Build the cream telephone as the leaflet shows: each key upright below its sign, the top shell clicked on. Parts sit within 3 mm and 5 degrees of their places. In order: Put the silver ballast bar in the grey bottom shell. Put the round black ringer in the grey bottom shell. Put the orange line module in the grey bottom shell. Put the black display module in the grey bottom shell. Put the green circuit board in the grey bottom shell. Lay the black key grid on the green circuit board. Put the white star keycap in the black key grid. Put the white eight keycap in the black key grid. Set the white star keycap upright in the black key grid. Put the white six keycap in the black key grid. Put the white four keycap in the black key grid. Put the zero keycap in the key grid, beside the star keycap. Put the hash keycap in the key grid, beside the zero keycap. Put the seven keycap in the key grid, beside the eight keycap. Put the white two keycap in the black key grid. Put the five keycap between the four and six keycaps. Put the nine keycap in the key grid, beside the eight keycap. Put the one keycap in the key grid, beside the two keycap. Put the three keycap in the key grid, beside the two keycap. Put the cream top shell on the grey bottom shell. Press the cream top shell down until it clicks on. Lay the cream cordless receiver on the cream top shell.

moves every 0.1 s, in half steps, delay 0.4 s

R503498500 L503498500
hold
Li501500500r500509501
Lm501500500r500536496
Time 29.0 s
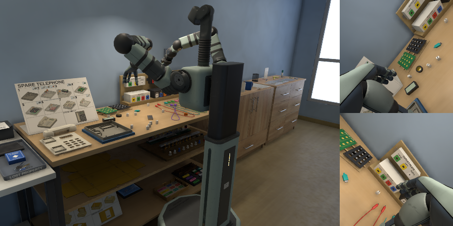C517 R486572705500600499430500572081t513490603i518589604m503590605r489590602e567495675 L447569628500600501569500428081t513510603i518411604m503411605r489410602e451510546

Li502500500m502500500r502554473
Lr502544457
Lr502520462
hold
Lr500501494
Lr500499496
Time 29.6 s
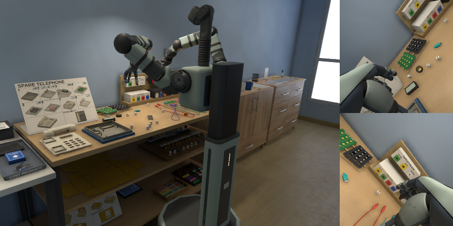C517 R486572705500600499430500572081t513490603i518589604m503590605r489590602e567495675 L447569628500600501569500428081t513510603i519411604m505411605r490458588e451510546

R515506504500502500500 L508512506500504500500
R534516515500504500500 L514534517500510500500
R558530530500508500500 L523560532500518500500
R578540543500512500500 L531580544499524502500
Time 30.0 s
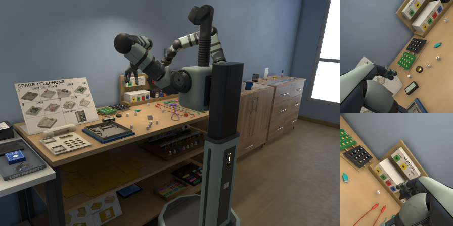C517 R486572705500600499430500572081t513490603i518589604m503590605r489590602e567495675 L447569628500600501569500428081t513511603i520411604m505411605r491467558e451510546

R589544549500514500500 L536592550499526502500
R593546550500514500500 L538594554500528500500
R593544548501514498500 L540590556501528498500
R593542548501514498500 L542586560502530501500e474548579
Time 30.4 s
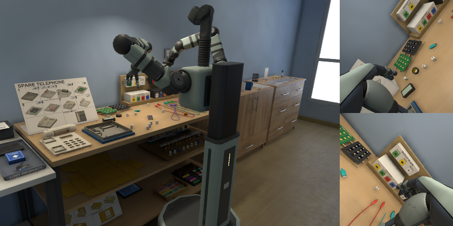C517 R494576709500600499433500575081t513490603i518589604m503590605r489590602e573496679 L450578633500600501563500422081t513511603i520411604m505411605r491466556e447513553

R593540548501514498500 L545580565502532501500
R594538549500514500500 L548572570500534500500
R596538547500514500500 L547566572500532500500
R596536547501514498500e569538520 L545562568500530500500
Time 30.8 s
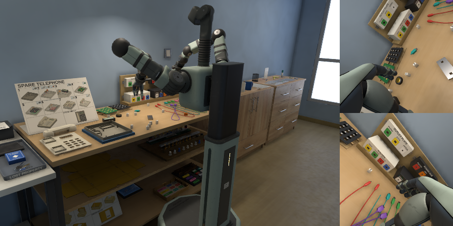C517 R513585719500600499441500581081t513490603i518589604m503590605r489590602e586500684 L457597644500600500546500411081t513511603i520411604m505411605r491466556e442519569

R596536547501514498500 L535556549501522498500
R594534549501514498500 L520548526501514498500
R594530546501514498500 L506532508
R594528546501514498500
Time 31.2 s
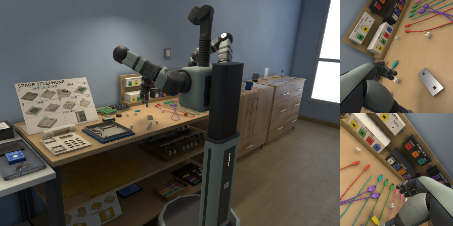C517 R532594730499600499450500586081t513490603i518589604m503590605r489590602e600507689 L467613659500600500524500403081t513511603i520411604m505411605r491466556e442529586

R581524540500514500500e523506493
R564518532500510500500e493482489 L501498496
R539508519501506498500e485480493
R516502505e491492498
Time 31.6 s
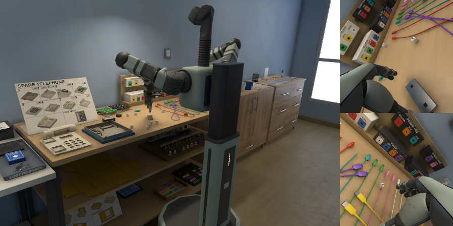C517 R551601740500600500458500591081t513490603i518589604m503590605r489590602e615515689 L471622665500600500515500401081t513511603i520411604m505411605r491466556e442534591

Re496498502
hold
hold
hold
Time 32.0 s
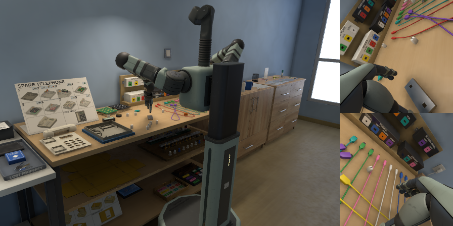C517 R562604746500600500464500593081t513490603i518589604m503590605r489590602e614513687 L471621665500600500516500401081t513511603i520411604m505411605r491466556e442534591

R498498496
R498496493
L501498496
hold
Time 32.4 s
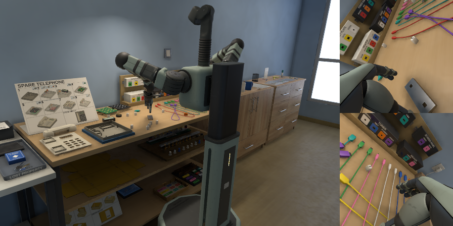C517 R563604746500600500465500594081t513490603i518589604m503590605r489590602e614512687 L471621665500600500516500401081t513511603i520411604m505411605r491466556e442534591

L500498497
hold
L500502497
L503518500
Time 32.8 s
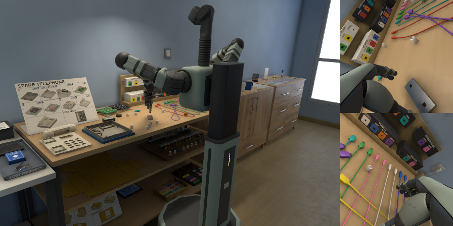C517 R562604746500600500465500594081t513490603i518589604m503590605r489590602e614512687 L471621664500600500516500401081t513511603i520411604m505411605r491466556e442534591

L503536503502498501500
L505546504
L503544503
R500498497 L503538500e497534510
L500530497e498528509
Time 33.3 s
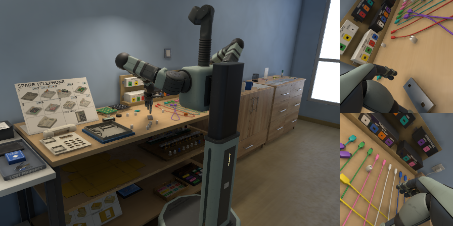C517 R562604746500600500465500594081t513490603i518589604m503590605r489590602e614512687 L471625665500600500516500401081t513511603i520411604m505411605r491466556e442536593

L501516496500500500500e499516504
Le500506503
hold
Lt500498501i500505501m500502500
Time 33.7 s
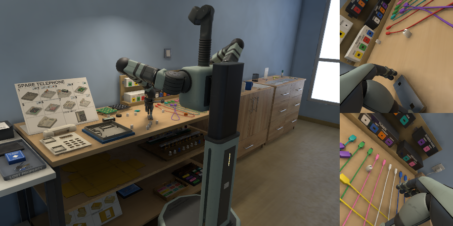C517 R562604746500600500465500594081t513490603i518589604m503590605r489590602e614512687 L472633665500600500517500401081t513511603i520411604m505411605r491466556e441543595

Lt500495501i500508501m500506500
Lt500492501m500509500
Lt500493501m500505500
Lt500494500i500499500m500505500
Lt500494501i500504501m500502500r500500499
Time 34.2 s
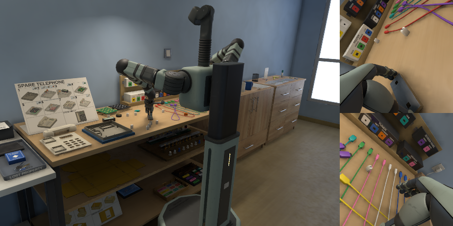C517 R562604746500600500465500594081t513490603i518589604m503590605r489590602e614512687 L472634665500600500517500401081t513509604i520414605m505412605r491466556e441543595

Lt500486502i500509501m500506500r500500497
Lt500478502i499514501m500511500
Lt500477501
Lt501477501m500511500r500500498
Lr500500498
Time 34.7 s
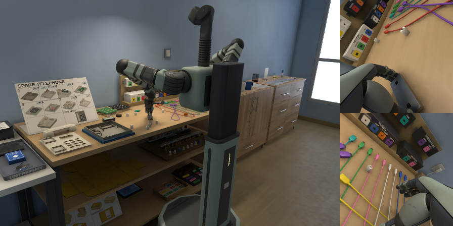C517 R562604746500600500465500594081t513490603i518589604m503590605r489590602e614512687 L472634665500600500517500401072t513503604i520419605m505418605r491466555e441543595

Lr500500498
Lr500500498
L500492497
L500472497r500499498
L498446496
L491426485500498500500
L480420468500494500500r500499498
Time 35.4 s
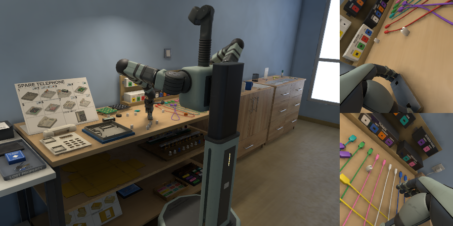C517 R562604746500600500465500594081t513490603i518589604m503590605r489590602e614512687 L472634665500600500517500401071t513503605i520420605m505419605r491466550e441543595

L463432444500490500500e485462426
L448452424500486500500
L438476411500484500500
L437492407500484500500
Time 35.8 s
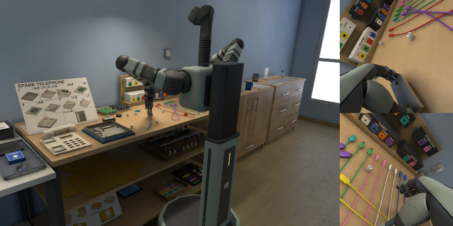C517 R562604746500600500465500594081t513490603i518589604m503590605r489590602e614512687 L471623664500600500518500402071t513503605i520420605m505419605r491465549e441533589

L438498408500484500500
L437498410500484500500
L436498411500484500500
L434498410500484500500e512548378
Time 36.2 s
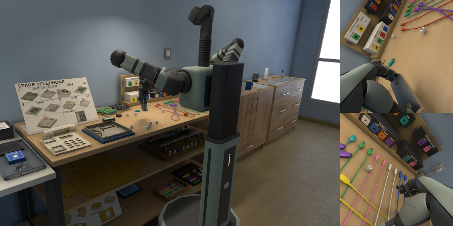C517 R562604746500600500465500593081t513490603i518589604m503590605r489590602e614512687 L459615648499600500527500404071t513503605i520420605m505419605r491464547e437531568

L433498412500482500500
L433500412500480500500
L436500411500480500500
L440498409500480500500
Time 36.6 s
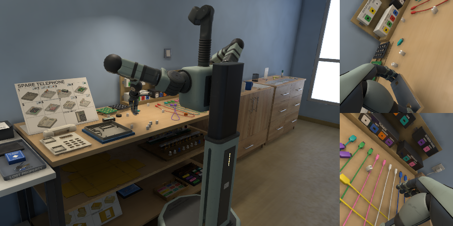C517 R562604746500600500465500593081t513490603i518589604m503590605r489590602e614512687 L445615630499600500538501408071t513503605i520420605m505419605r491464547e437538543

L445498406500482500500
L452498401500482500500
L457498398500480500500
L463500397500480500500
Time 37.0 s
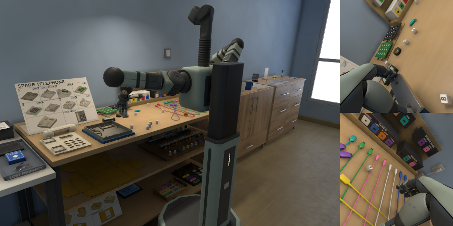C517 R562604746500600500465500593081t513490603i518589604m503590605r489590602e614512687 L431615611500600500551501414071t513503605i520420605m505419605r491464547e445552520

L468506404499482502500t502477501e560546461
L473514416497484500500e551528469
L481524441497488500500e538518479
L490532468
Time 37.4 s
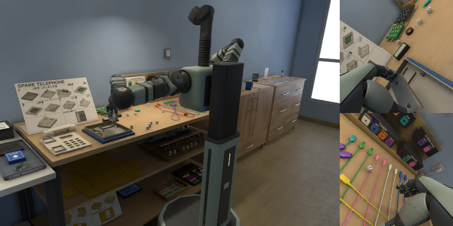C517 R562604746500600500465500594081t513490603i518589604m503590605r489590602e614512687 L421615590500600501562501422071t513503605i520420605m505419605r491464547e459572507

L497538485500498500500
L499534494
L501520498
hold
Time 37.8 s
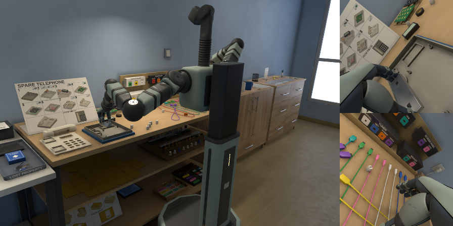C517 R562604746500600500465500594081t513490603i518589604m503590605r489590602e614512687 L415619575500600500570500428071t513503605i520420605m505419605r491464547e468577503

hold
hold
hold
hold
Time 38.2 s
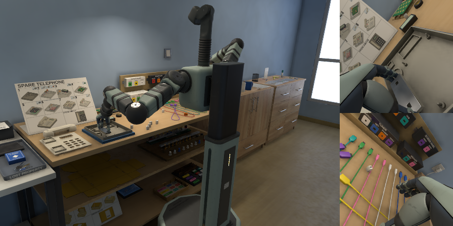C517 R562604746500600500465500594081t513490603i518589604m503590605r489590602e614512687 L415625574500600500570500428071t514503605i520420605m505419605r491464547e470579502

L503496500
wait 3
L495502493497500503500t500477501
L492504488496500505500
L493504489
hold
hold
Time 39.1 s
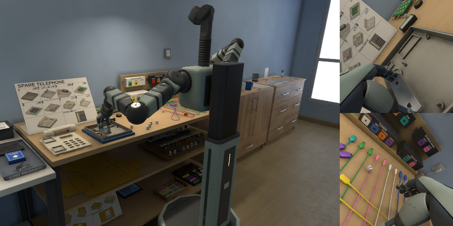C517 R562604746500600500465500594081t513490603i518589604m503590605r489590602e614512687 L415625574499600499570500428071t513503605i520420605m505419605r491464547e470579502

hold
L501504498
L501512498
L501516498
L503514500
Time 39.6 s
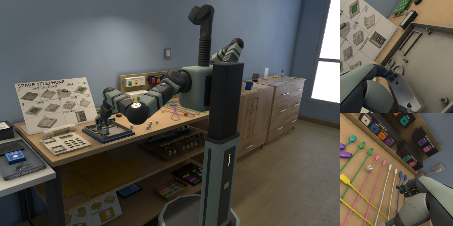C517 R562604746500600500465500594081t513490603i518589604m503590605r489590602e614512687 L413626573498600498570500429071t513503605i520420605m505419605r491464547e470579502

L503514500
L503512500
L501508498
hold
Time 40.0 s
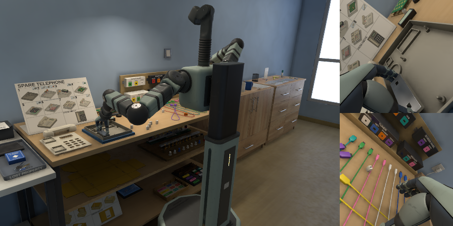C517 R562604746500600500465500594081t513490603i518589604m503590605r489590602e614512687 L413629572498600498570500428071t513503605i520420605m505419605r491464547e471579502

hold
hold
L503498500t500489501i500506501m500505500
Lt501500500i500501500m500501500
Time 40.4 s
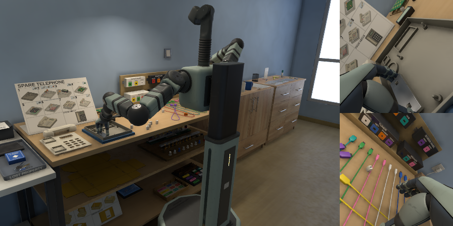C517 R562604746500600500465500594081t513490603i518589604m503590605r489590602e614512687 L413631572498600498570500429071t513503605i520420605m505419605r491464547e471580502

Lt500501500i500499500m500499500
hold
Lt499500500i500499500m500499500
Li500499500m500498500
Lt500502500i500497500m500497500
hold
Li500497500m500497500r500501502
Lr500501504
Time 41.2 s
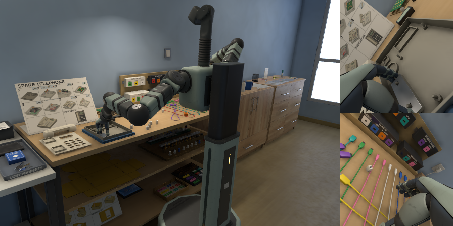C517 R562604746500600500465500594081t513490603i518589604m503590605r489590602e614512687 L414631572498600498570500429076t513506604i520417605m505417605r491464547e471580502

L501492498r500501504
L501480498r500501505
L502464501t499501500r500501504
L502450504r500501503
L502442520t499496500i500502500m500503500r500500502
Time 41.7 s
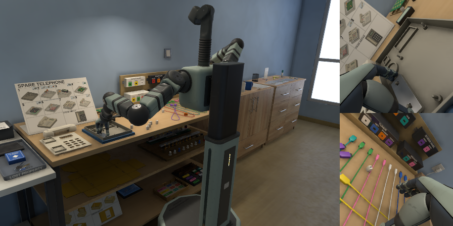C517 R562604746500600500465500594081t513490603i518589604m503590605r489590602e614512687 L414631572498600498570500429081t513507604i520413605m505414606r491465550e471580502

L502440548t500492500i500506500m500506500
L502452577t500489500i500509500m500509500
L504474596t500493500i500510500m500511500
L504492606501498498500t500495500i500504500m500505500
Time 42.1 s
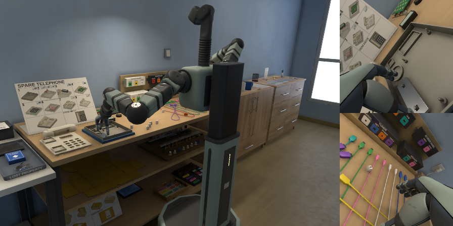C517 R562604746500600500465500594081t513490603i518589604m503590605r489590602e614512687 L414623573498600498570500428081t513508604i520414605m505414606r491466554e468576502

L504496609t500497500i500504500m500504500
L504498609t500493500i500501500
L504498609t500499500i500500499
L504498609t500498500i500501500m500501500
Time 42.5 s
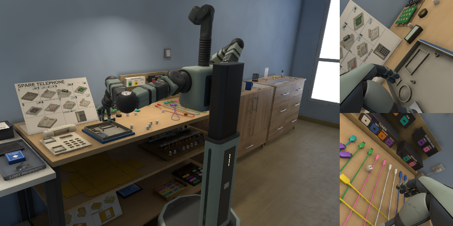C517 R562604746500600500465500594081t513490603i518589604m503590605r489590602e614512687 L414615590498600498570500428060t513497604i520425606m505425606r491466555e452561512

L504496609t500502500
L504496609t500501500
L504498612
L504498612e491486619
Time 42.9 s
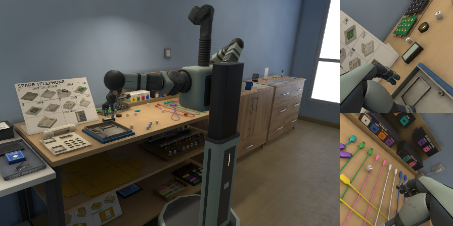C517 R562604746500600500465500594081t513490603i518589604m503590605r489590602e614512687 L415615614499600499570500429054t513493604i520426605m505427606r491466555e439543535

L503498611
L504498609
L504496609503500500500
L503502598
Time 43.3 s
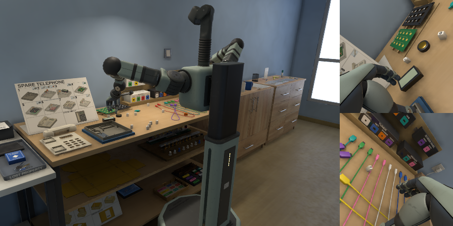C517 R562604746500600500465500594081t513490603i518589604m503590605r489590602e614512687 L416615637499600499570500429054t513494604i520427606m505427606r491466555e435536560

L501514578
L501526552
L501536524
L501532506
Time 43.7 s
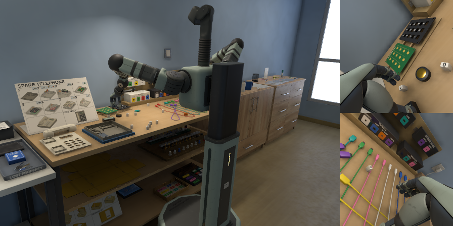C517 R562604746500600500465500594081t513490603i518589604m503590605r489590602e614512687 L417615661500600500570500429054t513494604i520427606m505427606r491466555e438536582

L500516497
hold
hold
hold
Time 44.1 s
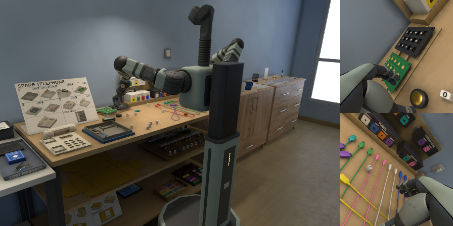C517 R562604746500600500465500594081t513490603i518589604m503590605r489590602e614512687 L417622671500600500570500429054t513494604i520427606m505427606r491466555e440540591

hold
hold
L498500496
L499500494
L499500494
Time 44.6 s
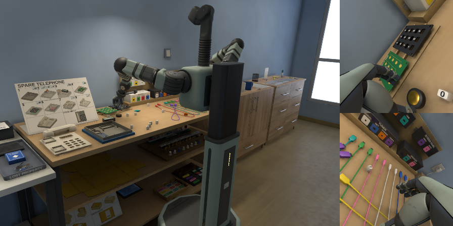C517 R562604746500600500465500594081t513490603i518589604m503590605r489590602e614512687 L417623671500600501570501428054t513494604i520427606m505427606r491466555e440541591

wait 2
L500514497
L500532497
L501540496
L500534497500500500500
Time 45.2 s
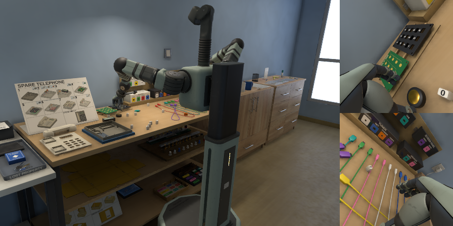C517 R562604746500600500465500594081t513490603i518589604m503590605r489590602e614512687 L417623670500600501570501428054t513494604i520427606m505427606r491466555e439541591

L500530497
L500524497
L501516496
hold
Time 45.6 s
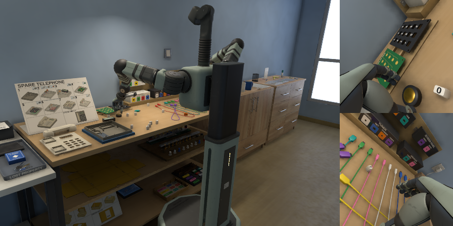C517 R562604746500600500465500594081t513490603i518589604m503590605r489590602e614512687 L417629670500600500570500429054t513494604i520427606m505427606r491466555e439545592

hold
Lt500498500i500501500m500502500
Lt500495500i500504500m500505500
Lt500492500i500508500m500508500
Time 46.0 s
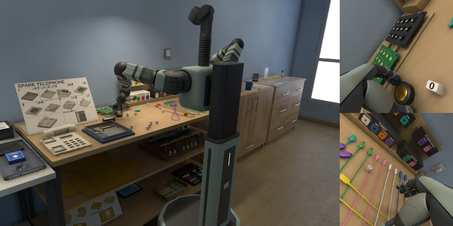C517 R562604746500600500465500594081t513490603i518589604m503590605r489590602e614512687 L417634670500600500570500429054t513494604i520427606m505427606r491466555e439547593

Lt500490500i500510500m500510500
Lt500496500i500505500m500505500
Lt500497500i500505500m500505500
Li500502499m500502499
Lt500492498i500504499m500504498r500500499
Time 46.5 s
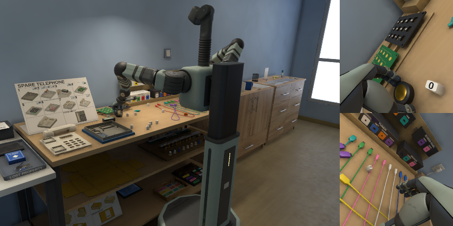C517 R562604746500600500465500594081t513490603i518589604m503590605r489590602e614512687 L417634670500600500570500429042t513488605i520433606m505433606r491466555e439547593

Lt501486497i499505499m500506498r500500497
Lt501486497i499506499
Lt501486497i499507499m500507498
Lt501487498i499508499m500508498r500500498
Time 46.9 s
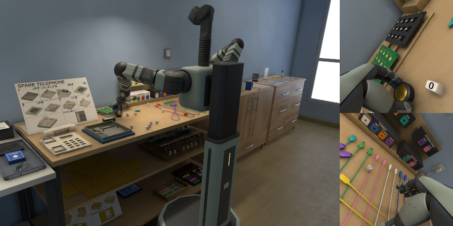C517 R562604746500600500465500594081t513490603i518589604m503590605r489590602e614512687 L417634670500600500570500429036t513486605i520437605m505438605r491466555e439547593

Lr500500498
Lr500500498
hold
L501494498t501485497i500506499m500506499r500499498e498506499
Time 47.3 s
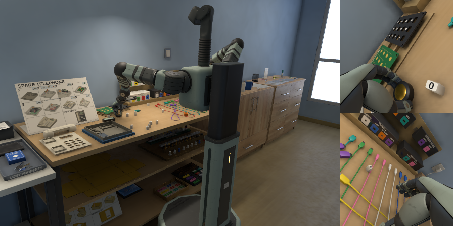C517 R562604746500600500465500594081t513490603i518589604m503590605r489590602e614512687 L417634670500600500570500429033t513484604i520437605m505438605r491466552e439547593

L500472497
L498448493
L498428480r500499498
L495422462
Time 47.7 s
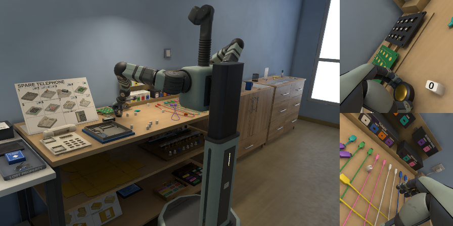C517 R562604746500600500465500594081t513490603i518589604m503590605r489590602e614512687 L417633670500600500570500429033t513484604i520438605m505439605r491466550e439547593

L489434431
L484454406
L481480391500500497500e482496392
L480492388
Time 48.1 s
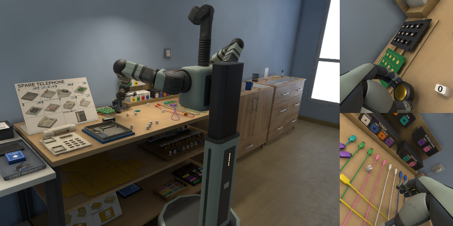C517 R562604746500600500465500594081t513490603i518589604m503590605r489590602e614512687 L417622668500600500570501429033t513484604i520438605m506438605r491465548e438539587

L480500385
L482500387
L480500388
L480498388
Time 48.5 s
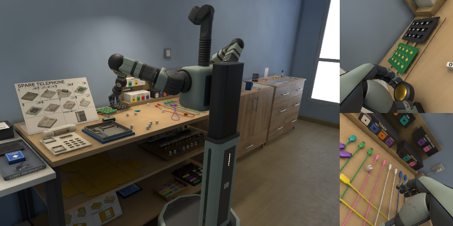C517 R562604746500600500465500593081t513490603i518589604m503590605r489590602e614512687 L413614649500600500570500429033t513484604i520438605m506438605r491464547e435536565

L482500387
L482500390
L480500388
L481502391
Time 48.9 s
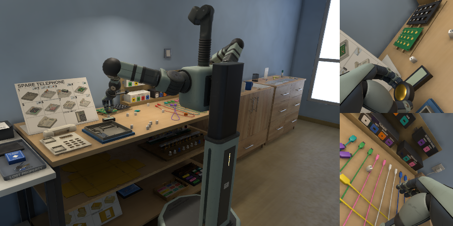C517 R562604746500600500465500594081t513490603i518589604m503590605r489590602e614512687 L408614626500600500570500429033t513484604i520438605m506438605r491464547e437541541

L484512402
L486520419
L490530446500500500500
L495538468
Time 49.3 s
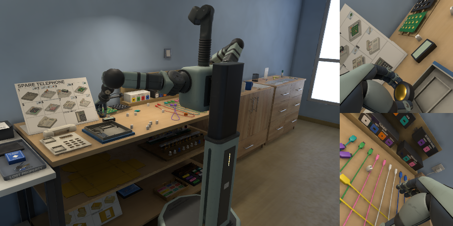C517 R562604746500600500465500593081t513490603i518589604m503590605r489590602e614512687 L403614602500600500570500429033t513484604i520438605m506438605r491464547e446553519

L500542484
L501536493
L503522497
L501508498500500500500
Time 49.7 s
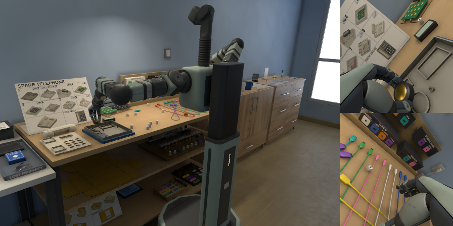C517 R562604746500600500465500594081t513490603i518589604m503590605r489590602e614512687 L400619587500600500570500429033t513484604i520438605m506438605r491464547e453564512

hold
hold
hold
hold
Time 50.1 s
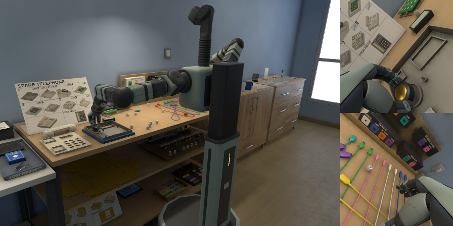C517 R562604746500600500465500594081t513490603i518589604m503590605r489590602e614512687 L400626586500600500570500429033t513484604i520438605m506438605r491464547e453564511

L502496501
L503496503
hold
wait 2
L503510500
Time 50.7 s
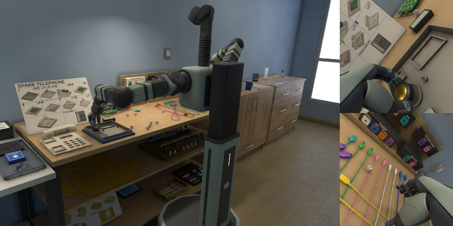C517 R562604746500600500465500594081t513490603i518589604m503590605r489590602e614512687 L400626586500600500570500429033t513484604i520438605m506438605r491464547e453564512

L503518500500502503500
L503522500
L501518498
L501510498
hold
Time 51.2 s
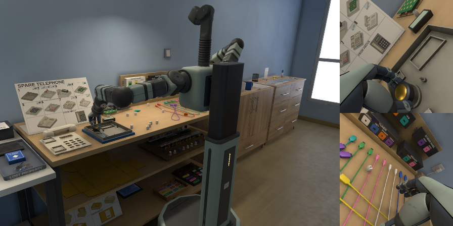C517 R562604746500600500465500594081t513490603i518589604m503590605r489590602e614512687 L400628586500600500570500429033t513484604i520438605m506438605r491464547e453564512

hold
Lt501489498i499505499m500505498
Lt500496500i500502500m500502500
Lt500501500i500499500m500499500
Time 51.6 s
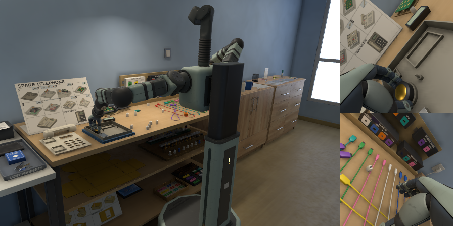C517 R562604746500600500465500594081t513490603i518589604m503590605r489590602e614512687 L400630586499600500570501428033t513484604i520438605m506438605r491464547e453564512

hold
Li500499500m500499500
Lt500501500i500499500m500498500
Lt500503500i500497500m500496500
Lt500505500i500495500m500493500r500501502
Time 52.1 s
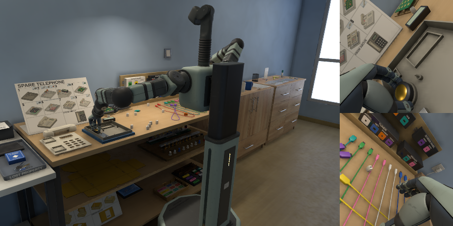C517 R562604746500600500465500594081t513490603i518589604m503590605r489590602e614512687 L400630586499600500570501428036t513486605i521437605m506438605r491464547e453564512

Lt500503500r500501504
Lt500501500m500498500r500501504
L501496498r500501505
L501486498i499500500r500501504
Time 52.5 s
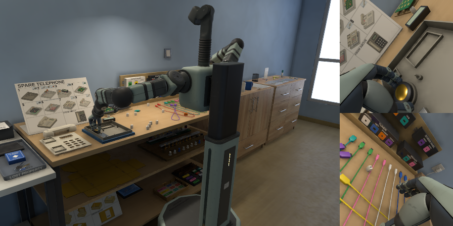C517 R562604746500600500465500594081t513490603i518589604m503590605r489590602e614512687 L400630586499600500570501428040t513488605i521435605m506435605r491464547e453564512

L501474498r500500503
L500468500r500500502
L503468500
L503468500
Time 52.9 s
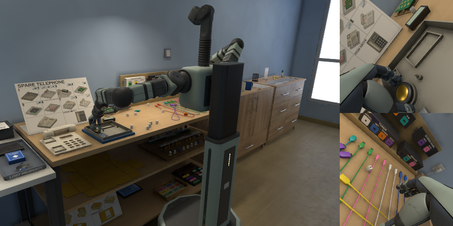C517 R562604746500600500465500594081t513490603i518589604m503590605r489590602e614512687 L400630586499600500570500428046t513490604i521432605m506431605r491466553e453564512

L501472498
L501482498
hold
hold
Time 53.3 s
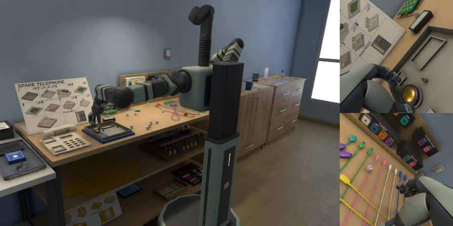C517 R562604746500600500465500594081t513490603i518589604m503590605r489590602e614512687 L400624586499600500570501428046t513490604i520432605m506431605r491466555e453564511

hold
B499499498
B498498490
B495495479
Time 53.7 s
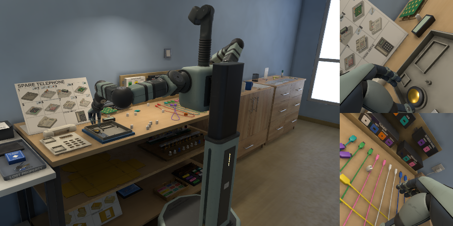C517 R562604746500600500465500594081t513490603i518589604m503590605r489590602e614512687 L400621586499600500570501428046t513490604i520432605m506431605r491466555e453564511

B493492467
B490489457
B488487447
B485485438
B483484431
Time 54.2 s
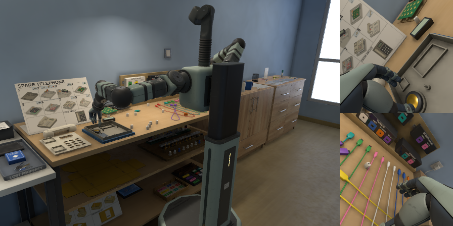C517 R570604745500600500468500595081t513490603i518589604m503590605r489590602e622512684 L402622592499600500567500426046t513490604i520432605m506431605r491466555e452564517

B482483426
B481482421
B481481418
B480481417
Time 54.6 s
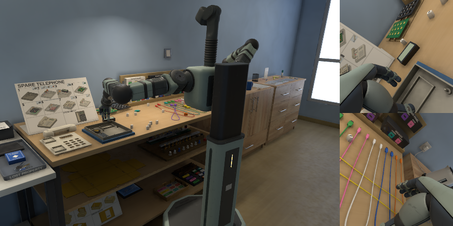C517 R603604741500600500484500599081t513490603i518589604m503590605r489590602e646512671 L413621617499600500554500416046t513490604i520432605m506431605r491466555e450564535

B480481418
B480481419
B482482423
B483483429
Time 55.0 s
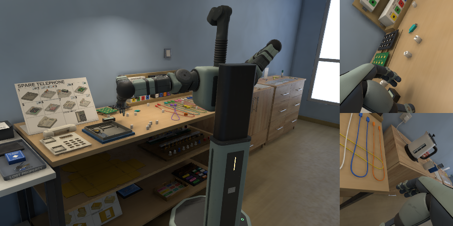C517 R648604726500600500507500600081t513490603i518589604m503590605r489590602e674512647 L434621648499600500533500406046t513490604i520432605m506431605r491466555e452564561

B485485436
B487487444
B489489453
B491491462
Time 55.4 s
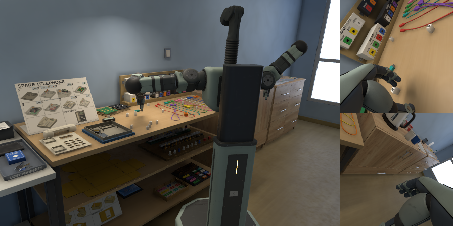C517 R688604700500600500529500596081t513490603i518589604m503590605r489590602e695512619 L463621673499600500511501401046t513490604i520432605m506431605r491466555e459564584

B494494474
B497496485
hold
hold
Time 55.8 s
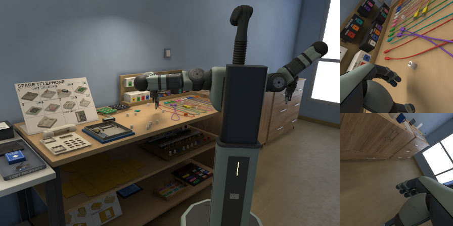C517 R712604678500600500544500590081t513490603i518589604m503590605r489590602e705512599 L485621687499600500496500400046t513490604i520432605m506431605r491466555e467564598

hold
hold
hold
hold
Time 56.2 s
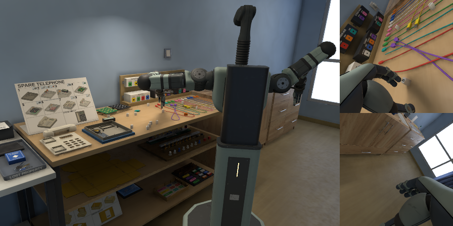C517 R717604672500600500547500588081t513490603i518589604m503590605r489590602e707512595 L490621690499600500492500400046t513490604i520432605m506431605r491466555e468564600

hold
hold
L524496496500498500500t500497500i500503500m500503500
L553494495500494500500t500495500i500505500m500505500
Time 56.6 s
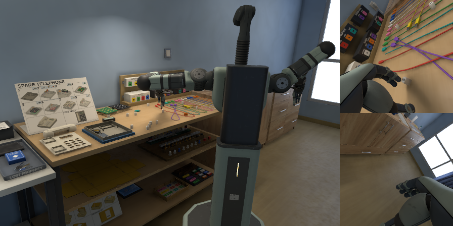C517 R717604672500600500547500588081t513490603i518589604m503590605r489590602e707512595 L490621689499600501492501400046t513490604i520432605m506431605r491466555e468564600

L583492493500490500500t500495500m500505500
L602490493500488500500i500501500m500501500
L611490490500488500500t500492499i500504499m500503499r500500499
L611490490500488500500t500501500i500501500m500501500r500500501
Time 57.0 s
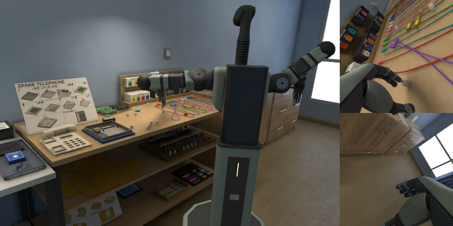C517 R716604672500600500547500588081t513490603i518589604m503590605r489590602e707512595 L495621689499600500494500400041t513488605i520434605m506434605r491466555e468563602

L606490491501488498500t500496500i500503500m500503500r500500499
L594494492501488498500t500502500i500499500m500500501r500500501
L568510493
L537524496498496499500m500499500
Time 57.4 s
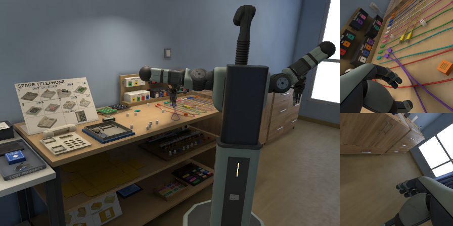C517 R717604672500600500547500588081t513490603i518589604m503590605r489590602e707512595 L517619688499600501502501400031t513482604i520438605m506437605r491466555e472549617

L513520497
L501506498501498498500
hold
hold
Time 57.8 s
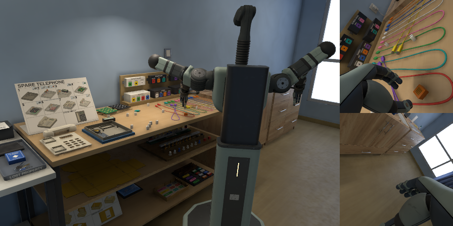C517 R717604672500600500547500588081t513490603i518589604m503590605r489590602e707512595 L533621687500600500507500400033t513483604i520437605m506438606r491466556e482538634

hold
hold
hold
L497500500
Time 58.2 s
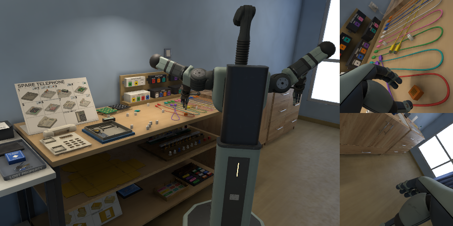C517 R717604672500600500547500588081t513490603i518589604m503590605r489590602e707512595 L533622687500600501508501400034t513484604i520437605m506437605r491466556e483538635

hold
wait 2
L504514501500498500500
L507528504500494500500
L506534505500494500500
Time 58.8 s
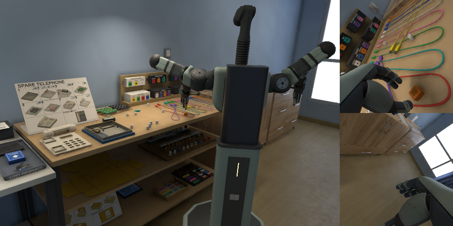C517 R717604672500600500547500588081t513490603i518589604m503590605r489590602e707512595 L533622687500600501508501400034t513484604i520437605m506437605r491466556e483538635

L505532504
L502528501500498500500e506522515
L500524497e502520510
L498514496e499510502
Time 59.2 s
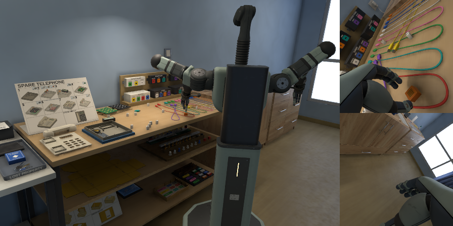C517 R717604672500600500547500588081t513490603i518589604m503590605r489590602e707512595 L534627688500600501511501401034t513484604i520437605m506437605r491466556e485539639

hold
L500500497
Lt500499500i500501500m500502500
Lt500495500i500504500m500505500
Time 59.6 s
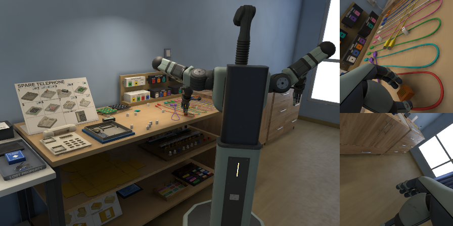C517 R717604672500600500547500588081t513490603i518589604m503590605r489590602e707512595 L534632688500600500512500401034t513484604i520437605m506437605r491466556e486542641

Lt500492500i500508500m500508500
Lt500490500i500510500m500508500
Lt500497500i500504500
Lt500497500i500504500m500505500
Lt500498499i500501500m500501499r500500499
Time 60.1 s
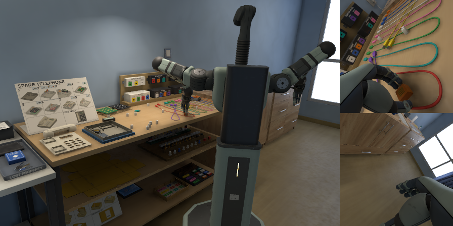C517 R717604672500600500547500588081t513490603i518589604m503590605r489590602e707512595 L534632688500600501512500401028t513481604i520439605m506440605r491466556e486542641

Lt501493498i500502499m500502498r500500498
Lt501489497i499504499m499504498r500500497
hold
Li499505499m500505499r500500498
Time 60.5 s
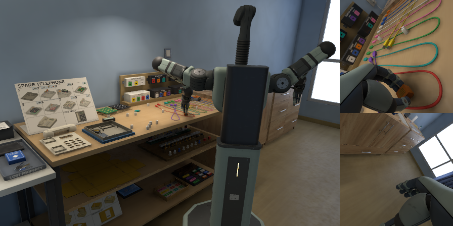C517 R717604672500600500547500588081t513490603i518589604m503590605r489590602e707512595 L534632688500600501512500401018t513477605i520446605m506447606r491466556e486542641

Li500506498m500506498r500500498
Lr500500498
Lt501490497r500500498
hold
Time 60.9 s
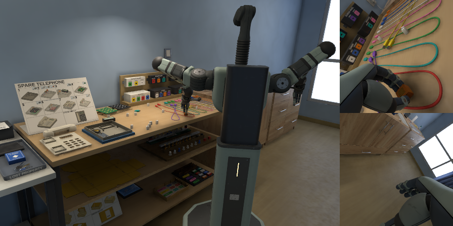C517 R717604672500600500547500588081t513490603i518589604m503590605r489590602e707512595 L534632688500600501512500401016t513475604i519446605m505446605r491466553e486542641

L498494499i499505499r500499498
L498474499
L497450497500498500500
L485430493500492500500r500499498
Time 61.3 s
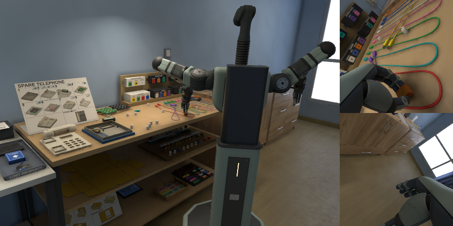C517 R717604672500600500547500588081t513490603i518589604m503590605r489590602e707512595 L534632688500600501512500401016t513475604i520447605m505447605r491466551e486542641

L470424486500486500500
L448436478500474500500
L432456473500466500500
L422478469500462500500
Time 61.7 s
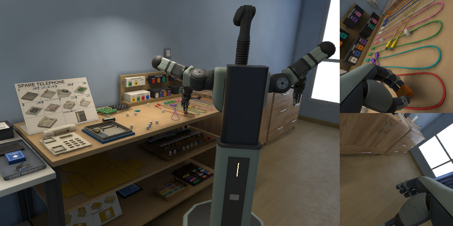C517 R717604672500600500547500588081t513490603i518589604m503590605r489590602e707512595 L534625688500600500513500401016t513475604i520446605m505447605r491465549e485538638

L423492468500460500500e479500462
L424500466500460500500e485494467
L425500465499462502500e490488468
L426500460499462502500e491486467
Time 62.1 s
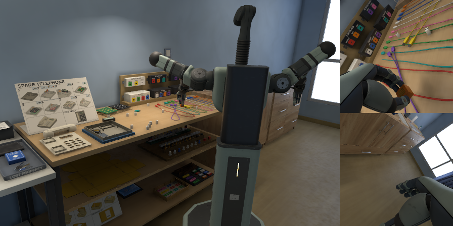C517 R717604672500600500547500588081t513490603i518589604m503590605r489590602e707512595 L522614684501600501531501405016t513475604i520446605m505447605r491464547e480535628

L428500459500460500500e494484467
L430498456500460500500e495482468
L433498456499462502500e497478469
L436500455499464502500e510456475
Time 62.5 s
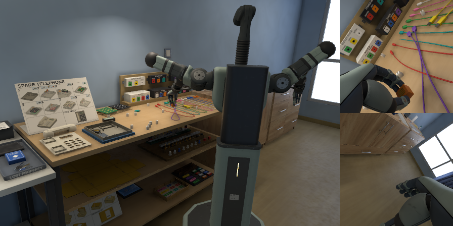C517 R717604672500600500547500588081t513490603i518589604m503590605r489590602e707512595 L506614677501600501557500418016t513475604i520446605m505447605r491464547e476534620

L437502454499464502500e543406491
L435500450499462502500e567384506
L433496446500460500500e568404509
L435498444500460500500e549438504
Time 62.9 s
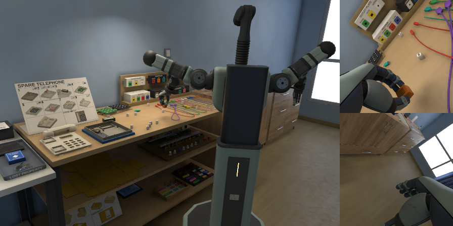C517 R717604672500600500547500588081t513490603i518589604m503590605r489590602e707512595 L492613668501600501577500437016t513475604i520446605m505447605r491464547e476529613

L433498443500460500500e534460502
L432502441498460499500e529470506
L432500441498460499500e528476510
L431500439499460502500e530480520
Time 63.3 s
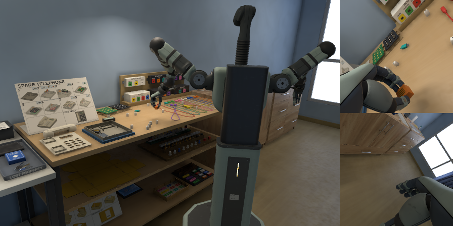C517 R717604672500600500547500588081t513490603i518589604m503590605r489590602e707512595 L478613659500600501592500460016t513475604i520446605m505447605r491464547e488510613

L433500437499460502500e531484528
L427500435500460500500e528490536
L421498433500462500500e522498539
L415498430500462500500e514510543
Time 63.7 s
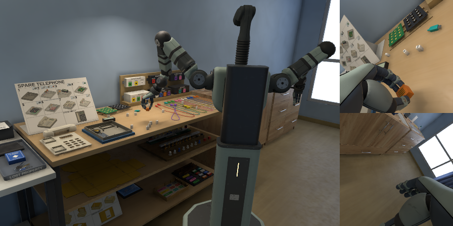C517 R717604672500600500547500588081t513490603i518589604m503590605r489590602e707512595 L464614647500600501599500487016t513475604i520446605m505447605r491464547e494504615

L414500432500464500500e503522544
L410500434500466500500e491532542
L408500435499470502500e475536521
L408500435499472502500e460538496
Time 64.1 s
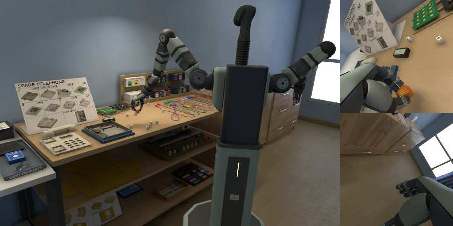C517 R717604672500600500547500588081t513490603i518589604m503590605r489590602e707512595 L448613634500600501599500515016t513475604i520446605m505447605r491464547e499504623

L408500435500472500500
L407500437502472501500
L407500437502474501500t500490497i499506498m500505498r500499499
L409500438499474502500
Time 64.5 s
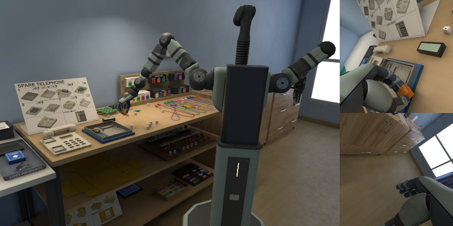C517 R717604672500600500547500588081t513490603i518589604m503590605r489590602e707512595 L429613621500600500593500538016t513475604i520446605m505447605r491464547e494511627

L409500438499474502500
L419508444499476502500
L434520454500480500500
L454530468502486501500
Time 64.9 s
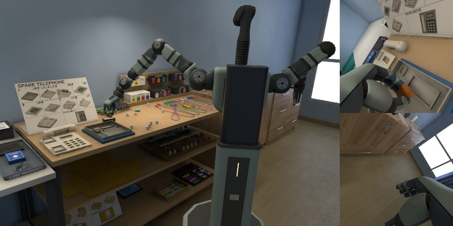C517 R717604672500600500547500588081t513490603i518589604m503590605r489590602e707512595 L410613608500600501584499555016t513475604i520447605m505447605r491464547e483520621

L472536480500492503500
L488538490
L495536496
L498524499
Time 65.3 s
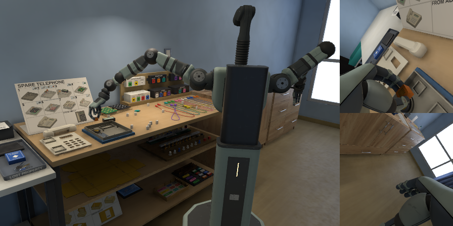C517 R716604672500600500547500588081t513490603i518589604m503590605r489590602e707512595 L394616598500600500573499568016t512475604i520447605m506447605r491463546e475534615

hold
L501498498
hold
hold
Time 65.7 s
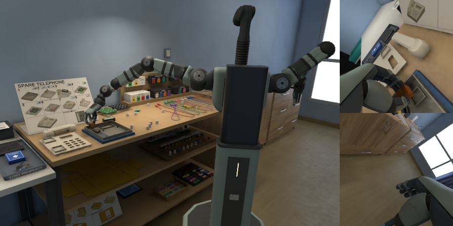C517 R716604672500600500547500588081t513490603i518589604m503590605r489590602e707512595 L391624596500600500572500570016t512475604i520447605m506447605r491463546e472541614

hold
hold
L504498498
hold
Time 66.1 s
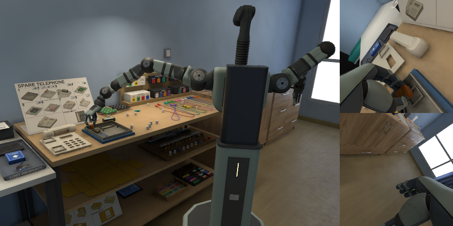C517 R716604672500600500547500588081t513490603i518589604m503590605r489590602e707512595 L391625596499600500572500569016t512475604i520447605m506447605r491463546e472541614

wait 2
L499506504
L498512509
L498514506500502500500
L500514503
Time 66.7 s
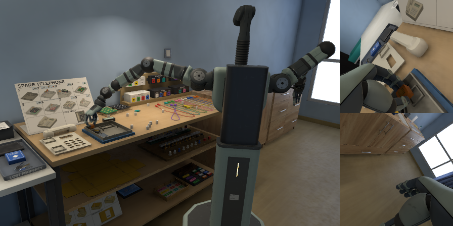C517 R716604672500600500547500588081t513490603i518589604m503590605r489590602e707512595 L391625596499600500572500569016t512475604i520447605m506447605r491463546e472541614

L501508498
Lt502490497
hold
hold
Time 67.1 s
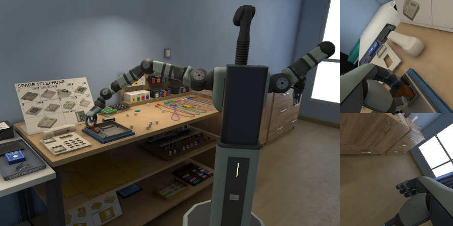C517 R716604672500600500547500588081t513490603i518589604m503590605r489590602e707512595 L391628598499600500573500569016t512475604i520447605m506447605r491463546e472544614

Lt501495499i500503499m500502499
Lt499500500i500501500m500500501
Li500499500m500499500
Lt500501500m500499500
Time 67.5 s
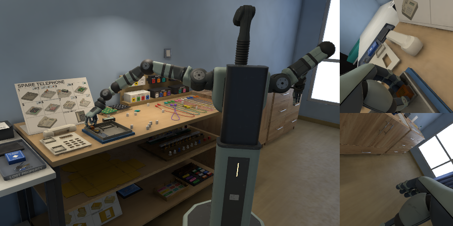C517 R716604672500600500547500588081t513490603i518589604m503590605r489590602e707512595 L391628598499600500573500569016t513475604i520447605m506447605r491463546e472544614

Li500499500m500499500
Lt500501500i500498500m500498500
Lt500501500m500497500
hold
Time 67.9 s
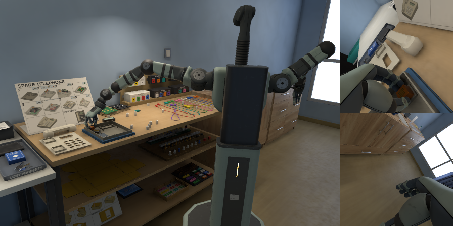C517 R716604672500600500547500588081t513490603i518589604m503590605r489590602e707512595 L391628598499600500573500569018t512477604i520446605m506446605r491463546e472544614

hold
Lm500498500
L501494498
L501482498
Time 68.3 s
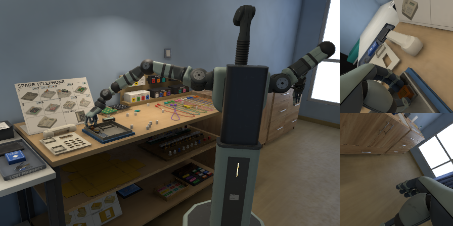C517 R717604672500600500547500588081t513490603i518589604m503590605r489590602e707512595 L391628598499600500573500569022t512478604i520444605m506444605r491463546e472544614

L502466501m500499500r500501502
L505454504i500499500r500502505
L509454523500502500500t500504500i500496500m500497500r500502506
L517460552500504500500t500507500i500492500m500494500r500502505
L525474577501506498500t500510500i500490500m500491500r500501504
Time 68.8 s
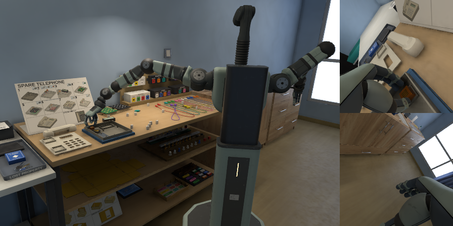C517 R716604672500600500547500588081t513490603i518589604m503590605r489590602e707512595 L391625598499600500573500569022t512478604i520444605m506442605r491464547e472541614

L529488591501508498500t500511500i500489500m500489500r500500503
L529496594500508500500t500512500i500489500m500489500
L529498594500508500500t500512500i500489500m500489500
L529498594500508500500t501512500i500489500m499489500
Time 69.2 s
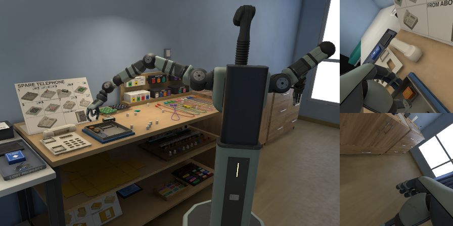C517 R716604672500600500547500588081t513490603i518589604m503590605r489590602e707512595 L394617608499600501574500567035t512484604i520437605m506437605r491466553e476534620

L529496591500508500500t501512500i500489500m499489500
L527500587502506501500t500511499i500489499m500489500
L523506576502506501500t500508499i500492499m500491500
L517516555
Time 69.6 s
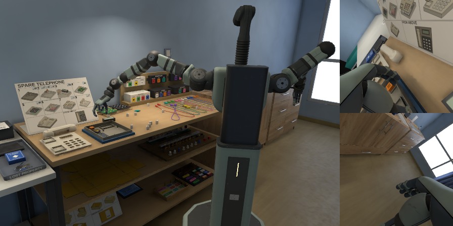C517 R716604672500600500547500588081t513490603i518589604m503590605r489590602e707512595 L400617628500600501578500562064t512499604i520422605m506423605r491466555e481533629

L510526529500502500500
L504524508
L500512500
L501502498
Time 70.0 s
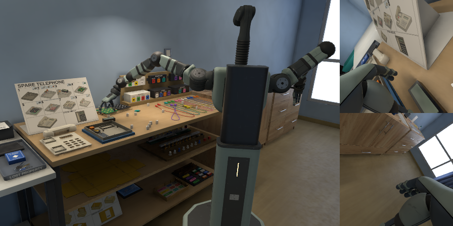C517 R717604672500600500547500588081t513490603i518589604m503590605r489590602e707512595 L405619644499600501581500559081t513510603i520411604m505411605r491466555e485536636

hold
hold
L499512494500502500500
L500528490
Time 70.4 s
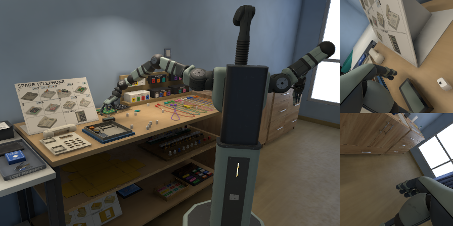C517 R716604672500600500547500588081t513490603i518589604m503590605r489590602e707512595 L406622645499600501581500559081t513511603i520411604m505410605r491466555e485538637

L500534490
L499528494
L501526496
L501522496
L501512498
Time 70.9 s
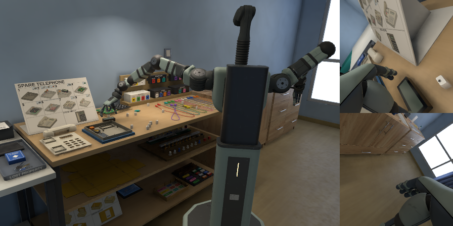C517 R717604672500600500547500588081t513490603i518589604m503590605r489590602e707512595 L406626644500600501581500558081t513511603i520411604m505410605r491466555e484541637

hold
hold
Lt500493502i500502501m500502500
Lt500490501i500505501m500505500
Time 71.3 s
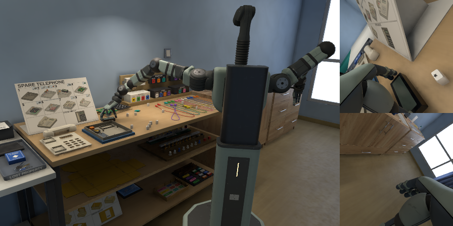C517 R716604672500600500547500588081t513490603i518589604m503590605r489590602e707512595 L406632644500600500581500558081t513511603i520411604m505410605r491466555e483545637

Li500508501m500509500
Lt500495500m500505500
Lt500501500i500499500m500505500
Lt500493501i500501501m500501500
Lt500486501i499505501m500503500r500500498
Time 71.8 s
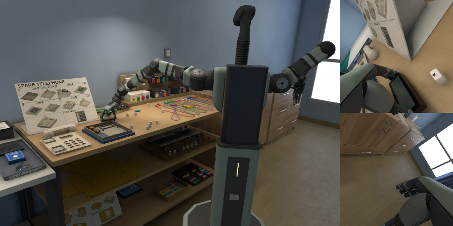C517 R717604672500600500547500588081t513490603i518589604m503590605r489590602e707512595 L406632644500600501581500558077t513503605i520414605m505414605r491466555e483545637

Lt500481501i499509501m500506500
Lt500484501r500500498
Lt501484500i500509501m500508500r500500498
Lr500500498
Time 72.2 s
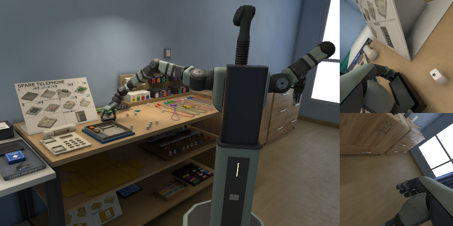C517 R716604672500600500547500588081t513490603i518589604m503590605r489590602e707512595 L406632644500600501581500558074t513502604i520416606m505417605r491466555e483545637

Lr500500498
hold
L501494498r500500498
L503476497
L502452494
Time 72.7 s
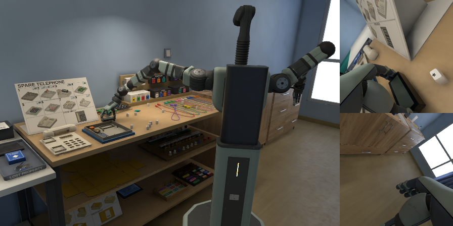C517 R716604672500600500547500588081t513490603i518589604m503590605r489590602e707512595 L406632644500600501581500558071t513501604i520417605m505417605r491466551e483545637

L506434477501498498500r500499498
L508430455501494498500
L514448426498492499500
L516470405498488499500
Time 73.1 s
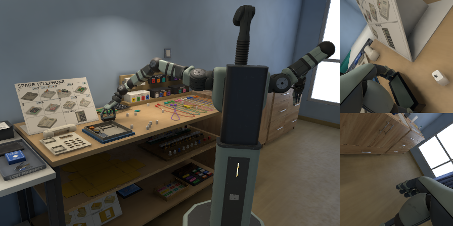C517 R716604672500600500547500588081t513490603i518589604m503590605r489590602e707512595 L406627644500600501582500558071t513501604i520417605m505417605r491466550e484541637

L516490392498486499500r500499499e496462463
L514500398500486500500
L512514419500490500500
L510526446498494499500
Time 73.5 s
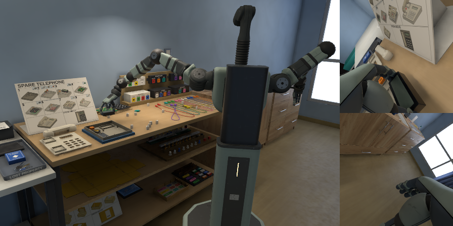C517 R717604672500600500547500588081t513490603i518589604m503590605r489590602e707512595 L408617630500600501578500563071t513501604i520417605m505417605r491465548e484528630

L506534471497496500500
L501534486
L499522494
hold
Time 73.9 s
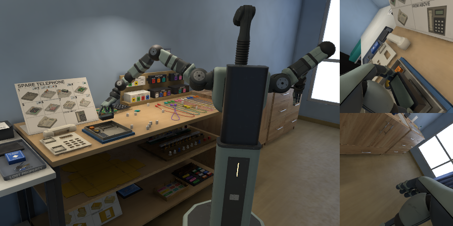C517 R717604672500600500547500588081t513490603i518589604m503590605r489590602e707512595 L410619613501600501573499568071t513501604i520417605m505417605r491464547e482525624

hold
hold
L503508500498500499500
L503520500
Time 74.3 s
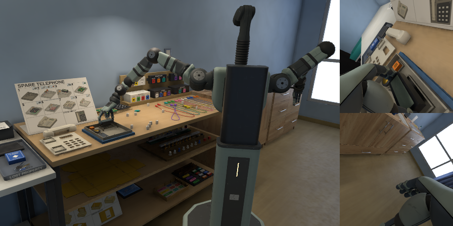C517 R716604672500600500547500588081t513490603i518589604m503590605r489590602e707512595 L409624612500600500572500569071t513501604i520417605m505417605r491464547e480529624

L501524498500500497500
L498518499
hold
hold
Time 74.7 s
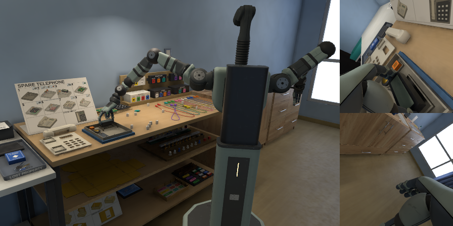C517 R717604672500600500547500588081t513490603i518589604m503590605r489590602e707512595 L410626612501600499572500569071t513501604i520417605m505417605r491464547e480530624

hold
L501498498t500488501i500506501m500506500
Lt500496500i500502500m500502500
Lt500501500i500499500m500499500
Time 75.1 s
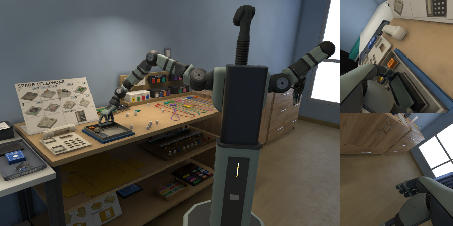C517 R716604672500600500547500588081t513490603i518589604m503590605r489590602e707512595 L410629612502600499572499569071t513501604i520417605m505417605r491464547e479532624

hold
Lt500501500m500499500
Lt500501500i500499500m500499500
Lt500503500i500497500m500497500
Lt500506500i500496499m500496500r500501502
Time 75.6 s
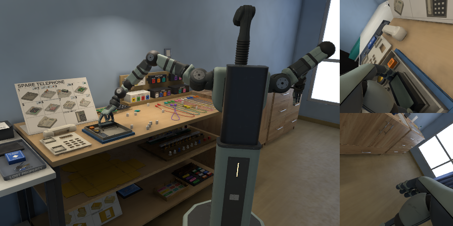C517 R716604672500600500547500588081t513490603i518589604m503590605r489590602e707512595 L410629612502600499572500569074t513502604i520415605m505415605r491464547e479533624

Lt500504500i500499500m500497500r500502505
Lm500500501r500502505
L501496498i500501500m500502500r500501505
L501486498r500500504
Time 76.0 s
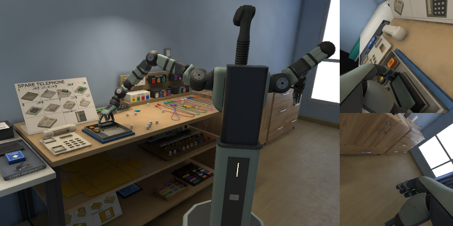C517 R717604672500600500547500588081t513490603i518589604m503590605r489590602e707512595 L410629612502600499572500569079t513505604i520412605m505413605r491464547e479533624

L504474498
L510464498
L521462496i500497499
L545472493
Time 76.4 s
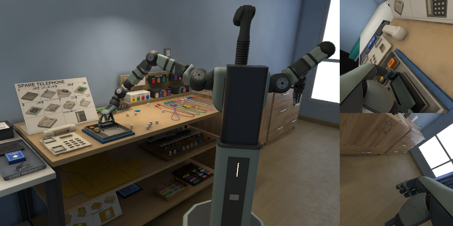C517 R716604672500600500547500588081t513490603i518589604m503590605r489590602e707512595 L410628612502600499572500569081t513508604i520415606m505413605r491466553e479532624

L566486489i500497499
L566494489
L550496492
L527498496
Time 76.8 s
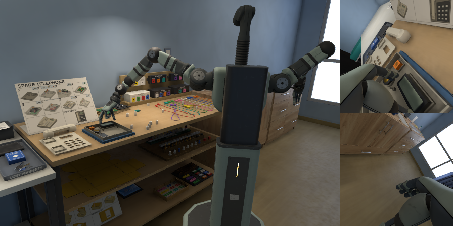C517 R716604672500600500547500588081t513490603i518589604m503590605r489590602e707512595 L412622612501600499572500569080t513508604i520417606m505413605r491466555e483524625

L510500498
hold
hold
hold
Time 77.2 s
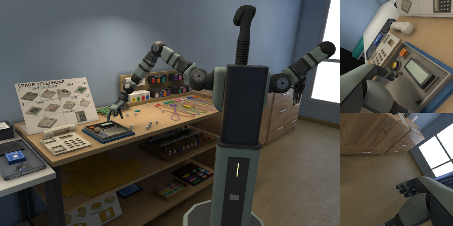C517 R717604672500600500547500588081t513490603i518589604m503590605r489590602e707512595 L424621610501600499572500569080t513508604i520417606m505413605r491466555e486518625

hold
L500500497
hold
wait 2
Li500496499
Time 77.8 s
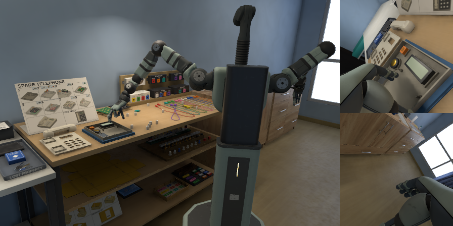C517 R717604672500600500547500588081t513490603i518589604m503590605r489590602e707512595 L425621610502600499572500569080t513508604i520417606m505413605r491466555e486519625

Lt500506498i500489496m500496499r500500505
Lt499514493i499481490m499487494r499494523
Lt500520488i498481488m498483491r498460541
Lt499517488i498482487m498482489r497436531
Lt501510492i499489490m499487491r498436510
Lt501505495i500495494r501461494
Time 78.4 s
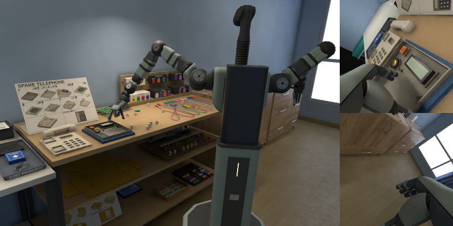C517 R717604672500600500547500588081t513490603i518589604m503590605r489590602e707512595 L425621610502600499572500569081t513511603i520410604m505411604r491466559e486519625

Lt501502497i500499498r501483492
Lr501491494
Lr500494496 B501504497
B504514490
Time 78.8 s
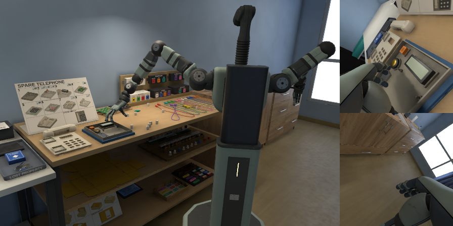C517 R717604672500600500547500588081t513490603i518589604m503590605r489590602e707512595 L425621610502600499572500569081t512530591i518390591m504391593r488402595e486519625

B509528479
B514542468
L490508502498500499500 B517552461
B518556459
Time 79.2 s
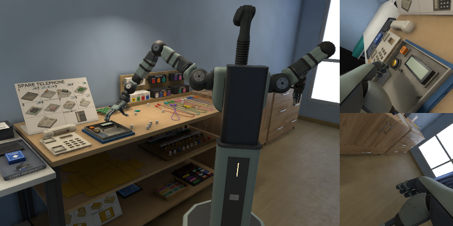C517 R717604672500600500548500588081t513490603i518589604m503590605r489590602e705512595 L424621611501600499573500569081t513531589i518390589m504389591r489390588e485519627

B517554460
B515546465
B512536472
B507522483
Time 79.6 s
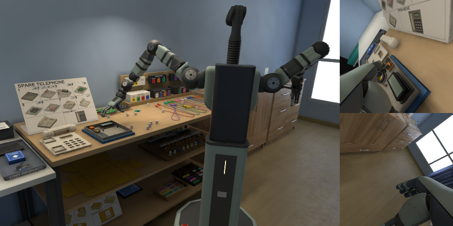C517 R708604668500600500556500583081t513490603i518589604m503590605r489590602e687512592 L411621634501600498579500562081t513531589i518390589m504389591r489389587e472519647

hold
hold
hold
hold
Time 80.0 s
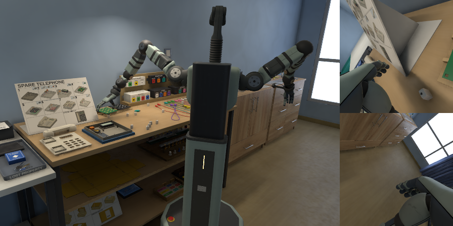C517 R698604664500600500563500578081t513490603i518589604m503590605r489590602e674513590 L400621659501600498584500554081t513531589i518390589m504389591r489389587e464518663

hold
hold
hold
hold
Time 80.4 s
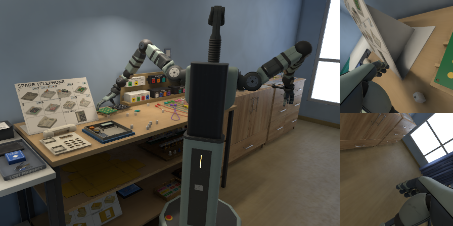C517 R699604663500600500564500577081t513490603i518589604m503590605r489590602e674512590 L401620659501600499584500554081t513531589i518390589m504389591r489389587e464519663

hold
hold
L496498507500488500500t500499501i500501501m500502501r500501501
L493498518500476500500t500496504i500504504m500505504r500505504
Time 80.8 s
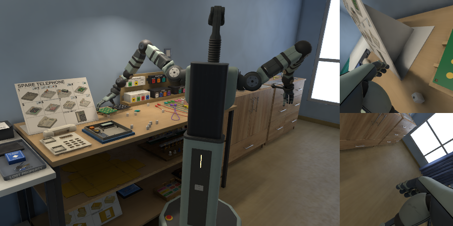C517 R698604664500600500564500577081t513490603i518589604m503590605r489590602e674512590 L400621660501600498584500554081t513531589i518390589m504389591r489389587e464519663

L491498524500468503500i500505504m500505504
L491496526500464503500t500496504i500505504m500505504r500505504
L490496528500462503500i500504503r500503503
L489496532500460503500i500502502
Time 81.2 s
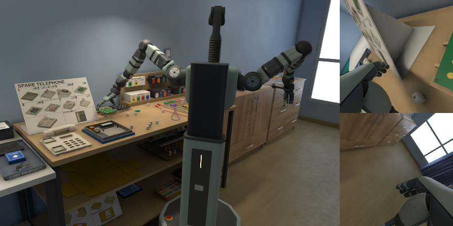C517 R699604664500600500564500577081t513490603i518589604m503590605r489590602e674512590 L400621661501600498581500558081t513531589i518391590m504390592r489390588e463520664

L486496540499460502500t500498501
L481496552500464503500t500499500i500502501m500501501
L476496571499474504500t500501499i500501500m499500500
L472496585501490506500t499500500i500501500m500501500
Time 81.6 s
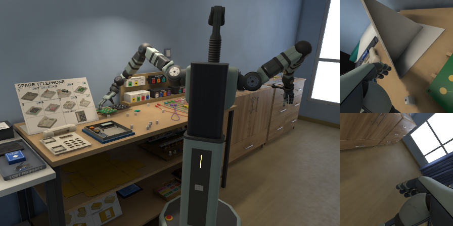C517 R699604664500600500564500577081t513490603i518589604m503590605r489590602e674512590 L398620667500600499564501577081t513526594i518396595m504396596r490395593e462527668

L473498584502512504500t500496503i500503502m500502501
L478500568500528503500t500491505i500505503m500503501
L486510545500528503500t500490505i500506503m500503501
L490520528500520503500t500503498i500496498m500498499
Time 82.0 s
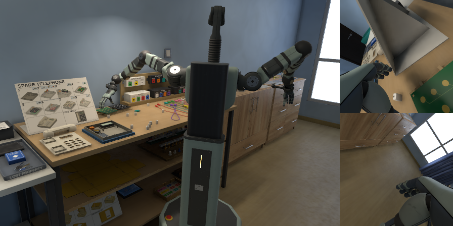C517 R698604664500600500564500577081t513490603i518589604m503590605r489590602e674512590 L394620680499600498545502589081t513526594i518398596m503397597r490396593e463543676

L495518512
L497506503
hold
hold
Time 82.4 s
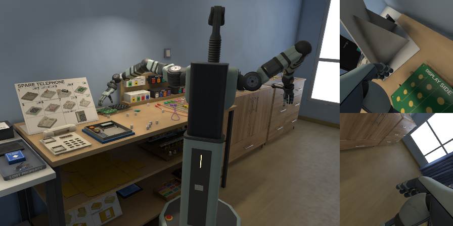C517 R699604664500600500564500577081t513490603i518589604m503590605r489590602e674512590 L390622693496600498558503581081t513517599i518403598m503400598r490396593e465550678

hold
hold
hold
hold
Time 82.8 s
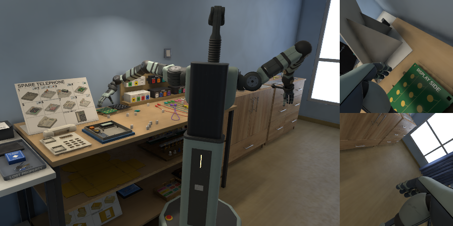C517 R699604664500600500564500577081t513490603i518589604m503590605r489590602e674512590 L390624694496600498560504580081t513525595i518397595m503397596r490396593e465552678

hold
L502514491
L503530484501502498500
L501538486
L501534493
L501530496
L501526498
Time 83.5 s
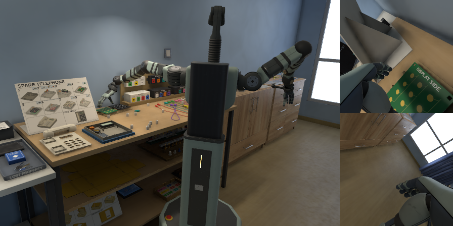C517 R699604664500600500564500577081t513490603i518589604m503590605r489590602e674512590 L390627693496600498561503579081t513525595i518397595m503397596r490396593e464552678

L501514498
L500504497
hold
Li500503502m500501501r500503502
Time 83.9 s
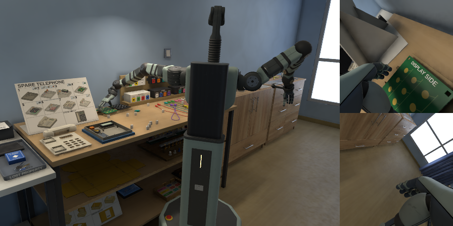C517 R698604664500600500564500577081t513490603i518589604m503590605r489590602e674512590 L390634692497600499561503579081t513525595i518397595m503397596r490396593e464557678

Lt500496503i500506504m500505504r500506504
Lt500493505i500506504m500508506r500506504
Lt500490506i500506503m500505503r500506503
Lt500499501i500501500m500506503r500505503
Lt500499500i500504502m500502500r500501500
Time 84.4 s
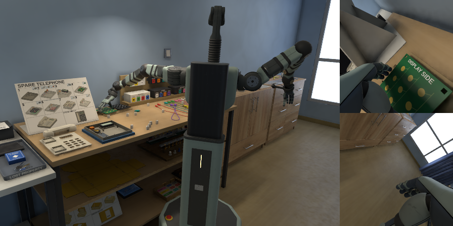C517 R699604664500600500564500577081t513490603i518589604m503590605r489590602e674512590 L390635692497600499561503579081t513525595i518398596m503397597r490397595e464557677

Lt500492502i500507503m500503500r500501500
Lt500484505i500511504m500504500r500502501
Lt499485505i500511504m500505501r500502501
Lt498485505i500514505m500508502r500503501
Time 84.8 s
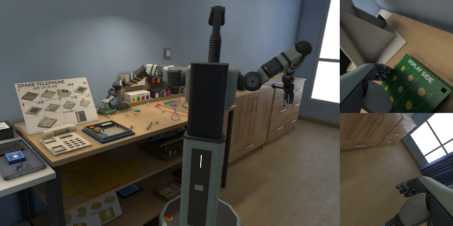C517 R699604664500600500564500577081t513490603i518589604m503590605r489590602e674512590 L390634692497600499561503579081t513522597i518401598m503403602r490403598e464557677

Lr500504501
hold
Lm500508502r500502501
L501496498
L503478497
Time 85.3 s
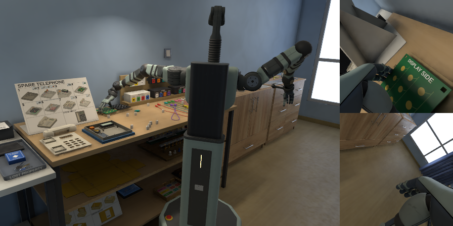C517 R699604664500600500564500577081t513490603i518589604m503590605r489590602e674512590 L390634692497600499561503579081t513519598i518402599m503403601r489403598e464557677

L507458495
L520444488
L540444476
L564460462r501503501
L585478450e524400486
L593492447
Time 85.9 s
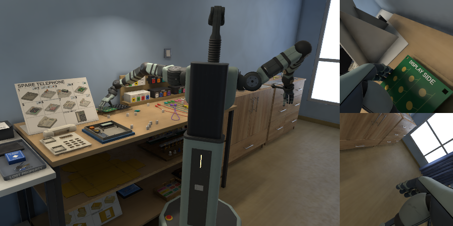C517 R698604664500600500564500577081t513490603i518589604m503590605r489590602e674512590 L390629692497600499561503579081t513519598i518403599m503403601r489402598e465549678

L590496447
L574500454
L555500467
L528500482
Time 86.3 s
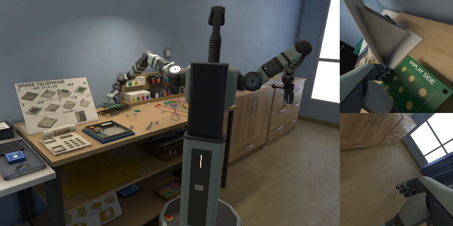C517 R699604664500600500564500577081t513490603i518589604m503590605r489590602e674512590 L404622684496600500561503579081t513519598i518403599m503403601r490402598e469529675

L511500493
hold
hold
hold
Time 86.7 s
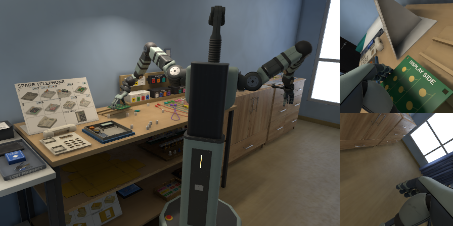C517 R699604664500600500564500577081t513490603i518589604m503590605r489590602e674512590 L417622676496600499561503579081t513519598i518403599m503403601r490402598e471521672

hold
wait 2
L500500500
Lt499487504i499513505m501508502r499503501
hold
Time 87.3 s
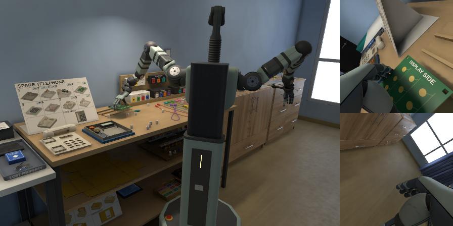C517 R699604664500600500564500577081t513490603i518589604m503590605r489590602e674512590 L418622675496600499561503580081t513519598i518403599m503403601r490402598e471521672

hold
B501499503
B502497512
B505495526
B508492540
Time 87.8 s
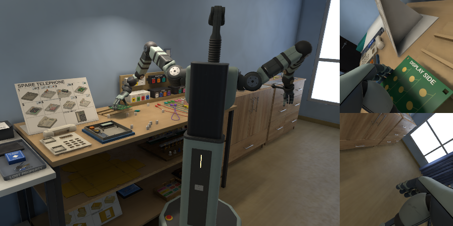C517 R699604664500600500564500577081t513490603i518589604m503590605r489590602e674512590 L418622676496600499561503580081t513519598i517403600m503404602r489403598e471522672

B511489551
Lt497487504r501503501 B513487561
B514486569
B515485575
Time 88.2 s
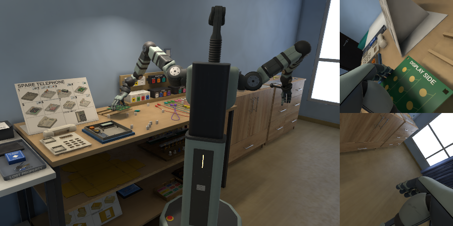C517 R696604674500600500558500581081t513490603i518589604m503590605r489590602e676512599 L415622667496600499555503583081t513519598i517403600m503404602r489403598e468522667

B516485578
B517484579
B516485578
B515485573
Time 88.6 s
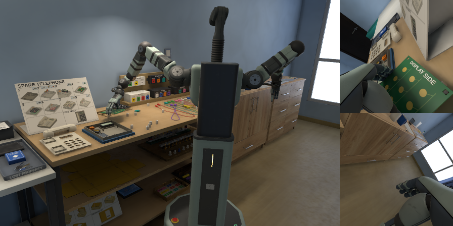C517 R684604703500600500542500591081t513490603i518589604m503590605r489590602e679512625 L410622643496600498538503592081t513519598i517403600m504404602r490402597e462522653

B514487566
L501500496 B512488557
B509491545
B506493533
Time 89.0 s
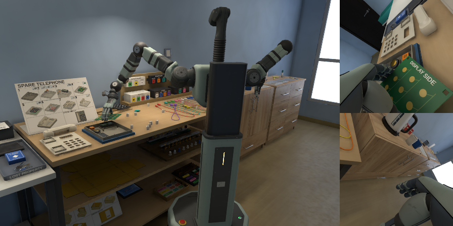C517 R663604733500600500520500598081t513490603i518589604m503590605r489590602e675512656 L409622613497600497517503599081t512519598i517403600m504403602r490402597e458522634

B504496519
hold
Lt499488504r500504502
hold
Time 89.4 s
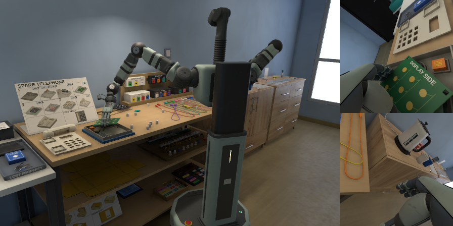C517 R648604749500600500507500600081t513490603i518589604m503590605r489590602e670512675 L413622595497600497503503600081t512519598i517403600m504403602r490402597e458521623

hold
hold
L508498499503510500500i500512504r500505502
L514496499507522501500
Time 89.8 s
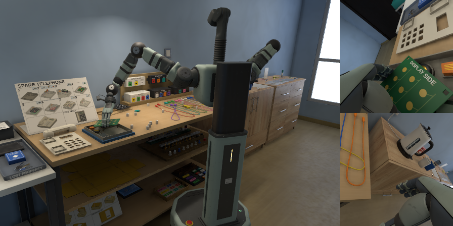C517 R646604751500600500505500600081t513490603i518589604m503590605r489590602e670512676 L413622594497600497502503600081t513519598i517403600m504404602r490403598e458521622

L519494495510530500500
L521494494512534502500
L522494495512536502500
L523494498513538500500
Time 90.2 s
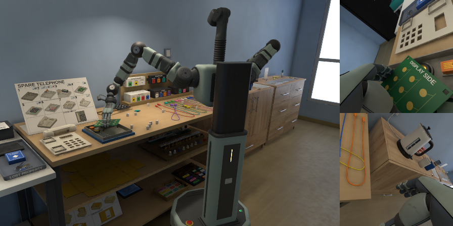C517 R646604751500600500505500600081t513490603i518589604m503590605r489590602e670512676 L414622594497600499509501600081t513519598i518403600m504404602r490403598e459519621

L523494498511538499500e520470485
L521494496510536500500e520474498
L521494496512536502500e520478504
L520496498513536500500e517482501
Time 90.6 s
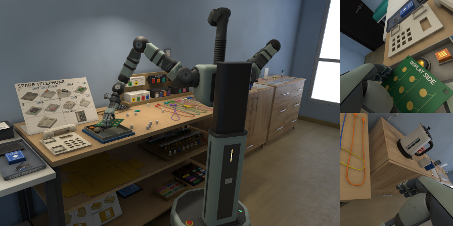C517 R646604751500600500505500600081t513490603i518589604m503590605r489590602e670512676 L418621593498600508534493594081t513519598i518403600m504404602r490403598e462512615

L521502496513536500500e510490498
L518512497510534500500e498502499
L514524496507524501500e486516507
L508530496506514499500e479526514
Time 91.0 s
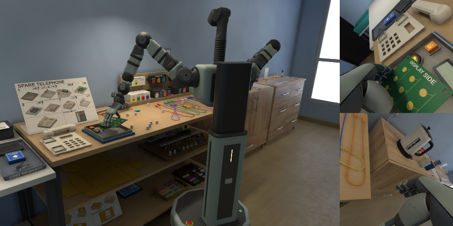C517 R646604751500600500505500600081t513490603i518589604m503590605r489590602e670512676 L422620593500599516557487581081t513519598i518403600m504404602r490403598e466507615

L503522497
hold
L501500498
hold
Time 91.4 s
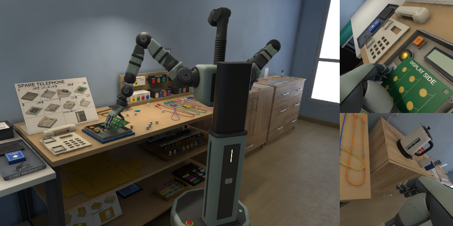C517 R646604751500600500505500600081t513490603i518589604m503590605r489590602e670512676 L425624593504598521571483568081t513519598i518403600m504404602r490403598e464509616

hold
L500504500498502499500
L500508500497502497500
L501510498
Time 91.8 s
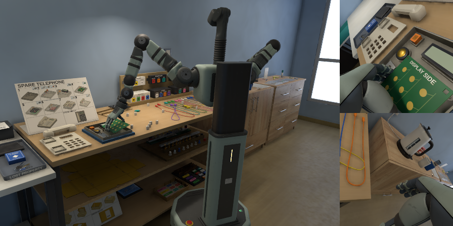C517 R646604751500600500505500600081t513490603i518589604m503590605r489590602e670512676 L425626593504598521572482567081t513519598i518403600m504404602r490403598e463511616

L501508498498500499500
L500508497
L500508497
hold
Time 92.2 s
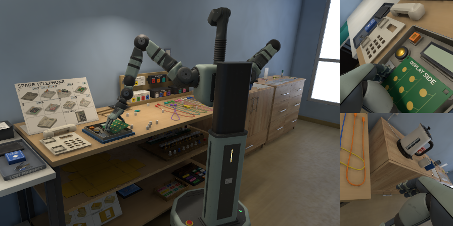C517 R646604751500600500505500600081t513490603i518589604m503590605r489590602e670512676 L425627593505598520572482567081t513519598i518403600m504404602r490403598e463512616

hold
hold
L501504498499500502500
L503508500497500503500t499490503i500508503m500506501r500504502
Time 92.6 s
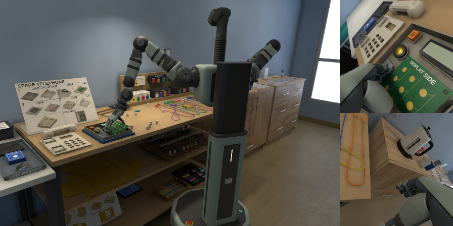C517 R646604751500600500505500600081t513490603i518589604m503590605r489590602e670512676 L425629593506598520572482567081t513519598i518403600m504404602r490403598e462513616

L503506500497500503500t499497501i500503501m500502500r500501501
L504502501t500501500i500499500m500499500r500500499
Lr500500499
Lt500502499i500501500m500500499r500500499
L500498497t498501499i500500499m500500499r500499500
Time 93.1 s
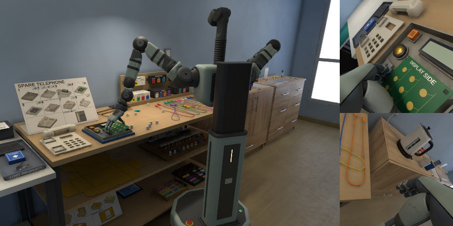C517 R646604751500600500505500600081t513490603i518589604m503590605r489590602e670512676 L425630593504598518572484567081t513519598i518403600m504404602r490403598e461514617

L498494496t498503498i500498498m500498498r500497498
L498478496t498504497i500495496m500494496r500495497
L500460497501500498500t501503497r500496497
L501452498503500497500t501501499m500497498
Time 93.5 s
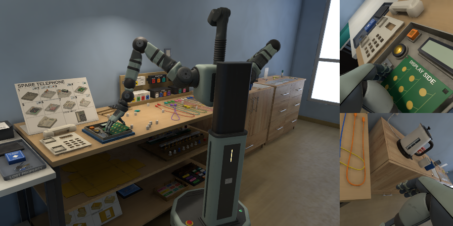C517 R646604751500600500505500600081t513490603i518589604m503590605r489590602e670512676 L426630593504598518572485567081t513521598i518401599m504402601r490401597e461514617

L503454500503500497500
L501470498
Li500501501
hold
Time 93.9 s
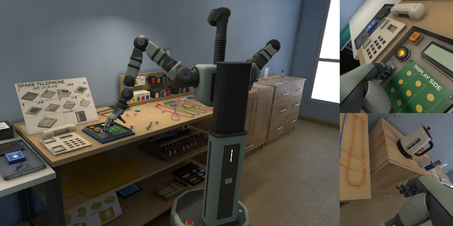C517 R646604751500600500505500600081t513490603i518589604m503590605r489590602e670512676 L425625593505598519572484567081t512525595i518397595m504396597r490397594e465509617

hold
hold
hold
Lt500499501i500502501m500501500r500501501
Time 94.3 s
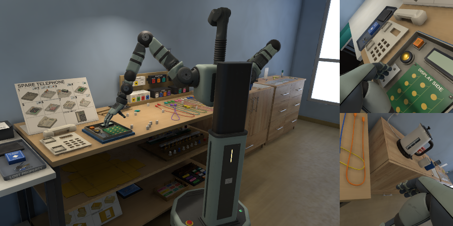C517 R646604751500600500505500600081t513490603i518589604m503590605r489590602e670512676 L426620593506598519572483567081t512525595i518397595m504396597r490396593e467506618

Lt500495504i501506505m501504503r499515504
Lt501490506i502510507m501509506r500554496
Lt502488506i502511507m501512507r502565474
Lt503491505m501510506r503548459
Li500505502m501506503r502519465
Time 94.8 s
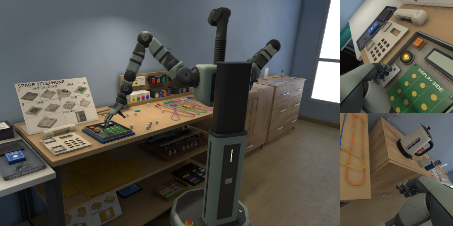C517 R646604751500600500505500600081t513490603i518589604m503590605r489590602e670512676 L425620593506598519572483567081t512523597i518399597m504398597r489400595e467506618

Lt499498501
Lt498499500
Lr500500499
Li500502501
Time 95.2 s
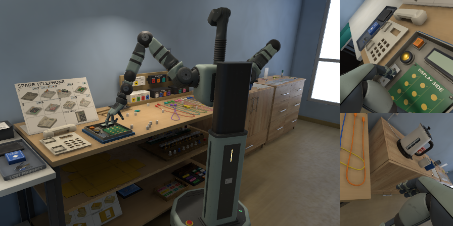C517 R646604751500600500505500600081t513490603i518589604m503590605r489590602e670512676 L425620593506598519572483567081t515511603i520410604m505409605r491466561e467506618

L500484503t500496501i500503501m500501500e512492510
L498462509502504501500t500497501i500502501m500503500e527482530
L495460532499514502500t500498501e531482544
L489476564497528503500e524490546
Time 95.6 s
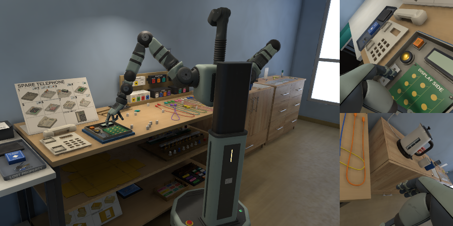C517 R646604751500600500505500600081t513490603i518589604m503590605r489590602e670512676 L425620593506598519572483567081t513511603i520411604m505410605r491467555e467506618

L484492585497538503500
L482498591497540503500
L482500591495540503500
L484500593495540503500
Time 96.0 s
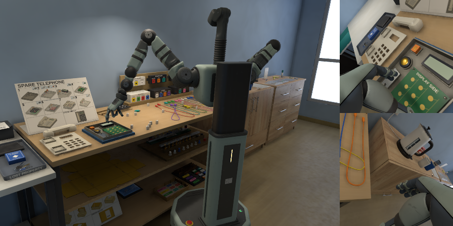C517 R646604751500600500506500600081t513490603i518589604m503590605r489590602e670512676 L424614600507598518579484560081t513508604i520413605m505413605r491466555e473503625

L484498595496540505500
L481498599499538504500
L480498603499538504500e508510528
L479498607496538505500e510512529
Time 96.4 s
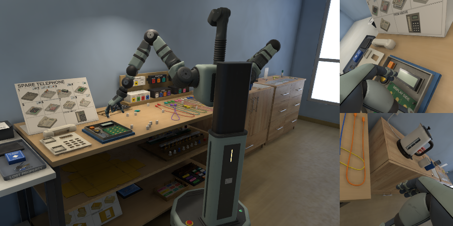C517 R646604751500600500505500600081t513490603i518589604m503590605r489590602e670512676 L421614619509599512593488535081t513508604i520413605m505413605r491466555e476504633

L481498608496536505500e511516534
L481498608499534504500e508522538
L480498610499532504500
L480500610499530504500
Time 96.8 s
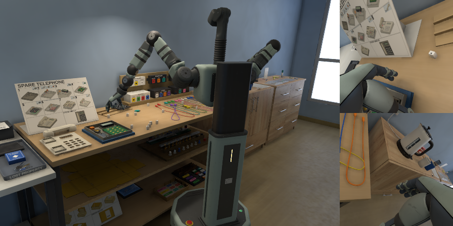C517 R646604751500600500505500600081t513490603i518589604m503590605r489590602e670512676 L418614641508599507599491508081t513508604i520413605m505413605r491466556e479506640

L481498608501530506500
L479498607501528506500
L478498609499528504500
L480498610500528503500
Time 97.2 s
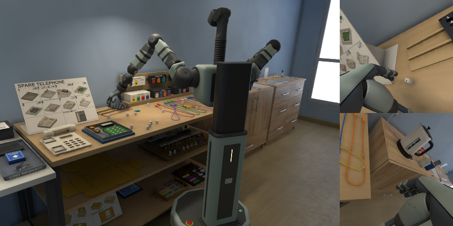C517 R646604751500600500505500600081t513490603i518589604m503590605r489590602e670512676 L414614665507600503599494485081t513508604i520413605m505413605r491466556e480511648

L481498608502528504500
L480498610501528506500
L481500608499528504500
L481500608499528504500
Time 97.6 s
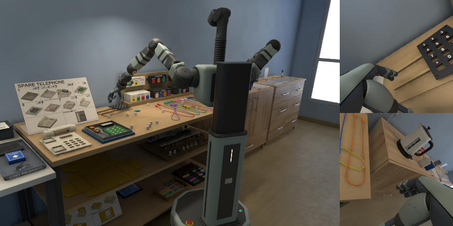C517 R646604751500600500505500600081t513490603i518589604m503590605r489590602e670512676 L410614688505600502594496465081t513508604i520413605m505413605r491466556e480518654

L481510590502522504500
L487524564502516504500
L492534538500510503500
L497538516
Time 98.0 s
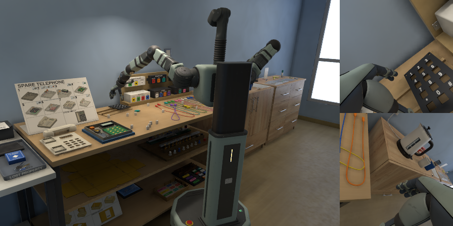C517 R646604751500600500505500600081t513490603i518589604m503590605r489590602e670512676 L407614711502600500585498447081t513508604i520413605m505413605r491466556e477530659

L499530504502502501500
hold
hold
L501498496
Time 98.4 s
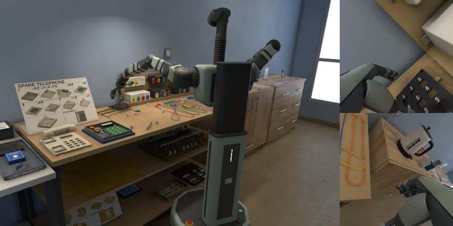C517 R646604751500600500505500600081t513490603i518589604m503590605r489590602e670512676 L405621721501600500580499440081t513508604i520413605m505413605r491466556e473543661

hold
L498508499
L494520501
L493530499501500498500
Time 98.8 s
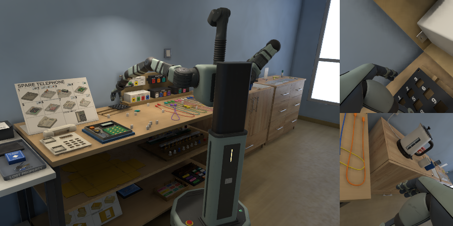C517 R646604751500600500505500600081t513490603i518589604m503590605r489590602e670512676 L405622721500600501580500439081t513508604i520413605m505413605r491466556e473545661

L494532498
L497528497
L500524497
L501516498
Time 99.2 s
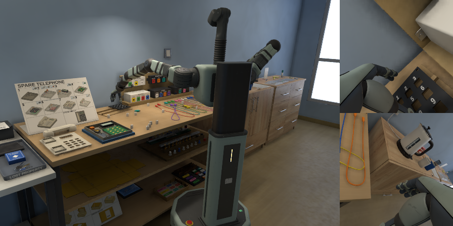C517 R646604751500600500505500600081t513490603i518589604m503590605r489590602e670512676 L404626722500600501580500439081t513508604i520413605m505413605r491466556e472549661

hold
hold
hold
Li500503500m500504500
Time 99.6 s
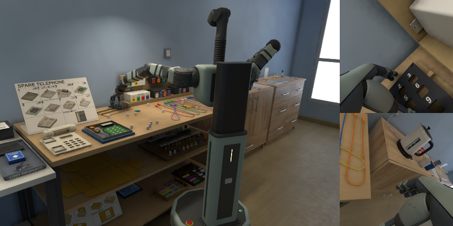C517 R646604751500600500505500600081t513490603i518589604m503590605r489590602e670512676 L404632722501600501580500439081t513508604i520413605m505413605r491466556e471554660

Li500504500m500505500
Li500504500m500505500
Li500504500m500505500
Lt500497501i500501500m500501500
Lt500491502i500502501m500502500r500500498
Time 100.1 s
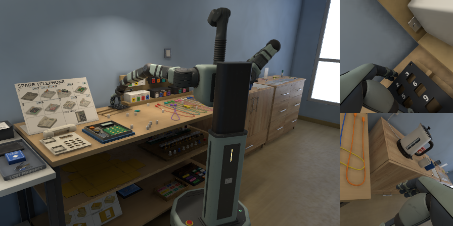C517 R646604751500600500505500600081t513490603i518589604m503590605r489590602e670512676 L404632722501600501580500439079t513508604i520417605m505416605r491466556e471554660

Lt500486503i500504501m500504500
Lt500486502i500506501m500506500r500500497
Lt500487502i500508501m500508500
Lr500500498
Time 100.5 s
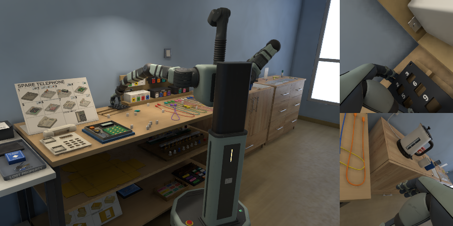C517 R646604751500600500505500600081t513490603i518589604m503590605r489590602e670512676 L404632722501600501580500439074t513506605i520419606m505419605r491466555e471554660

Lr500500498
Lt500487502r500500498
hold
L501484496r500499498
L501458496
L504434483
L510424462r500499498
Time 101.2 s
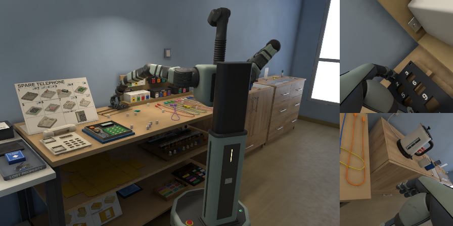C517 R646604751500600500505500600081t513490603i518589604m503590605r489590602e670512676 L404632722501600501580500439072t513504605i520420606m505420605r491466551e471554660

L514436432500502500500
L518460406e517414483
L519484389498504499500
L520496384498504499500
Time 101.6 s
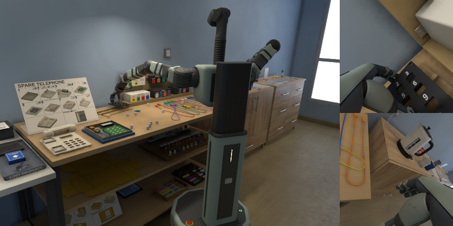C517 R646604751500600500505500600081t513490603i518589604m503590605r489590602e670512676 L404623720501600501580500440071t513504605i520420606m505420605r491465549e472541660

L518500383498504499500
L520500384
L521500386500504500500
L521502386500504500500
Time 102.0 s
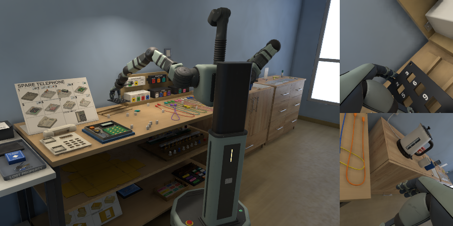C517 R646604751500600500506500600081t513490603i518589604m503590605r489590602e670512676 L407615701500600501578501438071t513504605i520420606m505420605r491465547e475525655

L520502384498504499500
L520500384500504497500
L521500386
L520500387500504500500t501487502i499506500r500499499
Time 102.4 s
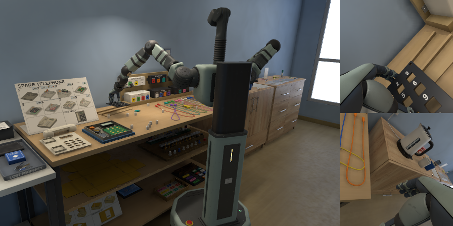C517 R646604751500600500505500600081t513490603i518589604m503590605r489590602e670512676 L410615677499600501577501436071t513504605i520420606m505420605r491465547e473516646

L520500387500506500500
L521500386
L521500386498504499500
L518500386498506499500
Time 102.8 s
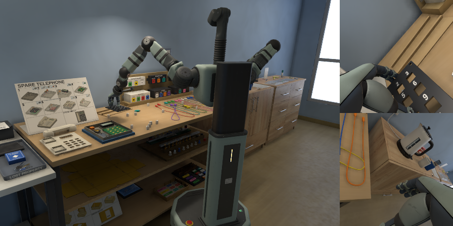C517 R646604751500600500505500600081t513490603i518589604m503590605r489590602e670512676 L414616653500600501575501434071t513504605i520420606m505420605r491465547e469512635

L518500386500506500500
L520500387500506500500
L518504393500506500500
L516512402500506500500
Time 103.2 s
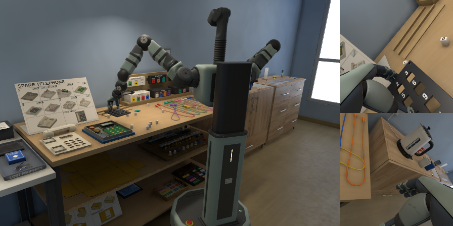C517 R646604751500600500505500600081t513490603i518589604m503590605r489590602e670512676 L417615629500600500573501432071t513504605i519420605m505420605r491464546e464512621

L514524423
L510534454e476540473
L503538477e475544493
L502540488e478542498
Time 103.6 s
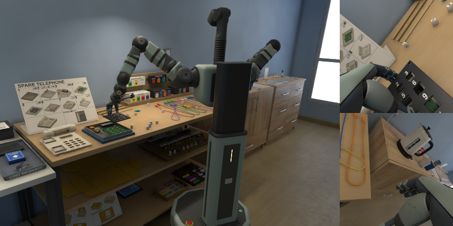C517 R646604751500600500505500600081t513490603i518589604m503590605r489590602e670512676 L420616606499600500570501429071t513504605i519420605m505420605r491464546e459515607

L502530494
hold
hold
hold
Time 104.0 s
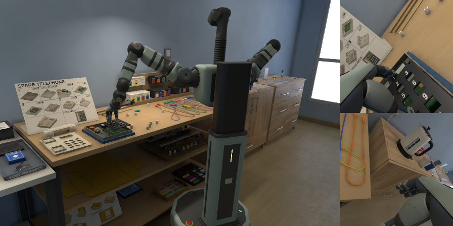C517 R646604751500600500505500600081t513490603i518589604m503590605r489590602e670512677 L422623597500600500569501428071t513504605i519420605m505420605r491464546e454524603

hold
hold
L500498500
L500498500t499488502i500507501
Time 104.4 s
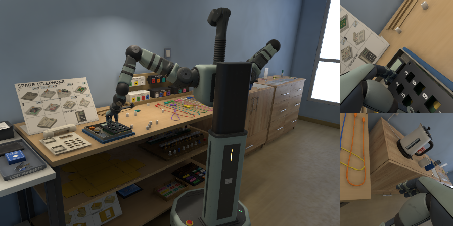C517 R646604750500600500505500600081t513490603i518589604m503590605r489590602e670512676 L422626597499600500569501428071t513504605i519420605m505420605r491464546e454525603

L500498500500502500500
hold
hold
hold
L501504498497498500500
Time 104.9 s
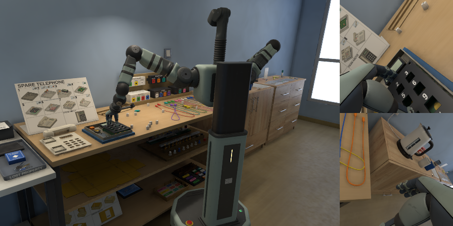C517 R646604751500600500505500600081t513490603i518589604m503590605r489590602e670512676 L422626597499600500569501428072t513505605i520420606m505420605r491464546e454525603

L501508498494498501500
L503512500
L503512500
hold
hold
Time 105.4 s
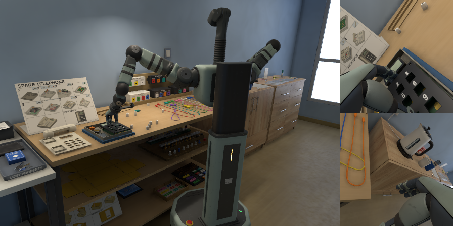C517 R646604751500600500505500600081t513490603i518589604m503590605r489590602e670512676 L421627597499600499569500428072t512505605i520421606m505420605r491464546e454525603

hold
Lt501487502
hold
Lt501494501i500503500m500503500
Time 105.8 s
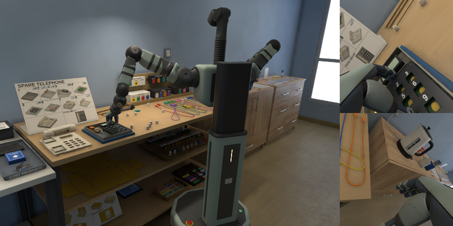C517 R646604751500600500505500600081t513490603i518589604m503590605r489590602e670512676 L422629598499600498569499428072t512505605i520421606m505420605r491464546e453526603

Lt499500500i500501500m500501500
Lt500501500i500499500m500499500
hold
Lt500501500i500499500m500499500
Li500499500m500499500
L501500498i500496500m500495500r500501504
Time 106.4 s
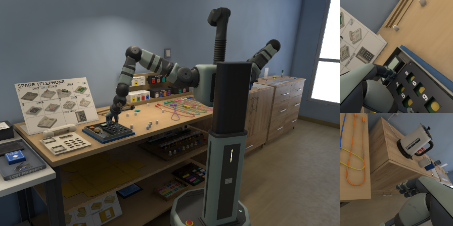C517 R646604751500600500505500600081t513490603i518589604m503590605r489590602e670512676 L422629598499600498569499428074t512506604i520420605m505420605r491464546e453526603

hold
L501492498i500497500r500501504
L501480498r500501505
L501472498
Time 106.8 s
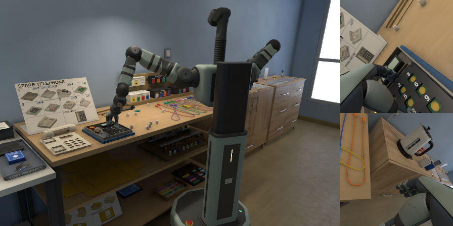C517 R646604751500600500505500600081t513490603i518589604m503590605r489590602e670512676 L422629597499600498569499428077t512507604i520417605m505418605r491464547e453526603

L501472498r500501504
L501476498
L500478500
L501484498
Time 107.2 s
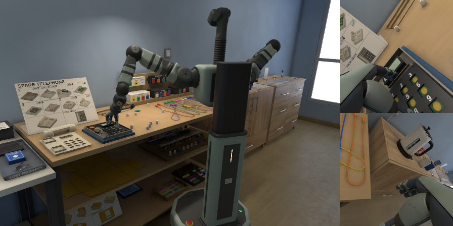C517 R646604751500600500505500600081t513490603i518589604m503590605r489590602e670512676 L422626597499600498569499428080t512507604i520414605m505414605r491466553e454524604

L501490498
hold
hold
hold
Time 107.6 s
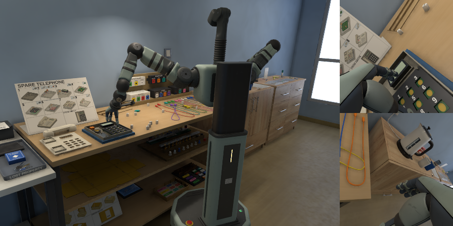C517 R646604751500600500505500600081t513490603i518589604m503590605r489590602e670512676 L422621597499600498569499428080t512507604i520414605m505414605r491466555e456522606

Lm500501500
Li498499500m499512499
Lt500502499i495498499m499536487
Lt501503499i494497498m499545467
Li495497498m500533462
Lm501514472
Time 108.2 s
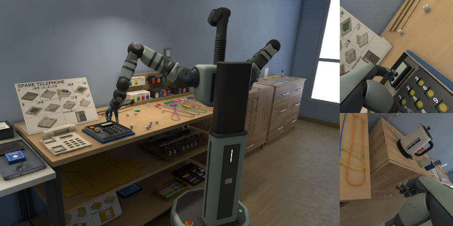C517 R646604751500600500505500600081t513490603i518589604m503590605r489590602e670512676 L422621597499600498569499428079t512507604i520414605m505418605r491466555e456521606

Lt500501500m501503491
Lm501501495
Lm500500497
hold
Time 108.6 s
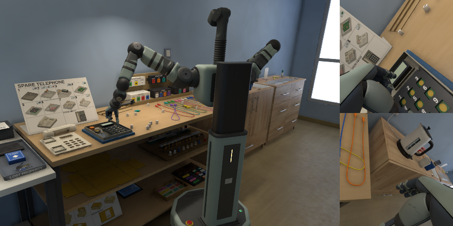C517 R646604751500600500505500600081t513490603i518589604m503590605r489590602e670512676 L422621597499600498569499428058t513510603i513414605m505463567r491466555e456521606

L500494500t500498500i500502500
L499476502502496501500t500495501i500505500
L497462510502492501500t500492501i500508500
L492470529500480500500t500490501i500507499
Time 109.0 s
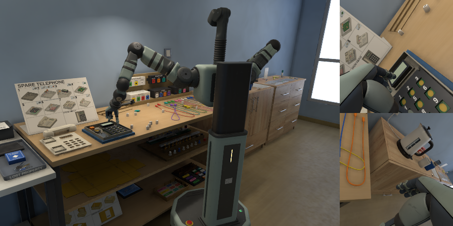C517 R646604751500600500505500600081t513490603i518589604m503590605r489590602e670512676 L422621597499600498569499428059t513510603i513415605m505464563r491466555e456521606

L485486547500470500500t500489500
L482496557500464500500t500489500i500505499
L480498556500462500500t500489500i500507500
L481498554500462500500t500489500i500510500
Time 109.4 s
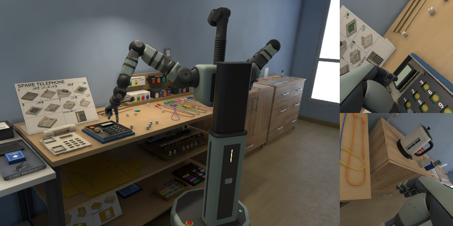C517 R646604750500600500505500600081t513490603i518589604m503590605r489590602e670512676 L421616600499600498574499433046t513502605i513425606m505463562r491466555e458517611

L480498556500462500500t500499500i500502500
L480498559502462501500t500495499i500507499m500500499r500500499
L479498560500462503500t500501500i500502500m501500500r501500500
L477496563500462503500t500496500i500504500m500500501r500500501
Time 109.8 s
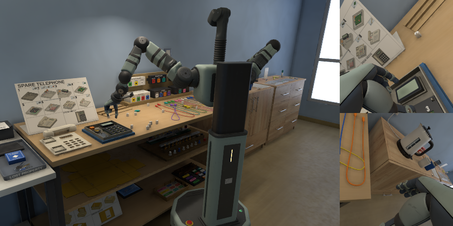C517 R646604751500600500505500600081t513490603i518589604m503590605r489590602e670512676 L417616613500600499589499455028t513489605i513433605m505463562r491466555e463513624

L477496566502462501500t500499500i500501500m500500501r500500501
L476496568502462501500t500493499i500506499m500500499r500500499
L474498569502462501500t500499500i500501500m500500499r500500499
L475498572502462501500t500499500i500501500
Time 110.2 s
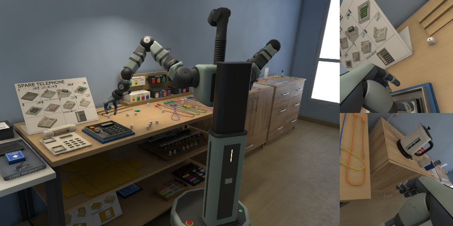C517 R646604751500600500505500600081t513490603i518589604m503590605r489590602e670512676 L412616626500600499598500480024t513487604i513437605m506464562r492466555e471514640

L473498574502462501500i500498501m500500501r500500501
L473498574502462501500
L475502572502464501500
L477514559502470501500
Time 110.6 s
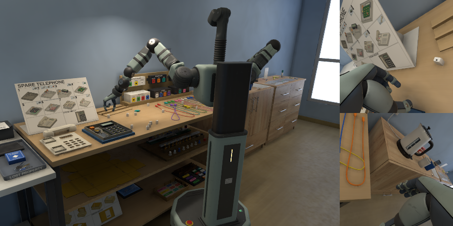C517 R646604751500600500505500600081t513490603i518589604m503590605r489590602e670512676 L408616641500600500600500506019t513483604i513440605m505464562r492466555e479517653

L484528541500478500500
L491536521500488500500
L496534507500494500500
L500522500
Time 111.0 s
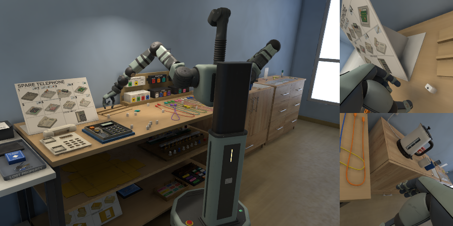C517 R646604751500600500505500600081t513490603i518589604m503590605r489590602e670512676 L403617656499600501595500531020t513483604i513438606m505464563r492466556e482523659

hold
hold
L500500497i500502499
L499510502502502501500
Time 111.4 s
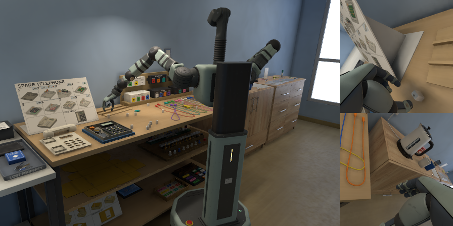C517 R646604751500600500505500600081t513490603i518589604m503590605r489590602e670512676 L402624659500600500593500537020t513483604i513438606m505464563r492466556e480529661

L499522504t500496500i500506499m500500499r500500499
L499526504501502498500t500499500i499500500
L499524502i500499500
L498522499t500495500i500503500m500500499r500500499
L500520497t499500500i500500501m500500501r500500501
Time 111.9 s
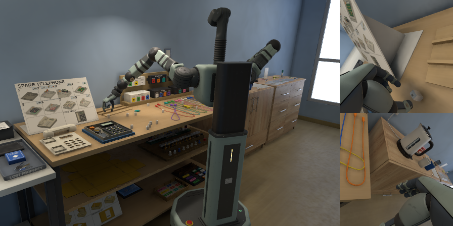C517 R646604751500600500505500600081t513490603i518589604m503590605r489590602e670512676 L402625660499600501593500536019t513483604i513440605m505464563r492466556e479531661

L501512498t500498500i500501500m500500501r500500501
Lt500501500i500498500
hold
L500500497t500499500i500501500
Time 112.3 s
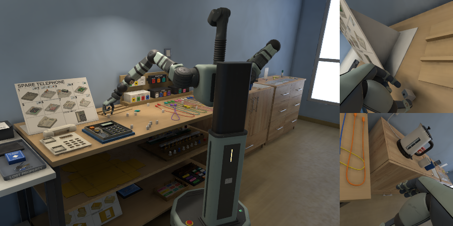C517 R646604751500600500505500600081t513490603i518589604m503590605r489590602e670512676 L401631660500600501593499536014t513480604i513443605m506464561r492466555e477535662

Lt500496500i500504500
hold
Lt500496500i500504500
Lt500497500i500504500
Lt500497500i500504500
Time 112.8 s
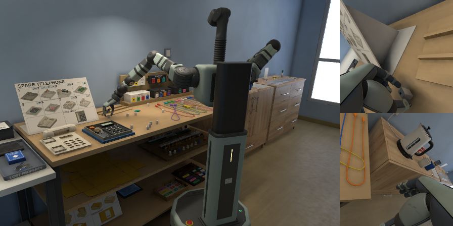C517 R646604751500600500505500600081t513490603i518589604m503590605r489590602e670512676 L402632661500600501593499536014t513480604i513442605m506464563r492466556e477535662

Lt500497500i500504500
Lt500499500i500502500
Lt500495498i501505498m500500498r500500498
Lt500494498i501507498m500500497
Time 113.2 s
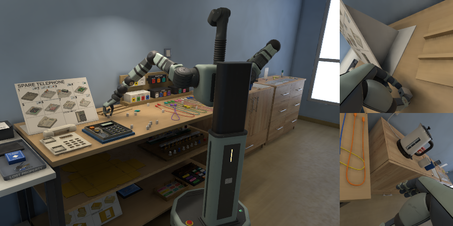C517 R646604751500600500505500600081t513490603i518589604m503590605r489590602e670512676 L401632661500600501593499536007t513475604i513447605m506464563r492466556e477535662

Lt500492498i501508498r500500497
Li501507498m500500497
Lm500500497r500500498
Lr500500498
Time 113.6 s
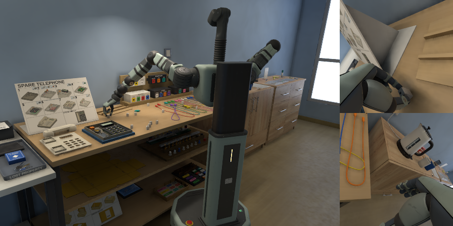C517 R646604751500600500505500600081t513490603i518589604m503590605r489590602e670512676 L402632661500600501593499536006t513474604i513448605m506463562r492466555e477535662

Lt501493498m500500497r500500498
L501496498
L501482498m500500498r500499498
L500466497
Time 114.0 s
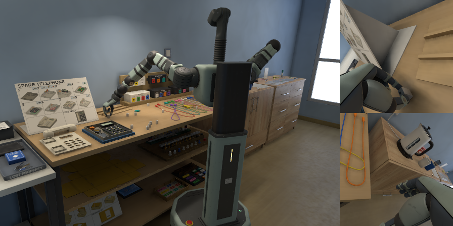C517 R646604751500600500505500600081t513490603i518589604m503590605r489590602e670512676 L402632661500600501593499536005t513474604i513449605m506463558r492466552e477535662

L501452498
L501446498e517468498
L500448500m500499499r500499499
L501462498
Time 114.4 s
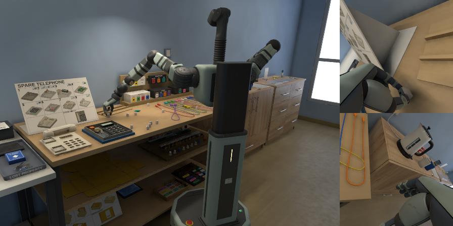C517 R646604751500600500505500600081t513490603i518589604m503590605r489590602e670512676 L401628661500600501593500536005t513474604i513449605m506463555r492465549e478533661

L501478498
hold
hold
hold
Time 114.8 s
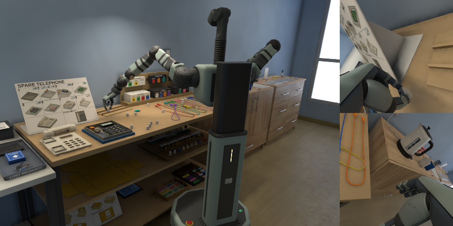C517 R646604751500600500505500600081t513490603i518589604m503590605r489590602e670512676 L402619661500600501593500536006t513474604i513449605m506462554r492464548e481526660

hold
hold
L500500497
hold
L500500497
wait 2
B497500500
B488501500
B474501499
B460502499
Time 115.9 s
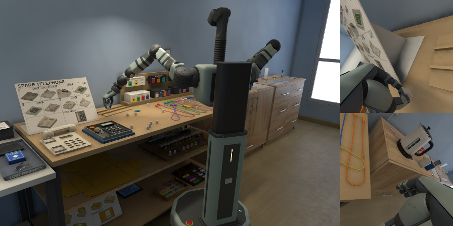C517 R646604751500600500505500600081t513490603i518589604m503590605r489590602e670512676 L401618660500600501593500536006t513474604i513449605m506462554r492464548e481525660

B448502498
B440503498
B436503498
B436503499
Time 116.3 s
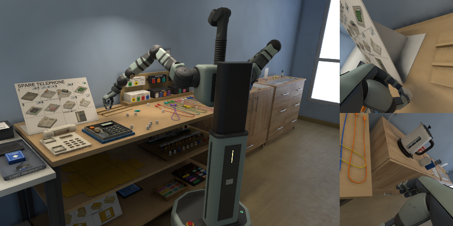C517 R648605745500600499506501600081t513490603i518589604m503590605r489590602e673512667 L403618655500600500594500535006t513474604i513449605m506462554r492464548e484525651

B438503499
B444503498
B451503498
B463502499
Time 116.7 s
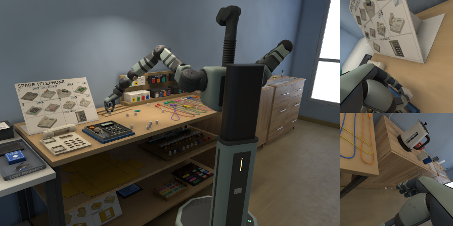C517 R657604719500600500506500600081t513490603i518589604m503590605r489590602e681512642 L411617631500600501594500535006t513474604i513449605m506462554r492464548e492525627

B476501500
hold
hold
hold
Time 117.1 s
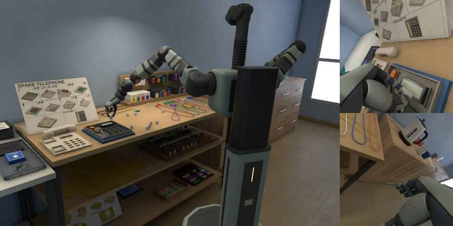C517 R664604697500600500507500600081t513490603i518589604m503590605r489590602e687512622 L418617610500600501594500534006t513474604i513449605m506462554r492464548e498526608

hold
hold
hold
hold
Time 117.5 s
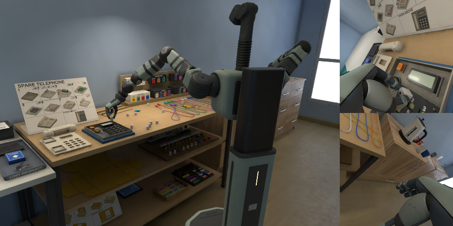C517 R665604694500600500507500600081t513490603i518589604m503590605r489590602e687512620 L419618607500600501594500534006t513474604i513449605m506462554r492464548e499526606

hold
hold
L502498494500512500500
L505498488500524500500
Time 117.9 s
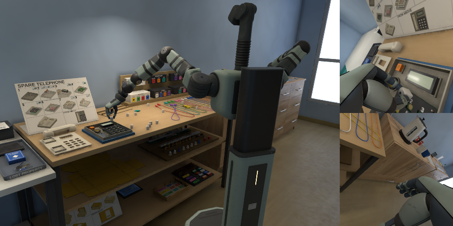C517 R665604694500600500507500600081t513490603i518589604m503590605r489590602e688512619 L419617606500600501594500535006t513474604i513449605m506462554r492464548e499525606

L505496484500534500500
L505498484500538500500t502493498
L505498484500540500500
L506498487500540500500
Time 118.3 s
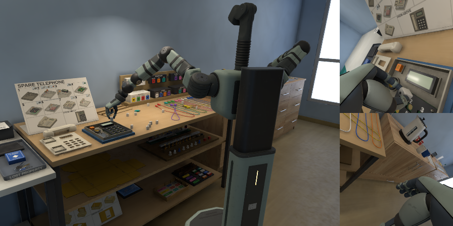C517 R665604694500600500507500600081t513490603i518589604m503590605r489590602e688512619 L419618606500600501596500529006t513474604i513449605m506462554r492464548e499524605

L507498485501540498500
L505498484501540498500
L505498484500540500500
L507500485500540500500
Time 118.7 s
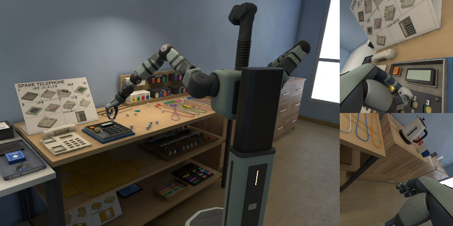C517 R665604694500600500507500600081t513490603i518589604m503590605r489590602e688512619 L420617603500600501600500503006t514474604i513449605m506462554r492464548e497522602

L507498485500540500500
L507498485501540498500
L505498484501540498500
L505498484500540500500
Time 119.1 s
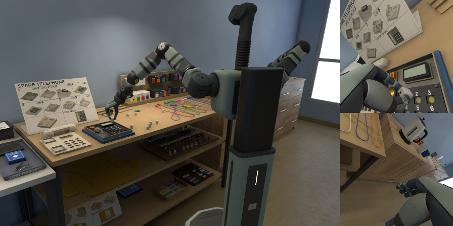C517 R665604694500600500507500600081t513490603i518589604m503590605r489590602e688512619 L422617600500600500597500474006t514474604i513449605m506462554r492464548e493520597

L507498485500540500500e473510476
L507500485500542500500
L507500485500540500500
L505498484500540500500
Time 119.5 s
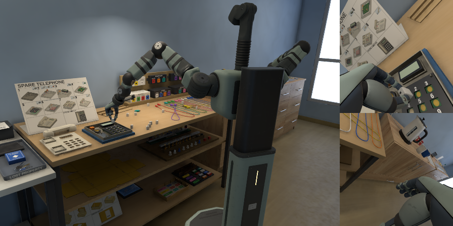C517 R665604694500600500507500600081t513490603i518589604m503590605r489590602e688512619 L423616598500600501585500448006t514474604i513449605m506462554r492464548e487519590

L507498485500540500500t500493498
L506498487500540500500
L506498487501540498500
L505498484501540498500
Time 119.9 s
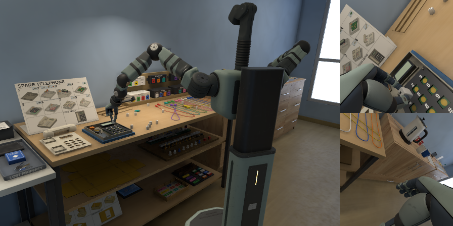C517 R665604694500600500507500600081t513490603i518589604m503590605r489590602e688512620 L424616595500600500567500426006t514474604i513449605m506462554r492464548e481521584

L507500485500540500500
L507500485500540500500
L507498485500540500500e480514461
L507498485500540500500e482506449
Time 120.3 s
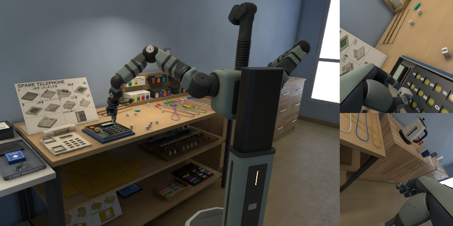C517 R665604694500600500507500600081t513490603i518589604m503590605r489590602e688512620 L425616592500600500543500410006t514474604i513449605m506462554r492464548e476525577

L509498486501540498500e482510449
L509500486501540498500e485512455
L507500485502540501500e486516457
L506500487502540501500e489516460
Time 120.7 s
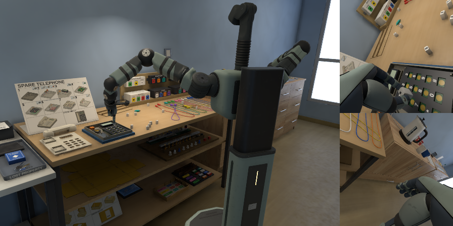C517 R665604694500600500507500600081t513490603i518589604m503590605r489590602e687512620 L426616589500600499515499401006t514474604i513449605m506462554r492464548e472527569

L509498486500540500500e487518459
L509498486500540500500e490516458
L509498486500540500500
L509498486501540498500
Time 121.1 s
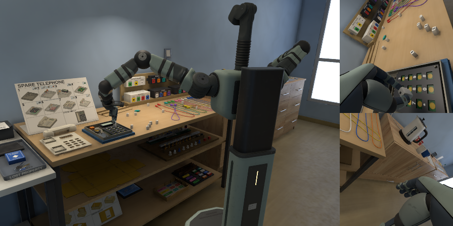C517 R665604694500600500507500600081t513490603i518589604m503590605r489590602e687512620 L427616586499600500486500401006t514474604i513449605m506462554r492464548e469530560

L507500485500540500500t499493498e490530471
L507504485500540500500e492530472
L507514488500538500500
L507526488500534500500
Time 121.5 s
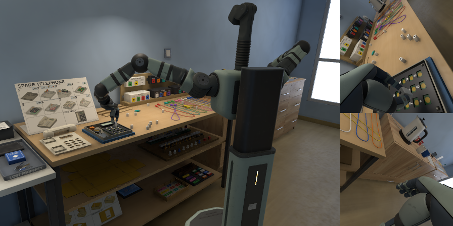C517 R665604694500600500507500600081t513490603i518589604m503590605r489590602e687512620 L428616583499600500458500409006t514474604i513449605m506462554r492464548e467535553

L505534491500522500500
L504534495500510500500
L503522497
hold
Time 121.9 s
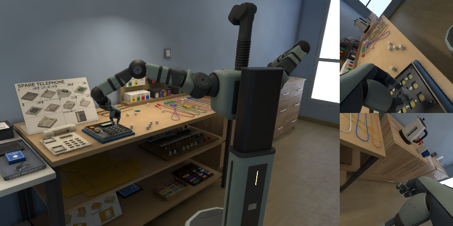C517 R665604694500600500507500600081t513490603i518589604m503590605r489590602e687512620 L429618581499600500435499424006t512474604i513449605m506462554r492464548e465543548

L504498498502500501500
hold
L501498498
hold
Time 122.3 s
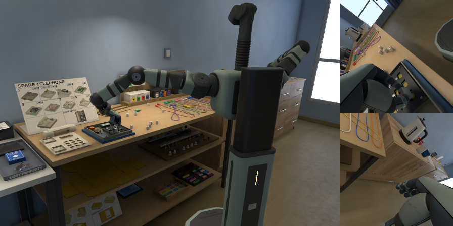C517 R665604694500600500507500600081t513490603i518589604m503590605r489590602e687512620 L430624580499600500429499429006t512474604i513449605m506462554r492464548e464546548

hold
hold
L503498500t502493499
L503500500
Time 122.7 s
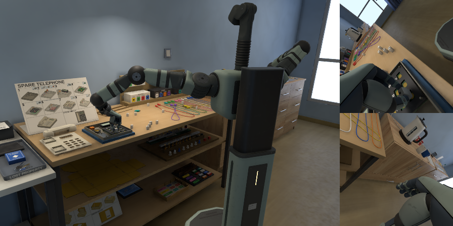C517 R665604694500600500507500600081t513490603i518589604m503590605r489590602e687512620 L430624580499600501429500430006t512474604i513449605m506462554r492464548e464546548

L504502498501500498500
L503506497503498497500
L503508497
hold
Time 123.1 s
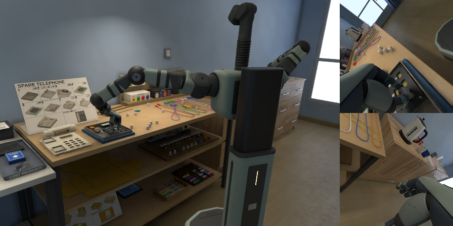C517 R665604694500600500507500600081t513490603i518589604m503590605r489590602e687512620 L430624580499600500429500430006t513474604i513449605m506462554r492464548e464546548

hold
hold
L501494498
L501488498
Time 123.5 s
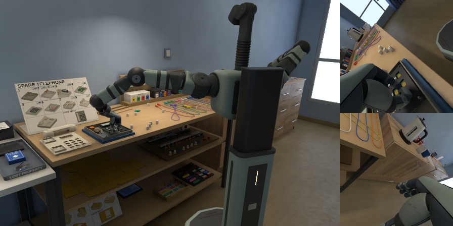C517 R665604694500600500507500600081t513490603i518589604m503590605r489590602e687512620 L430625580500600502430501429006t513474605i513449605m506462554r492464548e464548547

hold
L504494498
hold
hold
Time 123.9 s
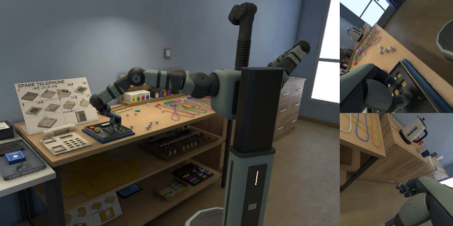C517 R665604694500600500507500600081t513490603i518589604m503590605r489590602e687512620 L430625580500600501430501429006t514474605i513449605m506462554r492464548e464547547

Lt500492498
hold
L503498500
L503496500
hold
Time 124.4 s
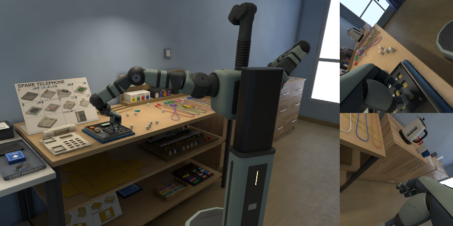C517 R665604694500600500507500600081t513490603i518589604m503590605r489590602e687512620 L430624580500600501430501429006t514474605i513449605m506462554r492464548e464547547

hold
hold
L501498498496502505500
L501498498494504508500
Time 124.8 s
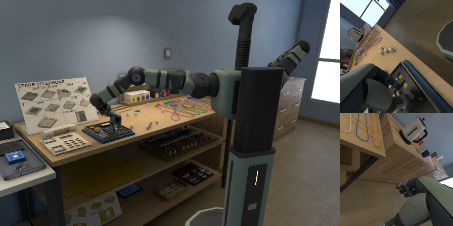C517 R665604694500600500507500600081t513490603i518589604m503590605r489590602e687512620 L430624580500600502430501429006t513474605i513449605m506462554r492464548e464547547

L501496498492504509500
L503496497492504509500
hold
hold
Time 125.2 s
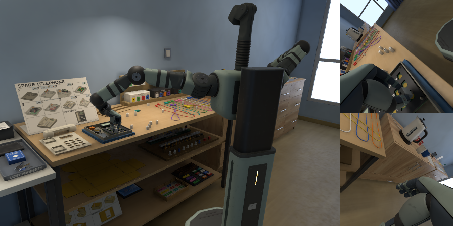C517 R665604694500600500507500600081t513490603i518589604m503590605r489590602e687512620 L430624580498600499429498430006t513474605i513449605m506462554r492464548e465545550

hold
hold
L502502501504502495500
L503504503506504492500
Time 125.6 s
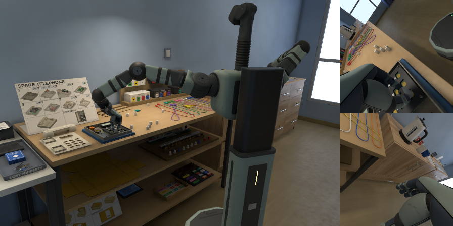C517 R665604694500600500507500600081t513490603i518589604m503590605r489590602e687512620 L430623579494600496428493431006t513474605i513449605m506462554r492464548e465542554

L501506498506502492500
L501504498505502494500
L501506498
L503506500
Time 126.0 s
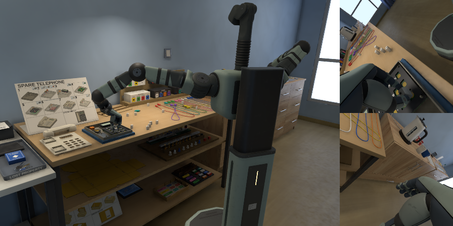C517 R665604694500600500507500600081t513490603i518589604m503590605r489590602e687512620 L430624580496600498427496432006t513474605i513449605m506462554r492464548e465545551

hold
hold
L501502498
hold
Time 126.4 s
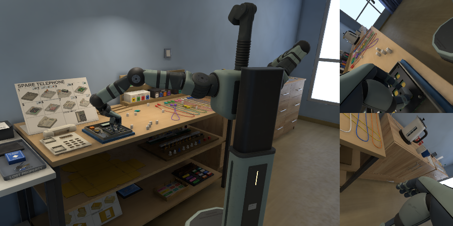C517 R665604694500600500507500600081t513490603i518589604m503590605r489590602e687512620 L430625580499600500426500433006t513474605i513449605m506462554r492464548e464548548

L501500498i501505499
L503494500
L501488498
L501488498
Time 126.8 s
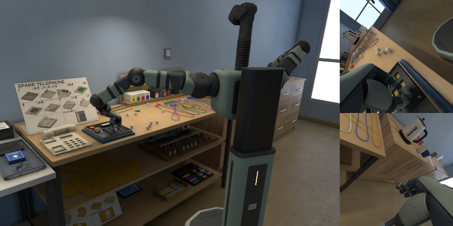C517 R665604694500600500507500600081t513490603i518589604m503590605r489590602e687512620 L430625580499600500426500433006t513474605i513449605m506462554r492464548e464548548

hold
hold
L503498500
hold
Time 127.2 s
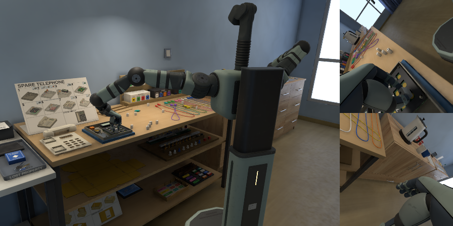C517 R665604694500600500507500600081t513490603i518589604m503590605r489590602e687512620 L430624580499600500426500433006t513474605i513448606m506462554r492464548e464547548

L501502498502496501500
L501506498502494501500
L501508498
L501508498
hold
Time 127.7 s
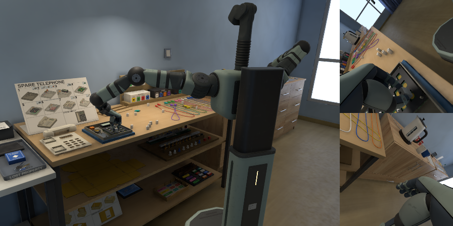C517 R665604694500600500507500600081t513490603i518589604m503590605r489590602e687512620 L430624580499600501427500432006t513474605i513448606m506462554r492464548e464547548

hold
hold
Lt500496499i500504499
Lt500499500i500501500
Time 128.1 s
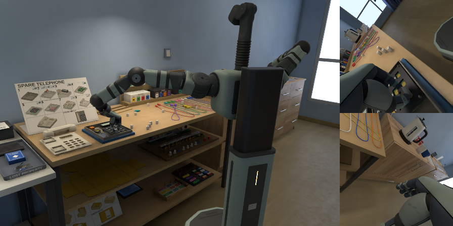C517 R665604694500600500507500600081t513490603i518589604m503590605r489590602e687512620 L430626580499600501428500431006t513474605i513448606m506462554r492464548e464548548

Lt500501500i500499500
Lt500501500
Lt500501500i500499500
Lt500501500i500499500
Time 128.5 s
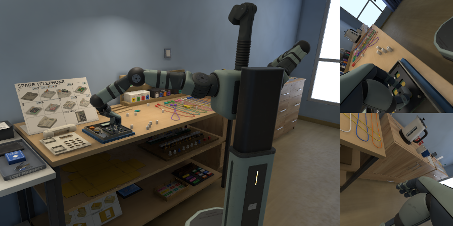C517 R665604694500600500507500600081t513490603i518589604m503590605r489590602e687512620 L430626580499600501428500431007t513474605i513448606m506462554r492464548e464548548

Lt500503500i500496500
Li500497500
Lm500501503r500501502
Lm500500505r500501504
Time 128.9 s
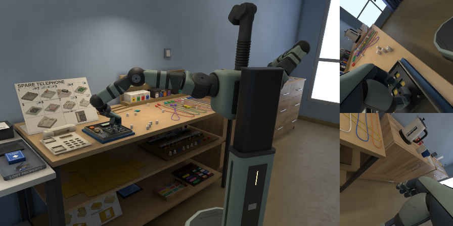C517 R665604694500600500507500600081t513490603i518589604m503590605r489590602e687512620 L430626580499600501428500431009t513476605i513446606m506462554r492464548e464548548

L503492500m500501506r500501505
L503480500t500499500m499500505r500501504
L505468504500498500500t500502500i499498500m499500502r500501503
L510460513500494500500t500505500i499495500m500500502
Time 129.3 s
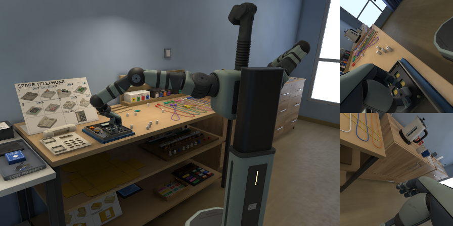C517 R665604694500600500507500600081t513490603i518589604m503590605r489590602e687512620 L430626580499600501428500431013t513478605i513443606m506463557r492465550e464548548

L517466532500484500500e510446529
L527478558500474500500m500500501r500500501
L534490575500466500500
L536496579500464500500
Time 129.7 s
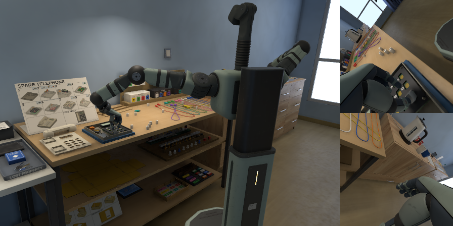C517 R665604694500600500507500600081t513490603i518589604m503590605r489590602e687512620 L430621581499600501429500430015t513480605i513441606m505463561r492466555e465544549

L538498577500464500500
L538498577500462500500
L536500576500464500500
L536502573500466500500
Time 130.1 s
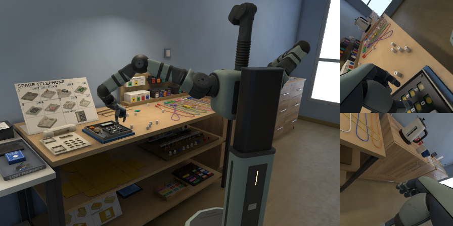C517 R665604694500600500507500600081t513490603i518589604m503590605r489590602e687512620 L437618595499600501446500416020t513483605i512438606m505463562r492466555e469531561

L528512557502474501500
L516522534502484501500
L507524514
hold
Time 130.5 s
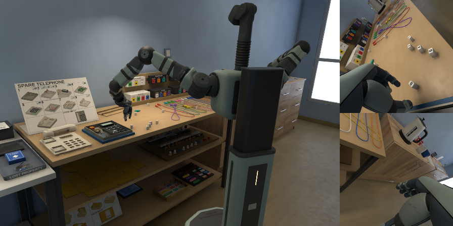C517 R665604694500600500507500600081t513490603i518589604m503590605r489590602e687512619 L444618611499600500469500405020t513483605i512438606m505463562r492466555e476523573

L500502497500500500500
hold
hold
L504510493t500498500i500503500
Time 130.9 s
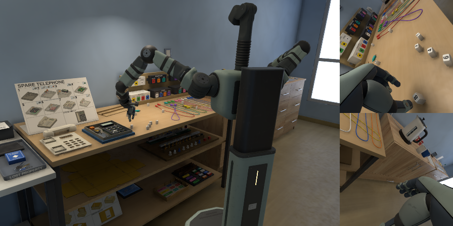C517 R665604694500600500507500600081t513490603i518589604m503590605r489590602e687512619 L447623616499600501476501403020t513483605i512438606m505463562r492466555e476524576

L506522487
L506528487
L504526493
L503526497
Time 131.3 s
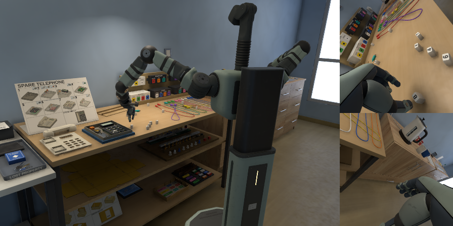C517 R665604694500600500507500600081t513490603i518589604m503590605r489590602e687512619 L447623616499600501476500403019t513483605i512439606m505463562r492466555e476524576

L501522498
L501514498
hold
hold
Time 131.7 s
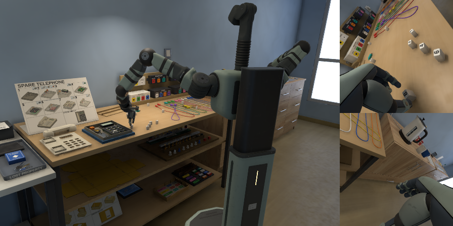C517 R665604694500600500507500600081t513490603i518589604m503590605r489590602e687512619 L447629614499600501476500403016t513481605i513441606m505463562r492466555e474528576

Lt500497500i500504500
Lt500494500i500507500
Li501508500
Lt500495499
Lt500498499i500504499
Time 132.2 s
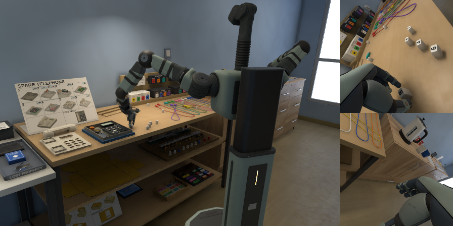C517 R665604694500600500507500600081t513490603i518589604m503590605r489590602e687512619 L447631614499600501476500403016t513481605i513441606m505463562r492466555e474530577

Lt500494499i501507498m500500499r500500499
Lt500492498i501509497m500500497r500500497
hold
Lt501492498m500500497
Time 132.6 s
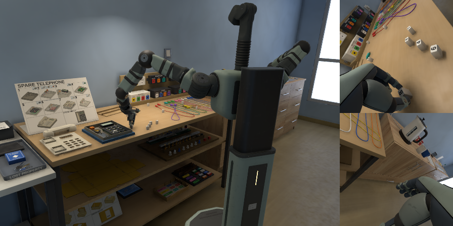C517 R665604694500600500507500600081t513490603i518589604m503590605r489590602e687512619 L447631614499600501476500403007t513476605i513448606m505463562r492466555e474530577

Lm500500497r500500498
Lr500500498
L501494498
L500476497m500500497r500500498
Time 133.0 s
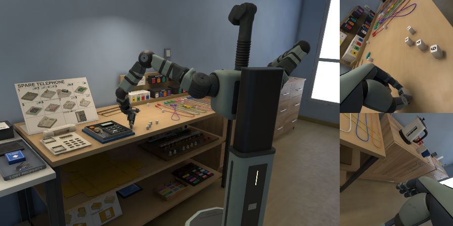C517 R665604694500600500507500600081t513490603i518589604m503590605r489590602e687512619 L447631614499600501476500403006t512475604i513450605m505463560r492466553e474530577

L499456494500502500500
L493438484500510500500
L483432470500518500500r500499499
L471448456500528500500
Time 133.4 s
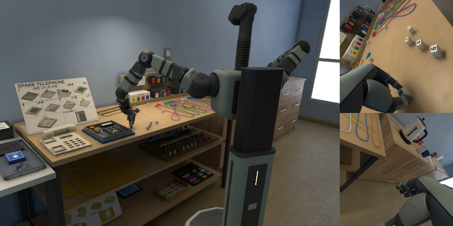C517 R665604694500600500507500600081t513490603i518589604m503590605r489590602e687512619 L447630614499600501476500403006t513475604i513450605m505463557r492466551e474528576

L466472447501534498500
L463490441501536498500
L461498440500536500500r500499499
L463502441500538500500
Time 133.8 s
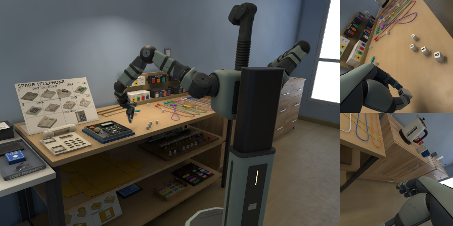C517 R665604694500600500507500600081t513490603i518589604m503590605r489590602e687512619 L445618610499600501468500405006t513475604i513450605m505463555r492466549e475523572

L466506444500536500500
L473516454500528500500
L483526468500520500500
L491534482500512500500
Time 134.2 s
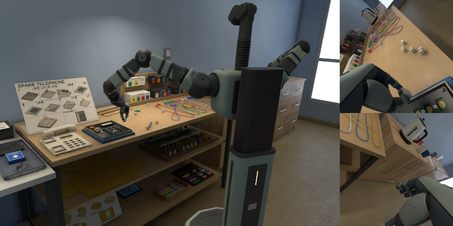C517 R665604694500600500507500600081t513490603i518589604m503590605r489590602e687512619 L437616598499600501444500417006t513475604i513450605m505463555r492465548e468533561

L498532490
L501520496
hold
hold
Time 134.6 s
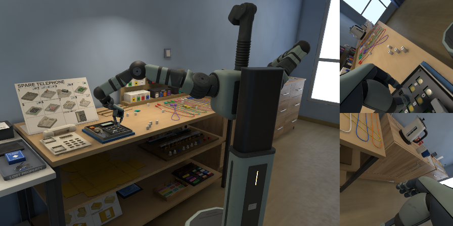C517 R665604694500600500507500600081t513490603i518589604m503590605r489590602e687512620 L431620590500600501430500429006t513475604i513450605m505463555r492464548e465544553

hold
L502502501500500503500
L503506503
L503508503
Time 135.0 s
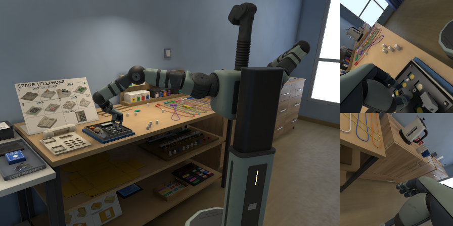C517 R665604694500600500507500600081t513490603i518589604m503590605r489590602e687512620 L431624589500600501429500430006t513475604i513450605m505463555r492464548e464546553

L503508500
hold
hold
hold
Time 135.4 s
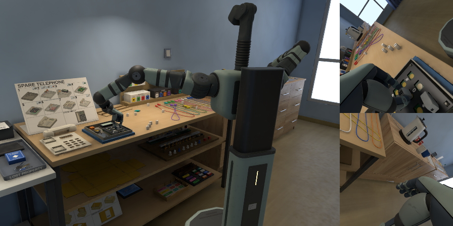C517 R665604694500600500507500600081t513490603i518589604m503590605r489590602e687512620 L431625590498600501429499430006t513475604i513450605m505463555r492464548e465546554

Lt500496499i500504499
Lt500499500i500501500
Lt500501500i500499500
hold
Lt500501500i500499500
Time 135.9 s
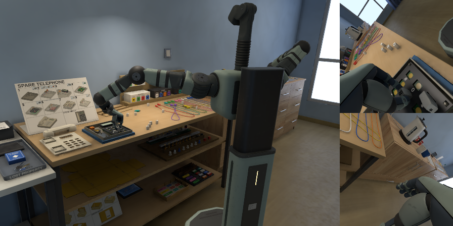C517 R665604694500600500507500600081t513490603i518589604m503590605r489590602e687512620 L431626590498600501429500430006t513475604i513450605m505463555r492464548e464547554

Lt500501500i500499500
Lt500503500i499497500
hold
Lt501501500i500496500m500500502r500501503
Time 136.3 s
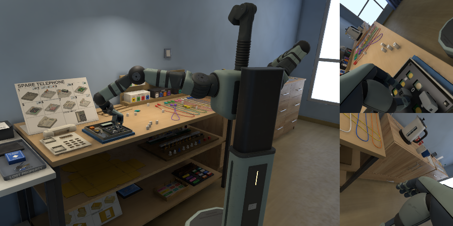C517 R665604694500600500507500600081t513490603i518589604m503590605r489590602e687512620 L431626590498600501429500430009t512477605i513448606m505463555r492464548e464547554

Lt500499500i500498500r500501504
Lm500500506r500502505
Lr500501504
L501492498m500500504r500500503
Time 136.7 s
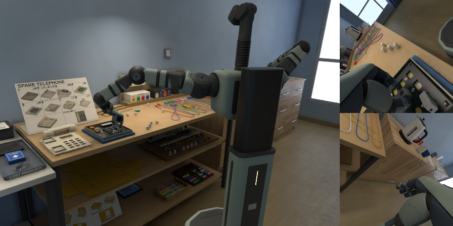C517 R665604694500600500507500600081t513490603i518589604m503590605r489590602e687512620 L431626590498600501429500430012t513479605i512445606m505463555r492465549e464547554

L501480498r500500502
L503468497500496497500t500501500i500499500m500500502
L501464496501490493500
L501472493500480487500
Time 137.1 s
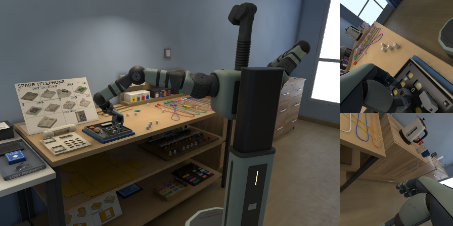C517 R665604694500600500507500600081t513490603i518589604m503590605r489590602e687512620 L431626590498600501429500430012t513478605i513444606m505463561r492466554e464547554

L498486490501472483500
L496496489501470480500
L496500489499468479500
L496498489499468479500
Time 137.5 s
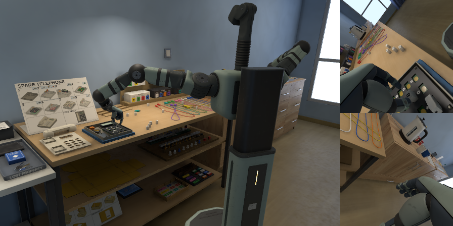C517 R665604694500600500507500600081t513490603i518589604m503590605r489590602e687512620 L431619589503600501435503424013t512479605i513443606m505463562r492466555e465545551

L497498487499468479500
L497498487501468480500
L497500487501466480500
L496500489501466477500
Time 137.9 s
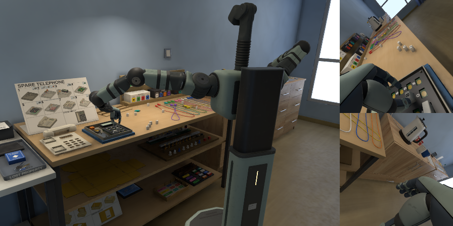C517 R665604694500600500507500600081t513490603i518589604m503590605r489590602e687512620 L430619587518598503455511412013t512479605i513443606m505463562r492466555e464549544

L496500489501468477500
L497500487499468479500
L497500487501468480500
L497500487501468480500
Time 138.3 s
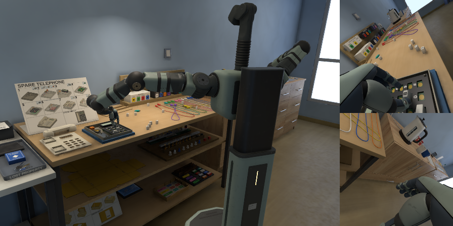C517 R665604694500600500507500600081t513490603i518589604m503590605r489590602e687512620 L429619585531595509479516404013t512479605i513443606m505463562r492466555e465553538

L497500487499466479500
L499500486499466479500
L499500486499468479500
L499500486501468480500
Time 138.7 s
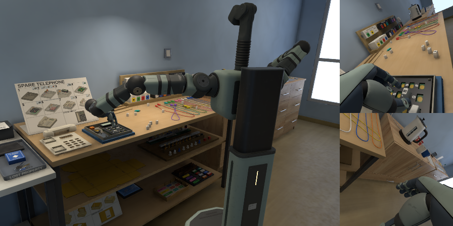C517 R665604694500600500507500600081t513490603i518589604m503590605r489590602e687512620 L428619583542589518505518402013t512479605i513443606m505463562r492466555e466556533

L496498486501466480500
L497500485499466479500
L499500486499468479500
L499500486499468479500
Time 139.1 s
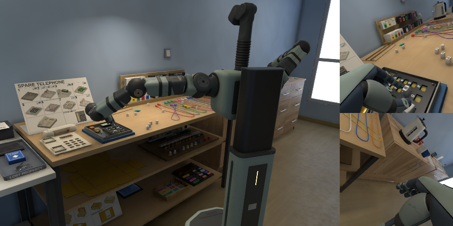C517 R665604694500600500507500600081t513490603i518589604m503590605r489590602e687512620 L428619581550582529530515406013t512479605i513443606m505463562r492466555e466558531

L499500486501466480500
L499502486500470482500
L499508489500476484500
L501510493499482489500
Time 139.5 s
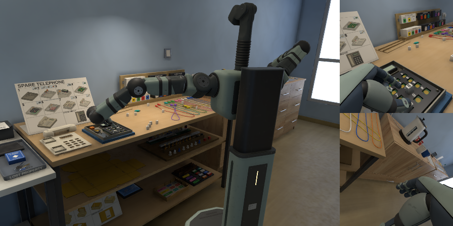C517 R665604694500600500507500600081t513490603i518589604m503590605r489590602e687512620 L427619578553574541553508416013t512479605i513443606m505463562r492466555e466557531

hold
hold
L501498498
hold
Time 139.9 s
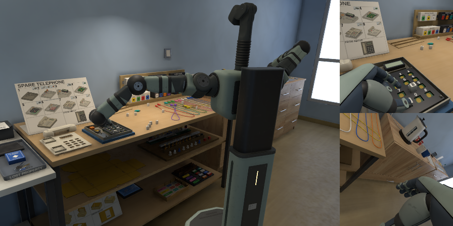C517 R665604694500600500507500600081t513490603i518589604m503590605r489590602e687512620 L426621577553568551568501427013t512479605i513443606m505463562r492466555e466554532

hold
L504508498502500501500
L506518499
L506522499
L504518501
L503516500
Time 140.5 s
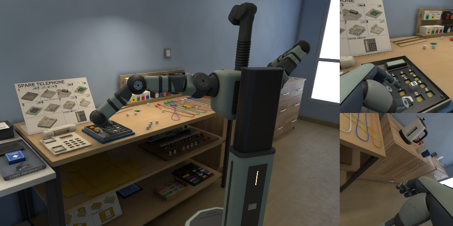C517 R665604694500600500507500600081t513490603i518589604m503590605r489590602e687512620 L426621577553568551569501428013t512479605i513443606m505463562r492466555e466554532

L503514500
L503508500
hold
hold
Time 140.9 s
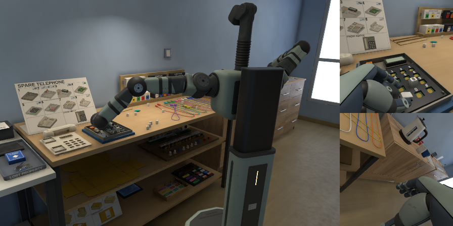C517 R665604694500600500507500600081t513490603i518589604m503590605r489590602e687512620 L427625577553568552569501428013t512479605i513443606m505463562r492466555e466557531

Lt500497500i500504500
Lt500494500i500507500
hold
Lt500494500i500506500
Lt500498499i500503499
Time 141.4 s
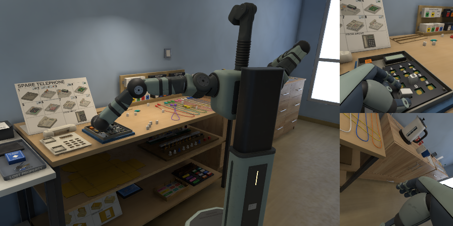C517 R665604694500600500507500600081t513490603i518589604m503590605r489590602e687512620 L427627577553568552569501428013t512479605i513443606m505463562r492466555e467558530

Lt500494498i501507497m500500499r500500499
Lt501493498i502509497m500500497r500500497
Li501507498
Lm500500497
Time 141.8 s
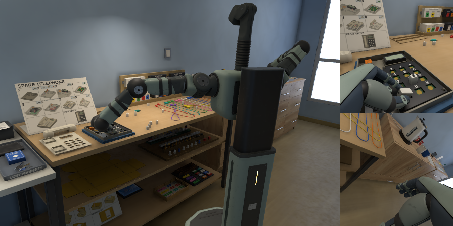C517 R665604694500600500507500600081t513490603i518589604m503590605r489590602e687512620 L427627577553568551569501428004t512473605i513449606m505463562r492466555e467558530

Lt501493498m500500497r500500498
Lr500500498
hold
L501490498m500500497r500499498
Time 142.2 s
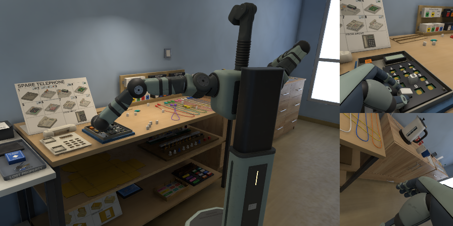C517 R665604694500600500507500600081t513490603i518589604m503590605r489590602e687512620 L427627577553568551569501428003t513473604i513451605m505463560r492466553e467558530

L501480498499500502500
L503480500492500509500e497452526
L506486502483498517500e493432541
L507488504478500524500m500500499r500499499e496424559
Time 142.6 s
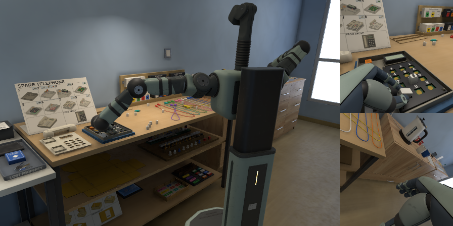C517 R665604694500600500507500600081t513490603i518589604m503590605r489590602e687512620 L427627577553568552569501428003t513472604i513451605m506463557r492466551e467557531

L507490504474500525500e500428570
L507492504473500527500e507430573
L509492505473500527500
L509492505473500527500
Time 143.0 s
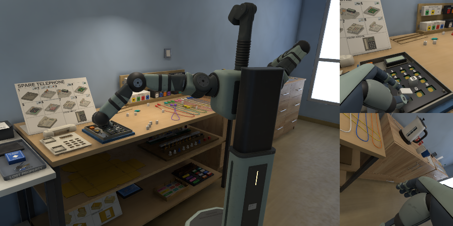C517 R665604694500600500507500600081t513490603i518589604m503590605r489590602e687512620 L427624577547575547570502428003t513472604i513451605m506463555r492465549e466545539

L509494505473500527500
L509494505473500527500
L509496505473500527500
L507496504474500528500
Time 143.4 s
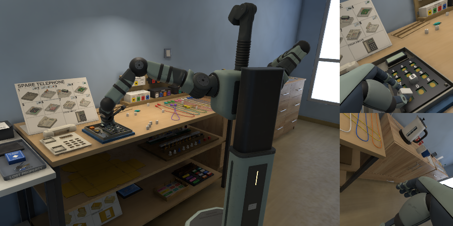C517 R665604694500600500507500600081t513490603i518589604m503590605r489590602e687512620 L428623578531590531569501428003t513472604i513451605m506463554r492464548e468532554

L509498505474500528500
L509500505473500527500
L508500506473500527500
L508500506474500525500
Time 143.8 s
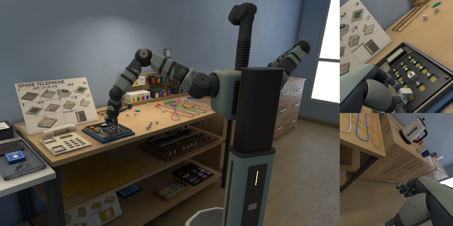C517 R665604694500600500507500600081t513490603i518589604m503590605r489590602e687512620 L429623579512598513569501428003t513472604i513451605m506463554r492464548e473524568

L508500506474500525500
L507502504477500522500
L506500502482500519500
L503500500490500510500
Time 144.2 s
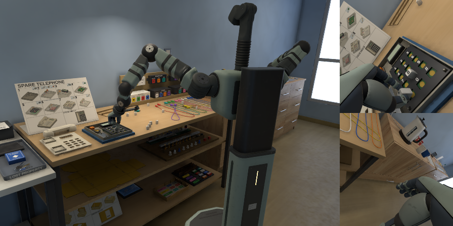C517 R665604694500600500507500600081t513490603i518589604m503590605r489590602e687512620 L430623580492600494569502428003t513472604i513451605m506463554r492464548e481521582

L501500498496500505500
L500500497
hold
hold
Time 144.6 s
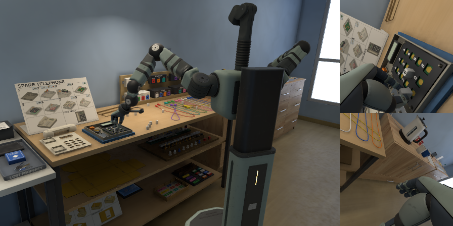C517 R665604694500600500507500600081t513490603i518589604m503590605r489590602e687512619 L431624581477595480569501428003t513472604i513451605m506463554r492464548e487522592

hold
L500500497
hold
hold
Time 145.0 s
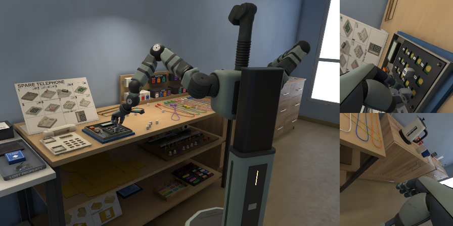C517 R665604694500600500507500600081t513490603i518589604m503590605r489590602e687512619 L431624581476595479569501428003t513472604i513451605m506463554r492464548e487522592

hold
L498506499
L498512499502500501500
L501512498
L501508498
L501504498
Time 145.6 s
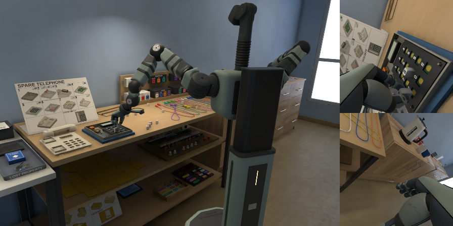C517 R665604694500600500507500600081t513490603i518589604m503590605r489590602e687512619 L430624581476595479569501428003t513472604i513451605m506463554r492464548e486522592

hold
hold
Lt501495499i501505499
Lt500498500i500502500
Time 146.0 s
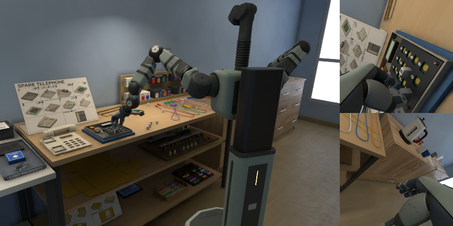C517 R665604694500600500507500600081t513490603i518589604m503590605r489590602e687512619 L430627581476595480569502428003t513472604i513451605m506463554r492464548e485524592

Lt500501500i500500499
Li500500499
Lt500501500i500499500
Lt500501500i500498500
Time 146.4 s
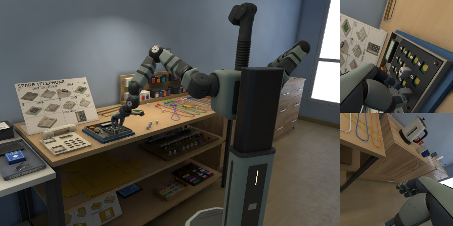C517 R665604694500600500507500600081t513490603i518589604m503590605r489590602e687512619 L430627581476595480569502428003t513473605i513451606m506463554r492464548e485524592

Lt500503500i499497500
Lt500502500
Lt500501500i499497500m500501502r500501503
Li500498500m500500504r500501504
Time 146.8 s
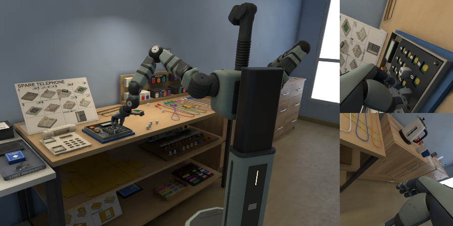C517 R665604694500600500507500600081t513490603i518589604m503590605r489590602e687512619 L430627581476595480569502428006t512474605i513449605m506463554r492464548e485524592

Li500499500r500501505
L501488498m500500502r500501504
L501474498t500501500i500499500m500500502
L506462502501502498500t500505500i500495500r500500502
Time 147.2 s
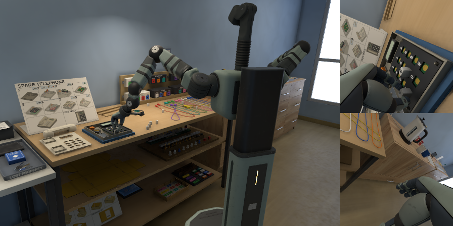C517 R665604694500600500507500600081t513490603i518589604m503590605r489590602e687512619 L430627581476595480569502428009t512476605i513446605m506464556r492465551e485524592

L514458509503504497500m500500502
L538466526506506492500
L560478544509510489500m500500502
L574490555510512485500m500500503
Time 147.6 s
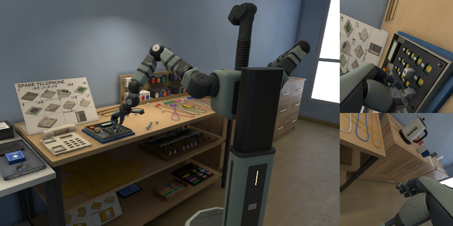C517 R665604694500600500507500600081t513490603i518589604m503590605r489590602e687512619 L431622581476595480569502427011t512478605i513444605m506463559r492466555e487521591

L577496558510512485500
L580498557511512483500
L580498557513514485500
L578498556513514485500
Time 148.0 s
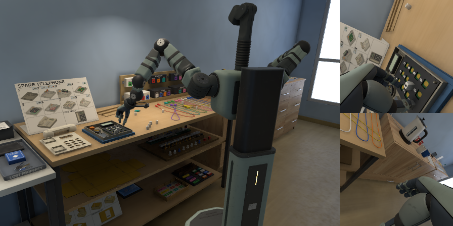C517 R665604694500600500507500600081t513490603i518589604m503590605r489590602e687512619 L442617589482597487564501423016t512481605i513441605m506464561r492466555e494514592

L572500554511512486500
L563508546509510486500e519504521
L551518536506508489500
L529528521505506494500
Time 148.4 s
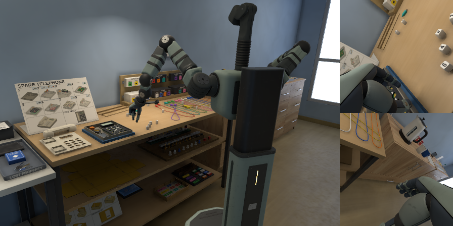C517 R665604694500600500507500600081t513490603i518589604m503590605r489590602e687512619 L459617602492600495557501418016t512481605i513440605m506464563r492466555e499510594

L512532507
L503522500
hold
hold
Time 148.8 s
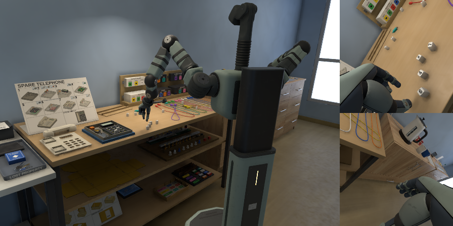C517 R665604694500600500507500600081t513490603i518589604m503590605r489590602e687512620 L470621610499600500551501414016t512481605i513440605m506464563r492466555e501512597

hold
L504510501500498500500t501498500i500501500
L507520504500496500500t501494499i501505499m500500499r500500499
L506526502t500498500i500501500m499500500r500501500
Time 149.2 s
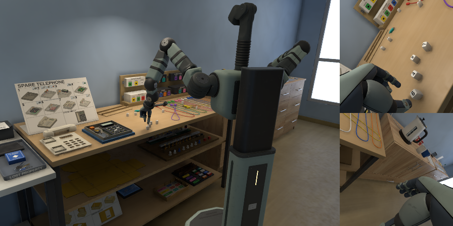C517 R665604694500600500507500600081t513490603i518589604m503590605r489590602e687512619 L470623610500600501551501414016t512481605i513440605m506464563r492466555e499514598

L502524501500498500500t500498500i500502500
L501524498t500495499i500505499m500500498r500500499
L501522498t500499500i499500500m500499500r500499500
Lt500502500m500500501
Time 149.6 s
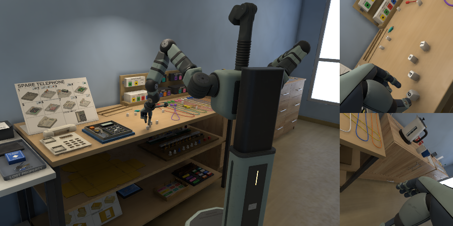C517 R665604694500600500507500600081t513490603i518589604m503590605r489590602e687512620 L471627611500600501553501415011t513478604i513443605m505464562r492466555e499517600

L500504497m500500501r500500501
Li500499500
Lt500497500i500503500
Lt500495500i500504500
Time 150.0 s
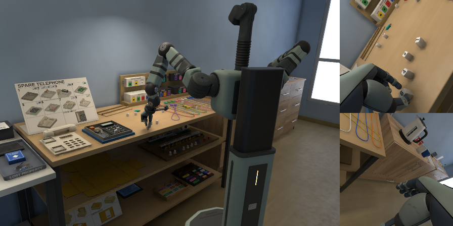C517 R665604694500600500507500600081t513490603i518589604m503590605r489590602e687512619 L472631611500600501553501415010t513476604i513444605m505463562r492466555e497521601

Li500504500
R500498497 Lt500496500i501505500
Lt500496500i501505500
Li501505500
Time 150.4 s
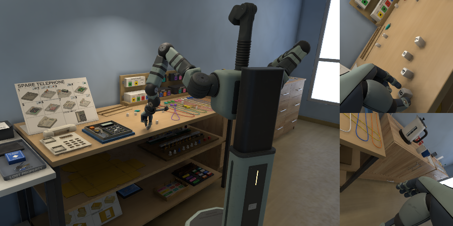C517 R665604694500600500507500600081t513490603i518589604m503590605r489590602e687512619 L472631611500600501553501415009t513476604i513445605m505464562r492466556e497521601

Lt500498499i500502499
Lt501494498i501506498m500500498r500500498
Lm500500497
Lt501493498i501506498r500500497
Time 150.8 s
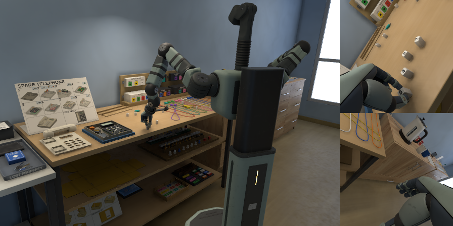C517 R665604694500600500507500600081t513490603i518589604m503590605r489590602e687512619 L472631611500600501553501415003t513472605i513449606m505464562r492466556e497521601

Lt500494498m500500497
Lr500500498
Lm500500497r500500498
L498486499
L497462497m500500497r500500498
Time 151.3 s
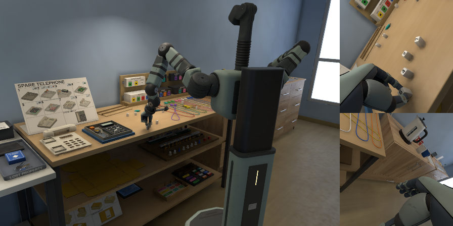C517 R665604694500600500507500600081t513490603i518589604m503590605r489590602e688512619 L472631611500600501553501415002t513472604i514450605m505463560r492466553e497521601

L489440494500498500500
L475426490500496500500
L447434483500492500500m500499499r500499499
L418456474500488500500
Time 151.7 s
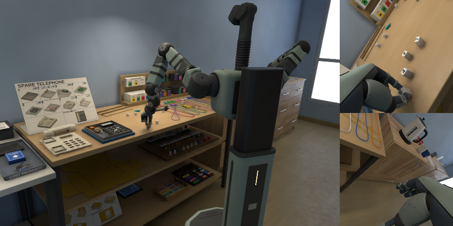C517 R665604694500600500507500600081t513490603i518589604m503590605r489590602e688512619 L471630611500600501553501415002t513472604i514450605m505463556r492466551e499518600

L399480469498484499500
L390494467498484499500t501494499r499499499e455520479
L393502467500484500500e450528479
L400508467502486501500e448532478
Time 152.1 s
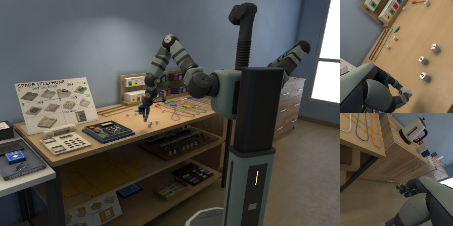C517 R665604694500600500507500600081t513490603i518589604m503590605r489590602e688512619 L464616609499600501556501417003t513472604i514450605m505463554r492465549e501509594

L421516474502488501500
L448528481500492500500
L474536491500496500500
L488538495
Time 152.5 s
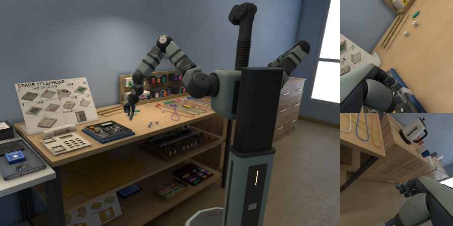C517 R665604694500600500507500600081t513490603i518589604m503590605r489590602e687512619 L442615603500600500565500424003t513472604i514450605m505462554r491464548e491513589

L497530497
L500514497
hold
hold
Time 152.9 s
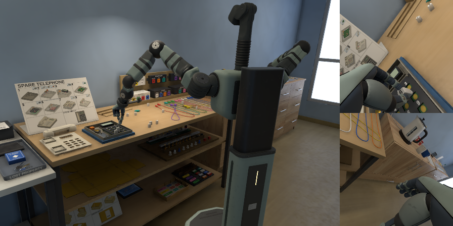C517 R665604694500600500507500600081t513490603i518589604m503590605r489590602e688512619 L432621600500600500569500428003t513472604i514450605m505462554r491464548e484520587

hold
hold
L502504501497496500500
L503508503494496501500
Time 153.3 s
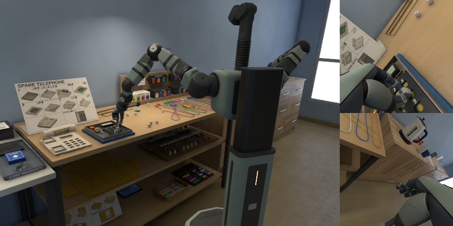C517 R665604694500600500507500600081t513490603i518589604m503590605r489590602e688512619 L431624600500600500569500428003t513472604i514450605m505462554r491464548e484522587

L503510503494496501500
L501508498
hold
L500502497
hold
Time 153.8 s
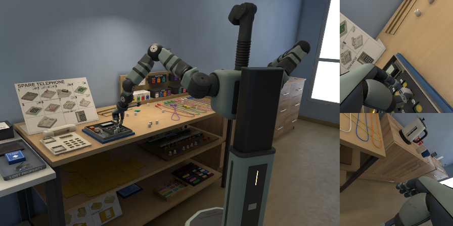C517 R665604694500600500507500600081t513490603i518589604m503590605r489590602e687512619 L432625600500600498570499429003t513472604i514450605m505462554r491464548e485522589

hold
Lt501495498i500504499
Lt500498500i500501500
Lt500501500i500499500
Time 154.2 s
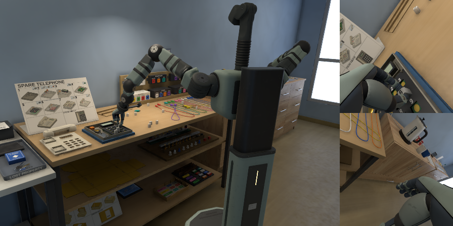C517 R665604694500600500507500600081t513490603i518589604m503590605r489590602e688512619 L432626600500600497571498429003t513472604i514450605m505462554r491464548e485523590

hold
Lt500501500i500499500
Lt500501500
Lt500502500i500498500
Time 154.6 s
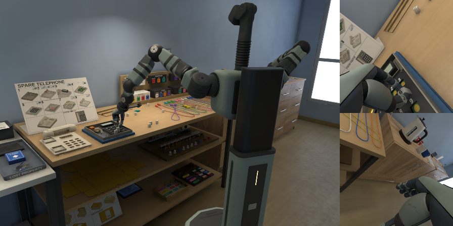C517 R665604694500600500507500600081t513490603i518589604m503590605r489590602e688512619 L432626600500600497571498429004t513472604i513449605m505462554r491464548e485523590

hold
Lt500502500m500501502r500501502
Lm500501504r500501504
L501496498i499499500m500499504r500501505
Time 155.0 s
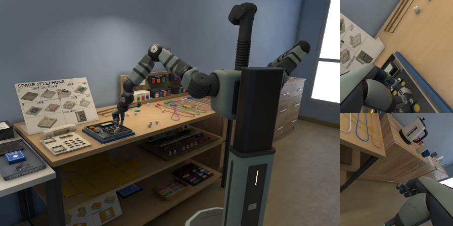C517 R665604694500600500507500600081t513490603i518589604m503590605r489590602e688512619 L432626600500600497571498429006t513474605i513448605m505462554r491464548e485523590

L501486498m500500504r501501504
L503474500t500502500i499498500m500499503r501501503
L510462503t500505500i500495500m500500502
L524458509502502501500t500505500i500495500m500500502
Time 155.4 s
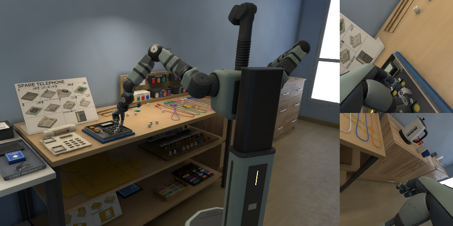C517 R665604694500600500507500600081t513490603i518589604m503590605r489590602e688512619 L432626600500600497571498429008t513476605i513446605m505463557r491465551e485523590

L553470523r500500501
L581484537503504500500
L596494547m500501501
L597498549501504498500
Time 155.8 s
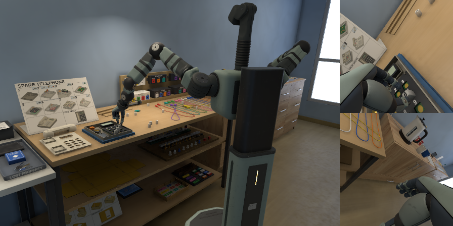C517 R665604694500600500507500600081t513490603i518589604m503590605r489590602e688512619 L433620601500600497571498429013t513478605i513443605m506462560r492466555e489517590

L599500547503504500500
L594500546503504500500e579492546
L584504540
L569514533500502500500
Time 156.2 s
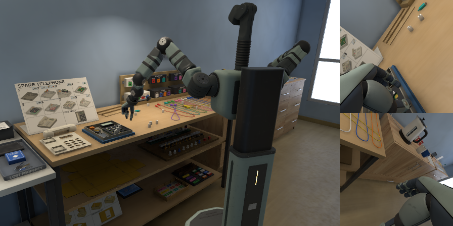C517 R665604694500600500507500600081t513490603i518589604m503590605r489590602e687512619 L449618609500600499569500428016t513481604i513440605m506463562r492466555e501512597

L543526520
L519532508503502500500
L504522501
hold
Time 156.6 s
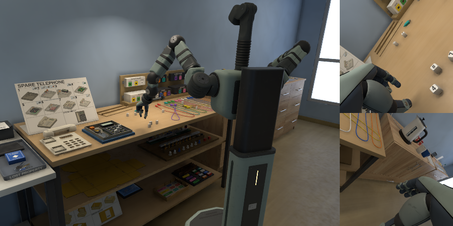C517 R665604694500600500507500600081t513490603i518589604m503590605r489590602e687512620 L468618618500600500568500426016t512481604i513440605m506464562r492466555e516511605

L498500499500500500500
hold
hold
L503512500500504500500t500498500i500501500
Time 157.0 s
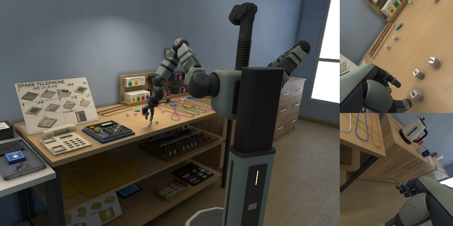C517 R665604694500600500507500600081t513490603i518589604m503590605r489590602e688512619 L473624620500600501567501426016t513481604i513440605m506464562r492466555e516515608

L506522502498508499500t500497500i500502500
L506528502498508499500t501493499i501507499m500500498r500500498
L503526500t500499500i499500500m499500500r499500500
L500524497i499500500m500500501
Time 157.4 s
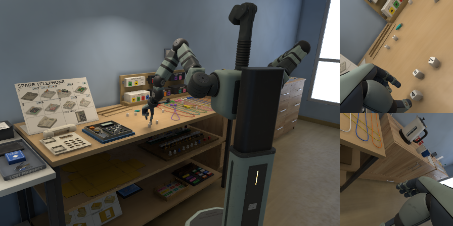C517 R665604694500600500507500600081t513490603i518589604m503590605r489590602e688512619 L473624621499600501567501425016t512481604i513440605m506464562r492466555e516515608

L500520497r500500501
L500512497
hold
hold
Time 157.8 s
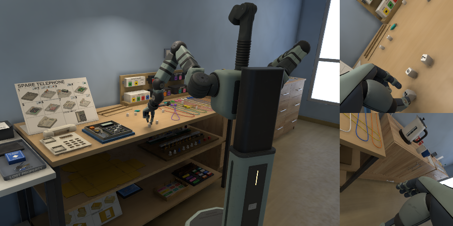C517 R665604694500600500507500600081t513490603i518589604m503590605r489590602e688512619 L474629621500600500563500423010t513477604i513443605m505464561r491466555e513520610

L500500497t500498500i500501500
Lt500495500i501505500
Lt500495500
Lt500495500i501505500
Lt500496500i500504500
Lt500496500i500504500
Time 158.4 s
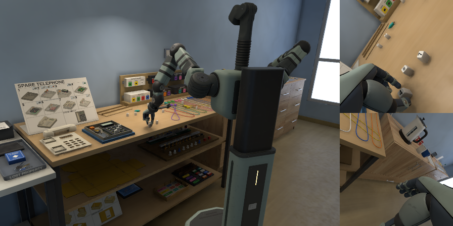C517 R665604694500600500507500600081t513490603i518589604m503590605r489590602e688512619 L474632621500600500564500423011t513477605i512443605m506464562r492466555e513521611

Lt500497499i500503499m500500499
Lt500494498i501506498m500500497r500500498
hold
Lt500492498i501507498m500500497r500500497
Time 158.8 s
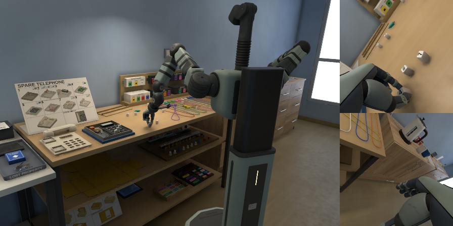C517 R665604694500600500507500600081t513490603i518589604m503590605r489590602e688512619 L474632621500600500564500423003t513472605i513448605m506464563r492466555e513521611

Lm500500497
Lt501493498r500500498
Lm500500497r500500498
L498496499
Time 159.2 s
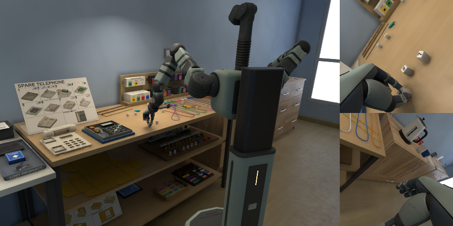C517 R665604694500600500507500600081t513490603i518589604m503590605r489590602e688512619 L474632621500600500564500423002t513471604i513449605m506464560r492466554e513521611

L498474499m500500498r500500498
L498448496
L489426491
L474420481501500498500m500499499r500499499
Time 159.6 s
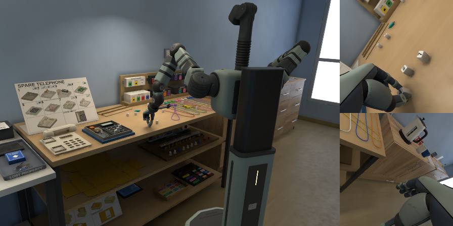C517 R665604694500600500507500600081t513490603i518589604m503590605r489590602e688512619 L474632621500600500564500423002t513471604i513449605m506463557r492466551e513521611

L448436465501498498500e476456450
L422462449501496498500e447480451
L405484443500496500500
L400496439500496500500
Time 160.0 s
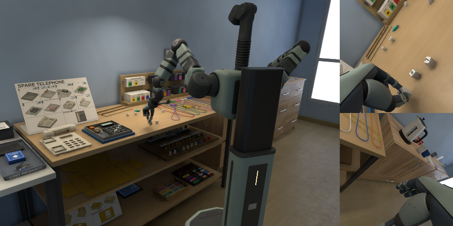C517 R665604694500600500507500600081t513490603i518589604m503590605r489590602e688512619 L472620620500600500563500423002t513471604i513449605m506463555r492466549e515510604

L401500437500496500500
L401500437500496500500
L403500439502496501500
L404502440502496501500
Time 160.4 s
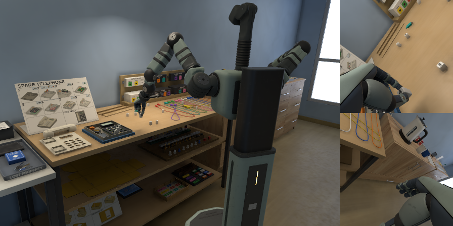C517 R665604694500600500507500600081t513490603i518589604m503590605r489590602e687512619 L456613611500600500565500424002t513471604i513449605m506462555r492465549e502508593

L413512445500496500500
L427522453500496500500
L451532468
L473536483
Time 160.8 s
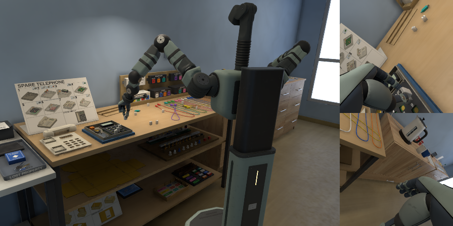C517 R665604694500600500507500600081t513490603i518589604m503590605r489590602e688512619 L435613598500600501567501426002t513471604i513449605m506462555r492465549e487512582

L489538491
L495536496
L500524497
hold
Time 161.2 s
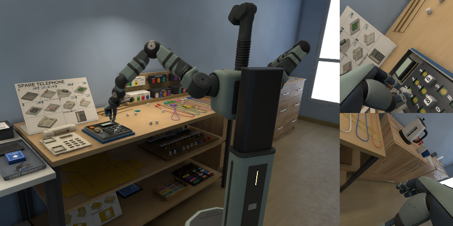C517 R665604694500600500507500600081t513490603i518589604m503590605r489590602e687512619 L422618590500600501569500428002t513471604i513449605m506462555r492465549e478520576

hold
hold
hold
hold
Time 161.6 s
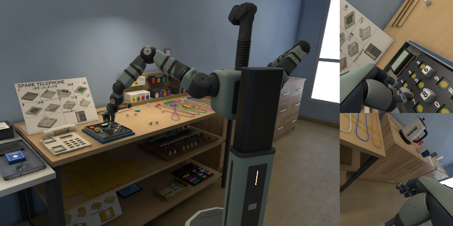C517 R665604694500600500507500600081t513490603i518589604m503590605r489590602e687512619 L420624590500600501569501428002t513471604i513449605m506462555r492465549e476524575

L503498500
hold
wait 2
L501502498500500503500
L500506497500498503500
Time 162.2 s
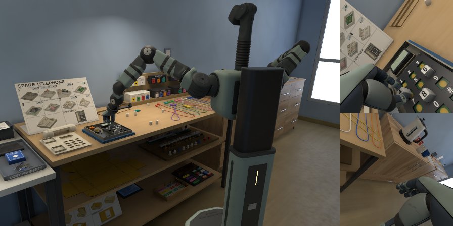C517 R665604694500600500507500600081t513490603i518589604m503590605r489590602e687512619 L421624590500600501569501428002t513471604i513449605m506462555r492465549e476524576

L500508497
L501508498
hold
hold
hold
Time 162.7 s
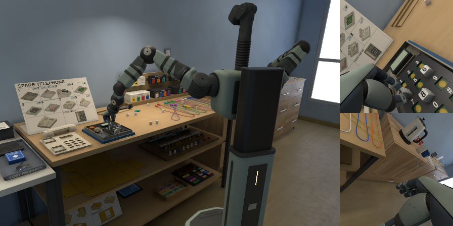C517 R665604694500600500507500600081t513490603i518589604m503590605r489590602e687512619 L421625590499600501570502428002t513471604i513449605m506462555r492465549e476525576

Lt500497499i500504499
Lt500499500i500501500
Lt500501500i500499500
hold
Lt500501500i500499500
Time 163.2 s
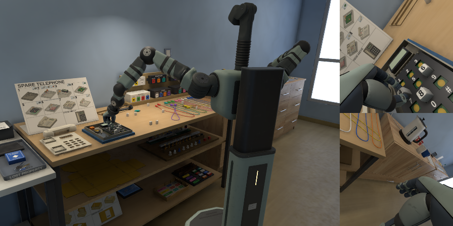C517 R665604694500600500507500600081t513490603i518589604m503590605r489590602e687512619 L421626590499600501570502428003t513471604i513449605m506462555r492465549e476525576

Lt500501500i500499500
Lt501502500i500498500
hold
Lt500502500m500500502r500501503
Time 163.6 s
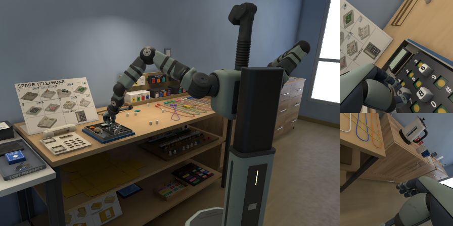C517 R665604694500600500507500600081t513490603i518589604m503590605r489590602e687512619 L421626590499600501570502428005t512473605i513448605m506462555r492465549e476525576

Lr500501504
L500492497m500502504r500501505
L501480498m499500503
L500466503t500503500i500497500r500500502
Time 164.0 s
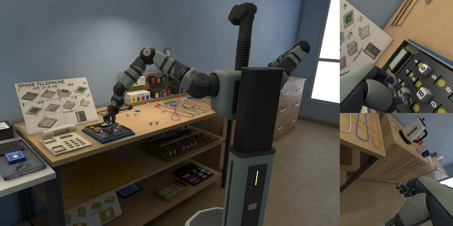C517 R665604694500600500507500600081t513490603i518589604m503590605r489590602e687512619 L421626590499600501570502428008t513474605i513446605m506463555r492466549e476525576

L502454507500498500500t500507500i500494500m500500502r500500501
L506456531500494500500t500507500i500493500m500500502r500500501
L509466564500488500500m500500502
L512480593500482500500m500500502
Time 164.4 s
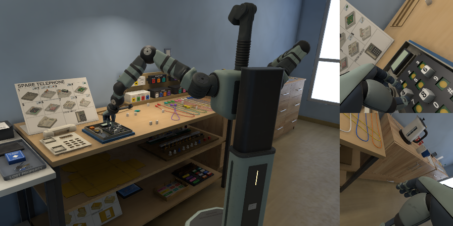C517 R665604694500600500507500600081t513490603i518589604m503590605r489590602e687512619 L420622590499600501570502428009t513476605i513445605m505463559r492467554e477523576

L515492602500480500500m500500502
L515498605500480500500t500501500e547506572
L513498604500480500500
L512496603500482500500
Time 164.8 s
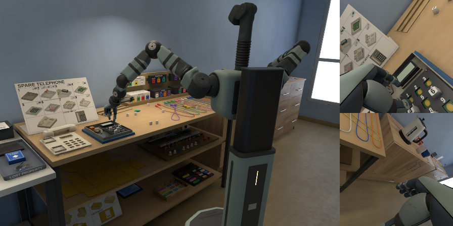C517 R665604694500600500507500600081t513490603i518589604m503590605r489590602e687512620 L422616602499600501575502434019t513482605i513438605m505463561r492467555e484517584

L512496603500482500500
L513498604500484500500
L513498604500484500500
L513498604500484500500
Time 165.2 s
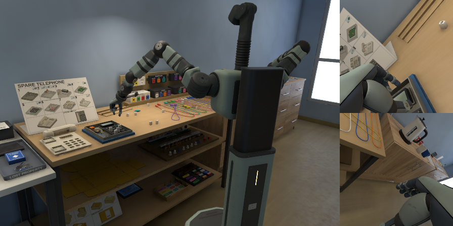C517 R665604694500600500507500600081t513490603i518589604m503590605r489590602e688512620 L425616624499600501583501445020t512483605i513438605m505463562r492467555e494519597

L512498603502484501500
L512498603502484501500
L513498601500484500500
L512506590500488500500
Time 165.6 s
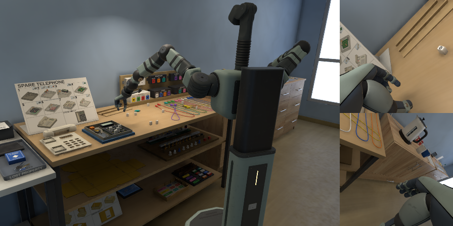C517 R665604694500600500507500600081t513490603i518589604m503590605r489590602e688512619 L429616646500600500589500455020t512483605i513438605m505463562r492467555e500525606

L508520566502492501500
L504530539502494501500
L502536517
L500530503
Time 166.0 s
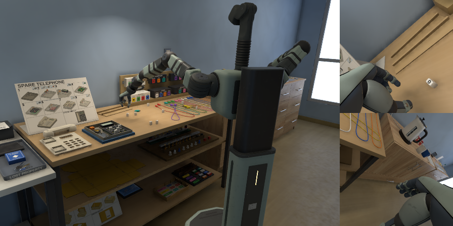C517 R665604694500600500507500600081t513490603i518589604m503590605r489590602e688512619 L432616667500600500594500465020t512483605i513438605m505463562r492467555e502536612

hold
hold
hold
hold
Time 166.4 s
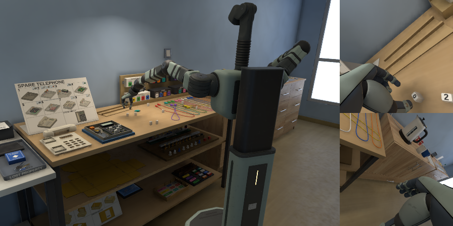C517 R665604694500600500507500600081t513490603i518589604m503590605r489590602e688512619 L433623673500600500595500468020t512483605i513438605m505463562r492467555e501545614

L500500497
L500502497t500498500i499502500
L501512498501502498500t500497499i500503499
L503524500501506498500t501492499i501508499m500500498r500499498
L503528497t500499500i500501500m500500501r500499500
L500526497t500497500i500504500m500500499r500500499
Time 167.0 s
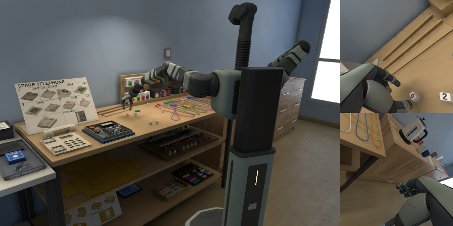C517 R665604694500600500507500600081t513490603i518589604m503590605r489590602e688512619 L432623673500600501595500468020t512483605i513438605m505463562r492467555e501546614

L501522498500502500500t499503501i499498501m500500501r500500501
L501522498
Lt500502500i500498500r500500501
L501504496
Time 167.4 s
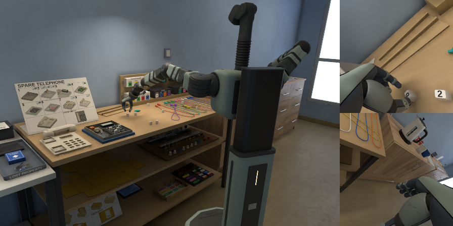C517 R665604694500600500507500600081t513490603i518589604m503590605r489590602e688512619 L433628673501600501594500465013t513478604i513442605m505463562r492466554e500549614

hold
Lt500495500i500505500
hold
Lt500495500i500505500
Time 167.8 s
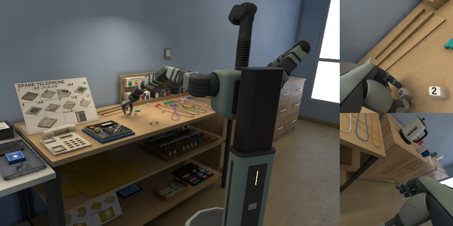C517 R665604694500600500507500600081t513490603i518589604m503590605r489590602e688512619 L433632673501600501593500464015t512480605i513441606m505463562r492466555e500552614

Lt500496500i500505500
Lt500496500i500504500
Lt500499499i500502499
Lt501495498i501506498m500500498r500500499
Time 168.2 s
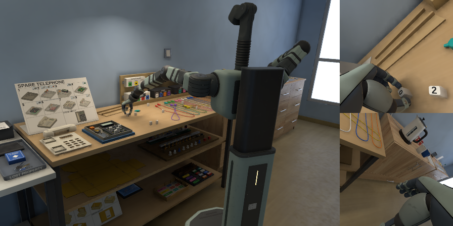C517 R665604694500600500507500600081t513490603i518589604m503590605r489590602e688512619 L433632673501600501593500464009t513476604i513445605m505463562r492466555e500552614

Lt501494498i501507498m500500497r500500497
hold
Lm500500497
Lr500500498
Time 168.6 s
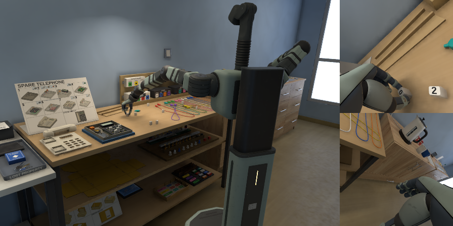C517 R665604694500600500507500600081t513490603i518589604m503590605r489590602e688512619 L433632673501600501593500464006t513475604i513448605m505463562r492466555e500552614

Lt500493498m500500497r500500498
Lr500500498
hold
Lm500500498r500499498
L498500496
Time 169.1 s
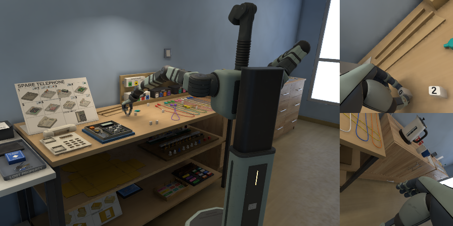C517 R665604694500600500507500600081t513490603i518589604m503590605r489590602e688512619 L433632673501600501593500464006t513474604i513449605m505463558r492466551e500552614

hold
hold
hold
L501474496
L501446493500502500500
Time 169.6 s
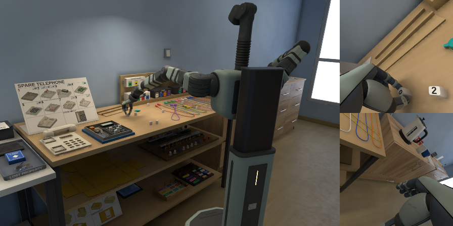C517 R665604694500600500507500600081t513490603i518589604m503590605r489590602e688512619 L433632673501600501593500464006t513474604i513449605m506463555r492465549e500552614

L502424481500508500500
L504422464498518499500
L504434444498528499500e509416479
L504456431501536498500
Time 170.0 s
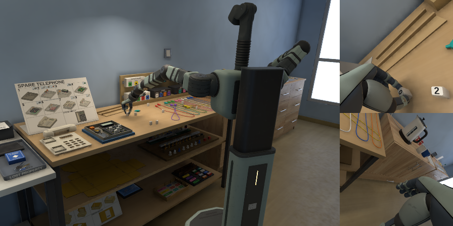C517 R665604694500600500507500600081t513490603i518589604m503590605r489590602e688512619 L433627673500600501593500464006t513474604i513449605m506463555r492465549e500547614

L505478424501540498500
L502490424500540500500
L502498424498540499500
L504500426498540499500
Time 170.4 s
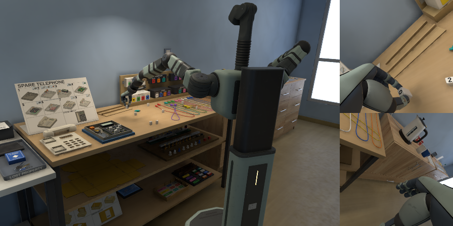C517 R665604694500600500507500600081t513490603i518589604m503590605r489590602e688512619 L433614663501600500585500447006t513474604i513449605m506463555r492465549e502530610

L504500426500540500500
L504500426500540500500
L504500426498540499500
L504500429500540497500
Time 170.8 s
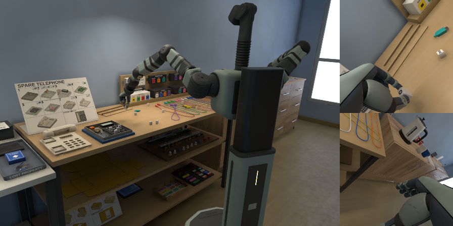C517 R665604694500600500507500600081t513490603i518589604m503590605r489590602e688512619 L434612648501600500567500425006t513474604i513449605m506463555r492465549e498522602

L504500431501540498500
L505500434500540500500
L504500436500542500500t501494499m500499499r500499499
L504500439500542500500
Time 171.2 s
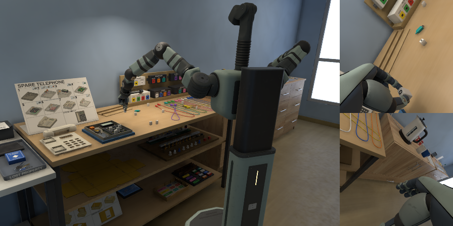C517 R665604694500600500507500600081t513490603i518589604m503590605r489590602e688512619 L434612633500600500543499410006t513474604i513449605m506463555r492465549e490520594

L503500440500540500500
L503500443500540500500
L503500446500540500500
L505500447500540500500
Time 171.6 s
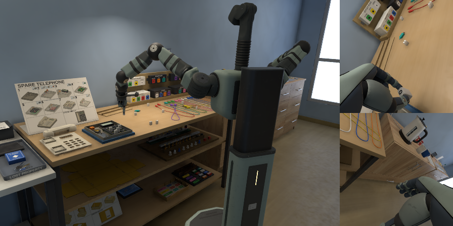C517 R665604694500600500507500600081t513490603i518589604m503590605r489590602e688512619 L435612620500600500515500401006t513474604i513449605m506462554r492464548e483521585

L505500447498540499500e472514449
L503500448498540499500e471512438
L504498451501540498500e475512436
L505498450501540498500e479518447
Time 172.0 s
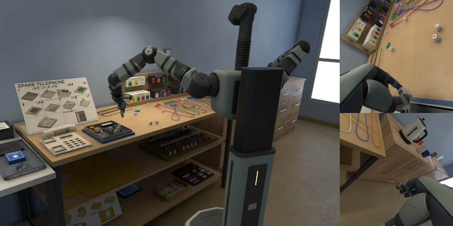C517 R665604694500600500507500600081t513490603i518589604m503590605r489590602e688512619 L435613608499600500486500401006t513474604i513449605m506462554r492464548e476525578

L505500453501540498500e482520449
L505504453500540500500e482520452
L505512453500538500500e486524457
L504520454500536500500
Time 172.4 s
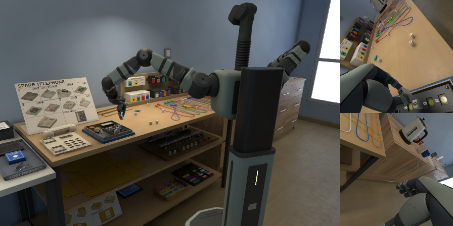C517 R665604694500600500507500600081t513490603i518589604m503590605r489590602e687512619 L435612598500600500458500409006t513474604i513449605m506462554r492464548e471528565

L504530464500528500500
L503536474500520500500
L503542484500512500500
L502538491
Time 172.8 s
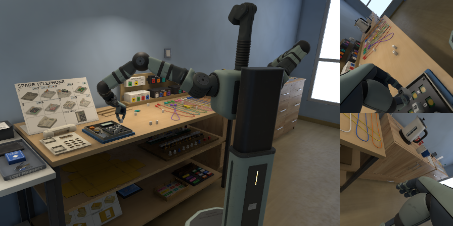C517 R665604694500600500507500600081t513490603i518589604m503590605r489590602e687512619 L435615588499600500435500424006t513474604i513449605m506462554r492464548e468533557

L503524497
hold
hold
hold
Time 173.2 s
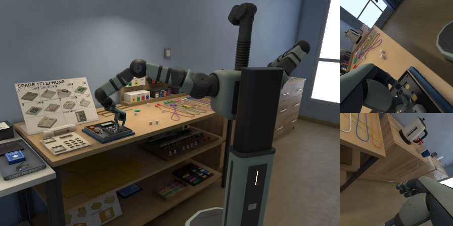C517 R665604694500600500507500600081t513490603i518589604m503590605r489590602e687512619 L436623584500600500427500431006t513474604i513449605m506462554r492464548e466540555

hold
hold
L503498500
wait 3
L500500500502500501500
L499504502502498501500
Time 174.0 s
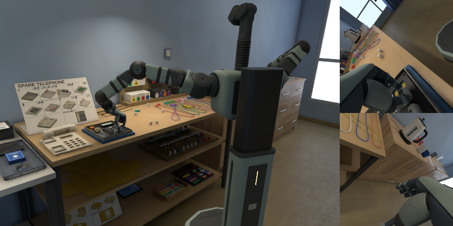C517 R665604694500600500507500600081t513490603i518589604m503590605r489590602e687512619 L436624585499600500428500431006t513474604i513449605m506462554r492464548e466541556

L499508502
L500508500
hold
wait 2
Lt501496499i501505499
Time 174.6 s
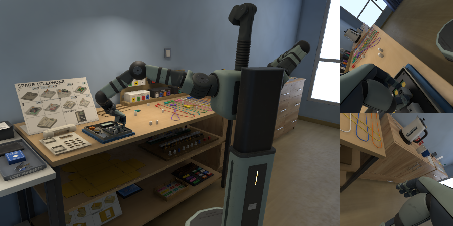C517 R665604694500600500507500600081t513490603i518589604m503590605r489590602e687512619 L435626585499600501428500430006t513474604i513449605m506462554r492464548e465542556

Lt500498500i500502500
Lt500501500i500499500
hold
Lt500501500
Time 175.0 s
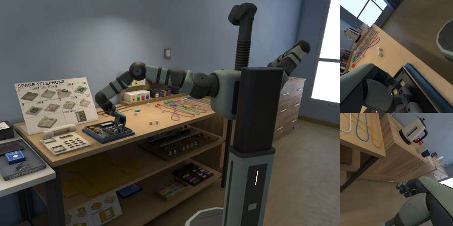C517 R665604694500600500507500600081t513490603i518589604m503590605r489590602e687512619 L435626585499600501428500430006t513474604i513449605m506462554r492464548e465542556

Lt500501500i500499500
Lt500502500i500498500
hold
Li500498500
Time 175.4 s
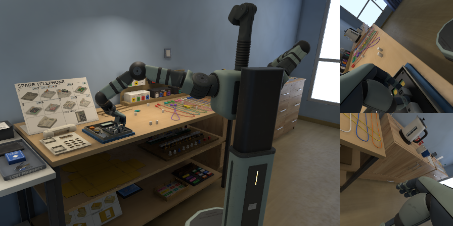C517 R665604694500600500507500600081t513490603i518589604m503590605r489590602e687512619 L435626585499600501428500430008t513476604i513447606m506462554r492464548e465542556

Lm500500502r500501503
L501496498m500502504r500502505
L501486498m500502504r500502506
L503472500t500501500i499499500m500500502
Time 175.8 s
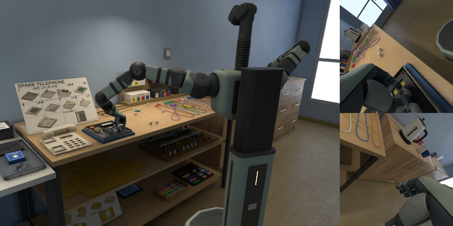C517 R665604694500600500507500600081t513490603i518589604m503590605r489590602e687512619 L435626585499600501428500430011t513477604i513445606m506462554r492464548e465542556

L506458505t500504500i499495500m500500502r500500503
L514452514t500505500i500494500e512456510
L535462539m500500502e520442532
L553476564500502500500m500500502
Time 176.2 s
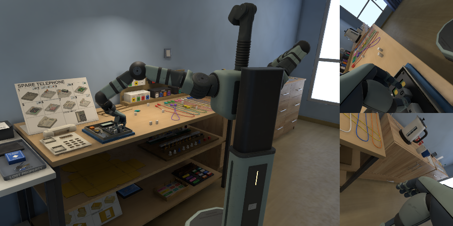C517 R665604694500600500507500600081t513490603i518589604m503590605r489590602e687512619 L435624585499600501428500430011t513477604i513444606m506464558r492466553e466540556

L565488579t500501500m500500503
L567494583500502500500
L568496581
L566498580500502500500
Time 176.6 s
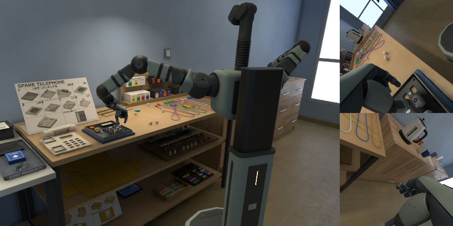C517 R665604694500600500507500600081t513490603i518589604m503590605r489590602e687512620 L440617591499600501428500430018t512482604i513439606m506464560r492466555e470530562

L566498580
L567498583500502500500
L565498582
L563500578501504498500
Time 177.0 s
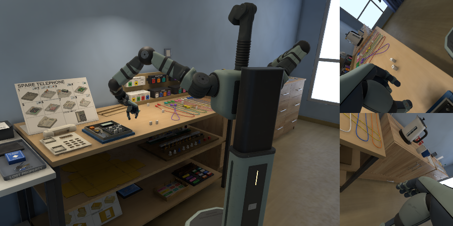C517 R665604694500600500507500600081t513490603i518589604m503590605r489590602e687512620 L454616608499600501427500431019t512482604i513438606m506464562r492466555e477523576

L552510563
L536522545
L519532524502500501500
L508536509
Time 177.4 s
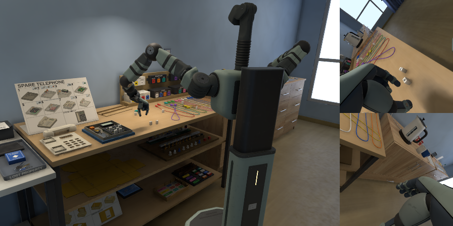C517 R665604694500600500507500600081t513490603i518589604m503590605r489590602e687512619 L468616625499600500426500432019t512483604i513438606m506464562r492466555e484520587

L502522501
L500508497
hold
hold
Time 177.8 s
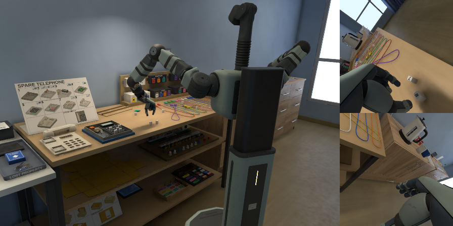C517 R665604694500600500507500600081t513490603i518589604m503590605r489590602e688512619 L475621634500600501425500433019t512483604i513438606m506464562r492466555e486524593

hold
hold
hold
hold
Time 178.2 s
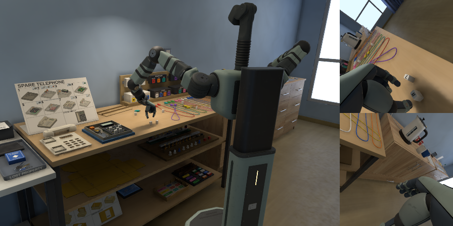C517 R665604694500600500507500600081t513490603i518589604m503590605r489590602e688512619 L475623634500600501425500433019t512483604i513438606m506464562r492466555e486525593

L500498497
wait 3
L502512494500504500500t500498500i500503500
L505522491498508499500t500494499i500507499m500500499r500500499
L504528493498508499500t500499500i500502500m499500500r500501500
L501524496r500500501
L501524496t500501500m500500501r500500501
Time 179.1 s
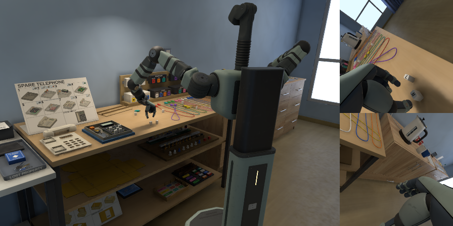C517 R665604694500600500507500600081t513490603i518589604m503590605r489590602e688512619 L475624634499600501425500434018t512482604i513439606m506464562r492466555e485526593

L501520496
L500512497
L500504500
hold
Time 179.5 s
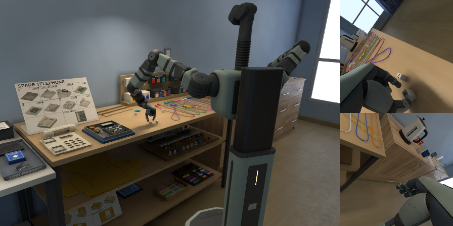C517 R665604694500600500507500600081t513490603i518589604m503590605r489590602e688512619 L475630633500600500423500437016t512481604i513441606m505464562r492466556e484530594

Lt500499501i499503500
Lt500496501i500506500
Lt500496500i500506499
Lt500494500i500507500
Lt500494500
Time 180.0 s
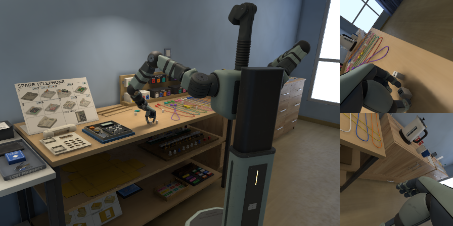C517 R665604694500600500507500600081t513490603i518589604m503590605r489590602e688512619 L475631633500600500423500437015t512480604i513441606m505464563r492466556e484531595

Lt500497500i500501500
Lt501496498i501504498m500500499r500500499
Lt501494498i501507498m500500497r500500497
Li501507498
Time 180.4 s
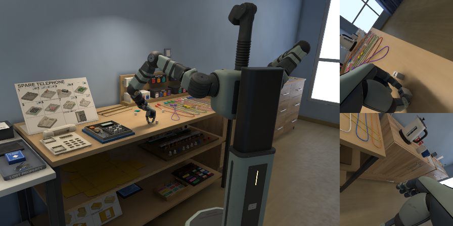C517 R665604694500600500507500600081t513490603i518589604m503590605r489590602e688512619 L475631633500600500423500437007t513475605i513448606m505464563r492466556e484531595

Lt500493498i501508498m500500497
Lm500500497r500500498
Lr500500498
Lm500500497r500500498
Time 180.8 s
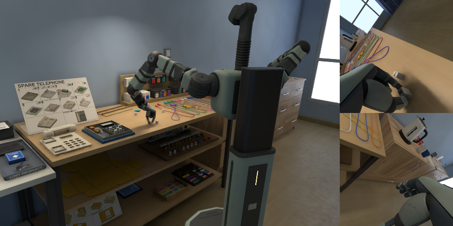C517 R665604694500600500507500600081t513490603i518589604m503590605r489590602e688512619 L475631633500600500423500437006t513474604i513449605m505464561r492466554e484531595

L500496497
L500476497m500500498r500500498
L500454497
L495434488
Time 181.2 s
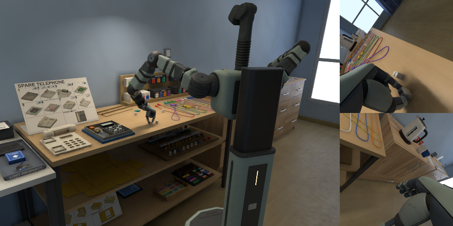C517 R665604694500600500507500600081t513490603i518589604m503590605r489590602e688512619 L475631633500600500423500437005t512474604i513449605m506464558r492466551e484531595

L486428476m500499499r500499499
L467438455500498500500
L451456437500496500500
L440478422500496500500
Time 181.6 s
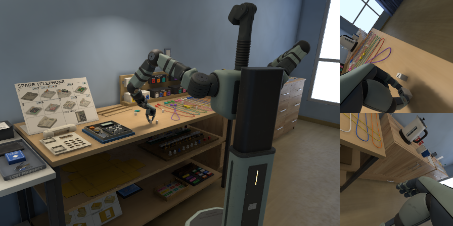C517 R665604694500600500507500600081t513490603i518589604m503590605r489590602e688512619 L475625632500600500422500437005t512474604i513449605m506463555r492466550e485525593

L436492417500496500500
L436500417500496500500
L436500417500496500500
L438500415500494500500
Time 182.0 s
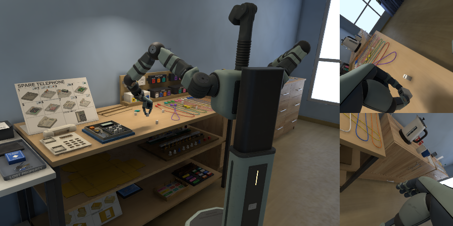C517 R665604694500600500507500600081t513490603i518589604m503590605r489590602e688512619 L467614623499600501424500435006t512474604i513449605m506463555r492465549e483519583

L439502417
L446512427500496500500
L457522442
L472530462499498502500
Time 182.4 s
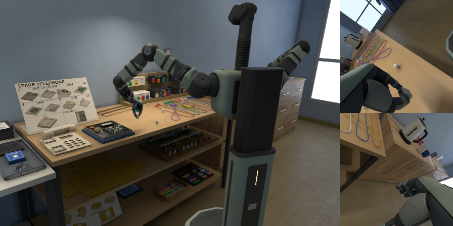C517 R665604694500600500507500600081t513490603i518589604m503590605r489590602e688512619 L453613606499600501426500433006t512474604i513449605m506462555r492465549e475523571

L484534479
L495536491
L499534494
L500522497
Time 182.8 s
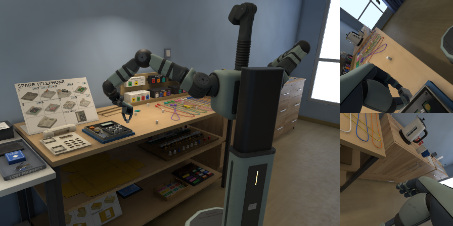C517 R665604694500600500507500600081t513490603i518589604m503590605r489590602e687512620 L442616592499600501427500431006t512474604i513449605m506462555r492465549e469530562

hold
hold
hold
Lt502493499r500499499
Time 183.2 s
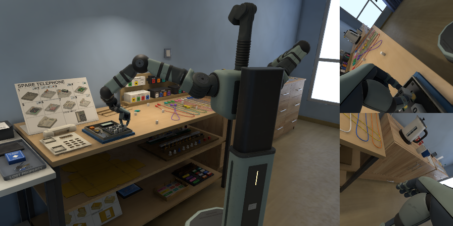C517 R665604694500600500507500600081t513490603i518589604m503590605r489590602e687512620 L441624590499600500428499431006t512474604i513449605m506462555r492465549e468535561

hold
L503498500
hold
L503498500
hold
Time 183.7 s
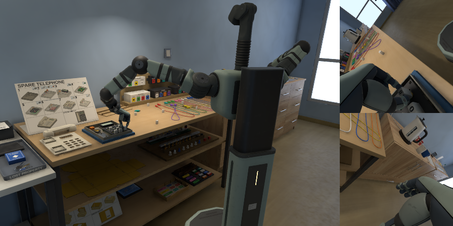C517 R665604694500600500507500600081t513490603i518589604m503590605r489590602e687512620 L440624590499600500428499431006t513475605i513449605m506462555r492465548e468536561

hold
Lt500492498
hold
L501502498499502504500
L501504498499504504500
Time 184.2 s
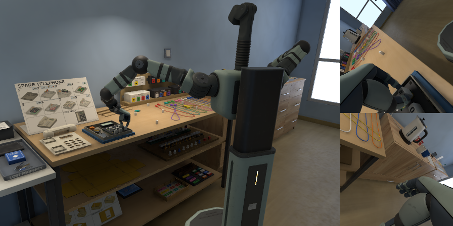C517 R665604694500600500507500600081t513490603i518589604m503590605r489590602e687512620 L441624590499600500428499431006t514475605i513449605m506462555r492464548e468535562

L503506500
L501506498
hold
hold
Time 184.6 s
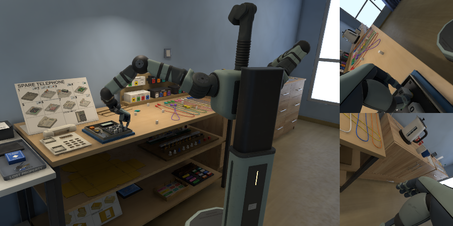C517 R665604694500600500507500600081t513490603i518589604m503590605r489590602e687512620 L441625590497600500427498432006t513474605i513449605m506462555r492464548e468535563

hold
Lt500494498i501505498
Lt500498500i500502500
Lt500501500i500499500
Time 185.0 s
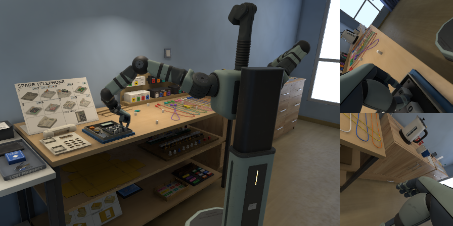C517 R665604694500600500507500600081t513490603i518589604m503590605r489590602e687512620 L441626590497600500426498432006t513474605i513449605m506462555r492464548e468536563

hold
Lt500501500i500499500
Lt500501500i500499500
Lt500503500i499497500
Lt500504500
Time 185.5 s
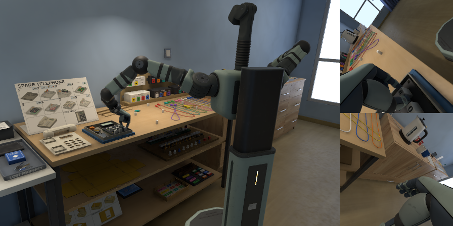C517 R665604694500600500507500600081t513490603i518589604m503590605r489590602e687512620 L441626590497600500426498432008t513476605i513448606m506462555r492464548e468536563

Lt500502500i500497500m500500502r500501502
Lm500501504r500501504
L503498500t500499500m500500503r500501505
L503486500m500499503r500501505
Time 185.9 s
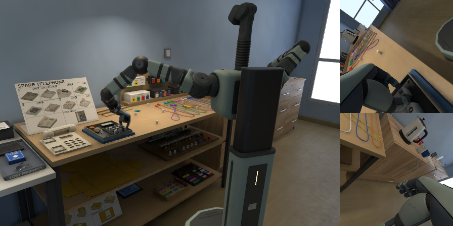C517 R665604694500600500507500600081t513490603i518589604m503590605r489590602e687512620 L441626590497600500426498432011t513477605i513446606m506462555r492464548e468536563

L503472500m500499503
L506458505t500504500i500496500m500500502
L514452514500496500500i500495500m499500502r500500501
L537460540500490500500
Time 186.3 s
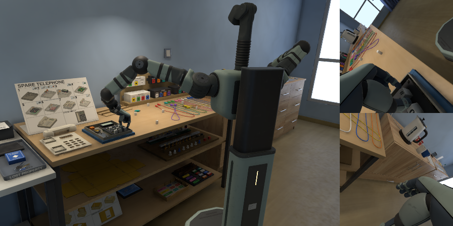C517 R665604694500600500507500600081t513490603i518589604m503590605r489590602e687512620 L441626590497600500426498432013t513479605i513443606m506463558r492466552e468535563

L559476564500486500500m500500501
L570488578501484498500
L573494581501482498500m500501501
L573496581501482498500
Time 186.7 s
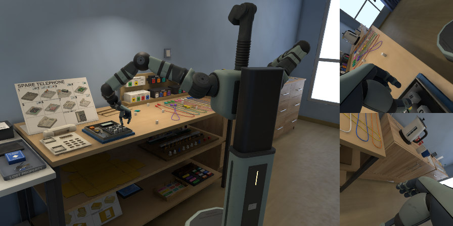C517 R665604694500600500507500600081t513490603i518589604m503590605r489590602e687512620 L442617592497600500428498431018t513482605i513440606m505463561r492466555e472527566

L572498579501482498500
L572498579501482498500
L573498581501482498500
L571498581501482498500
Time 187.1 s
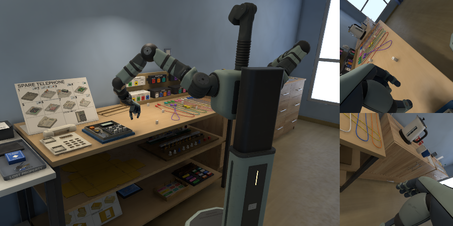C517 R665604694500600500507500600081t513490603i518589604m503590605r489590602e687512620 L457616609498600500437498423019t513482605i513438606m505463562r492466555e481519579

L568500579503482500500
L556512564503486500500
L540524543500490500500
L521534522500494500500
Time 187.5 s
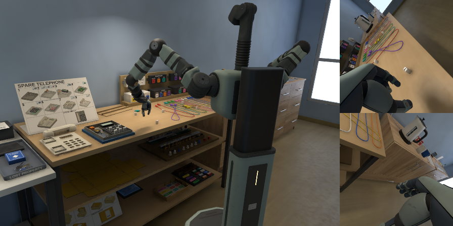C517 R665604694500600500507500600081t513490603i518589604m503590605r489590602e687512619 L472616626499600500447500415019t513482605i513438606m505463562r492466555e490514588

L508536509
L502524501
L500508497
hold
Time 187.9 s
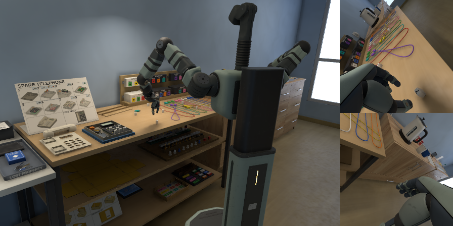C517 R665604694500600500507500600081t513490603i518589604m503590605r489590602e688512619 L483619638499600501455500411019t513482605i513438606m505463562r492466555e495515595

hold
hold
hold
L498500499
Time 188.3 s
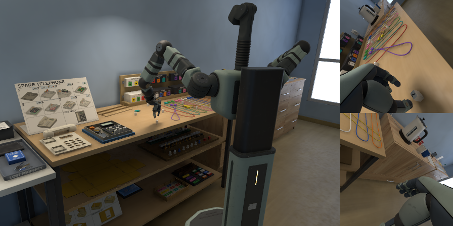C517 R665604694500600500507500600081t513490603i518589604m503590605r489590602e688512619 L484623639499600501456501410019t513482605i513438606m505463562r492466555e494518596

hold
L500500497
hold
hold
L502510494t500498500i500503500
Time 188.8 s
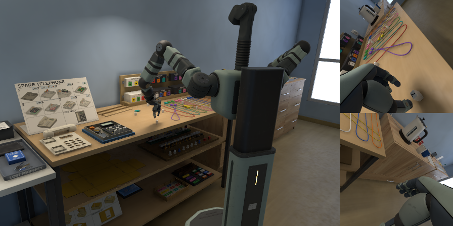C517 R665604694500600500507500600081t513490603i518589604m503590605r489590602e688512619 L484623639499600501456501410019t513482605i513438606m505463562r492466555e494518596

L506522492
L507528495498502499500
L504526495
L500522497
L500520497
L500512497
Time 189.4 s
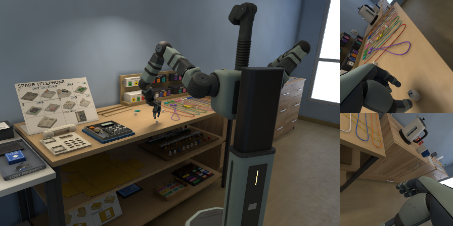C517 R665604694500600500507500600081t513490603i518589604m503590605r489590602e688512619 L484626638500600501456501410016t513481605i513441606m505463562r492466555e493520598

hold
L500500500
Lt500497500i500503500
Lt500494500i500506500
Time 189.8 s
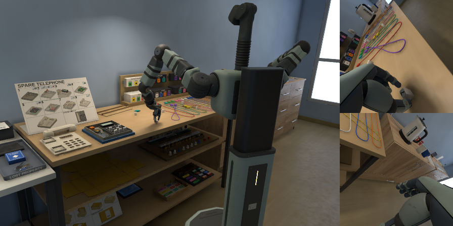C517 R665604694500600500507500600081t513490603i518589604m503590605r489590602e688512619 L485631638500600500455500411016t513480605i513441606m505463562r492466555e492524599

L500498497i500506500
Lt500494500i500506500
Lt500496499i500505499
Lt500492497i501509497m500500498r500500498
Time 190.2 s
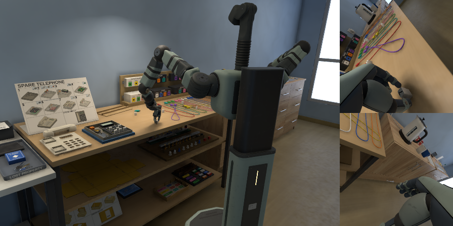C517 R665604694500600500507500600081t513490603i518589604m503590605r489590602e688512619 L485631638500600500455500411012t513478605i513443606m505463562r492466555e492524599

Lm500500497
Lt500491498r500500497
Lt501491498i501507498m500500497
Lr500500498
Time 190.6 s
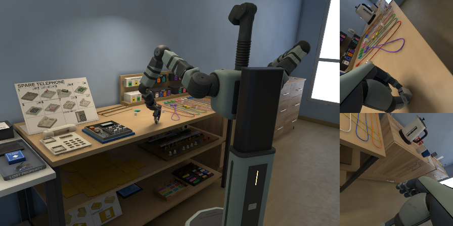C517 R665604694500600500507500600081t513490603i518589604m503590605r489590602e688512619 L485631638500600500455500411006t513474605i513448606m505463562r492466555e492524599

Lm500500497r500500498
L500496497
L500476497t501492498m500500497r500500498
L498450496
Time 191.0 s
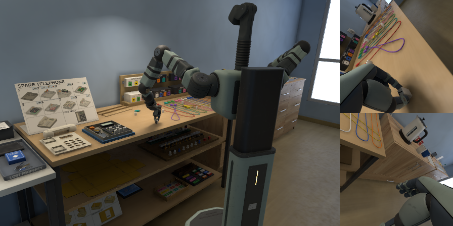C517 R665604694500600500507500600081t513490603i518589604m503590605r489590602e688512619 L485631638500600500455500411005t512474604i513449605m505463558r492466552e492524599

L490430490
L478424477501504498500r500499499
L457434457501508498500
L437452441500512500500
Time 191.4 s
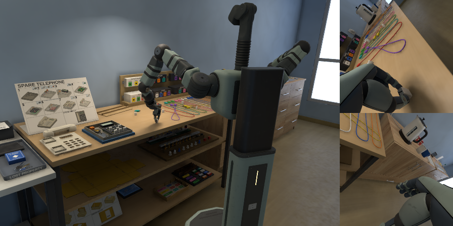C517 R665604694500600500507500600081t513490603i518589604m503590605r489590602e688512619 L484627638500600501455500411005t513474605i513448605m505463555r492466549e493520597

L425476431500512500500
L420494424500512500500
L418500423500514500500
L420500424500514500500
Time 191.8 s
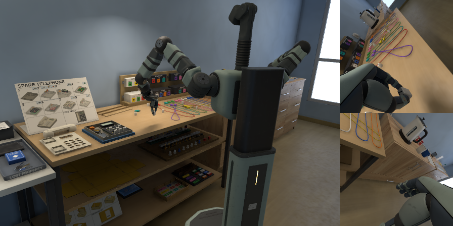C517 R665604694500600500507500600081t513490603i518589604m503590605r489590602e688512619 L476613630500600501451501413005t513474605i513448605m505463555r492465549e492512588

L421502423500512500500
L421502423500512500500
L420500424500512500500
L421500425500512500500
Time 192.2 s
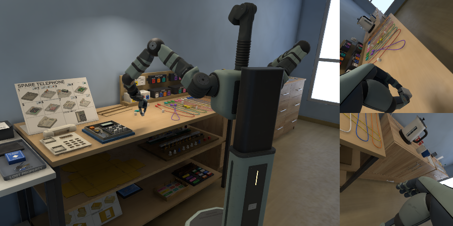C517 R665604694500600500507500600081t513490603i518589604m503590605r489590602e688512619 L459612615500600501443501418005t513474605i513448605m505463555r492465549e482517578

L421500425500512500500
L423502430500512500500
L434512438500510500500
L447524449500508503500
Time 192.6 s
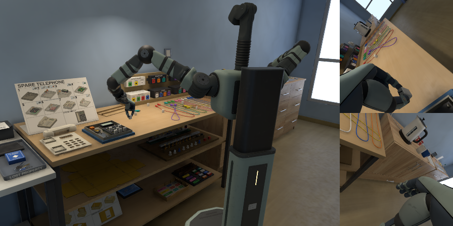C517 R665604694500600500507500600081t513490603i518589604m503590605r489590602e688512619 L442612600500600501436501423005t513474605i513448605m505463555r492465549e471526564

L467532465
L482536480499502502500
L492538491
L498536496
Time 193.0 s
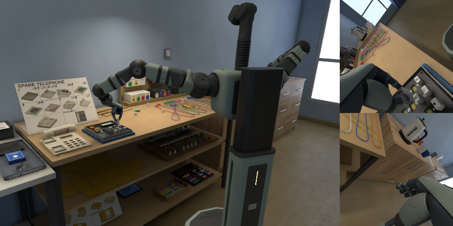C517 R664604694500600500507500600081t513490603i518589604m503590605r489590602e688512620 L428615587500600501430500428005t513474605i513448605m505463555r492465548e465543549

L501522498
hold
L501498498
hold
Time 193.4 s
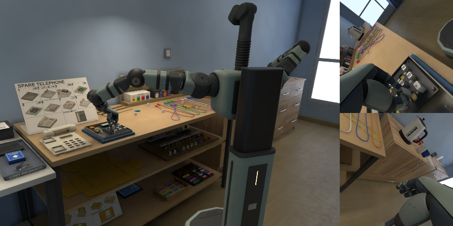C517 R665604694500600500507500600081t513490603i518589604m503590605r489590602e687512620 L425623584499600500430500429005t513474605i513448605m505463555r492465549e464550547

hold
L503500500503502500500
L503504500503504500500
L501506498
L501506498
hold
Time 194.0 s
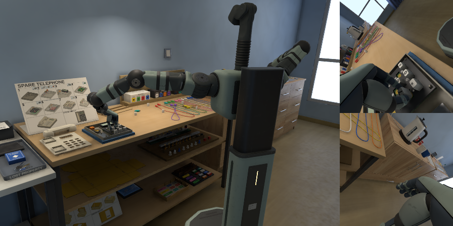C517 R665604694500600500507500600081t513490603i518589604m503590605r489590602e687512620 L425624584499600501430500429005t513474605i513448605m505463555r492465548e464551547

L503500500
hold
hold
hold
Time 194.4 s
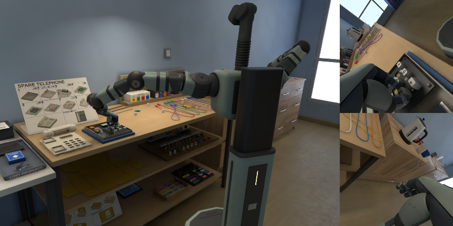C517 R665604694500600500507500600081t513490603i518589604m503590605r489590602e687512620 L425626584499600502428501430005t513474605i513448605m505463555r492465548e464552547

hold
hold
L506496499
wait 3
L501492498
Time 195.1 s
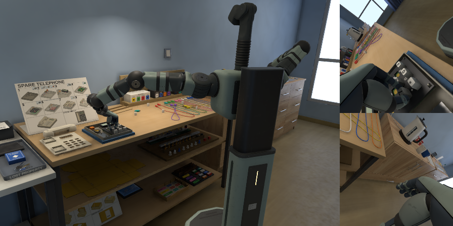C517 R665604694500600500507500600081t513490603i518589604m503590605r489590602e687512620 L425626584499600502428501430005t513474605i513448605m505463555r492465548e464552547

L501484498
hold
hold
L504498498
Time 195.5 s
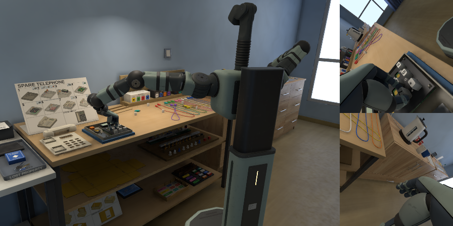C517 R665604694500600500507500600081t513490603i518589604m503590605r489590602e687512620 L425625584499600502428501430005t513474605i513448605m505463555r492465548e464551547

hold
hold
L501502498
L501506498500498500500
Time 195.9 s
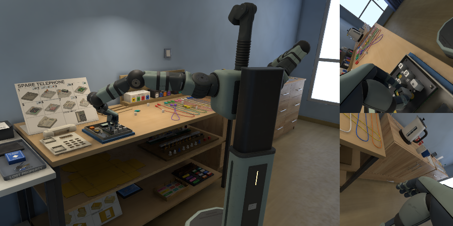C517 R665604694500600500507500600081t513490603i518589604m503590605r489590602e687512620 L425624584499600502428501430005t513474605i513448605m505463555r492465548e464551547

L500508497
L501508498
hold
hold
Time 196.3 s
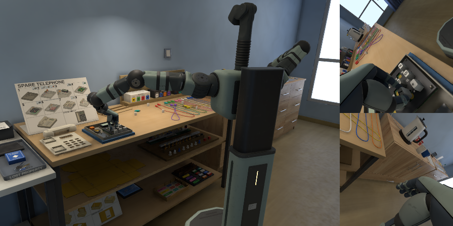C517 R665604694500600500507500600081t513490603i518589604m503590605r489590602e687512620 L425625584499600502429501430005t513474605i513448605m505463555r492465548e464551547

hold
Lt501496499i501504499
Lt499500500i500501500
Lt500501500i500499500
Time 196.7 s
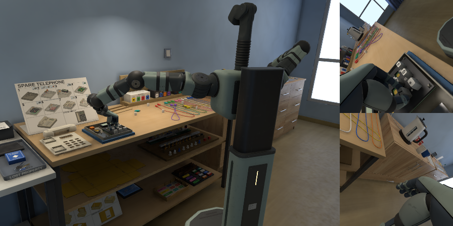C517 R665604694500600500507500600081t513490603i518589604m503590605r489590602e687512620 L425626584499600502429501429005t513474605i513448605m505463555r492465549e464552547

hold
Lt500501500i500499500
Lt500501500i500499500
Lt500503500i499497500
hold
Li500498500m500501502r500501503
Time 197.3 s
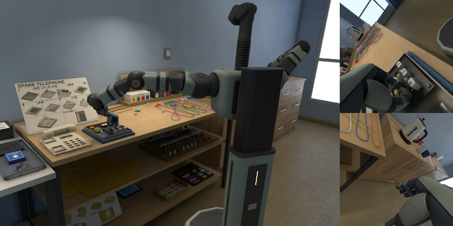C517 R665604694500600500507500600081t513490603i518589604m503590605r489590602e687512620 L425626584499600502429501429008t512475605i513447606m505463554r492465549e464552547

Lm500501503
L501492498m500501503r500501504
L501480498m500501503r500500503
L503464503500498500500t501502500i500498500m500500502r500500503
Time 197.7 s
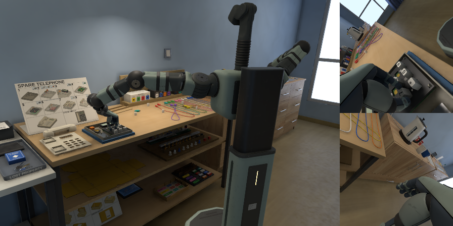C517 R665604694500600500507500600081t513490603i518589604m503590605r489590602e687512620 L425626584499600502429501429012t512478605i512444606m505463555r492465549e464552547

L505450512500496500500t501503500i500497500m500500502
L511454534498486499500t500502500m500500502r500500502
L515470564498472499500m500500502
L518484585500462500500
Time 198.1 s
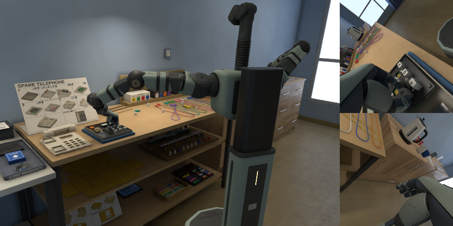C517 R665604694500600500507500600081t513490603i518589604m503590605r489590602e687512620 L425623584499600501429501429011t512478605i513444606m505465558r492466553e464550547

L518492592500460500500m500499501
L519496590500460500500m500499501
L521500592500458500500m500499501
L521498595500458500500m500499501e524460553
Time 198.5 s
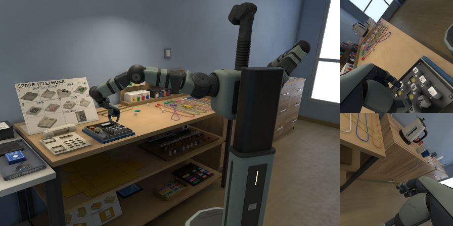C517 R665604694500600500507500600081t513490603i518589604m503590605r489590602e687512620 L427616594500600501440501420015t513480605i513441606m505465561r492466555e466540554

L520498599500460500500
L519496603500460503500
L519498606500460503500
L522498609502462501500
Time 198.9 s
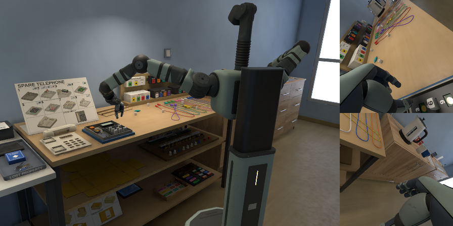C517 R665604694500600500507500600081t513490603i518589604m503590605r489590602e687512619 L431616613500600501466501406016t513481605i513441606m505464562r492466555e470531566

L521498610500462500500
L519496609500462500500
L521496610502464501500
L521498610502464501500
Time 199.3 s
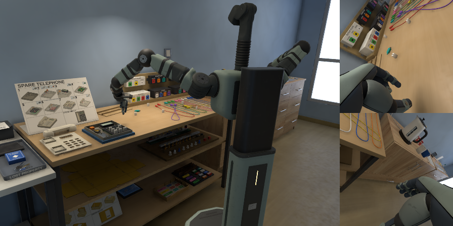C517 R665604694500600500507500600081t513490603i518589604m503590605r489590602e687512619 L435616636500600501494501400016t513481605i513441606m505463562r492466555e476527578

L521498610502464501500
L518504598502468501500
L515514577502474501500
L509526552500482500500
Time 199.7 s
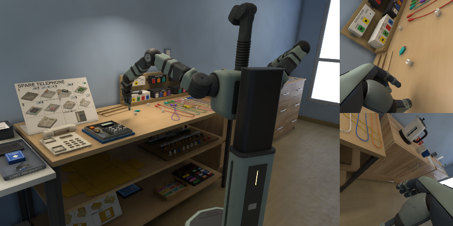C517 R665604694500600500507500600081t513490603i518589604m503590605r489590602e687512619 L440616659500600501520501402016t513481605i513441606m505463562r492466555e483529592

L504536527500490500500
L501532506
hold
hold
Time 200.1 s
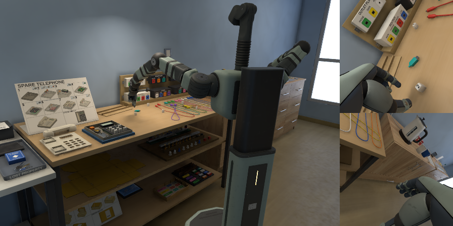C517 R665604694500600500507500600081t513490603i518589604m503590605r489590602e688512619 L444618678500600501540501409016t513481605i513441606m505463562r492466555e489537603

hold
hold
hold
L500500497
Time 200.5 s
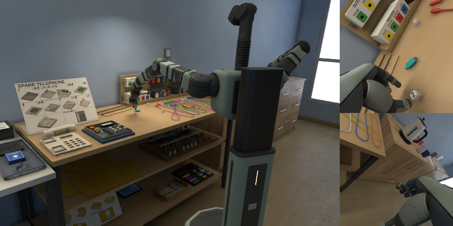C517 R665604694500600500507500600081t513490603i518589604m503590605r489590602e688512619 L444623680500600501543501410016t513481605i513441606m505463562r492466555e489541605

L498500496
hold
hold
hold
L504510501t500497499i500503499
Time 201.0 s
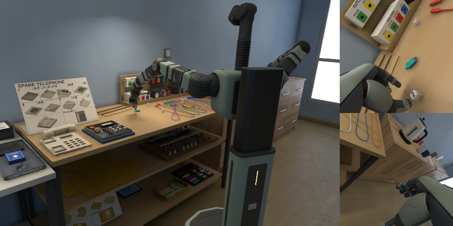C517 R665604694500600500507500600081t513490603i518589604m503590605r489590602e688512619 L444623680500600501543501410016t513481605i513441606m505463562r492466555e489541605

L509522502499500502500t500493498i500508498m500500498r500500498
L509528502t500498500i500502500m500500501r499500500
L506524499t500496499i500504499m500500499r500500499
L501522498t500496499i500504499m500500497r500500498
L500520497t500502501i500498501m500500501r500500501
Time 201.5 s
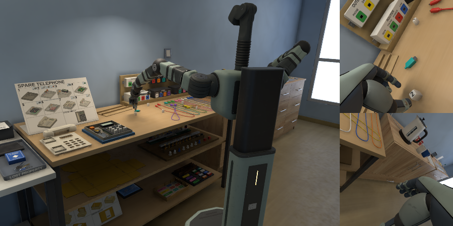C517 R665604694500600500507500600081t513490603i518589604m503590605r489590602e688512619 L445625681500600501543501410012t513478604i513444605m505463562r492466555e490543605

L500512497m500500502
Lt500504501m500500502
L500498497m500500501
Lt500497500i500503500
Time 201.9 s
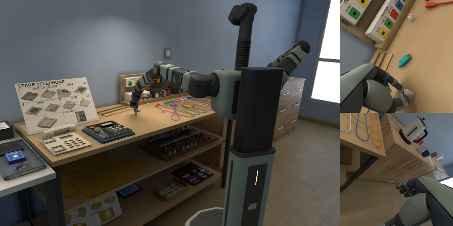C517 R665604694500600500507500600081t513490603i518589604m503590605r489590602e688512619 L445630681499600501543501410007t513474603i513447604m505463560r492466554e490547606

Lt500494500i500507500
Lt500495500
Lt500495500i500506500
Lt500499500i500503499
Lt500496499i501507498m500500499r500500499
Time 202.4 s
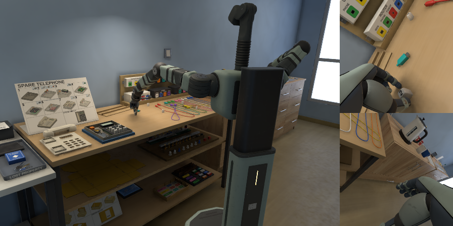C517 R665604694500600500507500600081t513490603i518589604m503590605r489590602e688512619 L445631681499600501543501410010t513477604i513444606m505464562r491466556e490547606

Lt501493498i502508497m500500497r500500497
Li501507498
Lt501492498i501507498m500500497
Lm500500497r500500498
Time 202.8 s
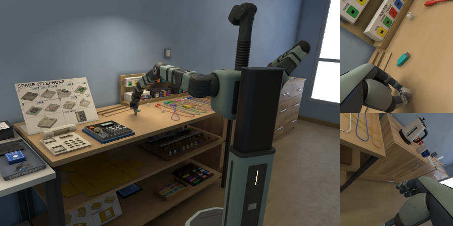C517 R665604694500600500507500600081t513490603i518589604m503590605r489590602e688512619 L445631681499600501543501410004t513473605i513450606m505464563r491466556e490547606

Lr500500498
L503494497
L501474496m500500497r500500498
L499448494
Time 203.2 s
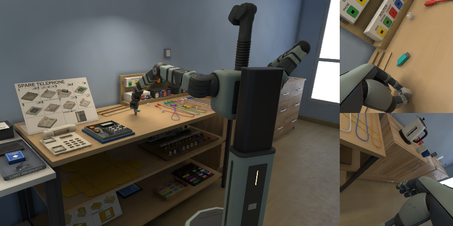C517 R665604694500600500507500600081t513490603i518589604m503590605r489590602e688512619 L445631681499600501543501410003t513473605i513451606m505463559r491466553e490547606

L495428481500498500500
L492422462500496500500m500499499r500499499
L484436435501494498500
L477456411500492497500
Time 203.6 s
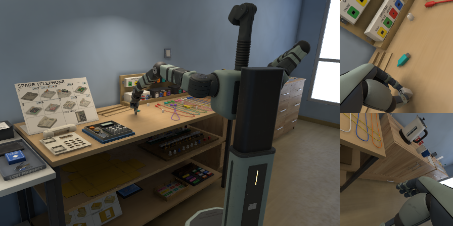C517 R665604694500600500507500600081t513490603i518589604m503590605r489590602e688512619 L445628681499600501543501410003t513472605i513451606m506463556r491466550e490543606

L472478395498490499500
L471492391500488500500
L470500388500488500500
L469500389500488500500
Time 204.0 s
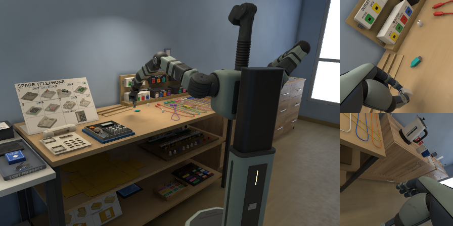C517 R665604694500600500507500600081t513490603i518589604m503590605r489590602e688512619 L442614671499600501546501411003t513472605i513451606m506462555r491465549e488527597

L470500388498488499500
L472500389498488499500
L471500391500488500500
L471500391500488500500
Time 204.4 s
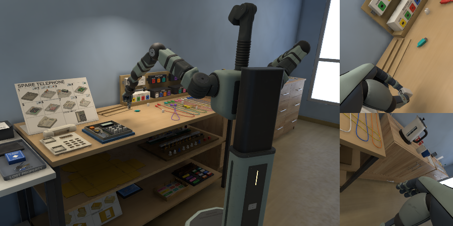C517 R665604694500600500507500600081t513490603i518589604m503590605r489590602e688512619 L436612649499600501553501415003t513472605i513451606m506462555r491465549e484518585

L471502391500486500500
L472502392500486500500
L475510404500488500500
L479520418498490499500
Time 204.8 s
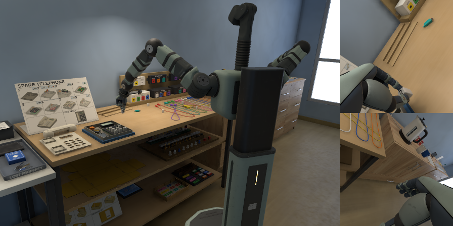C517 R665604694500600500507500600081t513490603i518589604m503590605r489590602e687512619 L429612627499600501560501420003t513472605i513451606m506462555r491465549e481514572

L484532443497492500500
L490538468
L496540486500498500500
L501536493
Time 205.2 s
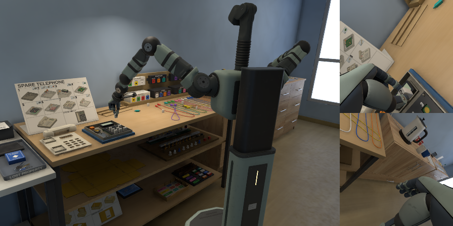C517 R665604694500600500507500600081t513490603i518589604m503590605r489590602e687512619 L423614606499600501567501426003t513472605i513451606m506462555r491465549e478514562

L501522496
L501506498
hold
hold
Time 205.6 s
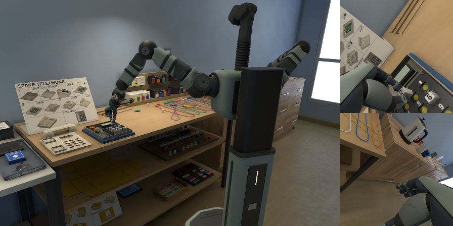C517 R665604694500600500507500600081t513490603i518589604m503590605r489590602e687512619 L421622600499600500570501428003t513472605i513451606m506462555r491465549e475519561

hold
hold
hold
L503498500
hold
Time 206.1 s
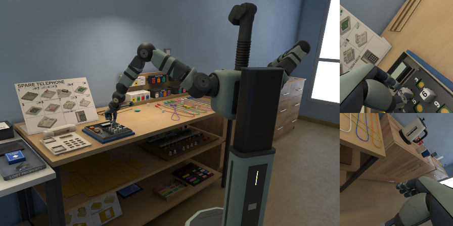C517 R665604694500600500507500600081t513490603i518589604m503590605r489590602e687512619 L421624599499600500570501428003t513472605i513451606m506462555r491465549e474520561

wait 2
L498504499500502503500
L498508499499502504500
L501510498
L501506498e494508492
L501504498e494508492
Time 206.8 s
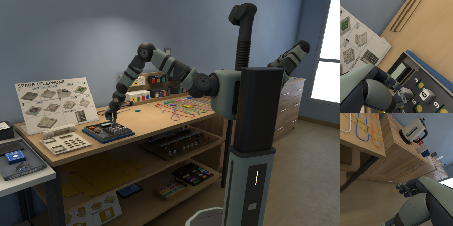C517 R665604694500600500507500600081t513490603i518589604m503590605r489590602e687512619 L421624600499600500570501428003t513472605i513451606m506462555r491465549e474520561

L501500498502500501500e497504497
hold
hold
Lt501494498i501505498r500499499
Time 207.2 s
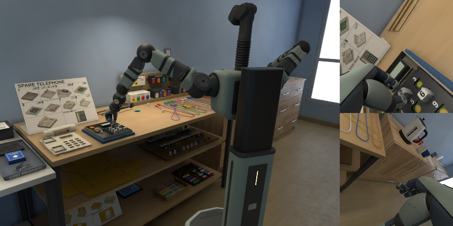C517 R665604694500600500507500600081t513490603i518589604m503590605r489590602e687512619 L420626599498600500569502428003t513472605i513451606m506462555r491465549e473522560

Lt500498500i500502500r500500499
Lt500501500i500499500r500501500
Lr500501501
Lt500501500r500500501
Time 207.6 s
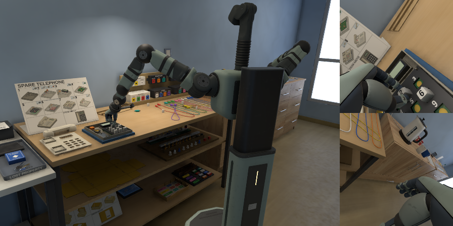C517 R665604694500600500507500600081t513490603i518589604m503590605r489590602e687512620 L420626600497600500569502428003t513472605i513451606m506462555r491465549e473522560

Lt500501500i500499500
Lt500503500i499497500
Lt500503500i499497500
Lt500502500i499497500m500500502r500500502
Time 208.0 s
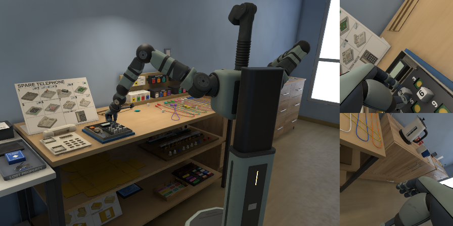C517 R665604694500600500507500600081t513490603i518589604m503590605r489590602e687512620 L420626600497600500569502428005t513474605i513450606m506462555r491466549e473522560

Lt500499500m500501504r500501504
L501496498t500499500m500500503r500501504
L501486498m500499503r500501504
L500472500m500499503
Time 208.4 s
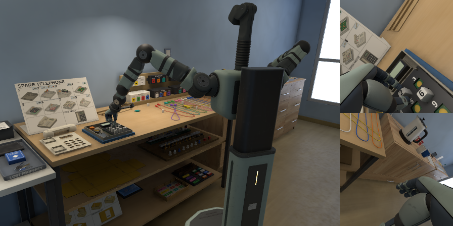C517 R665604694500600500507500600081t513490603i518589604m503590605r489590602e687512620 L420626600497600500569502428009t512477605i513447606m506462555r491465549e473522560

L506458505500502500500t500504500i500496500m500500502
L514452514t500505500i500495500
L533462542500506500500m499500501
L551478570500512500500
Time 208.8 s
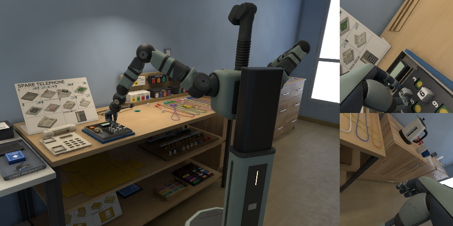C517 R665604694500600500507500600081t513490603i518589604m503590605r489590602e687512620 L420624600497600500569502428009t513476605i512446606m506462559r492466554e474520560

L561492586500514500500m500500501
L562496589501514498500
L563498588500514497500m500501501
L563496588500514500500
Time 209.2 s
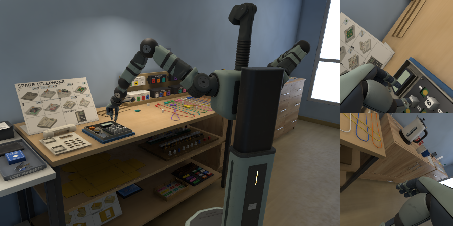C517 R665604694500600500507500600081t513490603i518589604m503590605r489590602e687512620 L425616606497600501567502425016t512480605i513441606m505462561r491466555e479514564

L563496588500514500500
L563498588500512500500
L561498586501512498500
L562498589501512498500
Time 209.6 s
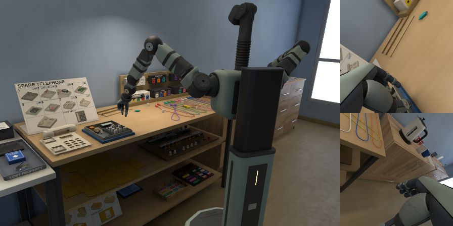C517 R665604694500600500507500600081t513490603i518589604m503590605r489590602e687512619 L438616625498600500559501419016t512481605i513441606m505463562r491466555e484512575

L561498586500514500500
L561498586502512501500
L561498586502512501500
L560498588501512498500
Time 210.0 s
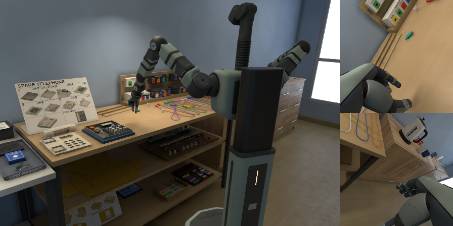C517 R665604694500600500507500600081t513490603i518589604m503590605r489590602e687512619 L452616643499600501551501414016t512481605i513441606m505463562r491466555e490513586

L562498589501512498500
L560498588500510500500
L560498588500510500500
L560496588500512500500
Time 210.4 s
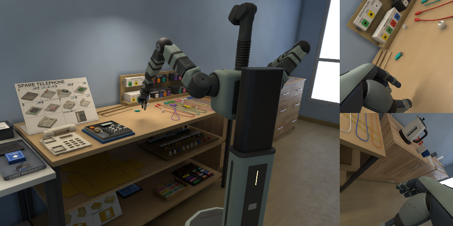C517 R665604694500600500507500600081t513490603i518589604m503590605r489590602e688512619 L465616662499600501543501410016t512481605i513441606m505463562r491466555e497516597

L560496588500512500500
L558500584503512500500
L550510569503508500500
L536522550500506500500
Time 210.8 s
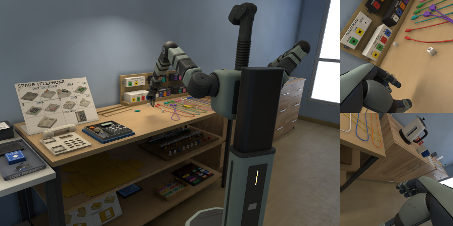C517 R665604694500600500507500600081t513490603i518589604m503590605r489590602e688512619 L478616681500600501536501407016t512481605i513441606m505463562r491466555e505521607

L520532529500504500500
L508534512
L500522500
L498508496
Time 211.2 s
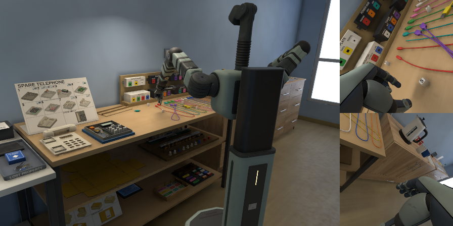C517 R665604694500600500507500600081t513490603i518589604m503590605r489590602e688512619 L490617697500600501529501404016t512481605i513441606m505463562r491466555e511530615

hold
hold
hold
hold
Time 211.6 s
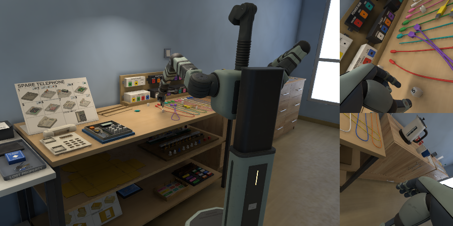C517 R665604694500600500507500600081t513490603i518589604m503590605r489590602e688512619 L492623700500600501527501404016t512481605i513441606m505463562r491466555e512535617

hold
L497498495
hold
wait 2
L506510505t500498500i500502500
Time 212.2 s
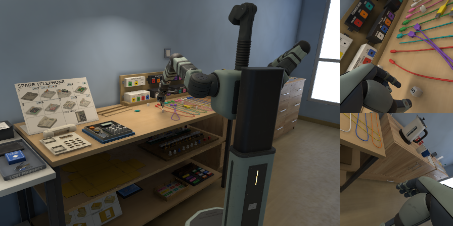C517 R665604694500600500507500600081t513490603i518589604m503590605r489590602e688512619 L492623700500600501528501404016t512481605i513441606m505463562r491466555e512535617

L513520513
L512528510
L506526505
L501526498
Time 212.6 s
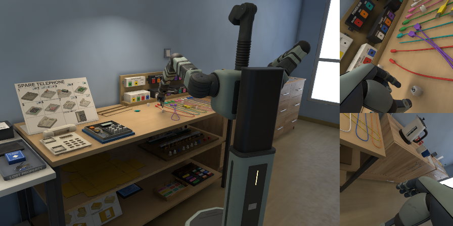C517 R665604694500600500507500600081t513490603i518589604m503590605r489590602e688512619 L492623699500600501528501404016t512481605i513441606m505463562r491466555e512535617

L500522497
L498514496
hold
hold
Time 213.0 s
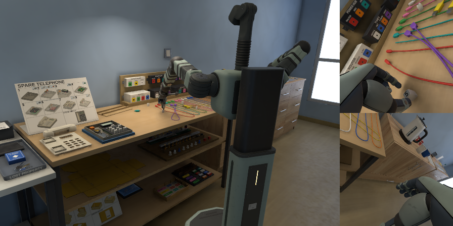C517 R665604694500600500507500600081t513490603i518589604m503590605r489590602e688512619 L494629702500600501528501404013t513479605i513442606m505463562r491466555e513541619

Lt500498500i500504500
Lt500495500i500507500
Lt500495500i500507500
Lt500494500i501506500
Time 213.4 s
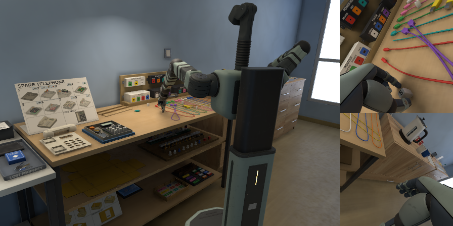C517 R665604694500600500507500600081t513490603i518589604m503590605r489590602e688512619 L494631702500600501527501404013t513479605i513442606m505463562r491466555e513542619

Lt500495500
Lt500496499i501506498
L500500497t500493497i501510496m500500498r500500498
Lt501495498i501508497m500500497
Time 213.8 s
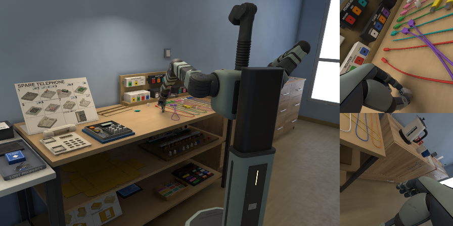C517 R665604694500600500507500600081t513490603i518589604m503590605r489590602e688512619 L494631702500600501528501404005t513474605i513449606m505463562r491466555e513542619

Lt501493498r500500497
Lt501492498m500500497
Lr500500498
Lm500500497r500500498
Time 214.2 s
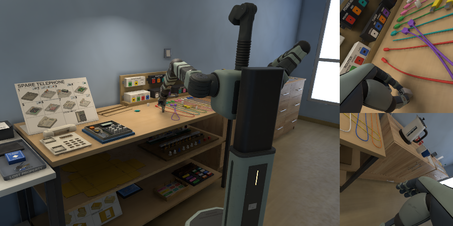C517 R665604694500600500507500600081t513490603i518589604m503590605r489590602e688512619 L494632702500600501528501404003t512474604i513452605m505463560r492466554e513543619

hold
L500494497m500500498r500499498
L498474496
L498450493
L493428484500498500500
L483422470498496499500m500500499r500499499
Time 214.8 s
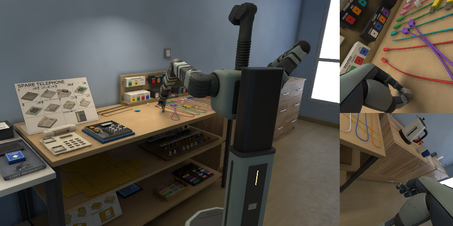C517 R665604694500600500507500600081t513490603i518589604m503590605r489590602e688512619 L494632702500600501528501404003t513473604i514452605m505463556r492466550e513542619

L466432447500494497500
L454452424501492498500
L445476409500490500500
L444492405500490500500
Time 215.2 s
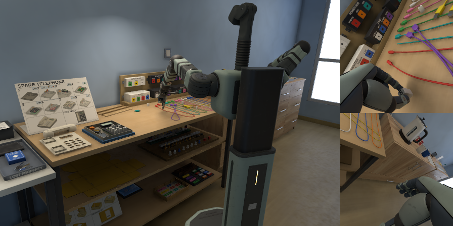C517 R665604694500600500507500600081t513490603i518589604m503590605r489590602e688512619 L493621700500600501528501404003t513473604i514452605m505463555r491465549e512531616

L442498403500490500500
L442500403500488500500
L444500405498488499500
L442500403498490499500
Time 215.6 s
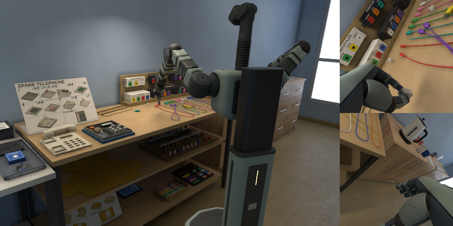C517 R665604694500600500507500600081t513490603i518589604m503590605r489590602e688512619 L483612685500600501534501406003t513473604i514452605m505463555r491465548e506518606

L441500405500490500500
L441500405499488502500
L444500405497488500500
L444500405498488499500t502492498
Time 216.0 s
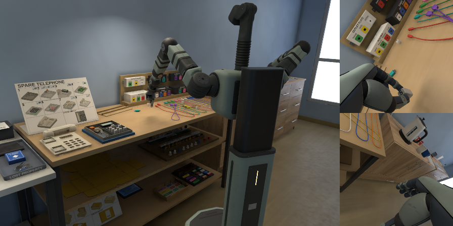C517 R665604694500600500507500600081t513490603i518589604m503590605r489590602e688512619 L471612665500600501542501409003t513473604i514452605m505463555r491465548e498512595

L444500405500488500500
L442500406500488500500
L441500405500488500500
L444502405500486500500
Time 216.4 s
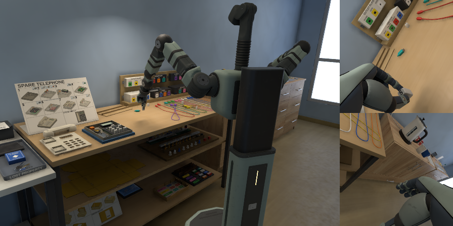C517 R665604694500600500507500600081t513490603i518589604m503590605r489590602e688512619 L458612646500600500549500413003t513473604i514452605m505463555r491465548e491509584

L444502405500486500500
L442500406500486500500e477504440
L442500406500486500500
L444502408500486500500e486508463
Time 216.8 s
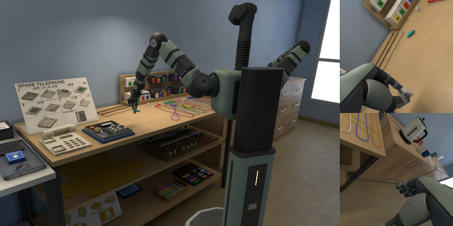C517 R665604694500600500507500600081t513490603i518589604m503590605r489590602e688512619 L445612627500600501557501418003t513473605i514452605m505463555r491465548e486508571

L451510418499488502500e487512487
L461520434499490502500e484520492
L474532456500492500500
L485538475500496500500
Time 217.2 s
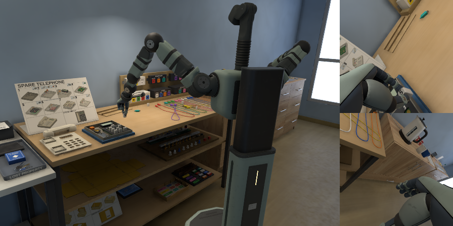C517 R665604694500600500507500600081t513490603i518589604m503590605r489590602e688512620 L433612607500600501565501424003t513473605i514452605m505463555r491465548e482509560

L493540486
L498536493
L501522498
hold
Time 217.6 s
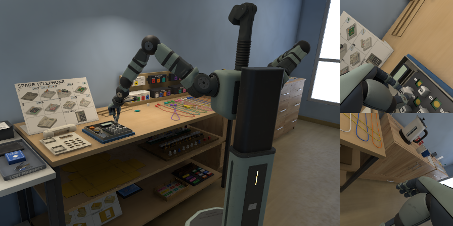C517 R665604694500600500507500600081t513490603i518589604m503590605r489590602e687512620 L425617596499600501570501428003t513473605i514452605m505463555r491465548e478514558

hold
L503498497
hold
L501502498499500502500
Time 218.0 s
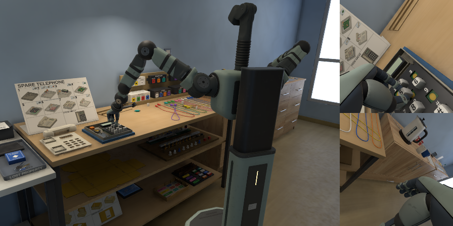C517 R665604694500600500507500600081t513490603i518589604m503590605r489590602e687512619 L425624595499600500570501428003t513473605i514452605m505463555r491465548e475518559

L503506500496500502500
L503510500
L502508501
hold
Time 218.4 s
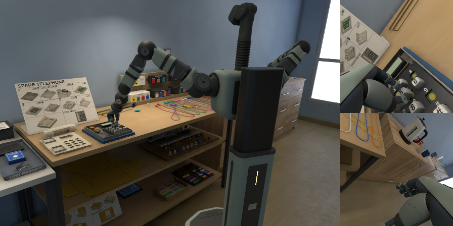C517 R665604694500600500507500600081t513490603i518589604m503590605r489590602e687512619 L425624594499600500570501428003t513473605i514452605m505463555r491465548e475518559

hold
hold
hold
hold
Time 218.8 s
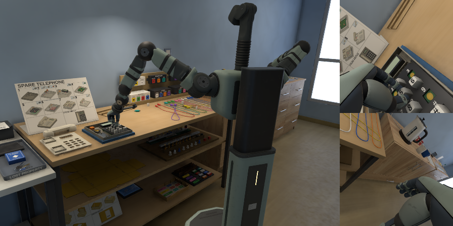C517 R665604694500600500507500600081t513490603i518589604m503590605r489590602e687512619 L425626595498600498570500428003t513473605i514452605m505463555r491465548e475519560

L504500498
hold
L503498500
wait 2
Lt500494498i500504499
Lt500498500i500501500
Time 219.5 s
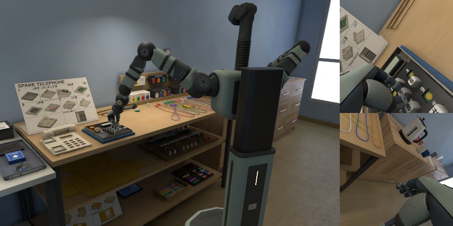C517 R665604694500600500507500600081t513490603i518589604m503590605r489590602e687512619 L425626595498600499570500428003t513473605i514452605m505463555r491465548e475519560

Lt500501500i500500499
Li500500499
Lt500501500i500499500
Lt500501500
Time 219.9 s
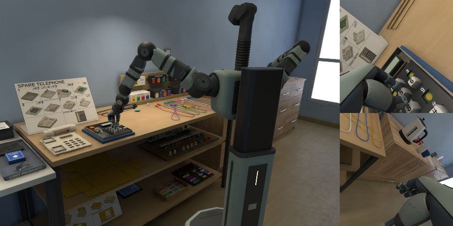C517 R665604694500600500507500600081t513490603i518589604m503590605r489590602e687512619 L425626595498600498570500428003t513473604i513451606m505463555r491465548e475519560

Lt501503500i500497500
hold
Lt500501500i500497500m500500502r500501502
Lt499499500m500501503r500501503
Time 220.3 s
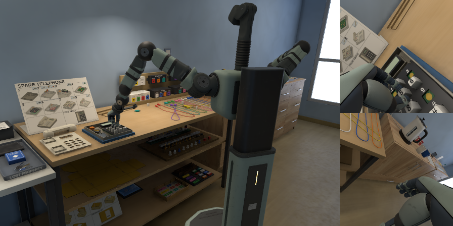C517 R665604694500600500507500600081t513490603i518589604m503590605r489590602e687512619 L425626595498600498570500428006t513475605i513450605m505463555r491465548e475519560

L501496498m500502503r500501504
L501486498i499499500m500501503r500501504
L500476497m500501503r500501504
L498472496m500500502
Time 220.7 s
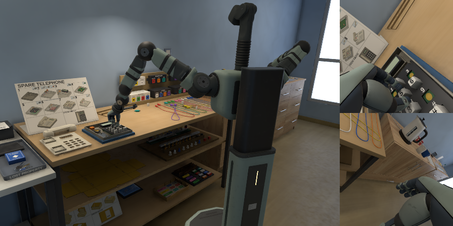C517 R665604694500600500507500600081t513490603i518589604m503590605r489590602e687512619 L425626595498600499570500428009t513477605i513447605m505463556r492465549e475519560

L497474495m500500502
L496478492
L495480493
L497488495m500499501
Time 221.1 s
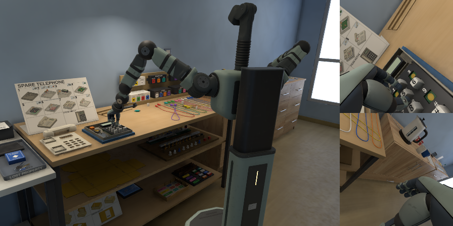C517 R665604694500600500507500600081t513490603i518589604m503590605r489590602e687512619 L425623595498600499570500428008t513476605i513446605m505465559r492467554e476516560

L498494496
Lm500499501
Lm500499501
hold
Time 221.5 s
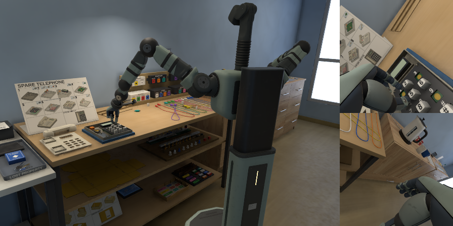C517 R665604694500600500507500600081t513490603i518589604m503590605r489590602e687512619 L424618594498600498570500428008t513476605i513445605m505465561r492467555e478514559

B505497498
B514493494
B525487489
B535482484
B543477480
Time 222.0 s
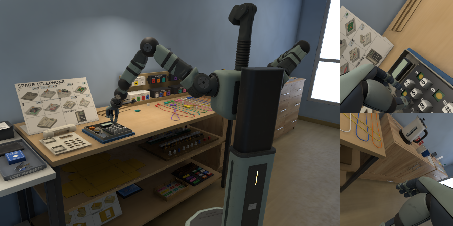C517 R665604694500600500507500600081t513490603i518589604m503590605r489590602e688512620 L424618593498600498570500428009t513476605i513445605m505464562r492467555e478514560

B549474477
B553471475
L503498497 B557469474
B558468473
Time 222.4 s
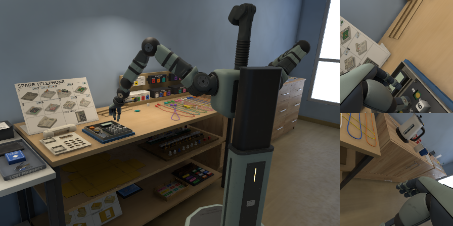C517 R671603703500600500510500599081t513490603i518589604m503590605r489590602e693512631 L427618612498600499567500426009t513476605i513445605m505464562r492467555e481514579

B557469474
B554471475
B550473477
B543477479
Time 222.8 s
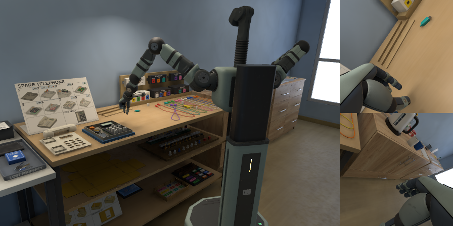C517 R687604723500600500517500598081t513490603i518589604m503590605r489590602e703512649 L436618649498600499562500421009t513476605i513445605m505464562r492467555e487514614

B535481483
B526486488
B517491493
hold
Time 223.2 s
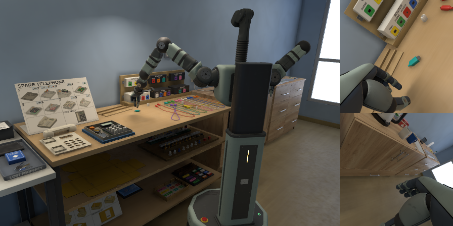C517 R703604741500600500524500597081t513490603i518589604m503590605r489590602e713512665 L448618685498600499556500417009t513476605i513445605m505464562r492467555e496514644

hold
hold
hold
hold
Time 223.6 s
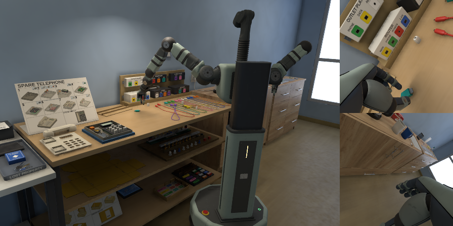C517 R711604749500600500527500596081t513490603i518589604m503590605r489590602e717512670 L455618701498600499553500415009t513476605i513445605m505463562r492467555e500514655

hold
hold
hold
hold
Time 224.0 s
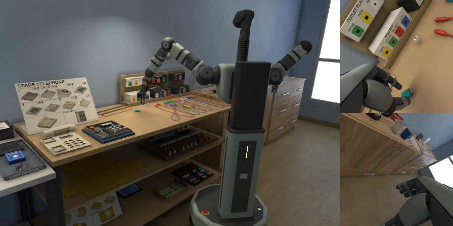C517 R710604748500600500527500596081t513490603i518589604m503590605r489590602e717512670 L454618700498600499553500415009t513476605i513445605m505463562r492467555e499514655

hold
L500498503
L505498522500496500500t500503500i500497500
L507498545500490500500t500505500i500495500
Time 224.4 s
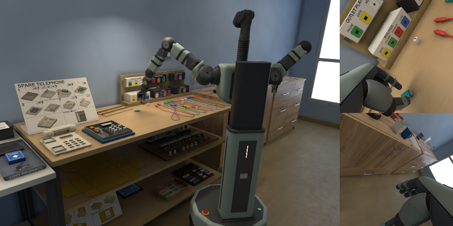C517 R710604748500600500527500596081t513490603i518589604m503590605r489590602e717512670 L454618700498600499553500415009t513476605i513445605m505463562r492467555e499514655

L512498574500484500500
L514498594503480500500
L515498602503478500500
L513496604503478500500
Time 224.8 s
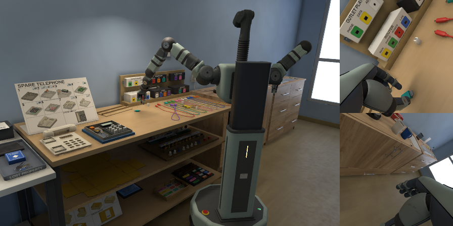C517 R710604748500600500527500596081t513490603i518589604m503590605r489590602e717512671 L455618703498600499555500416011t513477605i513444605m505463562r492467555e500514658

L514498599503480500500
L513502588503482500500
L509516559500488500500
L504526529500494500500
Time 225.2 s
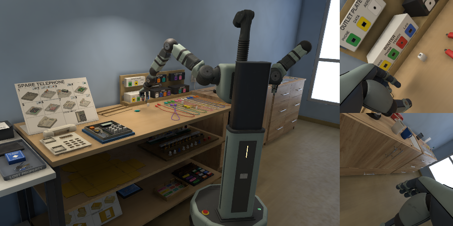C517 R710604748500600500527500596081t513490603i518589604m503590605r489590602e717512671 L458618723499600500566500425016t513481605i513441605m505463562r492467555e505517671

L501520508
hold
hold
hold
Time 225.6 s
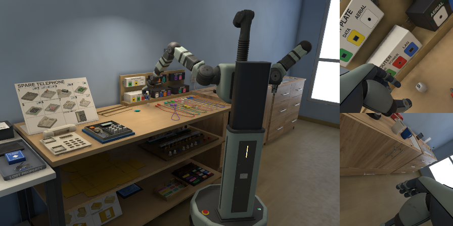C517 R711604748500600500527500596081t513490603i518589604m503590605r489590602e717512670 L460621739500600500574500433016t513481605i513441605m505463562r492467555e509524681

L505508509502502501500t500498500i500502500
L508518519502504501500t500495499i500504499
L509526518500504500500t501491498i501507498m500500498r500499498
L505528507500504500500t500499500i500501500m500500501r500500501
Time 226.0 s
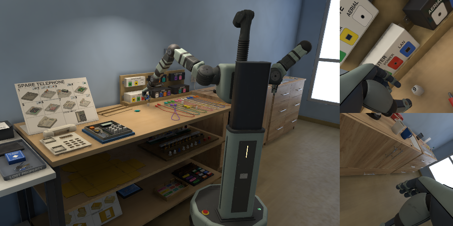C517 R710604748500600500527500596081t513490603i518589604m503590605r489590602e717512670 L460623740500600501574501433016t513481605i513441605m505463562r492467555e508525681

L502526501t500502501m500500501r500500501
L500524497
L500514497t500502500
hold
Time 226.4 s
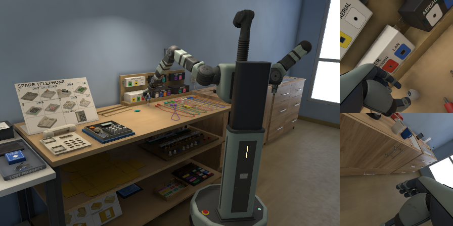C517 R710604748500600500527500596081t513490603i518589604m503590605r489590602e717512670 L462627743500600501572501431008t513475604i513446604m505463561r492466554e509529684

hold
Lt500498500i500501500
Lt500495500i500504500
hold
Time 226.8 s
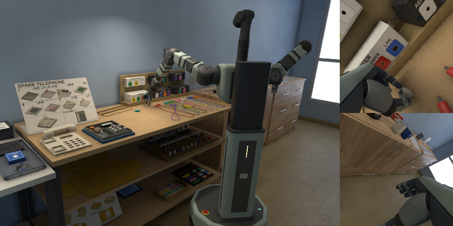C517 R710604748500600500527500596081t513490603i518589604m503590605r489590602e717512670 L462631743500600501572501430012t513478604i513443605m505463562r492466556e508531685

Lt500496500i500505500
Lt500496500i500505500
Lt500496500i501505500
Lt500497499i501503499
Lt500494498i501506498m500500497r500500498
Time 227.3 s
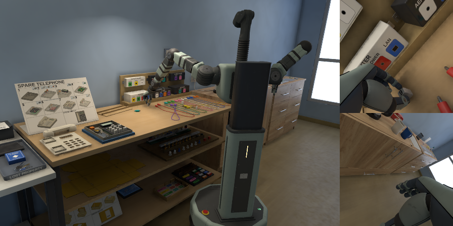C517 R710604748500600500527500596081t513490603i518589604m503590605r489590602e717512670 L462631743500600501572501430006t513474604i513447605m505463562r492466556e508531685

hold
Lt501493498i501507498r500500497
Lm500500497
Lr500500498
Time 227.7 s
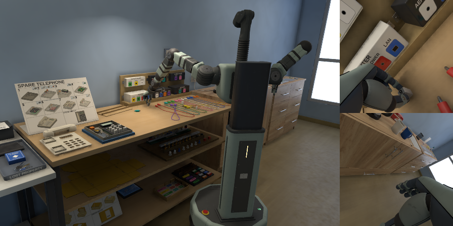C517 R710604748500600500527500596081t513490603i518589604m503590605r489590602e717512670 L462631743500600501572501430003t513472604i514450605m505463562r492466555e508531685

Lm500500497r500500498
L500496497
L500484497m500500497r500500498
L501470498
L501454498
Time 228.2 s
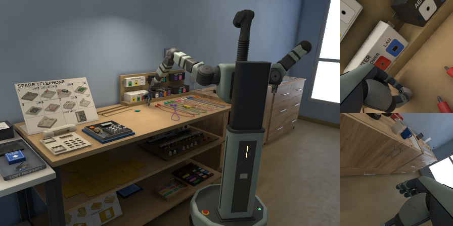C517 R710604748500600500527500596081t513490603i518589604m503590605r489590602e717512670 L462631743500600501572501430002t513472604i514450605m506463558r492466552e508531685

L501446498m500499499r500499499
L501450498
L500462497
L500480497
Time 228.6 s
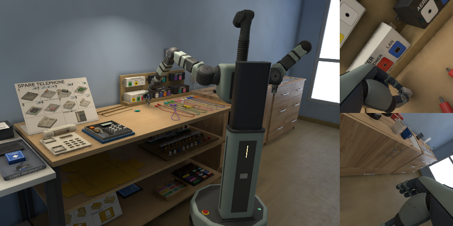C517 R710604748500600500527500596081t513490603i518589604m503590605r489590602e717512670 L462627743499600502572501430002t513472604i514450605m506463555r492466550e509527683

Lr500499499
hold
hold
B499500501
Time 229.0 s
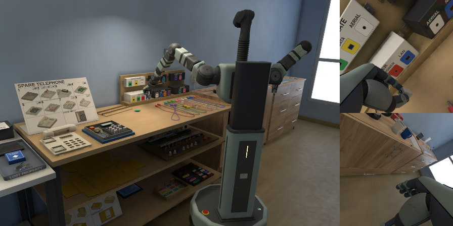C517 R711604748500600500527500596081t513490603i518589604m503590605r489590602e717512670 L462618743499600501572501431003t513472604i514450605m506462554r492465549e510522681

B495502509
B487504523
B477507540
B468509554
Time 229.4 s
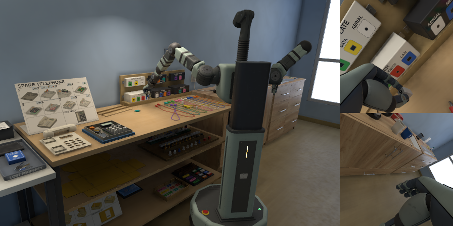C517 R710604748500600500527500596081t513490603i518589604m503590605r489590602e717512670 L462618743499600501572501431003t513472604i514450605m506462554r492464548e510522681

B462511565
B458512571
B458512572
B459511570
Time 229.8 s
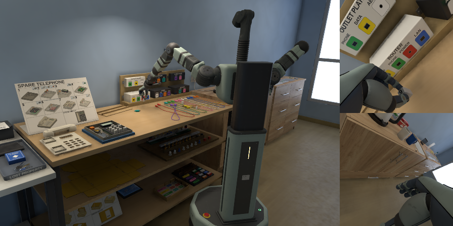C517 R696604750500600500517500598081t513490603i518589604m503590605r489590602e711512672 L450618719499600501579501438003t513472604i514450605m506462554r492464548e504522662

B464509563
B470508551
B479506535
B489504519
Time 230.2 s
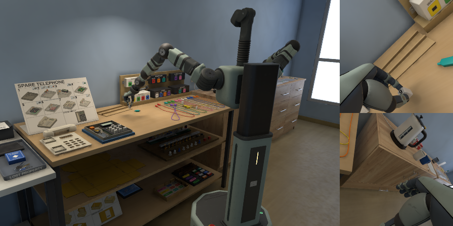C517 R667604745500600500497500600081t513490603i518589604m503590605r489590602e697512674 L431618665499600501590501456003t513472604i514450605m506462554r492464548e496522621

hold
hold
hold
hold
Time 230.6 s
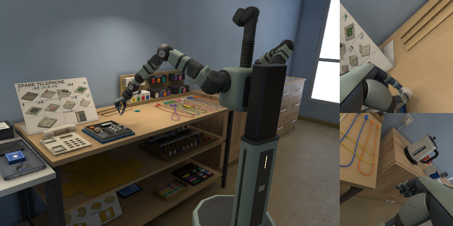C517 R651603741500600500486500599081t513490603i518589604m503590605r489590602e689512673 L427618634499600501594501466003t513472604i514450605m506462554r492464548e496523599

hold
hold
Lt502493498
hold
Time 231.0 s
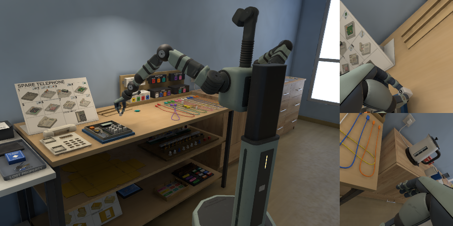C517 R651604742500600500486500599081t513490603i518589604m503590605r489590602e689512673 L427618636499600501594501466003t513472604i514450605m506462554r492464548e496522599

hold
hold
L507496475500508500500
L513494449500516500500
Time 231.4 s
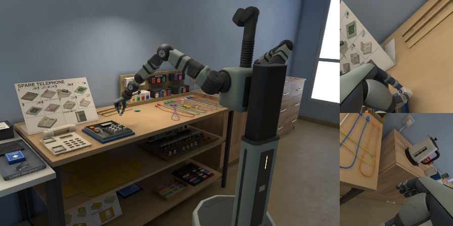C517 R651604742500600500486500599081t513490603i518589604m503590605r489590602e689512673 L427618635499600501594501466003t514471604i514450605m506462554r492464548e496522599

L519494420500522500500
L522494404500528500500
L525492397500532500500
L525492397500532500500
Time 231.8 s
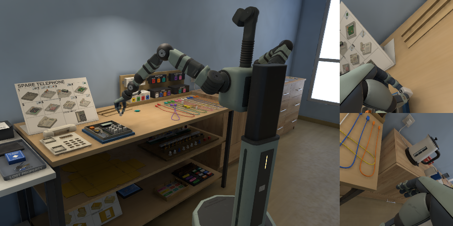C517 R651604742500600500486500599081t513490603i518589604m503590605r489590602e689512673 L428617631499600501592501461003t514471604i514450605m506462554r492464548e496520595

L525496399501532498500
L523502408500528497500
L517516431498522499500
L511528458500514500500
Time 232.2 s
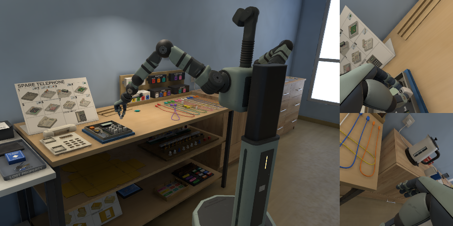C517 R651604741500600500486500599081t513490603i518589604m503590605r489590602e689512673 L432616610498600501582502442003t514471604i514450605m506462554r492464548e496515578

L505536478500506500500
L502534491
L501520498
L503508497
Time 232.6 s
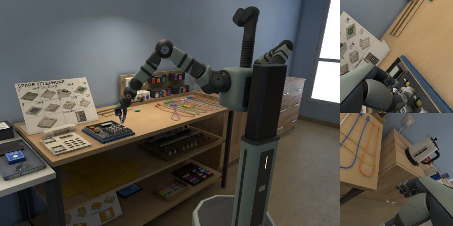C517 R651604741500600500486500599081t513490603i518589604m503590605r489590602e689512673 L435618595499600501571501430003t514471604i514450605m506462554r492464548e495517568

hold
hold
L502500501500506503500
L502504501499510504500
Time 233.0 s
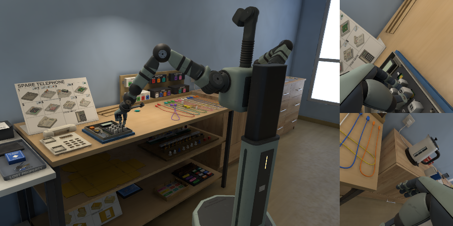C517 R651604742500600500486500599081t513490603i518589604m503590605r489590602e689512673 L435624594499600500571501430003t514471604i514450605m506462554r492464548e493521567

L501508498
L501508498
L501506498
hold
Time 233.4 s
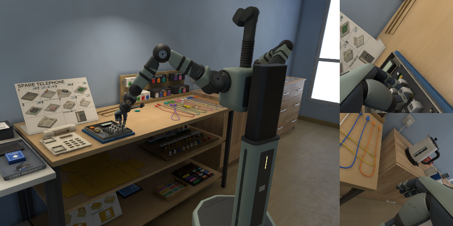C517 R651604742500600500486500599081t513490603i518589604m503590605r489590602e689512673 L435624594497600500568502427003t514471604i514450605m506462554r492464548e492522567

hold
hold
Lt500497499i500503499
Lt499500500i500501500
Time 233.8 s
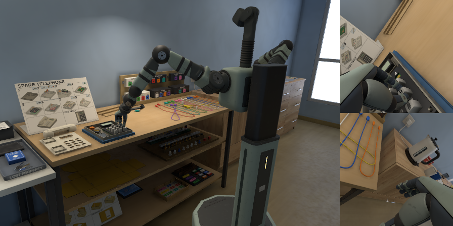C517 R651604742500600500486500599081t513490603i518589604m503590605r489590602e689512673 L435626594497600500568502427003t514471604i514450605m506462554r492464548e492523567

Lt500501500i500499500
hold
Lt500501500i500499500
Lt500501500i500499500
Lt501502500i500498500
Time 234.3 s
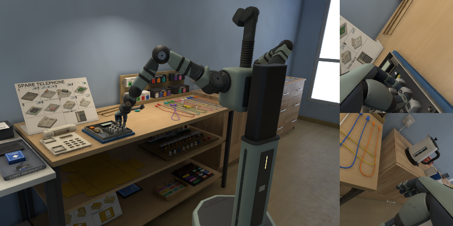C517 R651604742500600500486500599081t513490603i518589604m503590605r489590602e689512673 L435626594497600500568502427004t514473604i513449606m506462554r492464548e492523567

hold
Lt500501500m500501503r500501503
Lt499501500m500500503r500501504
L501492498i499499500m500499504r500501505
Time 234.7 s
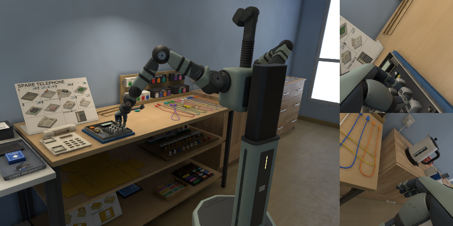C517 R651604742500600500486500599081t513490603i518589604m503590605r489590602e689512673 L435625594497600500568502427006t514474604i513448605m506462554r492464548e492523567

L501480498m500499503r500501504
L505464504500502500500t499503500i499497500
L511452509t499507500i500494500m500500502r500500502
L528456528500508500500t499507500i500493500
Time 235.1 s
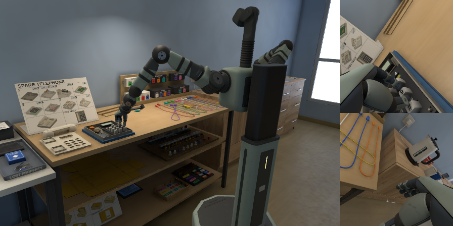C517 R651604742500600500486500599081t513490603i518589604m503590605r489590602e689512673 L435625594497600500568502427008t514475604i513446606m506462557r492466552e492522567

L551470555502514501500r500500501
L569486574500518500500m499500501
L575494582500520500500m499501502e518474535
L575498582500522500500
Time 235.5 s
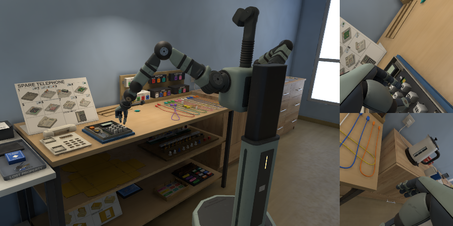C517 R651604742500600500486500599081t513490603i518589604m503590605r489590602e689512673 L437617597497600500566502425017t513481604i513441606m506462560r492466555e496516569

L575496579500522500500
L576498580501520498500
L575498582501520498500
L573498581500522500500
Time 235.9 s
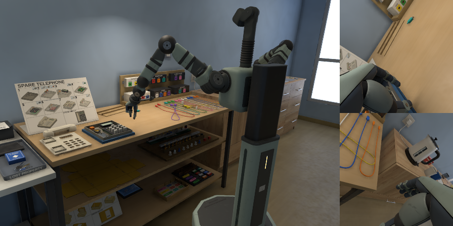C517 R651604742500600500486500599081t513490603i518589604m503590605r489590602e689512673 L452616613497600500555502416020t512483604i513438606m505463562r492466555e499510576

L573496581500522500500
L575498582501522498500
L573498581501522498500
L573498581500522500500
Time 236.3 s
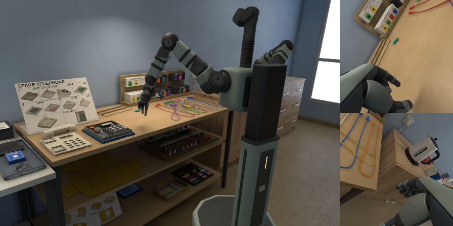C517 R651604742500600500486500599081t513490603i518589604m503590605r489590602e689512673 L468616631497600501542502409020t512483604i513438606m505463562r492466555e503507586

L573498581500522500500
L573498581501522498500
L572498579501522498500
L572498579500522500500
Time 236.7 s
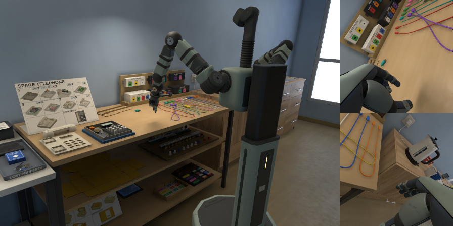C517 R651604742500600500486500599081t513490603i518589604m503590605r489590602e689512673 L483615648498600501527502404020t512483604i513438606m505463562r492466555e508506598

L571498581500520500500
L572498582500520500500
L573498581501518498500
L573498581501518498500
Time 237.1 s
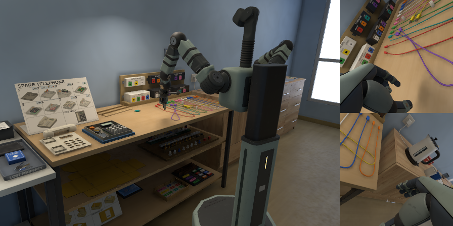C517 R652604742500600500486500599081t513490603i518589604m503590605r489590602e689512673 L499616665499600501511501401020t512483604i513438606m505463562r492466555e515506609

L572498579500518500500
L571496581500516500500
L571498581500516500500
L571498581501516498500
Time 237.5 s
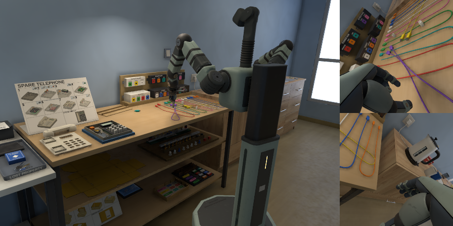C517 R652604742500600500486500599081t513490603i518589604m503590605r489590602e689512673 L515616682500600501497501400020t512483604i513438606m505463562r492466555e523509620

L571498581503516500500
L571498581502514501500
L572498579500514500500
L573498581500516500500e525552539
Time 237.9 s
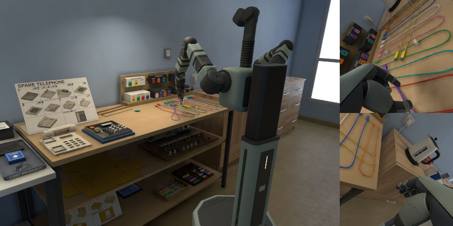C517 R652604742500600500486500599081t513490603i518589604m503590605r489590602e689512673 L531616700500600501485501401020t512483604i513438606m505463562r492466555e532513630

L573498581501516498500e519560536
L563506572501514498500e513566534
L548518555500510500500e512566530
L530530532502506501500
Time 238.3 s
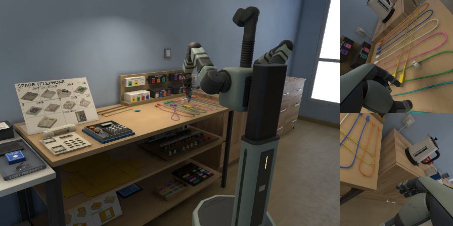C517 R652604742500600500486500599081t513490603i518589604m503590605r489590602e689512673 L547616717500600500474500403020t512483604i513438606m505463562r492466555e539522638

L514538514
L505532504
hold
hold
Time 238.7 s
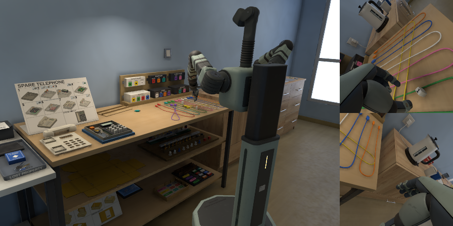C517 R652604742500600500486500599081t513490603i518589604m503590605r489590602e689512673 L558619729501600500467500406020t512483604i513438606m505463562r492466555e542534644

L498498496
hold
hold
hold
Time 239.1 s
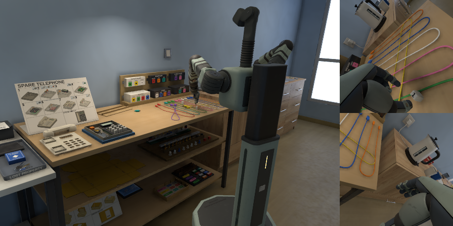C517 R652604742500600500486500599081t513490603i518589604m503590605r489590602e689512673 L558623730500600501467501406020t512483604i513438606m505463562r492466555e542538645

L497498495
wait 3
L505508494t500498500i500502500
L509520492t500496499i500504499
L509526492498500499500t501493499i501508499m500500498r500500498e493526505
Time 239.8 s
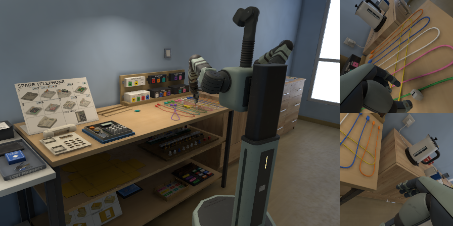C517 R652604742500600500486500599081t513490603i518589604m503590605r489590602e689512673 L558623729500600501467501406020t512483604i513438606m505463562r492466555e542538645

L504524495t500499500i500501500m500500501r500501500e489528504
L501522496t500497500i500504500m501500500r500500499
L501520496t500503501i499497501m500500501r500500501
L501512496i499498500m500500501
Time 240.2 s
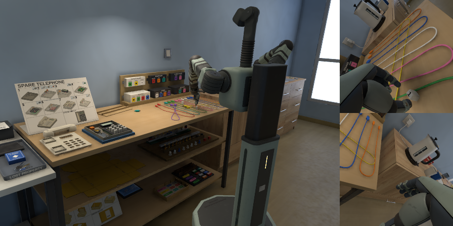C517 R652604742500600500486500599081t513490603i518589604m503590605r489590602e689512673 L559627729501600501467501406014t513479604i513442605m505463561r492466555e542540646

hold
Lt500501500
L500498497t500497500i500502500
Lt500494500i500505500
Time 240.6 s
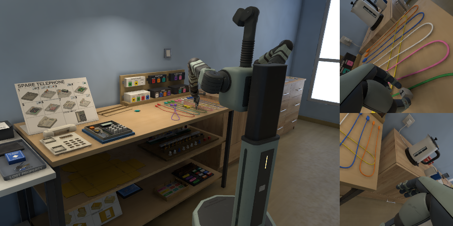C517 R652604742500600500486500599081t513490603i518589604m503590605r489590602e689512673 L559631729501600500467501406015t513480604i513442606m505463562r492466555e541543646

hold
Lt500495500i500505500
Lt500496500i501505500
Lt500496499i501504499m500500499r500500499
Lt500493498i501507498m500500497r500500498
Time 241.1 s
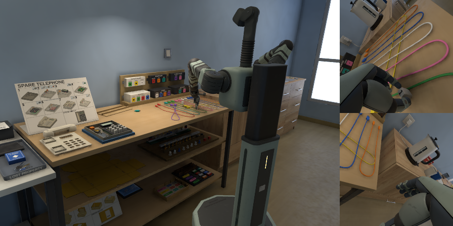C517 R652604742500600500486500599081t513490603i518589604m503590605r489590602e689512673 L559631729501600500467501406009t513476605i513445605m505463563r492466555e541543646

Lr500500497
Lt501492498i501507498m500500497
Lm500500497r500500498
Lr500500498
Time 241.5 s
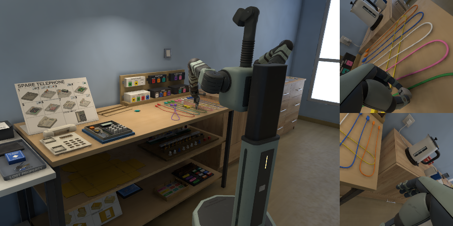C517 R652604742500600500486500599081t513490603i518589604m503590605r489590602e689512673 L560631729501600500467501406006t513474605i513448605m505463561r492466554e541543646

L500494497m500500497r500500498
L500474497
L497450495m500500498r500499498
L489430486500494500500
L475422474500488500500
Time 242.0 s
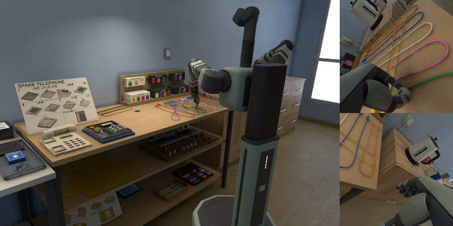C517 R652604742500600500486500599081t513490603i518589604m503590605r489590602e689512673 L560631729501600500467501406005t513473604i513448605m505463557r492466551e541543646

L454432455500478500500
L438450437500472500500m500500499r500499499
L426474426500466500500
L420490421500462500500
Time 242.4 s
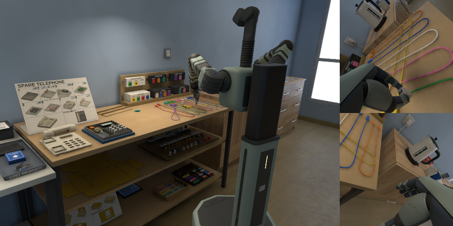C517 R652604742500600500486500599081t513490603i518589604m503590605r489590602e689512673 L557619727501600500471501404005t513473604i513448605m505463555r492465549e540532643

L419498419500462500500
L421498420500462500500
L421500420500462500500
L420500421500462500500e463480460
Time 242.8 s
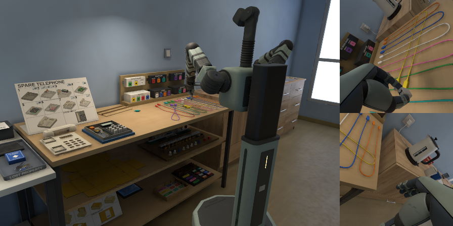C517 R652604742500600500486500599081t513490603i518589604m503590605r489590602e689512673 L542612713501600501494501400005t513473604i513448605m505463554r492464548e533518633

L421500423500462500500
L423498424500460500500
L426498424500460500500
L427498428500462500500
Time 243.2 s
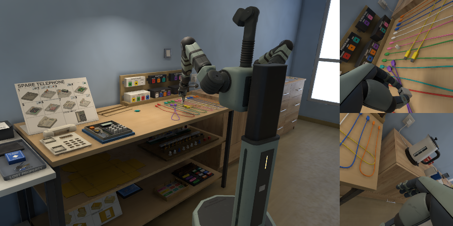C517 R652604742500600500486500599081t513490603i518589604m503590605r489590602e689512673 L526612697501600501521501402005t513473604i513448605m505463554r492464548e526511624

L429500429497462500500
L430500430497460500500
L434500433500460500500
L435500437500462500500
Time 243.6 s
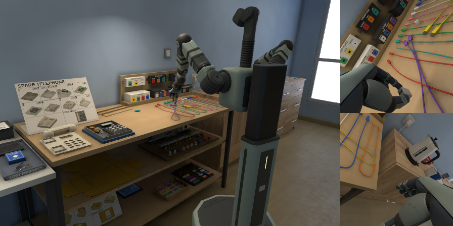C517 R652604742500600500486500599081t513490603i518589604m503590605r489590602e689512673 L510612682501600502548501412005t513473604i513448605m505463554r492464548e520507616

L435500437500462500500
L437498438500460500500
L440498438499460502500
L441500439499462502500
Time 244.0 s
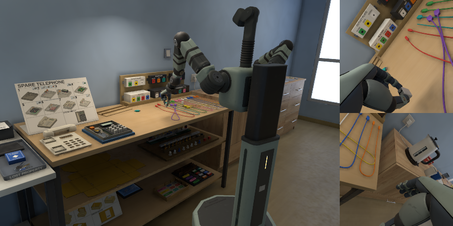C517 R652604742500600500486500599081t513490603i518589604m503590605r489590602e689512673 L495612669501600501570500429005t513473604i513448605m505463554r492464548e517506611

L440500441500462500500
L437500438500462500500
L437500438500460500500t502493498e477508481
L435498437500460500500
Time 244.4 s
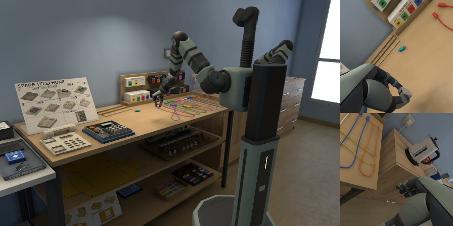C517 R652604742500600500486500599081t513490603i518589604m503590605r489590602e689512673 L482612657500600501587500452005t513473604i513448605m505463554r492464548e514505607

L434500436500460500500
L434500436499462502500
L435500434499462502500
L434500433500462500500
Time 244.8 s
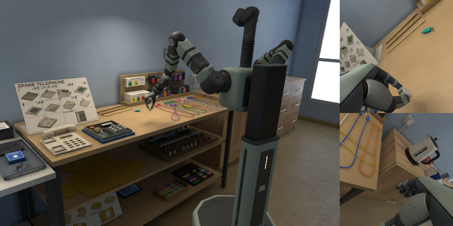C517 R652604742500600500486500599081t513490603i518589604m503590605r489590602e689512673 L469612644500600501598500478005t514473604i513448605m505463554r492464548e510507602

L430500430500460500500
L429500429500460500500
L427500428500462500500
L427500428499462502500
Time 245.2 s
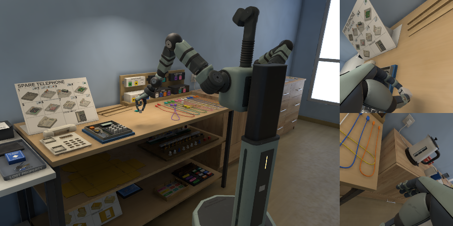C517 R652604742500600500486500599081t513490603i518589604m503590605r489590602e689512673 L455612631500600501600500506005t514473604i513448605m505463554r492464548e505509599

L427498428499462502500
L426498429500460500500
L425500428500460500500
L429504429499462502500
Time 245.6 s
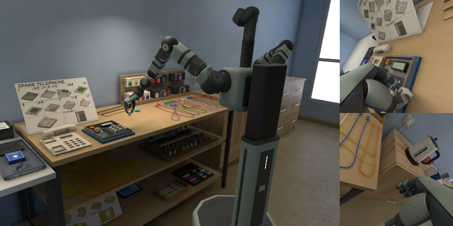C517 R651604742500600500486500599081t513490603i518589604m503590605r489590602e689512673 L439612617500600501594500533005t514473604i513448605m505463554r492464548e500513595

L438512437499468502500
L451522449502474501500
L468532466502482501500
L482538480499490502500
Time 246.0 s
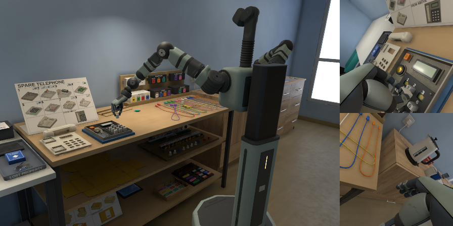C517 R651604742500600500486500599081t513490603i518589604m503590605r489590602e689512673 L423613602500600500581500558005t514473604i513448605m505463554r492464548e495522594

L494540492499496502500
L498536496
L501522498
hold
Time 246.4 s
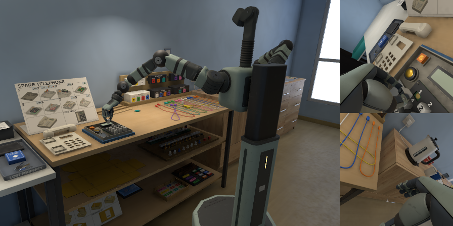C517 R651604742500600500486500599081t513490603i518589604m503590605r489590602e689512673 L416619595499600500572500569005t514473604i513448605m505463554r492464548e490532595

L501498498
hold
L501498498
L503502500500504497500
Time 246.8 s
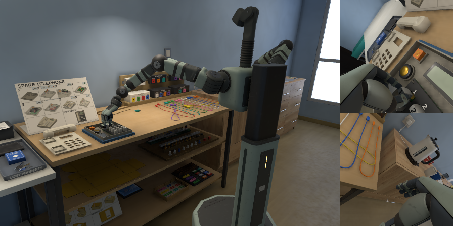C517 R651604742500600500486500599081t513490603i518589604m503590605r489590602e689512673 L415624594499600500572501570005t514473604i513448605m505463554r492464548e489536596

L504506501499508494500
L506508499501506496500
L503508500
Lt499493498
hold
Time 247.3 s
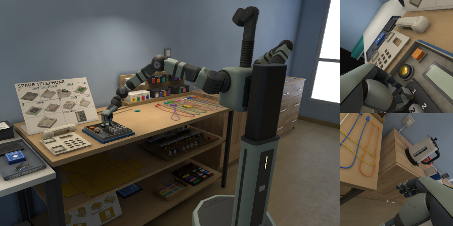C517 R651604742500600500486500599081t513490603i518589604m503590605r489590602e689512673 L415625595501600500574499568005t514473604i513448605m505463554r492464548e489536596

hold
hold
hold
L504498498
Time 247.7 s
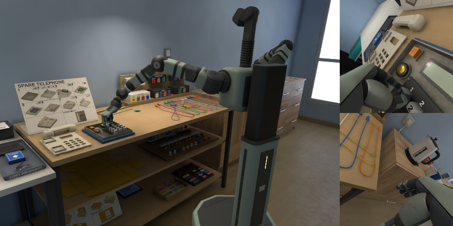C517 R651604742500600500486500599081t513490603i518589604m503590605r489590602e689512673 L416626595502600501574498567005t513473604i513448605m505463554r492464548e489537596

L506498499
hold
hold
hold
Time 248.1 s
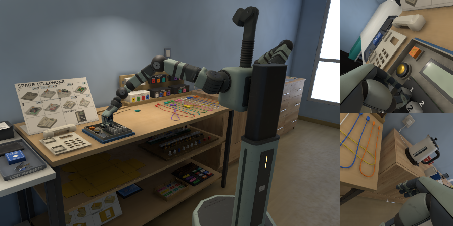C517 R651604742500600500486500599081t513490603i518589604m503590605r489590602e689512673 L416626595502600501574499567005t513473604i513448605m505463554r492464548e489537596

Lt500497499i500504499
Lt500501500i500501500
Li500499500
hold
Lt500501500i500499500
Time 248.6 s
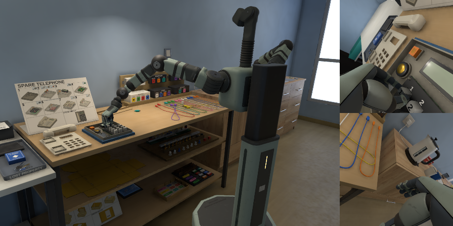C517 R651604742500600500486500599081t513490603i518589604m503590605r489590602e689512673 L416626595501600501574499567005t513473604i513447605m505463554r492464548e489536596

Li500499500
Lt500502500i500498500
Lt500503500m500500501r500500501
Lm500501503r500501504
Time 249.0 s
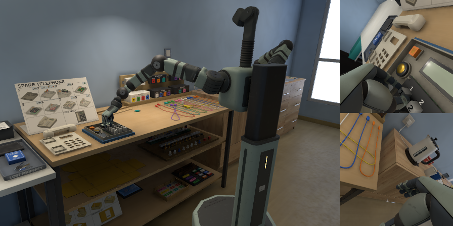C517 R651604742500600500486500599081t513490603i518589604m503590605r489590602e689512673 L416626595502600501574499567007t513474604i513446605m505463554r492464548e489536596

Lm500500505r500501505
L501492498m500500505r500501504
L501480498m500500504r500501503
L503472497r500501502
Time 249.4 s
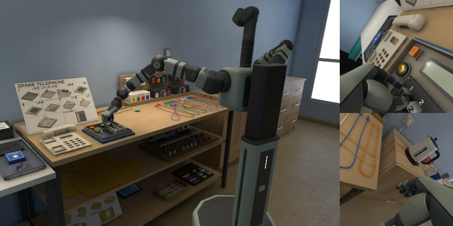C517 R651604742500600500486500599081t513490603i518589604m503590605r489590602e689512673 L416626595502600501574499567010t513477604i513444605m505463555r492464549e489536596

L507474495m500500502r500500502
L508476494i499500500r500500501
L506478492
L505484494
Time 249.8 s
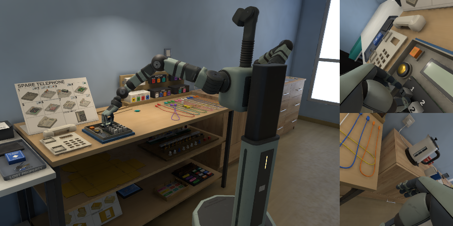C517 R651604742500600500486500599081t513490603i518589604m503590605r489590602e689512673 L416624595501600501574499567011t513477604i513444605m505464561r492466554e489534595

L504492495
hold
hold
hold
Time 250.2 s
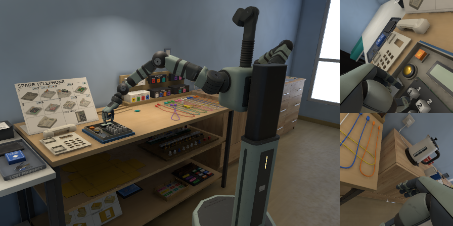C517 R651604742500600500486500599081t513490603i518589604m503590605r489590602e689512673 L417619594501600500574499567011t513477604i512444606m505464562r492466555e490530594

B501499497
B503494488
B507487475
B511480461
B514474448
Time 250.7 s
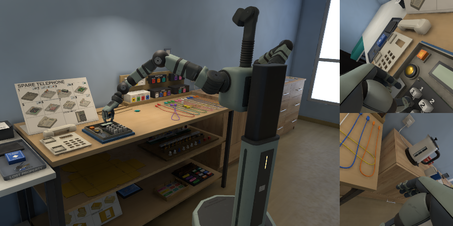C517 R652604742500600500486500599081t513490603i518589604m503590605r489590602e690512673 L417619594501600500574499567011t513477604i512444606m505464562r492466555e490530594

B516469438
B518465431
B519462426
B520460422
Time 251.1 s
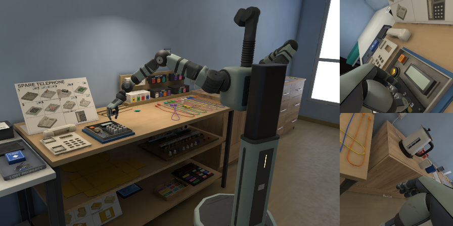C517 R671604744500600500496500600081t513490603i518589604m503590605r489590602e702512672 L423619621502600500581498559011t513477604i512444606m505464562r492466555e496530613

B520460421
B519462424
B518464428
B516467435
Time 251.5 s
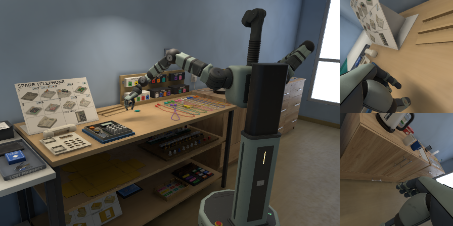C517 R712604742500600500517500599081t513490603i518589604m503590605r489590602e728512665 L444619674502600500591498541011t513477604i512444606m505464562r492466555e514530651

B514472444
B512478456
B509484468
B505491482
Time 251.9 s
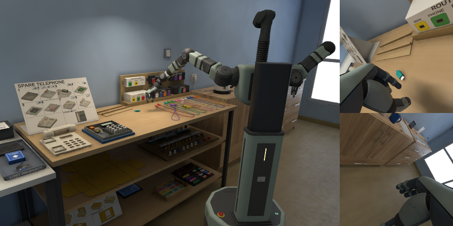C517 R752604732500600500537500593081t513490603i518589604m503590605r489590602e751512653 L475618722501600500598499521011t513477604i512444606m505464562r492466555e538530684

hold
hold
hold
hold
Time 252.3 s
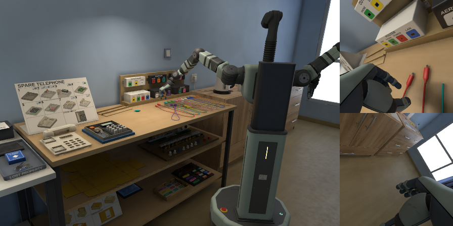C517 R771604724500600500546500589081t513490603i518589604m503590605r489590602e761512646 L494618742501600499599499511011t513477604i512444606m505464562r492466555e553530698

hold
hold
hold
hold
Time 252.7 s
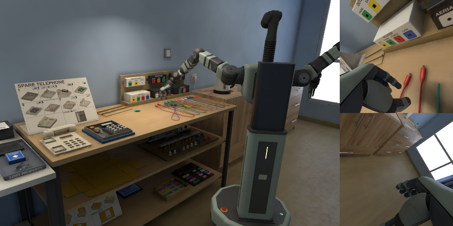C517 R770604724500600500546500589081t513490603i518589604m503590605r489590602e761512646 L493619741502600500599498511011t513477604i512444606m505464562r492466555e553530698

L516498508500504500500t500501500i500499500
L538498520500508500500t500504500i500497500
L560496534502512501500
L574496542502514501500
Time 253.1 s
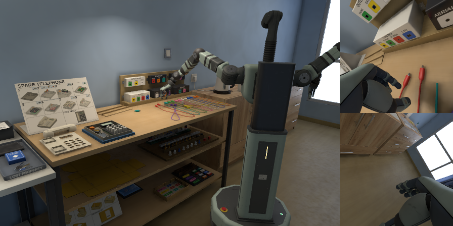C517 R770604724500600500546500589081t513490603i518589604m503590605r489590602e761512646 L494618741501600500599499511011t513477604i512444606m505464562r492466555e553530698

L583496547502516501500t500501500
L583496547502516501500
L583496547502518501500
L582498549500518500500
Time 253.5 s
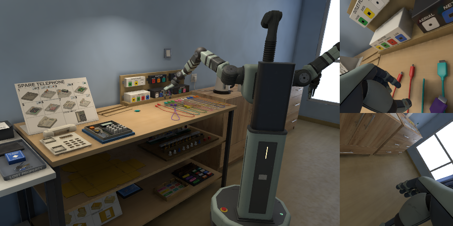C517 R770604724500600500546500589081t513490603i518589604m503590605r489590602e761512646 L505618748501600500600499503016t512481604i512441606m505463562r492466555e558528701

L574504542500516500500
L559510532500512500500
L536520519
L515526510503502500500
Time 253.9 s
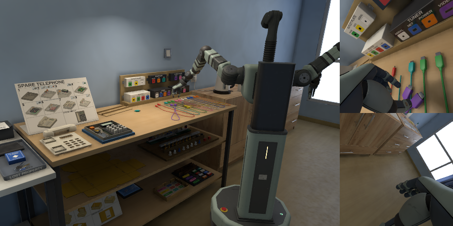C517 R770604724500600500546500589081t513490603i518589604m503590605r489590602e761512646 L522618758500600500600500491017t512481604i512441606m505463562r492466555e567526705

L503520503
hold
hold
hold
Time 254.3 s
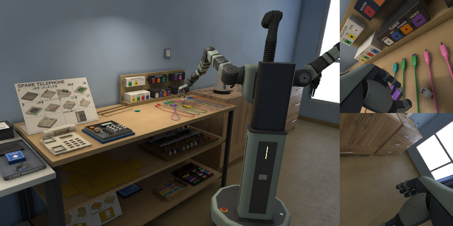C517 R770604724500600500546500589081t513490603i518589604m503590605r489590602e761512646 L531622763500600501599500485017t512481604i512441606m505463562r492466555e572529708

L504506511498492499500t500499500
L508514525498482499500
L509524523500484500500
L504528514500490500500
L500528503
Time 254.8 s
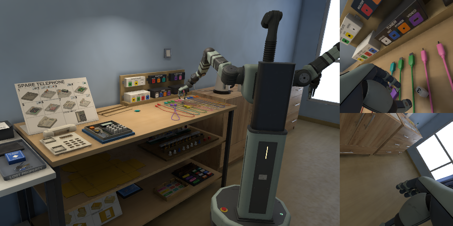C517 R770604724500600500546500589081t513490603i518589604m503590605r489590602e761512646 L531623763500600501599500485017t512481604i512441606m505463562r492466555e572530709

L498526499500498500500
L500516497
hold
hold
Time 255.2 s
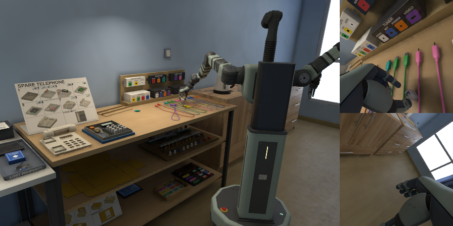C517 R770604724500600500546500589081t513490603i518589604m503590605r489590602e761512646 L533628768501600500600499495016t513480604i512441606m505463562r492466555e575539713

Lt500498500i500503500
Lt500495500i500506500
Li500506500
Lt500495500i501506500
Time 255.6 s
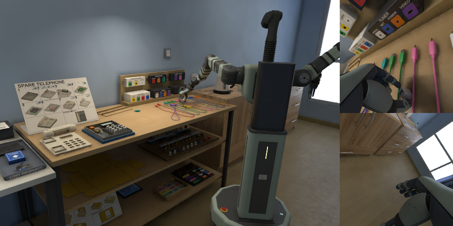C517 R770604724500600500546500589081t513490603i518589604m503590605r489590602e761512646 L533631768501600500600499496016t513480604i512441606m505463562r492466555e576541714

Lt500496500i501504500
Lt500496500
Lt500497499i500505498
Lt501494498i501508497m500500497r500500498
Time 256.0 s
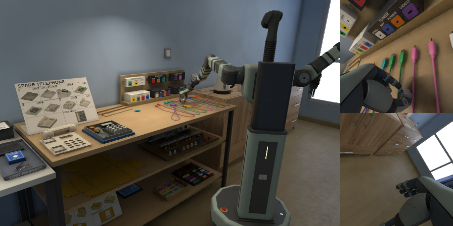C517 R770604724500600500546500589081t513490603i518589604m503590605r489590602e761512646 L533631768501600500600499496009t513476604i513446606m505463562r492466555e576541714

hold
Lt501492498i501508498r500500497
Lm500500497
Li501507498r500500498
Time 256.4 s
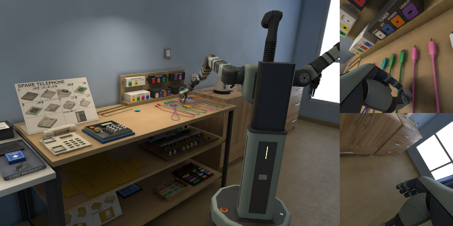C517 R770604724500600500546500589081t513490603i518589604m503590605r489590602e761512646 L533631768501600500600499496006t513475605i513449605m505463562r492466555e576541714

Li501507498m500500497r500500498
L500496497
L498484499m500500498r500500498
L498468499
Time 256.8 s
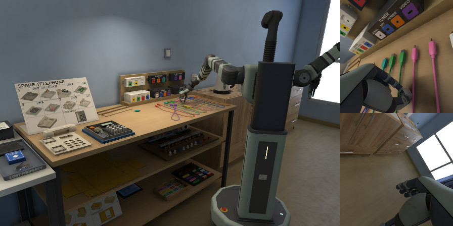C517 R770604724500600500546500589081t513490603i518589604m503590605r489590602e761512646 L533631768501600500600499496006t513475604i513450605m505463558r492466552e576541714

L500452497
L501446496m500499499r500499499
L500450497
L500462497
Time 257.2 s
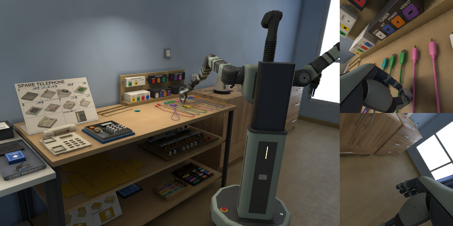C517 R770604724500600500546500589081t513490603i518589604m503590605r489590602e761512646 L533629768501600500600499496006t513475604i513450605m506463556r492466550e576539713

L498478499
hold
hold
hold
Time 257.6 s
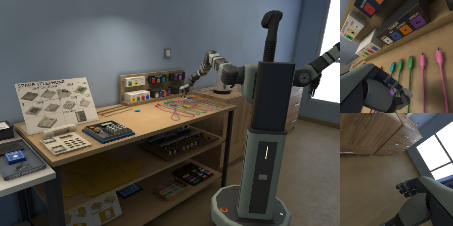C517 R770604724500600500546500589081t513490603i518589604m503590605r489590602e761512646 L533619768501600501600499496006t513475604i513450605m506462554r492465549e576532711

L500498497
hold
B499501500
B495505502
B490511503
B484518505
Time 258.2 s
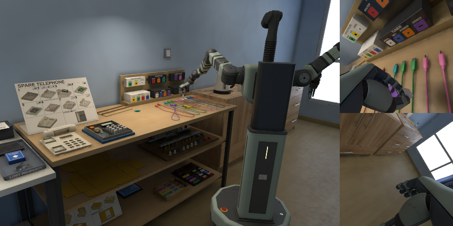C517 R770604724500600500546500589081t513490603i518589604m503590605r489590602e761512646 L533617768501600500600499496006t513475604i513450605m506462554r492465549e576531711

B479524507
B473530509
B469535510
B464539512
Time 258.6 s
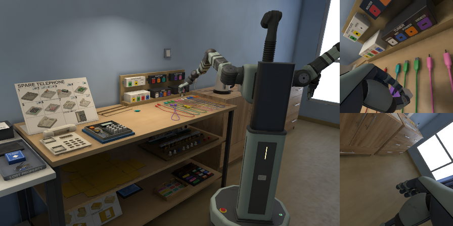C517 R766605722500600500546500589081t513490603i518589604m503590605r489590602e756512644 L528617764500600500600500496006t513475604i513450605m506462554r492465549e571531707

B461542513
B457546514
B455549515
B452552516
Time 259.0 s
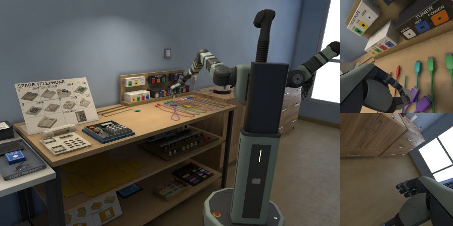C517 R748604714500600500543500590081t513490603i518589604m503590605r489590602e741512635 L509617749501600500600499499006t513475604i513450605m506462554r492465549e554531693

B451554516
B450555516
B450555517
B450554517
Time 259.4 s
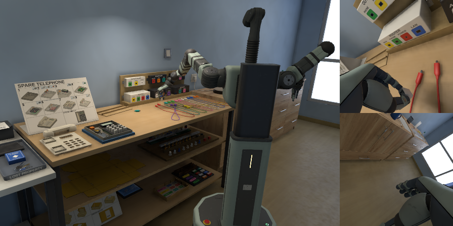C517 R722604701500600500539500592081t513490603i518589604m503590605r489590602e719512622 L482617725501600500600499504006t513475604i513450605m506462554r492465549e529531672

B450553516
B452552515
B455549515
B458546514
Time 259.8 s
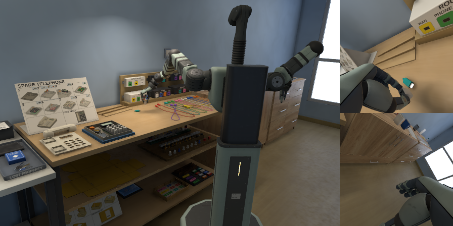C517 R694604685500600500535500594081t513490603i518589604m503590605r489590602e695512607 L453618698501600500600499508006t513475604i513450605m506462554r492465549e503531647

B461542513
B465539512
B470533510
B474528508
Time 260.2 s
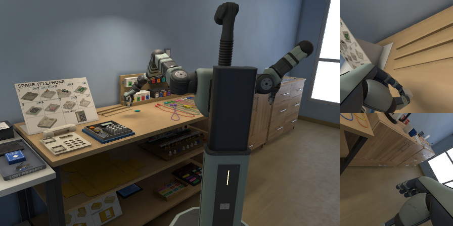C517 R669604669500600500531500595081t513490603i518589604m503590605r489590602e673512591 L428618672501600501599499513006t513475604i513450605m506462554r492465549e480531623

B479523507
B485517505
B491511503
B496505501
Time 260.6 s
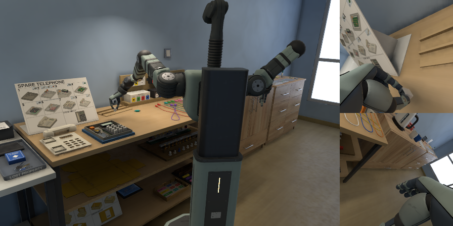C517 R652604657500600500528500596081t513490603i518589604m503590605r489590602e659512580 L411618653501600501599499516006t513475604i513450605m506462554r492465549e465531606

hold
hold
hold
hold
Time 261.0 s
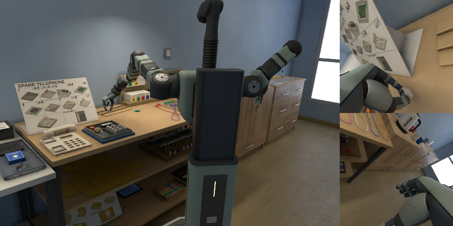C517 R646604653500600500527500596081t513490603i518589604m503590605r489590602e654512576 L405618646501600501599499517006t513475604i513450605m506462554r492465549e460531600

hold
hold
hold
hold
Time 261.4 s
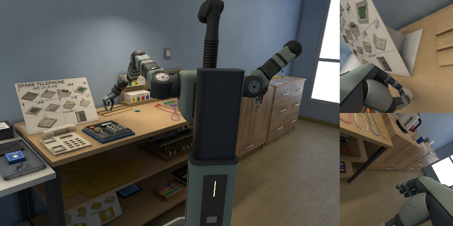C517 R647604654500600500527500596081t513490603i518589604m503590605r489590602e654512576 L406617647500600500599500517006t513475604i513450605m506462554r492465549e460531600

hold
hold
L502486494500506500500
L503474490500512500500
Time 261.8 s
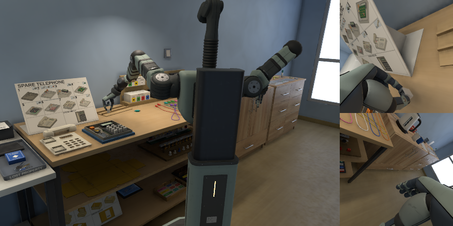C517 R647604654500600500527500596081t513490603i518589604m503590605r489590602e654512576 L406618647501600500599499517006t513475604i513450605m506462554r492465549e460531600

L505476484500524500500
L509490479500532500500
L510500475500538500500
L512502476501540498500
L512500476500538497500
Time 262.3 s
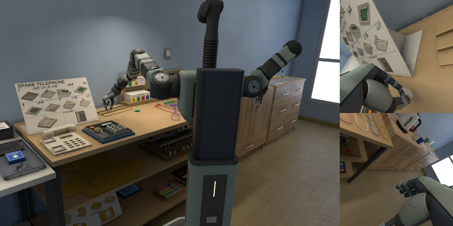C517 R647604654500600500527500596081t513490603i518589604m503590605r489590602e654512576 L406614646500600500599500511006t513475604i513450605m506462554r492465549e459526597

L512500476498538499500
L512500476500540500500
L513500475500540500500
L513500475501538498500
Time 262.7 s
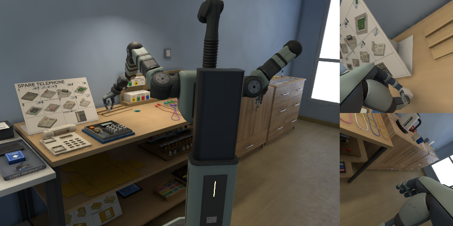C517 R647604654500600500527500596081t513490603i518589604m503590605r489590602e654512576 L408614641501600500599500484006t513475604i513450605m506462554r492465549e455518589

L512500476501538498500
L512500476500538500500
L512500476500538500500
L513498477500538500500
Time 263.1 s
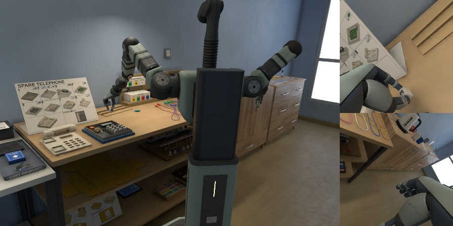C517 R647604654500600500527500596081t513490603i518589604m503590605r489590602e654512576 L411614636500600500590500457006t513475604i513450605m506462554r492465549e451513581

L513498477501538498500
L512500476500540497500
L512500476500540500500
L512500476500538500500
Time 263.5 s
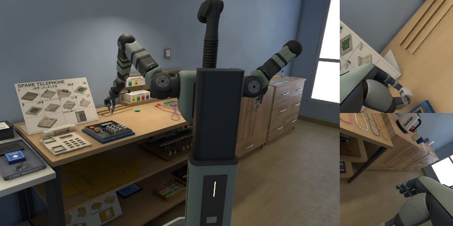C517 R647604654500600500527500596081t513490603i518589604m503590605r489590602e654512576 L413614632500600500575500434006t513475604i513450605m506462554r492465549e446510573

L512500476500538500500
L512500476501540498500
L512498476501540498500t500491498i501506499r500499499
L512498476500540500500
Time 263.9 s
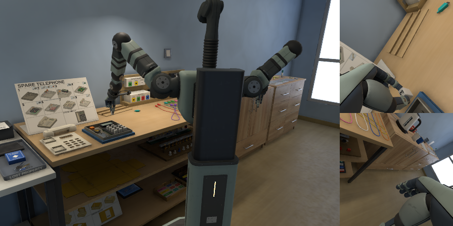C517 R647604654500600500527500596081t513490603i518589604m503590605r489590602e654512576 L415614627499600500554500416006t513475604i513450605m506462554r492465549e442509565

L512500476500538500500e495502488
L512500476500538500500t500493498i501508498e500500500
L511498478500538500500e505498509
L511498478500538500500t501494498i501507497e504500514
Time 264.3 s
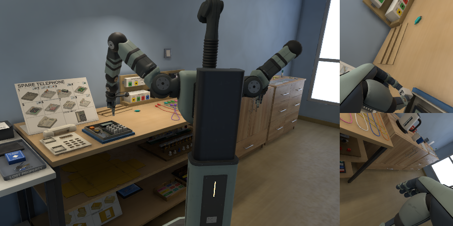C517 R647604654500600500527500596081t513490603i518589604m503590605r489590602e654512576 L418614622500600500528500404006t513474604i513449606m506462554r492465548e439510558

L512500476500538500500t501494498i501507498r500500501e499504507
L512498476501538498500m500501501e496506499
L512498476501538498500t501492498i501507498e493508496
L512498476500538500500e493508496
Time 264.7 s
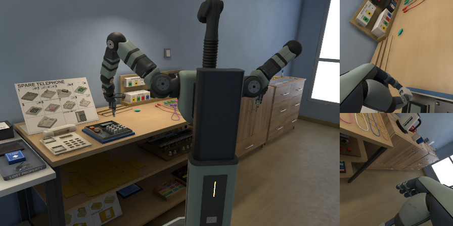C517 R647604654500600500527500596081t513490603i518589604m503590605r489590602e654512576 L420614618499600500501500400006t512474604i513449606m506462554r492464548e440509559

L512500476500538500500m500500499e493508499
L512500476500538500500
L512500476500540500500
L512504476501540498500
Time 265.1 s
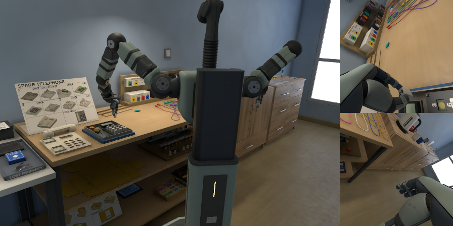C517 R647604654500600500527500596081t513490603i518589604m503590605r489590602e654512576 L422614613499600500473500404005t512474604i513449606m506463555r492464549e439510558

L510512475501538498500
L509524479500532500500
L508534484500526500500
L506538489500518500500
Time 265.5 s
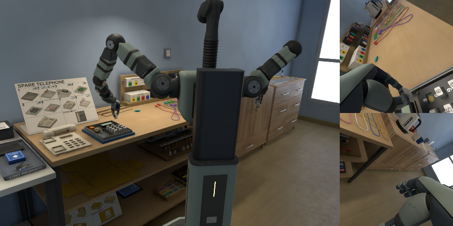C517 R647604654500600500527500596081t513490603i518589604m503590605r489590602e654512576 L425614609499600500447499415005t512474604i513449606m506463554r492464549e437512559

L504536493
L501522496
hold
hold
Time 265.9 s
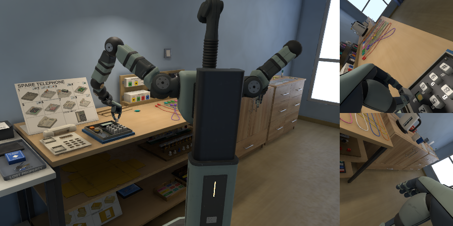C517 R647604654500600500527500596081t513490603i518589604m503590605r489590602e654512576 L426620605499600500430500429005t512474604i513449606m506463554r492464549e435517562

hold
L501502498502500501500
L500506500
L501510498503498500500
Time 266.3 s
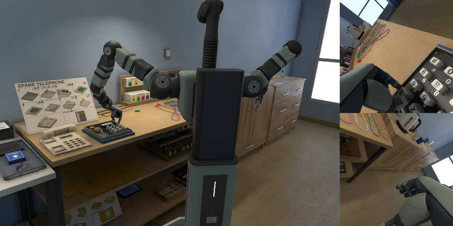C517 R647604654500600500527500596081t513490603i518589604m503590605r489590602e654512576 L426624605499600501429500430005t512474604i513449606m506463554r492464549e434519563

L501508498
L500504497
hold
hold
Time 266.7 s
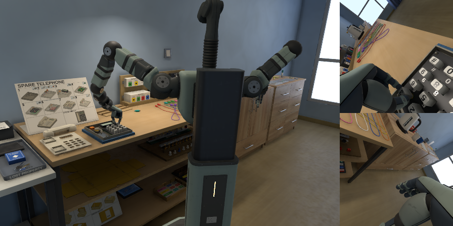C517 R647604654500600500527500596081t513490603i518589604m503590605r489590602e654512576 L427625605499600502429500430005t512474604i513449606m506463554r492464549e433520563

hold
Lt501496499i501504499
Lt500501500i500501500
Li500499500
hold
Lt500501500i500499500
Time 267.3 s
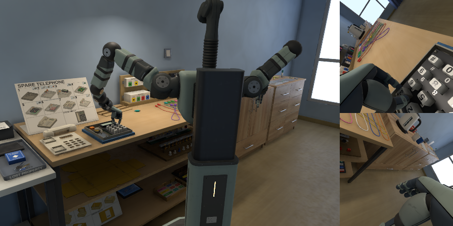C517 R647604654500600500527500596081t513490603i518589604m503590605r489590602e654512576 L426626605499600502429501429006t513474604i513448606m506463554r492464549e433521563

Li500499500
Lt500503500i499497500
hold
Li500497500m500500501r500500501
Lm500500504r500501503
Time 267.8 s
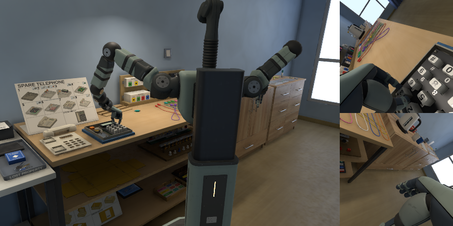C517 R647604654500600500527500596081t513490603i518589604m503590605r489590602e654512576 L426626605499600502429501429008t512476604i513447606m506463554r492464549e433521563

Lt500499500r500501504
Li500500499r500501504
L501492498m500500502r500501504
L501480498
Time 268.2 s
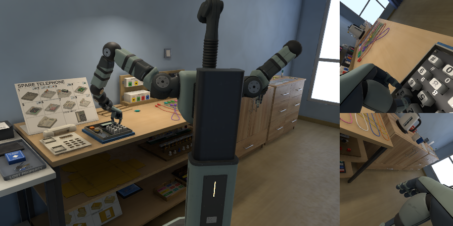C517 R647604654500600500527500596081t513490603i518589604m503590605r489590602e654512576 L426626605499600502429501429012t512478604i513444606m506463555r492464549e433521563

L500472500m500500502
L497474503
L495476503m499500502
L495480503
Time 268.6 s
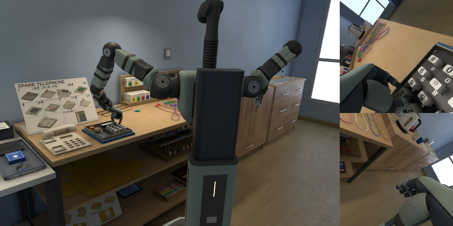C517 R647604654500600500527500596081t513490603i518589604m503590605r489590602e654512576 L426625605499600502429500429011t512477604i513444605m506463559r492466554e433520562

L496484502m500500502
hold
hold
hold
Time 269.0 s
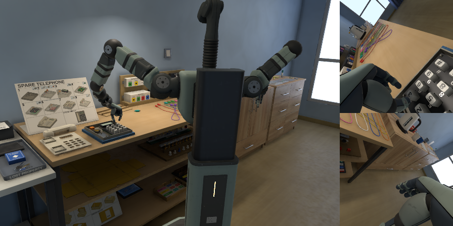C517 R647604654500600500527500596081t513490603i518589604m503590605r489590602e654512576 L426620605499600502429500429011t512477604i513443605m505463561r492466555e435517561

Lt500501500i500499501m500500501
Lt500508502i500491502m499499509r500501504
Lt500519502i501480502m498490528r499499521
Lt500528499i501475499m497465539r498477542
Lt501525497i504478497m498454532r498454542
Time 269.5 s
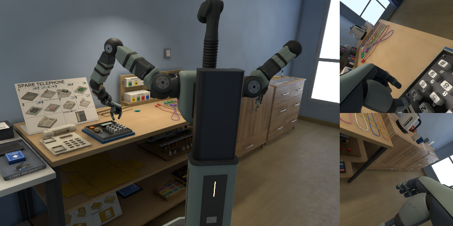C517 R647604654500600500527500596081t513490603i518589604m503590605r489590602e654512576 L425618606499600502429500429012t512478604i513443605m506463562r492466555e435516561

Li504487497m500459515r499446524
Lm501477502r500465505
Lm501489499r500483498
hold
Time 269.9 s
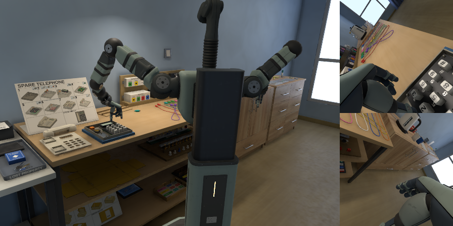C517 R647604654500600500527500596081t513490603i518589604m503590605r489590602e654512576 L425618606499600502429500429064t512503605i514418606m503435603r490447598e435516561

Lm500498500
L495486496500498500500
L492470491500494500500
L481470479500484500500
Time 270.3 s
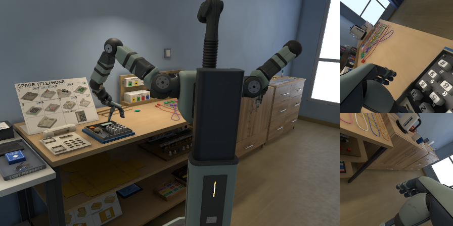C517 R647604654500600500527500596081t513490603i518589604m503590605r489590602e654512576 L425618606499600502429500429081t513510603i517411604m504411605r490411602e435516561

L467484465500470500500
L456496456500462500500e496496479
L453500454500462500500e498500496
L454500455500462500500e499504507
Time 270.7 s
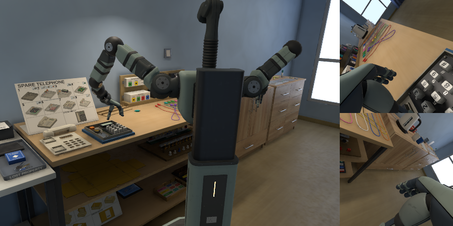C517 R647604654500600500527500596081t513490603i518589604m503590605r489590602e654512576 L423614604498600502433500426081t513511603i517411604m504410605r490410602e436513559

L454500455500462500500e496506502
L453500454500462500500e494506498
L451500452500462500500e493508496
L451500449500462500500e491510498
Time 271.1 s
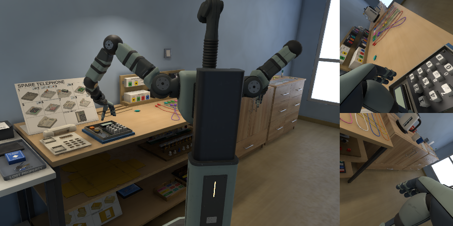C517 R647604654500600500527500596081t513490603i518589604m503590605r489590602e654512576 L414614595498600502455501410081t513511603i517411604m504410605r490410602e436513556

L451500449500462500500e491512495
L448500450500462500500e489512488
L445500447500462500500e488514490
L445498444500462500500e487514487
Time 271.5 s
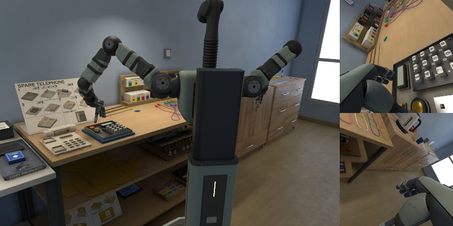C517 R647604654500600500527500596081t513490603i518589604m503590605r489590602e654512576 L404614586498600501482501402081t513511603i517411604m504410605r490410602e434514555

L444500442500462500500e488514480
L442500442500462500500e487518481
L438500439500462500500e484522485
L435500437499462502500e484522485
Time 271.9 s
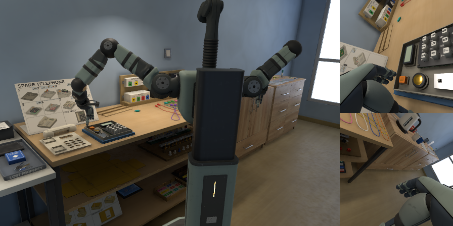C517 R647604654500600500527500596081t513490603i518589604m503590605r489590602e654512576 L392614575499600501509501400081t513511603i517411604m504410605r490410602e432517553

L435500437499462502500e483526486
L437500438500462500500e486526486
L437500438500462500500
L442506442500464500500e486528479
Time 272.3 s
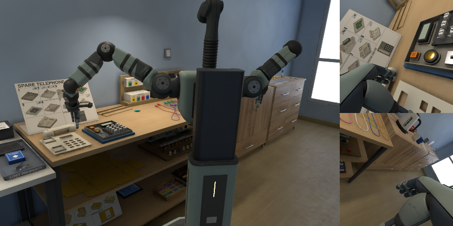C517 R647604654500600500527500596081t513490603i518589604m503590605r489590602e654512576 L379614563499600501536501407081t513511603i517411604m504410605r490410602e429521549

L449514448502468501500e486532486
L465524464499478502500
L482532480499488502500
L495526493
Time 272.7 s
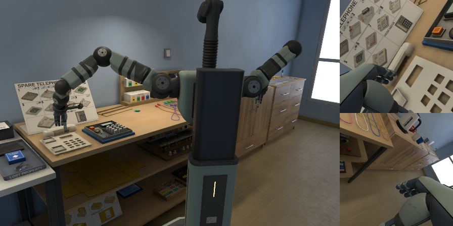C517 R647604654500600500527500596081t513490603i518589604m503590605r489590602e654512576 L366614551499600501559501420081t513511603i517411604m504410605r490410602e425527545

L501512496
L501500498
hold
hold
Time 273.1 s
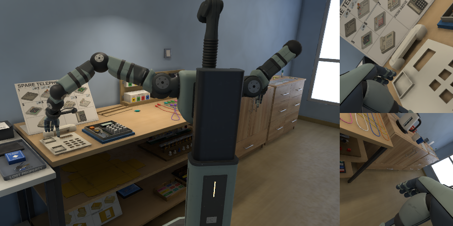C517 R647604654500600500527500596081t513490603i518589604m503590605r489590602e654512576 L361620546499600500568501427081t513511603i517411604m504410605r490410602e423533543

hold
L505514494
L509530486
L509538486
L505534491
L504530495
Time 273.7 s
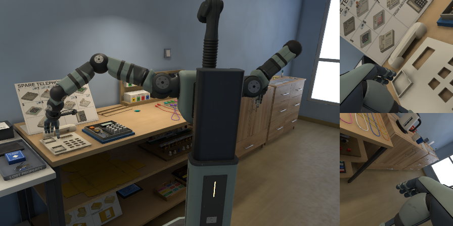C517 R647604654500600500527500596081t513490603i518589604m503590605r489590602e654512576 L361620546499600500568501426081t513511603i517411604m504410605r490410602e423533542

L503526497
L504516498
hold
hold
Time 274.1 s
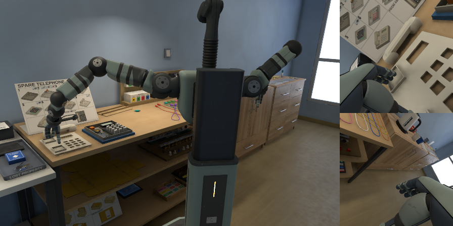C517 R647604653500600500527500596081t513490603i518589604m503590605r489590602e654512576 L362628544499600500568501426081t513511603i517411604m504410605r490410602e421538540

Lt499498501i500502501m500502500r500502500
Lt499495501i500505501m500506500r500505500
Lt500492501i500508501m500509500r500508500
Lt500490501i500509500m500511500r500510500
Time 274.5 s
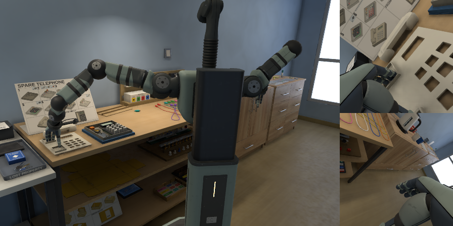C517 R647604654500600500527500596081t513490603i518589604m503590605r489590602e654512576 L362631544498600500568501426081t513511603i517411604m503410605r490410602e421539540

Lt500490502i500505501m500502500r500505500
Lt501467504i500516503m500506501
Lt502445496i500529501m500512500r500507501
Lt503438490i499535499m500517500r500509501
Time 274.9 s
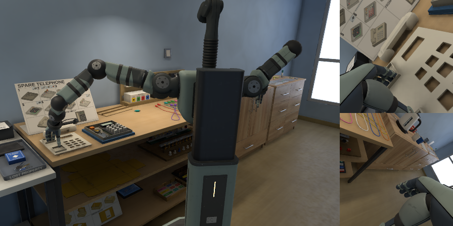C517 R647604654500600500527500596081t513490603i518589604m503590605r489590602e654512576 L362631544498600500568501426079t513508603i517417605m503417605r490417602e421539540

Lt503439489i499537498m500519499r500510501
Li500537497
Lr501510501
Lm501518499
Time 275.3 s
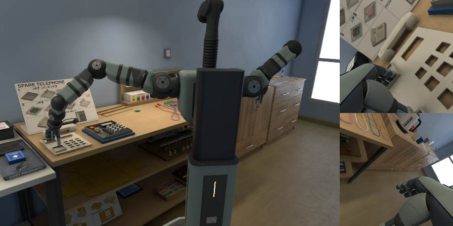C517 R647604654500600500527500596081t513490603i518589604m503590605r489590602e654512576 L362631544499600500568501426075t513504605i517417606m503416605r489417602e421539540

hold
L501496498
L500478500
L502454501
L509430508t501439489
L523418519503500500500
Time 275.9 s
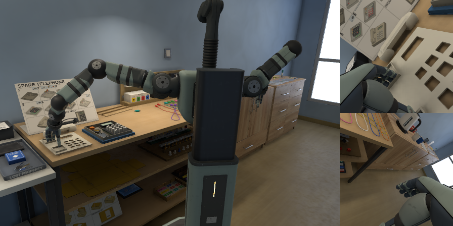C517 R647604654500600500527500596081t513490603i518589604m503590605r489590602e654512576 L362631544499600500568500426075t513505605i518418605m503417605r490417602e421539540

L544426538
L562446553
L573470565
L578486569501500498500
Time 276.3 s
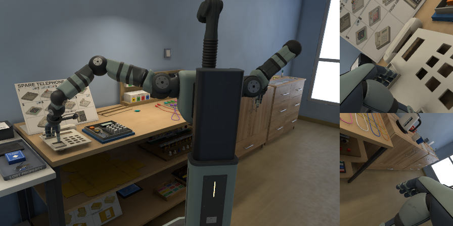C517 R646604653500600500527500596081t513490603i518589604m503590605r489590602e654512576 L363621545499600500568501426074t513505605i518418605m503417605r490417602e424531545

L580496570
L578498572503502497500
L580496570
L580496570
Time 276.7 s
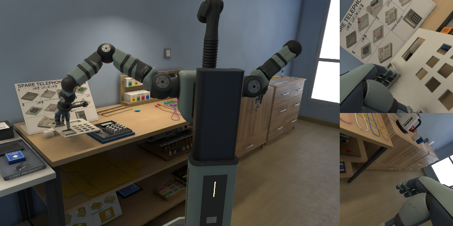C517 R647604654500600500527500596081t513490603i518589604m503590605r489590602e654512576 L376612557499600501568501426074t513505605i518418605m503417605r490417602e432519558

L578498569
L572502567501500498500
L553514549
L533526529
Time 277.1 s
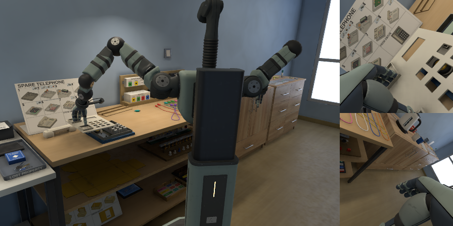C517 R647604654500600500527500596081t513490603i518589604m503590605r489590602e654512576 L392612572500600502567501426074t513505605i518418605m503417605r490417602e442512570

L515534513
L507534504
L501522498
hold
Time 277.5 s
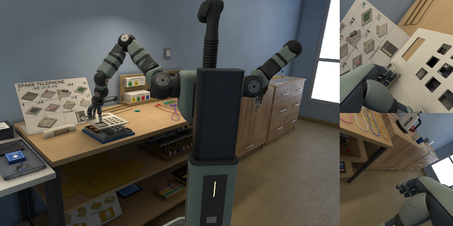C517 R647604654500600500527500596081t513490603i518589604m503590605r489590602e654512576 L406614584500600502567501426074t513504605i518418605m504417605r490417602e449511578

hold
hold
L501496498500500497500
L503496500499498494500t502440490r501510501
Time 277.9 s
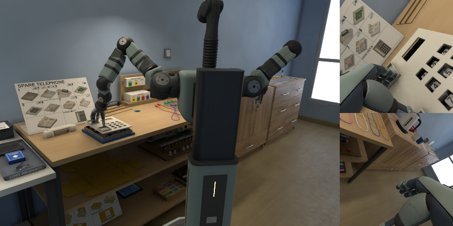C517 R647604654500600500527500596081t513490603i518589604m503590605r489590602e654512576 L407620585501600502567501426074t513504605i518418605m504417605r490417602e446515579

hold
L501496498
hold
hold
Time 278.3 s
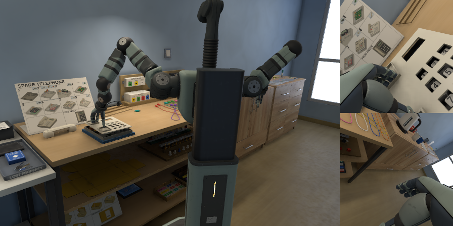C517 R647604654500600500527500596081t513490603i518589604m503590605r489590602e654512576 L407620585502600502567500426074t513505605i518418605m504417605r490417602e447514579

L500506497
L500512497
L500516497
L500512500
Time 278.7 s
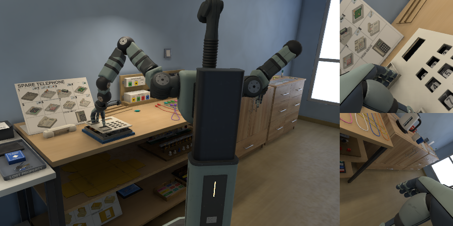C517 R647604654500600500527500596081t513490603i518589604m503590605r489590602e654512576 L408620585503600502568499427074t513505605i518418605m504417605r490417602e447514579

L501508498
hold
hold
hold
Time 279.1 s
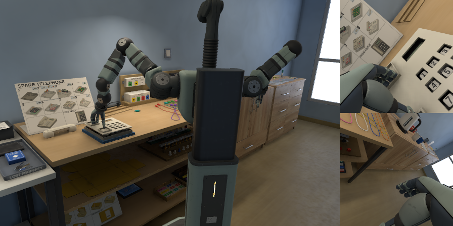C517 R647604654500600500527500596081t513490603i518589604m503590605r489590602e654512576 L407622585503600502568499427074t513505605i518418605m504417605r490417602e445516579

L501500498
L500504497
L500508497
L500506497
hold
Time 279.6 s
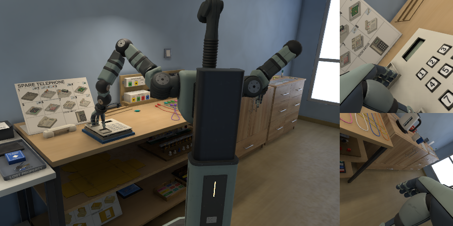C517 R647604654500600500527500596081t513490603i518589604m503590605r489590602e654512576 L407623585503600502568499427074t513505605i518418605m504417605r490417602e445517579

hold
L501500498t501449494i498531499m501515499r500509501
Lt500478502i499513501m500506500r500504501
Lt501500500i501500500m500499500r500499500
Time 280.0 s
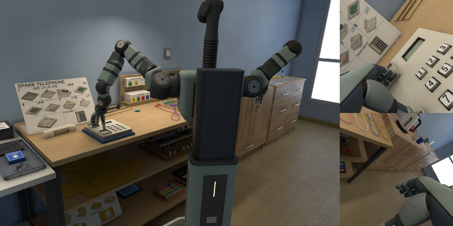C517 R647604654500600500527500596081t513490603i518589604m503590605r489590602e654512576 L407625585503600502568499427074t513505605i518418605m504417605r490417602e444518579

Lt501500500i501499500
Lt500499500m500499500r500499500
Lt499499500i500500501m500499500r500499500
Lt499501499i500498500m500498500r500497500
Lt499501500i500497500m500496501r500496500
Lm500496501r500497500
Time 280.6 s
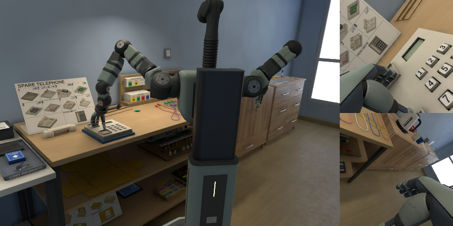C517 R647604654500600500527500596081t513490603i518589604m503590605r489590602e654512576 L407625585503600502568499427079t513507604i518416605m504416605r490416602e444518579

Lm500496500
hold
hold
Lm501500500
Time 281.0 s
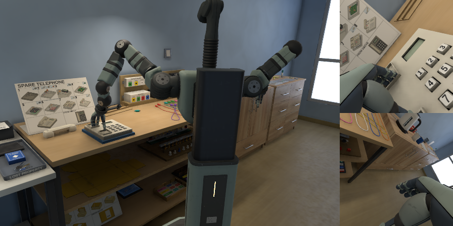C517 R647604654500600500527500596081t513490603i518589604m503590605r489590602e654512576 L408625585503600502568499427081t513508604i518413605m504413606r490412602e444518579

Lm500501500
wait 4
Lm500501500
hold
hold
Lm500501500
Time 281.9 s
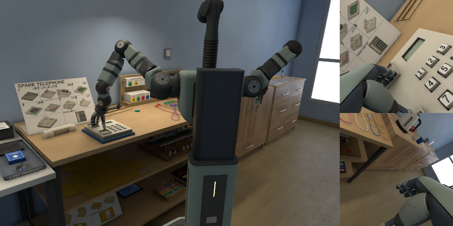C517 R647604654500600500527500596081t513490603i518589604m503590605r489590602e654512576 L407625585503600502568499427081t512508604i518412605m504412606r490412602e444518579

hold
hold
Lm500501501
hold
hold
hold
Lm500502500
hold
hold
Lm500501500
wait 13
Lm499500500
hold
hold
hold
Lm501500500
L498498499
L498488499
L500478500t500498501i500503501m500501500r499501500
L507476504500506500500t500494501i499507501m499504500r499504500
L515482510500516500500t500491501i500510501m499508500r500508500
L517492514502526501500t500490500i500510500m500510500r500510500
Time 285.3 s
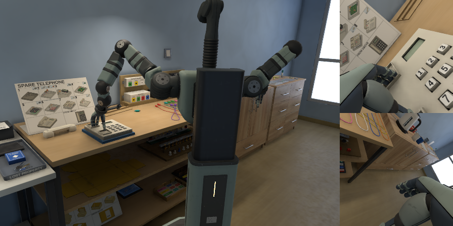C517 R647604654500600500527500596081t513490603i518589604m503590605r489590602e654512576 L407624585503600502568499427081t512508604i518412605m504412605r490412602e444517579

L517498514500532503500i500503500m500505500r500505500
L517502514500536503500i500503500m500505500r500505500
L517502514500538503500t500504500m500502500
L517502514500538503500t501485500i500513499m500509499r500503500
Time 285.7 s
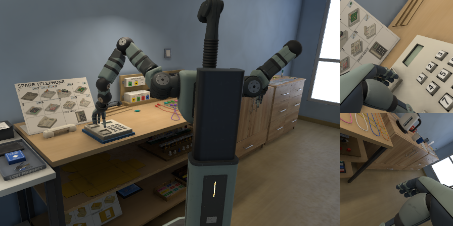C517 R647604654500600500527500596081t513490603i518589604m503590605r489590602e654512576 L410620587503600502560500420066t512500606i518423606m503420605r490420602e446515578

L517502514500538503500t500499499i500499499m500502500
L515504513500534503500t500504498i500497499
L514506511502532501500t500507499i500494500
L511512506500522500500
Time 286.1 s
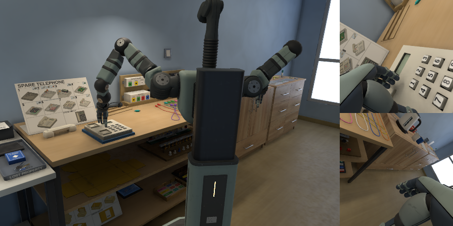C517 R647604654500600500527500596081t513490603i518589604m503590605r489590602e654512576 L413621590501600501537501407056t512496606i518428606m503425605r490424602e444516577

L506520502500512500500t500499500
L503516500
hold
hold
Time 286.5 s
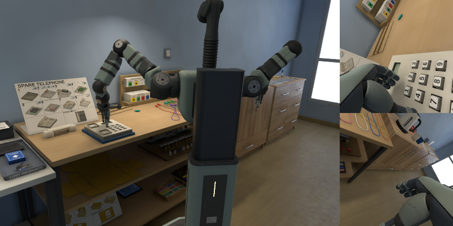C517 R647604654500600500527500596081t513490603i518589604m503590605r489590602e654512576 L416623593499600501516501401059t513497605i518425605m503426605r490425602e442518576

hold
L500504497
L500510497
L498514499
L500516497
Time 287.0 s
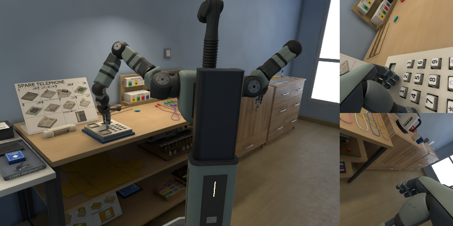C517 R647604654500600500527500596081t513490603i518589604m503590605r489590602e654512576 L416625593500600501514501401058t513496605i518425605m503426605r490425602e441520576

L500520497
L498522496m500498501
hold
L499524494
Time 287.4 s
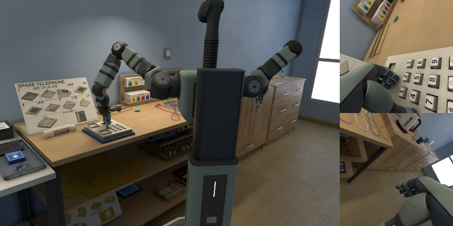C517 R647604653500600500527500596081t513490603i518589604m503590605r489590602e654512576 L416625593499600501514501401058t512497604i518425605m503427605r490425602e440520576

Lt501498500m501497501
Lm501496501
Lt501497500
Lm501496501
Lt501497501m501495502
L499526494
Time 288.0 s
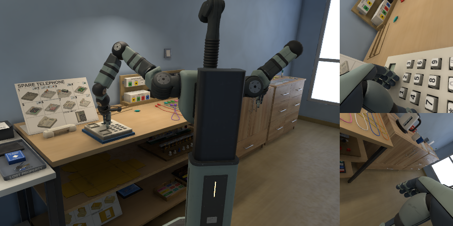C517 R647604653500600500527500596081t513490603i518589604m503590605r489590602e654512576 L416625594499600502514502401058t512497604i518426605m503427605r490425602e440521576

L498528496t501496501
L499530494
L499530494m501494501
hold
L499532494m501493502
Lt501495501
hold
Lm501493502
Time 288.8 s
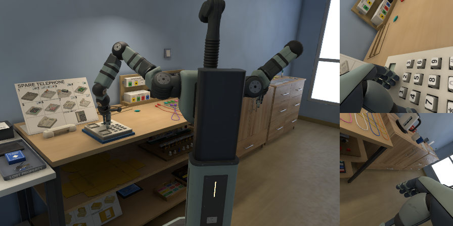C517 R648604653500600500527500596081t513490603i518589604m503590605r489590602e654512576 L416626594499600501514501401058t512497604i518425605m503427605r490425602e440521576

Lm501492502
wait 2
L497502497t501498500i499497500m501488501r500497500
L498498496t501500500i499495500m501486501r500496500
L498488499t500503500i500496500m500488500
L501472493500500497500t500505500i500499500m499499500
L497454495500498500500m499505500
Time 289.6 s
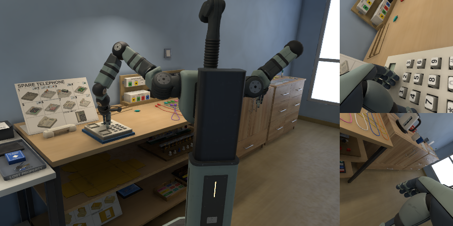C517 R647604653500600500527500596081t513490603i518589604m503590605r489590602e654512576 L416625593499600500514500401058t513495605i518424605m504424606r490424602e440520577

L487448497500496500500t500499500i500502500m500499500r500502500
L457454496502486501500t500497500i500505500m500501500r500505500
L424468492500476500500m500504499
L401484489500470500500t499497500i500505500m500509499r500505500
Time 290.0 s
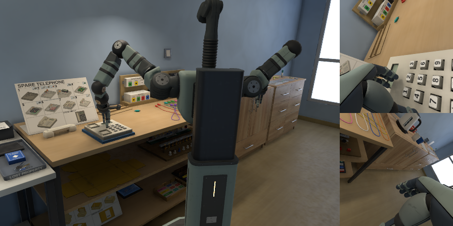C517 R647604654500600500527500596081t513490603i518589604m503590605r489590602e654512576 L415620593500600500515500401068t513499605i517421605m503416606r489421602e443516576

L392494487500468500500t499497500i500505500m500510500r500505500
L391500488500468500500t500497500m500505500
L392500489500468500500t500497500m500505500
L394502488502468501500t500497500m500504500
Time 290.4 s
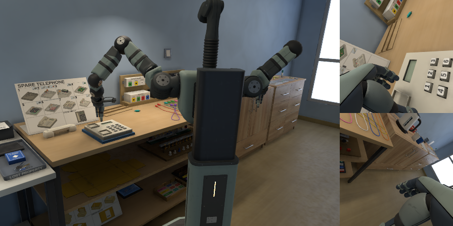C517 R647604654500600500527500596081t513490603i518589604m503590605r489590602e654512576 L402613592500600500529500404060t513496605i517426605m504421605r490426602e443514573

L394500488502466501500t500496500i500503500m500502500
L394500488500466500500t501479497i500513499m500506499
L395502489500468500500t500499500i501500500m500501500
L408510489499472502500t500504500
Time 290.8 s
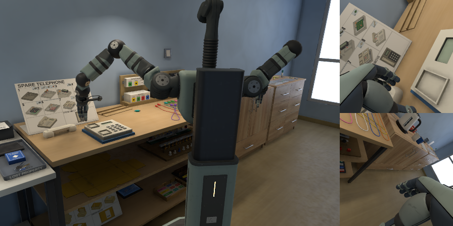C517 R647604654500600500527500596081t513490603i518589604m503590605r489590602e654512576 L379613590500600501550500413051t513493605i517430605m504428605r490430602e436520568

L428516490500478503500i500493500
L458526494502486501500
L481532498
L496522499
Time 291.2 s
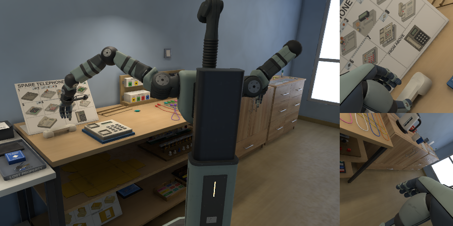C517 R647604654500600500527500596081t513490603i518589604m503590605r489590602e654512576 L358614588501600501568500427042t513486605i518433605m504431605r490430602e429529562

hold
hold
hold
hold
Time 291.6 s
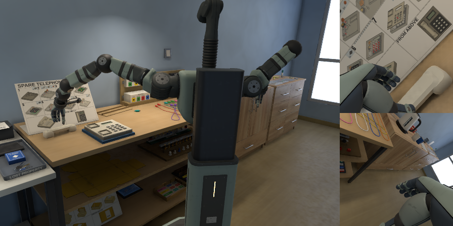C517 R647604654500600500527500596081t513490603i518589604m503590605r489590602e654512576 L352620588501600501573500431048t513491605i517430605m504430605r490430602e425536560

hold
L503498500
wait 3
L501510493499498502500
L500522490497496503500
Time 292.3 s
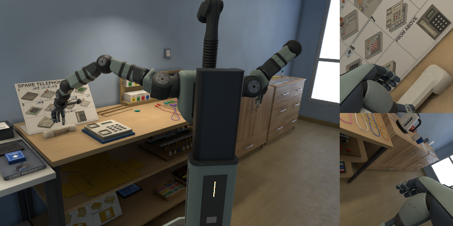C517 R647604654500600500527500596081t513490603i518589604m503590605r489590602e654512576 L352619588500600501572501431048t513491605i517430605m504430605r490430602e425536560

L500528490
L499526494
L501524496
L501522496
L501512498
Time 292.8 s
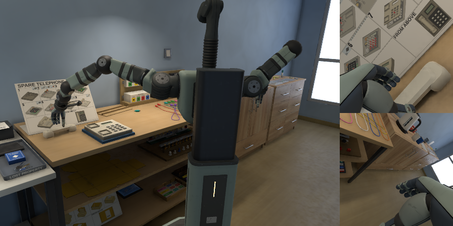C517 R647604654500600500527500596081t513490603i518589604m503590605r489590602e654512576 L352623587499600500574501432048t513491605i517430605m504430605r490430602e425537561

hold
hold
Lt500497500i500502500m500502500r500502500
Lt500494500i500505500m500505500r500505500
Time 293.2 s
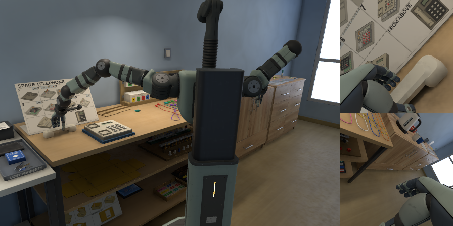C517 R647604654500600500527500596081t513490603i518589604m503590605r489590602e654512576 L352628587499600500574501432048t513491605i517430605m504430605r490430602e424541560

Lt500491500i500509500m500508500r500508500
Lt500489500i500510500m500510500r500510500
Lt500493500i500508500m500508500r500508500
Lt500496499i500502500m500501500
Lt501488497i500504499m500501499r500502499
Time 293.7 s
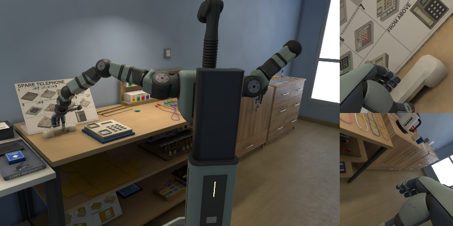C517 R647604654500600500527500596081t513490603i518589604m503590605r489590602e654512576 L352628587499600500574501432038t513486605i517435605m504435605r490435602e424541560

Lt501482495i500507498m500502498r500502499
hold
Lt500483496i500510498m500506499
Li500511498m500506499
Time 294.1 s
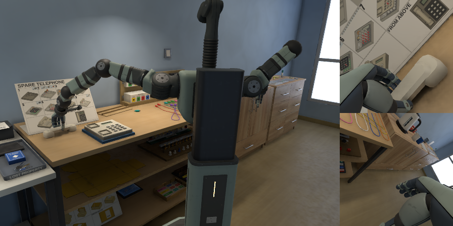C517 R647604654500600500527500596081t513490603i518589604m503590605r489590602e654512576 L352628587499600500574501432031t513482605i517439605m504439606r489440602e424541560

hold
hold
L503474500
L506448499500504500500
L518430500502514501500
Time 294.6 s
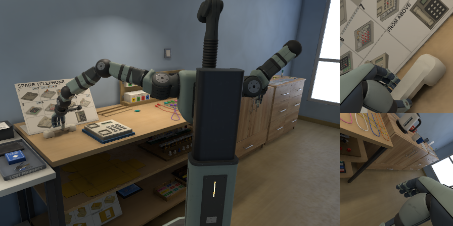C517 R647604654500600500527500596081t513490603i518589604m503590605r489590602e654512576 L352628587499600500574501432029t513481604i518440605m503440605r489440602e424541560

L529428496500524500500
L539440496500532500500
L544460497500538500500
L545478495500538500500
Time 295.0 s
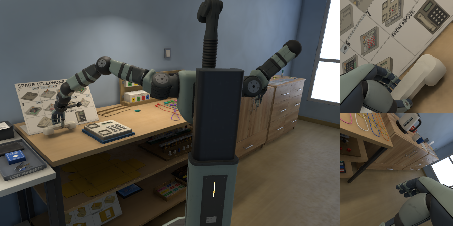C517 R646604654500600500527500596081t513490603i518589604m503590605r489590602e654512576 L353620587499600500571501429029t513481604i518440605m503440605r489440602e426535561

L544486497501538498500
L544492497501540498500
L545496495500540500500
L546498494500538500500
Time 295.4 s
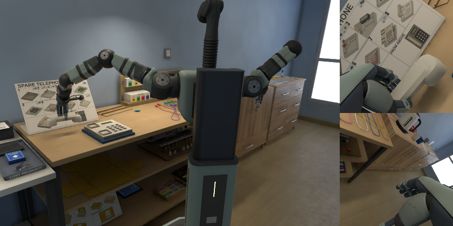C517 R647604654500600500527500596081t513490603i518589604m503590605r489590602e654512576 L361611586499600500551501414029t513481604i518440605m503440605r489440602e428528559

L547498497500538500500
L545498495500538500500
L545498495500540500500e497496487
L546498494501540498500e498492477
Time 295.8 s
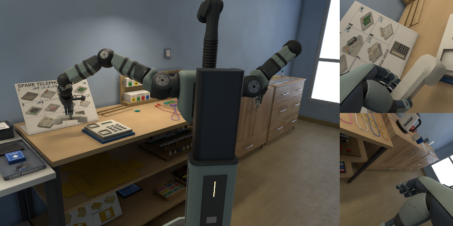C517 R647604654500600500527500596081t513490603i518589604m503590605r489590602e654512576 L370610585499600501525501403029t513481604i518440605m503440605r489440602e427528558

L547496497501538498500t499482496e500490482
L547498497500538500500e500492487
L547496497500540500500e502492491
L547498497500540500500e502492491
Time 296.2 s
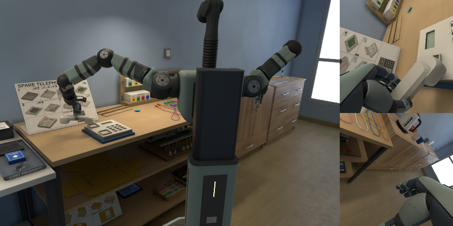C517 R647604654500600500527500596081t513490603i518589604m503590605r489590602e654512576 L379610585499600501497501400029t513481604i518440605m503440605r489440602e427528556

L547496497500538500500e503490497
L547496497500538500500e504488495
L545496495498538499500e504490501
L545498495500538500500e505492507
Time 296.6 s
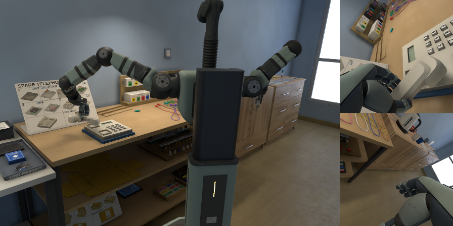C517 R647604654500600500527500596081t513490603i518589604m503590605r489590602e654512576 L388610584499600501469500405029t512481605i518440605m503440605r489440602e427526554

L545498495500538500500e506490508
L543504494500538500500e505494512
L541510495500536500500
L531520497500526500500
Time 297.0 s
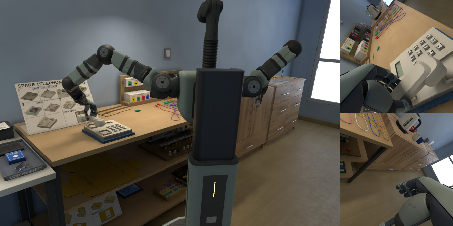C517 R647604654500600500527500596081t513490603i518589604m503590605r489590602e654512576 L398610583499600501445500417029t512481605i518440605m503440605r489440602e429523554

L518528497500514500500
L508520496
hold
L501498498500500500500
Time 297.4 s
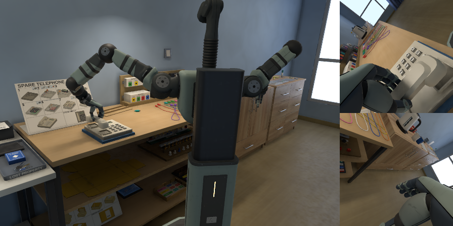C517 R647604654500600500527500596081t513490603i518589604m503590605r489590602e654512576 L405613583499600501426500433029t512481605i518440605m503440605r489440602e430523558

hold
hold
L501502498497498500500
L501508498496496502500
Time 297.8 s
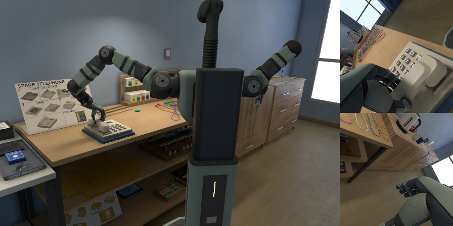C517 R647604654500600500527500596081t513490603i518589604m503590605r489590602e654512576 L406616582499600501425500434029t512481605i518440605m503440605r489440602e429525559

L501514498
L501514498499498502500
hold
L501502498
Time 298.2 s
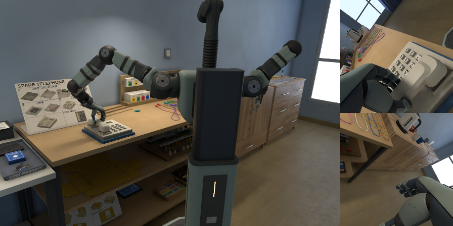C517 R647604654500600500527500596081t513490603i518589604m503590605r489590602e654512576 L406617582499600499425498433029t512481605i518440605m503440605r489440602e429525560

hold
hold
Lt500486496i500507498m500504499r501502500
Lt500495499i500502499m500501499r500501500
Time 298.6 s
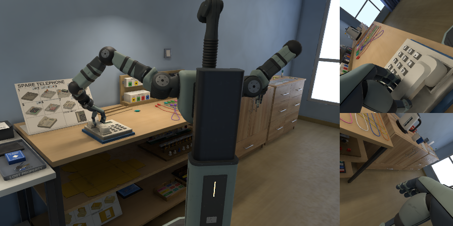C517 R647604654500600500527500596081t513490603i518589604m503590605r489590602e654512576 L406619582498600498426498433029t512481605i518440605m503440605r489440602e429526560

Lt500501500i500499500m500499500r500499500
hold
Lt500501500i500499500m500499500r500499500
Li500499500m500499500r500499500
Lt500503500i500497500m500497500r500497500
Lt500506500i500495500m500495500r500494500
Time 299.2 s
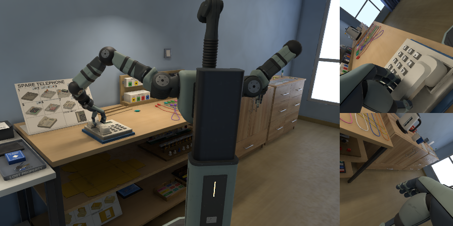C517 R647604654500600500527500596081t513490603i518589604m503590605r489590602e654512576 L406619582498600498426498433032t513483605i518438605m503438605r489439602e429526560

Lt500505500i500496500m500496500r500495500
Lt500502500
L501496498
L501482498
L501466498t500501500i500499500m500499500r500499500
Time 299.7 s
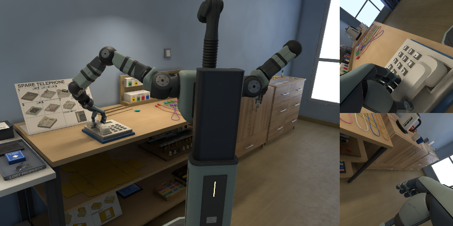C517 R647604654500600500527500596081t513490603i518589604m503590605r489590602e654512576 L406619582498600499426498433040t512487605i518435605m503434605r489434602e429526560

L501456498500498500500t500505500i500495500m500495500r500495500
L501452498500492500500t500508500i500492500m500492500r500492500
L501450498500482500500t500510500i500490500m500490500r500490500
L501450498500472500500t500511500i500489500m500489500r500489500
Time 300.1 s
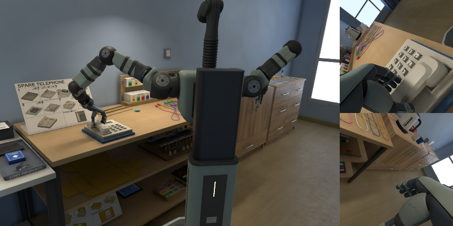C517 R647604654500600500527500596081t513490603i518589604m503590605r489590602e654512576 L406617583498600498426498433042t512488605i518433605m503433605r489433602e430524560

L501456498500466500500t500511499i500489500m500489500r500489500
L500464497500464500500t500511498i500489499m500489500r500491500
L500470497500464500500m500492500r500492500
L501470498500466500500
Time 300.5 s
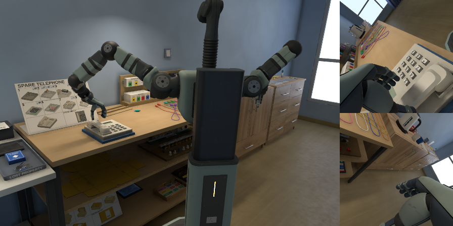C517 R647604654500600500527500596081t513490603i518589604m503590605r489590602e654512576 L406607583498600498432497427061t512497605i518424605m503424605r489423602e434516558

L501470498500466500500
L501470498500466500500
L501474498500470500500
L500480497500476500500
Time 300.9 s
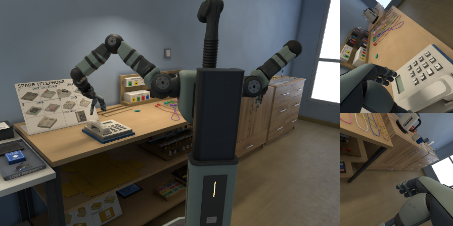C517 R647604654500600500527500596081t513490603i518589604m503590605r489590602e654512576 L406600582499600498453498412081t512509603i518411604m503411606r489411603e439509557

hold
L501496498500496500500
hold
hold
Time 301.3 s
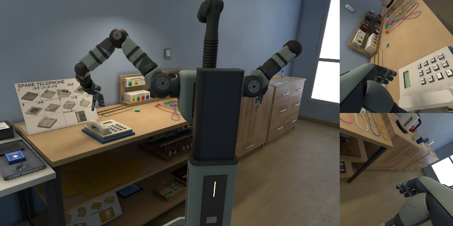C517 R647604654500600500527500596081t513490603i518589604m503590605r489590602e654512576 L406594582499600498474498403081t512510603i518411604m503411606r489410603e444504557

hold
hold
L500498497
hold
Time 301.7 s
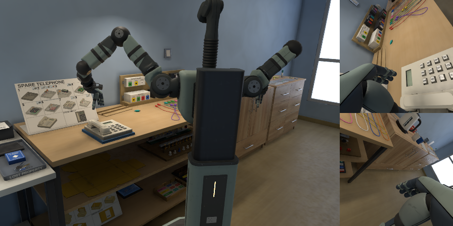C517 R647604654500600500527500596081t513490603i518589604m503590605r489590602e654512576 L406593582499600498478498402081t512510603i518411604m503411606r489410603e445503557

hold
L500500497
hold
hold
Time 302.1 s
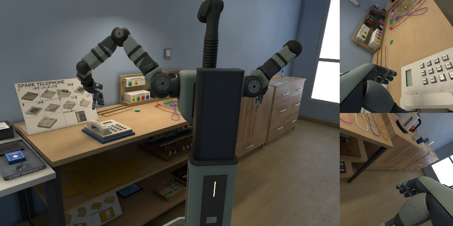C517 R647604654500600500527500596081t513490603i518589604m503590605r489590602e654512576 L406593582499600498478498403081t512510603i518411604m503411606r489410603e445503557

hold
hold
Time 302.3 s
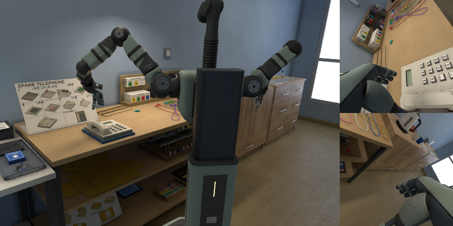C517 R647604654500600500527500596081t513490603i518589604m503590605r489590602e654512576 L406593582499600498478498403081t512510603i518411604m503411606r489410603e445503557

hold
hold
hold
hold
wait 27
done
